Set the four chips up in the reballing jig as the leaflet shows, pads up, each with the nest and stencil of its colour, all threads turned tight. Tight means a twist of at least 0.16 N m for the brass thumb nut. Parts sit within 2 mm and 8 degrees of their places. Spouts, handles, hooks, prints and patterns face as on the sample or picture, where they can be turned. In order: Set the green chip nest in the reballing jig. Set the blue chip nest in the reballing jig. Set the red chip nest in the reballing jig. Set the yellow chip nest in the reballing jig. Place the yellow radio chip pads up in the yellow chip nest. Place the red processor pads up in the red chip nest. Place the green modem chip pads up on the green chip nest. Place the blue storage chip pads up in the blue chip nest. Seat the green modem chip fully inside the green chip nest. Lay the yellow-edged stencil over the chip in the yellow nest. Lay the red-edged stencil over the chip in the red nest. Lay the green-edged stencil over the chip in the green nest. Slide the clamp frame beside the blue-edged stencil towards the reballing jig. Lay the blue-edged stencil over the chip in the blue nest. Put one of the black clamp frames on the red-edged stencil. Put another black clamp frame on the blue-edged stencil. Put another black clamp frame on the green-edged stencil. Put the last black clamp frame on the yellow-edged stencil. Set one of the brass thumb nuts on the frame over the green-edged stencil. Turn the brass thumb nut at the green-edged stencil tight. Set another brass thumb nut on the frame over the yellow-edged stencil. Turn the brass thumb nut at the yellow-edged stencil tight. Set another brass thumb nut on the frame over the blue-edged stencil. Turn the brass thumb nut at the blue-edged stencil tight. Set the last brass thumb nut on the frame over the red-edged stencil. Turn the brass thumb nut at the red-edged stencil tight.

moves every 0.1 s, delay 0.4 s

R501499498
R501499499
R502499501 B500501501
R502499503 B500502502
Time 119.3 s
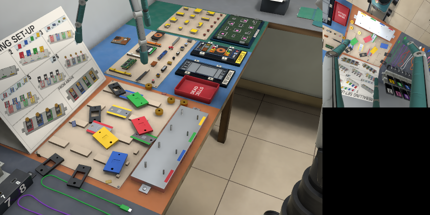C539 R480587409500600500449500414175t500404700i583548700m417548700e549531468

R503499505500501500500 B501503504
R504499506 B501504505
R505500509500502500500 B501506506
R507500511 B501507506
R508499513501502500500 B501507507
R509499516501502500500 B501508509
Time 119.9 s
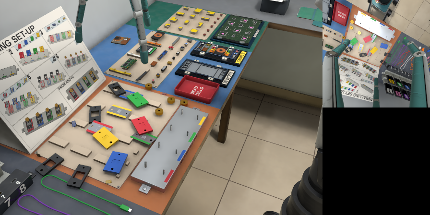C539 R480586409500600499449500414175t500404700i583548700m417548700e548531468

R510499518500502500500 B501509510
R511499520500503500500e513499520 B502510511
R512499521500503500500 B502510512
R513499523500503500500 B502511513
R514499525500503500500 B502512513
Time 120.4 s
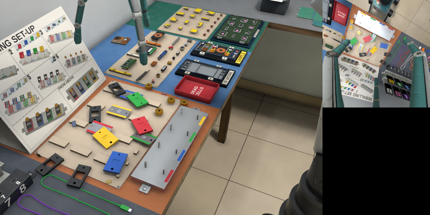C539 R480587408500600500450500414175t500404700i583548700m417548700e546531469

R515499526500504499500 B502513514
R515499528501504499500 B502514515
R516499529501504499500e519501526 B502515516
R517499531501504500500e522501528 B502515516
R517499532500504500500e523502529 B502516517
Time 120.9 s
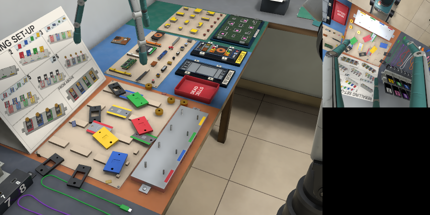C539 R479586408499600499450499414175t500404700i583548700m417548700e544530471

R518499534500505500500 B502516518
R518499535500505500500 B503516518
R519499535500505500500 B503516518
R520499536500504500500 B503517518
R520499536500505499500e527507530 B502518519
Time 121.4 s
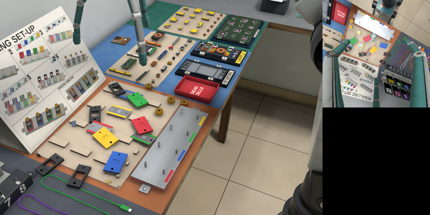C539 R479587407500600500450500413175t500404700i583548700m417548700e542531472

R520499536501505499500e528505528 B502518519
R520499536501505499500 B503518519
R520499536501505500500 B503517519
R520499538500505500500 B503517519
R520499538500505500500 B502517520
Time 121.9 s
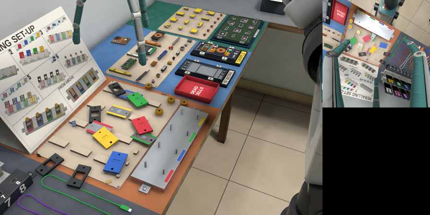C539 R479587407500600499450499414175t500404700i583548700m417548700e540533473

R521498537500505500500 B503517519
R520499536501504500500e529511525 B503517519
R519499535501504500500e531509524 B503517518
R519499535501504499500 B502517518
R519499534500505499500 B502517518
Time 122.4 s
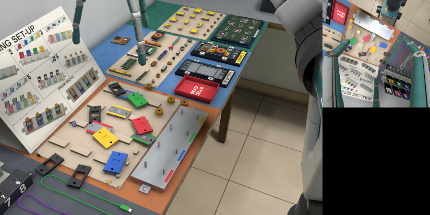C539 R479587407500600499450499414175t500404700i583548700m417548700e539536473

R519499533500505499500 B502516518
R517499532500505500500 B502515517
R517499531501504500500 B502514516
R517498531501504500500 B502514515
R516499529501504500500 B502513514
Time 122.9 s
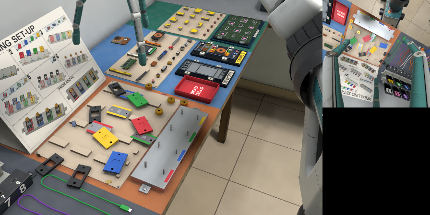C539 R479587407500600500450500413175t500404700i583548700m417548700e539540471

R515499527500503500500e526511516 B502513514
R515499525500503500500e523511514 B502512513
R514499524500503500500e521511513 B502511512
R513498522501503500500 B502510511
R511499521501503500500 B502510511
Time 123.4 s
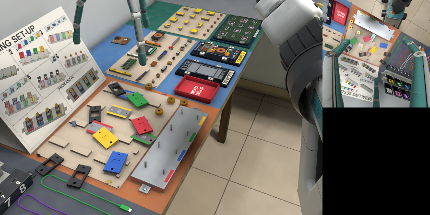C539 R479587408500600500449500414175t500404700i583548700m417548700e539546469

R510499518 B501509510
R509499516500502500500 B501508508
R509498514500502500500 B501507507
R508498512500502500500 B501505506
R506499510 B501504505
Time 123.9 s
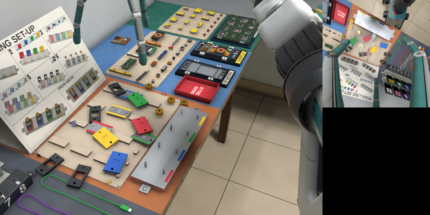C539 R479587408500600500450500414175t500404700i583548700m417548700e540549466

R506499508500501500500 B501504504
R504499506 B500503503
R503499502
B500500501
R502499500
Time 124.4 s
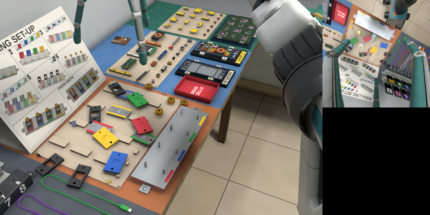C539 R479587408500600500450500414175t500404700i583548700m417548700e540553465

hold
hold
hold
hold
hold
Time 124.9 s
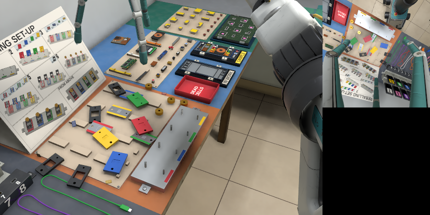C539 R480587409500600500450500414175t500404700i583548700m417548700e540554464

hold
hold
R501499499
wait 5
R500500498
R498502498499500501500
R496505498497499502500
R493508498496499503500
R491511497494498504500e510510506
R487514496494498506500e512511507
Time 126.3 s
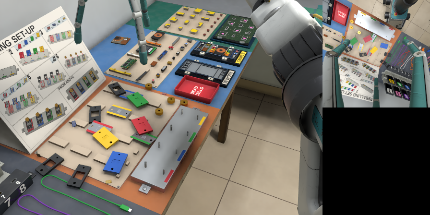C539 R480587409500600499450499414175t500404700i583548700m417548700e540554465

R485516496493497507500e515512508
R482518497492497508500e514515508
R480520498491496510500e517518509
R477522498490496511500e520520510
R476523498490495513500e521522510
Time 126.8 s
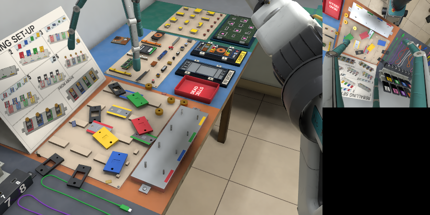C539 R475592407495600492452491413175t500404700i583548700m417548700e542556466

R474524499490495515500e524523510
R472524500490494517500e524525509
R472525500490493519500e527527509
R472524501491493521500e529529508
R473523502492492523500e531530507
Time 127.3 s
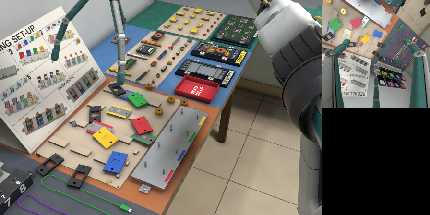C539 R465600406481596479460473413175t500404700i583548700m417548700e548562469

R474521502492492525500
R476519502493492527500
R479517501494492529500
R482513500495493530500
R485508498495494531500
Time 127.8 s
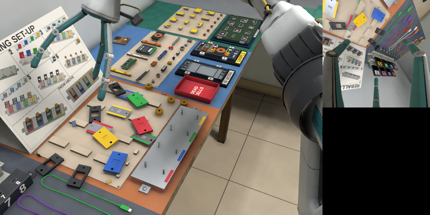C539 R451610406459584463479453414175t500404700i583548700m417548700e558572472

R488503495495495532500
R491497492493497531500e531527496
R493490489491498530500e525524496
R495482487488499528500e518519496
R496471485485499527500e513508498
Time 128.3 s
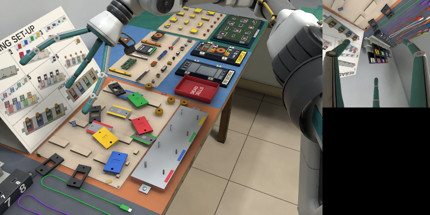C539 R441615406434558451511443418175t500404700i583548700m417548700e572584474

R498457482481499525500e505502500
R500440479478496522500e497495500
R505427475478492519500e492491502
R512422471482487516500e489489502
R520425468488484513500e489491502
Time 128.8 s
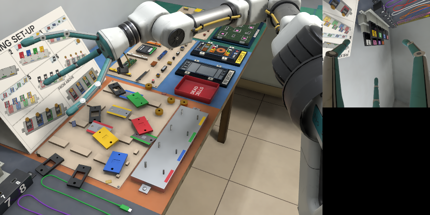C539 R437606401420519444537442428175t500404700i583548700m417548700e581592472

R526431467493483510500e490493501
R530440467497483507500e493495501
R534450467500483504500e494495501
R536462467504483502500e494496500
R536475467507484499500e495496501
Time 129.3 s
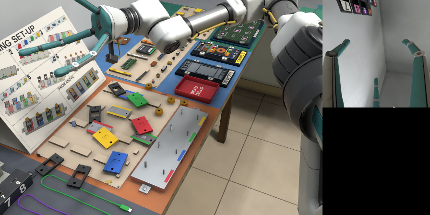C539 R441575391428485433560437450175t500404700i583548700m417548700e579590473

R534487469509485496500e495496500
R531499471512487493500e495496500
R528509475514489491500
R525519478516492489500
R521529481518494487500
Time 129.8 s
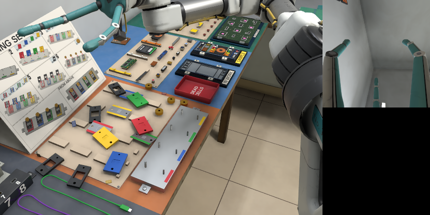C539 R456558377446485417572441463175t500404700i583548700m417548700e576587473

R519538485520495485500
R517547489523496483500
R518556494526497480500
R519565500530498478500
R519570509532499476500
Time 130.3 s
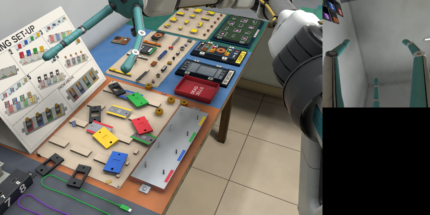C539 R467566367456510411568438460175t500404700i583548700m417548700e574585473

R520571517533500475500
R519565524533502476500
R519557530533503479500
R517549533531505481500
R515541536529506483500
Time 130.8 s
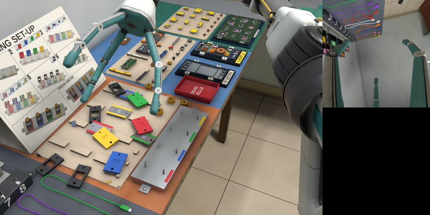C539 R475594368469554422551440439175t500404700i583548700m417548700e568581474

R513533536527507485500
R511526536526507488500
R509520534524507490500
R507515532522507492500
R506511529519507493500
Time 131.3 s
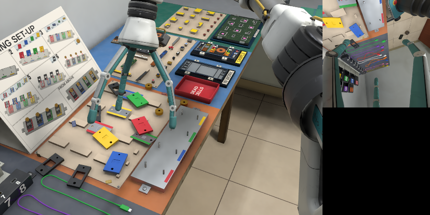C539 R483619383487588455532460414175t500404700i583548700m417548700e559577473

R505507525517507494500
R504504521514506496500
R503502517512505497500
R502501513509504498500
R502500508506503499500
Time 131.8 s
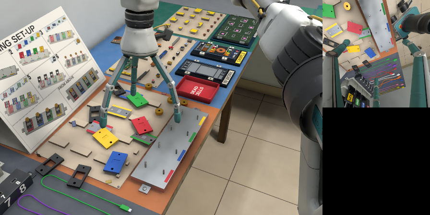C539 R487628399496599485518486403175t500404700i583548700m417548700e552573472

hold
R501499501
hold
R501499499
hold
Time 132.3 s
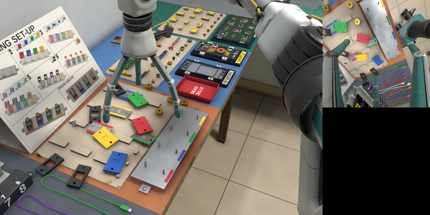C539 R488629407500600499512499401175t500404700i583548700m417548700e548572471

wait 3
R502498498
hold
hold
R501498498
hold
hold
R500498504501499500500t500505500i496498500m504498500
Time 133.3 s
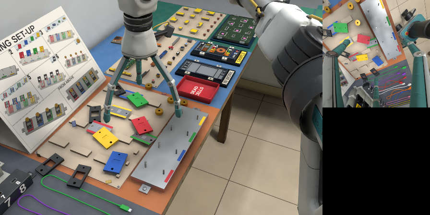C539 R488629407500600500511500401175t500404700i583548700m417548700e548572471

R500499511501497500500t500510500i491495500m509495500
R498499523500494500500t500512500i490494500m510494500
R496499536500491500500t500511500i491494500m510494500
R493499552500487500500t500511500i491495500m510494500
R492500564501483500500t500511500i490495500m509495500
R492504569501482500500t500511500i490495500m510495500
R493510566501483500500t500510500i490494500m509495500
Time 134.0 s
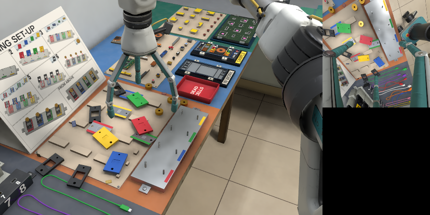C539 R488629412500600500516500401155t500416700i573542700m427542700e550573471

R494515557501485500500t500511501i487492501m514492501
R495517546501487500500t500501500i500499500m500499500
R496514533501491500500t500504500i495497500m505497500
R498509521501494501500t500498499i503502499m497502499
R499504510501497501500
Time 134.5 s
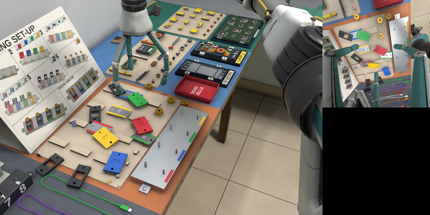C539 R484631438500600499537499407118t500435700i557533700m443533700e562578473

hold
hold
R500499499
hold
hold
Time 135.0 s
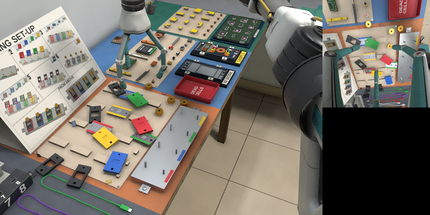C539 R483636450500600500548500412114t500436699i555532700m445532700e567580474

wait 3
R501504499500496500500t500506500i495497500m505497500
R501511500500491500500t500512500i490494500m510494500
R501525502501482499500t500512500i489494500m510494500
R501537503502472499500t500512500i489494500m510494500
R501544505502459499500t500512496i489494498m510494497
R501544507502450499500t500512487i490494488m510494489
R501540507502446499500t500508486i490494478m509495483
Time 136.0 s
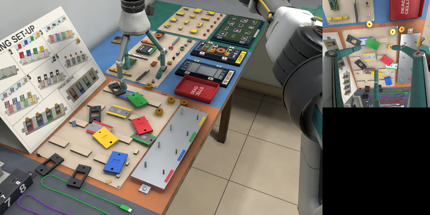C539 R482638450500600500551500414103t500443699i550529699m450529699e567581474

R501535507502448499500t500505487i496498487
R501528505501455499500t500505487i497498487m503498487
R501522505501463499500t500504499i496498499m504498499
R501515503501474499500t500513496i485491492m515491494
R501510502501482499500t500502498i497498499m503498498
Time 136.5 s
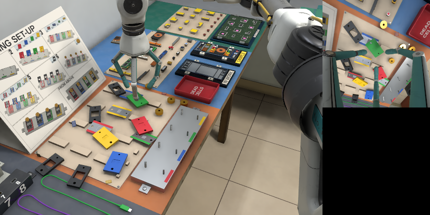C539 R482655453501600503589500454061t500463687i531518686m468518688e568582474

Rt500507493i492495495m509495494
Rt500512492i488493493m513492492
R501499499500499500500t500494497i508505498m493504497
Rt500495496i507504497m493504496
Rt500490499i512507500m487508499
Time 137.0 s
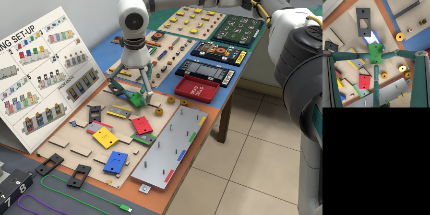C539 R482665455501600505600499504034t500474676i519511674m480511676e568583474

Rt500495502i506503502m494504502
hold
hold
hold
R501500499
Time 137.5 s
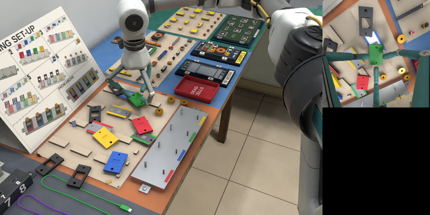C539 R482665455501600505600498507041t500472669i523513669m477513669e568583474

R501502499
R501506499
R501509500500500499500
R501510500
R501510500
R501508499
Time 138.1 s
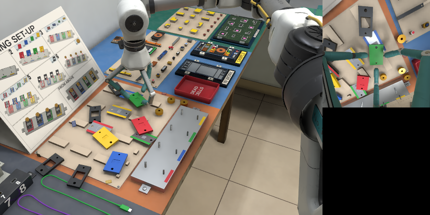C539 R482666455501600505600498507052t500467672i528516672m472516673e568583474

R501506499
R501504499
hold
hold
hold
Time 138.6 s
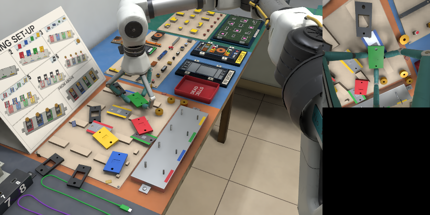C539 R483670456502600505600497507052t500467672i528516672m472516673e567583474

hold
Rt500505495i496498495m504497495
hold
Rt500500499i500500499m504498496
Rt500501501i498499501m501500501
Rt500504499i494496499m503498500
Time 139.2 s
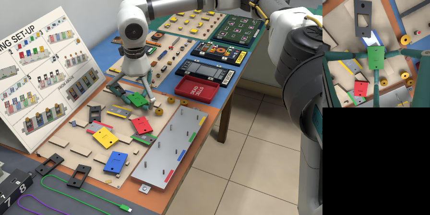C539 R483671456502600505600497507052t500467672i528516672m472516673e567583474

Rt500508497i491494496m507496498
hold
R501497499t500508495i492494494m507496495
R501494499m506497495
R501490499t500507496
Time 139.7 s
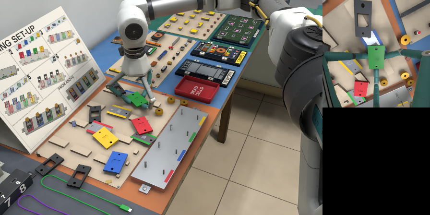C539 R483671456502600505600497507046t500470670i525515670m476514669e567583474

R502485497t500506497i493493496m503498498
R505481493501498500500
R511480487501495500500
R518482479500492500500
R527486469500488500500
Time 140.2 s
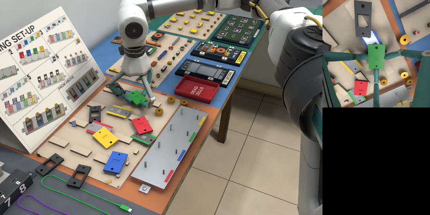C539 R483670456502600505600498507041t500472667i524516668m479512666e567583474

R536491458499484500500i494492496m503499499
R542496451500481499500
R546498447499480499500
R545498448499480499500
R543498450499481499500
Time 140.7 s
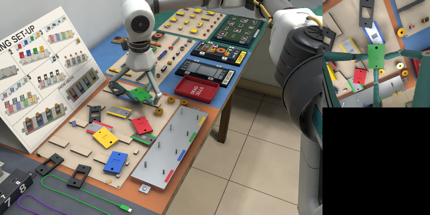C539 R487664450501600506599498515042t500472667i524516668m479512665e571583474

R538498456499483500500e514503499
R531499463500486500500e510503500
R524500472500489500500e507503499
R517501480499493499500t500507497i493491496e505501499
R511502487499496499500e504501500
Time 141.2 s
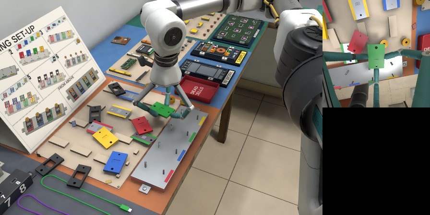C539 R505663429500600506591498542042t500471667i525515667m479513666e579583473

R505501493499498499500e504501500
hold
hold
hold
hold
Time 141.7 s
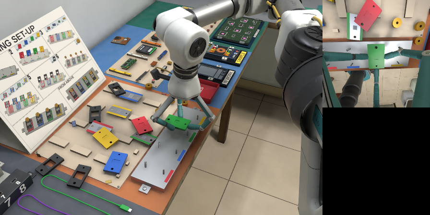C539 R515663418499600506584497555042t500471667i525515668m479513666e581584473

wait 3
Ri493492496m502499500
hold
hold
R503500498502501503500
R505501496503502506500
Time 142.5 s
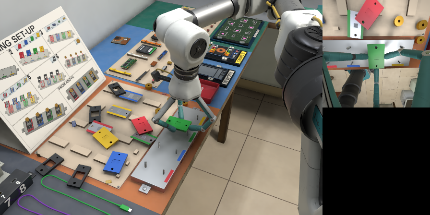C539 R515664418500600505583497556042t500471667i525515668m479513666e581584473

R505502496503502506500
hold
R501502499
R501503499
R501503499
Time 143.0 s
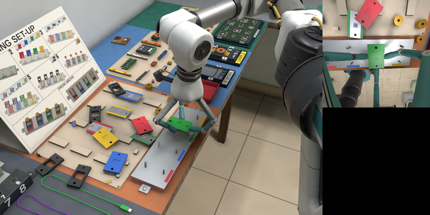C539 R515664417496600507584499555042t500471667i525515668m479513666e582584473

R501503499
R501502498
R501502498
R502501499
R501501500
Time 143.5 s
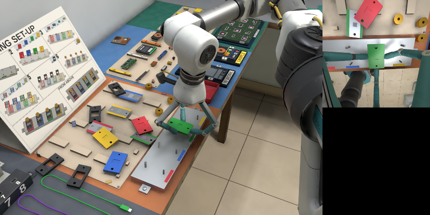C539 R516665417494600508584501554042t500471667i525515668m479513666e583584473

R501501500
R500501499
R500501499
R500501498
R500502498
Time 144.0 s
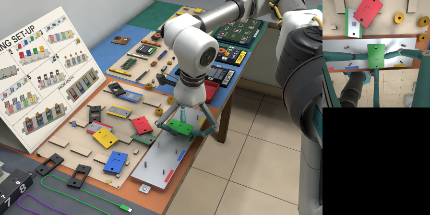C539 R516667417494600508584501554042t500471667i525515668m479513666e583584473

R501502498
R501502499
R501502499
R501502499
hold
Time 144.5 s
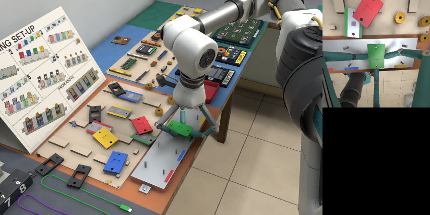C539 R516668417494600508584501554042t500471667i525515668m479513666e583584473

hold
R501500499
hold
hold
hold
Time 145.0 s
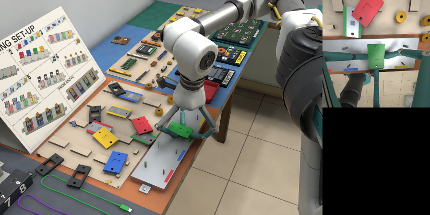C539 R516669417494600508584501554042t500471667i525515668m479513666e583584473

R500497499t500505498i495494497m501499499
R500496499t500502499i498498499
R500495499t500499500i501500500m499500500
R501493498t500499501i501500500m499501500
R501488498t500498504i501501502m498501500
R500484498501499500500t500498506i502501505m498502500
R497481497501496499500t500498505i501501505m497502500
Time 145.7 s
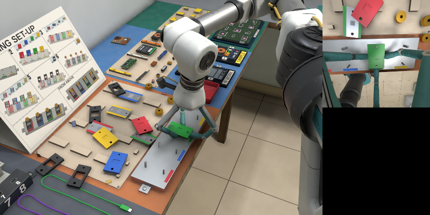C539 R516669417494600508584501554043t500471667i525515668m479513666e583584473

R493481495500491499500t500500501i500500502m496502506
R485485491500482498500
R477491487500473498500
R467496481500461497500m499500501
R458499476500451496500
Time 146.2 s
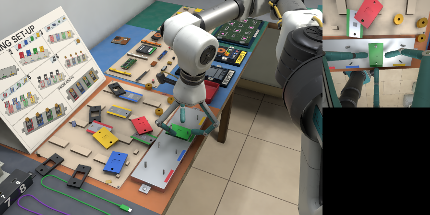C539 R516665417494599508583500555050t500467673i528517672m476515666e582584473

R453499474500445496500
R451499472500442497500e439493494
R452499472499442498500
R452498473499442498500
R454499474499444498500
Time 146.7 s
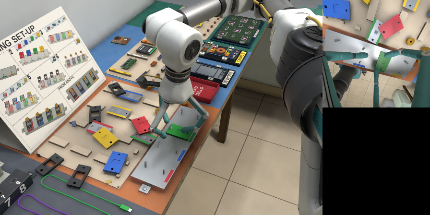C539 R505661412495600506554497584051t500468673i528516672m473516672e567583474

R457500476499448499500
R464505479499456500500
R471509483499464500500e473500489
R480511488499474500500
R486509492499483500500
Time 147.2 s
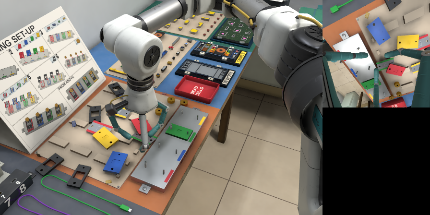C539 R485661401497600502474497597051t500468673i528516672m472516672e540580469

R493505495500491501500
R498501498500496501500
R500499499
hold
hold
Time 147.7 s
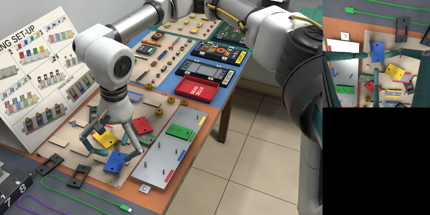C539 R473665394498600499431499572051t500468673i528516672m472516672e528580464

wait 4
R501500499
R500502498
R500507498500500501500
R500510498
R501512498501501501500
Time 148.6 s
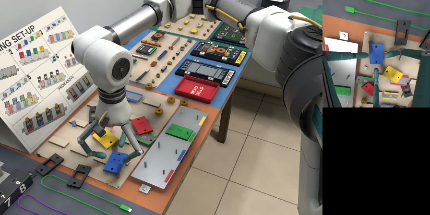C539 R472665394497600499429499570051t500468673i528516672m472516672e527581464

R501511499
R500509499
R500506499
R500504499
R501503499
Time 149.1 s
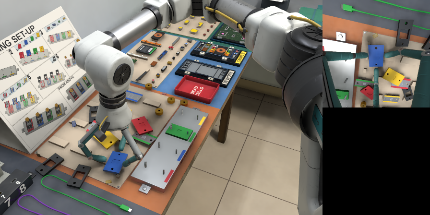C539 R472669393496600499429498570051t500468673i528516672m472516672e527582464

hold
Ri502500502
Ri502500503
hold
Ri503500504
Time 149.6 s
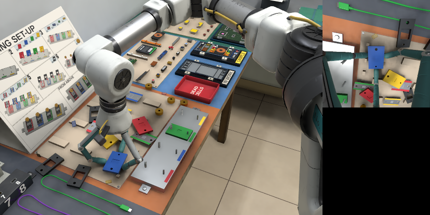C539 R471671393496600499429497571051t500468673i527516670m472516672e526583463

hold
Rt500505495i497497498m504498496
Ri497498497
R502502499t500499500i501500500
Rt500500501i498498500m501499500
Rt500504499i494496500m503498500
Rt500508497i491494498m507496498
hold
R502498500t500507494i491494494m507496494
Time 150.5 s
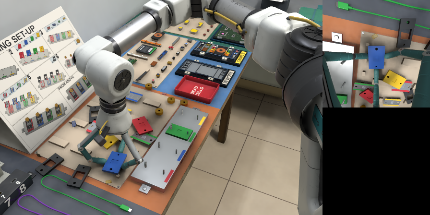C539 R471671393496600499429497571048t500469670i527516669m475515669e526583463

R502495500m506496495
R501491499
R502485499500502500500t500506498i493493496m503498499
R504481499500505500500
R510479501500512500500
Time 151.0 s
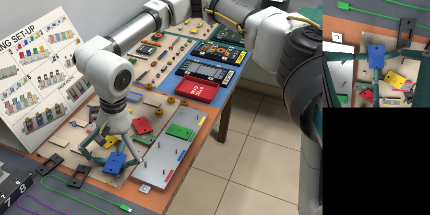C539 R471671393496600500429498571042t500472668i524516668m479512666e526583463

R516481502500522500500
R524485504500533499500i494491496m502499499
R531491505500544499500e523498510
R537495506500552499500e527499511
R540498506501556500500e528501511
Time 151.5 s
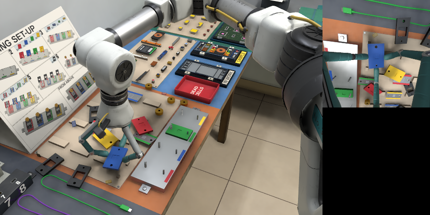C539 R473665394496600500435498576041t500471667i523516667m480512666e528581464

R541499507501558500500e530502511
R540499507501558500500e530503510
R539499506501557500500e531503510
R537498506501553500500i494491495m501498500e530504508
R533499505501547500500e527501507
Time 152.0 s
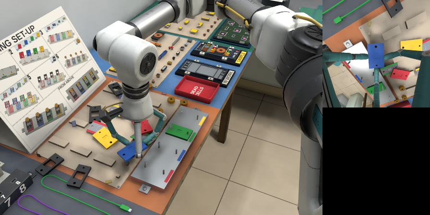C539 R486663396497600502496498600041t500471667i524516667m480512665e536580468

R528499504501540500500
R521500503501531501500
R515501501501521500500
R510502500501513500500
hold
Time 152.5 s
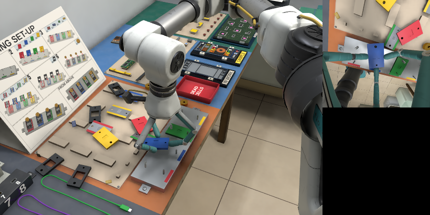C539 R502663400499600504566497575041t500471667i524515667m480512666e548581471

hold
hold
hold
hold
hold
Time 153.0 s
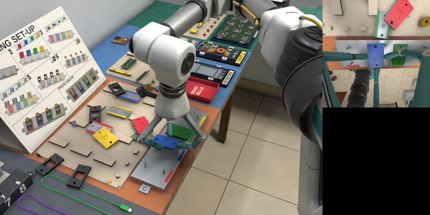C539 R507664401500600505583497556041t500471667i524515667m480512666e552582472

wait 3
R504499497508502503500t500506498i493491494m500499499
R506500495514504506500
R505500494513504506500
hold
R502499499503501501500
R502500500
R501501500
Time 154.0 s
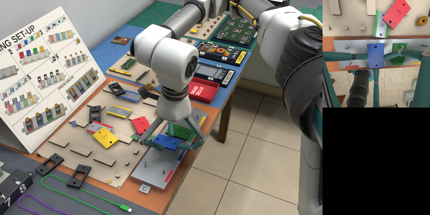C539 R507664401498599512584495554042t500471667i524515667m480512665e546581471

R500502499
R501502498
R501502498
R501502498m500500501
hold
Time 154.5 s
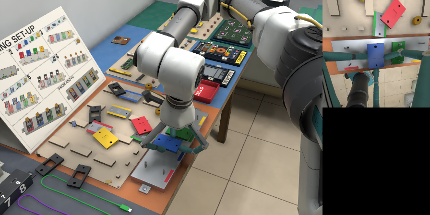C539 R508664401495598519585494552042t500471667i524515667m480512665e541581469

R502501499
R501501500
R501502500
R500502499
R500502498
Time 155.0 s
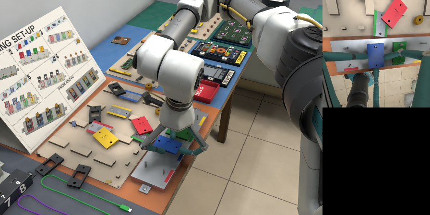C539 R508666400495598519585494552042t500471667i524515667m479512666e540582469

R500502498
hold
R501501499
R501502499
R501503499
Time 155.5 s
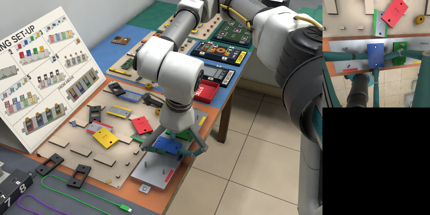C539 R508667401495598519585494552042t500471667i524515667m479512666e540582469

R501503499
R501502498
hold
hold
R501499499
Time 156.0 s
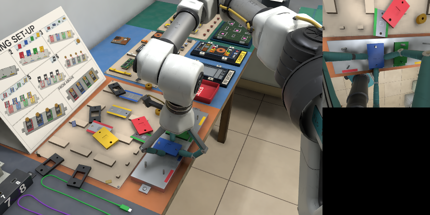C539 R508668401495598519585494552042t500471667i524515667m479512666e540582469

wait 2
R501498499t500503499i497495498
R501497499t500501500i499500500
R501495499t500499500i501500500m499501500
R501493499t500498503i501501503m498501500
R501489499t500497506i502501506m497502500
R500486499t500498506i502501505m497502500
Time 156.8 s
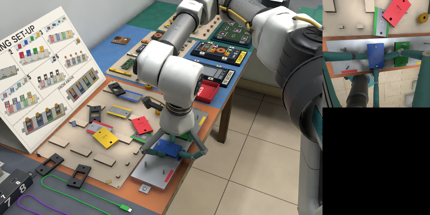C539 R508669401495598519585494552042t500470667i525515667m479512666e540583469

R498483502500499500500t500500501m495503505
R494482506499497499500i501499500m496502506
R488487515498494498500
R482492524497491497500
R473497536495486497500
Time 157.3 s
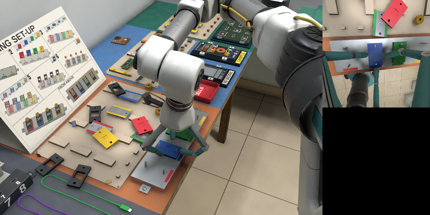C539 R508665401495598519585494552049t500467674i527517672m476514667e540582469

R466498544494483496500
R464499548493482497500
R466500546494482497500
R470504539495484498500
R476508532496487499500
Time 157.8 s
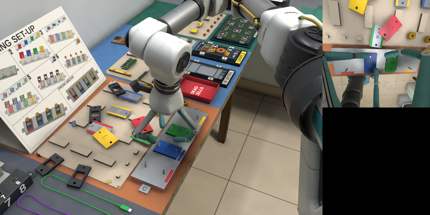C539 R500662409497599514578494562052t500468672i528516672m472516672e550581472

R483509522497491499500
R489508514498494500500
hold
R498501502
hold
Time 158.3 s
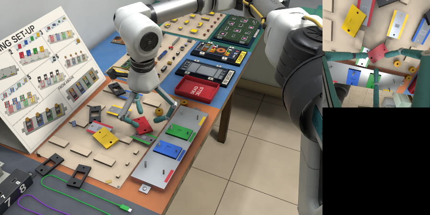C539 R488664426499600505562497578052t500468672i528516672m472516672e560583473

hold
hold
hold
hold
hold
hold
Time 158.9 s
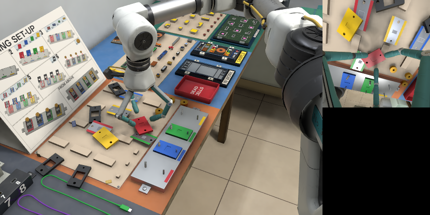C539 R485665429499600504559498581052t500468672i528516672m472516672e561583473

R501500499
R501502499
R501507499501500499500
R500510499
R500512499
R501511499
R501508500
R501506500
R500504499
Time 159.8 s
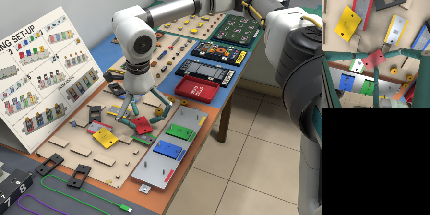C539 R485668429500600504559497581052t500468672i528516672m472516672e560583473

R501503499
R501503499i501500502
hold
Ri502500503
Ri502500504
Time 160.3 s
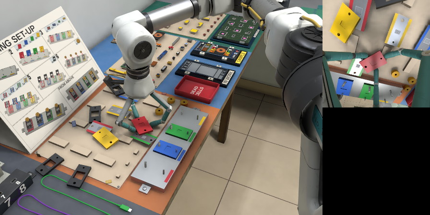C539 R485671429500600505559497581051t500468672i527516670m472516672e559584473

hold
Ri503500505
Rt500505495i497497498m504498495
hold
Rt500499500i496497498m499500500
Rt500499500i500500501m500499500
Rt500503498i497498500m505497498
Rt500507496i494496498m509495496
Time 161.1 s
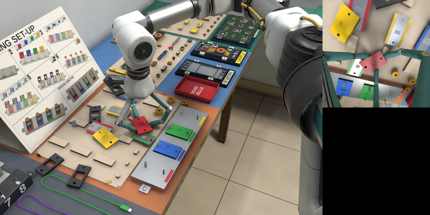C539 R485671429499600505559496581047t500470669i526515669m474516670e559584473

R502499498t500507497i492495497
R502497498t500508496i491495496m508494495
R501493498
R501489499i495497498m508493495
R501484498500502500500
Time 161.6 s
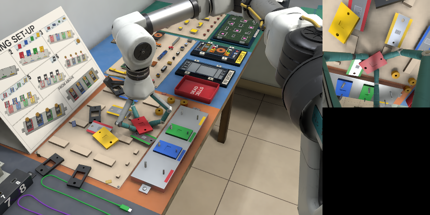C539 R485672429500600505559497581045t500471668i524514667m475516669e559584473

R502480496500505500500
R503479491500513500500
R504480484500522500500
R507485476499533501500
R508491470499544501500m507492495e491496500
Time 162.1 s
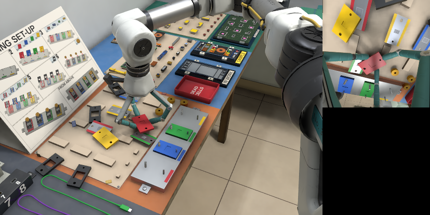C539 R485669429500600504560497580042t500472667i521512666m476516668e560583473

R510495465499552500500
R511498462499556500500
R511499461499558500500t500506498i495498498m507492497
R512499462499558500500
R512498462499558499500
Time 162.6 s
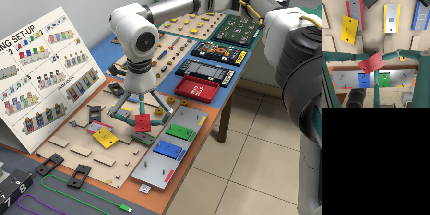C539 R488663421500600503587498549042t500472667i521512666m476515667e558583473

R511499461500558499500e478498496
R511499461500559498500e475496494
R511499461500559498500
R511498463500557498500
R511498465501554498500
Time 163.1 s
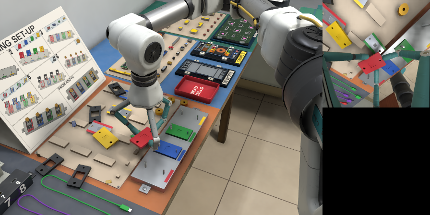C539 R492662405503600501595498470042t500471667i520513666m475515668e549582471

R510499469501548498500t500507497i497498499m508492496
R508499473500540498500
R506500479500531499500
R505502485500521499500
R504503491500513499500
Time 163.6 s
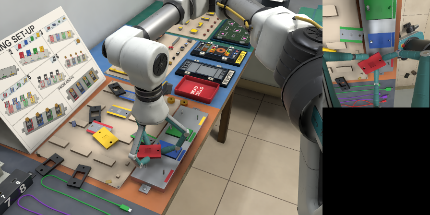C539 R496662390505600499544497410042t500471667i520513666m475515668e537581468

hold
hold
hold
hold
hold
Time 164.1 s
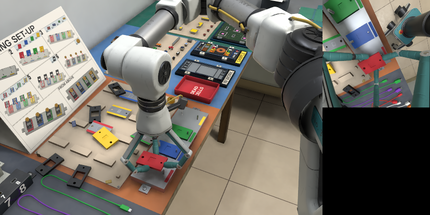C539 R498663383506600497508497400042t500472667i520513666m475515668e530582465

R501499499501500501500
hold
hold
Rm507491496
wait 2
R503499497500500502500
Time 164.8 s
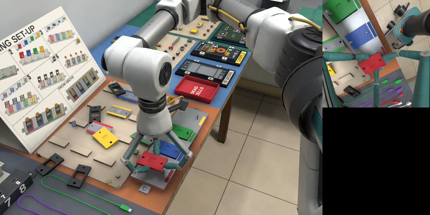C539 R498664383505600497507497400042t500472667i520513666m475515668e530582465

R505500496501500504500
R505501496501500505500
R504502497501500503500
R501502498i498497498
R501503499
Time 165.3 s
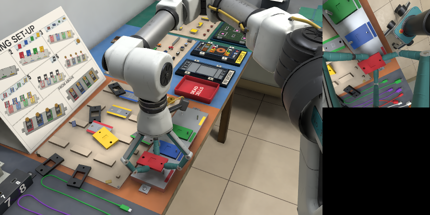C539 R499664383504600498507497400042t500471667i520513666m474514668e530582465

hold
R501502499
R501502498
R501502498
R501502499
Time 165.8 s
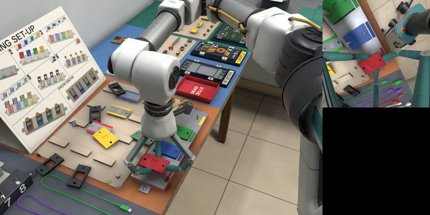C539 R499665382501600499507498400042t500471667i521512665m474514668e530582465

R501501500
R501501500
R500501500
R500502499
R500502498
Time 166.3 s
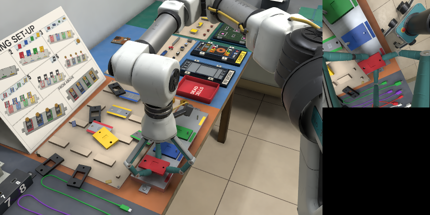C539 R499666382501600499507498400042t500471667i521512665m474514668e530583465

R500502498
R501503499
R501504499i498499499m507492496e504499502
R501505499
R501504499
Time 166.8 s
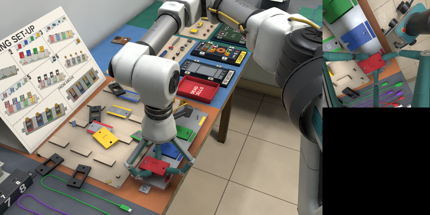C539 R499667382501600499507498400042t500471667i521512665m474514668e530583465

R501503499
hold
hold
hold
hold
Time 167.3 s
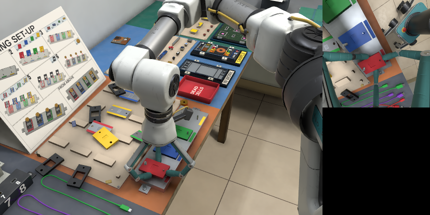C539 R499670382501600499507499400042t500471667i521512665m474514668e529583465

hold
Rt500504499i499499500m504496498
R501498499t500501500i499500500m501500500
R501496499t500499500i501500500m499500500
R500493499t500498503i502501500m499500502
R500489499t500498505i502501500m498500504
R500485499t500498506i502501500m498500505
R497483502501499500500t500499501i504502505m499500502
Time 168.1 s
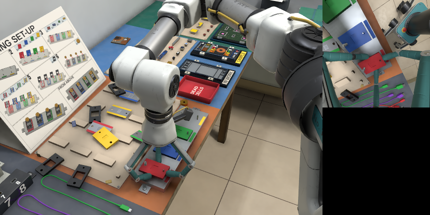C539 R499670382501600499507499400044t500471667i521513665m474516668e529583465

R493483505501496500500t500500499i504502506m501500500
R484487512503492499500t500500499
R475492520504487499500i501501502
R463497529506481499500
R454499537507476498500e497495498
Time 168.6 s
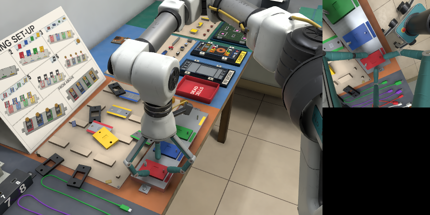C539 R499665383501600499508499400051t500468672i526515669m471516673e530582465

R448499541508473497500
R446499543508473497500
R449499541507474497500
R453500538507475497500
R460502532506479497500
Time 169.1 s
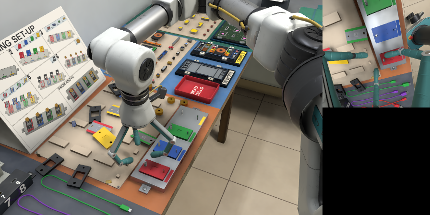C539 R485663394503600506531505405052t500468672i528516672m472516672e530580465

R467505526505482497500
R477507518504488498500
R486505512503492499500
R493503506502496500500
hold
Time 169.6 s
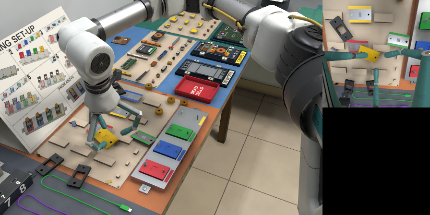C539 R465663411504599516562510422052t500468672i528516672m472516672e524579462

hold
hold
hold
hold
hold
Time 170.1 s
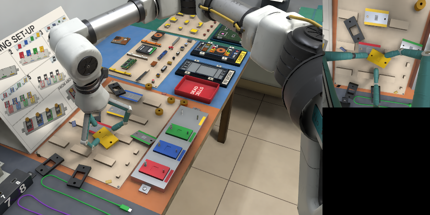C539 R460665416505598519569511429052t500468672i528516672m472516672e522579461

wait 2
R501500499
R501502499
R501506500
R502509501500499500500e500501500
R502511501
R501510501
R501508501
R501506501
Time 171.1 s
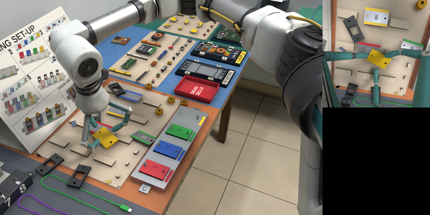C539 R460667416504598519569511429052t500468672i528516672m472516672e521580461

R501504500
R502503500
hold
hold
Rt500505496i496497496m504498496
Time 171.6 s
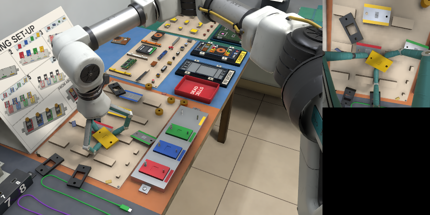C539 R460671417504598519570511429051t500468672i528516672m472516672e521580461

hold
Rt500504497i500500499m500501500
R501500500t500500501i498499500m502499500
Rt500502500i494497499m506497499
Rt500505498i490496497m509495497
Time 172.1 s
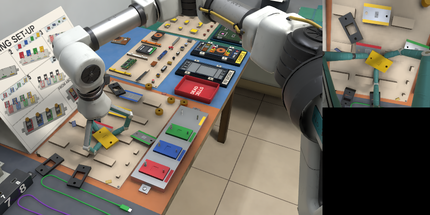C539 R460671417504598519570511430047t500471669i526515670m474515669e522580461

R501499500i491496497
R501497499t500504499
R501494499m508497498
R501489499
R502484499500498500500m509498497
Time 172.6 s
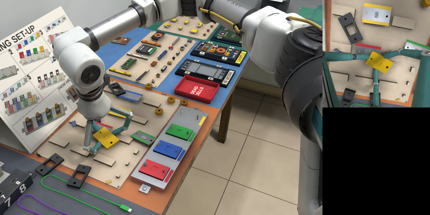C539 R460671417504598519570511429044t500473668i525514669m475513669e522581461

R505479500500494499500i491498498
R510478502499486497500
R517479504498476495500i491498497
R524484506496464493500
R532490509495452491500t500501500m509498497
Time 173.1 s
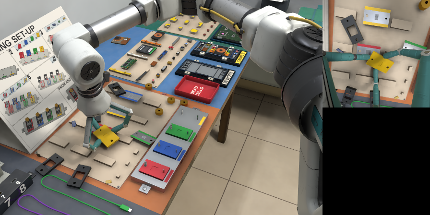C539 R460668417504598519571511430043t500474668i525513669m475513669e522580461

R538495510495443490500e540501517
R541498511495438490500e543502516
R542498511494436490500e547503516
R542499511494435490500i490498496e548505514
R542499511494435490500
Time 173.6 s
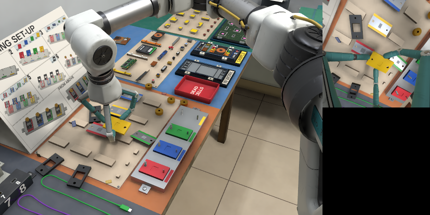C539 R469662419504598517595501468043t500474668i525514670m475513669e530579465

R541498511494435491500m510499496
R542498511494436492500
R541499512494436492500
R542499512494435493500i490499497
R541499511494435494500t500501500
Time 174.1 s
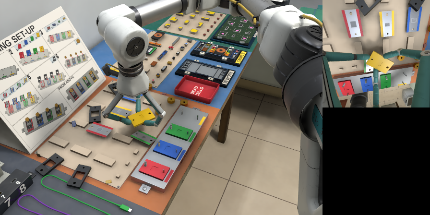C539 R486662424504599512582489556043t500474668i525514669m475513669e549580471

R542498511494435494500e559510498
R542498511494435495500
R540498511494437495500i490498496
R538498510494440496500
R534500509495447497500m510499497e549511489
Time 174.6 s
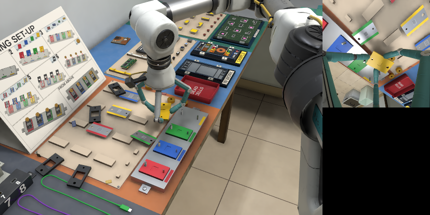C539 R503662429504600508503492600043t500474669i525514670m475514669e571583474

R528502507496455498500
R521504505497465499500i490499496
R515503503498476499500
R509502502499485499500
hold
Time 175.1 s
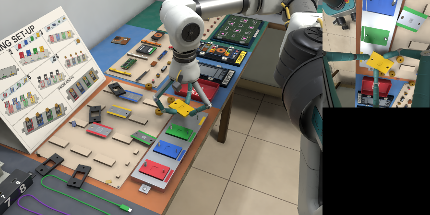C539 R519662434505600504427501568043t500474669i525514670m475514669e593586471

Rt500501500
Rt500500501
hold
Rt500500499
hold
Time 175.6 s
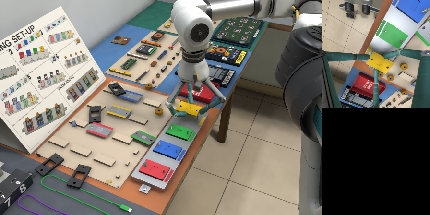C539 R524663435505600502410504544043t500474669i525514669m475514669e602588468

hold
hold
hold
R503499497497499502500
R504499497494498504500
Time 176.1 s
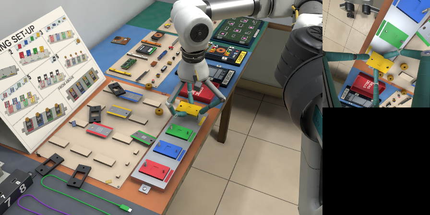C539 R524663435505600502410504544044t500473668i525514669m475514669e602588468

R505499497
R503500498
R501501498
R500502499
R501502499t500500501
R501502499
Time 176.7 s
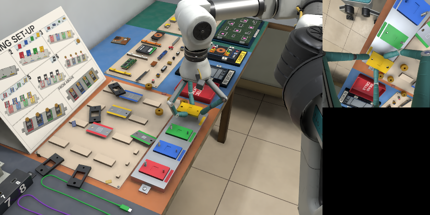C539 R524664434502600498409503542044t500473668i525514669m475514669e606588466

R501502498t500504498i492496497m507496497
hold
R501501499m508497497
R501501500t500502499
R501502500t500501500
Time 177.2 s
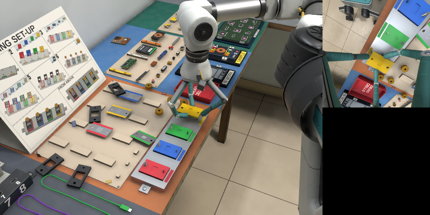C539 R524665434502600497409503542044t500473669i525514669m475514669e607588466

R500501500m509498497e502504499
R500501499
R500501498
R500502498i491498497m508499497
R501502498
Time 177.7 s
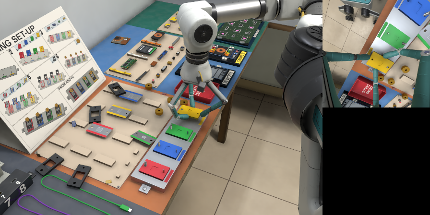C539 R524666434502600497409503542042t500475668i525513669m475513669e607588466

R501503499
R501503499
R501504499m509499497
R501504499i491499497
R501504499
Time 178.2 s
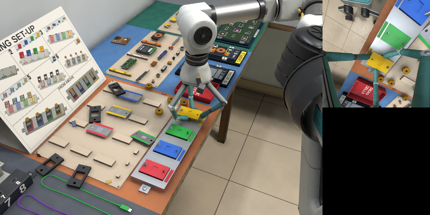C539 R524667434502600497409503542042t500474668i525513669m475513669e607589466

hold
hold
Rt500501500
hold
hold
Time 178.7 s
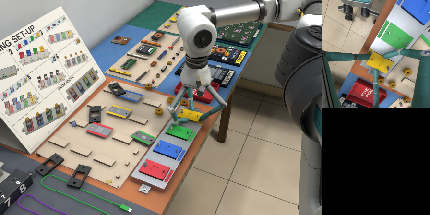C539 R524669434502600497409503542042t500474668i525513669m475513669e607589466

hold
Rt500501500i495499499m504499499
R500498499t500500499i499500500m501500500
R500496499t500499500i501500503m499500500
R500493499t500498500i501501506m499501500
R501488499t500497500i502501508m499501499
R500483498500501500500t500497500i502502510m498502501
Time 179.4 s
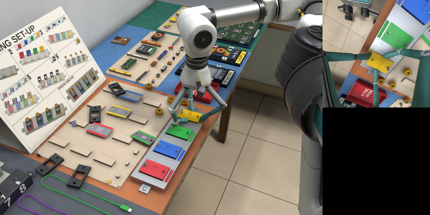C539 R524669434502600497409503542042t500474668i525513669m475513669e607589466

R498480496500504500500t500495504i503502509m497502505
R494479492500508500500i501501501m499502504
R487485485500517500500t500498503i499500494e481501507
R479491477501527499500i498500490e466499513
R469496467501539499500e446495517
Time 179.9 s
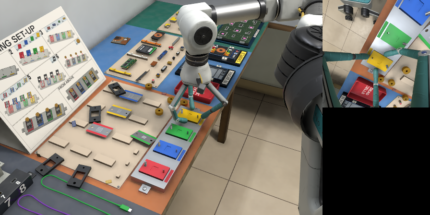C539 R524666434502600497409503542049t500471668i529515679m473514669e607589466

R461498459502548499500e430490517
R456499454502555499500
R455499452502557500500
R455499452501558500500
R456499452501558501500
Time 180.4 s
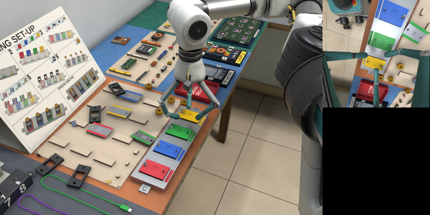C539 R518661428502600497425503566052t500467672i528516674m471516673e596588470

R456499452501559501500
R455499451501559501500e422487483
R455498451501559500500
R455499452501558501500
R458503455501555501500
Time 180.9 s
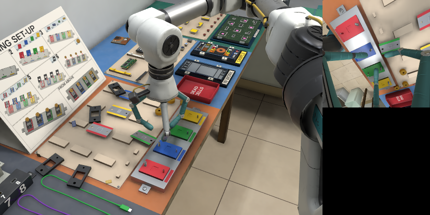C539 R499661409502600499494501600053t500467673i528516673m471516673e559582473

R461508458500551501500e447498473
R467512464500544501500e456500474
R473513471500536501500
R482511479500526501500
R489507486500517501500
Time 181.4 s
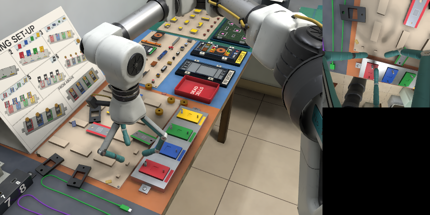C539 R480662390501600500570499572053t500467673i528516673m471516673e526577463

R494504492500509501500
R498501496
hold
hold
hold
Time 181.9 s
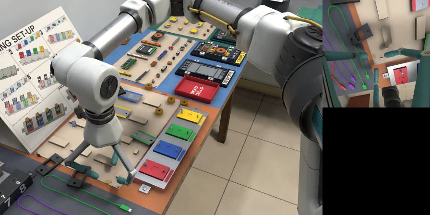C539 R469666378501600500595499530053t500467673i528516673m471516673e511578454

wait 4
Rt500506495i495498495m505497495
R501500499t500512495i491495495m510494495
R501501499t500511496i491495496m510494496
R501503499t500509499i492495499m508496499
R500503499m505497499
R500503499500501500500t500505501i495497500m505497500
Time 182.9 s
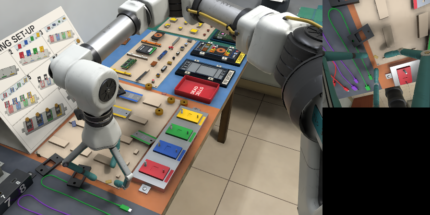C539 R468667377500600500596500527049t500469671i526515671m473516671e511578453

R501503499t500503499i497498498m503498498
R501503500t500510494i488493493m512493493
R501503500t500503499i497498499m503498499
R501503500t500506497i493496497m507496497
R501504499t500495503i505503504m495503504
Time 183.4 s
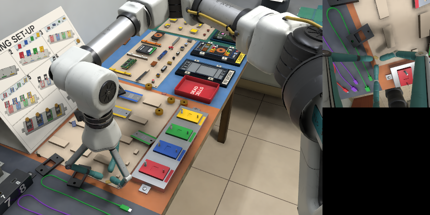C539 R468668377500600500596500527021t500484668i515508668m486508667e510578453

R501504499i505503503
R501504499t500495503
R501503499
R501503499
R501503499
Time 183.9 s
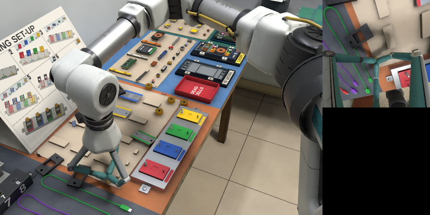C539 R468670378500600500597500526004t500491664i507504664m493504664e510579453

R501503499
R500503499
hold
R500501499
R501500499
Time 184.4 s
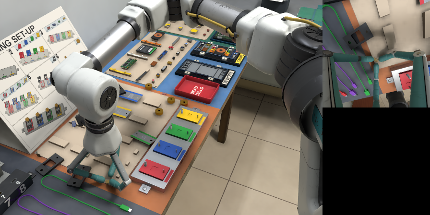C539 R468672378500600500597500526015t500486667i512507667m488507667e510580453

hold
Rt500500501
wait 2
Rt500505500i496498500m504498500
hold
Rt500501500i499499500m501499500
Rt500500499i498499499m502499499
R501499499t500501500
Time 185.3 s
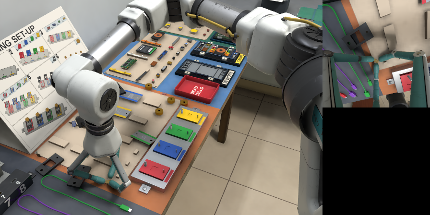C539 R468673378500600500597500526014t500486667i512507667m489506667e510581453

R501497499
R501493499
R501489499t500501499
R502483501
R505477504500498500500
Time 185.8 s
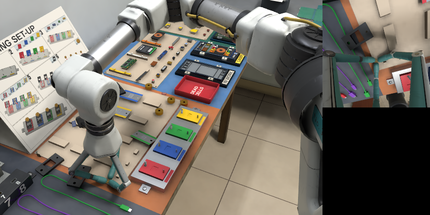C539 R468673378500600500597500526008t500490667i509506667m491505667e510581453

R512476511500495500500
R521477520500491500500
R531483532501486500500
R540490542501482500500e558499533
R547495549500479500500e573504535
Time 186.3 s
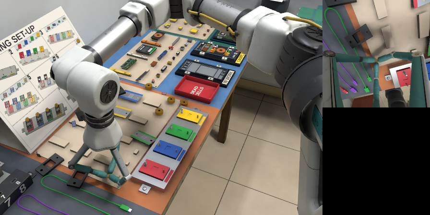C539 R469668379500600500596500527008t500490667i509506667m491505667e511579454

R551498553500477500500
R552499554500477499500
R552499554501477499500
R551499554501477499500
R552499554501476500500e601517504
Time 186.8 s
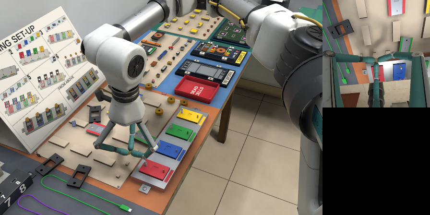C539 R483662394499600500588501548008t500490667i509506667m491505667e530578465

R551499552500477500500e600518497
R548499549500478499500e593519490
R542500543501480499500e580516485
R535503536501483499500
R527505527501487500500
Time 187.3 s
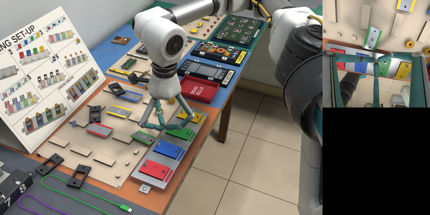C539 R504663417499600500567501574008t500490667i509506667m491505667e569583474

R518504519501492500500
R511502511501495500500
hold
hold
R501499500
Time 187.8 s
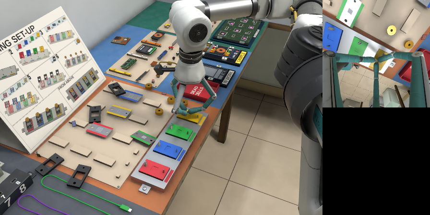C539 R520664434500600500546500589008t500490667i509506667m491505667e600589468

hold
R501499499
hold
hold
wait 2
R500500499
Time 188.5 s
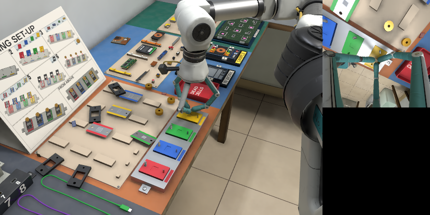C539 R522664436500600500544500590008t500490667i509506667m491505667e605589466

hold
R500502499
R500504498
R500506498
R500506499
R501505499
R501504499
R501503499
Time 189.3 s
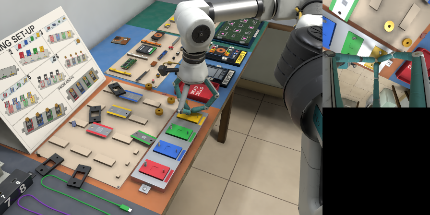C539 R521666436500600501544500590008t500490667i509506667m491505667e605589467

R501502499
R501501499
hold
hold
hold
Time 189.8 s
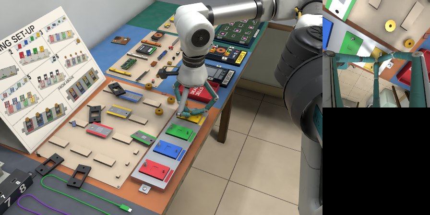C539 R521668436500600500544500590008t500490667i509506667m491505667e604589467

Ri499500500m501500500
Rt500499500i501500500m499500500
Rt500498500i501501500m499501500
R500499498
R499499499
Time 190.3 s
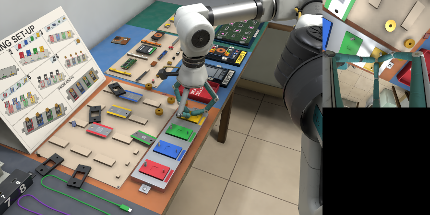C539 R521668436500600500544500590008t500490666i509506667m491505667e604588467

R498499499499499500500i501500500m499500500
R499499501
R500499502
R502499503
R504499502e508503497
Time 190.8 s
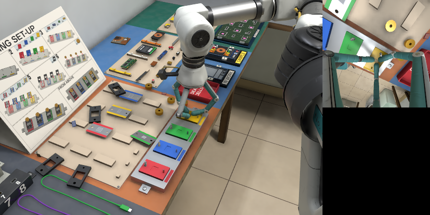C539 R521669436500600500544500590011t500488666i510506667m490506667e604588467

R505499500e508503497
R505499498e507503497
R504499497e505501498
R503499495e503503498
R501499495t500499501e501502499
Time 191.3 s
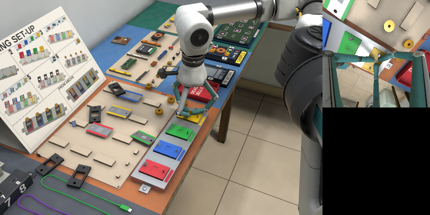C539 R521669437500600499543501590012t500488666i511506667m489506667e605589467

R499499495
R497499496
R497499497
R498499500
R500499502t500499501
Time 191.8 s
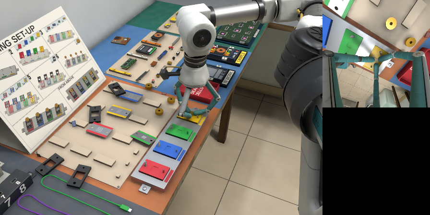C539 R522669436500600500543500590012t500488666i511506667m490506667e606590466

hold
hold
hold
Rt500500501
hold
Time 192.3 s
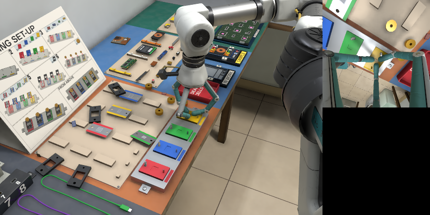C539 R521668436500600499543501590012t500488667i511506667m489506667e605589467

hold
Rt500505500i496498500m504498500
hold
Rt500505500i496498500m504498500
Rt500504500i496498500m504498500
R501499499t500504500i496498500m504498500
Rt500503501i496497500m504498500
Rt500502499i497498498m503498498
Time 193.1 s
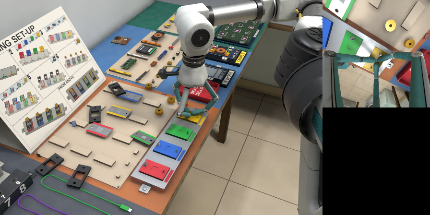C539 R521668436500600499543501590005t500492667i508505667m492504667e605589466

Ri496498498
Rt500503498m504497497
Ri496498498
Rm504498498
hold
hold
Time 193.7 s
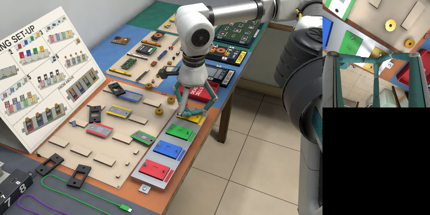C539 R522668436500600500543500590000t500495667i505503668m495503668e605589466

R501498499t500499500i499499499m501500499
R501496499t500493500i505502499m495503499
R501491499t500489500i508504499m492505499
R500487499501501500500i508505500m492504500
R499485501500505500500
R498485503500510500500
R496489507499520501500
R494493511499530501500e504503499
R491497518498543501500e502504499
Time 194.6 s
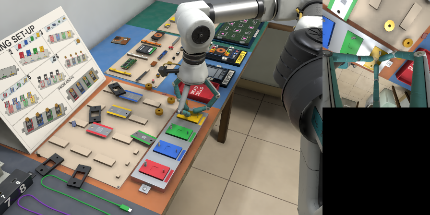C539 R522666436500600500544500590018t500484667i513508667m487508667e605589466

R488498523497554501500e501505499
R487499526497561500500e499504500
R486500526496564500500e499505500
R485499526496565500500e496504501
R485498526496565500500e495503501
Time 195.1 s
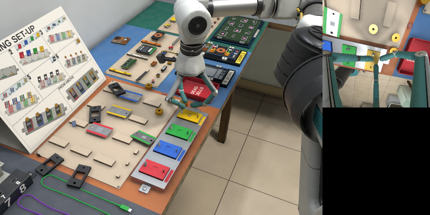C539 R519663441499600498574502567020t500484667i514508667m486508667e606590466

R486498526495565499500e493501502
R485499526495565498500e492501503
R485499527494565497500e492500503
R486499526494564497500e492500503
R487499525494561497500e492499503
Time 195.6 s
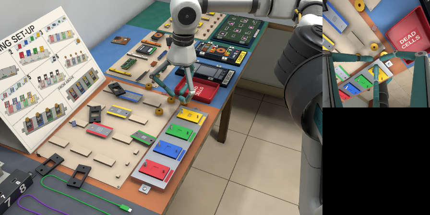C539 R512663452496600494598503481020t500484667i514508667m486508667e604591467

R488500523495557497500e492498504
R489505519495549497500e492498504
R492510516496540497500e493498503
R494512511497528498500e495499503
R496509507498518499500e496500502
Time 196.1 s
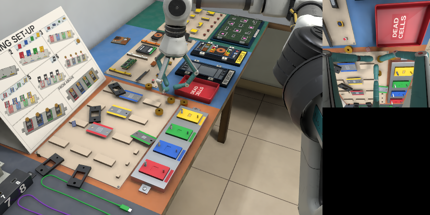C539 R506663463493599490545495411020t500484667i514508667m486508667e601591468

R499505503499510500500e497500500
Re499501500
hold
hold
hold
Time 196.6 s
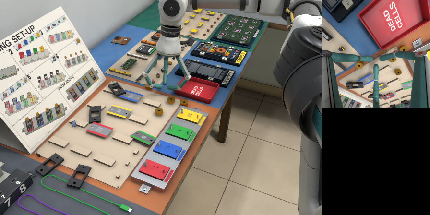C539 R503667469492599489499488401020t500484667i514508667m486508667e598590469

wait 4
R501500498501499500500
R501502498501497501500
R500506498501494501500
R501510498501492502500
R500511498
R500510498501496501500
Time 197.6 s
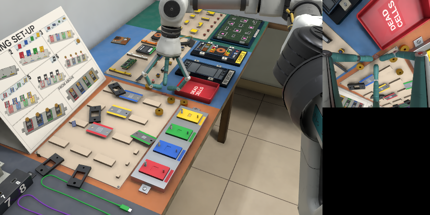C539 R503667469491599489496489401020t500484667i514508667m486508667e598591469

R500508498
R500506498
R501504498
R501502498
hold
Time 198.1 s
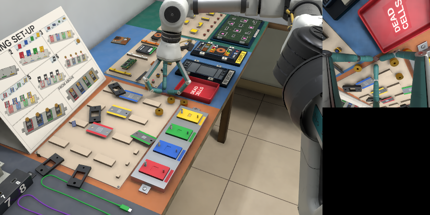C539 R502672469490599489504490401020t500484667i514508667m486508667e598590469

hold
Rt500502501i498499500m502499500
Rt500504501i496497500m504498500
Rt500504501m504498500
Rt500501500i498499499m502499499
Ri498499499m502499499
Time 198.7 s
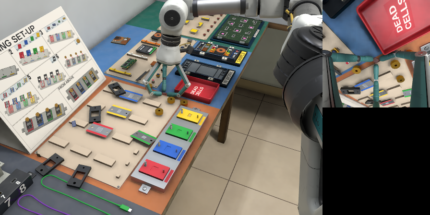C539 R502674468490599490505490401020t500484667i514508667m486508667e598590469

R501498499
R501495499
R501490499t500501500
R500485498
R500479494501496501500e501502500
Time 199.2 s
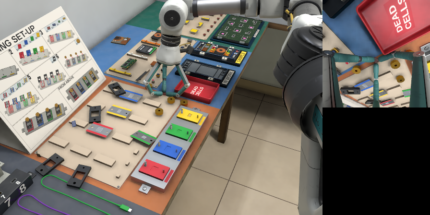C539 R502674468490599490505490401013t500488667i511506667m488506667e598590469

R500475489501491501500e499502500
R499475478503481501500e498501501
R498478466504471502500e494499502
R497486451505458502500e489498503
R496492440506447502500e484495506
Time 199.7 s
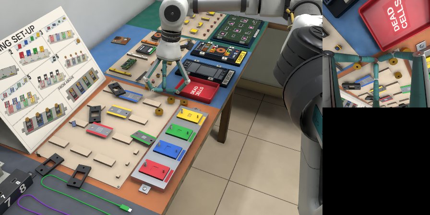C539 R502669467490599490507491401013t500488667i511506667m489506667e598590469

R496496433507440502500e477494507
R496498430507438502500e472492508
R495499429506437502500e464492508
R496499429505437502500
R496499429505437501500
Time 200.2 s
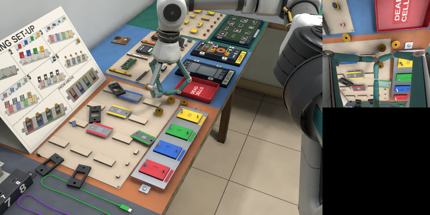C539 R501662451492599492556498417013t500488667i511506667m489506667e596590470

R496499430504437501500
R496499429504437500500
R496499430503438500500
R496499433503441499500e424483491
R497499438502445499500e428485485
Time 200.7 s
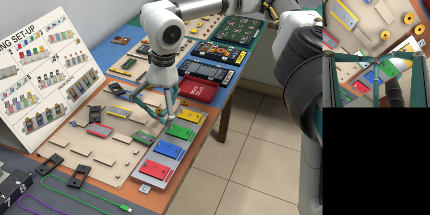C539 R499662422495600496600504494013t500488667i511506667m489506667e579586473

R498501447502453499500e437487484
R499504457501461499500
R499505469501473499500
R499503479500482500500
R500501489500490500500
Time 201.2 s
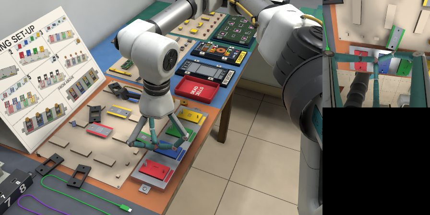C539 R497663395499600499569502572013t500488667i511506667m489506667e547579471

R501500495
hold
hold
hold
hold
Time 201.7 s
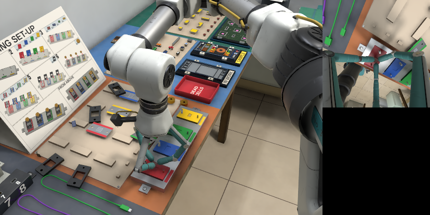C539 R496664384500600500542500591013t500488667i511506667m489506667e530576465

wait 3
R501500499
R501501498
R501503498
R500504498
R500505499
R501506499
R501506499
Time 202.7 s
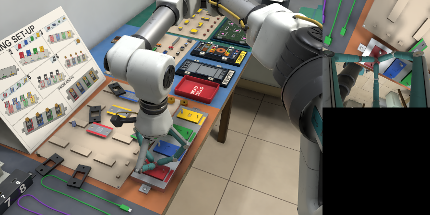C539 R496665384500600500541500591013t500488667i511506667m489506667e529576465

R501505499
R501503499
R501502499
hold
hold
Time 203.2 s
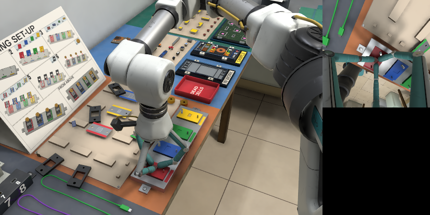C539 R496668384500600500541500591013t500488667i511506667m489506667e529577465

hold
Rm501499500
Rt500500501i499500500m500499500
R501499499500501500500t500499500i501500500m499500500
R500499498500503500500t500498500i502501500m499501500
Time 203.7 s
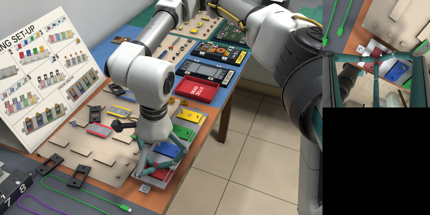C539 R496668384500600500541500591013t500488667i511506667m489506667e529578464

R499500499
R498499499
R498499501
R499499502
R501499502
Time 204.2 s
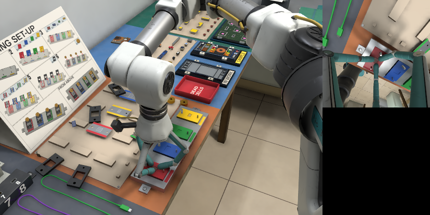C539 R496668384500600500543500590015t500487667i513507668m488507667e529578465

R503499502
R505499501
R505499499
R505499497
R503499496
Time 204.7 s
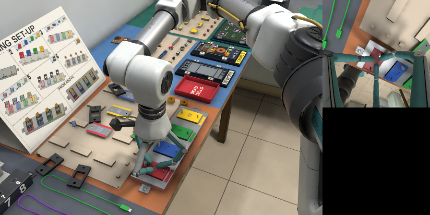C539 R495668385500600500544500590016t500486667i513507667m488507667e529578465

R502499495
R500499495
R499499495
R497499497
hold
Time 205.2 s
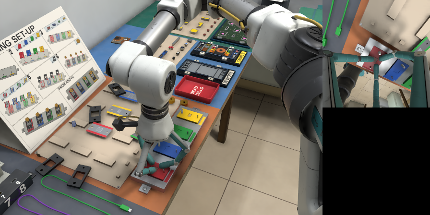C539 R497668385500600500544500590016t500486667i513507667m488507667e530578465

R499499501
R501499502
hold
hold
hold
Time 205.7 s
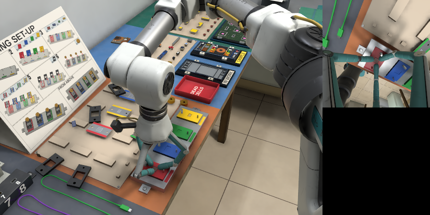C539 R496668384500600500543500590016t500486667i513507667m488507667e528578464

hold
Rt500503501i496498500m504498500
Rt500502500i497499499m503498499
Rt500502499i497499498
Rt500502499i497499499m502499499
hold
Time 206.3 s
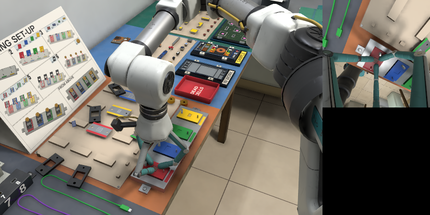C539 R496668384500600500544500590016t500486667i513507667m488507667e529578465

hold
Rt500499501i500500501m500500501
Ri501500501
Rt500500501
hold
Rt500497500i503502500m497502500
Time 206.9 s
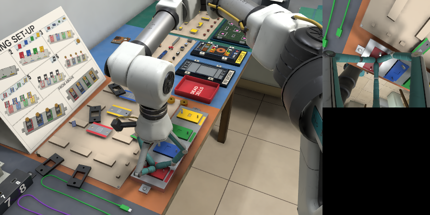C539 R496668384500600500544500590006t500490666i508505666m492505666e529578465

R501498499t500496500
R501495499
R501491499t500498501
R501487499
R501485499t500501500
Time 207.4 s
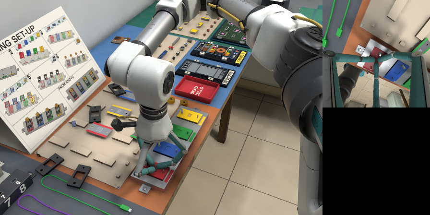C539 R496668384500600500544500590011t500488667i510506667m490506667e529578465

R500485499t500501500
R496489500501498500500
R490493501500494500500e500495498
R478497503500487500500
R466498505500480500500
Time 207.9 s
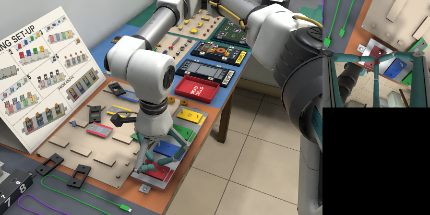C539 R496665385500600500544500590014t500486668i511507667m489507667e530577465

R452499508500471500500
R440499510500464500500
R432499511500459500500e476498487
R429499512500457501500e474498485
R428499512500457501500e472499483
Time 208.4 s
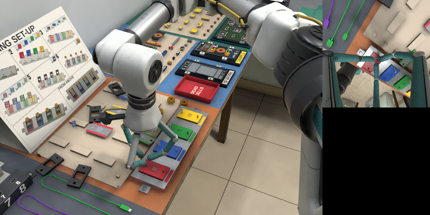C539 R488662386500600500529500596014t500487668i511507667m489507667e528575464

R428499512500457501500e471500481
R428498512500456501500e469502478
R429498512500456501500e470503477
R433499512500459502500e469506475
R438500511500462502500e471505475
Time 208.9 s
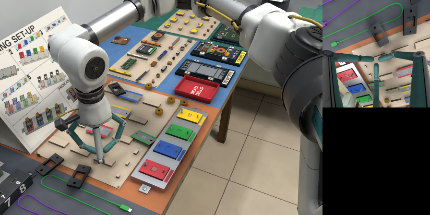C539 R460663391501600500471501596014t500487668i511507667m489507667e518575458

R447503509500467502500
R457506507500473501500
R470506505500481501500
R481505503500487501500
R490503501
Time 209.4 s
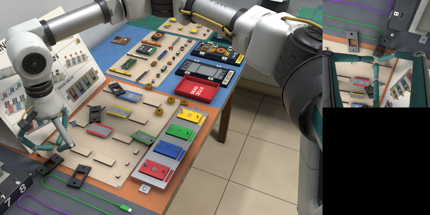C539 R431663396501600500423501564014t500487668i511507667m489507667e504576448

hold
hold
hold
hold
hold
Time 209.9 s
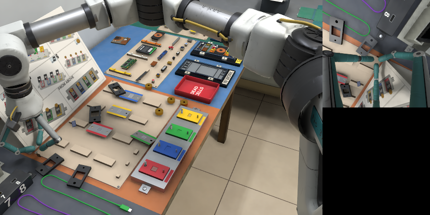C539 R420665398501600499410501544014t500487668i511507667m489507667e497578441

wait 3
R501500499
R501503499
R502508499
R502512499
R502514499501500501500
R502513499
R501510499
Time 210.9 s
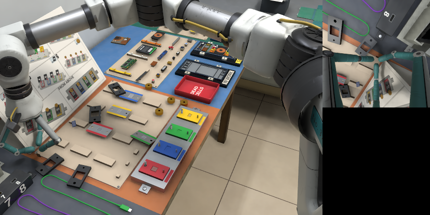C539 R420666398500600499410500544014t500487668i511507667m489507667e497578441

R501506499
R501503501
R502501502
R503500504
R504499504
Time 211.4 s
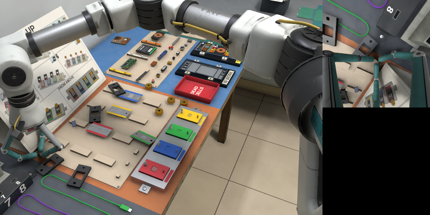C539 R420672398500600500410500544014t500487668i511507667m489507667e497581441

R504499504
R504498504
R504498504
R503499504
R503499504
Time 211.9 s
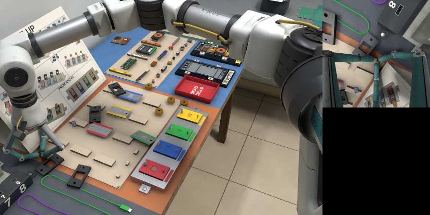C539 R421673400500600500410499544014t500487668i511507667m489507667e498581442

R503500503
R503499503
hold
R502496501
R501493499
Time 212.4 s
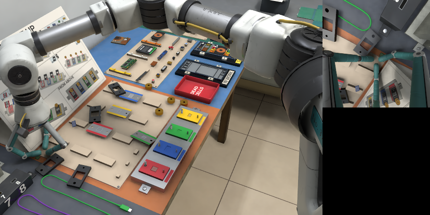C539 R422673402499600500410499544014t500487668i511507667m489507667e499581443

R500489497
R499486495
R498486493
R497487492
R498490493
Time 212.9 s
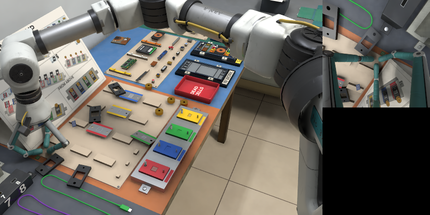C539 R422672403500600500410499544014t500487668i511507667m489507667e500581444

R499493495
R500496497
hold
hold
hold
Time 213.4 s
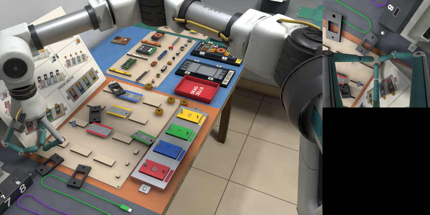C539 R421667400500600500410499544014t500487668i511507667m489507667e499579443

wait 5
R501500498501502500500t500498500i502501500m498501500
R500501498502506499500
R499503497505512499500
R497504496507518498500
R497505495509522498500
R496505496510524499500
R496506496510524499500e482498476
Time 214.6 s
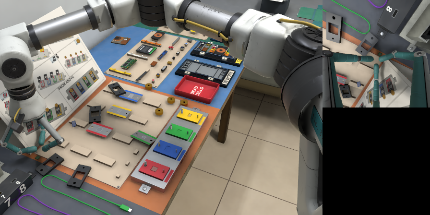C539 R421667400500600501411499546017t500485668i513508667m487508667e498579442

R496506497510523499500
R498506497507516499500
R499505498
R501505500502503500500
R502504501
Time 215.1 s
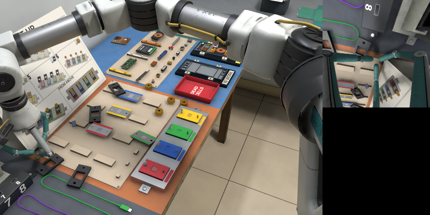C539 R419670400504599512429495570018t500485668i513508667m487508667e492578435

R502503500
R501502499500500500500
R501501499
hold
R501501500
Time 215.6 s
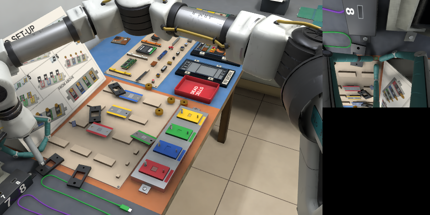C539 R419673400507598518439490579018t500485668i513508667m487508667e489579430

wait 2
Rt500504501i496498500m504497500
R501500500
Rt500504501i496498500m504498500
Rt500501500i499499499m502499499
Rt500501499i498498499m502499499
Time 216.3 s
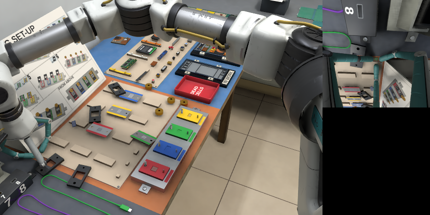C539 R419673400508598517439491579017t500485667i513508667m487508667e489579430

Rt500502499m502499499
hold
R501499499
R501498499
R500498498
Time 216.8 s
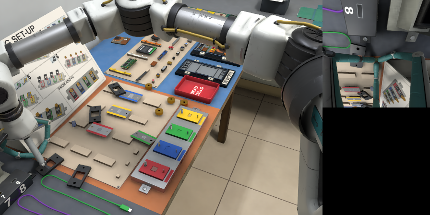C539 R419674400508598517439491579008t500490667i509506667m492504667e489579430

R499498496
R498498494
R498499491
R497499490
R497499490
R497498491
R498498492
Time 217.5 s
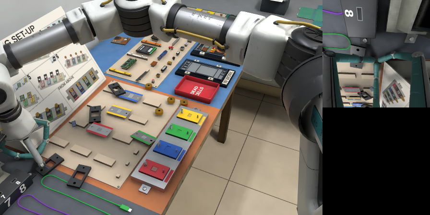C539 R418673399508598518439491579007t500490667i509506667m493504666e488579429

R498498494
R499499496
hold
hold
hold
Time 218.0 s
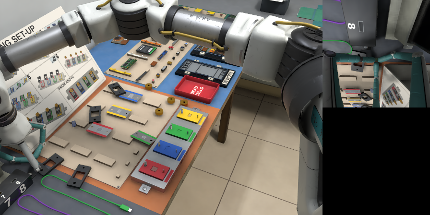C539 R417673395508598518439491579007t500490667i509506667m493504666e487579427

Rt500501500
Rt500499500i500499499m498501500
Rt500497500i502500500m496502501
Rt500496500i503501500m495503501
Rt500496501m497502501
hold
R501498499
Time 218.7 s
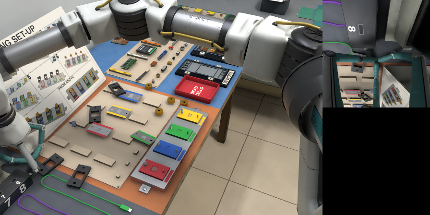C539 R416673395508598517439491579007t500490667i509506667m493504666e486580426

R501496499
R501493499
R501489499t500499501
R501486499500499500500t500501500
R501485499499498500500
R501487499497494500500
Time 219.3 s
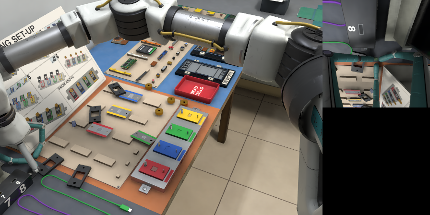C539 R416673395508598517439491579015t500486667i512507667m488507667e486579426

R501491499494490501500
R500495498492485502500
R500497498490482502500
R499498498490481502500
R500499498491483502500
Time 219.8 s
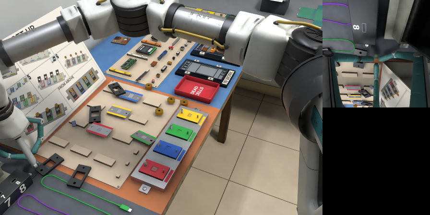C539 R416669395507598516437492578015t500486668i512507667m488507667e487577427

R500499498493486502500
R500499499495490502500
hold
R501498498498497501500i500499500
hold
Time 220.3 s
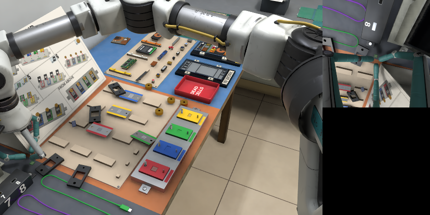C539 R416668394502600505421499561015t500486668i512507667m488507667e491579433

Ri501499501
hold
hold
hold
hold
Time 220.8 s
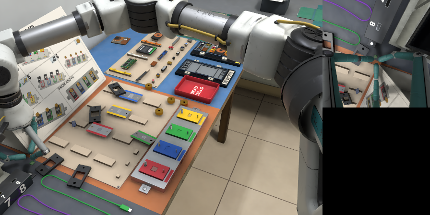C539 R415668393500600500416500554014t500486668i511507667m488507667e493580436

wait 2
R501500499i501499500
R501502499501500500500
R501506499i502500499
R501510498
R501512498501500500500
R501511498
R501509498
R501507498
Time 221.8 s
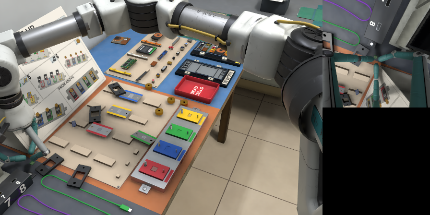C539 R415669393500600499416500554015t500486668i512507667m488507667e493580436

R501505498i501499501
hold
Ri501499501
hold
R501501498
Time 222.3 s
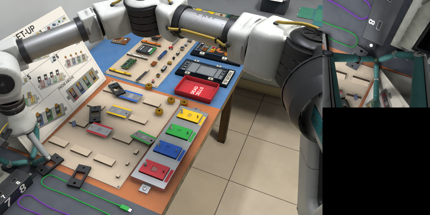C539 R415673393499600499416500555015t500486668i512507667m488507667e493582436

hold
Ri501499500
hold
Rt500505500i496497500m504497500
hold
Rt500501499i499499499m501499499
Rt500501499i498498498m502499498
R501500499t500502499m503499499
R501498499
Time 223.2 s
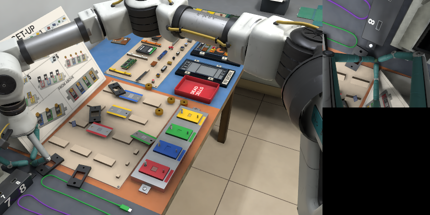C539 R415674393499600499416500555009t500489667i510506668m490505668e493583436

R501494499
R501489499
R504482499
R509476501m502498498
R520474504
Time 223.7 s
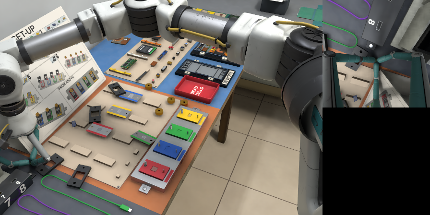C539 R415674393499600499416500554008t500490667i508506667m491505667e493583436

R532477508e521486524
R547482512500499500500
R563489516
R574495519500499499500
R580498520500499499500
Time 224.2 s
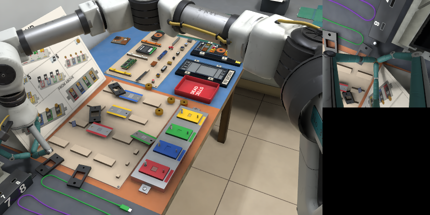C539 R419666394500600500416500554007t500490667i508505667m491505667e494580438

R581499520
R581499519500498499500e563502538
R581499520
R581499519
R581499520500499498500
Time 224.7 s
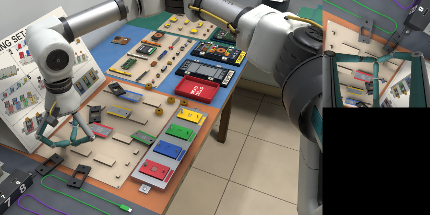C539 R445663401499600500415499553007t500490667i508505667m491505667e512576455

R581499519
R578499519
R574499517500499499500i498499500
R566499516
R555499513
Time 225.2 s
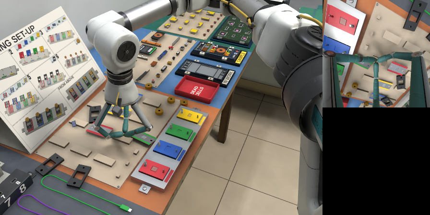C539 R479663410499600500414499551007t500490667i508505667m491505667e541578469

R542501509501499499500e553511496
R529505506e538510496
R517507503
R509507501
R503505500500500499500
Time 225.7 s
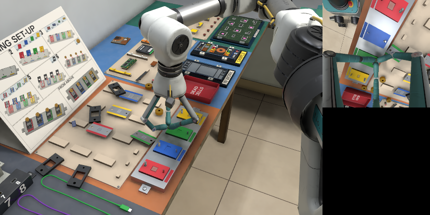C539 R507663417499600500414499550007t500490667i508506667m491505667e573584473

hold
hold
hold
R501499498
hold
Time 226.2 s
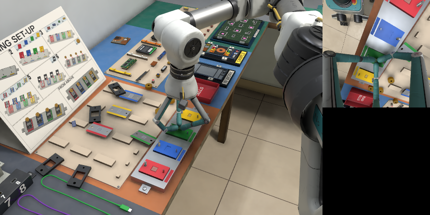C539 R513666419500600501413500550007t500490667i508506667m491505667e583586473

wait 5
R500500498
R500502498
R501504498
R501504499
R501503499
R501502499
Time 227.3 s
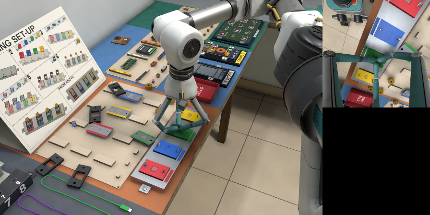C539 R513666418500600500413500550007t500490667i508506667m491505667e582586473

R500501499
hold
R500500499
hold
hold
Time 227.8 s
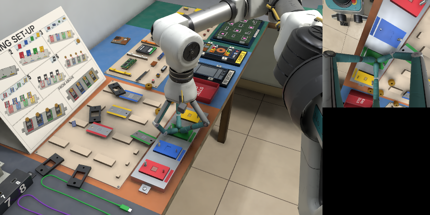C539 R513668418501600500413500550007t500490667i508506667m491505667e582586473

Rt500501500i499499499m501500500
hold
Ri500499500
Rt500498500i502501500m499501501
Rt500497501i503502501m497502502
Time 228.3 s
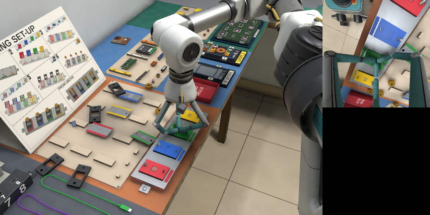C539 R513669418500600500413500550003t500492666i507504667m493503666e581586473

Rt500496501i504502501m496503501
R501499499m496502501
Rt500498501m497502502
R502499499500498500500m498501501
R502499499500494500500t500498501
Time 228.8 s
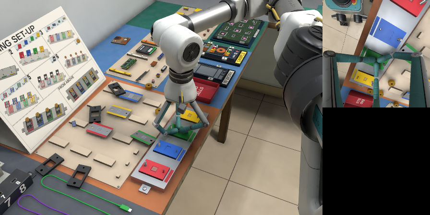C539 R513668418500600500413500550006t500490667i509505667m492504667e581586473

R502499498500492500500
R501500497m499501501
R499500497
R498500497
R497500499m500500501
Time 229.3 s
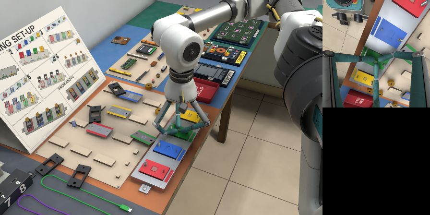C539 R513668418500600500412500547012t500488668i510506667m489506667e582586473

R498500501
R499500503t500500501
R501500503t500501500
R502500503
R503500502
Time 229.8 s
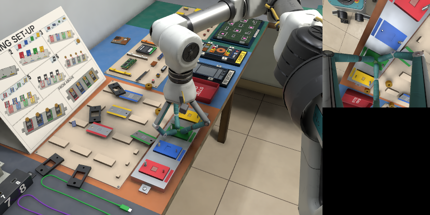C539 R512668418500600500410500543012t500487668i510506667m489506667e580586473

R504500501
R505500499
R505500497
R503500495
hold
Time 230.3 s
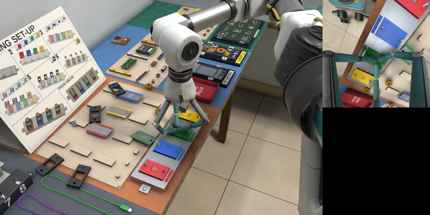C539 R512668419500600500410500543011t500488667i510506667m490506667e582586473

R499500498m500500502
R498500499
hold
hold
Rm498501502
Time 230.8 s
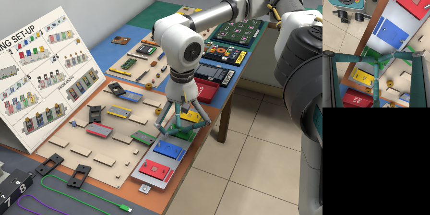C539 R513668419500600500410500543011t500488667i510506667m490506667e582586473

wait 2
Rt500505500i496498500m504498500
hold
Rt500505500i496498500m504498500
Rt500505500i501500500m504498501
Rt500501500i499499499m501500500
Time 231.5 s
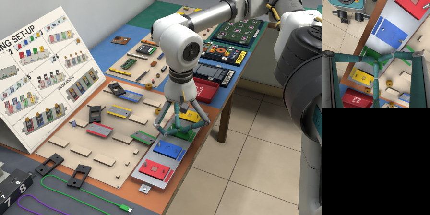C539 R513668419500600500410500543010t500488667i510506667m491505667e582586473

Rt500502499i496498499m502498499
Ri495498498
R501499499m502498499
hold
hold
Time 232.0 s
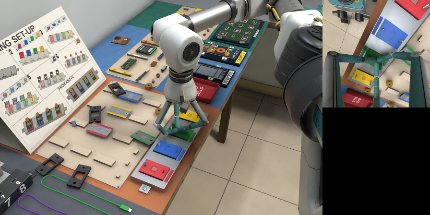C539 R513668419500600500410500543000t500494668i508504667m496503667e582586473

R501498499t500501499i498499499
R501495499t500497499i502501499m497501500
R501491499t500492500i506503500m493504501
R500487499t500491501i507504501m492505501
R496485499501503500500t500494501i505503501
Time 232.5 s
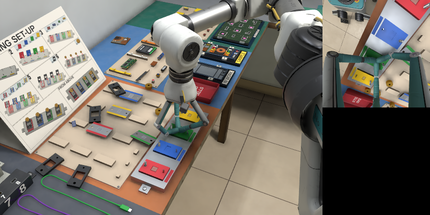C539 R513668419500600500410500543000t500494668i506503667m495503667e582586473

R489485500502508500500t500498500
R477489501504516499500
R465494503507525498500
R449497505511535498500
R437499506514544499500
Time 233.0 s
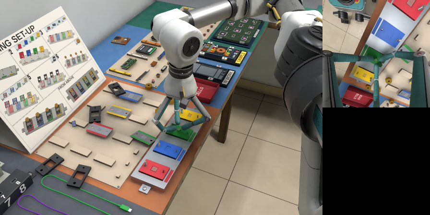C539 R512665419500600501411500545017t500485668i513507668m487508668e582586473

R429499506517549501500e408482486
R426499506518551504500
R425499507520551506500
R426499507520551508500
R427500507521550511500
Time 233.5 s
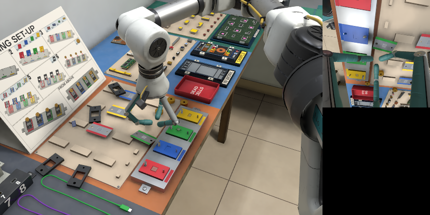C539 R494663422506599512438494578018t500485668i513507668m487508668e558582473

R427500507522549513500e430496457
R431500506522546514500e437496455
R435500506521542514500
R445501505518534513500
R457504505515527512500
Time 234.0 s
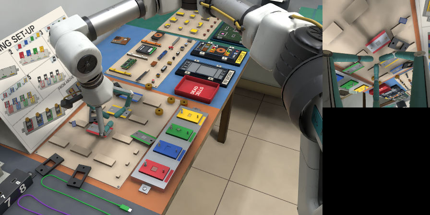C539 R463663427515594532507467594018t500485668i513507668m487508668e522576461

R470505504511519509500
R480503503508513507500
R490501501
hold
hold
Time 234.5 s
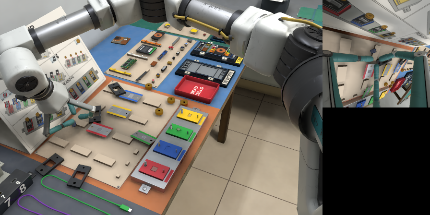C539 R439663430521586546558451565018t500485668i513507668m487508668e499576443

hold
hold
hold
hold
hold
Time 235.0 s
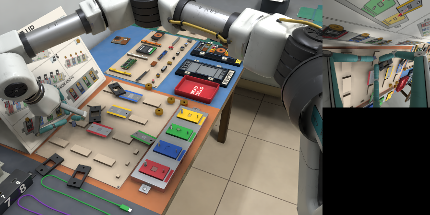C539 R435664431521584549566450557018t500485668i513507668m487508668e495577438

hold
R501500500501501501500
R502502501
R503506503503502501500
R503508504504502501500
R503509505
R503509505
R503507504
R503506503
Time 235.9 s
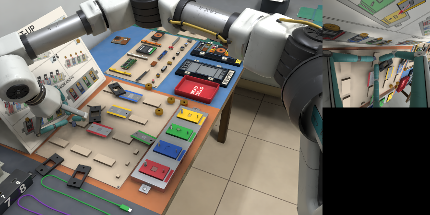C539 R436666432521584550567450555018t500485668i513507668m487508668e495578438

R503503502
R502502501
hold
hold
hold
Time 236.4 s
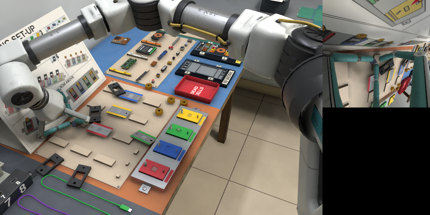C539 R436669434521583552568449553018t500485668i513507668m487508668e495579438

Rt500503500i497499500m503498500
Rt500505500i495497500m504497500
Rt500505500m504497500
Rt500502499i498499499m502498499
Rm502499498
Rt500502499i498499499m503498498
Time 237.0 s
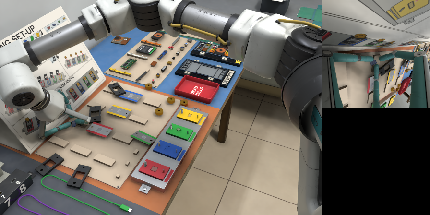C539 R436670434521583552568449553016t500486668i513507668m488508668e495580438

hold
R502498500
hold
R501497499499500501500
R501496497497499501500
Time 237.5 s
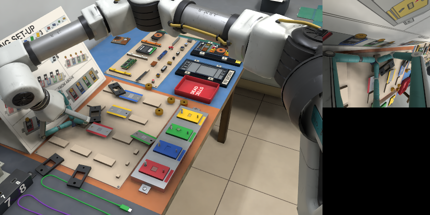C539 R436670434521583552568449553008t500490667i508505667m491506667e495580438

R501496494492497502500
R501497491488496503500
R500499489484494505500
R500501487482493505500
R500502485480493506500
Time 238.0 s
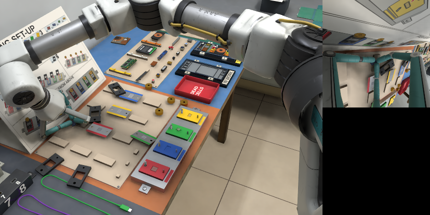C539 R437669434521583551568450554006t500490667i507504666m492506667e496580439

R500502484479493506500
R500502485478493506500
R500502486479492506500
R500503488481493505500
R500502490485495505500
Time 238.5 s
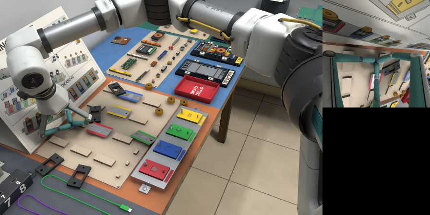C539 R436671429512594533565467569006t500490667i507504666m492506667e503580447

R500502492489496503500
R500501495493498502500
R500501496496499501500
R501500498
hold
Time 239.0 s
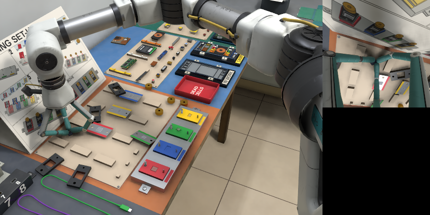C539 R435673422502600507559493580006t500490667i507504666m492506667e512584455

hold
Rt500501499i501500500
Rt500498500i504502501m498499500
Rt500495500i506504501m495501500
Rt500494501i506504501
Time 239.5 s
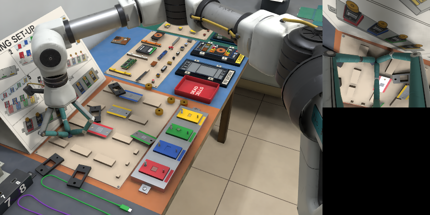C539 R434673420500600500558500582006t500490667i507504666m492507667e514585456

Rt500495501m496502500
Rt500496501
R501498499t500497501
R501497499
R501493499
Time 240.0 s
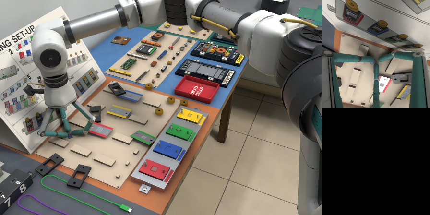C539 R434673420501600500558500582015t500486667i512507667m488507667e514585456

R501488499t500499501
R501484499500498500500t500501500
R501483498500495500500
R501486498500488500500
R501491497500480500500t500501500
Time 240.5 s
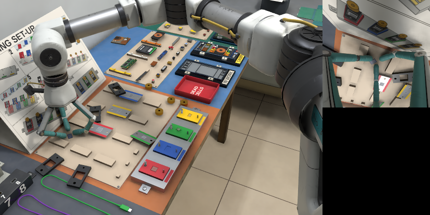C539 R434672420500600500558500582021t500482668i514508668m486508667e515585456

R501495497500469500500e500497500
R502497496500459501500
R502498496500454501500
R503498495500453500500
R502498496500457500500
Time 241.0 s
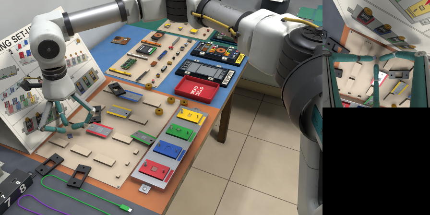C539 R435667420500600500545500590020t500484668i514508668m486508667e515583457

R502499496500463500500
R502499497500472500500
R502499498500481500500
R501499498500489500500
hold
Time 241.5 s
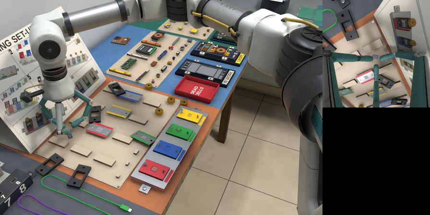C539 R435667418500600500483500599020t500484668i514508668m486508667e515583457

hold
hold
hold
hold
hold
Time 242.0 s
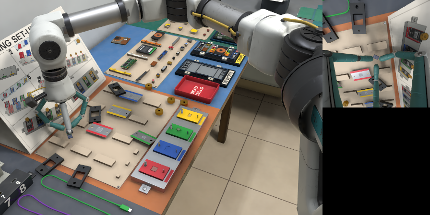C539 R435667418500600500461500592020t500484668i514508668m486508667e515583457

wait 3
R501500500501499500500
R501502500501498500500
R501506500500497500500
R501510500500496500500
R501511500
R501510499
R501508498
R501506498
R501504499
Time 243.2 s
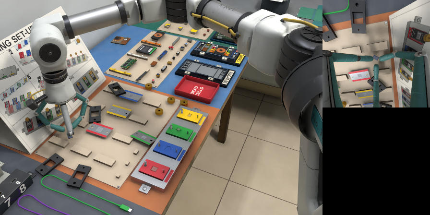C539 R435669418500600500459500591020t500484668i514508668m486508667e515584457

R501502499
hold
hold
Rt500504501i496497500m504498501
hold
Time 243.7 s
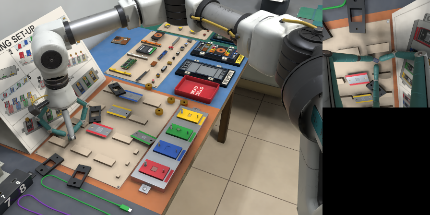C539 R435673418500600500458500591020t500484667i514508668m486508667e514585456

Rt500504500m504498500
Rt500502499i498499498m502499498
R501500500t500501499
R501498500
R501493500
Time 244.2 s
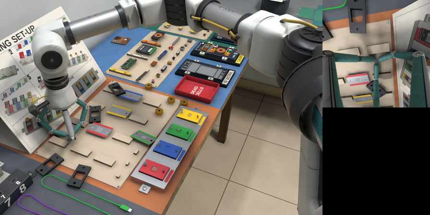C539 R435673418500600500457500590013t500488667i511506668m488507668e514585456

R501488500
R504482498
R509477497500502500500e506490504
R519475494500506500500
R531476492500511500500
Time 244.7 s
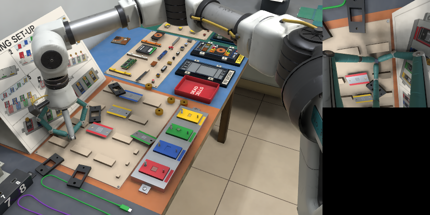C539 R435673418500600500458500591012t500489666i511506667m488506667e515585456

R547483488500517500500
R561489485500523500500
R572495482500527500500
R578498481500529499500
R580499480500529499500
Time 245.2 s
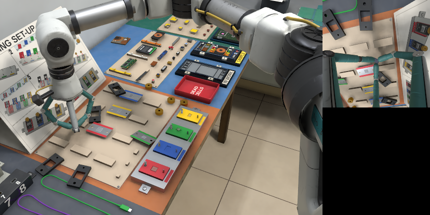C539 R442664417500600500465500594012t500489666i511506667m488506667e518581459

R580499480500529499500e546501516
R577498480500529499500e546500515
R573498481499528499500
R565499483499525499500
R554499486500520499500
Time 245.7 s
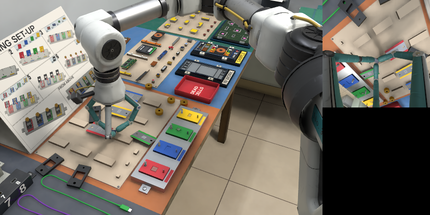C539 R472663410499600501502499600012t500489666i511506667m488506667e536582468

R541501489500515499500
R528503492500510499500
R517505495500507499500
R509504497
R504503498
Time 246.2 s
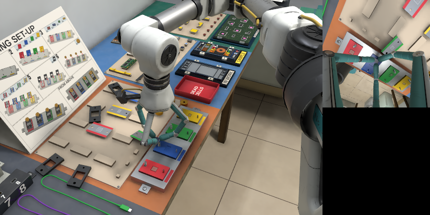C539 R499662403499600500537500593012t500489666i511506667m488506667e553582472

R502501499500500499500
hold
hold
hold
hold
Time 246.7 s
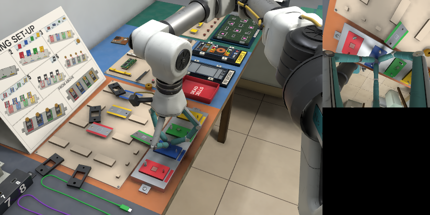C539 R505664402500600500545500589012t500489666i511506667m488506667e556583473

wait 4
R500499498
R499500497500500501500
R499503498
R499505498
R500506499
R500506499
R501505499
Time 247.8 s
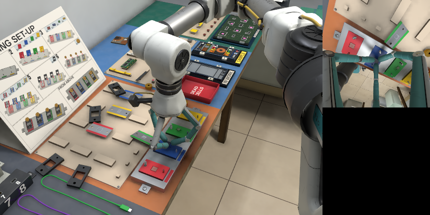C539 R505665401500600500544499590012t500489666i511506667m488506667e555583473

R501504499
R501503498
hold
hold
R501500499
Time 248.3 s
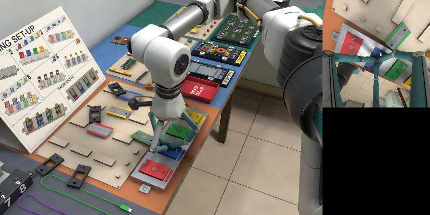C539 R504667401500600500544500590012t500489666i511506667m488506667e555583472

hold
hold
hold
Ri499500500m501500500
Ri499500500m501500500
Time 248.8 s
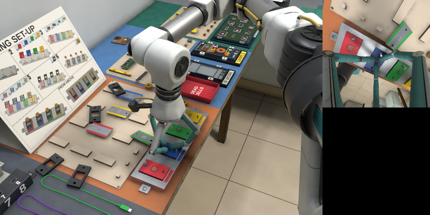C539 R504668401500600500544500590012t500489666i511506667m488506667e555584472

Rt500499500i501501500m499500500
R501499499t500498500m499501500
hold
R500499500i501500500
R499499501
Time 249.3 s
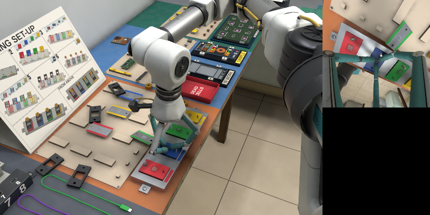C539 R504668401500600500544500590012t500489666i511506667m488506667e555584472

R500499502
R501499502
R503499502
R504499501
R505499499
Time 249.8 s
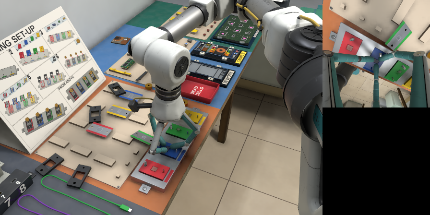C539 R504669402500600500544500590015t500487666i513506667m487507667e555584473

R505499498t500501500
R504499496
R502499496
R500499495
R498499496t500501500
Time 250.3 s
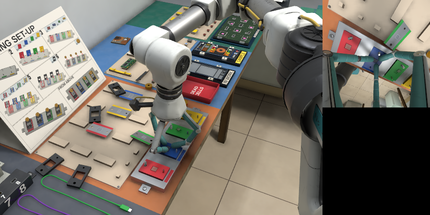C539 R505669402500600500544500590016t500486667i513506667m487507667e557584473

R497499497
R497499499
R499499501t500499500
R501499502
hold
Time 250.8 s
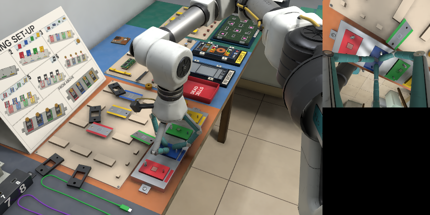C539 R505669401500600500544500590015t500488666i513506667m487507667e556584473

hold
hold
hold
Rm500499500
hold
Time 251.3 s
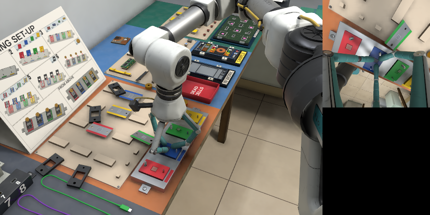C539 R505669402500600500544500590015t500487666i513506667m487507667e556584473

Rt500503501i496499500m504498500
Rt500501500i497499499m503499499
Rt500501500i497499499m503499499
Rt500501500i498499499m502499499
Rt500502500
hold
Rt500501500i498499500m501499500
Rt500501500m501499500
Rt500499501i501501501m499500501
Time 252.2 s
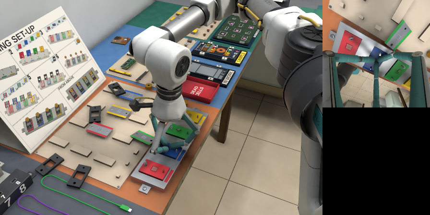C539 R505669402500600500544500590007t500490666i508505666m492505666e556584473

Rt500499501
Rm499501501
Rt500499501
Rt500496501i503501500m497502500
R501497499t500494501m497502500
R501495499t500494501i503501500
R501491498t500496501
R501487499t500501500
R503484504500501500500
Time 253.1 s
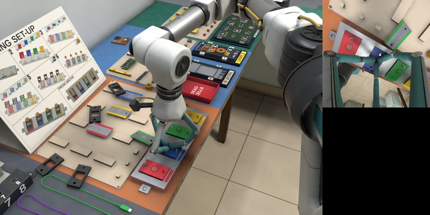C539 R505668402500600500544500590008t500490667i509505667m491505667e556584473

R506484511500503500500
R511488523500507500500
R515493533500511500500
R518497539500513500500e563503501
R518499539500513500500e560505497
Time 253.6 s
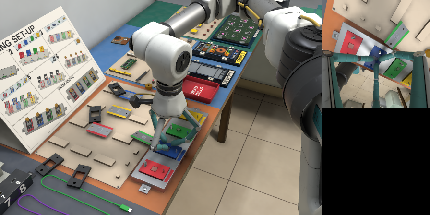C539 R505665402500600500545500590015t500486668i512506667m489507667e557583473

R514499531500510500500e547506496
R510499521500507500500
hold
R503499504
hold
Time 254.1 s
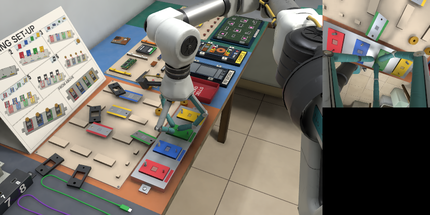C539 R510662415500600500557500582015t500486668i512506667m489507667e577583473

hold
hold
hold
hold
hold
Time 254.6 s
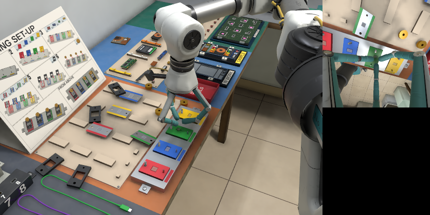C539 R513662421500600500562500579015t500486668i512506667m489507667e585584472

hold
R500500498501499500500
R500503498501498500500
R500507498500496500500
R501510499500495500500
R501511499
R501510499
R500508499
R500506499
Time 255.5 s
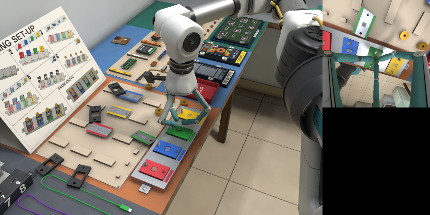C539 R513664421500600500559500581015t500486668i512506667m489507667e584584472

R501504499
R501502499
R501501499
hold
hold
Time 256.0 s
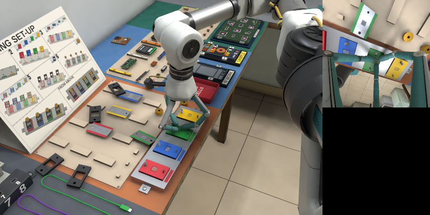C539 R513668421500600500557500582015t500486668i512506667m489507667e584584472

Rt500504500i496498500m504498500
hold
R501500499t500504501i496498501
Rt500501500i498499499m502499499
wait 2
R501500498500499500500
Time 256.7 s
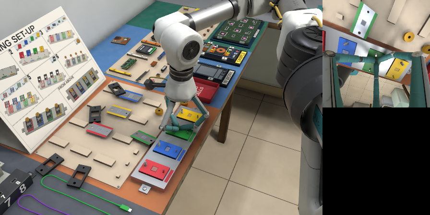C539 R513669421500600500557500582008t500490666i509505667m491505667e584584472

R501500498500497500500
R501499496500495500500
R502499495500493500500
R502499494500491500500
R502499494500491500500
R502499495500492500500
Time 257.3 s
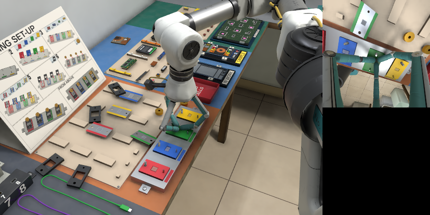C539 R513669421500600500556500583008t500491666i510505667m491505667e584584473

R501499496
R501499497500497500500
hold
hold
hold
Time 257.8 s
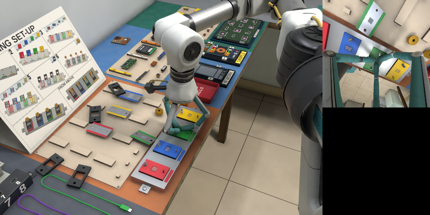C539 R513669419500600500547500588008t500490666i509505667m491505667e583584473

Ri499500500m501499500
Ri499500500m500499500
Rt500499500i501500500m499500500
Rt500498500i501501500m499501500
R501499498m499501500
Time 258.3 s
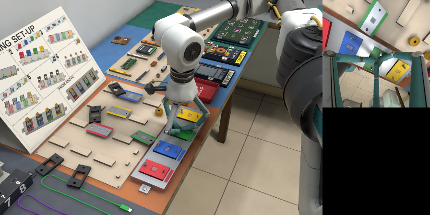C539 R513669419500600500545500590008t500491666i509505667m491505667e582584473

R502499498
R503499498i501500500
R504499500
R504499502
R502499503
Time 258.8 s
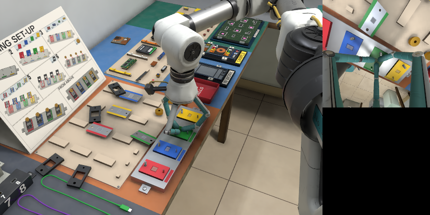C539 R513669418500600500545500590010t500489666i510506667m491506667e582584473

R500499503
R498499502
R497499501
R496499499
R497499497
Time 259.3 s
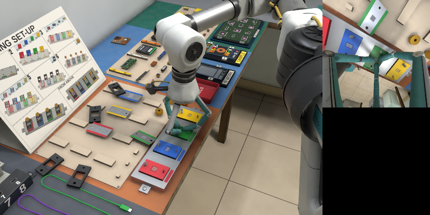C539 R514669419500600500544500590011t500489666i511506667m490506667e584584472

R498499496
R500499495m499500500
R501499495
R502499496
R503499499
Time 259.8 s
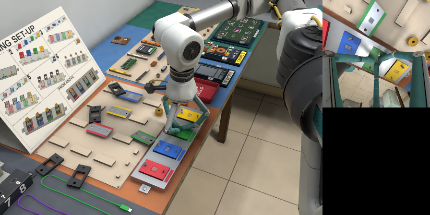C539 R513669420500600500545500590011t500489666i511506667m490506667e583584473

R503499501
hold
hold
hold
Rt500501501i498499500m502499500
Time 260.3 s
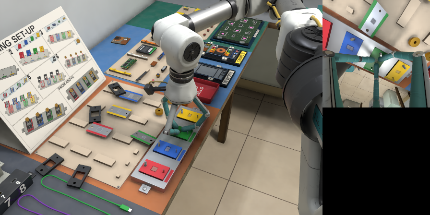C539 R513669418500600500545500590011t500489666i511506667m490506667e582584473

Rt500504501i496498500m504498500
Ri496498500
R501499499t500504501i496498500m504498500
Rt500499500i496498500m504497500
Rt500499500i496498500m504497500
Rt500502499i499500499m501499499
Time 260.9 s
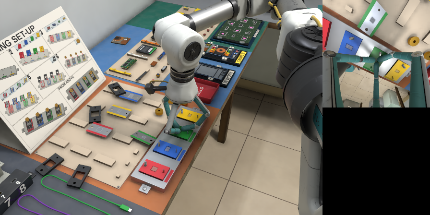C539 R513668419500600500545500590005t500492667i508504667m492505667e583584473

Rt500504499i498500498m502500498
hold
hold
Rm502499499
hold
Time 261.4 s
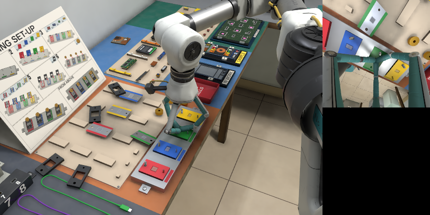C539 R513668419500600500545500590001t500492668i506502668m495502668e583584473

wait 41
R501497500
R501495500t500498501i502502501m498501501
R501490500t500487504i512508504m488507504
R500487499500499500500t500477506i520512506m479512506
R497488501501496500500t500479504i519511505m481511505
R492493504501490500500
R482496509500480500500
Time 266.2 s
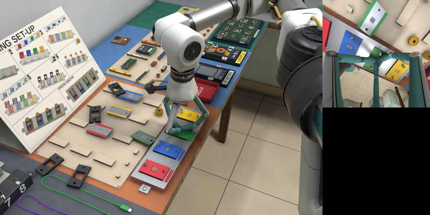C539 R513668419500600500545500590001t500493668i506503667m494503667e583584473

R472498514500470500500
R459499521500456500500
R450499527500445500500
R443499530500438501500
R442499531500436501500
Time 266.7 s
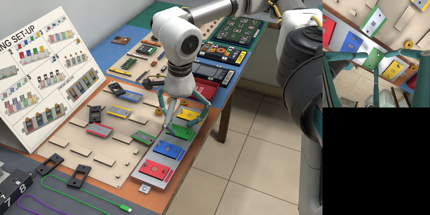C539 R511665421500600500535500594052t500467673i528516673m472516674e582583473

R444499530500438501500
R448499528500442501500
R456498524500451501500e468498498
R464498519501460501500
R475500513501471501500
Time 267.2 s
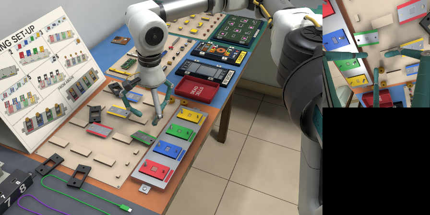C539 R491665432500600500462501593052t500467673i528516674m472516674e568583474

R484502508501480501500
R492502504
hold
hold
hold
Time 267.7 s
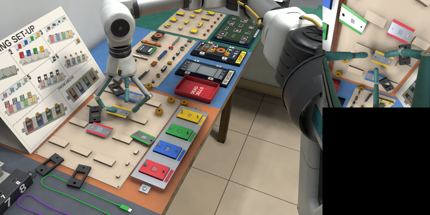C539 R472665442500600499412501548052t500467673i528516674m472516674e555582473

R501499499
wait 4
R501500499
R501502499
R501506499
R501510499
R501511499
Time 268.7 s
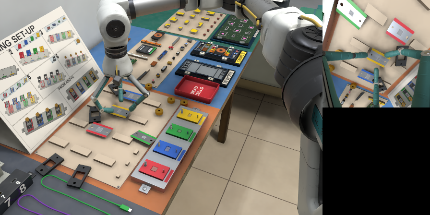C539 R470666443500600500408500540052t500467673i528516674m472516674e554583472

R501511499
R501508499
R501506499
R501507499
Rt500499502
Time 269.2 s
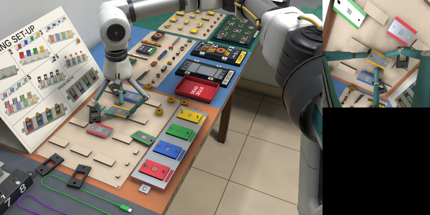C539 R470669443500600500408500540052t500467673i528516674m472516674e553583472

R500506499t500499503
hold
Rt500498504
Rt500498505
hold
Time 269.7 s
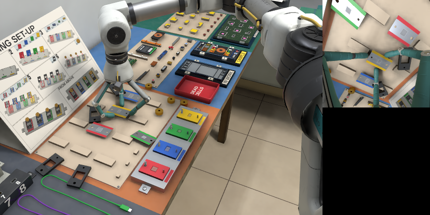C539 R470670443500600499408501540051t500468671i528516674m472516674e553583472

hold
Rt500499501i499500500
Rt500502499i496498499m503498499
hold
Rt500502499i497498498m503499498
Rt500502500
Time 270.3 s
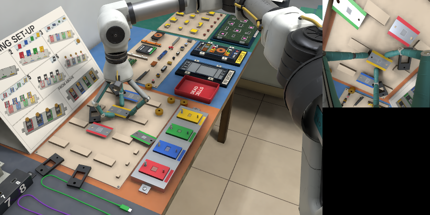C539 R470670443501600499408501540051t500469673i528516674m472516674e553583472

hold
hold
hold
hold
Ri499500499
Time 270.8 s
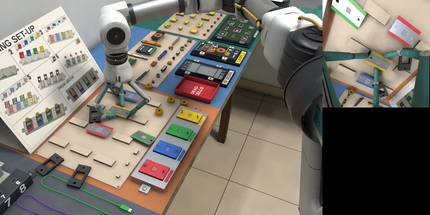C539 R471671443501600499408501540047t500469669i525514672m474514672e553583472

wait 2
Rt500503500i499500499m502499498
hold
Rt500503499
hold
Ri498500500
Ri497499499
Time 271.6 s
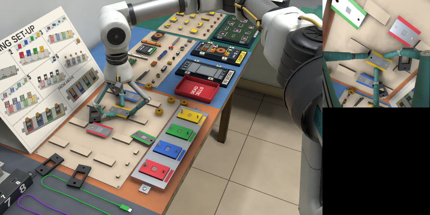C539 R470671443500600499408500540045t500470669i525514670m475514671e553583472

R501499499t500499501
R501497499
R501494499
R502490499
R504484499t500501499i499500500
R509479498i499500500m501500499
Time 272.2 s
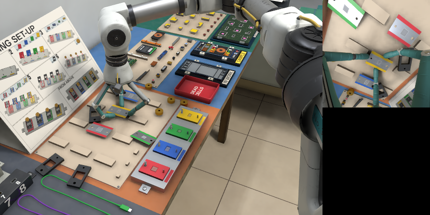C539 R470672443500600500408500540045t500472669i526514670m474514670e553584472

R517477496
R529479494500500499500t500500499i500501498m500501497
R544484492499501498500
R543491493i500501498
R530495495i500501498m500500499
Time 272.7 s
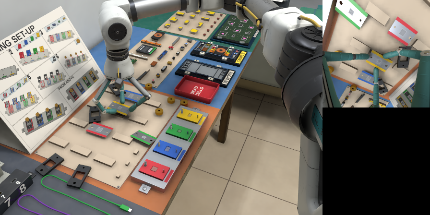C539 R471667443500600500409500540044t500472668i524513670m475514670e555583472

R513498497
hold
hold
Ri500499501
R502498499
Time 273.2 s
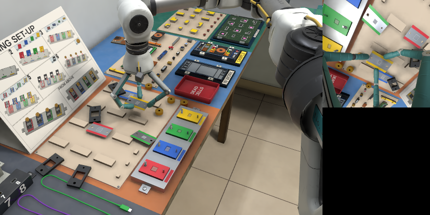C539 R485662441501600499409501541045t500472667i525515667m475515667e567583474

R505499498
R510498497
R521499496
R532498495500501499500m500500501
R547499492499501498500
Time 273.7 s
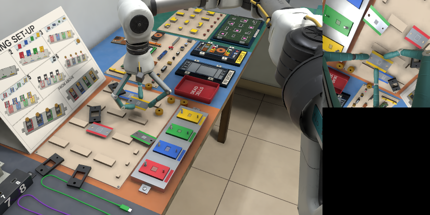C539 R486662440502600499409502541044t500472667i525514667m475514667e567583474

R558498491499502497500
R563499490499502497500
R561498490499501497500e557502490
R553499491499501497500i500500501
R543499492
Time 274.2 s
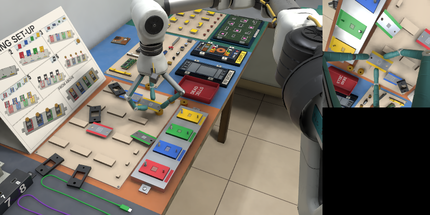C539 R497662439502600499409503542045t500472667i525514667m475515668e576583473

R532501494499501498500
R521502495
R512502497
Ri499500499
hold
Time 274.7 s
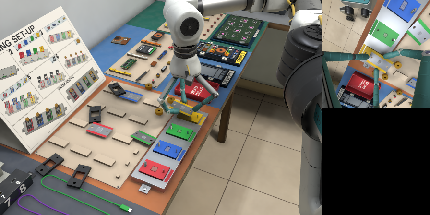C539 R520662435506600497410506543045t500472667i525514668m475515668e597583469

hold
hold
hold
hold
Rm501499499
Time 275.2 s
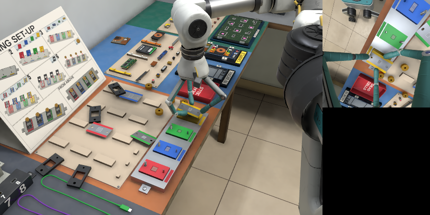C539 R524663435506600497410507544045t500472667i525514668m475514668e603583468

hold
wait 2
Rm501500500
hold
hold
Rm501501500
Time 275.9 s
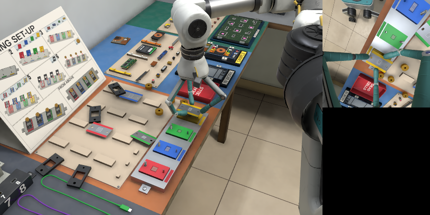C539 R524663435507600497410507544044t500472667i525514668m475514667e602583468

hold
hold
hold
hold
hold
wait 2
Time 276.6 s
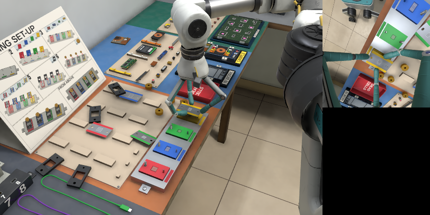C539 R524663435506600497410507544044t500472667i525514668m475515667e602583468

Rm501499500
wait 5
R501499498499500500500
R501500498
R501501498499499501500
Rm500500499
R501501499
R501502499
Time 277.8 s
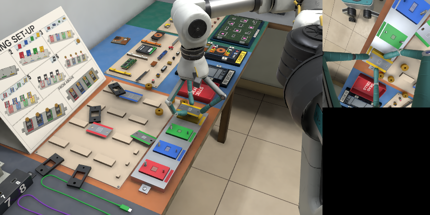C539 R524663435506600497410507544044t500472667i525514668m475514668e602583468

R501503499
R501503498
R501502498
R501502498m501501500
R501501499
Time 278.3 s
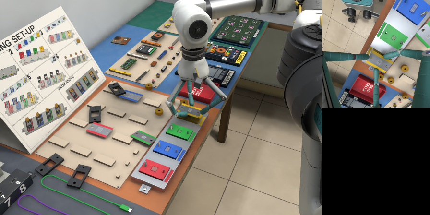C539 R524664434506600496410507543044t500472667i525514667m475514667e603583468

R501501500
R501501500m501500500
R500501500i499499499
R500502499
R500502498i499499500
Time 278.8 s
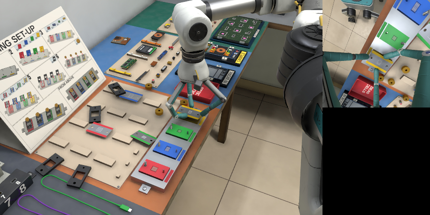C539 R524665434506600496410507543045t500472667i525514667m475515667e603583468

hold
R501501499i499500500
R501502499m501499501
R501503499
hold
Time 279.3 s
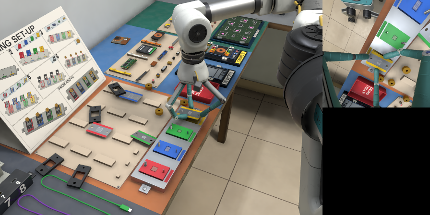C539 R524667434506600496410507543044t500472667i525514667m475515667e603583468

R501501499
Rm500500499
hold
hold
Ri499500500
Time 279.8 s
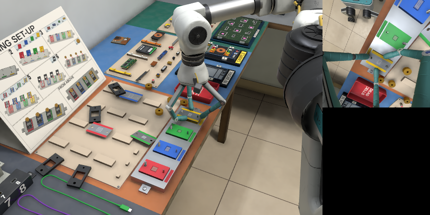C539 R524668434506600496410507543044t500472667i525514667m475514668e603582468

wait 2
Ri499500500
Rt500495506i503503506m497503507
Ri503503507m496503508
Rt500497504i504503507m495504508
Ri505503506m494504507
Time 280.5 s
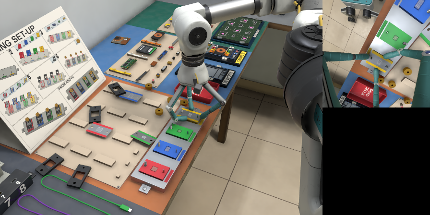C539 R524668434506600496410507543044t500472667i525514668m475514667e603582468

R500502499i506503505
R500502499i507503505m493504506
R500500499499500499500i503501501m493505506
R501498499i499499497m492505506
R501495500i498498497e503503499
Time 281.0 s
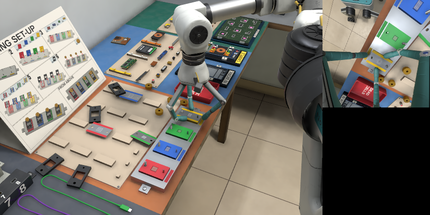C539 R524667434505600496410506543048t500467673i525515672m475515672e603582468

R501491500m492505505e503504498
R499486500500503500500m498501500
R495482498500506500500m504498496
R489484497501515500500m505497496
R481490496502524499500
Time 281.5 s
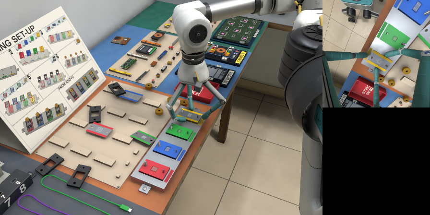C539 R524666434506600496410507543055t500467673i529517674m470517676e603583468

R471495494503537499500
R461498492503549499500
R455498492504559499500
R452499491504563499500
R451499491504565499500
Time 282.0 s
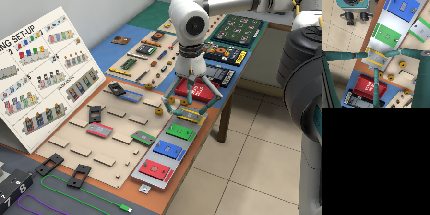C539 R521661434506600495417507555054t500467673i529516674m471517674e600583469

R450499491504565500500
R450498491504566500500
R450498491504565500500
R451499490503565500500e452500498
R451499490503565501500e453498495
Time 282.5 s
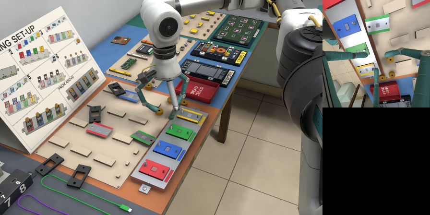C539 R503661431505600496482504598053t500467673i529516674m472517674e579582473

R451498491503566501500
R451498492503566501500
R452498492503564501500
R454499492502560501500
R460502492502553501500
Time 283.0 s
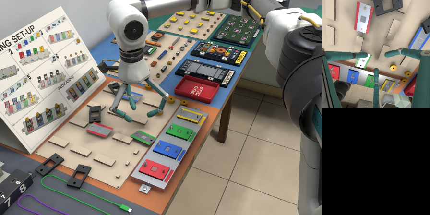C539 R482661428503600497568500573053t500467673i529516674m472517674e557583473

R466509493502545501500
R475513494501534501500
R483513496501524501500e485501494
R491508498501514501500
R496503499501507501500
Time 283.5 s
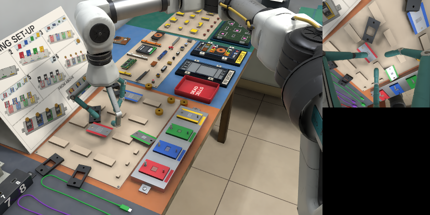C539 R461661425501600499600498493053t500467673i529516674m472517674e538582469

hold
hold
hold
hold
hold
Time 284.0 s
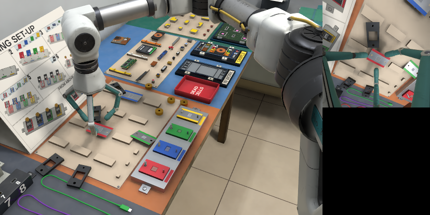C539 R454666424501600500591499459053t500467673i529516674m472517674e532583466

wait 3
R501500499
R501502499
R501506499
R501510499
R501511498
R501510498
R501508499
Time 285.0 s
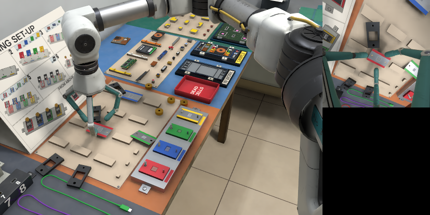C539 R454666424500600500591500459053t500467673i529516674m472517674e532583466

R501506499
R501504499
R501503499
Rt500499501
Rt500498502
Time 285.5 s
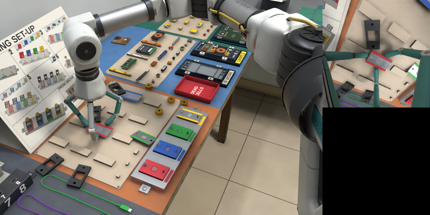C539 R454671424500600500591500459053t500468673i529516674m472517674e531584466

hold
Rt500497502i499500500
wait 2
Rt500500497i498499497m502499497
Rt500502499i496498499m504498499
Rt500502499i497498499m503498499
Rt500502500i497499499m503498499
R501498499t500501498
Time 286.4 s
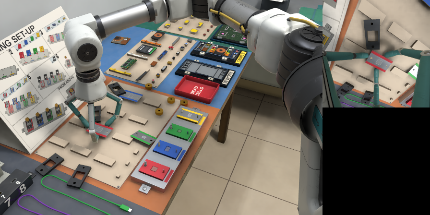C539 R454671424500600500591501459052t500469673i528516674m472517674e531585466

R501496499t500501499
R501493499i498499499
R501489499
R502484497
R506479494m502500499
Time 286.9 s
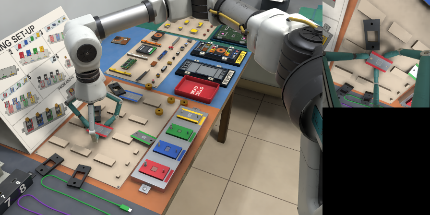C539 R454672424500600500591500459047t500471670i526515672m474515672e531585466

R514478487500500501500
R523480478
R534484468501501502500
R544490457501501502500
R552495449501501502500
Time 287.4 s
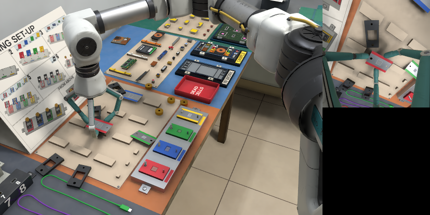C539 R455667423500600500591500459047t500471670i526515672m474515672e532584466

R556498446501501502500
R556499447501501502500e501499500
R553499449501501502500e494498498
R547499455501501502500e490498496
R540499462e489499497
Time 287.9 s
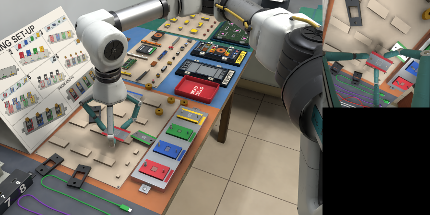C539 R470662408497600502591504458047t500471670i526515672m474515672e536583468

R530500472500501501500
R521501480
R513502488
R507501493
hold
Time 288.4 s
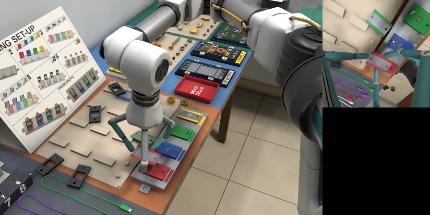C539 R490662389493600503590508457047t500471670i526515672m474515672e533582466

hold
hold
hold
hold
hold
hold
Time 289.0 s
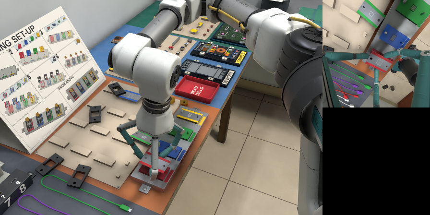C539 R494663385493600503590508456047t500471670i526515672m474515672e530582465

hold
R500499499500501496500
R499500499499502493500
R499501498499501493500
R499503499
hold
R501502499
R501502499
R501502499
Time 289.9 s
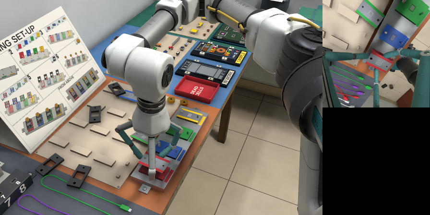C539 R494663385499600502589502455047t500471670i526515672m474515672e529583465

R501502499
hold
R501501498
hold
R501500499
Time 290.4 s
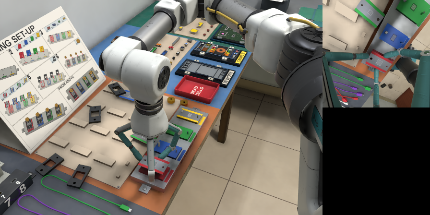C539 R494665385500600502589501455047t500471670i526515672m474515672e528583464

R501500499
hold
R501501499
hold
R501501499
Ri497500499
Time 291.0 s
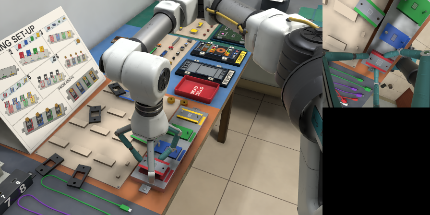C539 R494666385500600502589501455047t500471670i526515672m474515672e528584464

hold
R501500499
Ri498499499
R501500499
R500500499
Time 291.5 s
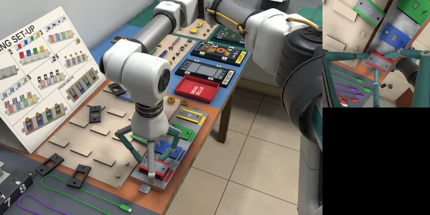C539 R494666385500600502589501455047t500471670i526515672m474515672e528584464

R500500499
R500500499m503499499
R501501498
R501501498m502499499
R501501499t500500499
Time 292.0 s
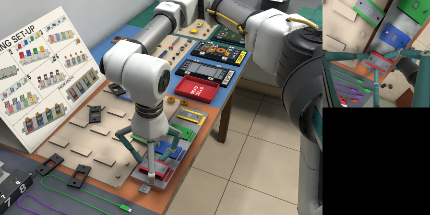C539 R494667385500600502589501455047t500471670i526515672m474515672e528584464

R501501499
R501502499
R501503499i500499499m500499499
R501503499
Rt500501499
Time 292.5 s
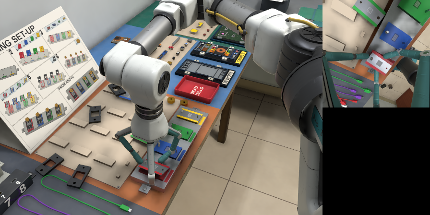C539 R494667385500600502589501455044t500471670i524514671m476514671e528584464

Rt500502497i498499497m501500498
Rt500503497m502499498
Rt500504499i497499498m503499499
R501500499t500503500m501499500
Rt500502500i499500500
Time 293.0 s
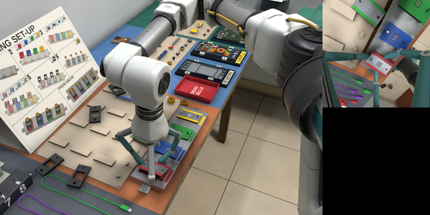C539 R494668385500600502590501455043t500472669i524513669m476513668e528585464

hold
hold
Rt500501499
Rt500501500
Rt500499500i501500500m499501500
Rt500498500i502501500m498501500
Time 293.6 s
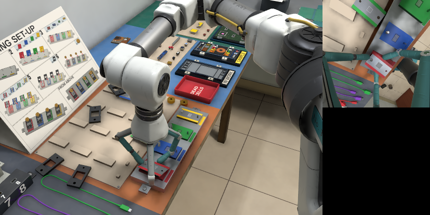C539 R494669385500600502589501455039t500474667i522513667m478513666e528585464

Rt500497500i503502500m497502500
hold
Rm498502501
Ri502501501m498501501
R501498498503500500500m498501501
R501497497507500499500
R501497496512500499500i501500500
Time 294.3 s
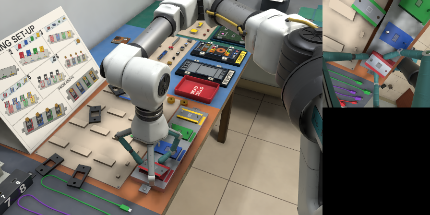C539 R494669385500600502589501455044t500470667i524514666m476514666e528585464

R500497496516500498500i500500499
R501496495518499498500
R501496494517499498500i499500500
R502496494513499499500
R503497493508500500500
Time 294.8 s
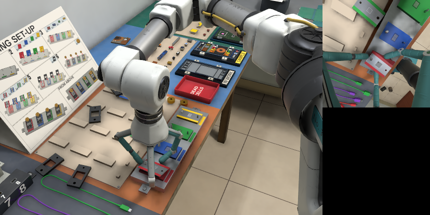C539 R494668385501600508590503455047t500470667i526515667m475515666e523585462

R503498494
R503498494i501500501
R503499495m500500501
Re501497501
hold
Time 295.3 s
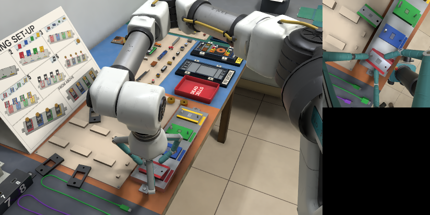C539 R494667385503596528590510458047t500470667i525515667m474515667e506584450

hold
hold
hold
hold
hold
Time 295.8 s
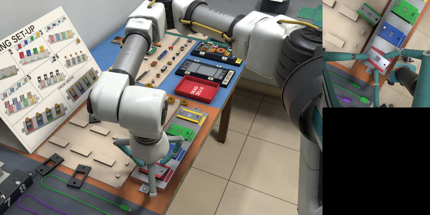C539 R495667383503596529590510458047t500470667i526515668m474515668e504584448

hold
hold
R499496500499499503500
R498494501497499507500
R498493502495499510500
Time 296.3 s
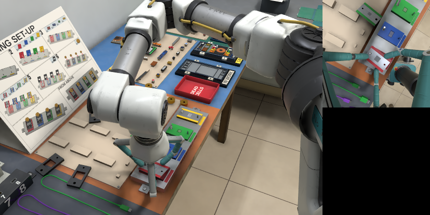C539 R495667383503596529590510458047t500470667i526515668m474515668e504583448

R499494503495499511500
R501496504
R502497503
R504498503
R504498502
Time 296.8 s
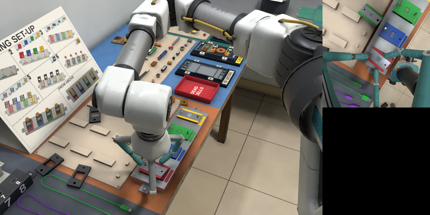C539 R494666383497596527590515458047t500470667i526515668m474515668e507583451

R505499501
R504499500
R504499499
hold
R503498499
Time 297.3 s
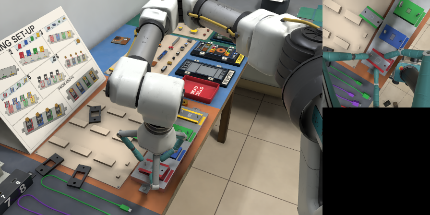C539 R494665385490597524589519458047t500470667i526515668m474515668e512582454

R503498500
R503498500
R503499499
R503499499
R502499498
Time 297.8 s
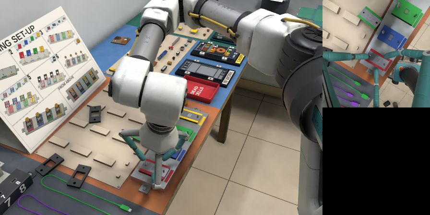C539 R495665385490597524589519458047t500470667i526515668m474515668e512582455

R501498498
R501497497
R500497497
hold
hold
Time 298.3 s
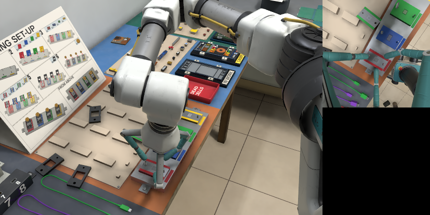C539 R496665385490597524589519458047t500470667i526515668m474515668e512582455

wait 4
R501497499t500497506i502501506m497501506
R501494499
R501489499i501501504
R501486499
R500488502499500501500
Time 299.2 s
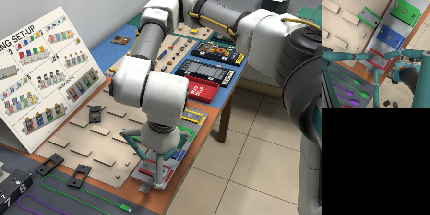C539 R496664385491597524589519458047t500470667i526515668m474515668e512582455

R499493506497500501500
R497497514494501501500
R495498522491502501500
R492499532488503500500
R490499540484504500500
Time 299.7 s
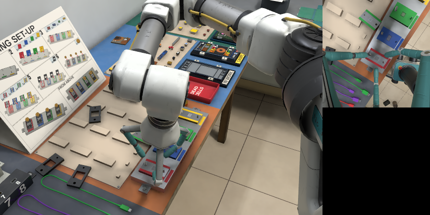C539 R496661385490597524589519458053t500467673i528516673m471516674e513580455

R488499546482505500500
R487499548482505501500
R487503546483505501500
R488508542484504501500
R490512536487503501500
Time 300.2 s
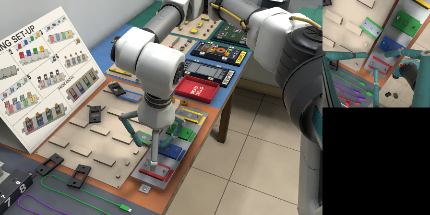C539 R493660394491599510587513453053t500467673i528516673m471516674e535581467

R492513529489503501500
R495511520492502501500
R497508513
R499504506498501500500
R500501502
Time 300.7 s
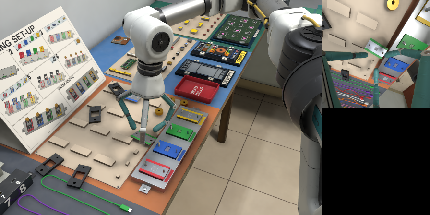C539 R488663411490599486584501446053t500467673i528516673m471516674e566583474

hold
hold
hold
hold
hold
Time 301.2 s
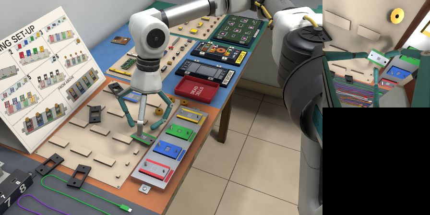C539 R486666417490597479583497444053t500467673i528516673m471516674e571583474

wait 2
R500500498
R500502498
R500506497
R500509497500499500500
R500510496
R500510497
R500508497
R500506497
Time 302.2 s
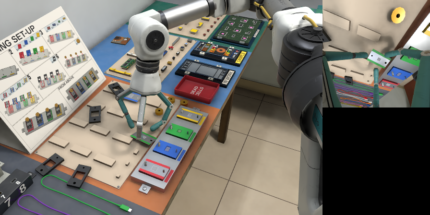C539 R486668417490597479583497444053t500467673i528516673m471516674e571583474

R500505497
R499505498
Ri501501503
R500504498i501501504
Ri501501505
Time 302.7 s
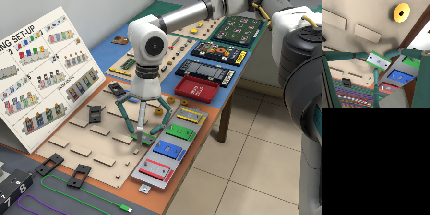C539 R486671416491597479583496445053t500467673i528516671m471516674e569584474

hold
Ri502501506
hold
Rt500502499i499500501m501500500
Rt500504499i496498499m504498499
hold
Rt500502499i497498499m503498498
R501501498
R501499498
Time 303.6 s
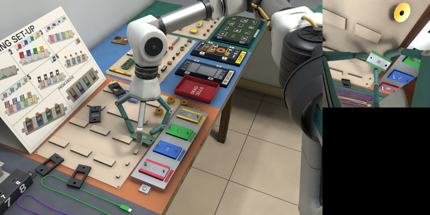C539 R486671416491598480584496445052t500468673i527516671m471516674e568584474

R501495498
R501490499
R501484499500498500500
R503479499501495501500t500501497i498499497m502500496
R505477499502487502500t500501496
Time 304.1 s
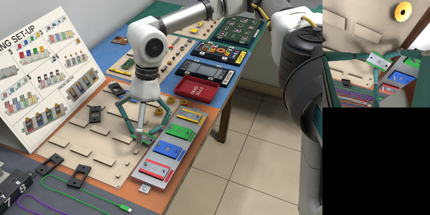C539 R486672416490597479583497445046t500470671i525514669m474514672e569584474

R508478499503478504500t500501497
R511484499505466505500t500499499i501501500m501500498
R515491499506454506500t500499500i501502501
R515496499506454506500m501501499
R511498499504469504500
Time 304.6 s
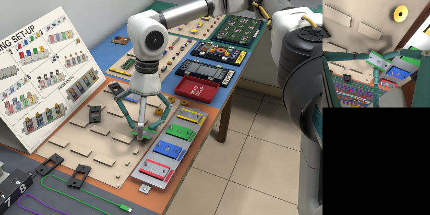C539 R486666416490597479586498449044t500472668i524513667m475514669e570583474

hold
Ri499500500
hold
hold
hold
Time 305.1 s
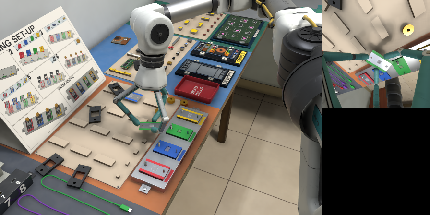C539 R491662416493598482600507501045t500471667i526515668m475515667e572583474

R502499499501496501500m500499500
R504499499501491501500i499499500
R507498499502481502500
R510498499503471503500
R514499499504458505500i499500499m501500500
R517499500505448506500
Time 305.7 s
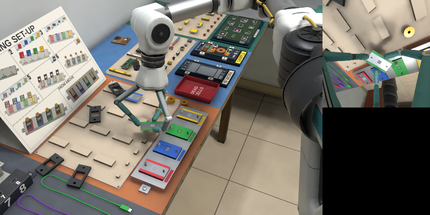C539 R492662416494598482600508506045t500471667i525515668m475515667e573583474

R519499500505442506500
R519498500505439506500
R519499499505438505500
R519499499504438504500
R519499499503438503500
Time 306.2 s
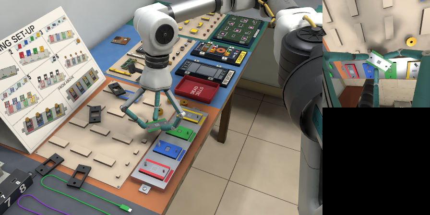C539 R496662416496599484587511549045t500471667i525514667m475514668e574582473

R520498500503437503500e509502500
R520498500502437502500m502500500
R520498499502438502500
R519499499501441501500
R517499499500445500500
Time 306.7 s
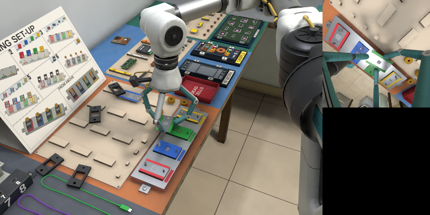C539 R504662417500599489517510598045t500471667i525514667m475514668e577581473

R515499499500453500500
R512499499500461500500m502500499
R509501499500472500500
R506503499500482500500
R503503499500490500500i498499500
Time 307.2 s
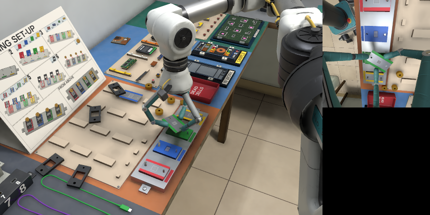C539 R512662417505600494435508576045t500471667i525514667m475514668e580581473

R502501499
hold
hold
hold
hold
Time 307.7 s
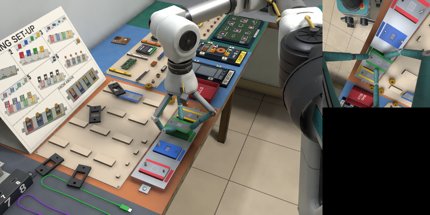C539 R515663417507600496411508545045t500471667i525514667m475515668e581581473

Ri498500499m501499499
hold
hold
hold
R500500499500500499500
R500500498m502500499
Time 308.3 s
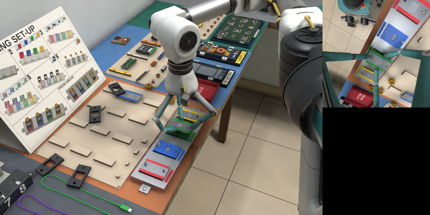C539 R516663417507600496410508543045t500471667i525514668m475514667e581581473

R500501498
R501501498
R501502499
R501502499
R501502499i498501499m502501500
R501502498
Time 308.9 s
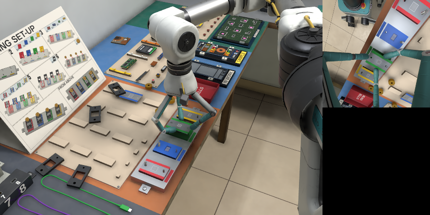C539 R515663417508600496410509543045t500471667i525514668m475514667e580581473

R501502498
R501502499
hold
R501501500i498499499
R500501500m502499499
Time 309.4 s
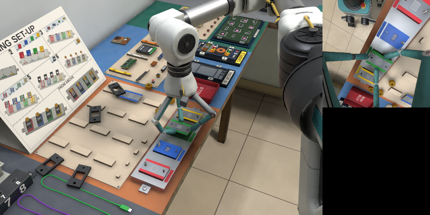C539 R516665417508600496410509543045t500471667i525515667m475515667e580581473

R500502500i497499500
R500502499
R500502498
R501502498m502499500
hold
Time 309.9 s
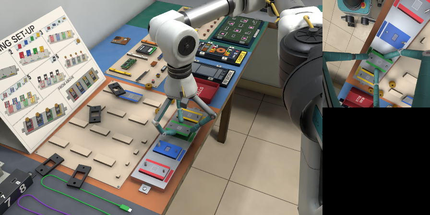C539 R516666417508600496410509543045t500471667i525515667m475515668e580581473

R501502499
R501502499
R501502499i498500499
R501501499
hold
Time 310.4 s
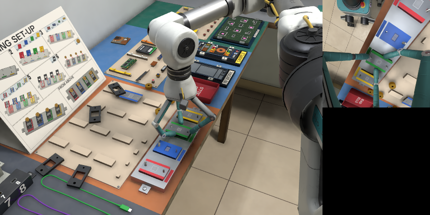C539 R515667417508600496410509543045t500471667i525514668m475514668e579581473

Rm502500499
hold
hold
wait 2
Rt500496506i501502506m498502506
Ri502503507m498503507
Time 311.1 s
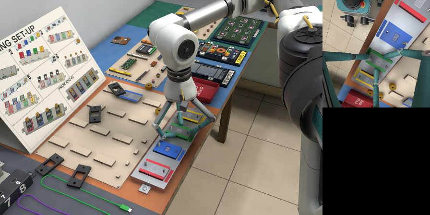C539 R516668417508600496410509543045t500471667i525514668m475514668e579581473

Ri503503507m497503507
Rm497503506
Ri505503505m496503505
R501502499i506504505m495504505
R501501499m494504505
R501499499i507504505
R501496499i501500499m493505505
R501491500i498498497
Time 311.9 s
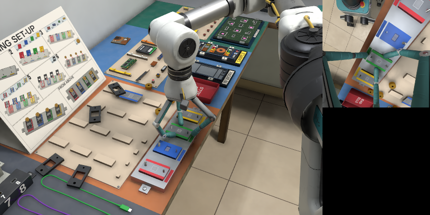C539 R516667417507600497410508543048t500467673i525515672m475515672e580581473

R499488501500502499500i498498497m494504503
R497484503500506499500m502498497
R491486508501514500500m503497496
R485491515501524499500
R477495523502537499500m501499499e498503501
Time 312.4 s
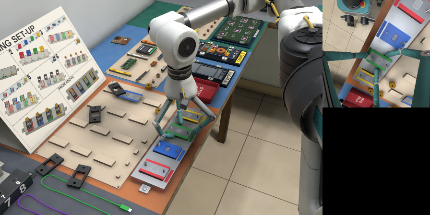C539 R516666417508600497410508543056t500467673i529517675m469519677e580581473

R469498532503549499500e494504501
R463499537504557499500
R460499540504561498500
R460499541504563498500
R460499542504563498500
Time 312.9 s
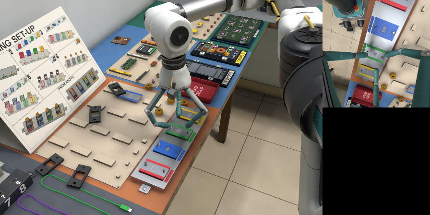C539 R511662422508600496423509564053t500467673i528516674m471516674e579581473

R460498542504563498500
R459498542504563498500
R459499541503563497500
R459499541503564497500
R461499540503562497500
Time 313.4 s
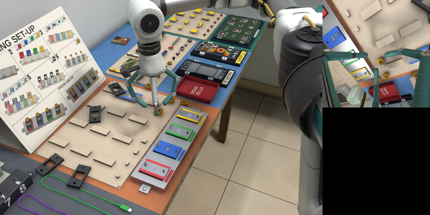C539 R495662438507600494499506600053t500467673i528516674m471516674e573582474

R463498538504558497500
R468501533503551497500e472501497
R473505527503543498500
R480507520502533499500
R486507514502523499500
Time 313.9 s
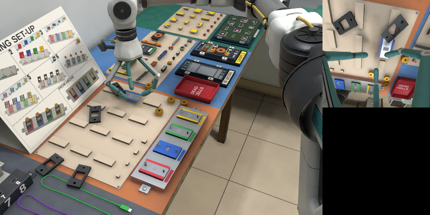C539 R477662456506599491579501562053t500467673i528516674m471516674e562584473

R492505508501514500500
R497502503501507500500
hold
hold
hold
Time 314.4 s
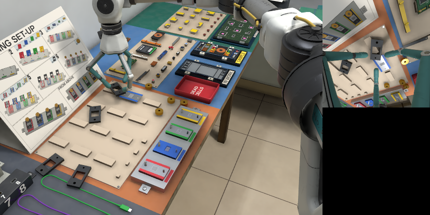C539 R466664468505599491600496507053t500467673i528516674m471516674e552584472

hold
hold
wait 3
R501500499t500501500i499499500m502499500
R501501499t500508497i491495497m509495497
R501504499501500499500t500502494i498499494m502499494
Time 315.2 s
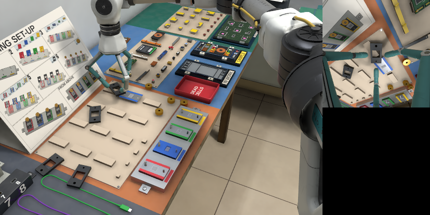C539 R465665469504600491600496501053t500467673i528516674m471516674e552585472

R501506498t500504498i495497498m505497498
R501508498502500499500t500511494i487493493m513493493
R501509498t500499498i502501498m498501498
R501508498t500494499
R502507498
R502506498t500498501m497502501
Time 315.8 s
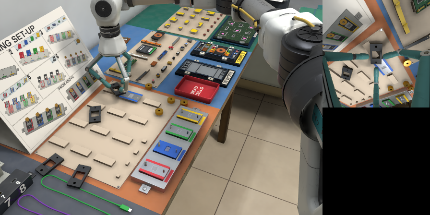C539 R465667469505600492600495501039t500473669i522513670m478513669e551585472

R502504499
R501502499
hold
R501500499
hold
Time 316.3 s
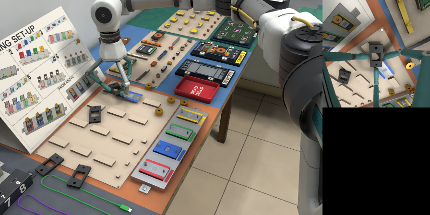C539 R465671468505600493600495501046t500470667i525514667m475515667e551586472

R501500499
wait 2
Rt500505501i495497501m504497500
Rt500509501i491495501
Rt500505500i496498500m504497500
Rt500501499i498499498m503499499
Rt500505496i494495495m507496496
Rt500509495i489493493m511494494
R502499499t500510495i488492494m511494495
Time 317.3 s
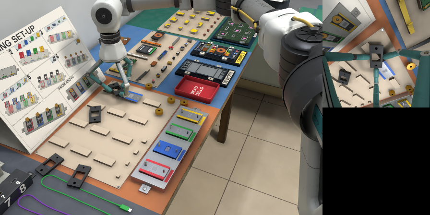C539 R465671468505600493600495501039t500475668i522513669m477513668e551586472

R501497499m509495497
R501493499m506496498
R500488499i490490494m505497498
R502487497500499500500
R505490493500497500500
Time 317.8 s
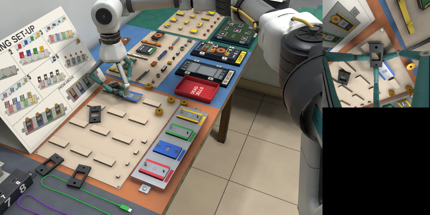C539 R465671468505600493600495501034t500476666i520514667m482511665e550586472

R510495484500493500500i491489494
R516497474500488501500
R523498461500482501500
R530498450500477502500i491488493
R534498443499474501500
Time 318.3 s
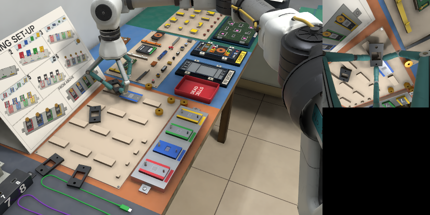C539 R466668468505600493600495502033t500476665i520514667m483510665e551585472

R535498442499473501500
R532500447499475501500
R528502455499479500500
R521503465499484500500t500508497i491488493m504498499
R515503476499489500500
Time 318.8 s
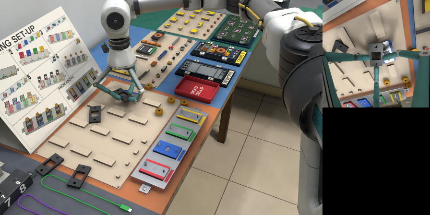C539 R475668452505600495596497527033t500476666i520513667m483510665e559584473

R509502486499493500500
R505500493
hold
Rm502498499
hold
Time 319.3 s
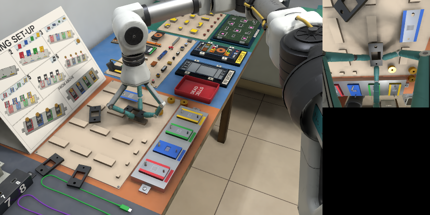C539 R485669435505600496584498554033t500476666i521513667m484510666e562584473

hold
Ri491487492
hold
hold
hold
R502499497502503494500
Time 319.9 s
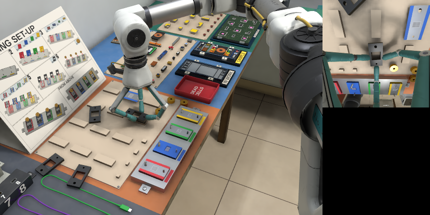C539 R486669433506600495583498556033t500476666i521513667m484510666e563584473

R503499496504505489500
R503501496504504489500
R502503497i489489492m501498499
R503504498
R503503499
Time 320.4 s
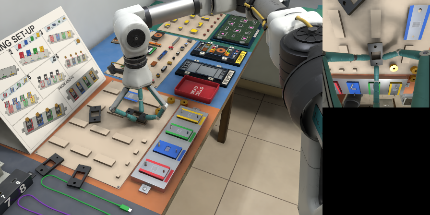C539 R487669433507600496583497555033t500476666i522512667m484510666e562584473

R501502499
R501501499
hold
hold
Rm501499500
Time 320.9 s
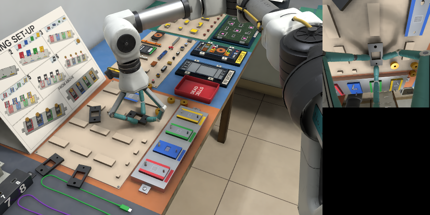C539 R488671433516599499584487552033t500476666i521512667m483510666e555586472

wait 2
Rt500504498i495494496m500499500
Rt500499500i499500500m501500500
Ri501500500m499501500
Rt500499500i502501500m498501500
Rt500498500i502501500m497501500
Rt500497501i502501500m497501500
Rt500497502i502501500m498501500
Rt500499500m495503501
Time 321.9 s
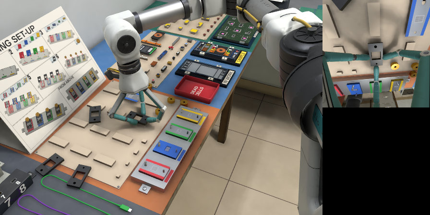C539 R488671433516599499584487552034t500474666i522513667m483510666e555586472

Rt500500499
R501496499t500500499
R501493499t500499501m498501501
R501489499m499501501
R500486499t500500501
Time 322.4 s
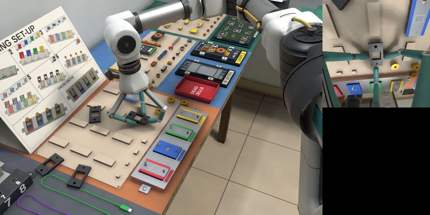C539 R488671433516599499584487552042t500471667i525515667m479512666e555586472

R500484499
R500486500500498500500
R500491501499495500500
R499496505498487501500
R498498510497478502500
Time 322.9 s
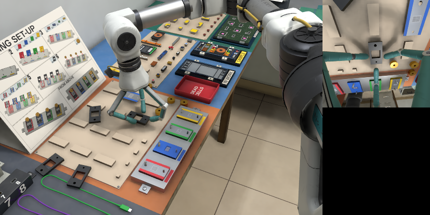C539 R488669433516599499584487552046t500470667i525515667m475514667e556586473

R496499516496467503500
R494499521494455504500
R493499524493447505500
R492498526493443505500
R492498527494441505500
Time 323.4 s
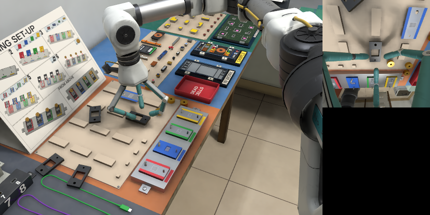C539 R487666434516599499577489562046t500471668i525515667m475514667e557585473

R492498528495441505500
R492499528496440505500
R492499528497440505500
R493498526498442505500
R493498525498445505500
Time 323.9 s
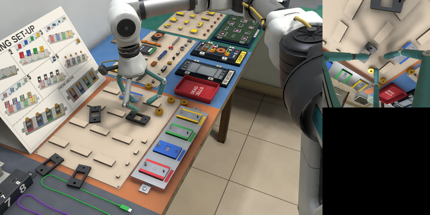C539 R484666445510599499517500599046t500471668i525515667m475515667e561584473

R494498522499451504500
R495499518499459504500
R496499513500468503500
R497498509500478502500
R499498505501487501500
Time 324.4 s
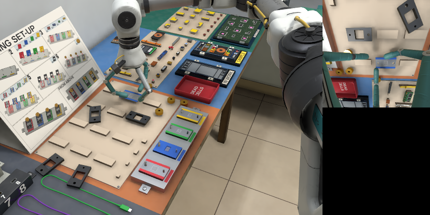C539 R480666456504600500438503578046t500471668i525515667m475515667e565583473

hold
hold
R501498499500499500500
hold
hold
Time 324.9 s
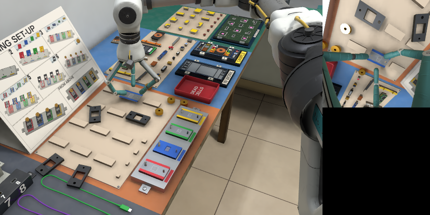C539 R478666462500600499410500544046t500471668i525515667m475515667e566583474

hold
Rt500497504i502501504m497501504
Rt500497506i503501506m497502506
Ri502501505
hold
hold
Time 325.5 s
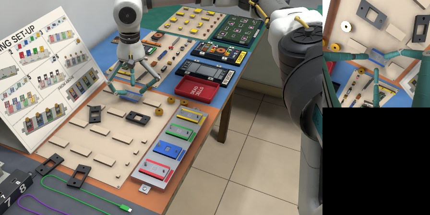C539 R478666463500600500409500542046t500471668i525515667m475515667e566583474

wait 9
R501501499
R501503499
R501507499
R501509499
R501511499
R501510499
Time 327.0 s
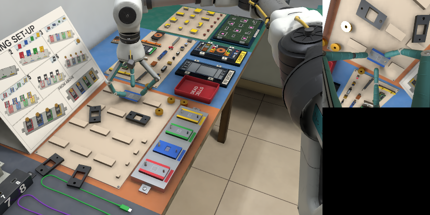C539 R478666463500600500409500542052t500468673i528516673m472516673e566583474

R501508499
R501506499
R500504499
R501503499
Rt500499500
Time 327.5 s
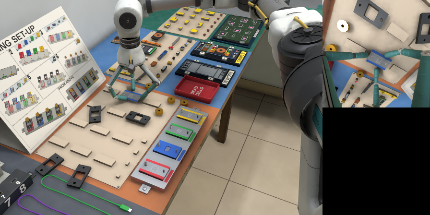C539 R478670463500600500409500542052t500468673i528516673m472516673e566584473

R501501499
Rt500498501
hold
Rt500498501
hold
Rt500500499i499500500m501500500
Rt500502499i496498499m504498499
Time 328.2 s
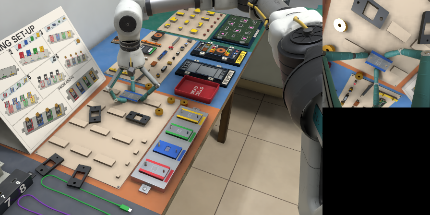C539 R478672463500600500409500542052t500468673i528516673m472516673e565584473

hold
Rt500502499i497498499m503498499
R502498499
R502497499
R502493499
R501489499
R502483496i498500499
R504479492
R508477483
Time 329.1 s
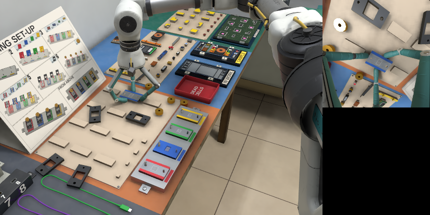C539 R478672463500600500409500542048t500470671i526515672m474515672e565584473

R513479472
R519484458499501499500
R526490444499501498500
R530495435499501497500m503500499
R533498430499501497500
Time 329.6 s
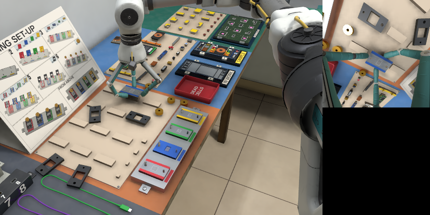C539 R479665460500600500409500542048t500470671i526515672m474515672e567583474

R534499429498501497500
R534499428498501497500
R533499430498500497500m502499499
R531499434498500497500
R527499442
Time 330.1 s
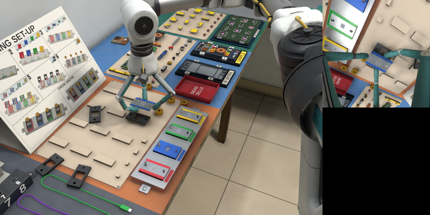C539 R490662436502600499410502543048t500470671i526515672m474515672e569582474

R524499451
R518499463499501498500t500501499
R513501474i499499499
R508502484t500498500i502501500m497501500
Rt500500499i499499499m500500499
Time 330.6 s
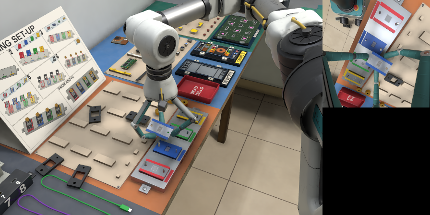C539 R503662409506600498410506543045t500471671i525515671m475514671e562584473

Rm501499499
R501499498m502499499
Ri500500499m501499499
Ri500500499
Rt500500498i502501498m499501498
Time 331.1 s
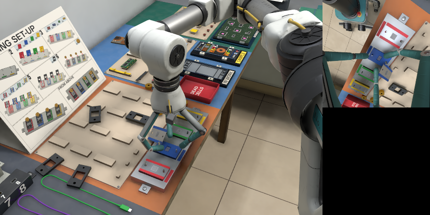C539 R507663400507600497411508544045t500471670i525514670m475515670e556587472

Rt500500499i501500500m499501500
Rt500500499i501500499m499501499
Ri500500499
hold
hold
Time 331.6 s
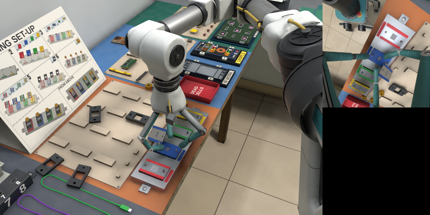C539 R507663400507600497411508544044t500471668i525514668m476514668e556587472

R502500499
R503501499
R504503500
R505504500
R506505500
R506505499
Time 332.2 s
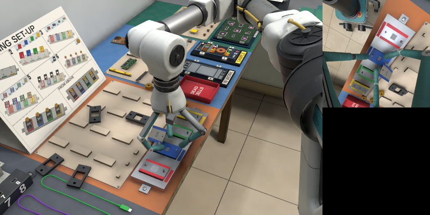C539 R507663400507600497411508544045t500471668i525514668m475514668e556587473

R505505499
R505505499
R504503498
R505501498
R505500497
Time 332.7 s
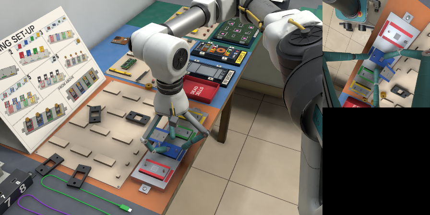C539 R509665400507600497411508544045t500471668i525514668m475514668e558587473

R506499496
R506497496
R506496496
hold
hold
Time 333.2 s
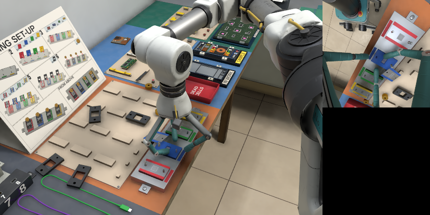C539 R511667400507600497411508544045t500471668i525514668m475514668e559587473

R501498499
hold
hold
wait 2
R501497499
R501494499
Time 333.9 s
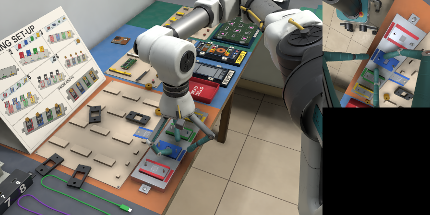C539 R512666399507600497411508544045t500471668i525514668m475514668e559587473

R500489499500504500500
R499485500501509499500
R497488503501518499500
R494492505502528498500
R492497507503540497500
R490498509503549495500
R489499510504555495500
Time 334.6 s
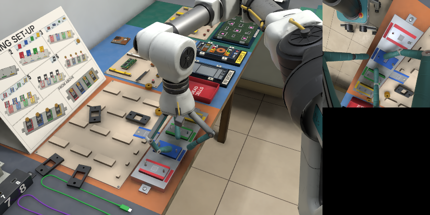C539 R512663400507600496412508547045t500471668i525514668m475515668e560586473

R488499511505558494500
R488499511506559494500
R487499511506559494500
R488499511506559494500
R488499511507559494500
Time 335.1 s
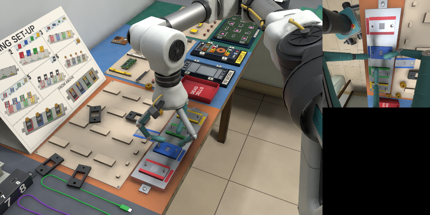C539 R509662403510599495452509587045t500471668i525514668m475515668e560586473

R488499511507559494500
R488499511508558493500
R488499511508558493500
R488499511509558492500
R488499511509559492500e497498500
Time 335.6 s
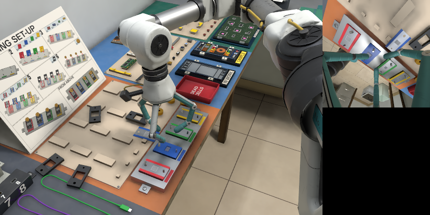C539 R504662408514599493534502594045t500471668i525514668m475515668e559587473

R488499511510558492500
R488499511510555493500
R490500509509551493500
R491503508508543494500
R493507506506535495500
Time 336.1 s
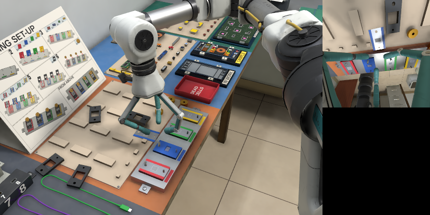C539 R499662413518598490592487537045t500471668i525514668m475515668e557588473

R495508504505525496500
R497507502504517497500
R499504501
R500501500501504500500
hold
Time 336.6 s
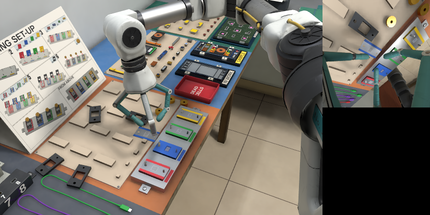C539 R494663417521597488592477467045t500471668i525514668m475515668e555588472

hold
R501499499500500500500
hold
hold
hold
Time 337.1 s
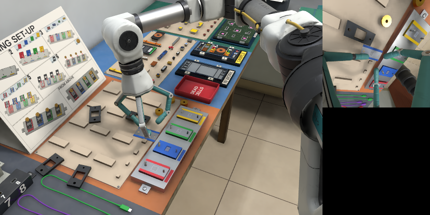C539 R493665418521597488585476453045t500471668i525514668m475515668e554588472

hold
R500500499
R500503499
R500508499
R500513499
R501514499
R502512499
R502508499
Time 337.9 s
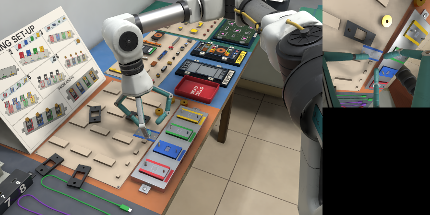C539 R493666418521597488585476453045t500471668i525514668m475515668e554589472

R501504499
R500502499501502500500
R499501499500504500500
R497500499500508500500
R495500499500512500500
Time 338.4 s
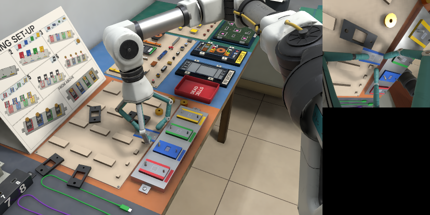C539 R493671418521597488585476453044t500472667i525514668m475515668e554590472

R493500500500516500500t500497502
R492500500500517500500
R492500500500516500500t500496502
R493500500500513499500
R495500500500510499500t500496502
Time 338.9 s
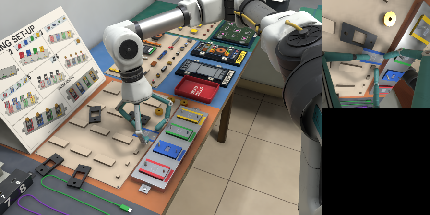C539 R492671418520597486580476445043t500473667i525514668m475515668e554590472

R497500499500507500500
R499499499t500496502
R501497499
R501495499
R501493499t500497502
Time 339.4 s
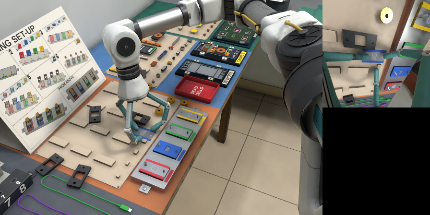C539 R488671418517597483568476430044t500472667i525514668m475515668e554590472

R501490499
R501487499t500502499
R500489500500498501500
R500493501501496502500t500503499
R499496502503492505500
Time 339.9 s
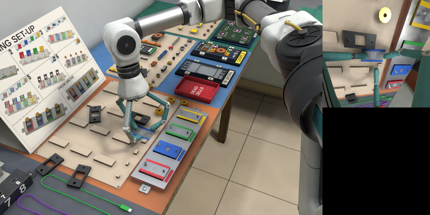C539 R488670418516597483566476429047t500468669i525514668m475515668e554590472

R498498503505489507500
R496498504507485510500
R496498506508482511500
R496498506508483510500
R496498505507485508500
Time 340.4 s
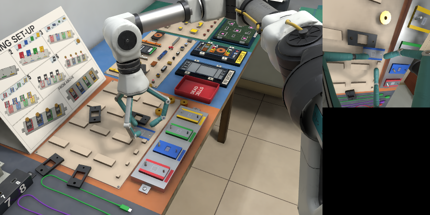C539 R488667419514598485571480432045t500471668i525514668m475515668e555589472

R497499503506489506500
R498499502504493504500
hold
R501498500501498501500
hold
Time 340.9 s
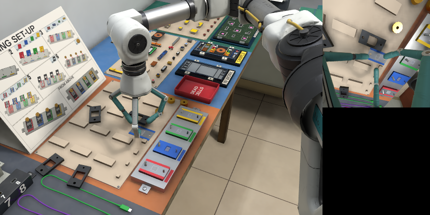C539 R485667422503600497586496449045t500472668i525514668m475515668e557587473

hold
hold
hold
hold
hold
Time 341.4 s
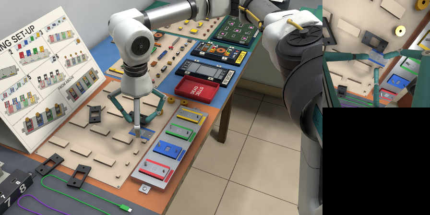C539 R484667423500600500589500454045t500472668i525514668m475515668e558587473

hold
Rt500497502i502502502m498501502
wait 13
R501501499500501500500
R501503499
R502507499500502500500
R502510500500503500500
R502511500
R501510500
R501508499
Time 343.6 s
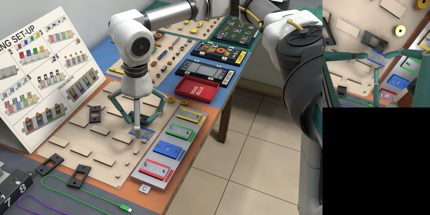C539 R485668423500600500588500453049t500469670i527516670m473515670e558587473

R501506499
R501504499
R501503499
hold
hold
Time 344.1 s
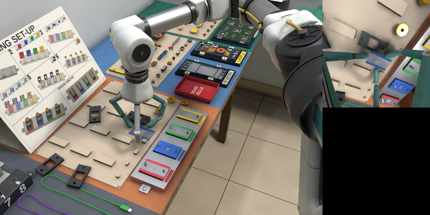C539 R485672423500600500587500451049t500469670i527516670m473515670e558588473

Rt500502499i498498498m502499498
Rt500501499i499499499m501499499
Rt500504498i496497498m504497498
Rt500504499i495497499m505497499
Rt500504498i495498497m505497497
R500500498
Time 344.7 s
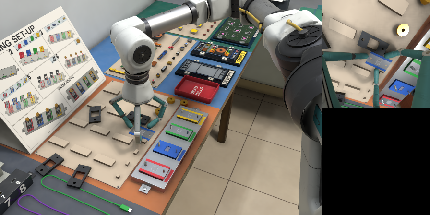C539 R485673423500600500587500450048t500470669i526515669m474515669e558588473

hold
hold
hold
R500499498
hold
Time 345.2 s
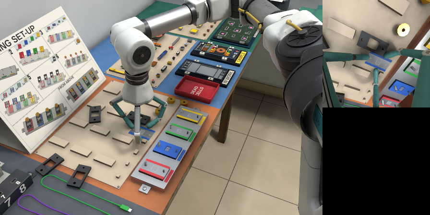C539 R485673423500600500587500451044t500473666i526514667m474514667e558588473

R500497498
R501495499
R501490499
R501486499
R501480499
R501477498
R504477495
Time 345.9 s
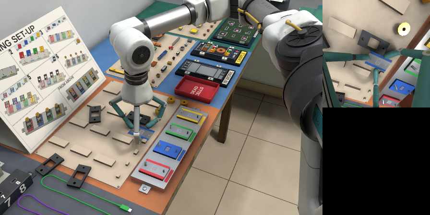C539 R485673423500600500587500451044t500473666i526514667m474514667e557588473

R508481491
R515487483500499500500
R523493474500498500500
R531497465500497500500
R536498460500496500500
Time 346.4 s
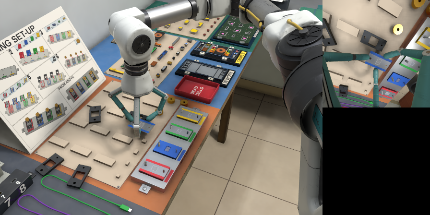C539 R485665422500600500587500451044t500473666i526514667m474514667e558587473

R534499462
R530499467500497499500m506499498
R522500475
R515501483
R508501490500499500500
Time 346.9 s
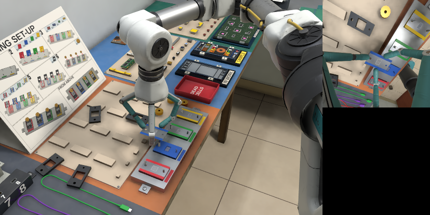C539 R496663410500600500589500454044t500473666i526514667m474514667e558586473

R504501495
hold
hold
hold
Rm505498498
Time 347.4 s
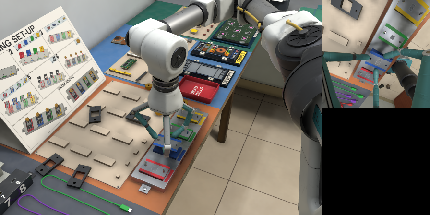C539 R503663402500600500590500456044t500473666i526514667m474514667e556588472

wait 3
R501499499499503500500
R501499499499506500500
R501500499499506500500
hold
R501502499
R501502499
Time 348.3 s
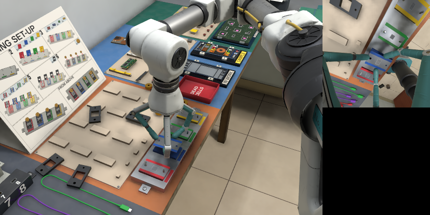C539 R503664402500600500589500455044t500473666i526514667m474514667e556588472

R501503499
R500502498
R501502498
R501502498
R501502499
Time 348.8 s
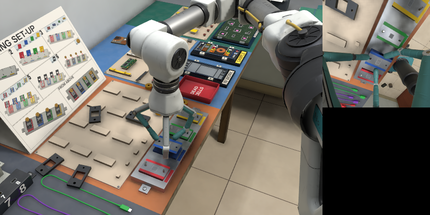C539 R503665402500600499587499451044t500473666i526514667m474514667e557588473

R501501500
R500501500
R500501500
R500502499
R500502498
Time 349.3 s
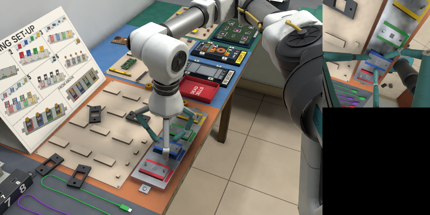C539 R503666402500600499587499451044t500473666i526514667m474514667e557588473

R501502498
hold
R501502498t500502500i494498499m506498499e503496501
R501502499i494498499e503494501
R501502499e504496501
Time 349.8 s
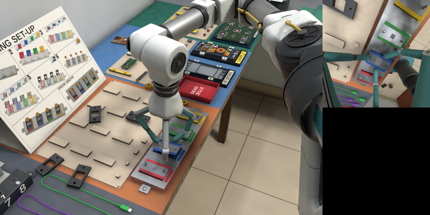C539 R503667402500600499587499451043t500474666i526513667m474513667e557588473

R501501499t500502499i494498498m506498498
R501501499t500499502i498500501m502501501
Rt500498502m502501500
Ri498501501
Rt500498502m503500499
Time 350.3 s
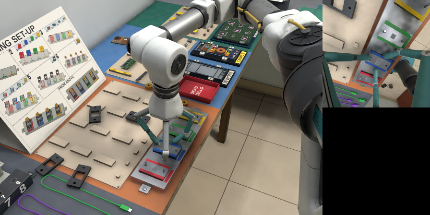C539 R503668402500600499587500451041t500475666i524513667m476513667e557587473

Ri497501500
R501499499t500497503
Rm504500499
Ri496501499m504500498
Rm505500498
hold
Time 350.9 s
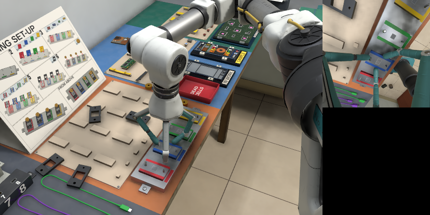C539 R503668402500600499587500451041t500475667i524513668m475513668e557588473

Ri496500499m506500497
Rt500495499i499502499m502502497
Rt500492506i501504506m500503504
Ri502505507m499503506
Rt500499504i503505508m499503507
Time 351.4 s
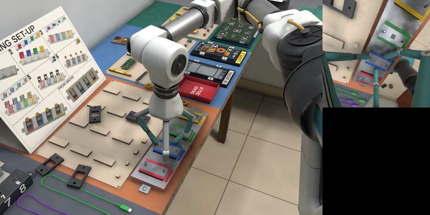C539 R503668402500600499587500451043t500473669i524514668m475514668e557588473

Rt500502500m498503505
R501501499t500502499i504505505m497503504
R502500499i505505505m496503503
R502498498i506506505m495503504
R502496499m496501502
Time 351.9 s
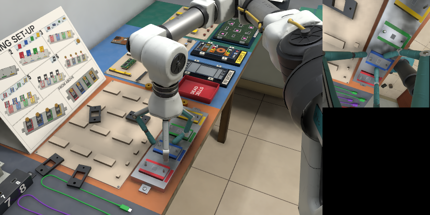C539 R503667402500600499587499451049t500466674i525515672m475516672e557587473

R501492499i507504504m499499498
R499487498i501498498m501498497
R495483497500498501500i498496497
R487484494501495500500i497497497
R476489491501489500500
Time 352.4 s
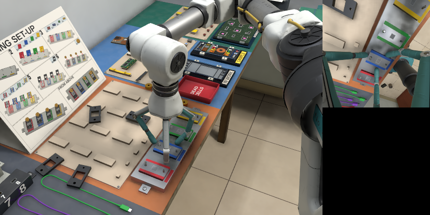C539 R503667402501600499587499451056t500467674i530520677m471518676e557587473

R463494486501484500500
R448497481501478500500
R436498477501473500500
R429499474501470500500e432515471
R428500474502470500500e436511469
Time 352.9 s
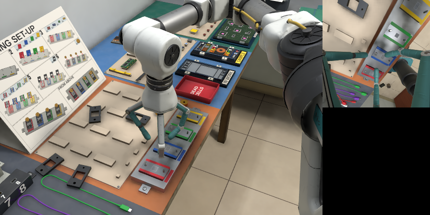C539 R498661400500600500590500457053t500467674i528517674m472517673e552588472

R433504475502471500500e443507469
R439509477501474500500
R449513481501478500500
R459513485501482501500
R471511490501488501500
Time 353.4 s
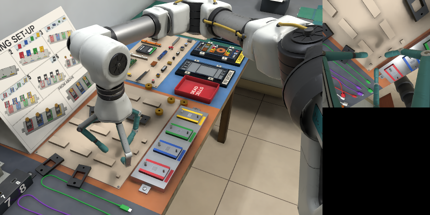C539 R471661392501600501600499495053t500467674i528517674m472517673e526595462

R482507493500492501500
hold
hold
hold
R501499499
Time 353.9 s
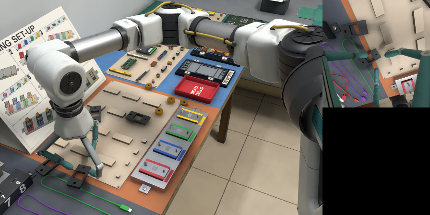C539 R452666385502600503597497523053t500467674i528517674m472517673e509598451

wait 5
R501500499t500504494i497498494m503498494
R501501499t500507497i492495497m507495497
R501504499t500501496i499499496m501499496
R501507499t500503498i496497498m504498498
R501509499t500499498i502501498m498502498
R501509500
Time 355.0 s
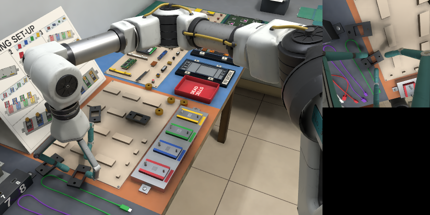C539 R450667385501600503597498525050t500468672i527516672m473516672e508598450

R501508500t500498500
R501507499m499500500
R501505499
R501504499
hold
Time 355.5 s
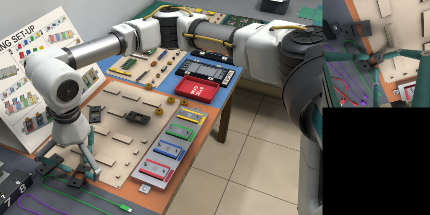C539 R450671385501600503597498525044t500472667i524514668m476514667e508599449

R501501499
R500500499
hold
hold
Ri501500500
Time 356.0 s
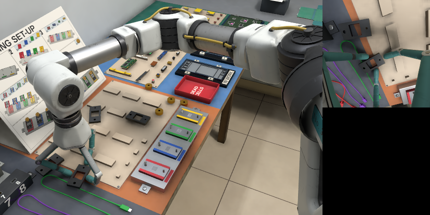C539 R450673385501600503597498525045t500471667i525514668m475515667e508601449

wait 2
Rt500505500i495497500m505497500
Ri492495500m509495500
Rt500505500i496498500m504498500
Rt500501499i500500501m501499499
Rt500505497i496498498m504497497
Rt500509495i492495495m510494494
Rt500511495i489493494m512492494
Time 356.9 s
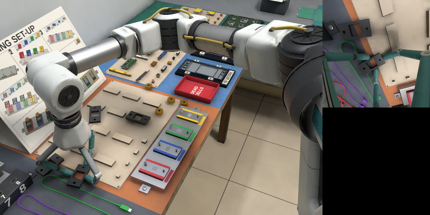C539 R450674385501600503597498525038t500474668i521512667m478513668e508601449

hold
R501498499t500509496i492495497
R501496499i495497498m510491494
R501493500i496498499
R501488500
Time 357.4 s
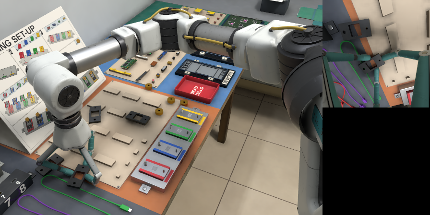C539 R450674385501600503597498525034t500476666i519511665m480513667e508601449

R503482499500501500500m509490495
R507477499500505500500
R514475498499512500500m509489495
R522477498499522500500
R533483498500533500500
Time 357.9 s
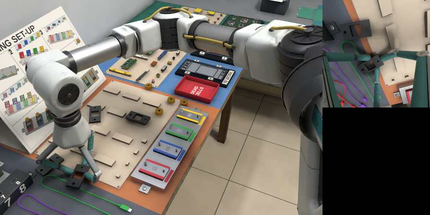C539 R450672385501600503597498525031t500477666i516509665m481513666e508600449

R543490497500544500500i496499499m509488494
R552496496500551499500
R555498497500556499500
R556499497500558498500e528499518
R556499497500558498500
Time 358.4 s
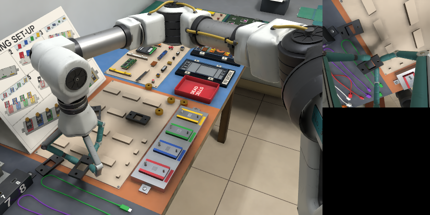C539 R456663385501600501600499504031t500476666i516509665m480513667e511597452

R555498496500556498500
R552499496501553498500
R546498497501547498500i498498499m508488494
R538499497501540498500
R530500498500531498500
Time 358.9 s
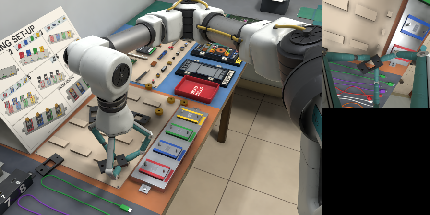C539 R478663384502600500574498433031t500476666i515510665m480512667e522598459

R521502498500521498500
R513503498500513498500
hold
Ri499499500
R501499499
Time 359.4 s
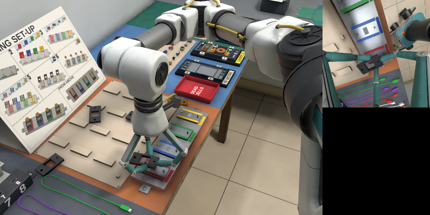C539 R496663383503600499518498402031t500476666i515509665m479512667e530598464

hold
hold
hold
hold
hold
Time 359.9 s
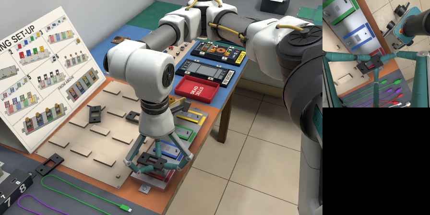C539 R500664382505600498507498400031t500476666i516510666m479512667e531598464

hold
R504499497501500503500
R506500496502499504500
R506500496502499504500
R504501497
R502501498
R501502498
R501502499
R501502499
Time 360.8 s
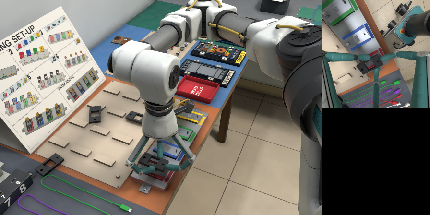C539 R501664382502600500508499400031t500476666i516510666m479512667e531598464

R501502499
R501502499
R501502498
R502502498
R502502499
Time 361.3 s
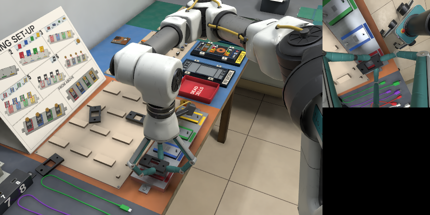C539 R501665382501600500508500400031t500476666i516510666m479512667e531599464

R501502500
hold
R500501500
R500501499
R500502498
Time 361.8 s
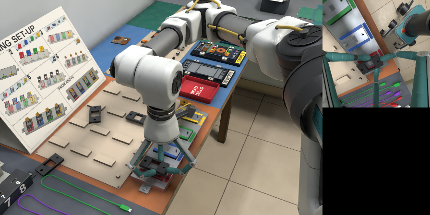C539 R501666381501600500508500400031t500476666i516510666m479512667e531599464

R500502498t500507497i501500500m508490495
R501502498t500506498i502500501m506492496
hold
Rt500508496i497498497m508492495
Rt500504498i499500498m505495497
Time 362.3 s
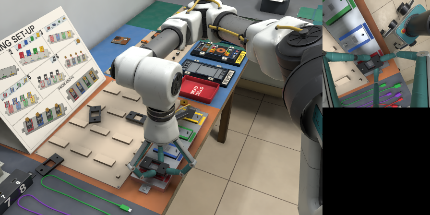C539 R501667382501600500508500400031t500476666i516510666m479512667e531599464

Ri501501500
Rt500505498m505493497
Rt500506498i497499499m507493496
Rt500504499i499500500m505494498
hold
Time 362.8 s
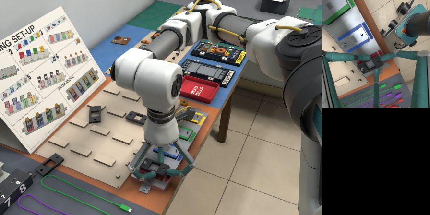C539 R501668382501600500508500400032t500476666i516509665m479513667e531600464

Rt500505498m505493497
Rt500506498i499499499m507492496
Rt500503499m503496498
Rt500499500i500500501m500500501
Ri501501500m499500500
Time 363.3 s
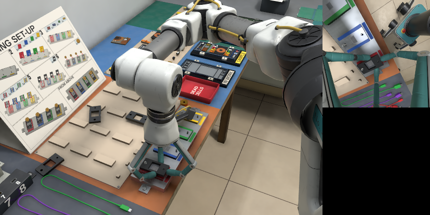C539 R501668382501600500508500400033t500476666i516510665m479513667e531600464

Rt500498500i502501500m499501500
Rt500498500i503502500m498501500
Rt500497500i503502500m497501500
Rt500497501m496502500
Rt500497501
Rt500501500
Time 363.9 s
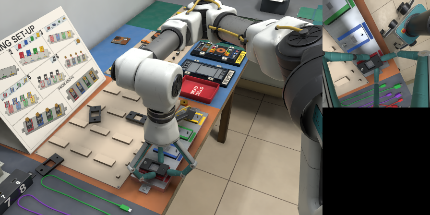C539 R501668382501600500508500400036t500474666i518510665m478514667e531600464

R501497499i501500500
R501494499
R500490499i502501501
R500488499t500499500i504502501m501499500
R501487499
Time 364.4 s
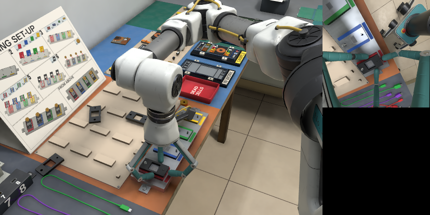C539 R501668382501600500508500400042t500471667i520512666m474515667e531600464

R499489499500499500500i502502501
R494492500500496500500t500499501i501501501e500493500
R482496502501490500500
R470498504501483500500
R455499506501475500500
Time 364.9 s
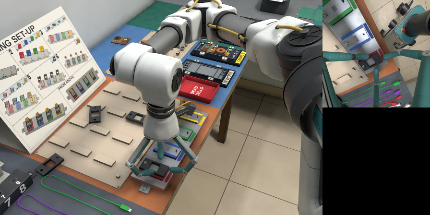C539 R501664382501600500508500400045t500471667i524514666m475515667e531599464

R439499508501466500500
R428499510502460500500
R423499512502456500500
R422499512502455500500e469497481
R421498512502455500500
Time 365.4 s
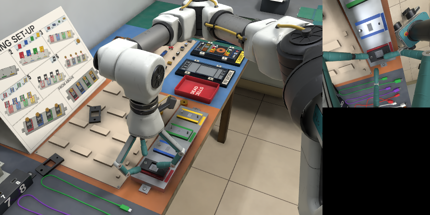C539 R490663383501600501529500404046t500470668i525515667m475515667e528598463

R423499512502456500500
R427499511502459500500
R436502510501463500500
R447507508501469500500
R460510506501476500500
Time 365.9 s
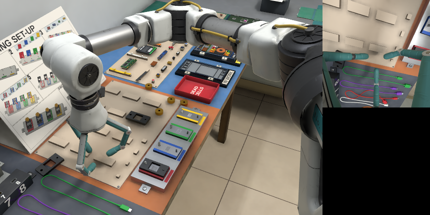C539 R457663389502600504579501439046t500470668i525515667m475515667e515598455

R472510504501484501500
R484506502501490501500
hold
R498500499
hold
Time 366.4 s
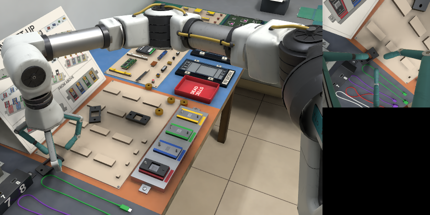C539 R433666393502600505598499481046t500470668i525515667m475515667e503597445

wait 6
R501500499
R501502500
R501506500
R501510501
R501511500
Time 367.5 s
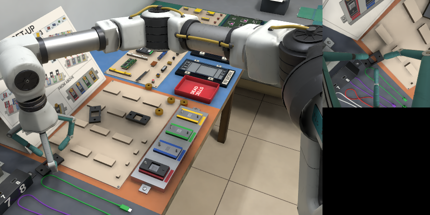C539 R430667393501600506599500487046t500470668i525515667m475515667e501597443

R501510500
R501508500
R501506499
R501504499
R501502499
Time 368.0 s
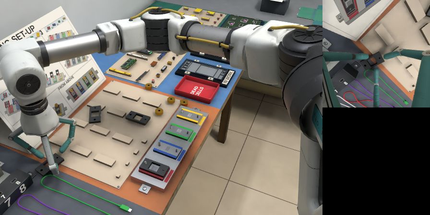C539 R430671394501600506599500487046t500470668i525515667m475515667e501598443

hold
hold
hold
Rt500506499i496497500m504497500
Rt500510500m508495501
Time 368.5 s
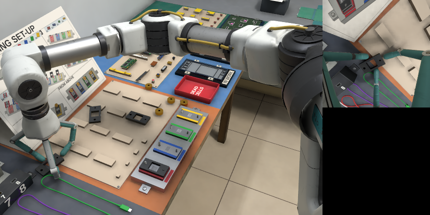C539 R430673394501600506599500487046t500470668i525515667m475515667e501600443

Rt500505500i496497500m504498500
Rt500498500i500500501m499500500
Rt500504497i496498498m504496497
Rt500509495i492495496m509493495
Rt500512494i488494494m513492493
R501499499i490494495m512492494
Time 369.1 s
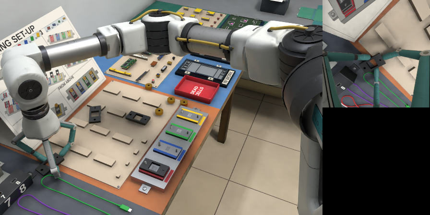C539 R430673394501600506599500487038t500475668i522512668m478514668e501600443

R501498499t500508497i493496497m510493496
R501496499t500506498i497498499m507493497
R501492499
R501488499
R504482499500501500500m507492496
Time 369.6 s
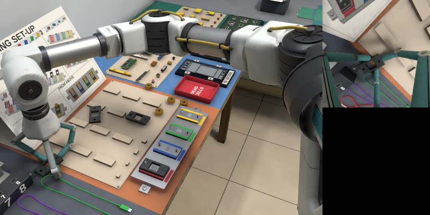C539 R430674394501600506599500487032t500477666i518510665m480514666e501600443

R508477500500503500500
R517475501500508500500
R529476502500514501500
R543482503500522501500
R558489504499529501500
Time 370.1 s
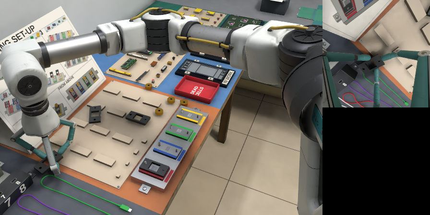C539 R431670394501600506599500487033t500477667i518510666m479513667e501599443

R568495504499534501500t500508497i495498498m508491495e543498534
R573498505498537501500t500509496i494497497m509490494
R575499504498538501500t500510496i493496497m511489494
R575499505498538500500i494496497
R575499505498538500500
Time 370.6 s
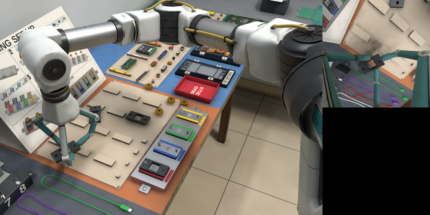C539 R446663395501600505592502461033t500477667i518511666m479513667e509596451

R574499505498538500500m511490494
R572499504498537500500
R569498504499535499500
R561498503499531499500
R551499502499526499500
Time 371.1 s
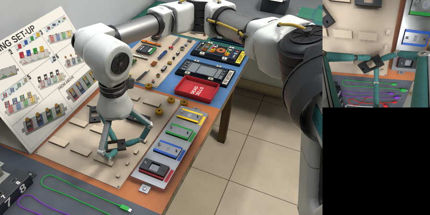C539 R477663398500600502559502419032t500477667i517510665m479512667e530595464

R538500501499520499500
R527502501499514499500t500510495i495497498m510489493
R516503500499508499500
hold
hold
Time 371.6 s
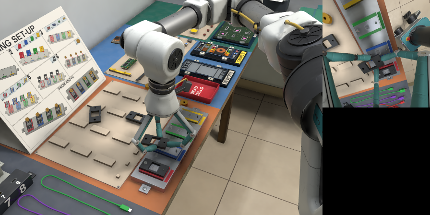C539 R502663399500600501517501401032t500477667i517510665m479512667e551590471

R501499499
hold
Ri496497498m510489494
hold
hold
hold
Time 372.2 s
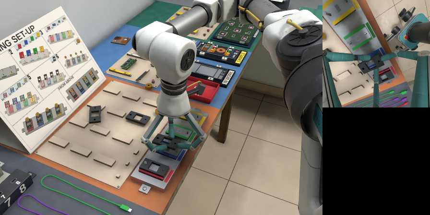C539 R508664400501600499507499400033t500477667i517510665m479512667e557587473

hold
R502500497502500502500i497497499
R504501497504499504500
R504501497504499504500
R503501498
R501502498
R501503498
R501503498
R500502499
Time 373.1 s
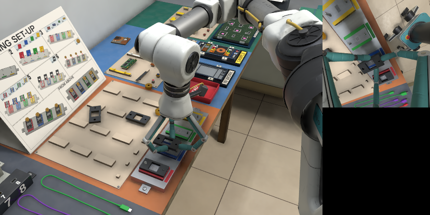C539 R508664400498600502508503400033t500477667i518510666m479512667e557588473

R501502499
R501502498
R502502499
R501501499
R500501500
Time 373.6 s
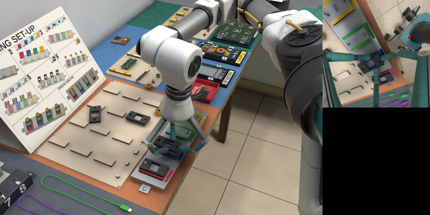C539 R508666400497600503508503400033t500477667i518510666m479512667e556588472

R500501499
R500502499
R500502498
R501502498
R501501499
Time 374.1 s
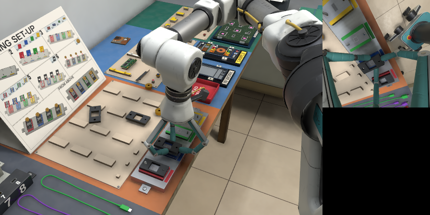C539 R508667400497600503508503400033t500477667i518510666m479512667e556588472

hold
hold
hold
hold
hold
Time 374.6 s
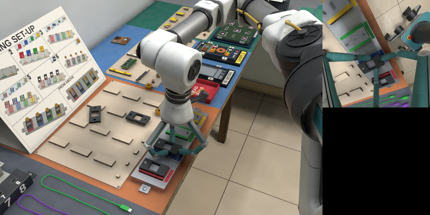C539 R508668399497600503508503400033t500477667i518510666m479512667e556589472

Rt500505498i498499500m505494498
Rt500499500i499500500m501500500
Ri501500500m499500500
Rt500499500i502501500m499500500
Rt500498500i502501500m499500500
Rt500497500i502501500m498501500
Rt500497499i503501499m497501499
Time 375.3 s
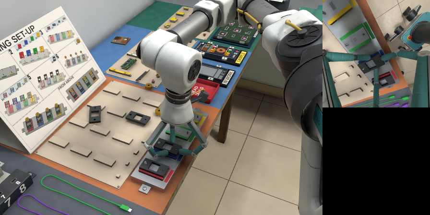C539 R508668400497600503508503400034t500476667i518511667m478513667e556589472

Rm497501499
Rt500499500i504502500m499500499
Rt500500501i503502501m500500501
R501498498t500500501
R501496498i501501501
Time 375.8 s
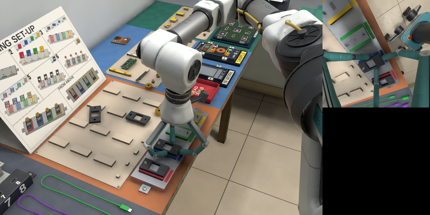C539 R508668400497600503508503400041t500472667i521512666m475514667e556589472

R501491498
R501486499
R499485500500498500500
R495489503501495500500
R488494508501487499500
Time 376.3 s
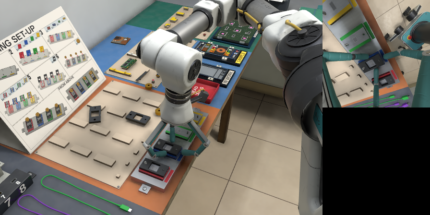C539 R508668400497600503508503400045t500471667i525514667m474515668e556589472

R479498515502478499500
R468499523502466498500
R457499530503455497500
R449499536503447496500
R445499539503443495500e485501498
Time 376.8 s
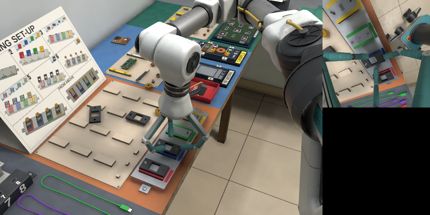C539 R507664401497600504513504401046t500471667i525514667m474515668e556588472

R445499540503442495500
R445498540502441495500
R445498540502441495500
R445498540502441495500
R446499539502443495500
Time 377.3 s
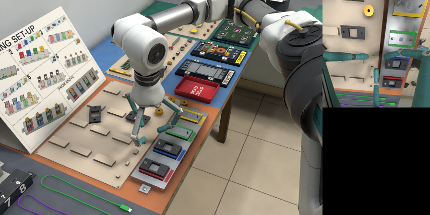C539 R489664414500600505569504427046t500471667i525514667m474515668e553589472

R449499537501446495500
R455500532501452495500
R463503527501459495500
R472505520501468497500
R481504514501478498500
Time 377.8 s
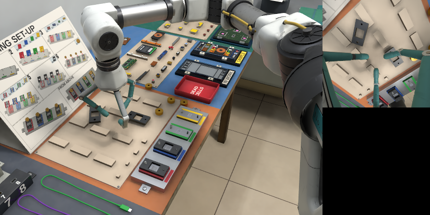C539 R466664431503600508600497502046t500471667i525514667m474515668e542591469

R489502508501487499500
R495500503
hold
R500499499500499501500
hold
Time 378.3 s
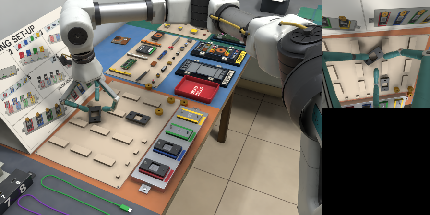C539 R451665442505599510583490555046t500471667i525514667m474515668e532593465

hold
hold
hold
hold
hold
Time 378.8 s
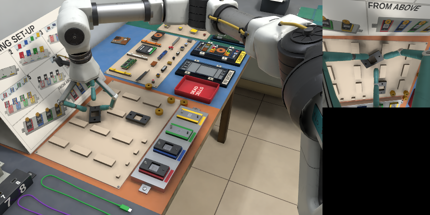C539 R449666443504599511580490559046t500471667i525514667m474515668e531593465

R501500499
R501502499
R502506500501500499500
R502509500
R502511500e498501499
R501510500
R501508500500500500500
R501506500
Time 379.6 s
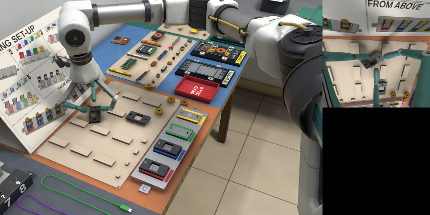C539 R450667444504599511580490559046t500471667i525514667m474515668e531593465

R501504500
R501502500
hold
hold
hold
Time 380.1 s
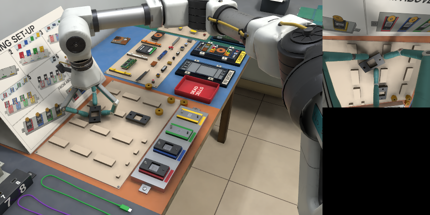C539 R450672444505599512580489559046t500471667i525514667m474515668e531594465

Rt500505501i496498501m505498500
Rt500510501
Rt500505500i496498500m505497500
Rt500499499i495497500m500499499
hold
Rt500502499i499500500m501498499
Rt500507498i498499499m506496498
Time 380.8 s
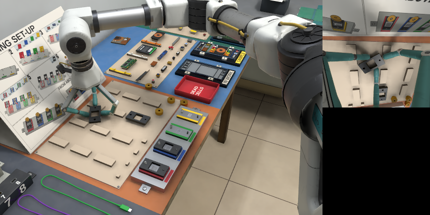C539 R450672444505599512580489559039t500476668i523513668m477514668e531594465

Rt500511495i493496496m511494495
Rt500512494i490494494m513492493
Rt500510495m512491494
Ri491495496
R501496499t500506498i495497499m507492497
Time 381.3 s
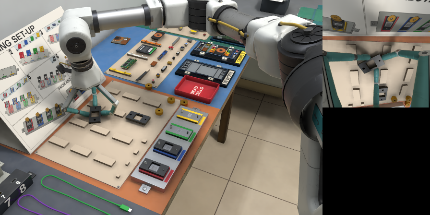C539 R450672444505599512580489559036t500476668i520512667m478513668e531594465

R501493499
R501489499
R503484498500502500500i496498498m508493496
R507480496500506501500
R515478493500513502500
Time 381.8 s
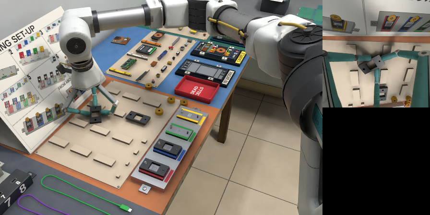C539 R450672444505599512580489559033t500478666i518511666m479514667e531594465

R525480489500522502500
R538484485500533503500
R550491480499545504500
R559495477499553505500
R563497475499557505500t500508496i494497497m509491495
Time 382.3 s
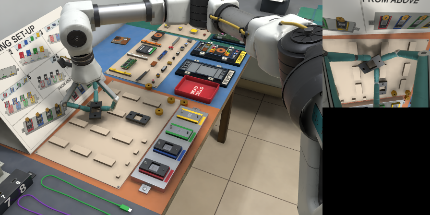C539 R452666443505599511583490555033t500478667i518511666m478514667e532592466

R564498474499559504500t500509496i493496497m510491494
R564499474498559503500t500510495i492496496m512490493
R564498473498560502500
R565498474498560502500i493496497
R563498474498558501500m511490494
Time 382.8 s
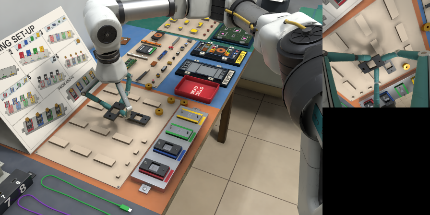C539 R471663436504600508600497496033t500478667i518511666m478514667e548589471

R559499476498555501500
R552499478498549500500e542485499
R544499481498541500500e536487496
R533499485498531499500
R523502490499522499500
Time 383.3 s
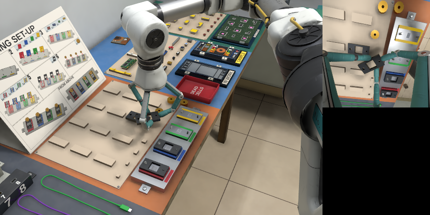C539 R498663425503600503563500423033t500478667i518511666m478513667e568582474

R514502494499513499500
hold
hold
hold
hold
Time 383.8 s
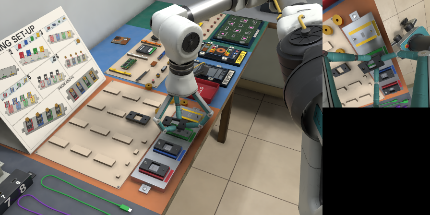C539 R515663418503600499512498401033t500478667i517511666m478513667e581577473

hold
R501499498
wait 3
R502500499501500504500i494496497m512490493
R504500498501499506500
R504501498501499506500
R503502498
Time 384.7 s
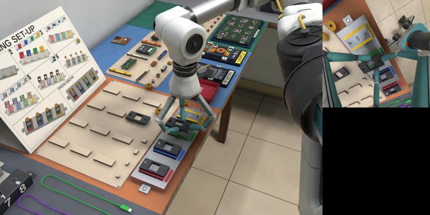C539 R517664417504600498507498400033t500478667i517511666m478513667e582576473

R501503498
R501503499
R501502498
R501502498i495497498m511490494
R501502498
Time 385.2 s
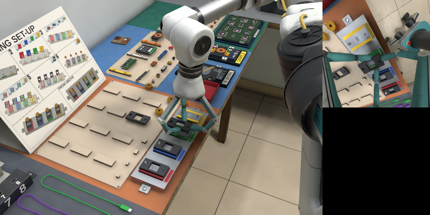C539 R517664417498600499508499400033t500478667i518510666m479513667e586575472

R501502498
R501501499
R501501500
R501501500
R500501500
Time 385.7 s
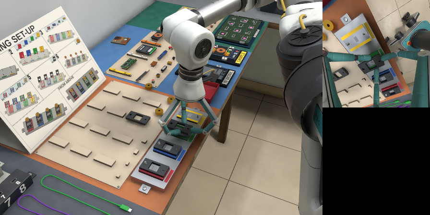C539 R517666417498600499508499400033t500478667i518510666m479513667e586575472

R500502499
R500502498
hold
R501501498
hold
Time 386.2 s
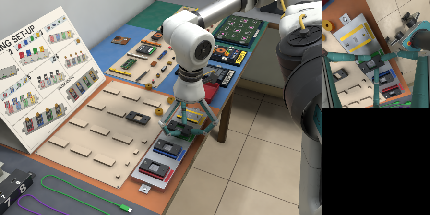C539 R517667417498600499508499400033t500478667i518510666m479513667e586575472

hold
R501500499
hold
hold
hold
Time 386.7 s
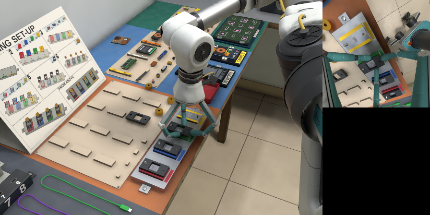C539 R517668417498600499508499400033t500478667i518510666m479513667e585575472

Rt500509496m511489493
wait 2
Rt500505498i497498499m506494497
Rt500501500i499500500m501500500
Rt500499500i501500500m499500500
Rt500498500i502501500m499500500
Rt500498500i502501500m499500500
Rt500497500i502501500m498501500
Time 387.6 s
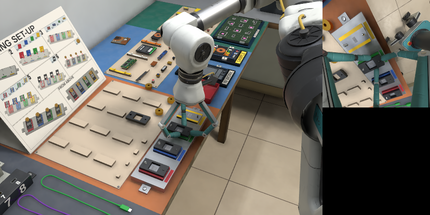C539 R517668417498600499508499400033t500478666i518511666m478513667e585575472

Rt500496500i503502500m497502502
Rt500496500
hold
Rm498501502
R500498499t500501500
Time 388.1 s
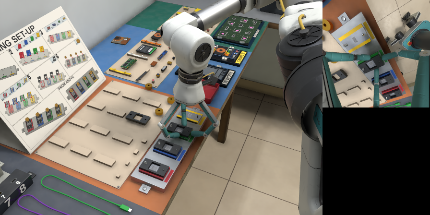C539 R517668417498600499508499400039t500475666i520512666m476515668e585575472

R500497499m497501502
R500494499
R501490499
R499486500t500499500i502501500m501499497
R495484501t500499501i502501501m502498498
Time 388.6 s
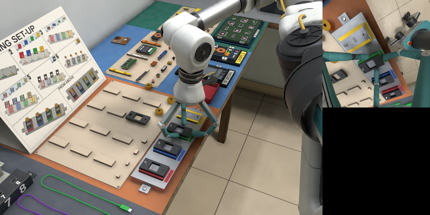C539 R517668417498600499508499400044t500471666i523514666m475516669e586575472

R488487505t500499501i502501501m502498498
R479492510
R468496517501500499500
R457498523
R451499526501500499500
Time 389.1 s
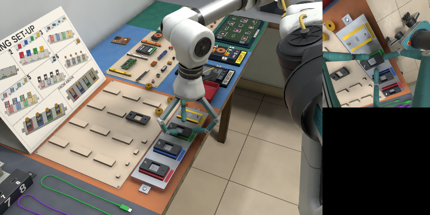C539 R517664417498600499508499400046t500472667i524514667m473515668e586574472

R450499526
R456501524
R463504520501500500500
R472507515
R481507510501500500500
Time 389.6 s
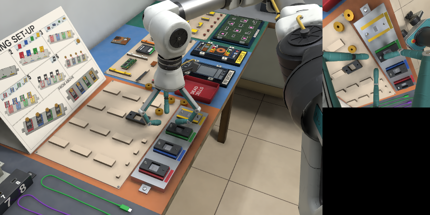C539 R503663425499600499508499400046t500471667i525515667m474514667e577578473

R488504505
hold
hold
hold
R501499499
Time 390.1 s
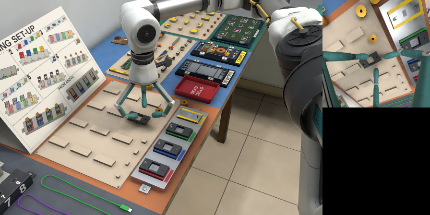C539 R488665433500600500508500400046t500471667i525515667m474514667e566583474

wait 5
R501500499
R501502499
R501506499
R501510499
R501511499
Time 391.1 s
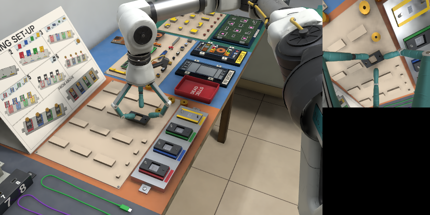C539 R486665434500600500508500400046t500471667i525515667m474514667e565584473

R501511499
R501508499500500500500
R501506499
R501504499
hold
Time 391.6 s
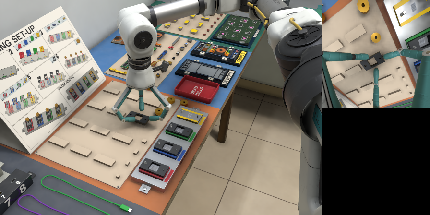C539 R486669434500600500508500400046t500471667i525515667m474514667e565584473

hold
hold
hold
Rt500505500i496497500m505497500
Rm509495500
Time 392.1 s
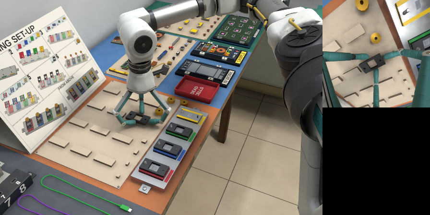C539 R486672434500600500508500400046t500471667i525515667m474514667e565584473

Rt500505500i496497500m504498500
Rt500501499i499500499m501500499
Rt500505497i495498497m504497496
Rt500508495i491495495m510493494
Rt500507497i492495497m508494496
Ri494496498
hold
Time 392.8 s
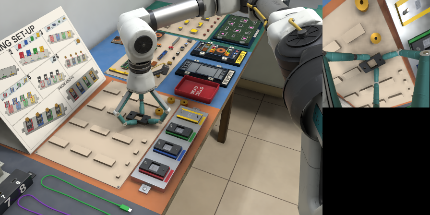C539 R486672434500600500508500400038t500475668i522513668m478513668e565584473

R501497499
R501494499
R501489499
R503485499
R507480499
R516479499
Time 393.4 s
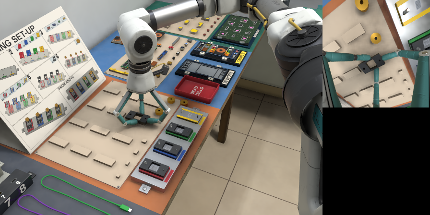C539 R486672434500600500508500400035t500476666i520511666m479513667e565584473

R527480499
R541485499
R555491500i495497498m507493497e554478495
R563495500500501500500
R564498499
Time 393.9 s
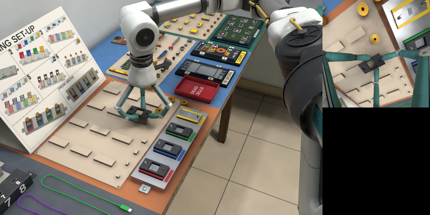C539 R488666434500600500508500400035t500476666i520511666m479513667e567583474

R557499499
R548499499
R536500499
R526502499e525491489
R515502499
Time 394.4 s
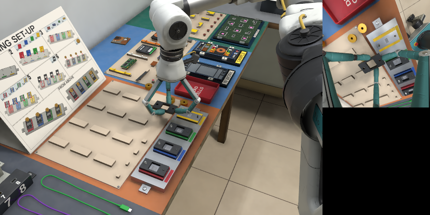C539 R509663434499600500507501400035t500476666i519511666m479512667e589573471

R508502499
hold
hold
hold
hold
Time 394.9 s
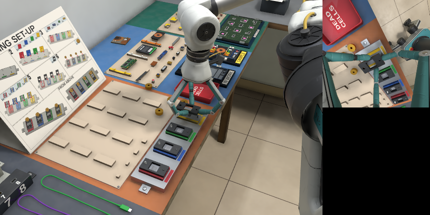C539 R524663434500600500507500400035t500476666i519511666m479512667e604567466

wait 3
Ri496498499m507492496
hold
hold
R501499498500501501500
R501500498501502502500
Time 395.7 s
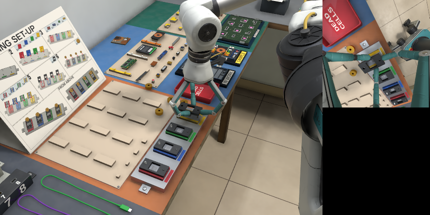C539 R525664434500600500507500400035t500476666i519511666m479512667e604567466

Rt500508497i496497498
R501501498i495496498m508493496
R501502499m509492495
R501503499t500508496
R501502499
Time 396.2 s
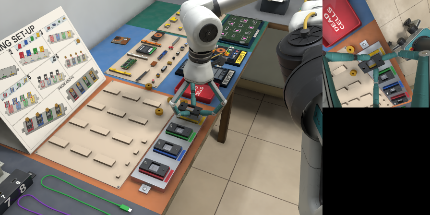C539 R525664434499600501506501400035t500476667i519512666m478512667e605566466

R500502498
R500502498
R501502498
R501501499
R501501500
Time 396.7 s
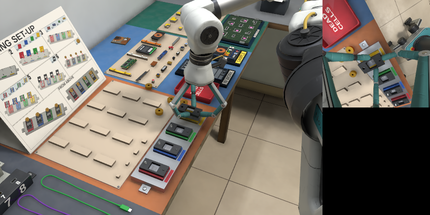C539 R525665434498600501505501400035t500476666i519511666m478512667e605566466

R500501500
R500501500
R500501499
R500502498
hold
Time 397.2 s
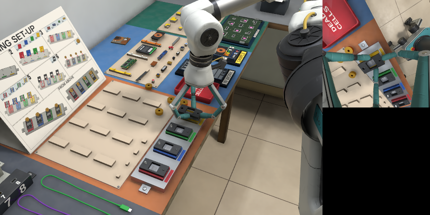C539 R525667434498600501505501400035t500476666i519511667m479512667e604566466

R501502499m509491494
hold
Rt500507497i497498499m508492496
hold
Rm507492496
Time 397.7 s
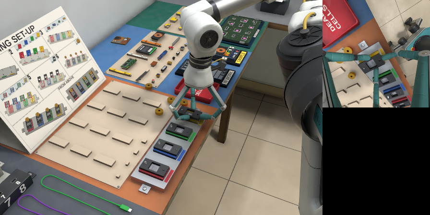C539 R525668434498600501505501400035t500476666i519511667m479512667e604567466

Rm508492496
hold
Ri496497498
hold
Rt500508496m509491495
Ri495497497
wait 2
Rt500504498i497498499m505495498
Rt500500501i500500501m501500500
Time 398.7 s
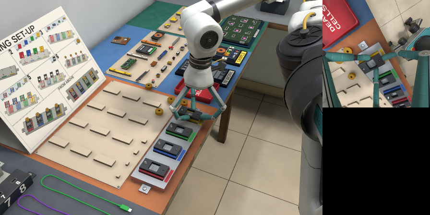C539 R525668434498600501505501400035t500476666i520511667m479512667e604567466

Rt500499500i501501500m499500500
Rt500499500i502501500m499500500
Rt500498499m498501499
Rt500498500i502501500
Rt500498500i502501500m498501500
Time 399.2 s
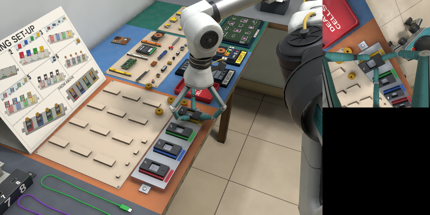C539 R525668434498600501505501400037t500475667i520512667m478513667e604567466

Rt500499500i503502500
Rt500499500
R500497499i502501500
R500495499t500499501
R501491499
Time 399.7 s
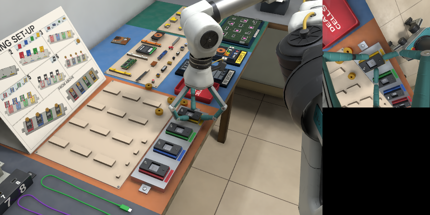C539 R525668434498600501505501400043t500472667i523513667m475514667e604567466

R501488498
R501486498
R500488499500497500500
R499493500500494500500
R496496500500486500500
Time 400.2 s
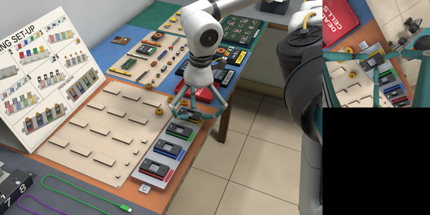C539 R525666434498600501505501400046t500470667i525515667m475514667e604566466

R493498501500477500500e494505502
R489499502501465499500e492507506
R486499504501454499500e487508506
R484499505501445499500e486507507
R482499505501441499500
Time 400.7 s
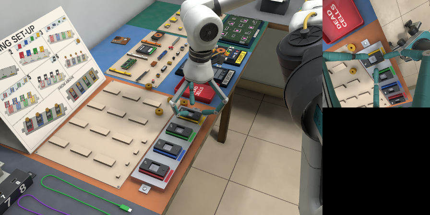C539 R524663434498600501515501401046t500470667i525515667m475514667e605566465

R482499505500439500500
R482499505500438500500
R482499505500438500500
R482498505501438500500e485508505
R482499505501439500500e486509505
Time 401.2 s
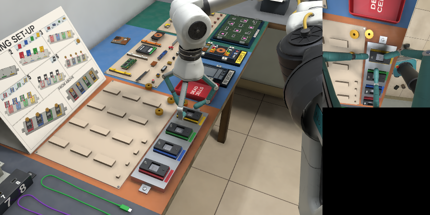C539 R518663436499600501575501434046t500470667i525514667m475514667e599569468

R482498506501439500500e485509504
R482499506500439500500e486508504
R482499505500439500500
R482498505500440500500
R483498504500443500500
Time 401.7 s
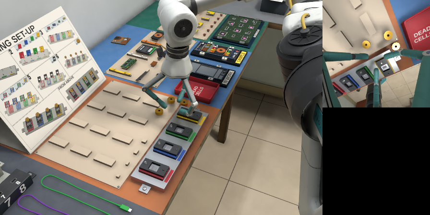C539 R510663439500600500599500516046t500470667i525514667m475514667e592572470

R485500504500450500500
R488504503500458500500
R492506502500468500500
R494506501500477500500
R497503501500486501500
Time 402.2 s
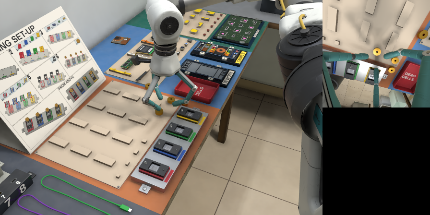C539 R502663442500600500553500585046t500470667i525514667m475514667e585575472

R499501500
hold
hold
hold
hold
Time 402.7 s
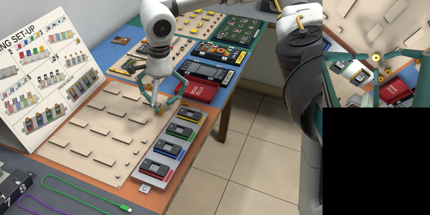C539 R499666443500600499516500599046t500470667i525514667m475514667e581576473

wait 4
R501500499501497500500t500505500i496498500m504498500
R500502499501494500500
R500507498501487500500t500505500i496498500m504498500
R500510498500483499500t500503499i497498499m503498499
R501511498500485499500t500509496i490494496m509494496
R501510499t500502499i498499499m502499499
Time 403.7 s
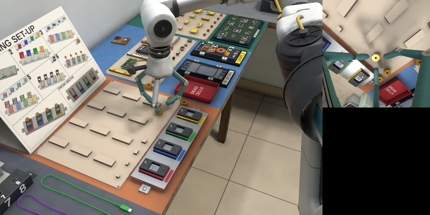C539 R499666443500600500514500599041t500474667i523513667m477513667e581576473

R501509499t500498502i502501502m498502502
R501507499
R501504499t500498501
R501502499
hold
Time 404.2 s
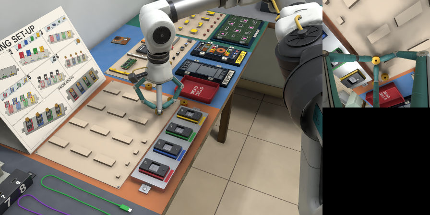C539 R499670443501600500496500600025t500480666i516509665m484509665e580577473

hold
hold
Rt500503500i498499500m502498500
Rt500505500i496498500m504497500
Rt500505500i496498500m504497500
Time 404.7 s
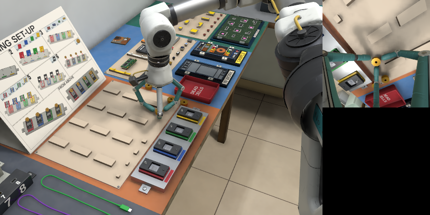C539 R499672443501600500496500600033t500477667i519511667m481512667e579577473

Rt500505500i496498500m504498500
Rt500505500i496497500m504498500
Rt500501500i499499500m501500500
Rt500503497i495497497m505497497
Rt500507495i491495494m509494494
Rt500509494i488493493m511493493
R500497499
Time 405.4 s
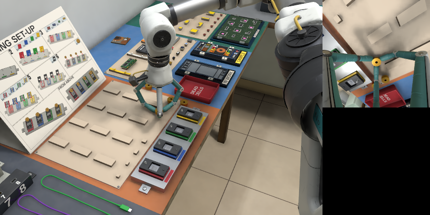C539 R499672443501600500496500600021t500484668i515509668m485509668e579577473

R500495499t500508496m510495495
R500490499
R501486499500499501500
R502480497500496500500
R503477495500492500500
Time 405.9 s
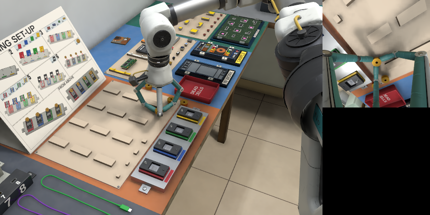C539 R499672443501600500496500600018t500485666i514508667m486507666e579577473

R504477491500483500500
R505480487500474500500e506501500
R507486482500462500500
R509492478500452500500
R510497476500446500500
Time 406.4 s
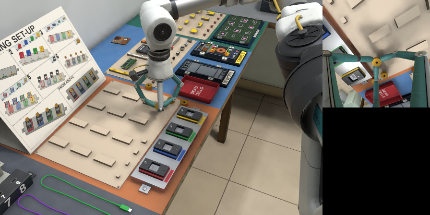C539 R499667442500600500492500600018t500485666i514508667m486507666e581576473

R511498475500444500500
R511499475500444500500
R511499475500444499500
R510499476500446499500
R509498477499450500500
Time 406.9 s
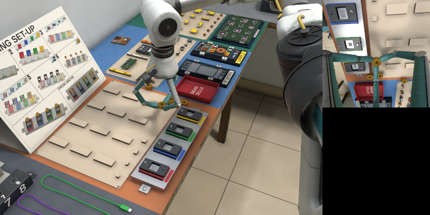C539 R501662436500600500442500582018t500485666i514508667m486508666e581576473

R508498480499458500500
R507499484499466500500t500507497i489493493m511496495
R505500488500475500500
R503501492500484500500
R502501495500491500500
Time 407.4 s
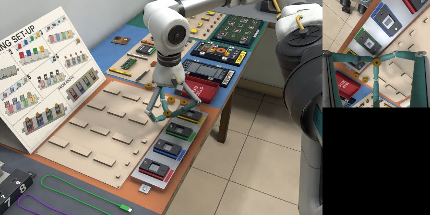C539 R505662426500600500401500516018t500485666i514508667m486508666e580577473

hold
hold
hold
hold
hold
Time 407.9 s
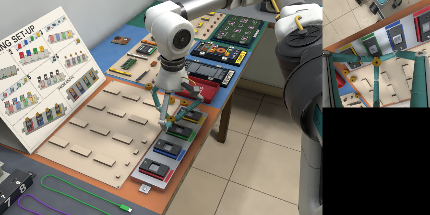C539 R507662421500600500402500481019t500485666i514508667m487508666e579577473

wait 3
R501500499
R501501500
R501503500
R501505500
R501506499
R501506499
R501504499
R500503499
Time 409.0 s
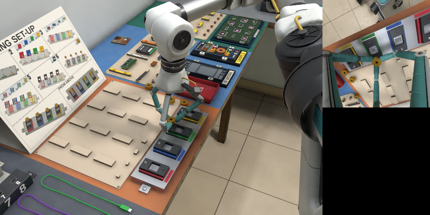C539 R507663422500600500402500480019t500485666i514508667m487508666e579577473

Rt500506497i489495494m508496496
Rt500507497i488495494m509495496
hold
Ri488494494
Rm509496496
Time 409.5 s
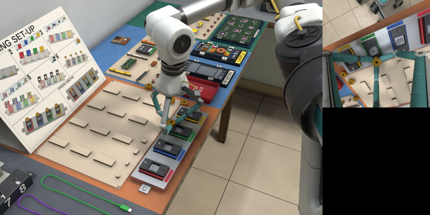C539 R507665421500600500402500480018t500485666i515508666m487508666e578577473

hold
R501501500500505500500
R501501500500513500500
R501501499500529500500
R501501499500547500500e503503500
R501501499500562500500
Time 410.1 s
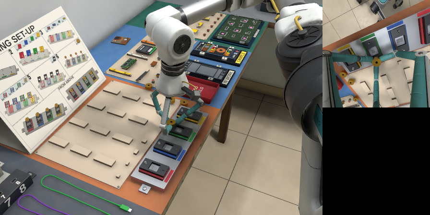C539 R507665421500600500402500480018t500485666i515508666m487507666e578577473

R501500499500569500500
R501501499500572500500
R500501499500573500500
R500501499500573500500
R500501499500573500500
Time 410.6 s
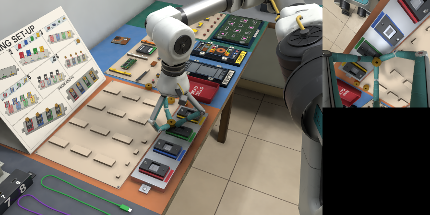C539 R508665421500600500406500534018t500485666i515508666m487508666e578578473

R500501499500573500500
R500501499500573500500
R500501499500573500500
R500501500500573500500e501503500
R500501500500573500500
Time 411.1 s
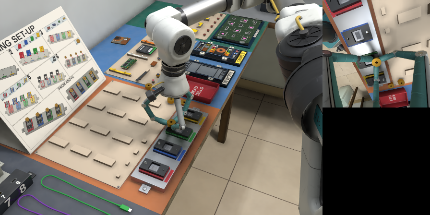C539 R508666421500600500481500598018t500485666i514508666m487507666e578578473

R500500500500573500500
R500501500500573500500
R500501500500573500500
R500501500500573500500
R500501500500574500500
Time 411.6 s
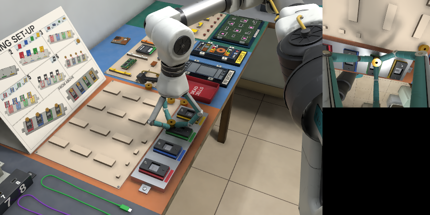C539 R507666421500600500575500566018t500485666i514508666m487507666e578578473

R500501500500574500500
R501500500500573500500
R501500500500573500500
R501501500500573500500e503502500
R501501500500573500500
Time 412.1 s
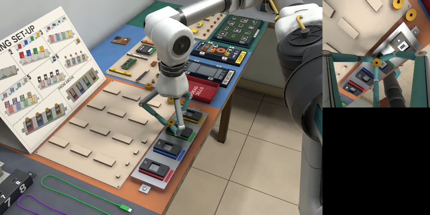C539 R507666421500600500595500469018t500485666i514508666m487507666e577578473

R501501500500573500500
R501501500500573500500
R501501500500573500500
R501500500500566500500
R501500500500552500500
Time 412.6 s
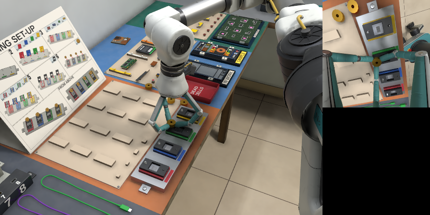C539 R507666421500600500522500402018t500485666i514508666m487508666e578578473

R501500500500535500500
hold
hold
R500501499t500507496i488495494
hold
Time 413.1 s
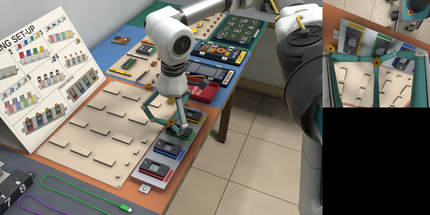C539 R507666421500600500436500423018t500485666i515508666m487508666e578578473

hold
Rt500505498i491496496m507497498
Rt500502499i497498499m503499499
Rt500499500i500500501m500500501
Rt500499500i501500500m499501500
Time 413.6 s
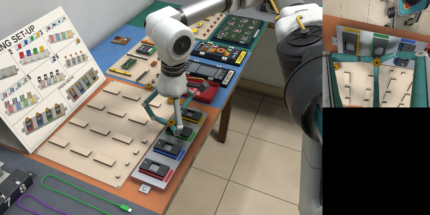C539 R507666421500600500428500430018t500485666i514509666m487508666e578578473

Rt500498500i501501500m498501500
Rt500498500i501501500
Rt500497500i502501500m498501500
Ri502501500
R501498499500499500500i501501500m498501500
R501497499500491500500t500499500
R501496498500480500500t500499501m498501501
R501496498500461500500t500499501i500500501
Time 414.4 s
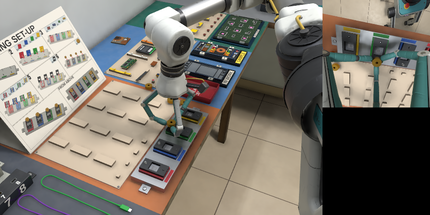C539 R507666422500600500428500430026t500481666i518510667m484509666e578578473

R501497498500445500500t500499501
R501498498500433500500e505501501
R501499499500429500500
R501499499500427500500
R501499499500426500500
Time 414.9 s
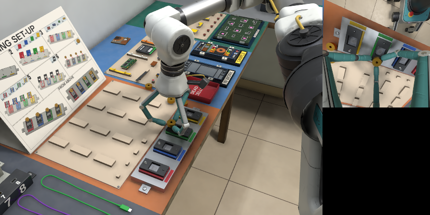C539 R507665421500600500450500413030t500479667i519511667m482511667e578578473

R501498498500426500500
R501499498500426500500
R501499499500426500500
R500499499500426501500
R500499499500427501500
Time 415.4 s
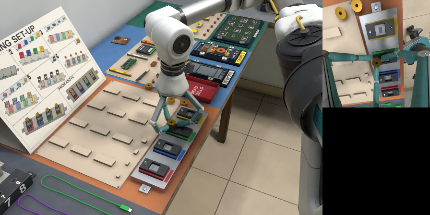C539 R507665421500600500548500412030t500479667i518511668m482511667e578578473

R501498499500427500500e502502500
R501498499500427500500
R501498499500426500500
R501499499500426500500
R501499499500426500500
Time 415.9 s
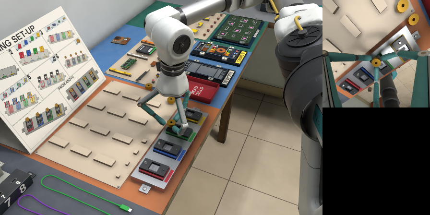C539 R507665421500600500600500499030t500479667i518511668m482511667e578578473

R500499499500426500500
R501499498500426500500
R501499498500427500500
R501499499500427500500
R501499499500426500500e504501500
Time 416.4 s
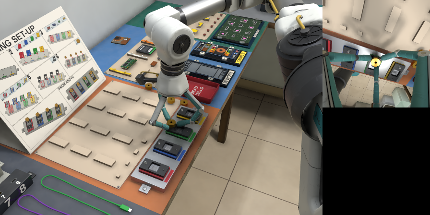C539 R507665421500600500550500586030t500479667i518511668m482511667e578578473

R501499499500428500500
R500499499500441500500
R500498499500456500500
R501499499500475500500
R501499499500488500500
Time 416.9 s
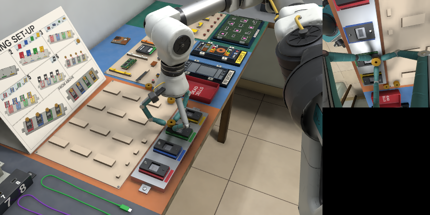C539 R508665421500600500450500586030t500479667i518511668m482511667e578578473

hold
hold
hold
Rt500503500i498498500m502499500
Rt500505500i496497500m504498500
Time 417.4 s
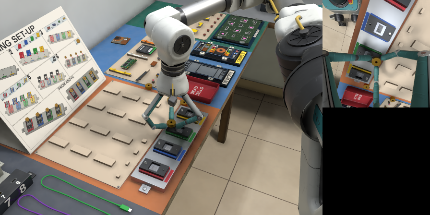C539 R507665421500600500414500552030t500479667i518511668m482511667e578578473

Rt500505500i496497500m504498500
Rt500505500i495498500m504497500
Rt500502498i497499498m501499499
Rt500506496i493496495m506496496
Rt500508495i491494494m508495495
hold
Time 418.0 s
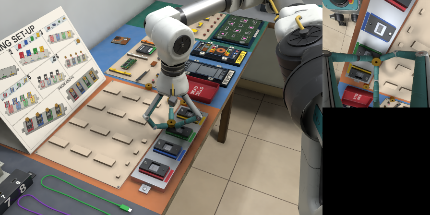C539 R507665421500600500414500552021t500483668i515509668m486509667e578578473

R501498499500501500500
R501498499500509500500
R501498499500520500500
R500498499500539500500
R500498499500555500500
R500498499500567500500
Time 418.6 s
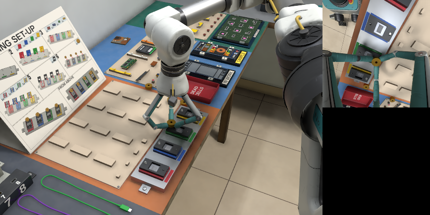C539 R507666421500600500415500552019t500484667i514508667m487508666e578578473

R500498499500572500500t500508495i491494495m508495496
R500498499500573500500t500510495i490493494m509494495
R500498499500573500500t500511494i489492493m510494494
R500498499500574500500e503502500
R500498499500574500500
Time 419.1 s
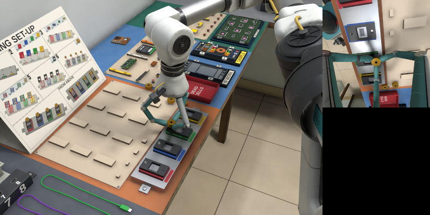C539 R508666421500600500464500593019t500484667i514508667m487508666e578578473

R500498499501574500500m510493494
R500498499501573500500
R500498500501573500500
R500498500500574500500
R500498500500574500500
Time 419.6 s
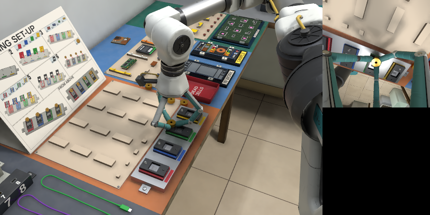C539 R508666421500600500564500577018t500484666i513508667m487508666e578578473

R500498500500574500500
R500498500500574500500
R500498500500574500500
R501498500500574500500e505501500
R501498500500573500500
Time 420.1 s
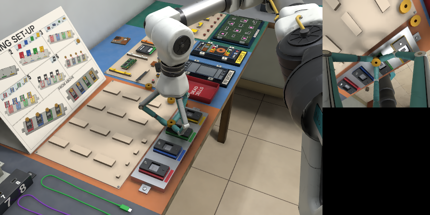C539 R508666421500600500599500483018t500484666i513508667m487508666e578578473

R501498500500573500500
R501498500500573500500
R501498500500574500500
R501498500500572500500
R501498500500560500500
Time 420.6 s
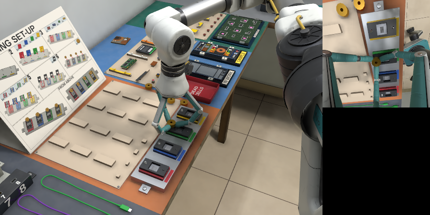C539 R507666421500600500534500406018t500485666i513508667m487508666e578578473

R501498500500544500500
R501498500500525500500
R501498500500512500500
hold
hold
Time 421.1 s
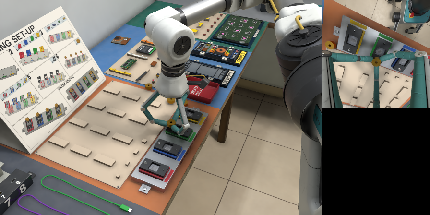C539 R507666421500600500441500419018t500485666i514508667m487508666e578578473

Ri489490493
hold
Rt500505497i494495497m505496497
Rt500501500i499500500m501500500
Rt500499500i500501500m499500500
R502498499t500498500i501501500m499500500
Rt500498499i501500499m498500499
Rt500497499i502500499m498501499
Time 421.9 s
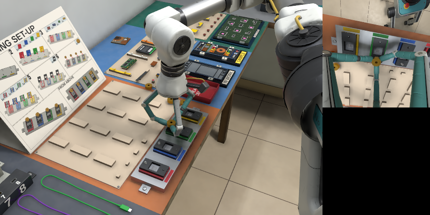C539 R507666421500600500428500430020t500484667i515509667m487509666e578578473

Rt500498500i502501499m497501499
Rm498501500
R500499499500495500500t500499501m498501501
R500499499500486500500i501500501
R500499499500471500500t500499501m499500501
R501498499500452500500e504501500
R501498498500438500500
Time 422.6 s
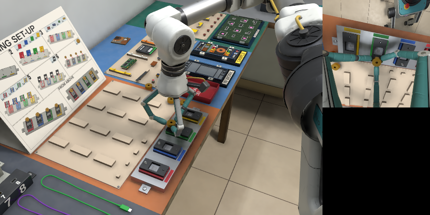C539 R507666421500600500429500430028t500480666i518511667m483511666e578578473

R501498499500430500500
R501499498500427500500
R501499499500426500500
R501499499500426500500
R500499499500426500500
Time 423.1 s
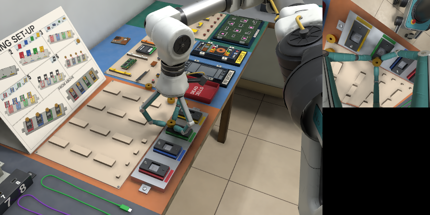C539 R507665421500600500468500405030t500479667i519511667m482511667e578578473

R501499499500427500500
R501499498500427500500e503502501
R501498499500426501500
R500498499500426501500
R501499499500426501500
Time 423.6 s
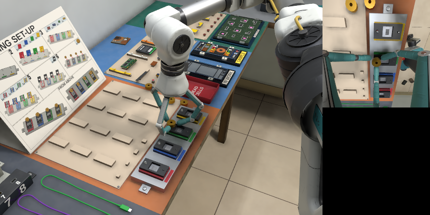C539 R507665421500600500566499425030t500479667i519511667m482511667e578578473

R500499498500426500500
R501499498500426500500
R501499499500426500500
R501499499500427500500
R501498499500427500500
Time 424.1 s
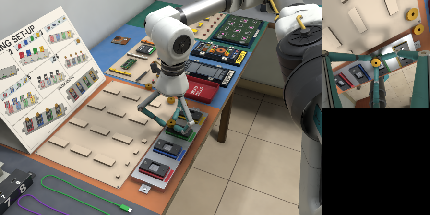C539 R507665421500600500598500521030t500479667i519511667m482511667e578578473

R501498499500426500500e503501500
R500499499500426500500
R500499499500426500500
R500499499500426500500
R501499499500434500500
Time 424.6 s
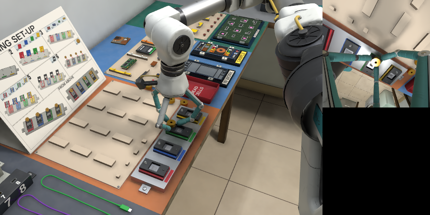C539 R508666421500600500530500595030t500479667i519511667m482511667e578578473

R501499499500448500500
R501499499500466500500
R501499499500482500500
hold
hold
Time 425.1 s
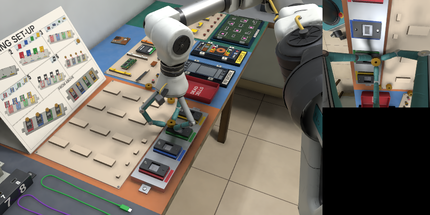C539 R507666421500600500433500574030t500479667i519511667m482511667e577578473

hold
hold
Rt500505500i496498500m504497500
hold
Rt500505500i496498500m504498500
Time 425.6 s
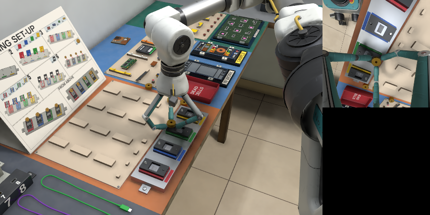C539 R507666421500600500413500550030t500479667i519511667m482511667e578578473

Rt500501499i499499499m501500500
Rt500505497i494496497m504498498
Rt500509494i489494493m509495494
Rt500512493i487492492m512493493
R500498499m511494494
R500498499500505500500
R500497499500513500500t500510495i488494494
R500498499500529500500
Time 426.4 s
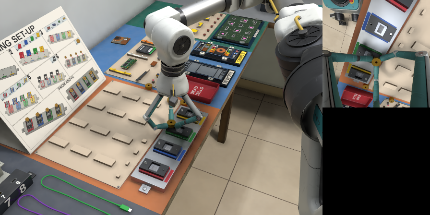C539 R508666421500600500414500550019t500484667i515509667m487508666e578578473

R500498499500548500500
R500498499500562500500
R500498499500570500500e505500501
R500498499500573501500
R500498500500574501500
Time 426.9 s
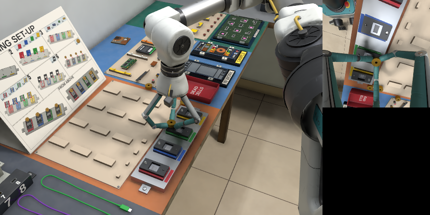C539 R507666421500600500425500566019t500484666i515508666m487508666e577578473

R501498500500574500500
R501498500500574500500
R500498500500574500500
R500498500500575500500
R501498500500575500500e504501500
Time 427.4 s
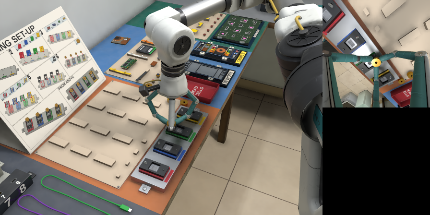C539 R507666421500600500514500599019t500484666i514508666m487507666e578578473

R501498500500575500500
R501498500500574500500
R501498500500574500500
R501498500500574500500m511493493
R501498500500574500500
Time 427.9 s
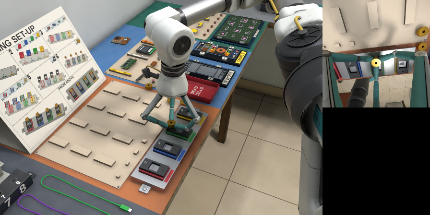C539 R507666421500600500593500536019t500484666i514508666m487508666e578578473

R501498499500574500500
R501498499500574500500
R501498499500574500500e502503500
R501498499500574500500
R501498499500574500500
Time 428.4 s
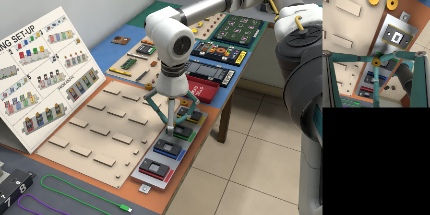C539 R507666421500600500577500436019t500485666i514508666m486508666e578578473

R501498499500574500500
R501498499500566500500
R500498499500552500500
R500498499500535500500
Rt500507496i490495494m509494494
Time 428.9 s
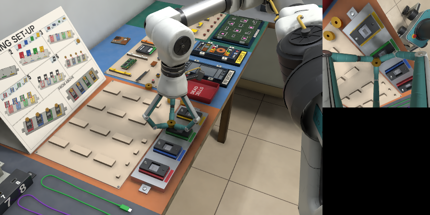C539 R507666421500600500482500402019t500485666i514508667m486508666e578579473

Rt500506497i491496495m508494495
Rt500507496i490495494m509494495
Rt500508496i488495493m510493494
Rt500509495i487494493m511493494
Rt500507497i490496495m508495496
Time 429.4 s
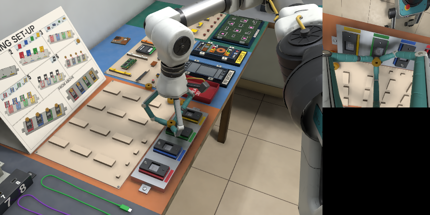C539 R507666421500600500429500429019t500485666i514508667m487508666e578578473

Rt500502499i497498499m503498499
Rt500499500i501500500m499500500
Rt500499500m499501500
R501498499t500498500i501501500m499501500
Ri501501500m498501500
Rt500497499i502501499
hold
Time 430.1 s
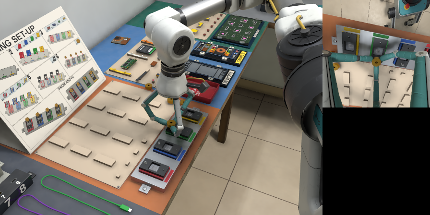C539 R507666421500600500429500430022t500483667i516509667m486508667e578578473

R501499499t500499500i501501500m498501500
Rt500499501
R501499499500499500500i501500501
R501499499500491500500m499501501
R501499499500480500500
R501499499500461500500
R501499499500445500500
R501498499500433500500
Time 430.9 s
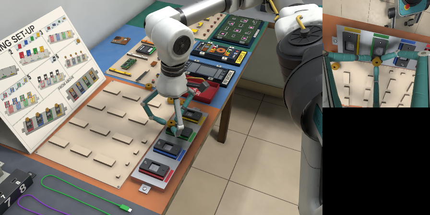C539 R507666421500600500430500429030t500479667i518511667m482510667e578578473

R500498499500429500500
R500498498500427500500
R500499498500426500500e503503501
R501499498500426500500
R501499499500426500500
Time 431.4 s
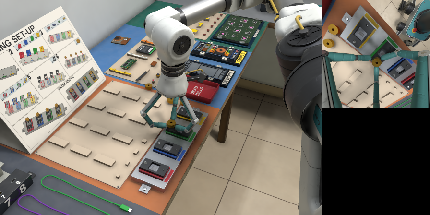C539 R508666421500600500488500401030t500479667i519511667m482511668e578578473

R501499499500427500500
R501499499500427500500
R501499499500426500500
R501498499500426500500
R501498499500426500500
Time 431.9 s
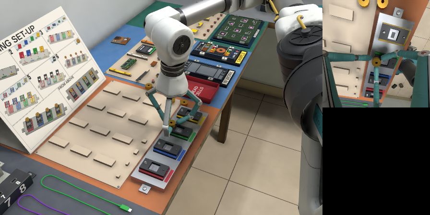C539 R507666421500600500580500441030t500479667i519511667m482511668e578579473

R501499499500427500500
R500499499499427500500
R500499499499426500500
R500499499500426500500e504502501
R501499499500426501500
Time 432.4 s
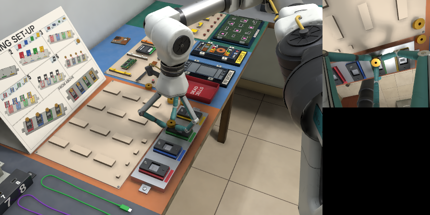C539 R508666421501600500591499541030t500479667i519511667m482511668e577578473

R501498498500426501500
R501498499500427500500
R501499499500427500500
R501499499500429500500
R501499499500441500500
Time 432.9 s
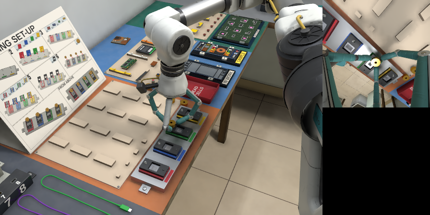C539 R507666421500600500510500600030t500479667i519511667m482511668e578578473

R501499498500456500500
R500499498500474500500
hold
R501498499
hold
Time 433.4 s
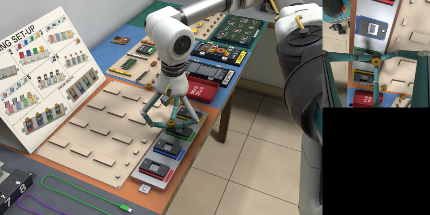C539 R507666421500600500423500564030t500479667i519511667m482511668e578578473

hold
hold
Rt500505500i496498500m504497500
hold
Rt500505500i496498500m504497500
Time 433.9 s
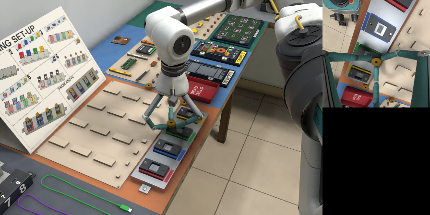C539 R507666421500600500414500551030t500479667i519511667m482511668e578578473

Rt500500501i499500500m501500500
R500499499t500506497i492496496m507496496
Rt500513491i485491490m515492490
Rt500517488i480488487m519489487
hold
R500498499500505500500t500515491m518491489
R500498499500513500500
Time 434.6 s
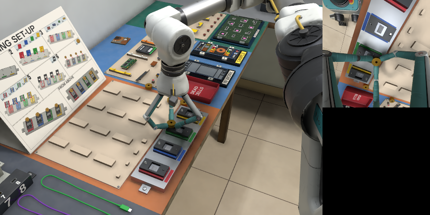C539 R508666421500600500414500551020t500484667i514508667m487508667e578578473

R500498499500530500500
R500498499500548500500
R500498499500563500500
R500498499500571500500
R499498499500574500500e501504500
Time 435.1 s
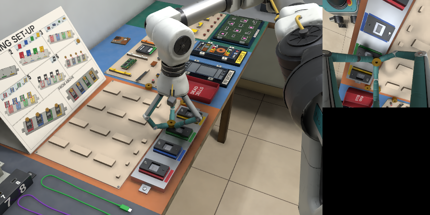C539 R508666421500600500418500558017t500485665i514508666m488507666e578578473

R499498500500575499500
R499498500500575500500
R500498500500576500500
R500498500500576500500
R500498501500576500500
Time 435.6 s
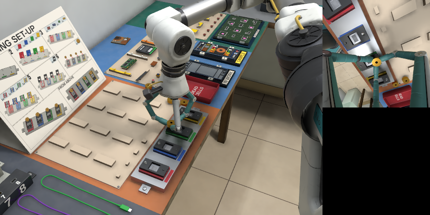C539 R508666421500600500495500600017t500485665i514508666m487507666e578578473

R500498501500575500500
R501498501500575500500
R501498501500575500500
R502498501500576500500i479491488m516488490
R502498499500575500500i480496489m515485490
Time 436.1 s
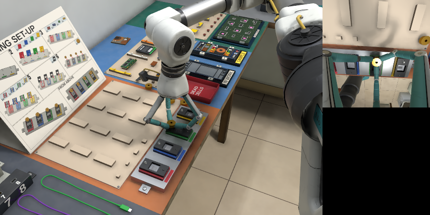C539 R508666421500600500585500552018t500485665i515507666m488508666e578578473

R502498498500575500500i480499490m513482490e503502500
R502498498500567500500t500513492i480502490m510480490
R501498498500554500500t500513493i481503491m509479491
R499497496500535500500t500511494i485508493m506477491
R499497496500519500500t500508496i488512495m503475492
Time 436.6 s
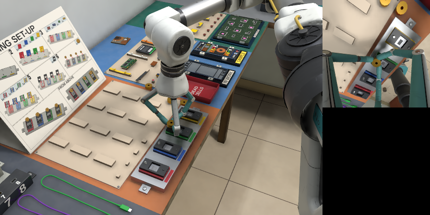C539 R507666421500600500587500450017t500486665i514500665m492514666e578578473

Rt500507498i489514497m500476494
R498497497t500507497i490509497m499478495
Rt500511494i488505495m500477493
Ri490501495
Rt500511494i494497496m503487494
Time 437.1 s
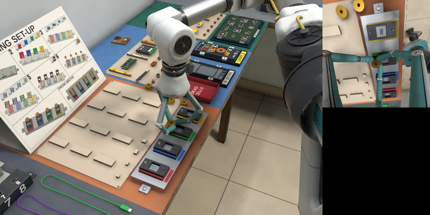C539 R508666422500600499543499410015t500485665i511503665m495515665e579578473

Rt500504498i498498499m500495499
Rt500499500i501500500m499500500
Rt500498500i501500500m497500500
Rt500498500i501501500m496500500
Rt500498500i501501500m496500500
Rt500496500i505502499m493500500
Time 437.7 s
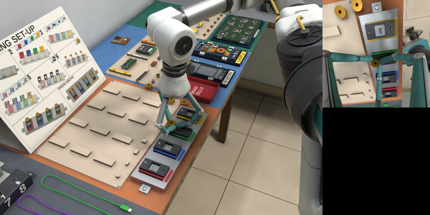C539 R508666421500600500542500409017t500483666i508511665m496514665e578578473

Rt500497501i507501501m491500501
Rt500500501i508499501m491496501
Rt500501501i504498501
R501499498500499500500m498497501
R501499499500493500500m499499501
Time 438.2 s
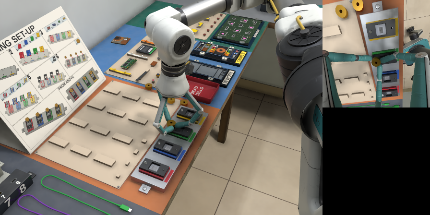C539 R508666421500600500542500409025t500479666i512513666m490516666e578578473

R500499499500483500500i500500501
R500499500500468500500m500499500
R500499499500454500500
R501499499500445500500
R501498499500444501500
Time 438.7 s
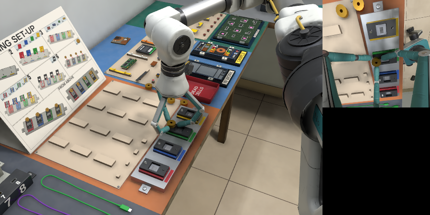C539 R508666421500600500543500410031t500479667i519511667m481512667e578578473

R501498499500453501500
R501498499500465500500
R501499499500479500500
hold
hold
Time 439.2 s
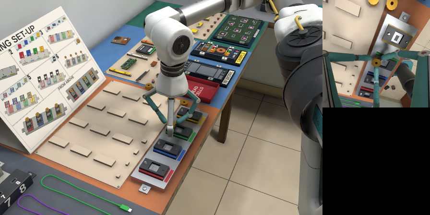C539 R507666421500600500587499451031t500479667i519511668m481511668e578578473

hold
hold
Rt500503500i497498500m502498500
Rt500505500i496497500m504497500
Rt500505500i496497500m504497500
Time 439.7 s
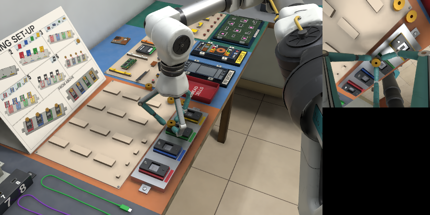C539 R507666421500600499598500482031t500479667i519511668m481511668e578578473

Rt500505500i495497500m504498500
Rt500503498i496498498m504498498
Rt500507495i492495494m509495494
Rt500511492i487493491m514492491
hold
Rm514491492
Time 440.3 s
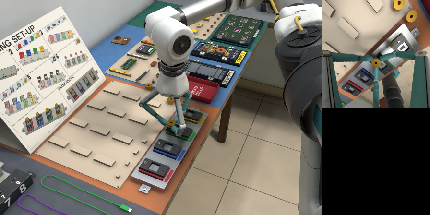C539 R507666421500600500598500481021t500484668i514508668m484509668e578578473

hold
R501497498501501500500
R501497498501507500500m513491492
R502498498500516500500
R502498498500532501500
R502497498500546501500t500511494i485495492m514489491
R501497498500555500500t500513492i482494490m515487489e503502500
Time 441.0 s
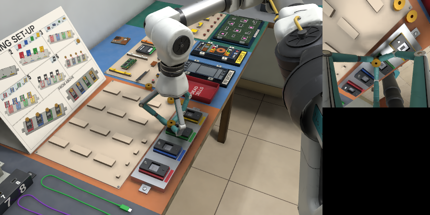C539 R507666421500600500598500481018t500485666i513506666m486509667e578578473

R501498499500557500500t500516491i481493489m515485489
R501498499500549500500t500516490i480494489m512483489
R500497498500537500500i482497491m511480489
R498497497501522500500t500514492i484500492m510478489
Rt500513493i485503493m507477490
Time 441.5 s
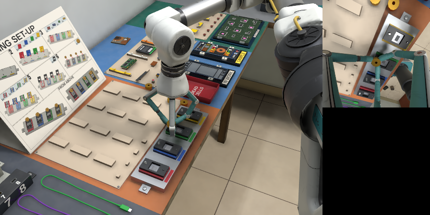C539 R507666421500600500580500440018t500484666i514505666m490512666e578578473

Ri485504494m505476490
R498497498500501500500t500512493i486506494m504475490
Ri486506495m503475491
Rt500512494i487507495m503476491
Rt500513493i486506494m504475490
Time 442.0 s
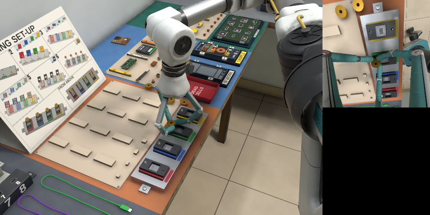C539 R508666421500600500542500409016t500485665i512500665m493515666e578578473

Rt500507497i493501498m504489496
Rt500500499i500498500m501500500
R498498498t500499500i500499500m499500500
Rt500499500i500500499m498500500
Rt500498499i500501499m497500499
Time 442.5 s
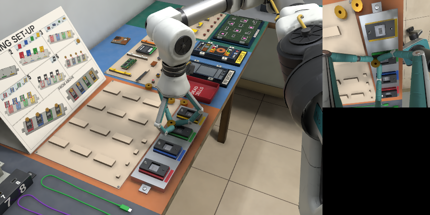C539 R508666421500600500542500409017t500485666i512503665m493514666e578578473

Rt500498499i500502499m497500499
Rt500494500i505507500m491500500
Rt500496502i506509501m492498502
Ri505510502m494497502
Ri501503501m497497501
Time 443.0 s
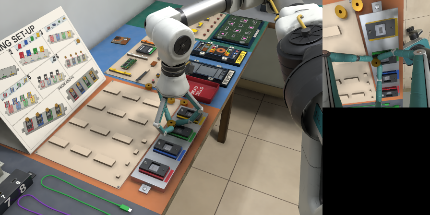C539 R508666421500600500541500409022t500482666i516502666m491516666e578578473

R501498499m498498500
R501496499i498498500
R501493499m499499500
R501490499m500499500
R501487499
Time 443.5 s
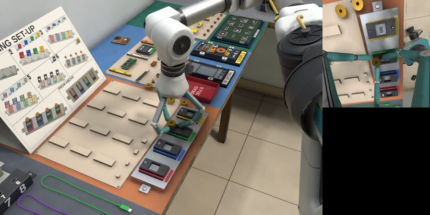C539 R507666421500600500541500409035t500477667i522513667m481513668e578578473

R501486499
R501488500500498500500
R501492501500494500500
R501496505500487500500
R501498510500478500500
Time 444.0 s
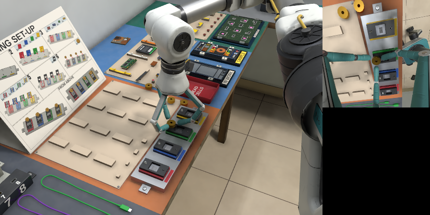C539 R508663421500600500541500409033t500477667i520511667m480512668e578578473

R501498516500466500500
R501498522500455500500
R501499526500446500500
R501499529500442501500e521494496
R501499529500441501500e519496496
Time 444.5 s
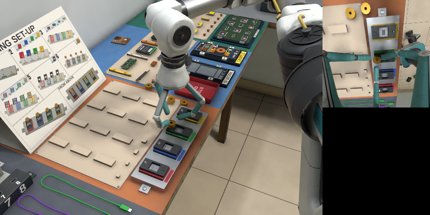C539 R508661423500600500552500415033t500477667i520511667m480511668e580577473

R501498529500441501500
R502499528500440500500
R502499529501440500500
R502499529501440500500
R501498529500440501500e513497497
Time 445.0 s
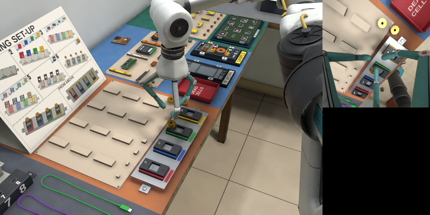C539 R508660434500600499596500471033t500477667i520511667m480511668e587575472

R501500528500442500500e511499498
R501504526500445500500
R501509523500451500500
R501512519500459500500
R502511514500468501500
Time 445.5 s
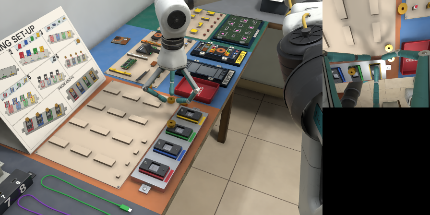C539 R508661446501600500584500554033t500477667i520511667m480511668e592572470

R502508509501478501500
R501504505501487501500
hold
R500500500500497500500
hold
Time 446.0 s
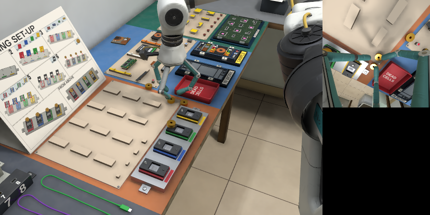C539 R508664456501600499533500595033t500477667i520511667m480511668e594572470

hold
hold
hold
hold
hold
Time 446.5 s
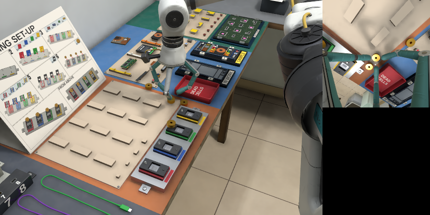C539 R508666457500600500521500598033t500477667i520511667m480511668e594572470

hold
R501500499500501500500
R501502499500502500500
R501506499500504500500
R501510499500505500500
R501511499
R501511499
R501508499
R501506499
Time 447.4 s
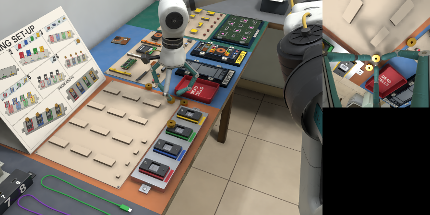C539 R508667457500600500523500597033t500477667i520511667m480511668e594572470

R501504499
hold
R500501499
hold
hold
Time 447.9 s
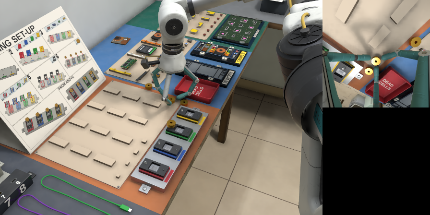C539 R508672457500600500526500597033t500477667i520511667m480511668e593572470

hold
Rt500502500i498499500m502499500
Rt500508500i496498500m504498500
Rt500505500i496498500m504498500
Rt500505500i496498500m504497500
Rt500504500i496498500m500499500
Rt500500501i500499500m501500500
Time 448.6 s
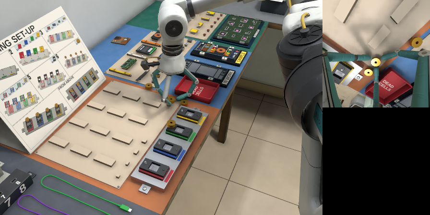C539 R508672457500600500526500597032t500478667i519511667m481511667e592572470

Rt500503497i496497497m505497497
Rt500506495i493495495m509495495
R501498499i492496496
R501496499
R501494499t500505498
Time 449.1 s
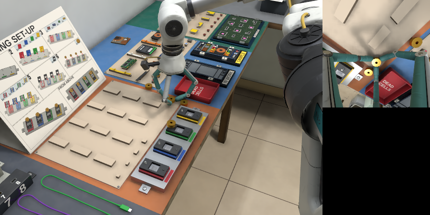C539 R508672457500600500526500597022t500484668i515509668m484510668e592572470

R501490499
R501486498
R501480497501496500500e507501499
R502476495501491500500
R503477493500482500500
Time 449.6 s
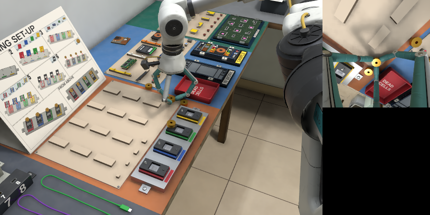C539 R508672458500600500526500597020t500485666i514508666m485509667e592572470

R505480489500474500500
R507487485500462500500
R508492480500452500500
R509497479500446500500t500506497i493495496m507495496e504500498
R509499478500443500500t500507496m509494495e505503499
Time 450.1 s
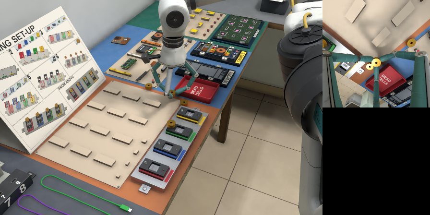C539 R509665457500600500517500598020t500485666i514508666m485509667e595572470

R509499478500443500500t500508496i491494495m510493495
R510498478500443500500
R509498479500445499500
R508499480499449499500
R507499483499457499500
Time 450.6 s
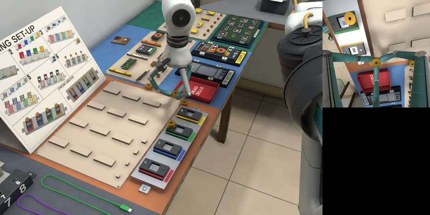C539 R511662449500600500453499589019t500485666i514508666m486509667e597571469

R506499486499465500500
R505500489500475500500e502502499
R503501492500483500500t500505498i494496497m506495497
R502501495500491500500
Rt500506497
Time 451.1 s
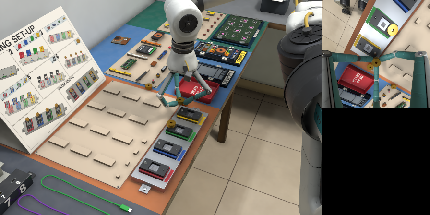C539 R515662441500600500405500532019t500485666i513508666m486509667e597571469

hold
hold
hold
hold
hold
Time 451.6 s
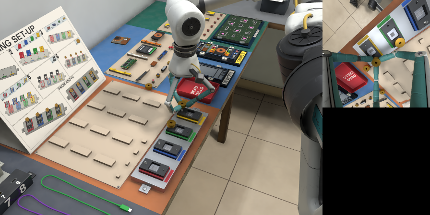C539 R516662439500600500400500508019t500484667i513508666m485508667e598571469

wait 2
R500500499
R500501499
R500503499
R500505499
R500506499i495495497
R501506499
R501504499
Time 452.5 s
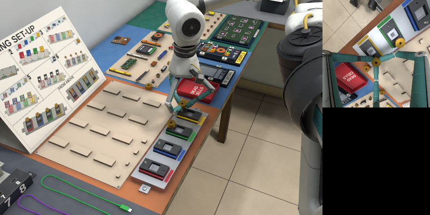C539 R516663439500600500400500508019t500484667i513508666m485508667e597571469

R501503499i493496497m507495496
Rt500508496i492495496m508495496
Rt500509495i491494495m509494495
R500501500i490494495
hold
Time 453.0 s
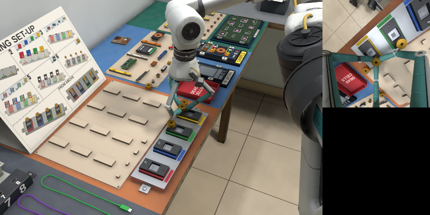C539 R516665438500600500400500508019t500484667i514507667m486508666e597571469

Rm508493496
hold
R500501500500505500500
R500501500500513500500
R500501500500529500500
R500501500500547500500
R500500500500561500500e501502500
R500500500500569500500
R500501500500572500500
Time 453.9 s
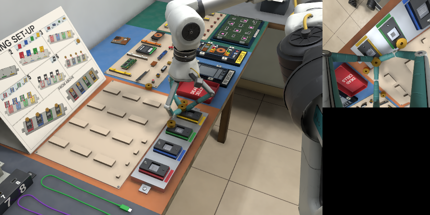C539 R516665438500600500401500512019t500484666i514507666m487508666e596571469

R501501500500573500500e500501499
R500501500500573500500
R501501500500573500500
R501500500500573500500e500501499
R501500500500573500500
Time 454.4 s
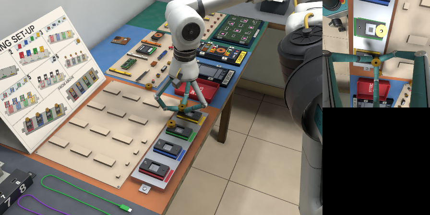C539 R516665438500600500440500580019t500484666i514507666m486508666e596571469

R500501500500573500500
R500501500500573500500e501502500
R500501500500573500500
R500500500500573500500
R501500500500574500500
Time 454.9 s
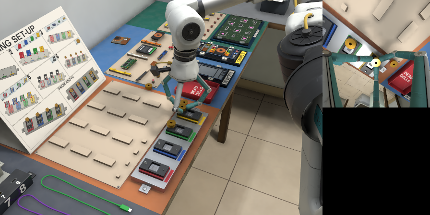C539 R516666438500600500538500592019t500484666i513507666m486508666e597571469

R500501499500574499500e501502501
R500501499500573500500
R500501500500573500500
R500500500500573500500
R500500500500573499500e500502500
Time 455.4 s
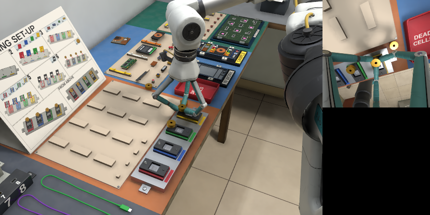C539 R516666439500600500599500514019t500484666i513508666m486508666e597571469

R500500500500573499500i492493495m508492496
R500501500500573500500
R500500500500573500500e502501500
R500500500500573500500
R500500500500573500500
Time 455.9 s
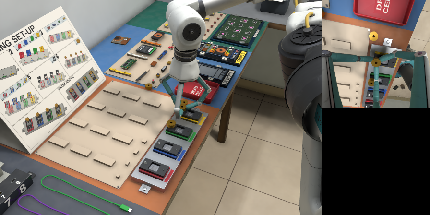C539 R516666438500600500563500422019t500485666i513508666m486508666e597571469

R501501499500573500500e501502500
R501500499500565500500i489494495m508496497
R501500499500552500500
R500500499500534500500
R500500499500519500500
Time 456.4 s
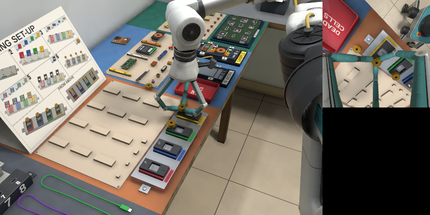C539 R516666439500600500465500406018t500485665i515507666m486506666e597572469

hold
hold
hold
Rm509497496
Rt500506497i491496496m507498497
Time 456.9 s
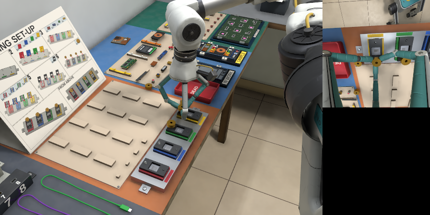C539 R516666439500600500413500450018t500485665i515507666m486506666e597572469

Rt500502499i497498499m502499499
Rt500499500i500500501m499500500
Rt500499500i501500500
Rt500498500i501501500m499501500
Rt500498500i501501500m498501500
Rt500498500i502501500m497502500
Rm498501500
R501499499500498500500t500499500i501501500m498502500
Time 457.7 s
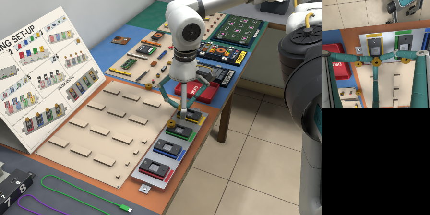C539 R516666439500600500412500452022t500483666i517508666m485506666e597572469

R501497499500490500500t500498501m499502501
R501496499500479500500i500502501
R501496499500461500500m500501501
R501497498500444500500t500499501e501501499
R501498499500433500500m500501500
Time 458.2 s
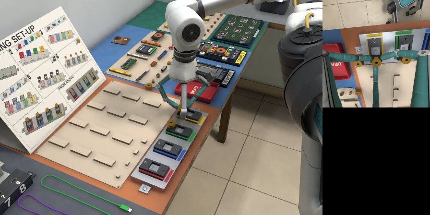C539 R516666439500600500413500451028t500481666i519509666m482509666e597572469

R500498499500428500500
R501499499500426500500e501500500
R501499499500425500500
R501499499500425500500
R501499499500426500500e501500500
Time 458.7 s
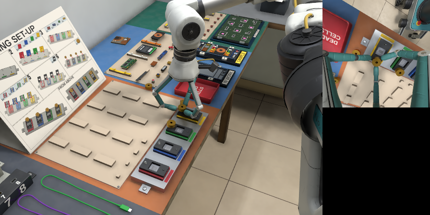C539 R516665439500600500462500408030t500478668i519511667m481511667e597572469

R500499499500426500500
R500498499500426501500
R501499499500425501500e503500499
R501498499500425501500
R501499499500425500500
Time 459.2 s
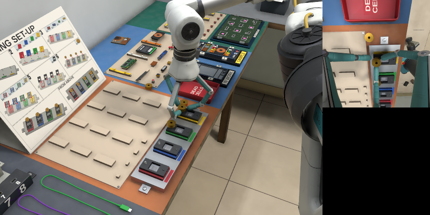C539 R516665439501600500562499422030t500478668i519511667m481511667e597572469

R501499499500426500500e502500500
R500499498500426500500
R500498499500426501500
R501498498500426500500e503500500
R501499499500425500500
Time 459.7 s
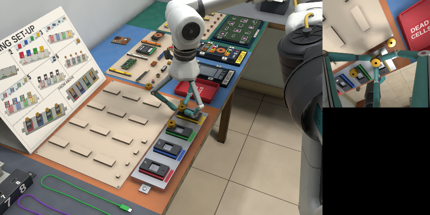C539 R516665439500600500598500517030t500478668i519511667m481511667e597572469

R501499499500425500500
R501499499500425500500
R501498499500426500500e503500500
R501499498500428500500
R500499499500440500500
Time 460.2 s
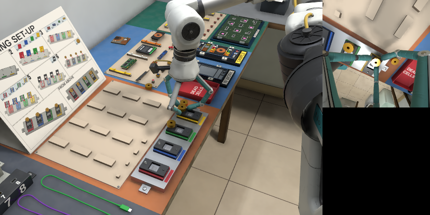C539 R516665439500600500533500595030t500478668i519511667m481511667e597572469

R500499499500456500500
R500499499500474500500
hold
hold
hold
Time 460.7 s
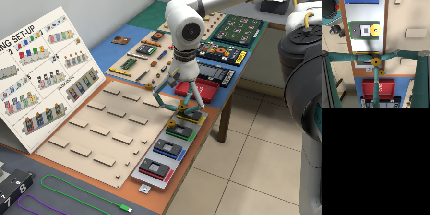C539 R516665439500600500439500579030t500478668i519511667m481511667e597571469

R501498499
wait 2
Rt500503500i498499500m502499500
Rt500505500i496498500m504497500
Rt500505500i496498500
Rt500500499i496498500m504498500
Rt500502499i498499499m502499499
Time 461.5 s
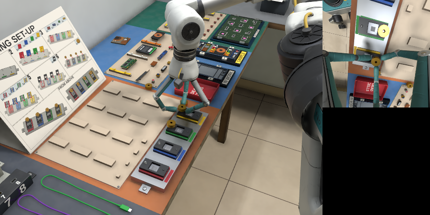C539 R516665439500600500427500568030t500478668i519511667m481511667e596571469

Rt500506497i494496497m505497497
Rt500510495i491494494m509495495
Rm507496496
R501499499500502500500t500508496i492495495
R501498499500509500500i493495496
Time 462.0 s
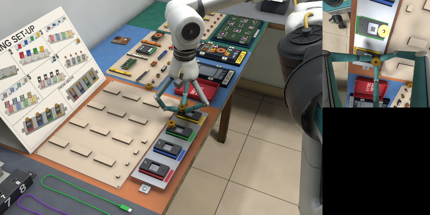C539 R516665439500600500427500568021t500482667i515509667m486508667e596571469

R501498499500520500500
R501498499500539500500m506495496e502502499
R500499499500556500500
R500499499500568500500
R500498499500573500500i492495495e502501500
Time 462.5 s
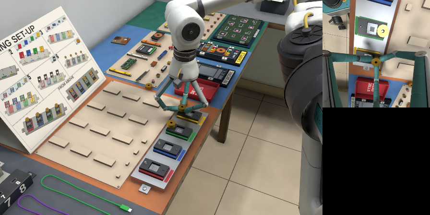C539 R516665439500600500431500572019t500483667i514508667m488508666e596571469

R500498499500574500500t500509495i491494494m508494495
R500498499501574500500t500510494i490493494m509493494
R500498499501574500500t500511494i489493494m510493494e502501500
R500498499501574500500
R500498499500575500500
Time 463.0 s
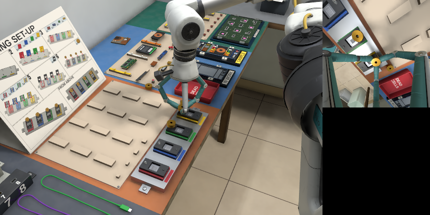C539 R516665439500600500507500600019t500483667i514508666m487508666e597571469

R500498499500575500500e503501500
R500498500500575500500
R500498500501574500500
R500498500501574500500
R500498500500574500500e501501499
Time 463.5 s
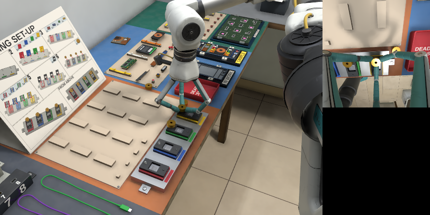C539 R516666438500600500591500542018t500484666i513508666m487508666e597572469

R500498500500575500500
R500498500500575500500t500509495i490491493m510491493
R500498500500575500500e502501500
R500498500500575500500
R500498500500575500500
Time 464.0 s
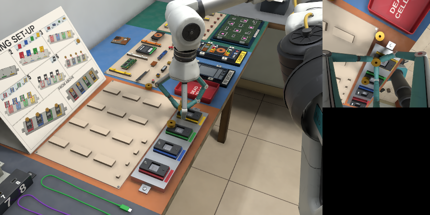C539 R516666438500600500581500441018t500484666i513509666m487508666e597572469

R501498500500574500500e501501499
R501498500500574500500
R501498500500572500500
R501498500500560500500
R501498500500545500500e502501500
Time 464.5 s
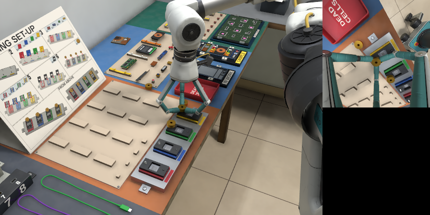C539 R516666438500600500487500401018t500484666i513508666m487508666e597572469

R501498500500526500500
hold
Rm508491494
hold
hold
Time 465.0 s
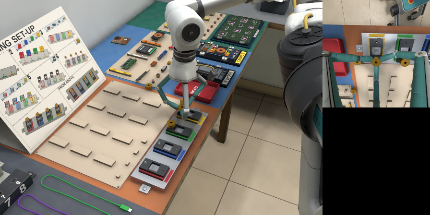C539 R516666438500600500416500446018t500484666i514508666m488508666e596572469

Rt500507496i491494495m507493496
Rt500502499i497498499m502498499
Rt500499500i500500501m499500500
Rt500499500i501500500m499500500
Rt500498500i501500500m499500500
Ri501501499m498501499
Rt500497499i502501499m497501499
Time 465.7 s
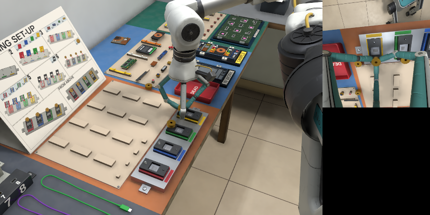C539 R516666438500600500412500452020t500483667i514509667m487508666e596573469

Rt500499500
R501499499500499500500
R501499499500491500500m499501500
R501499499500480500500t500499500m499501501
R501498498500461500500t500499501i501500501m499501502
R501498498500444500500e501500499
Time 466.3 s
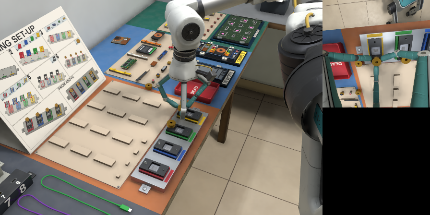C539 R516666439500600500413500452027t500480666i518510666m483509666e597572469

R501499498500432500500m499500501
R500499499500427500500
R500499499500426500500t500499500e502500500
R500498499500426500500
R501498499500426500500
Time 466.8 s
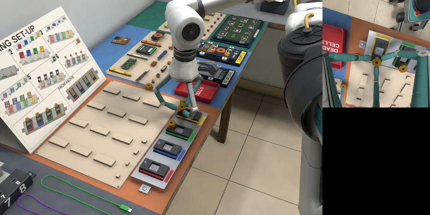C539 R516666439500600500444500417030t500479668i519510667m482511668e597572469

R501499499500425500500e503500500
R501499499500425500500
R501499499500425500500
R501499499500426500500e500500499
R501499499500426500500
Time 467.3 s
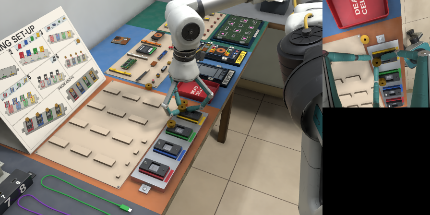C539 R516666439500600500544500410030t500478668i519510667m481510668e597572469

R500498499500426500500
R501498499500425500500e503500500
R501498498500425500500
R501499499500425500500
R501499499500426500500
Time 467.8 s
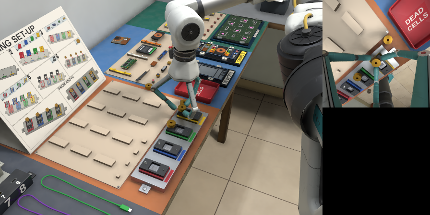C539 R516666439500600500600500496030t500478668i519510667m481510668e597572469

R500499499500426500500e503500500
R501499499499426500500
R501499499499425500500
R501498499500425500500e502500499
R500498499500428500500
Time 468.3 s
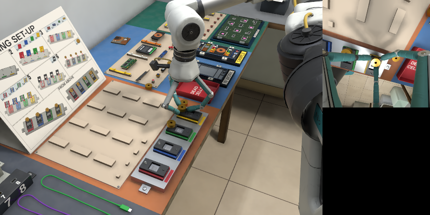C539 R516666439500600500552499586030t500478668i519510667m481510668e596571469

R500498498500440500500
R500499499500456500500
R501499499500474500500
R501499499
hold
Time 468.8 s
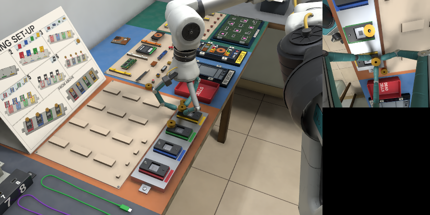C539 R516665439500600500451500587030t500478668i519510667m481510668e597571469

hold
hold
Rt500503500i498499500m503499500
Rt500505500i496498500m505498500
Rt500505500i496498500
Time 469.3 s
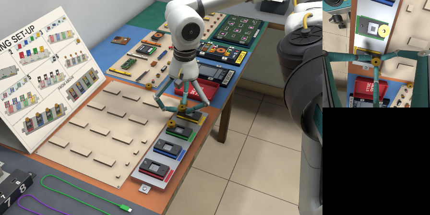C539 R516666439500600500427500568030t500478668i519510667m481510668e596571469

Rt500500499i496498500m504497500
Rt500502499i498499499m502498499
Rt500507496i493496496m507496496
Rt500512494i489494493m511494493
Rt500512493i488493492m512493492
R500498499500501500500t500511494i488493493
R500498499500509500500
R500498499500520500500m511494494
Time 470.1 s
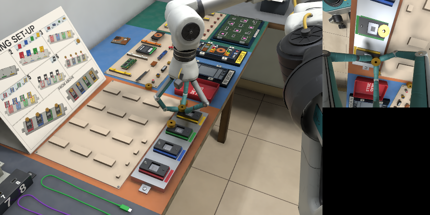C539 R516666439500600500427500568021t500482667i514508667m487508667e596571469

R500498499500540500500e502502500
R500498499500557500500
R500498499500568500500
R500498499500573500500e503501500
R500498499500574500500
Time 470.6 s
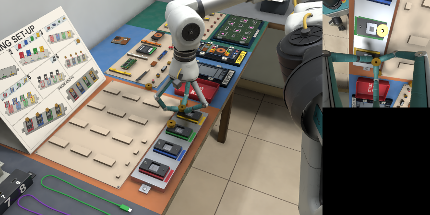C539 R516666439500600500433500574019t500483666i514508666m487507666e596571469

R500498499501575500500
R500498499501575500500e501501500
R499498500500575500500
R499498500500575500500t500510495i489492493m512495493
R500498500500575500500e502501500
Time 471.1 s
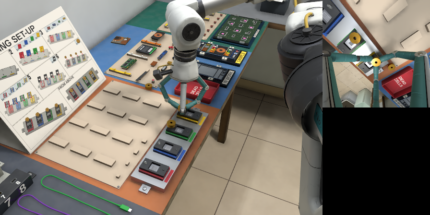C539 R516666438500600500517500599019t500483666i513508666m487507666e597571469

R500498500500575500500
R500498500500575500500
R500498500500575500500e502501500
R500498500500575500500
R500498500500575500500t500508496i488495494m511491493
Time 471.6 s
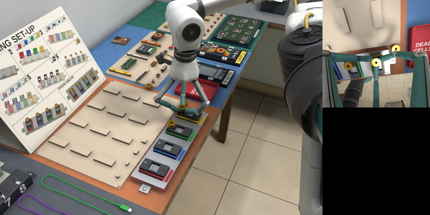C539 R516666438500600500595500533019t500484666i513508666m487508666e597572469

R501498500500575500500e501501499
R501498500500575500500
R500498500500575500500
R500498500500576500500i487495493m511490492e501501500
R500498499500575500500
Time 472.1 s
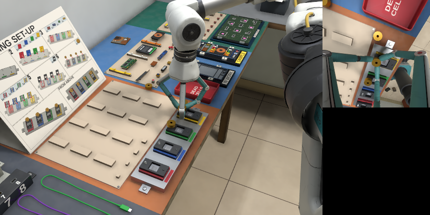C539 R516666438500600500574500433018t500485666i514506666m488510667e597572469

R500498500499575500500
R500498500499573500500e500501499
R500498500500561500500
R500498500500545500500i486496493m510489493
R500498500500526500500
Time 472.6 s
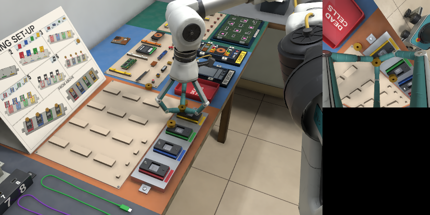C539 R516666438500600500477500403018t500485666i514507666m488510666e597572469

hold
hold
hold
hold
Rt500506497i490497495m508493495
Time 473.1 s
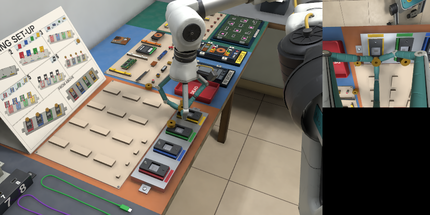C539 R516666438500600500414500448018t500484666i514507666m487508666e597572469

Rt500502499i496499498m503497498
Rt500499500i500500501m500500501
Rt500499500i501501500m499500500
Rt500499500i501501500m498501500
Rt500498499i501501499m498501499
R501499499t500497499i501501499m497501499
Rt500498500i501501499m498501500
R501499498500499500500i501501499
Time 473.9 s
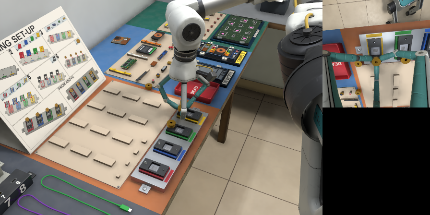C539 R516666439499600500412500452023t500482667i516508667m486509667e597572469

R501499498500491500500t500501500i500501500
R501499499500480500500t500500501m499501500
R501498499500461500500i500501501m498500501e500502499
R501498499500444500500t500499501
R501498499500433500500
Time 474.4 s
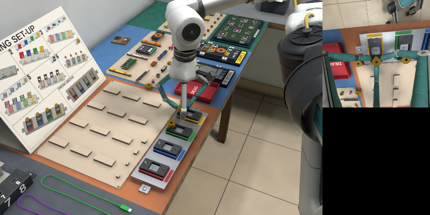C539 R516666439500600500413500451028t500479666i518509666m483510667e597572469

R501499499500428500500e501500500
R501499499500426500500
R500499499500426500500
R501499499500426500500e501500500
R501499499500426500500
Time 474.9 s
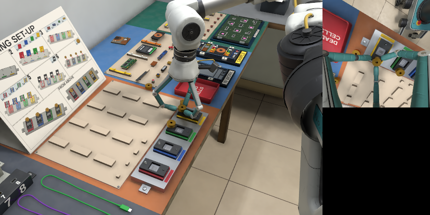C539 R516666439500600500461500408030t500479667i518511667m482510668e597572469

R501498499500426501500
R501498499500426501500e502500499
R501498498500426501500
R500499498501425500500
R501499499501425500500e501500500
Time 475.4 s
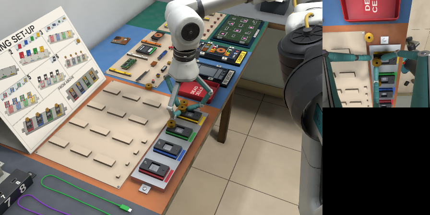C539 R516666439500600499562499421030t500479667i518511667m482510668e597572469

R501499499500426500500
R501498499500426500500
R501498499500426500500e501500499
R500499499500426500500
R500499499500426500500
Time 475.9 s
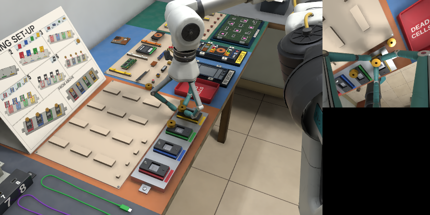C539 R516666439500600500599500516030t500479667i518511667m482510668e596572469

R501499499500426500500e503499500
R501498499500426500500
R501499499499425500500
R500499499499428500500e503500500
R500499499500440500500
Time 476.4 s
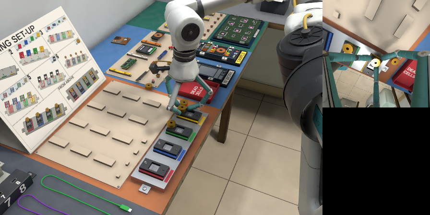C539 R516666439500600500534500594030t500479667i518511667m482510668e596572469

R501498499500456500500
R501498498500474500500
hold
hold
R501499499
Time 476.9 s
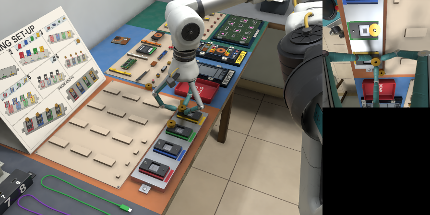C539 R516666439500600500440500580030t500479667i518511667m482510668e597572469

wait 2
Rt500505500i496498500m505498500
hold
Rt500505500i496498501m505497500
Rt500501500i500500501m500499500
Rt500507496i493496496m507495495
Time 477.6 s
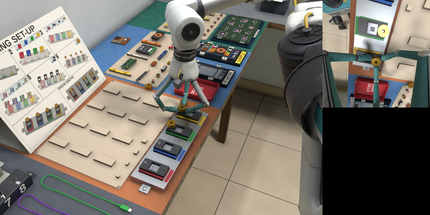C539 R516666439500600500428500570029t500479667i518511667m482510668e597571469

R500499499t500513491i485491490m515491490
Rt500518488i480488486m520489486
Rm519490488
R500498499500505500500t500516491i481489488m518491489
R500497499500514500500t500515491
R499497499500530500500
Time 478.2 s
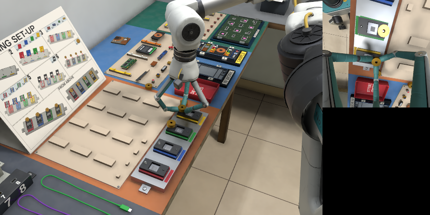C539 R516666439500600500428500570018t500484666i514508666m487507666e597571469

R499497499500549500500e502501500
R499498499501564500500
R499498499501572500500
R499498499500575500500e502501500
R499497500500576500500
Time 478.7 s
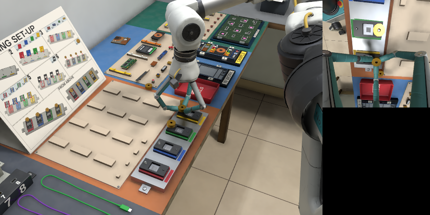C539 R516666439500600500444500583017t500485666i514508666m487507666e597571469

R499497500500576500500
R499498500500576500500e500501499
R500498500500576500500
R500497501500576500500i482488488m519492489
R500497501500576500500e504501500
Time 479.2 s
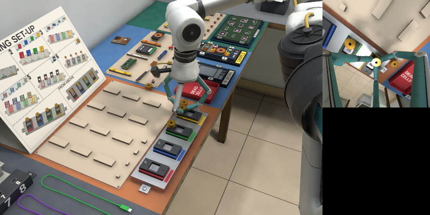C539 R516666438500600500541500591017t500485666i513508666m487507666e597572469

R501497501500576500500
R501498501500577500500
R501498501500577500500e502501499
R501498501500577500500i479491487m516489490
R501497500500576500500m515486490
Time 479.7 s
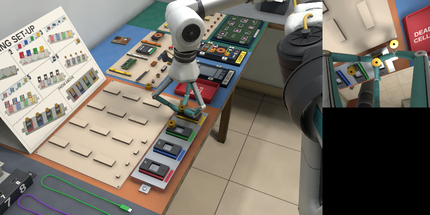C539 R516666438500600500600500508018t500485666i515507666m489509666e597571469

R501497498500568500500t500514492i479497488m514482489
R501497498500553500500t500511494i482502491m509480491e501502500
R499497497500535501500t500511495i483505492m508477491
R498496497500519500500t500509496i486509494m504476492
Rt500507498i488512496m501476494
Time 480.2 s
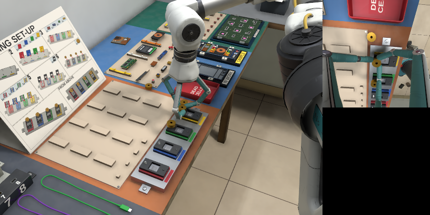C539 R516666439500600500554500416017t500486665i514499665m493515666e597572469

R497496497t500505498i491513497m499478495
Rt500505498i492509498m498481496
hold
Rt500506497i494501497m502490496
Rt500502499i497501499m500495499
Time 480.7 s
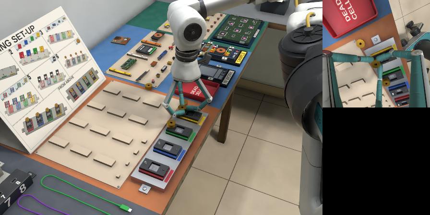C539 R517666439500600499515499401015t500485666i511503665m494515666e598572469

Rt500500499i502496500m499501500
Rt500499500i502497500
Ri502498499m497501500
Rt500498500m497501500
Rt500495500i505501499m492501500
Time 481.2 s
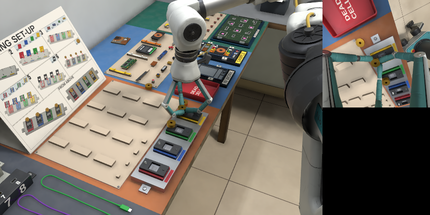C539 R516666438500600500515500401018t500483667i511508666m495515666e597572469

Rt500494500i506502500m490499501
Rt500497500i506503501m491497501
Ri502502501m495496501
Ri500501501
R501498498m499498500
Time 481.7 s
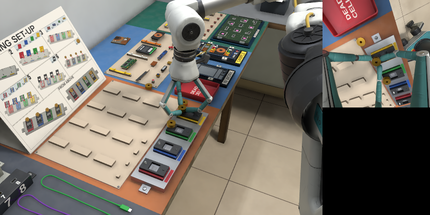C539 R516666438500600500515500401028t500478667i517509666m488517666e597572469

R501496498
R501492498
R501488499
R501486499
R501486500
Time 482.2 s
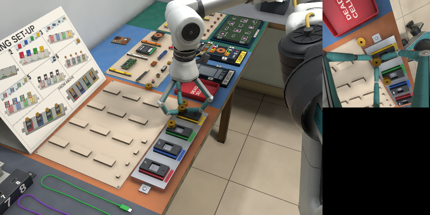C539 R516666438500600500515500401034t500477667i520511667m481512667e597572469

R501490503
R502495508
R504502519500501500500
R506507529500502500500
R507511534500503500500
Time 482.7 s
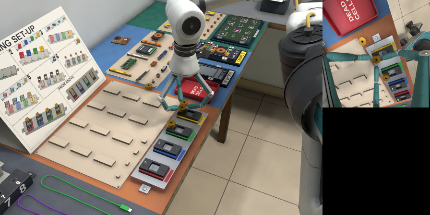C539 R516661439500600500515500401034t500477667i520511667m480512667e598572469

R506512533500503500500
R505510526e509500497
R504507518501502501500
R502503509501501501500
hold
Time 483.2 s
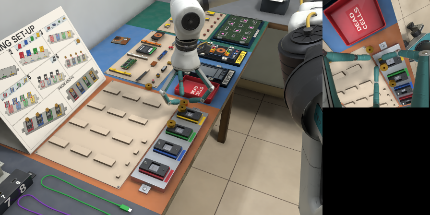C539 R517663448500600499513499401034t500477667i520511667m480512667e602570467

hold
hold
hold
hold
hold
hold
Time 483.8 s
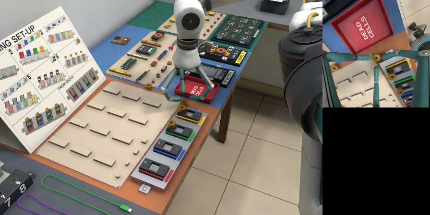C539 R518666455500600500511500401034t500477667i520511667m480512667e604570466

hold
R501500499500503500500
R501503499500507500500
R501507499500514500500
R501510499500519500500
R501511498500516500500
R501511498
R501509498
R500506499
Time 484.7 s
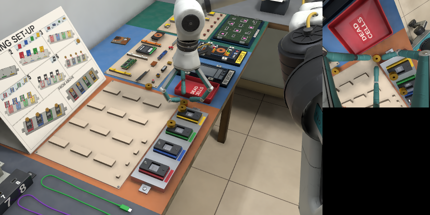C539 R518668455500600500502500400034t500477667i520511667m480512667e604570467

R501504499
R501502499
Rt500500501
hold
hold
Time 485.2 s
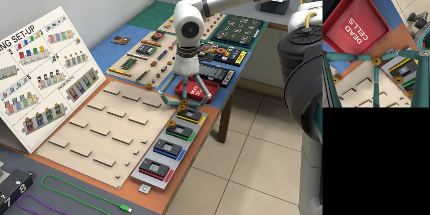C539 R518672454500600500490500400034t500477667i520511667m480512667e602570467

hold
Rt500504501i495498500m504497500
Ri491495500
Rt500505500i496498500m504497500
Rt500505500i496498500m504498500
Rt500502499i498499499m502499499
Rt500504497i493496497m506497497
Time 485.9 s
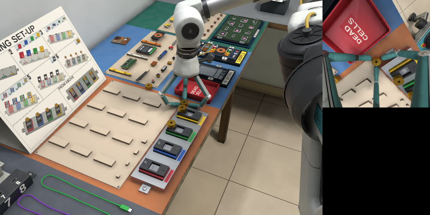C539 R519673454500600500490500400027t500480668i517510667m483510667e602570467

Rt500508495i489493494m510494494
Rt500509494i488493493m511493493
Ri489493493
Rt500508496
R500497499
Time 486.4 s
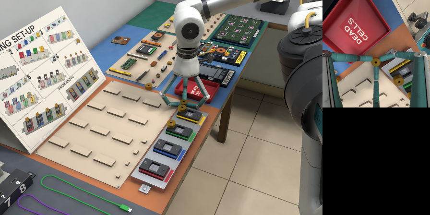C539 R519673454500600500490500400020t500484667i513508667m485509667e602570467

R500495499
R501491499
R501486499
R501479498500498500500e506501498
R500472497500494500500e506501497
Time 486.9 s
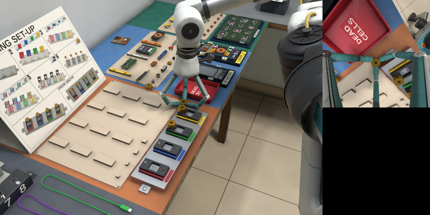C539 R518673454500600500490500400019t500484666i513508667m485508667e602570467

R498470494500486500500e505501498
R497472491500476500500e501500499
R496478487500464500500e497502501
R495487482500451500500e493503503
R493494480500442500500e489505505
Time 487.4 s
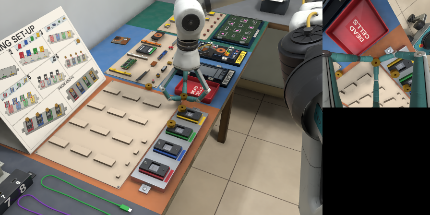C539 R518666454500600499494499400019t500484666i513508667m485508667e604570467

R493498478500438500500t500507497m512494493e487505505
R492499478500437500500e487505506
R493499477500437500500e485505505
R493498477500436500500e485504505
R493499477500436500500e485505505
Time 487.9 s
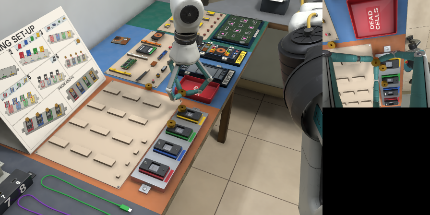C539 R516659448500600500552500415019t500484666i513508667m485508667e602571467

R492498478500436501500e484506504
R493498478500436501500e485506504
R493499478500436500500e485506505
R493499478500436500500
R492499478499436500500
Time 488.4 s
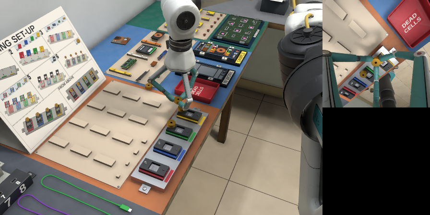C539 R513659439501600500599499490019t500484666i513507667m485508667e596573470

R492498477499436500500
R493498477500436500500
R493499477500436500500
R493499478500436501500
R493498478499436500500
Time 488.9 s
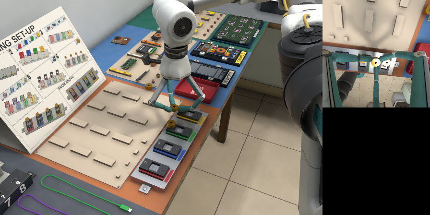C539 R509659431500600500568500573019t500484666i513507667m485508667e588576472

R493498478500436500500
R492498478500436500500
R492499478500436500500
R493499478500436500500
R493499477500436500500
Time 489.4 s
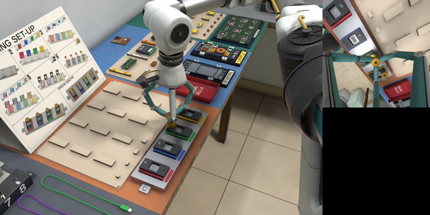C539 R506659422500600500483500599019t500484666i513507667m485508667e579578473

R493499477500437500500
R493498478500438500500t500506498i488494493
R493498479499441500500
R494501482499448500500e482504498
R495505485500456500500
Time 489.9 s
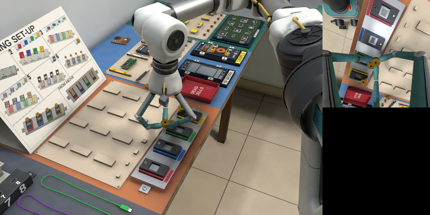C539 R502659413500600500411500546019t500484666i513507667m485508667e568582474

R496507488500467501500
R498506491500477500500
R500504494500486500500t500507497m513495493
hold
hold
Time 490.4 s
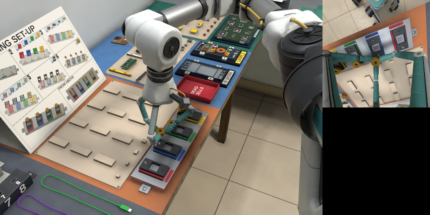C539 R499660406500600500404500472019t500484667i513508667m485508667e558585473

hold
hold
hold
hold
hold
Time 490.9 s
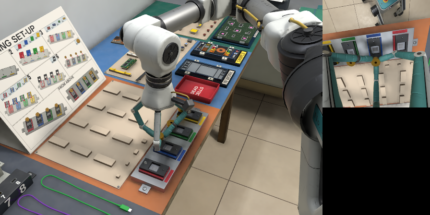C539 R499662404500600500410500456019t500484667i513508667m485509667e555586472

hold
hold
R500499498
R500501497
R500503497
R501505498
R501506499
R501506499
hold
R501502499
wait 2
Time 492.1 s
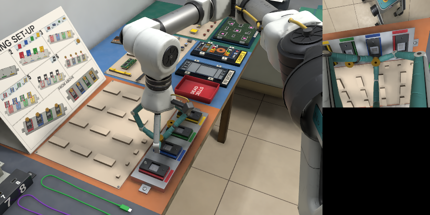C539 R499664404500600500410500456019t500484667i513508667m485509667e554587472

R500501499500509500500
R500501499500520500500
R500500499500539500500
R500500499500555500500
R500500500500566500500
R500500500500571500500
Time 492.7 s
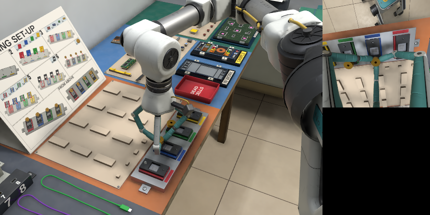C539 R499665403500600500409500458020t500483667i513507667m486509666e555587472

R500500500500572500500
R500500500500573500500
R500500500500573500500m511494494
R500500500500573500500e504496501
R500500500500573500500
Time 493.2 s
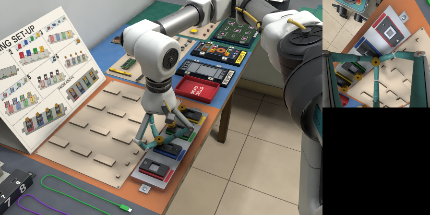C539 R499665404500600500404500529019t500483667i513507667m486509666e555588472

R501500500500573500500
R501500500500573500500
R501500500500573500500
R501500500500573500500
R501500500500573500500
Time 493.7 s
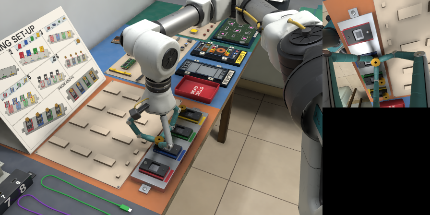C539 R499665404500600500476500597019t500483667i512507666m486509666e555587472

R501500500500573500500
R502500500501573500500
R502500499501573500500
R501500499501573500500
R501500499500573500500
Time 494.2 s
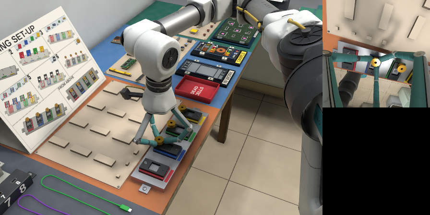C539 R499665404500600500571500570019t500483667i512507666m485509666e555587472

R501500499500573500500e503496501
R501500499500573500500
R501500498500573500500
R501500498500573500500
R500500498500573500500
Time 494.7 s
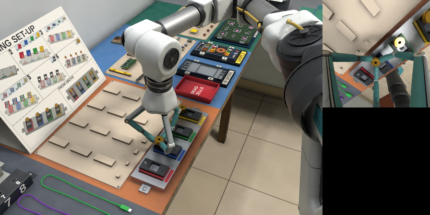C539 R499665404500600500597500474019t500484667i512508666m485509666e556588472

R500500498500573499500
R500500499500570499500
R500500499500559499500
R500500499500544500500
R500500499500526500500i490493493m511493494
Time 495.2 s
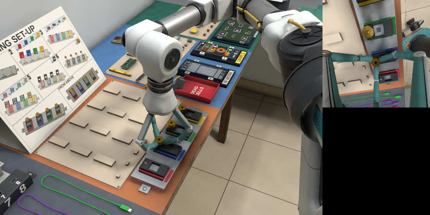C539 R499665404499600500527500404019t500484667i512508666m485509666e555587472

hold
hold
hold
hold
Rt500506497i492495495m508495496
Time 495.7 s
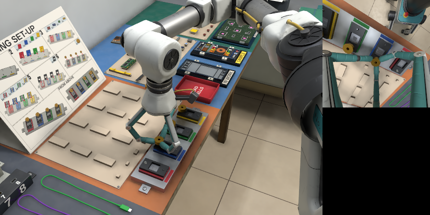C539 R499665403500600500452500412019t500484667i512507666m486509666e555588472

Rt500502499i497498499m503498499
Rt500499500i500500501m500500501
Rt500499500i501501500m499501500
Rt500498500i501501500m498501500
Rt500498500i502501500m498501500
R501499499t500497500i502501500m497501500
Rt500498500m499501500
Ri503501500m499500500
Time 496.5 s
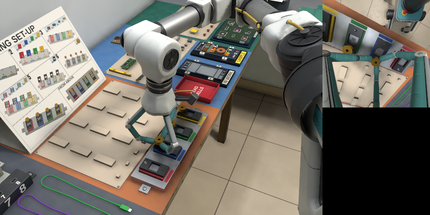C539 R499665404500600500449500414022t500482667i514508667m485509666e555588472

Rm499500501
R501499499500498500500i502501500
R501499500500491500500
R500498500500480500500
R500498500500461500500
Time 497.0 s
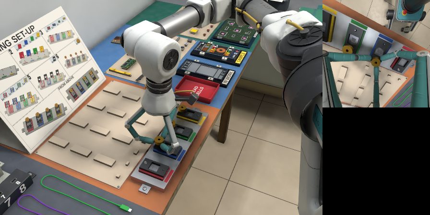C539 R499665404500600500449500414029t500479667i517510667m482510666e555588472

R500498500500444500500
R501499499500432500500
R501499499500428500500e503495501
R501499499500426500500
R501499499500426501500
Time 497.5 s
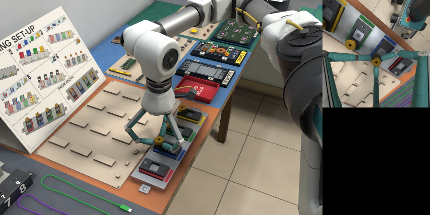C539 R499665404500600500474500403030t500479667i519510667m482510667e555588472

R501499499500425501500
R501499499500426501500
R501498499500426500500
R501499498500426500500
R501499498500425500500
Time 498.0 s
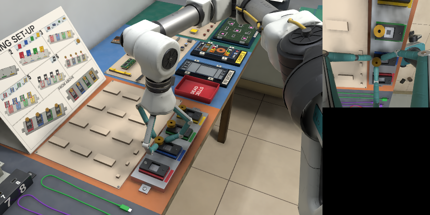C539 R499665404500600500570500429030t500479667i519510667m482510667e555587472

R501499499500425500500
R501499499500425500500
R500499499500426501500
R500499499500426501500
R501498499500426500500
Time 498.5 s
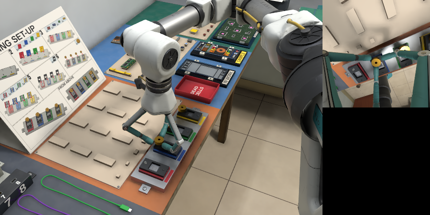C539 R499665404500600500596500527030t500479667i519510667m482510667e555588472

R501498499500426500500e503495501
R501499499500426500500
R500499499500425500500
R501499499500425500500
R501499499500425500500
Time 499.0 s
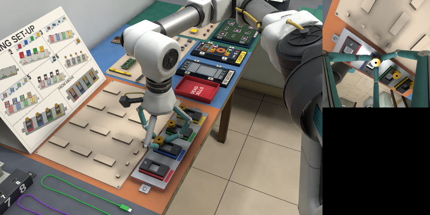C539 R499665404500600500523500597030t500479667i519510667m482510667e555588472

R501499499500428500500
R501499499500440500500
R501499499500456500500
R501499499500474500500
hold
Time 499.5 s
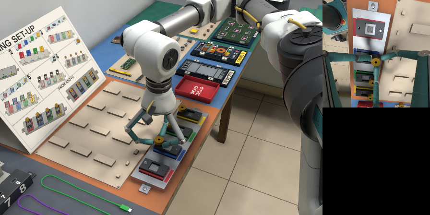C539 R499665404500600500426500567030t500479667i519510667m482510667e555587472

hold
hold
hold
Rt500503500i498499500m502499500
Rt500505500i496498500m504498500
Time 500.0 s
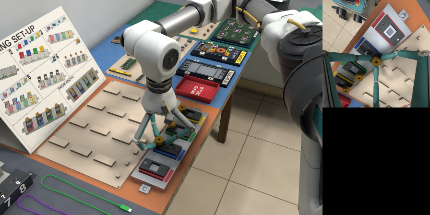C539 R499665404500600500403500523030t500479667i519510667m482510667e555587472

Rt500505500m504498500
Rt500501500i496498500m504498500
R500498499t500502499i498499499m502499499
Rt500507496i493496496m506496496
Rt500511493i488493492m511494493
Rt500508496i491495495m507496496
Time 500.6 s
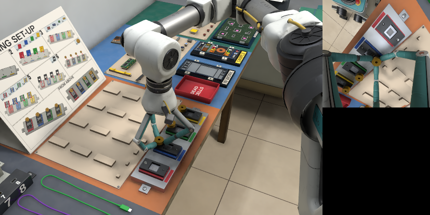C539 R499665404500600500403500523022t500483668i516509668m486508667e555587472

R500498499500502500500t500508496i491495495m508496496
R500498499500509500500t500509495i489494494m509495495
R500498499500520500500t500510494i488493493m511494494
R500498499500539500500
R501498499500557500500
R501498499500569500500i488495494
R500498499500573500500
R500498499500574500500e502496500
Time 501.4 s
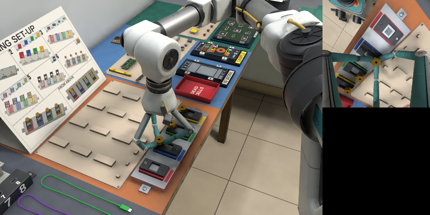C539 R499666404500600500405500531019t500484666i515507666m487508666e555588472

R500498499500574500500
R500498499500575500500
R500498500500575500500
R500498500500575500500
R501498500500575500500
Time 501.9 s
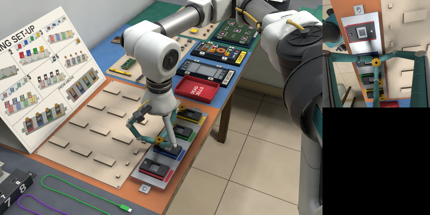C539 R499666404500600500466500594019t500484666i514507666m487508666e555588472

R501498499500575500500
R501498499500575500500
R501498499500574500500
R501498500500574500500t500509495m511493493
R501498500500574500500
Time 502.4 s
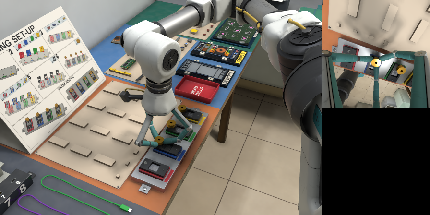C539 R499666404500600500566500575019t500484666i514507666m487508666e555588472

R501498499500575500500
R501498499500575500500e502496500
R501498499500575500500
R500498499500575500500
R501498499500575500500
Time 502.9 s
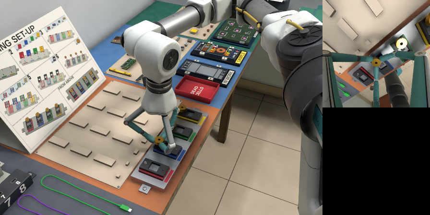C539 R499666404500600500598500478019t500484666i514507666m486508666e555588472

R501498499500575500500
R501498499500572500500
R500498499500560500500
R500498499500544500500
R500498499500526500500
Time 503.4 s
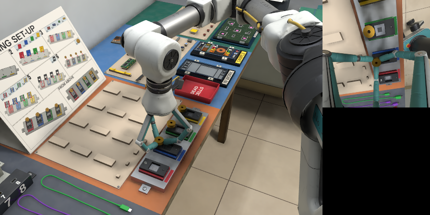C539 R499666404500600500527500404019t500485666i514508666m487508666e555588472

Rt500509496i488495493m511492493
hold
hold
hold
Rt500507497i491496495m508494495
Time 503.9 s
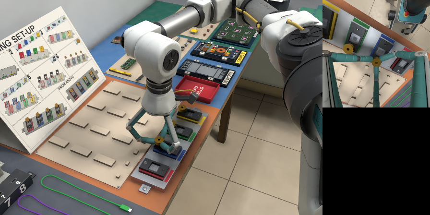C539 R499666404500600500451500413019t500484666i514507666m487508666e555588472

Rt500502499i497499499m503498499
Rt500499500i500500501m500500501
Rt500499500i501500500m499501500
Rt500499499i501501499m498501499
Rt500498499i501501499m498501499
Rt500497500i502501500m498501500
Rt500498500i502501500
R501499499500499500500i501501500m498501500
R501499499500491500500t500500501
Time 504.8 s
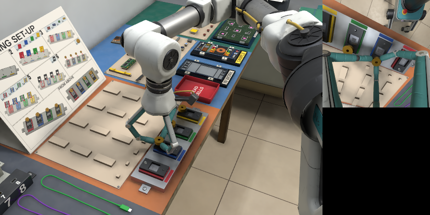C539 R499666404500600500448500415023t500482667i516509667m485509667e555588472

R501499499500480500500t500499501m498501501
R501498499500461500500
R501498499500444500500
R501499499500432500500
R501499499500427500500
R501499499500426500500e502496500
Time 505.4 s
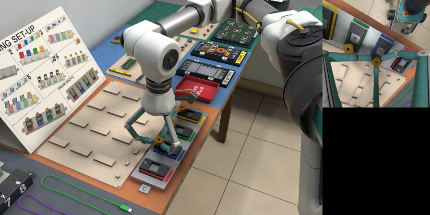C539 R499666404500600500455500411029t500479667i518510667m482510667e555588472

R501499499500426500500
R501499499500426500500
R501499499500425500500
R501499499500425501500
R501498498500425501500
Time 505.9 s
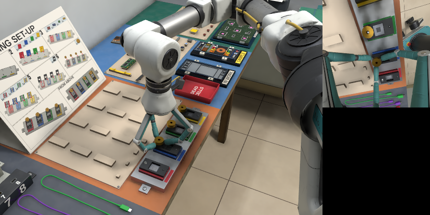C539 R499666404500600500543500410030t500479667i518510667m481511667e555588472

R501498498500426501500
R501498499500426500500
R500499499500426500500
R501499499500425500500
R501499499500425500500
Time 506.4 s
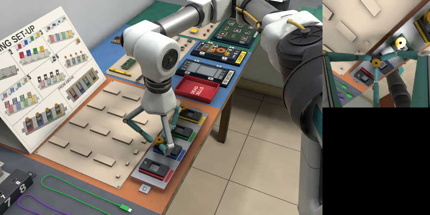C539 R499666404500600500600500494030t500479667i518510667m481511667e555588472

R501499499500425500500e503495501
R501499499500426500500
R500499499500426500500
R501499499500426500500
R501499499500426500500
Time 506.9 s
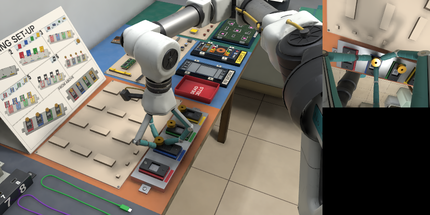C539 R499665404500600500553500585030t500479667i518510667m481511667e555588472

R501499499500425500500
R501498499500428500500
R501498499500440500500
R501498499500456500500
R501499498500474500500
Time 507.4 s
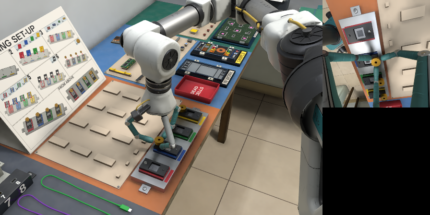C539 R499666404500600500452500588030t500479667i518510667m481511667e555587472

hold
hold
R500499499
hold
hold
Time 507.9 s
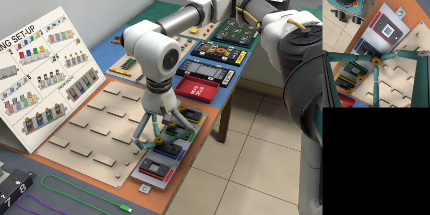C539 R499665404500600500404500527030t500479667i518510667m481511667e555588472

Rt500505500i496498500m504498500
hold
Rt500505500i496498500m504498500
Rt500501500i500500501m501500500
Rt500504497i496497497m505497497
Rt500508495i490494494m509494494
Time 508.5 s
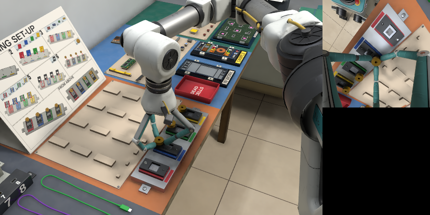C539 R499666404500600500403500524025t500482667i516509667m483510667e555588472

Rt500511493i487492492m512493492
Ri488493493m511494493
R501498499500505500500m511495495
R501498499500513500500
R501498499500529500500
R501498499500548500500
R500498499500563500500
R500498499500571500500
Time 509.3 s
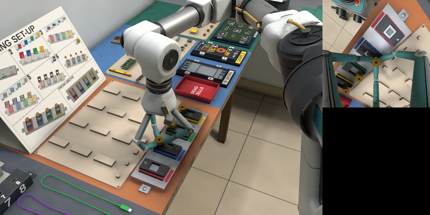C539 R499666404500600500403500525018t500484666i514508666m487507666e555588472

R500498499500573500500e502496500
R500498499500574500500
R500498499500574500500
R500498499500575500500
R500498499500575500500
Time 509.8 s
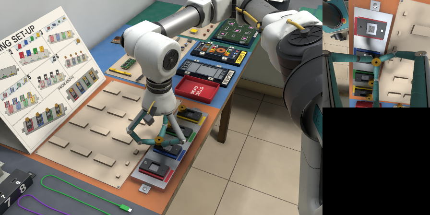C539 R499666404500600500439500579018t500484666i514508666m487507666e555588472

R500498499500575500500
R500498500500574500500
R500498500500574500500
R500498500500574500500
R500498500500575500500
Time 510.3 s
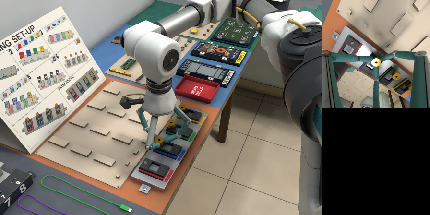C539 R499666404500600500539500592018t500484666i514508666m487507666e555588472

R500498500500575500500
R501498500500575500500t500509496i489492493m512495494
R501498500500574500500e503496500
R501498500500574500500
R501498500500574500500
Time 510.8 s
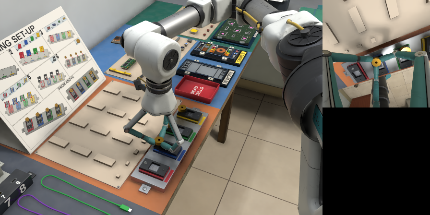C539 R499666404500600500599500510019t500484666i514508666m486507666e555588472

R501498500500575500500
R501498500500575500500
R501498500500575500500
R501498499500567500500
R502498499500552500500
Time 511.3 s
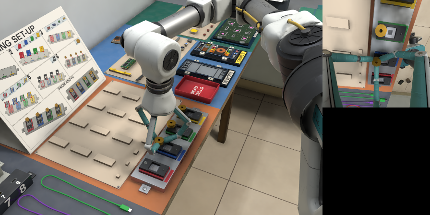C539 R499666404500600500557500418018t500485666i514508666m487508666e555588472

R502498499500534500500i487493493m510493494
R502498499500518500500
hold
R501498499
hold
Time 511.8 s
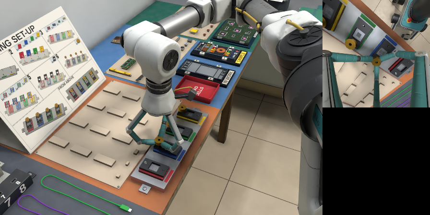C539 R499666404500600500463500407018t500485666i515508666m488508666e555588472

hold
Rt500504498i493496497m506497497
Rt500501500i499500500m501500500
Rt500499500i501500500m499500500
Rt500498500i501500500m499500500
Rt500498499i501501499m499500499
Rt500497499i502501499m498501499
Ri503501500m497502500
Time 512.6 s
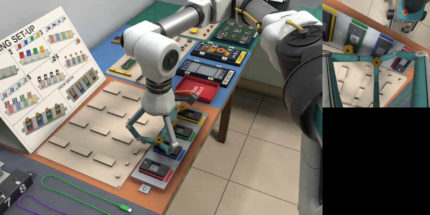C539 R499666404500600500449500414021t500484667i515509667m486509667e555588472

Ri501501500
R501499499500495500500t500499501i501500501
R501499499500487500500
R501499499500471500500t500499501
R501499499500452500500m499500501
R501499498500437500500i500501500
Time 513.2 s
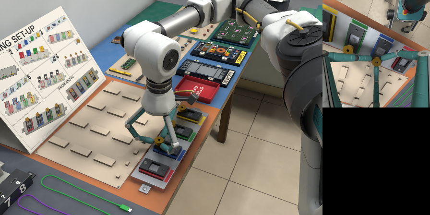C539 R499666404500600500449500414028t500480666i518511666m482511667e555588472

R501499498500430500500e503496501
R500498499500427500500
R500498499500426500500
R500499499500426500500
R501499499500426500500
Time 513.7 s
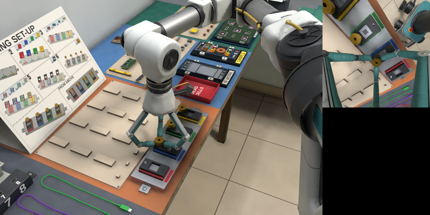C539 R499666404500600500503500400030t500479667i518511667m481511668e555588472

R501499499500426500500
R501499499500426500500
R501499499500426500500
R501499499500425501500
R501498499500425501500
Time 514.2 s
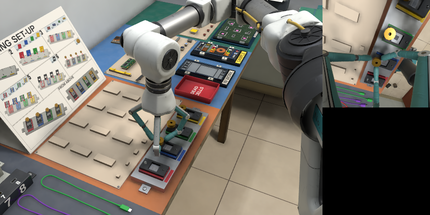C539 R499666404500600500588500453030t500479667i518511667m481511668e555588472

R501498499500426500500e503495501
R501499499500426500500
R500499498500426500500
R501499499500426500500
R501499499500426500500
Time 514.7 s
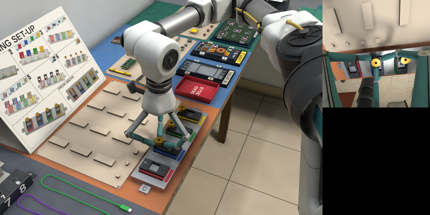C539 R499666404500600500583500555030t500479667i518511667m481511668e555588472

R501499499500426500500
R501499499500426500500
R501498499500426500500
R501498499500426500500
R501499499500433500500
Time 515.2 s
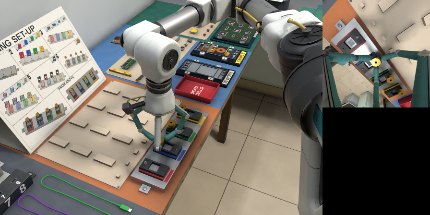C539 R499666404500600500493500600030t500479667i518511667m481511668e555587472

R501499498500447500500
R500499498500465500500
R500499498500482500500
hold
R501499499500498500500
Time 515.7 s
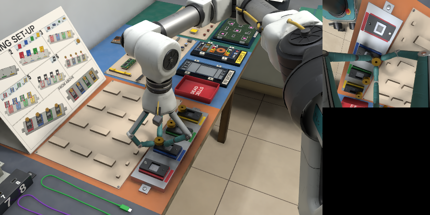C539 R499666404500600500411500546030t500479667i518511667m481511668e555588472

hold
hold
Rt500502500i498498500m503499499
Rt500504500i496497500m505498499
Rt500504500m504498500
Rt500504500i496498500m504497500
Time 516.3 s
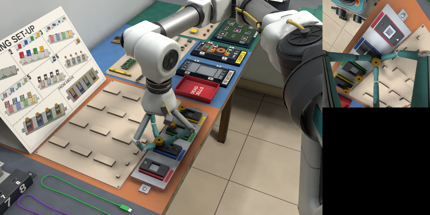C539 R499666404500600500403500524030t500479667i518511667m481511668e555588472

Rt500502499i497499499m502498499
Rt500507496i491495495m508495495
Rt500512493i486491491m514492491
Rt500511493
R501498499500502500500
R501498499500509500500m512492493
R501498499500520500500
R501498499500539500500
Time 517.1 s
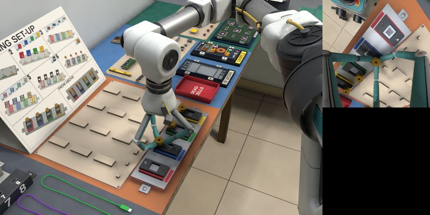C539 R499666404500600500403500524019t500484666i514508667m487508666e555588472

R501498499500557500500e504496501
R501498499500569500500
R501498499500574500500t500511494i486492492m512491492
R501498499500575500500t500513493i484491491m514490491
R500498499501575500500t500515491i483490489m516489489
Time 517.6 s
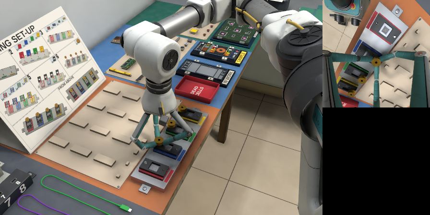C539 R499666404500600500410500543018t500484666i514508666m488508666e555588472

R500498499501575500500i482489488
R500498499500575500500t500514492i484491490m514490490
R500498499500576500500t500514491i483490489m515488489
R500497499500576500500t500515491i482490489m516487489
R501498499500576500500
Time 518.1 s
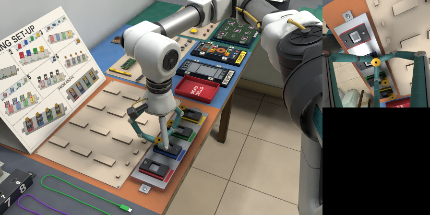C539 R499666404500600500490500599018t500484666i513508666m488508666e555588472

R501498500500576500500e504495500
R501498500500576500500
R500497500500576500500i480493489m513484489
R501498500500576500500
R501498499500574500500i480496489m510480489
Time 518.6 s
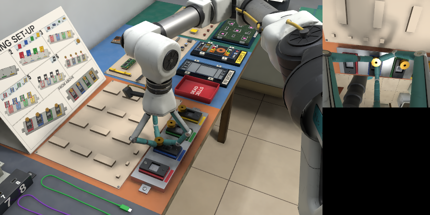C539 R499666404500600500583500556018t500485666i514506666m489510666e555588472

R500497496500561500500i483500491m509478489
R500497496500545500500t500513493i485504493m506475490
R498496494500526500500t500510495i490508496m500476493
Rt500506497i495512499m495480496
Rt500503499i498514501m492485499
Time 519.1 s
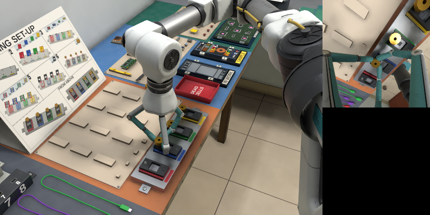C539 R499666405500600500589500454016t500485665i511499665m494515665e556587473

Rt500502500i500513502m490487501
R495497496501501500500t500505498i500502500m490488500
Rt500511494i496494496m492485498
Rt500510494i494492495m499489496
hold
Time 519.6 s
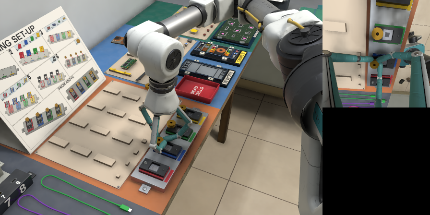C539 R501666405500600499563500423012t500484665i508506664m499512664e556588473

Rt500505497i497498498m500496498
Rt500500501i500501500m499500500
Rt500499500i500502500m497500500
Rt500498500i500502500m496500500
Rt500498500i500501500m495499501
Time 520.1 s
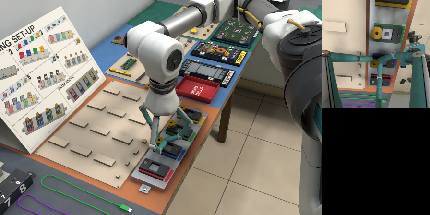C539 R500666404499600500562500422013t500484665i509506664m500512664e556588472

Rt500497500i501501500m494499501
Rt500495501i505503501m488502502
Ri506503501m483499503
Rt500499501i506502502m485498503
Rt500502500i502500501m494496501
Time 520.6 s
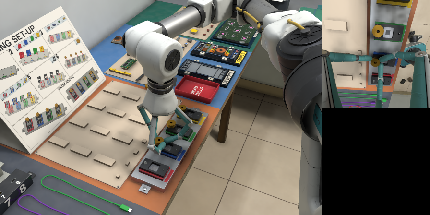C539 R500666404500600500562500422021t500481666i513509665m498516664e555588472

R501499499500496500500t500502500
R500499500500489500500m502498500
R500499500500476500500
R501498499500460500500
R501498499500448500500
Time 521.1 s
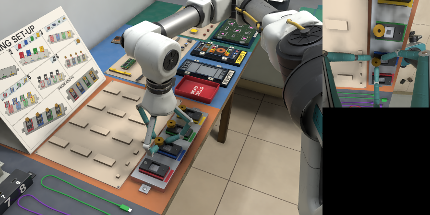C539 R499666404500600500563500422033t500478667i519511667m480513667e555588472

R501499499500442500500
R501499499500447500500
R501499499500457500500
R501499499500472500500
R501499499500485500500
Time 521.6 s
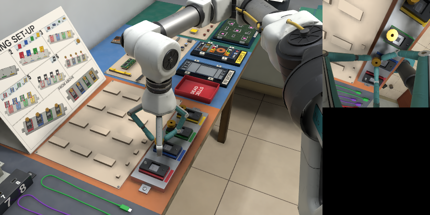C539 R499666404500600500591500459031t500479667i519511667m482511667e555588472

hold
hold
hold
hold
Rt500505500i496498500m504497500
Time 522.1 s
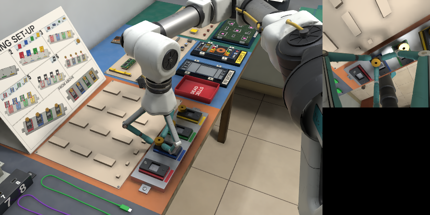C539 R499666404500600500600500507031t500479667i519511667m482511667e555588472

hold
Rt500505500i496498500m504497500
Rt500499500i496497500m499500500
Rt500503498i497498499m504498498
Rt500510494i490494494m512493493
Rt500514492i488493492m515491491
Rt500512493
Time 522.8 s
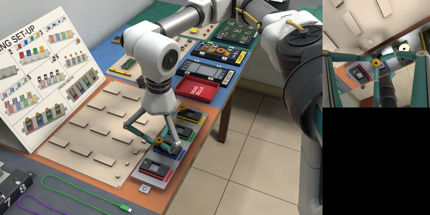C539 R499666404500600500600500507023t500483668i515509667m485509668e555588472

Rt500511494
Rt500511494i488493493m515491492
R501498498500504500500t500513492i486492491m517490490
R502498498500511501500t500515491i484491490m519489488
R502498498500524501500t500516491i483491489
R502497498501539500500e503495502
R502497498501550500500
R501497498500557500500
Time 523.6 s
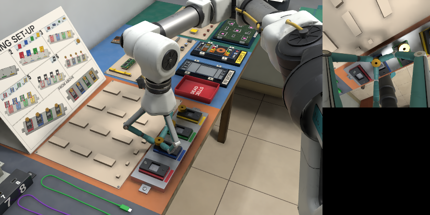C539 R499666404501600500600499506018t500484666i512507666m486508666e555588472

R501498498500553500500t500514492i481496490m516484488
R502498498500543500500i480499490m513481488
R502498498500529500500i480502490m510479489
R500497497500516501500t500513493i482505492m509478490
R499497496t500511494i485508494m507478490
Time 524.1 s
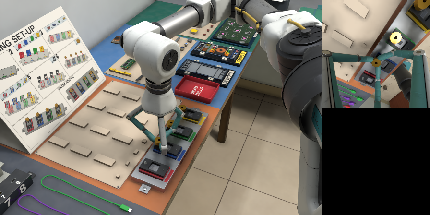C539 R499666404500600500589500455017t500486665i514502665m490513666e555588472

Rt500509495i487510495m505477491
Rt500508496i488512496m504477492
R498497496t500508496i488511496m504478492
R497498497501501500500t500514492i487500493m508476488
R497498498501506500500t500517490i489494492m509476487
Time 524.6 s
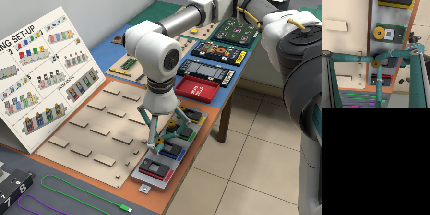C539 R500666405500600499564499423015t500486665i511498664m492515666e556587473

R497497498500512500500i491492493m508476488
R497497498500522500500t500516491i493492494m507476489
R497497498500530500500m506476489
R497497499500530500500
R497497500500524500500i493494495m503477491
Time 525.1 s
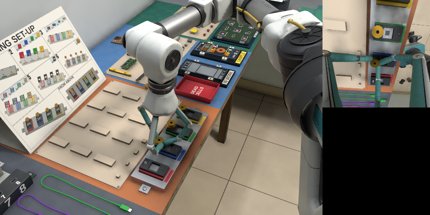C539 R500666404500600500562500422016t500483666i505511665m492512665e555588472

R497497500500515500500
hold
Rt500516491m500478492
Ri492495495m499478492
Rm498478493
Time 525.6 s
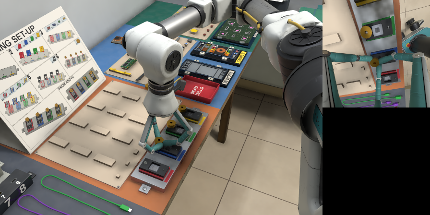C539 R500666403500600500533500406015t500482666i508508665m496512665e555588472

Ri493494495m498479493
Rt500508496i496497498m501491497
Rt500501500i499500500m501500500
Rt500499500i500501500m499500500
R498498500t500498500i500501500m497499500
Rt500498499i501500499m496499499
Rt500497499i501501499m496499499
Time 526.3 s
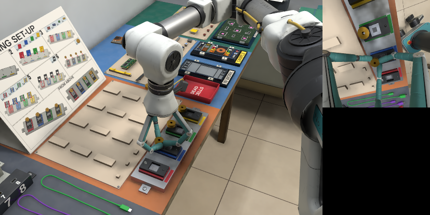C539 R500666403499600500527501404016t500482666i509508665m497513665e555588472

Rt500495500i507503500m488502500
Rt500497501i509503501m486502502
Rt500500501m487497502
Ri503500501m495496502
R501498499i500499501m499496501
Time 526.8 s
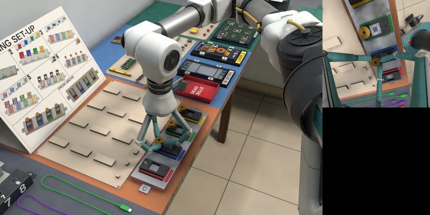C539 R499666404500600500527500404024t500478666i513510666m493515665e555588472

R501497499
R501494499
R501490499
R501487499
R501485499
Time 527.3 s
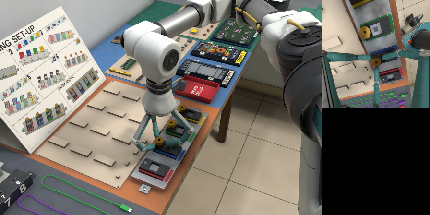C539 R499666404500600500527500404034t500477667i520512667m480512668e555588472

R500487500500498500500
R500492504500495500500
R499496512500487500500
R498498522500478500500
R496498534500466500500
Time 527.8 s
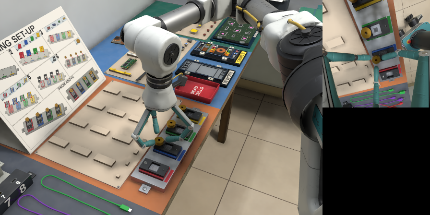C539 R499662404500600500527500404034t500477667i520512667m480512668e555587472

R495499546500455500500
R494499554500447500500
R493499559500443500500
R493498559500441500500
R493498560501441501500
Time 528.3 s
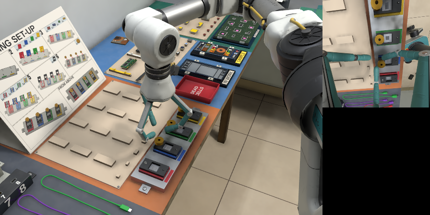C539 R498660412500600500553500415034t500477667i520512667m480512668e561585473

R493498560501440501500
R494499560501440501500
R493499559500440501500e512498499
R493499560500441501500
R493501557500442501500
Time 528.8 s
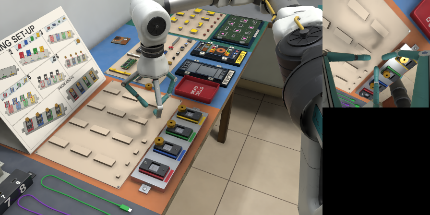C539 R495660437501600499598499480034t500477667i520512667m480512668e574579473

R494505554501445500500
R495510548501451500500
R496513540501459501500
R497513530501469501500
R498509520501478501500
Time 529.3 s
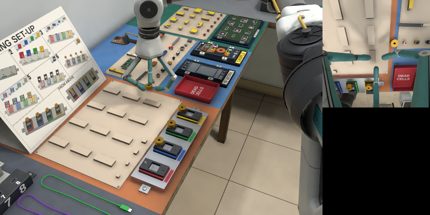C539 R492661462500600499580500559034t500477667i520512667m480512668e580578473

R499505512501486500500
hold
hold
hold
hold
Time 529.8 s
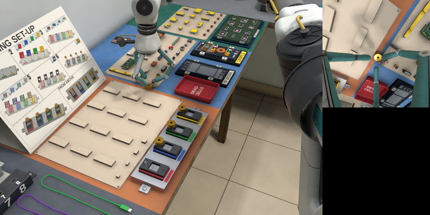C539 R490666477500600500542500591034t500477667i520512667m480512668e578578473

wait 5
R500500499
R500502499500501501500
R500506499500502501500
R501510498
R501511498500502500500
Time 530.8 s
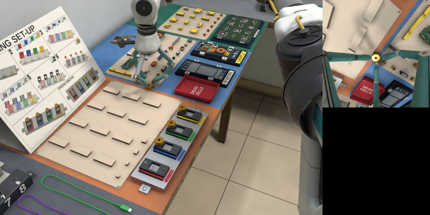C539 R490667478501600500538500592034t500477667i520512667m480512668e578578473

R501510498500501500500
R501508499
R501506499
R501504499
R501502499
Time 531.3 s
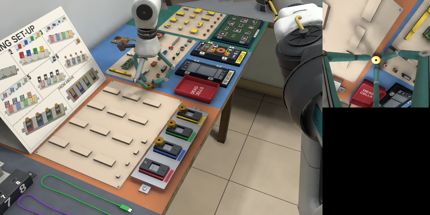C539 R490670477500600500540500592034t500477667i520512667m480512668e577579473

hold
hold
hold
Rt500505500i495497500m505497500
Rt500510500i491495500m509495500
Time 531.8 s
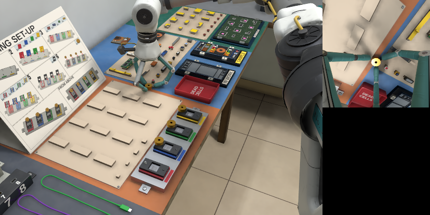C539 R490673477500600500540500592034t500477667i520512667m480512668e577579473

Rt500502499i497498498m503498498
Rt500505497i494496496m506496496
Rt500508495i490494494m510494494
hold
hold
R501496499i492496496
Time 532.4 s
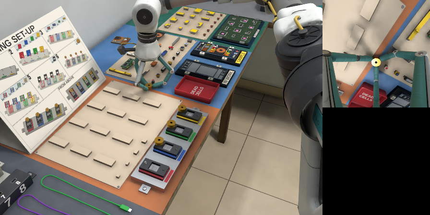C539 R490673477500600500540500592022t500482667i515509667m485509667e577579473

R501491499
R500486499
R501480496500498500500
R501475491500494500500
R501473482500486500500
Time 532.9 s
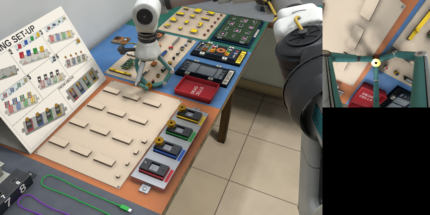C539 R490673477500600500540500592019t500484666i513507666m486508666e577579473

R501474470500476500500
R501480456500464500500
R501488442500452500500
R501494431500443500500
R501498426500439500500
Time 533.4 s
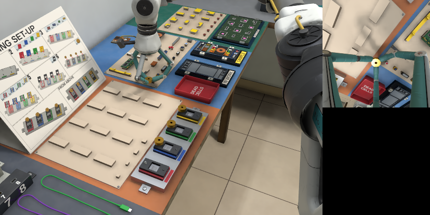C539 R490664474500600500532500595019t500484666i513507666m486508666e578578473

R501498424499437500500
R502498424499437499500
R502498424499437499500
R502499425500437500500
R502499425499437500500e457516497
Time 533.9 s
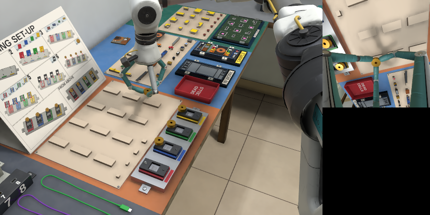C539 R490661449500600501460499592019t500484666i513507666m486508666e576578473

R502499425499437500500e450516493
R502498427500439500500e445515490
R502498430500442500500
R502500438500449500500
R502502449499457500500
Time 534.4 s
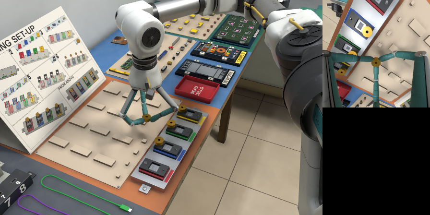C539 R490661418500600500403500525019t500484666i513507666m486508666e562585473

R502504461499468499500
R502503473499478499500t500507496i492497497m510494495
R501502483500487500500
hold
R501499496500497500500
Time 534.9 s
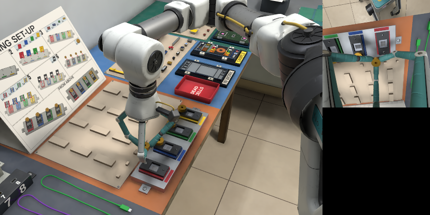C539 R490661392500600500413500451019t500484666i513507666m486508666e538591468

hold
hold
hold
R501499499
hold
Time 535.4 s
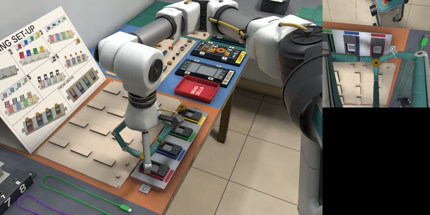C539 R490662387500600500422500437019t500485665i513508666m486508666e531594465

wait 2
R501500499
R501501498500500501500
R501504498
R501506498
R501507499
R501506499
R501505499
Rt500506497i491496495
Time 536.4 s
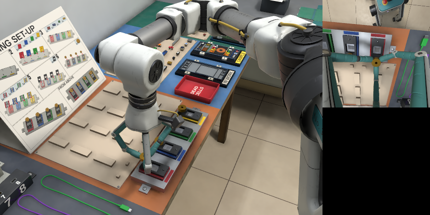C539 R490663387500600500422500437019t500485665i513508666m486508666e531594465

hold
hold
R500502499501509500500
R500501500501520500500
R500501500500539500500
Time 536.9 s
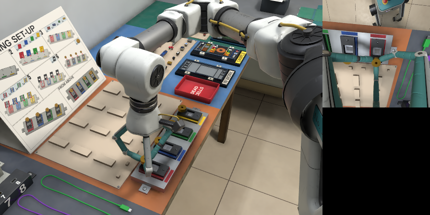C539 R491665386500600500422500437019t500484665i513508666m486508666e532595465

R500501500500556500500
R500501500500567500500e504499502
R500501500500572500500
R500501500500573500500
R500502500500573500500
R500502500500573500500
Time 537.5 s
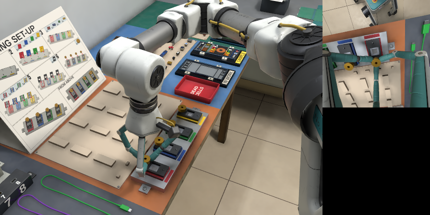C539 R491665386500600500405500468019t500484665i514508665m486508666e532596465

R500501501500573500500
R501501501500574500500
R501501500500574500500e505500503
R501501500500574500500
R501501500500573500500
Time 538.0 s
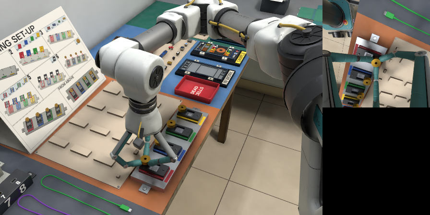C539 R490666387500600500424500565019t500484665i514507665m486508665e531596465

R501501500500573500500
R501501500500573500500
R501501500500573500500
R502501499500574500500
R502501499500574500500e505500502
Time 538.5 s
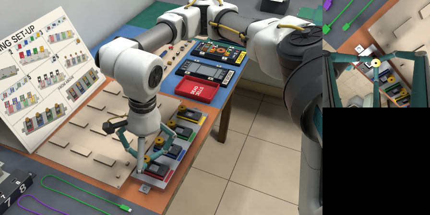C539 R490666387500600500518500598019t500484665i513507665m486508665e532597465

R501501499500574500500
R501501499500573500500
R501501499500573500500
R501501499500573500500
R501501499501573500500
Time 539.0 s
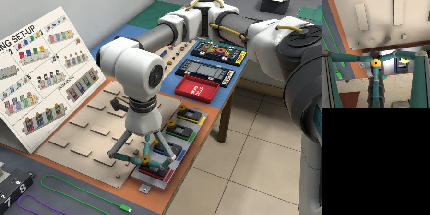C539 R491666387500600500594500535019t500484665i513507665m486508665e533599465

R501501499501573499500e501502500
R501501499500574499500
R500501499500574500500
R500501499500571500500
R500501499500559500500
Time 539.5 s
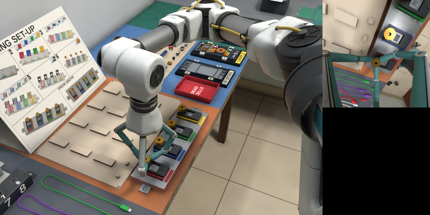C539 R491666387499600499577500437019t500484665i513508665m486508665e533600465

R500501499500544500500
R500501499500526500500
hold
hold
hold
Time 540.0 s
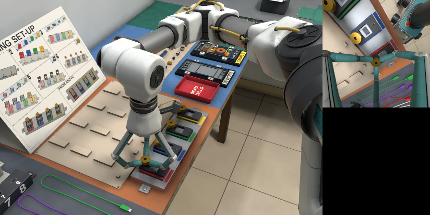C539 R491666387500600500488500401019t500484665i514508665m486508665e533601464

Ri491498497
hold
Rt500503499i495499499m505497498
Rt500499500i500499500m501500500
Ri501500500m499500500
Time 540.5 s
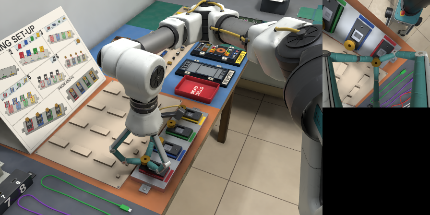C539 R491666387499600500466500406019t500484665i514507665m486508665e533602464

Rt500499500m499501500
Rt500498500i501501500m498501500
hold
Ri501501500
hold
R501498499500496500500t500501500
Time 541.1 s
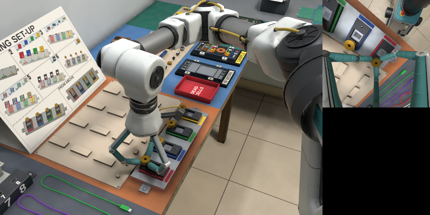C539 R491666387500600500466500406022t500483665i516508666m485509666e533602464

R501497499500487500500
R501496500500472500500t500499501i501501501m499501501
R501496500500453500500t500498501m498501501e503493503
R501497499500439500500e502493503
R501499499500431500500t500499501
R500499498500429500500t500499501i501501500
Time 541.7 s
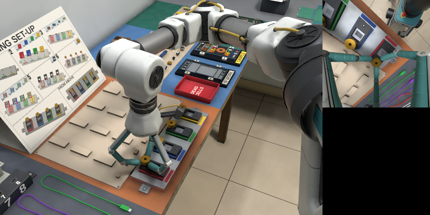C539 R491666387500600500474500403025t500482665i517509666m484510666e533602464

R501499499500428500500t500499501i501501501m499500501
R501499499500428501500
R501499499500428501500e503494501
R501499499500428501500
R501499499500428500500
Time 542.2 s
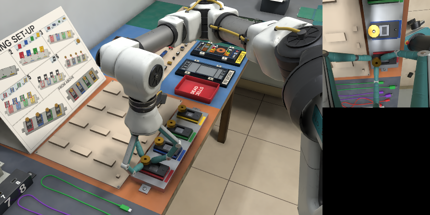C539 R491666387500600500558499419029t500479667i518510667m482510667e533600464

R501499499500428500500
R501499499500428500500
R500498498500427500500
R501499498500427500500e502495502
R501499499500428500500
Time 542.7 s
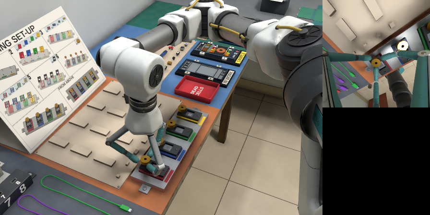C539 R491666387500600500600500508030t500479667i519511668m481510668e533599465

R501499499500428501500
R501499499500428501500
R500499499500428500500
R501499499500428500500
R501499499500428500500
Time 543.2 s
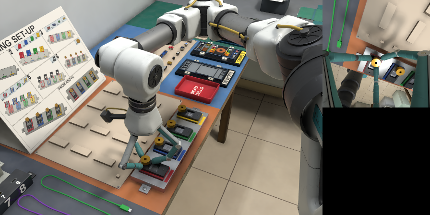C539 R491666387501600500544500590030t500479667i519511668m481510668e532598464

R501499499500428500500e503494503
R501499499500428500500
R500498499500435500500
R501498499500449500500
R501499499500466500500
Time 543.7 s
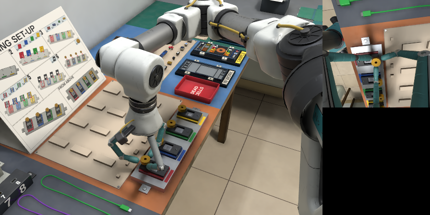C539 R491666387500600500445500584030t500479667i519511668m481510668e532597465

R501499499500482500500
hold
hold
hold
hold
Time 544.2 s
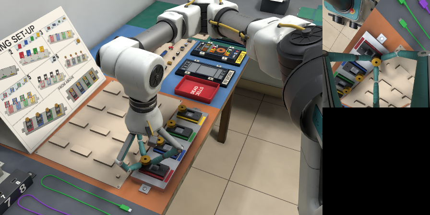C539 R491665387500600500402500522030t500479667i519511668m481510668e532596465

Rt500505500i495497500m505498500
hold
Rt500505500i495497500m505498500
Rt500502499i498499499m502499499
Rt500506496i493496495m506496496
Rt500510493i488493492m510494493
R501499499500505500500
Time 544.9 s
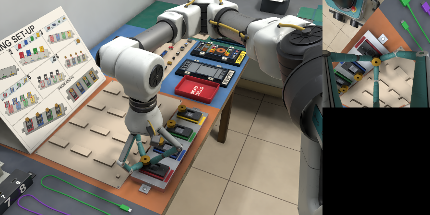C539 R491665387500600500402500518023t500482668i515509668m485509668e532596465

R500498499500513500500t500507496i491495495m507496496
R500498499500529500500t500506497
R500498499500547500500
R500498499500561500500t500508496i490494495m508496496
R500498499500568500500t500509495i489493494m509495495e503499501
R500498499500571500500t500510494i488493493m511494494
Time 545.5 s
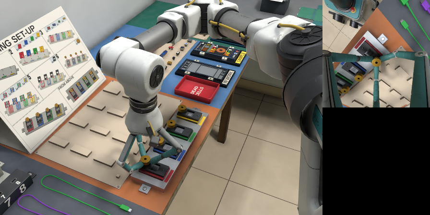C539 R491666387500600500403500523019t500484666i514508667m487508666e532596465

R500498499500572500500
R501498499500573500500
R501498499500573500500t500510495
R501498499500573500500
R501498499500572500500e504500502
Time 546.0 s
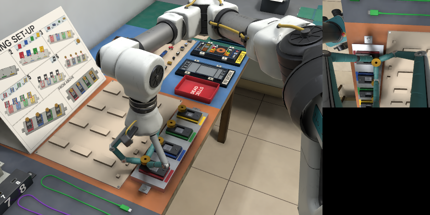C539 R491666387500600500450500586019t500483666i514507667m487508666e532597465

R501498499500572500500
R501498499500572500500
R501498499500572500500
R501498499500572500500
R501498499500572500500i487495493m510492494e504500502
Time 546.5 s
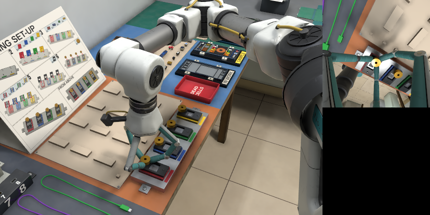C539 R491666387500600500549500587018t500484666i514507667m487508666e532598465

R501498500500573500500
R501498499500573500500
R501498499500573500500
R500498499500572500500
R500498499500572500500
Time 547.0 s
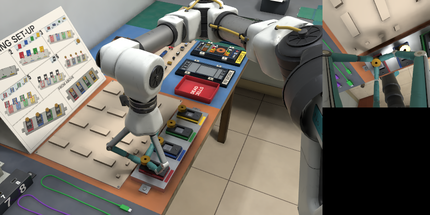C539 R491666387500600500600500503018t500484666i514507667m487508666e532599464

R500498499500572500500e503500501
R500498499500572500500
R500498499500565500500
R500498499500552500500
R500498499500534500500
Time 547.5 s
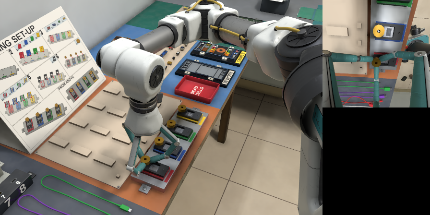C539 R491666387500600500553500415018t500485666i513508667m486508667e533601464

R500498499500518500500
hold
hold
hold
hold
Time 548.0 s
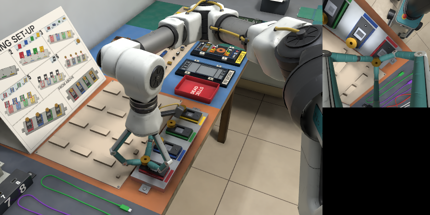C539 R491666387500600500472500404018t500484666i513508667m487508666e533601464

Rt500504498i493497497m506496497
Rt500501500i499500500m501500500
Rt500499500i501500500m499500500
Rt500499500i501501500m499500500
Rt500498499i501501499m498501499
Rt500498499i501501499m498501500
Rt500497499i501501499m498501500
Rt500499500
R501499499500495500500i502501500m498501500
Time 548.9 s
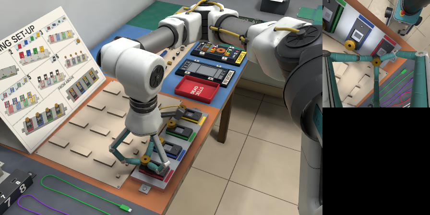C539 R490666387500600500466500406023t500482667i516509668m485509667e533602464

R501499499500487500500t500500501
R501499499500471500500t500499501
R501499499500453500500t500499501
R501499499500439500500i500501501m499500501e503494503
R501499499500431500500
R501499499500428500500
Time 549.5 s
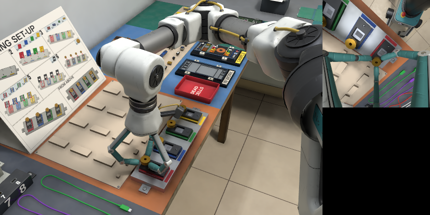C539 R490666387500600500474500404029t500480666i518510667m482511667e533602464

R501499499500428500500
R501499499500428501500
R501498499500428501500
R501498499500427501500e503494502
R501498499500427500500
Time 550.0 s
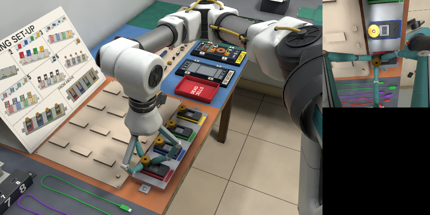C539 R491666387500600500558499419031t500479667i519511668m481511668e533600464

R500499499500427500500
R501499499500428500500
R501499499500428500500
R501499498500427500500e502495502
R501499498500427500500
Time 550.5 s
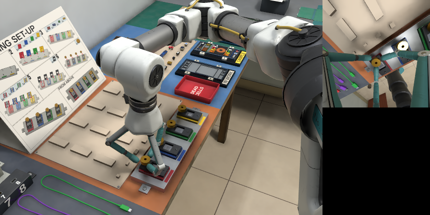C539 R491666387500600500600500509031t500479667i519511668m481511668e532599465

R500499499500427500500
R501499499500428500500
R501499499500428500500
R501499499500428500500
R501499499499427500500
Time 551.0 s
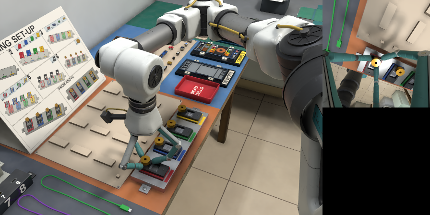C539 R491666387501600500543500590031t500479667i519511668m481511668e532598464

R501499499499427500500e504495502
R501498499500427500500
R500498499500435500500
R501499499500449500500
R501499499500466500500
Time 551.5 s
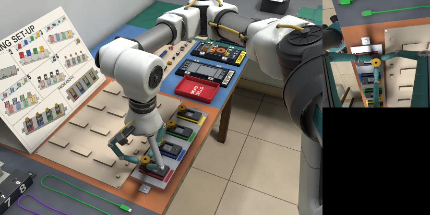C539 R491666387500600500444500583031t500479667i519511668m481511668e532597464

hold
hold
hold
hold
hold
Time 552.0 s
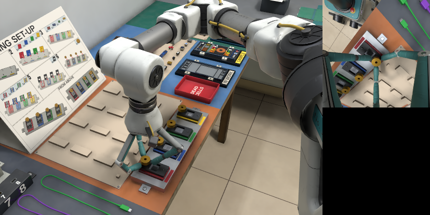C539 R491666387500600500402500520031t500479667i519511668m481511668e532596465

Rt500504501i496497500m505498500
hold
Rt500505500i496497500m505497500
Rt500501499i499499499m501499499
Rt500505497i494497497m505497497
Rt500509494i490494493m510494493
Rt500511493i487492492m512493492
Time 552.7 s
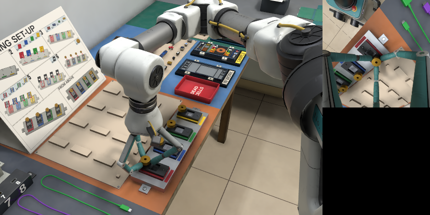C539 R491666387500600500401500517023t500482668i516509668m485509668e532596465

Rm511494493
R500498499500504500500i488493493m511494494
R500498499500513500500t500509495
R500498499500529500500
R500498499500547500500e503498501
R500498499500561500500
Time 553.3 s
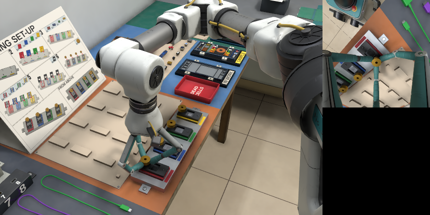C539 R491666387500600500401500517018t500484666i514508666m487507666e532596465

R500498499500569500500
R500498499500572500500
R500498499500573500500
R500498499500573500500
R500498499500573500500e503500501
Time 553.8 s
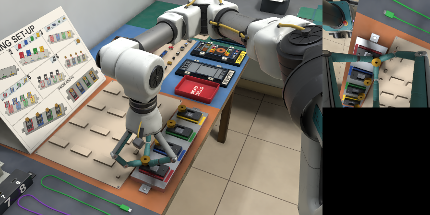C539 R491666387500600500425500566018t500484666i514508666m487507666e532596465

R500498499500573500500
R500498499500573500500
R500498500500573500500
R500498500500573499500
R500498500500573499500e503500501
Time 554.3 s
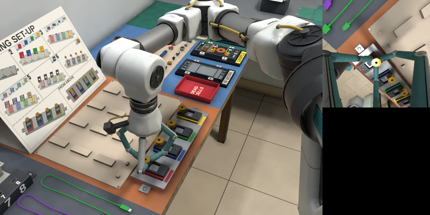C539 R491666387500600500518500598018t500484666i514508666m487507666e532598465

R500498500500573500500m512496494
R500498500500573500500
R501498500500573500500
R501498500500573500500
R501498500500573500500
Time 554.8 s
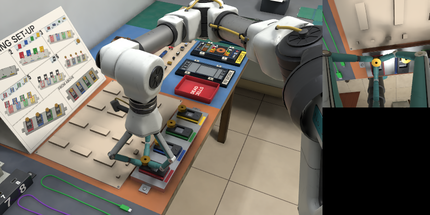C539 R491666386500600500594500535018t500484666i514508666m487507666e532599464

R501498500500573500500e504500502
R501498500500573500500
R501498500500573500500
R502498500500573500500
R502498500500565500500
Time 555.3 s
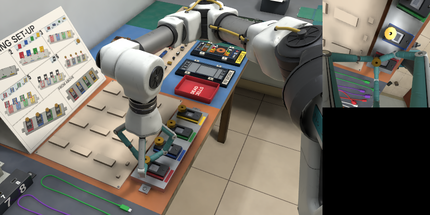C539 R490666386500600500577500437018t500484666i514508666m487508666e532600464

R502498499500552500500
R501498499500534500500
R501498499500518500500
hold
hold
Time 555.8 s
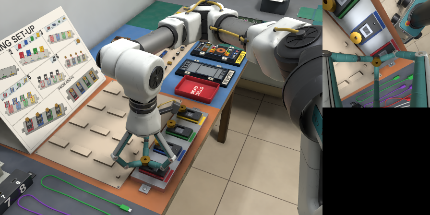C539 R490666387500600500488500401018t500485666i514508666m487508666e533601464

Rt500508496i487492492
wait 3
R501497499
hold
hold
Rt500504498i493496496m506497497
Rt500500499i499500500m501500500
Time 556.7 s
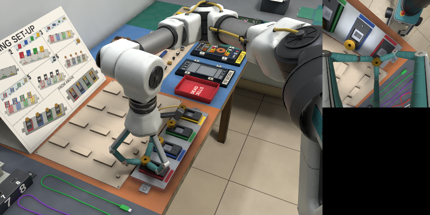C539 R490666387500600500466500406018t500485666i514508666m488508666e533602464

Rt500499500i501500500m499500500
Rt500499500i501500500m499501500
Rt500498499i501501499m499501499
Rt500497499i502501499m498501499
hold
Rt500499501m497501500
R501499499500495500500i501501501m498501501
R501499499500487500500t500499501m498501501e504495503
R501499499500471500500t500499501
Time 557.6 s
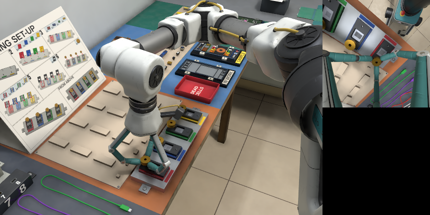C539 R490666387500600500466500406025t500481665i517510666m485510666e533602464

R501498499500453500500t500499501
R501498499500439500500
R501498499500432500500
R501499499500429500500
R501499499500428500500e503493503
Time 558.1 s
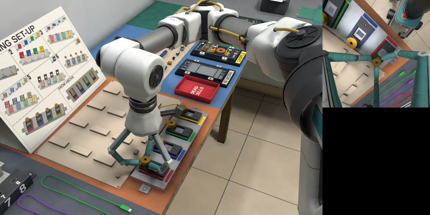C539 R490666387500600500479500402030t500479667i518511667m482511667e533601464

R501499499500427500500
R501499499500427501500
R501499499500427501500
R501499499500428500500
R501499499500428500500
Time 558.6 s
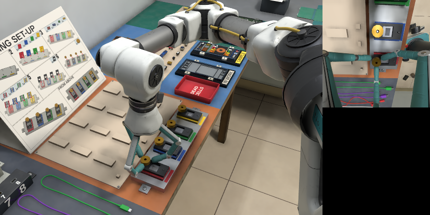C539 R491666387500600500566500425030t500479667i518511667m482511667e533600464

R500499498500428500500
R501499498500427500500
R501498499500427500500e502494502
R501498499500427500500
R501498499500428500500
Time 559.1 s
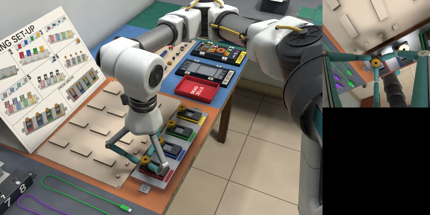C539 R491666387500600500598500519030t500479667i518511667m482511667e532599465

R501499499500428500500
R500499499500428500500
R500499499500427500500
R501499499500427500500e504495503
R501499499500427500500
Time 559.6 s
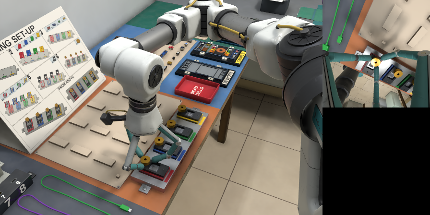C539 R491666387501600500533500594030t500479667i518511667m482511667e532598465

R501499499500428500500
R501499498500435500500
R501499499500449500500
R501499499500466500500
R501499499500482500500
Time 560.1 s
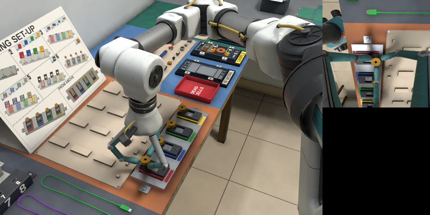C539 R491666387500600501435500576030t500479667i518511667m482511667e532597465

hold
hold
hold
hold
hold
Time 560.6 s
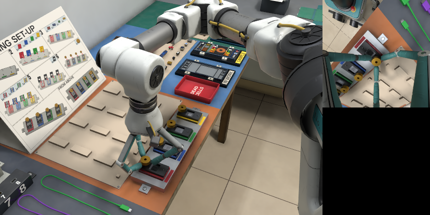C539 R491666387500600500402500518030t500479667i518511667m482511667e532596465

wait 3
Rt500505500i496498500m504497500
hold
Rt500505500i496498500m504497500
R500499499t500501500i499500500m500500501
Rt500506496i493496496m507496496
Rt500513492i485491491m515492491
Rt500517489i480488487m520489487
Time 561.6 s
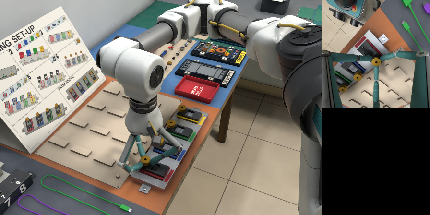C539 R491666387500600500401500516022t500483668i515509668m485508668e532596465

Ri481489488m518490488
R501498499500505500500i482489488
R500498499500514500500
R500498499500529500500
R500498499500548500500e502498501
R500498499500562500500
R500498499500570500500
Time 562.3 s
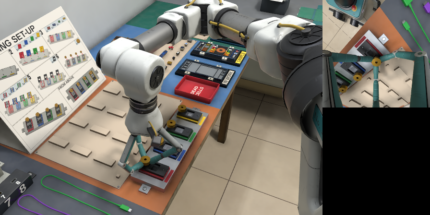C539 R491666387500600500401500517017t500485666i514508666m487506666e532596465

R500498499500573500500
R499498499500574500500
R499498499500574500500
R499498499500574500500e503500501
R499498500500574500500i482488489m518492490
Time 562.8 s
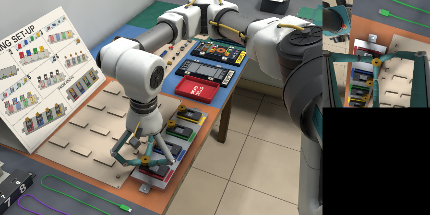C539 R491666387500600500432500573017t500485666i514508666m487506666e532597465

R499498500500574500500
R500498500500574500500
R500498501500575500500
R500498501500575500500
R500498501500575500500t500515491i480491488e505499503
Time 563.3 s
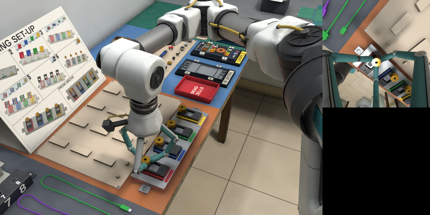C539 R491666387500600500529500596017t500485666i514508666m487507666e532598465

R500498501500575500500
R501498502500575500500i478493488m513487490
R502498500499566500500i479496489m513484489
R502498498500552500500t500514492i480500490m511481489
R502498498500534500500t500513493i482504491m509478490
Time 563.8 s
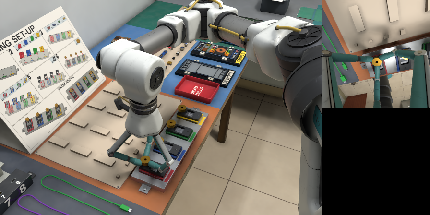C539 R491666386500600500598500522018t500485666i516505666m490510666e532599464

R500497496500518500500t500510495i487508494m506477491
Rt500508496i489511496m503477492
Rt500506498i491513498m501478494
Rt500505498i492513498m500479494
R499498495m500480495
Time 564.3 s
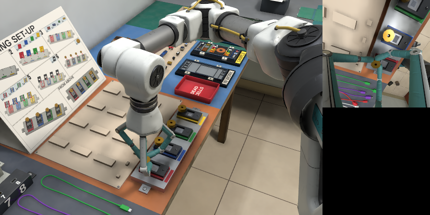C539 R491666388500600500580500440015t500487664i510496664m493516665e533600465

Rt500505498i495501498m504491496
Rt500503499i500495499m501497499
Rt500502499i501496500m500502500
Rt500501499i502496500m498502500
Rt500500499i502497499m497501500
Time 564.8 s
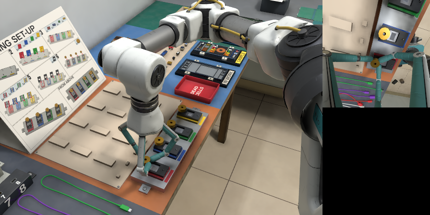C539 R492666387500600499576499435017t500484666i508510665m491513666e533600465

Rt500499499i502497499m497501500
Rt500496500i506498500m495501501
Rt500495501i508499501m494498501
Ri508499501m494496501
R501499499500500500500t500500501i504501501m496496501
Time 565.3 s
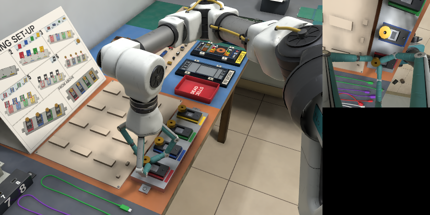C539 R491666387500600500576500434021t500482666i511511666m491516666e533600464

R501499499500499500500i500501501
R501499500500493500500m499499500
R500498500500484500500i498501500m499499500
R500498500500468500500
R501498499500454501500
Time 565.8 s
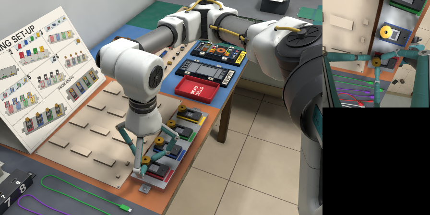C539 R491666387500600500576500435031t500478667i521509667m483512667e532600464

R501499499500445501500e503493502
R501499499500444501500
R501499499500452500500
R501499498500464500500
R501499498500479500500
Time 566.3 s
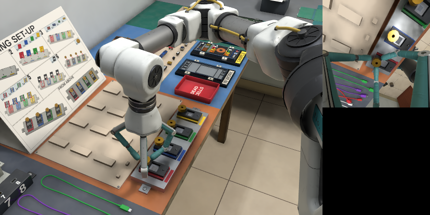C539 R490666387500600499592499460030t500479667i519511667m482511667e533600464

hold
hold
hold
hold
Rt500505500i496497500m504498500
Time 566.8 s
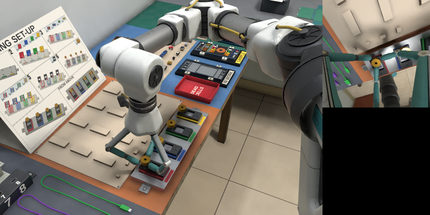C539 R490666387500600499598500522030t500479667i519511667m482511667e532599465

hold
Rt500505500i496497500m504498500
Rt500501500i499500500m501500500
Rt500507496i493496496m508495496
Rt500513491i485492490m515491490
Rt500517488i481489487m520488486
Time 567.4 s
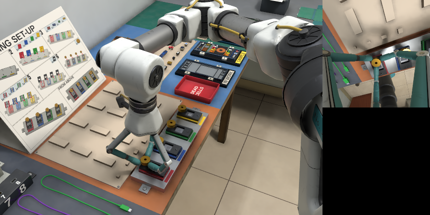C539 R490666387500600499597500524023t500482668i516509667m484509667e532599465

R501498499t500516490
Rt500515491i483490490m519489488
Ri483491490
R502497499501504500500
R502497499501511500500
R502497499500524500500
R502498499500539501500
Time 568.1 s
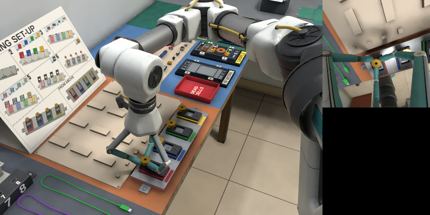C539 R490666387500600499597500524017t500485665i512507666m486508666e532599465

R502498499500551501500t500512493i484494491m517489489
R502498498501557500500t500513493i483495491m517487489
R502498498500553500500t500514492i481497490m516484488
R502498498500543500500i479499490m513482488
R502497499500529500500i479502490m511480488
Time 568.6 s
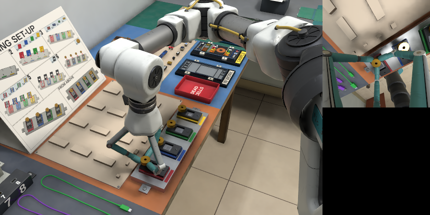C539 R490666387500600499600500494017t500486665i514504665m488511666e532599465

hold
Ri480504491m510478488
Rt500512493i483507493m510477489
R499497496501501501500t500511494i484508494m509477489
Ri485509494m508477489
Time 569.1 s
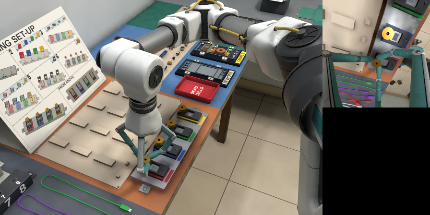C539 R491666387501600499578499437016t500486665i513499665m491514666e533600464

Ri485510494m507476489
Ri485511494
R498498497501501500500t500513493i486501494m509476488
R497498497500505500500t500516491i487496493m512476486
R498498498500511500500i493491494m511476486e502496501
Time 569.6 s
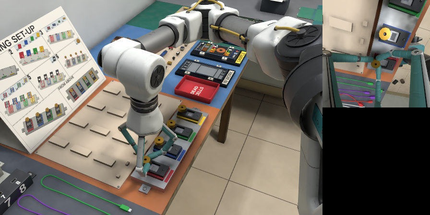C539 R491666387500600499575500434016t500486665i512501665m489514666e533600465

R497498498500520500500t500516491m510476487
R497498498500528500500i494491495
R497498499500527500500
R497498499500522500500
R497498500500514500500
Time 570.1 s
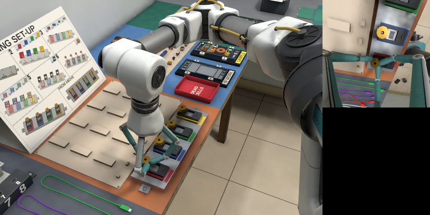C539 R492666387500600500571500429016t500483666i504512664m490511665e533600464

Ri493493495m504476488
Rm503477489
hold
hold
Rt500509496i496497498m503490496
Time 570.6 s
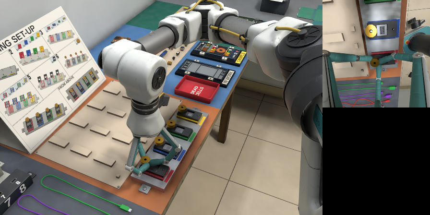C539 R491666386500600500547500412015t500482666i507509665m495511665e532601464

Rt500499500i499500500m501500500
Ri501500500m499500500
Rt500498500m497499500
Rt500498500i501500500
Rt500497500i501500500m496499500
Rt500492500i511504500m486502500
Rt500490503i516506501m482504500
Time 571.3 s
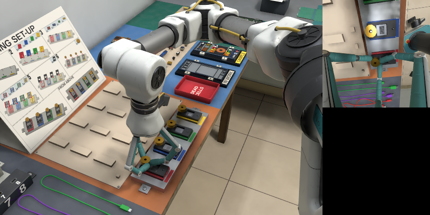C539 R491666386500600500546500411019t500481667i510510666m495514666e533600464

Rt500494501i514505501m485501501
Rt500499500i505501501m494499501
R501498499i500499501m499498501
R501496499m501499501
R501492499
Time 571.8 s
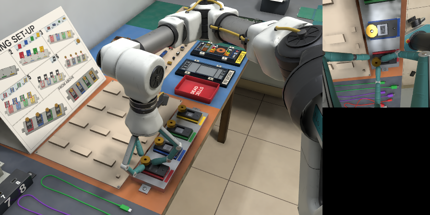C539 R491666387500600500545500411040t500472668i521514666m481516666e533600464

R501486498
R501480500500499500500m500499500
R501474504500496500500
R501468512500492500500
R502463521500486500500
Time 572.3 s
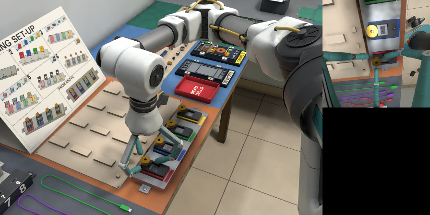C539 R491665387500600500545500411046t500471668i526515668m475515668e533600464

R502456531500480500500
R502450539501474500500
R503452540501473500500
R503462536501475500500
R503476528500480500500
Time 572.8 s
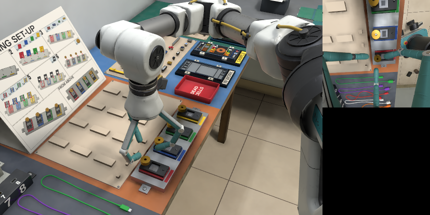C539 R491655390500600499552500415046t500471668i525515668m475514668e535596466

R501487519500486500500
R501495512500492500500
hold
hold
hold
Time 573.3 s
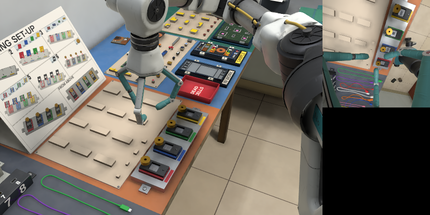C539 R491638405500600499578500437046t500471668i525515668m475514668e547587471

hold
hold
hold
hold
hold
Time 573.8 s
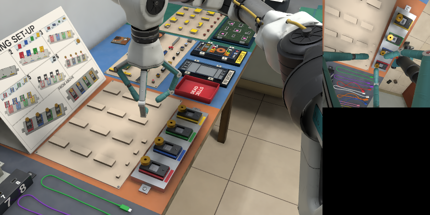C539 R491637409500600499582500443046t500471668i525515668m475514668e551586472

hold
hold
hold
hold
hold
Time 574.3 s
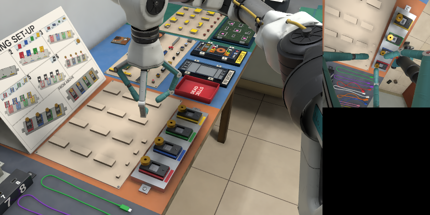C539 R491637409500600499582500443046t500471668i525515668m475514668e550586472

done
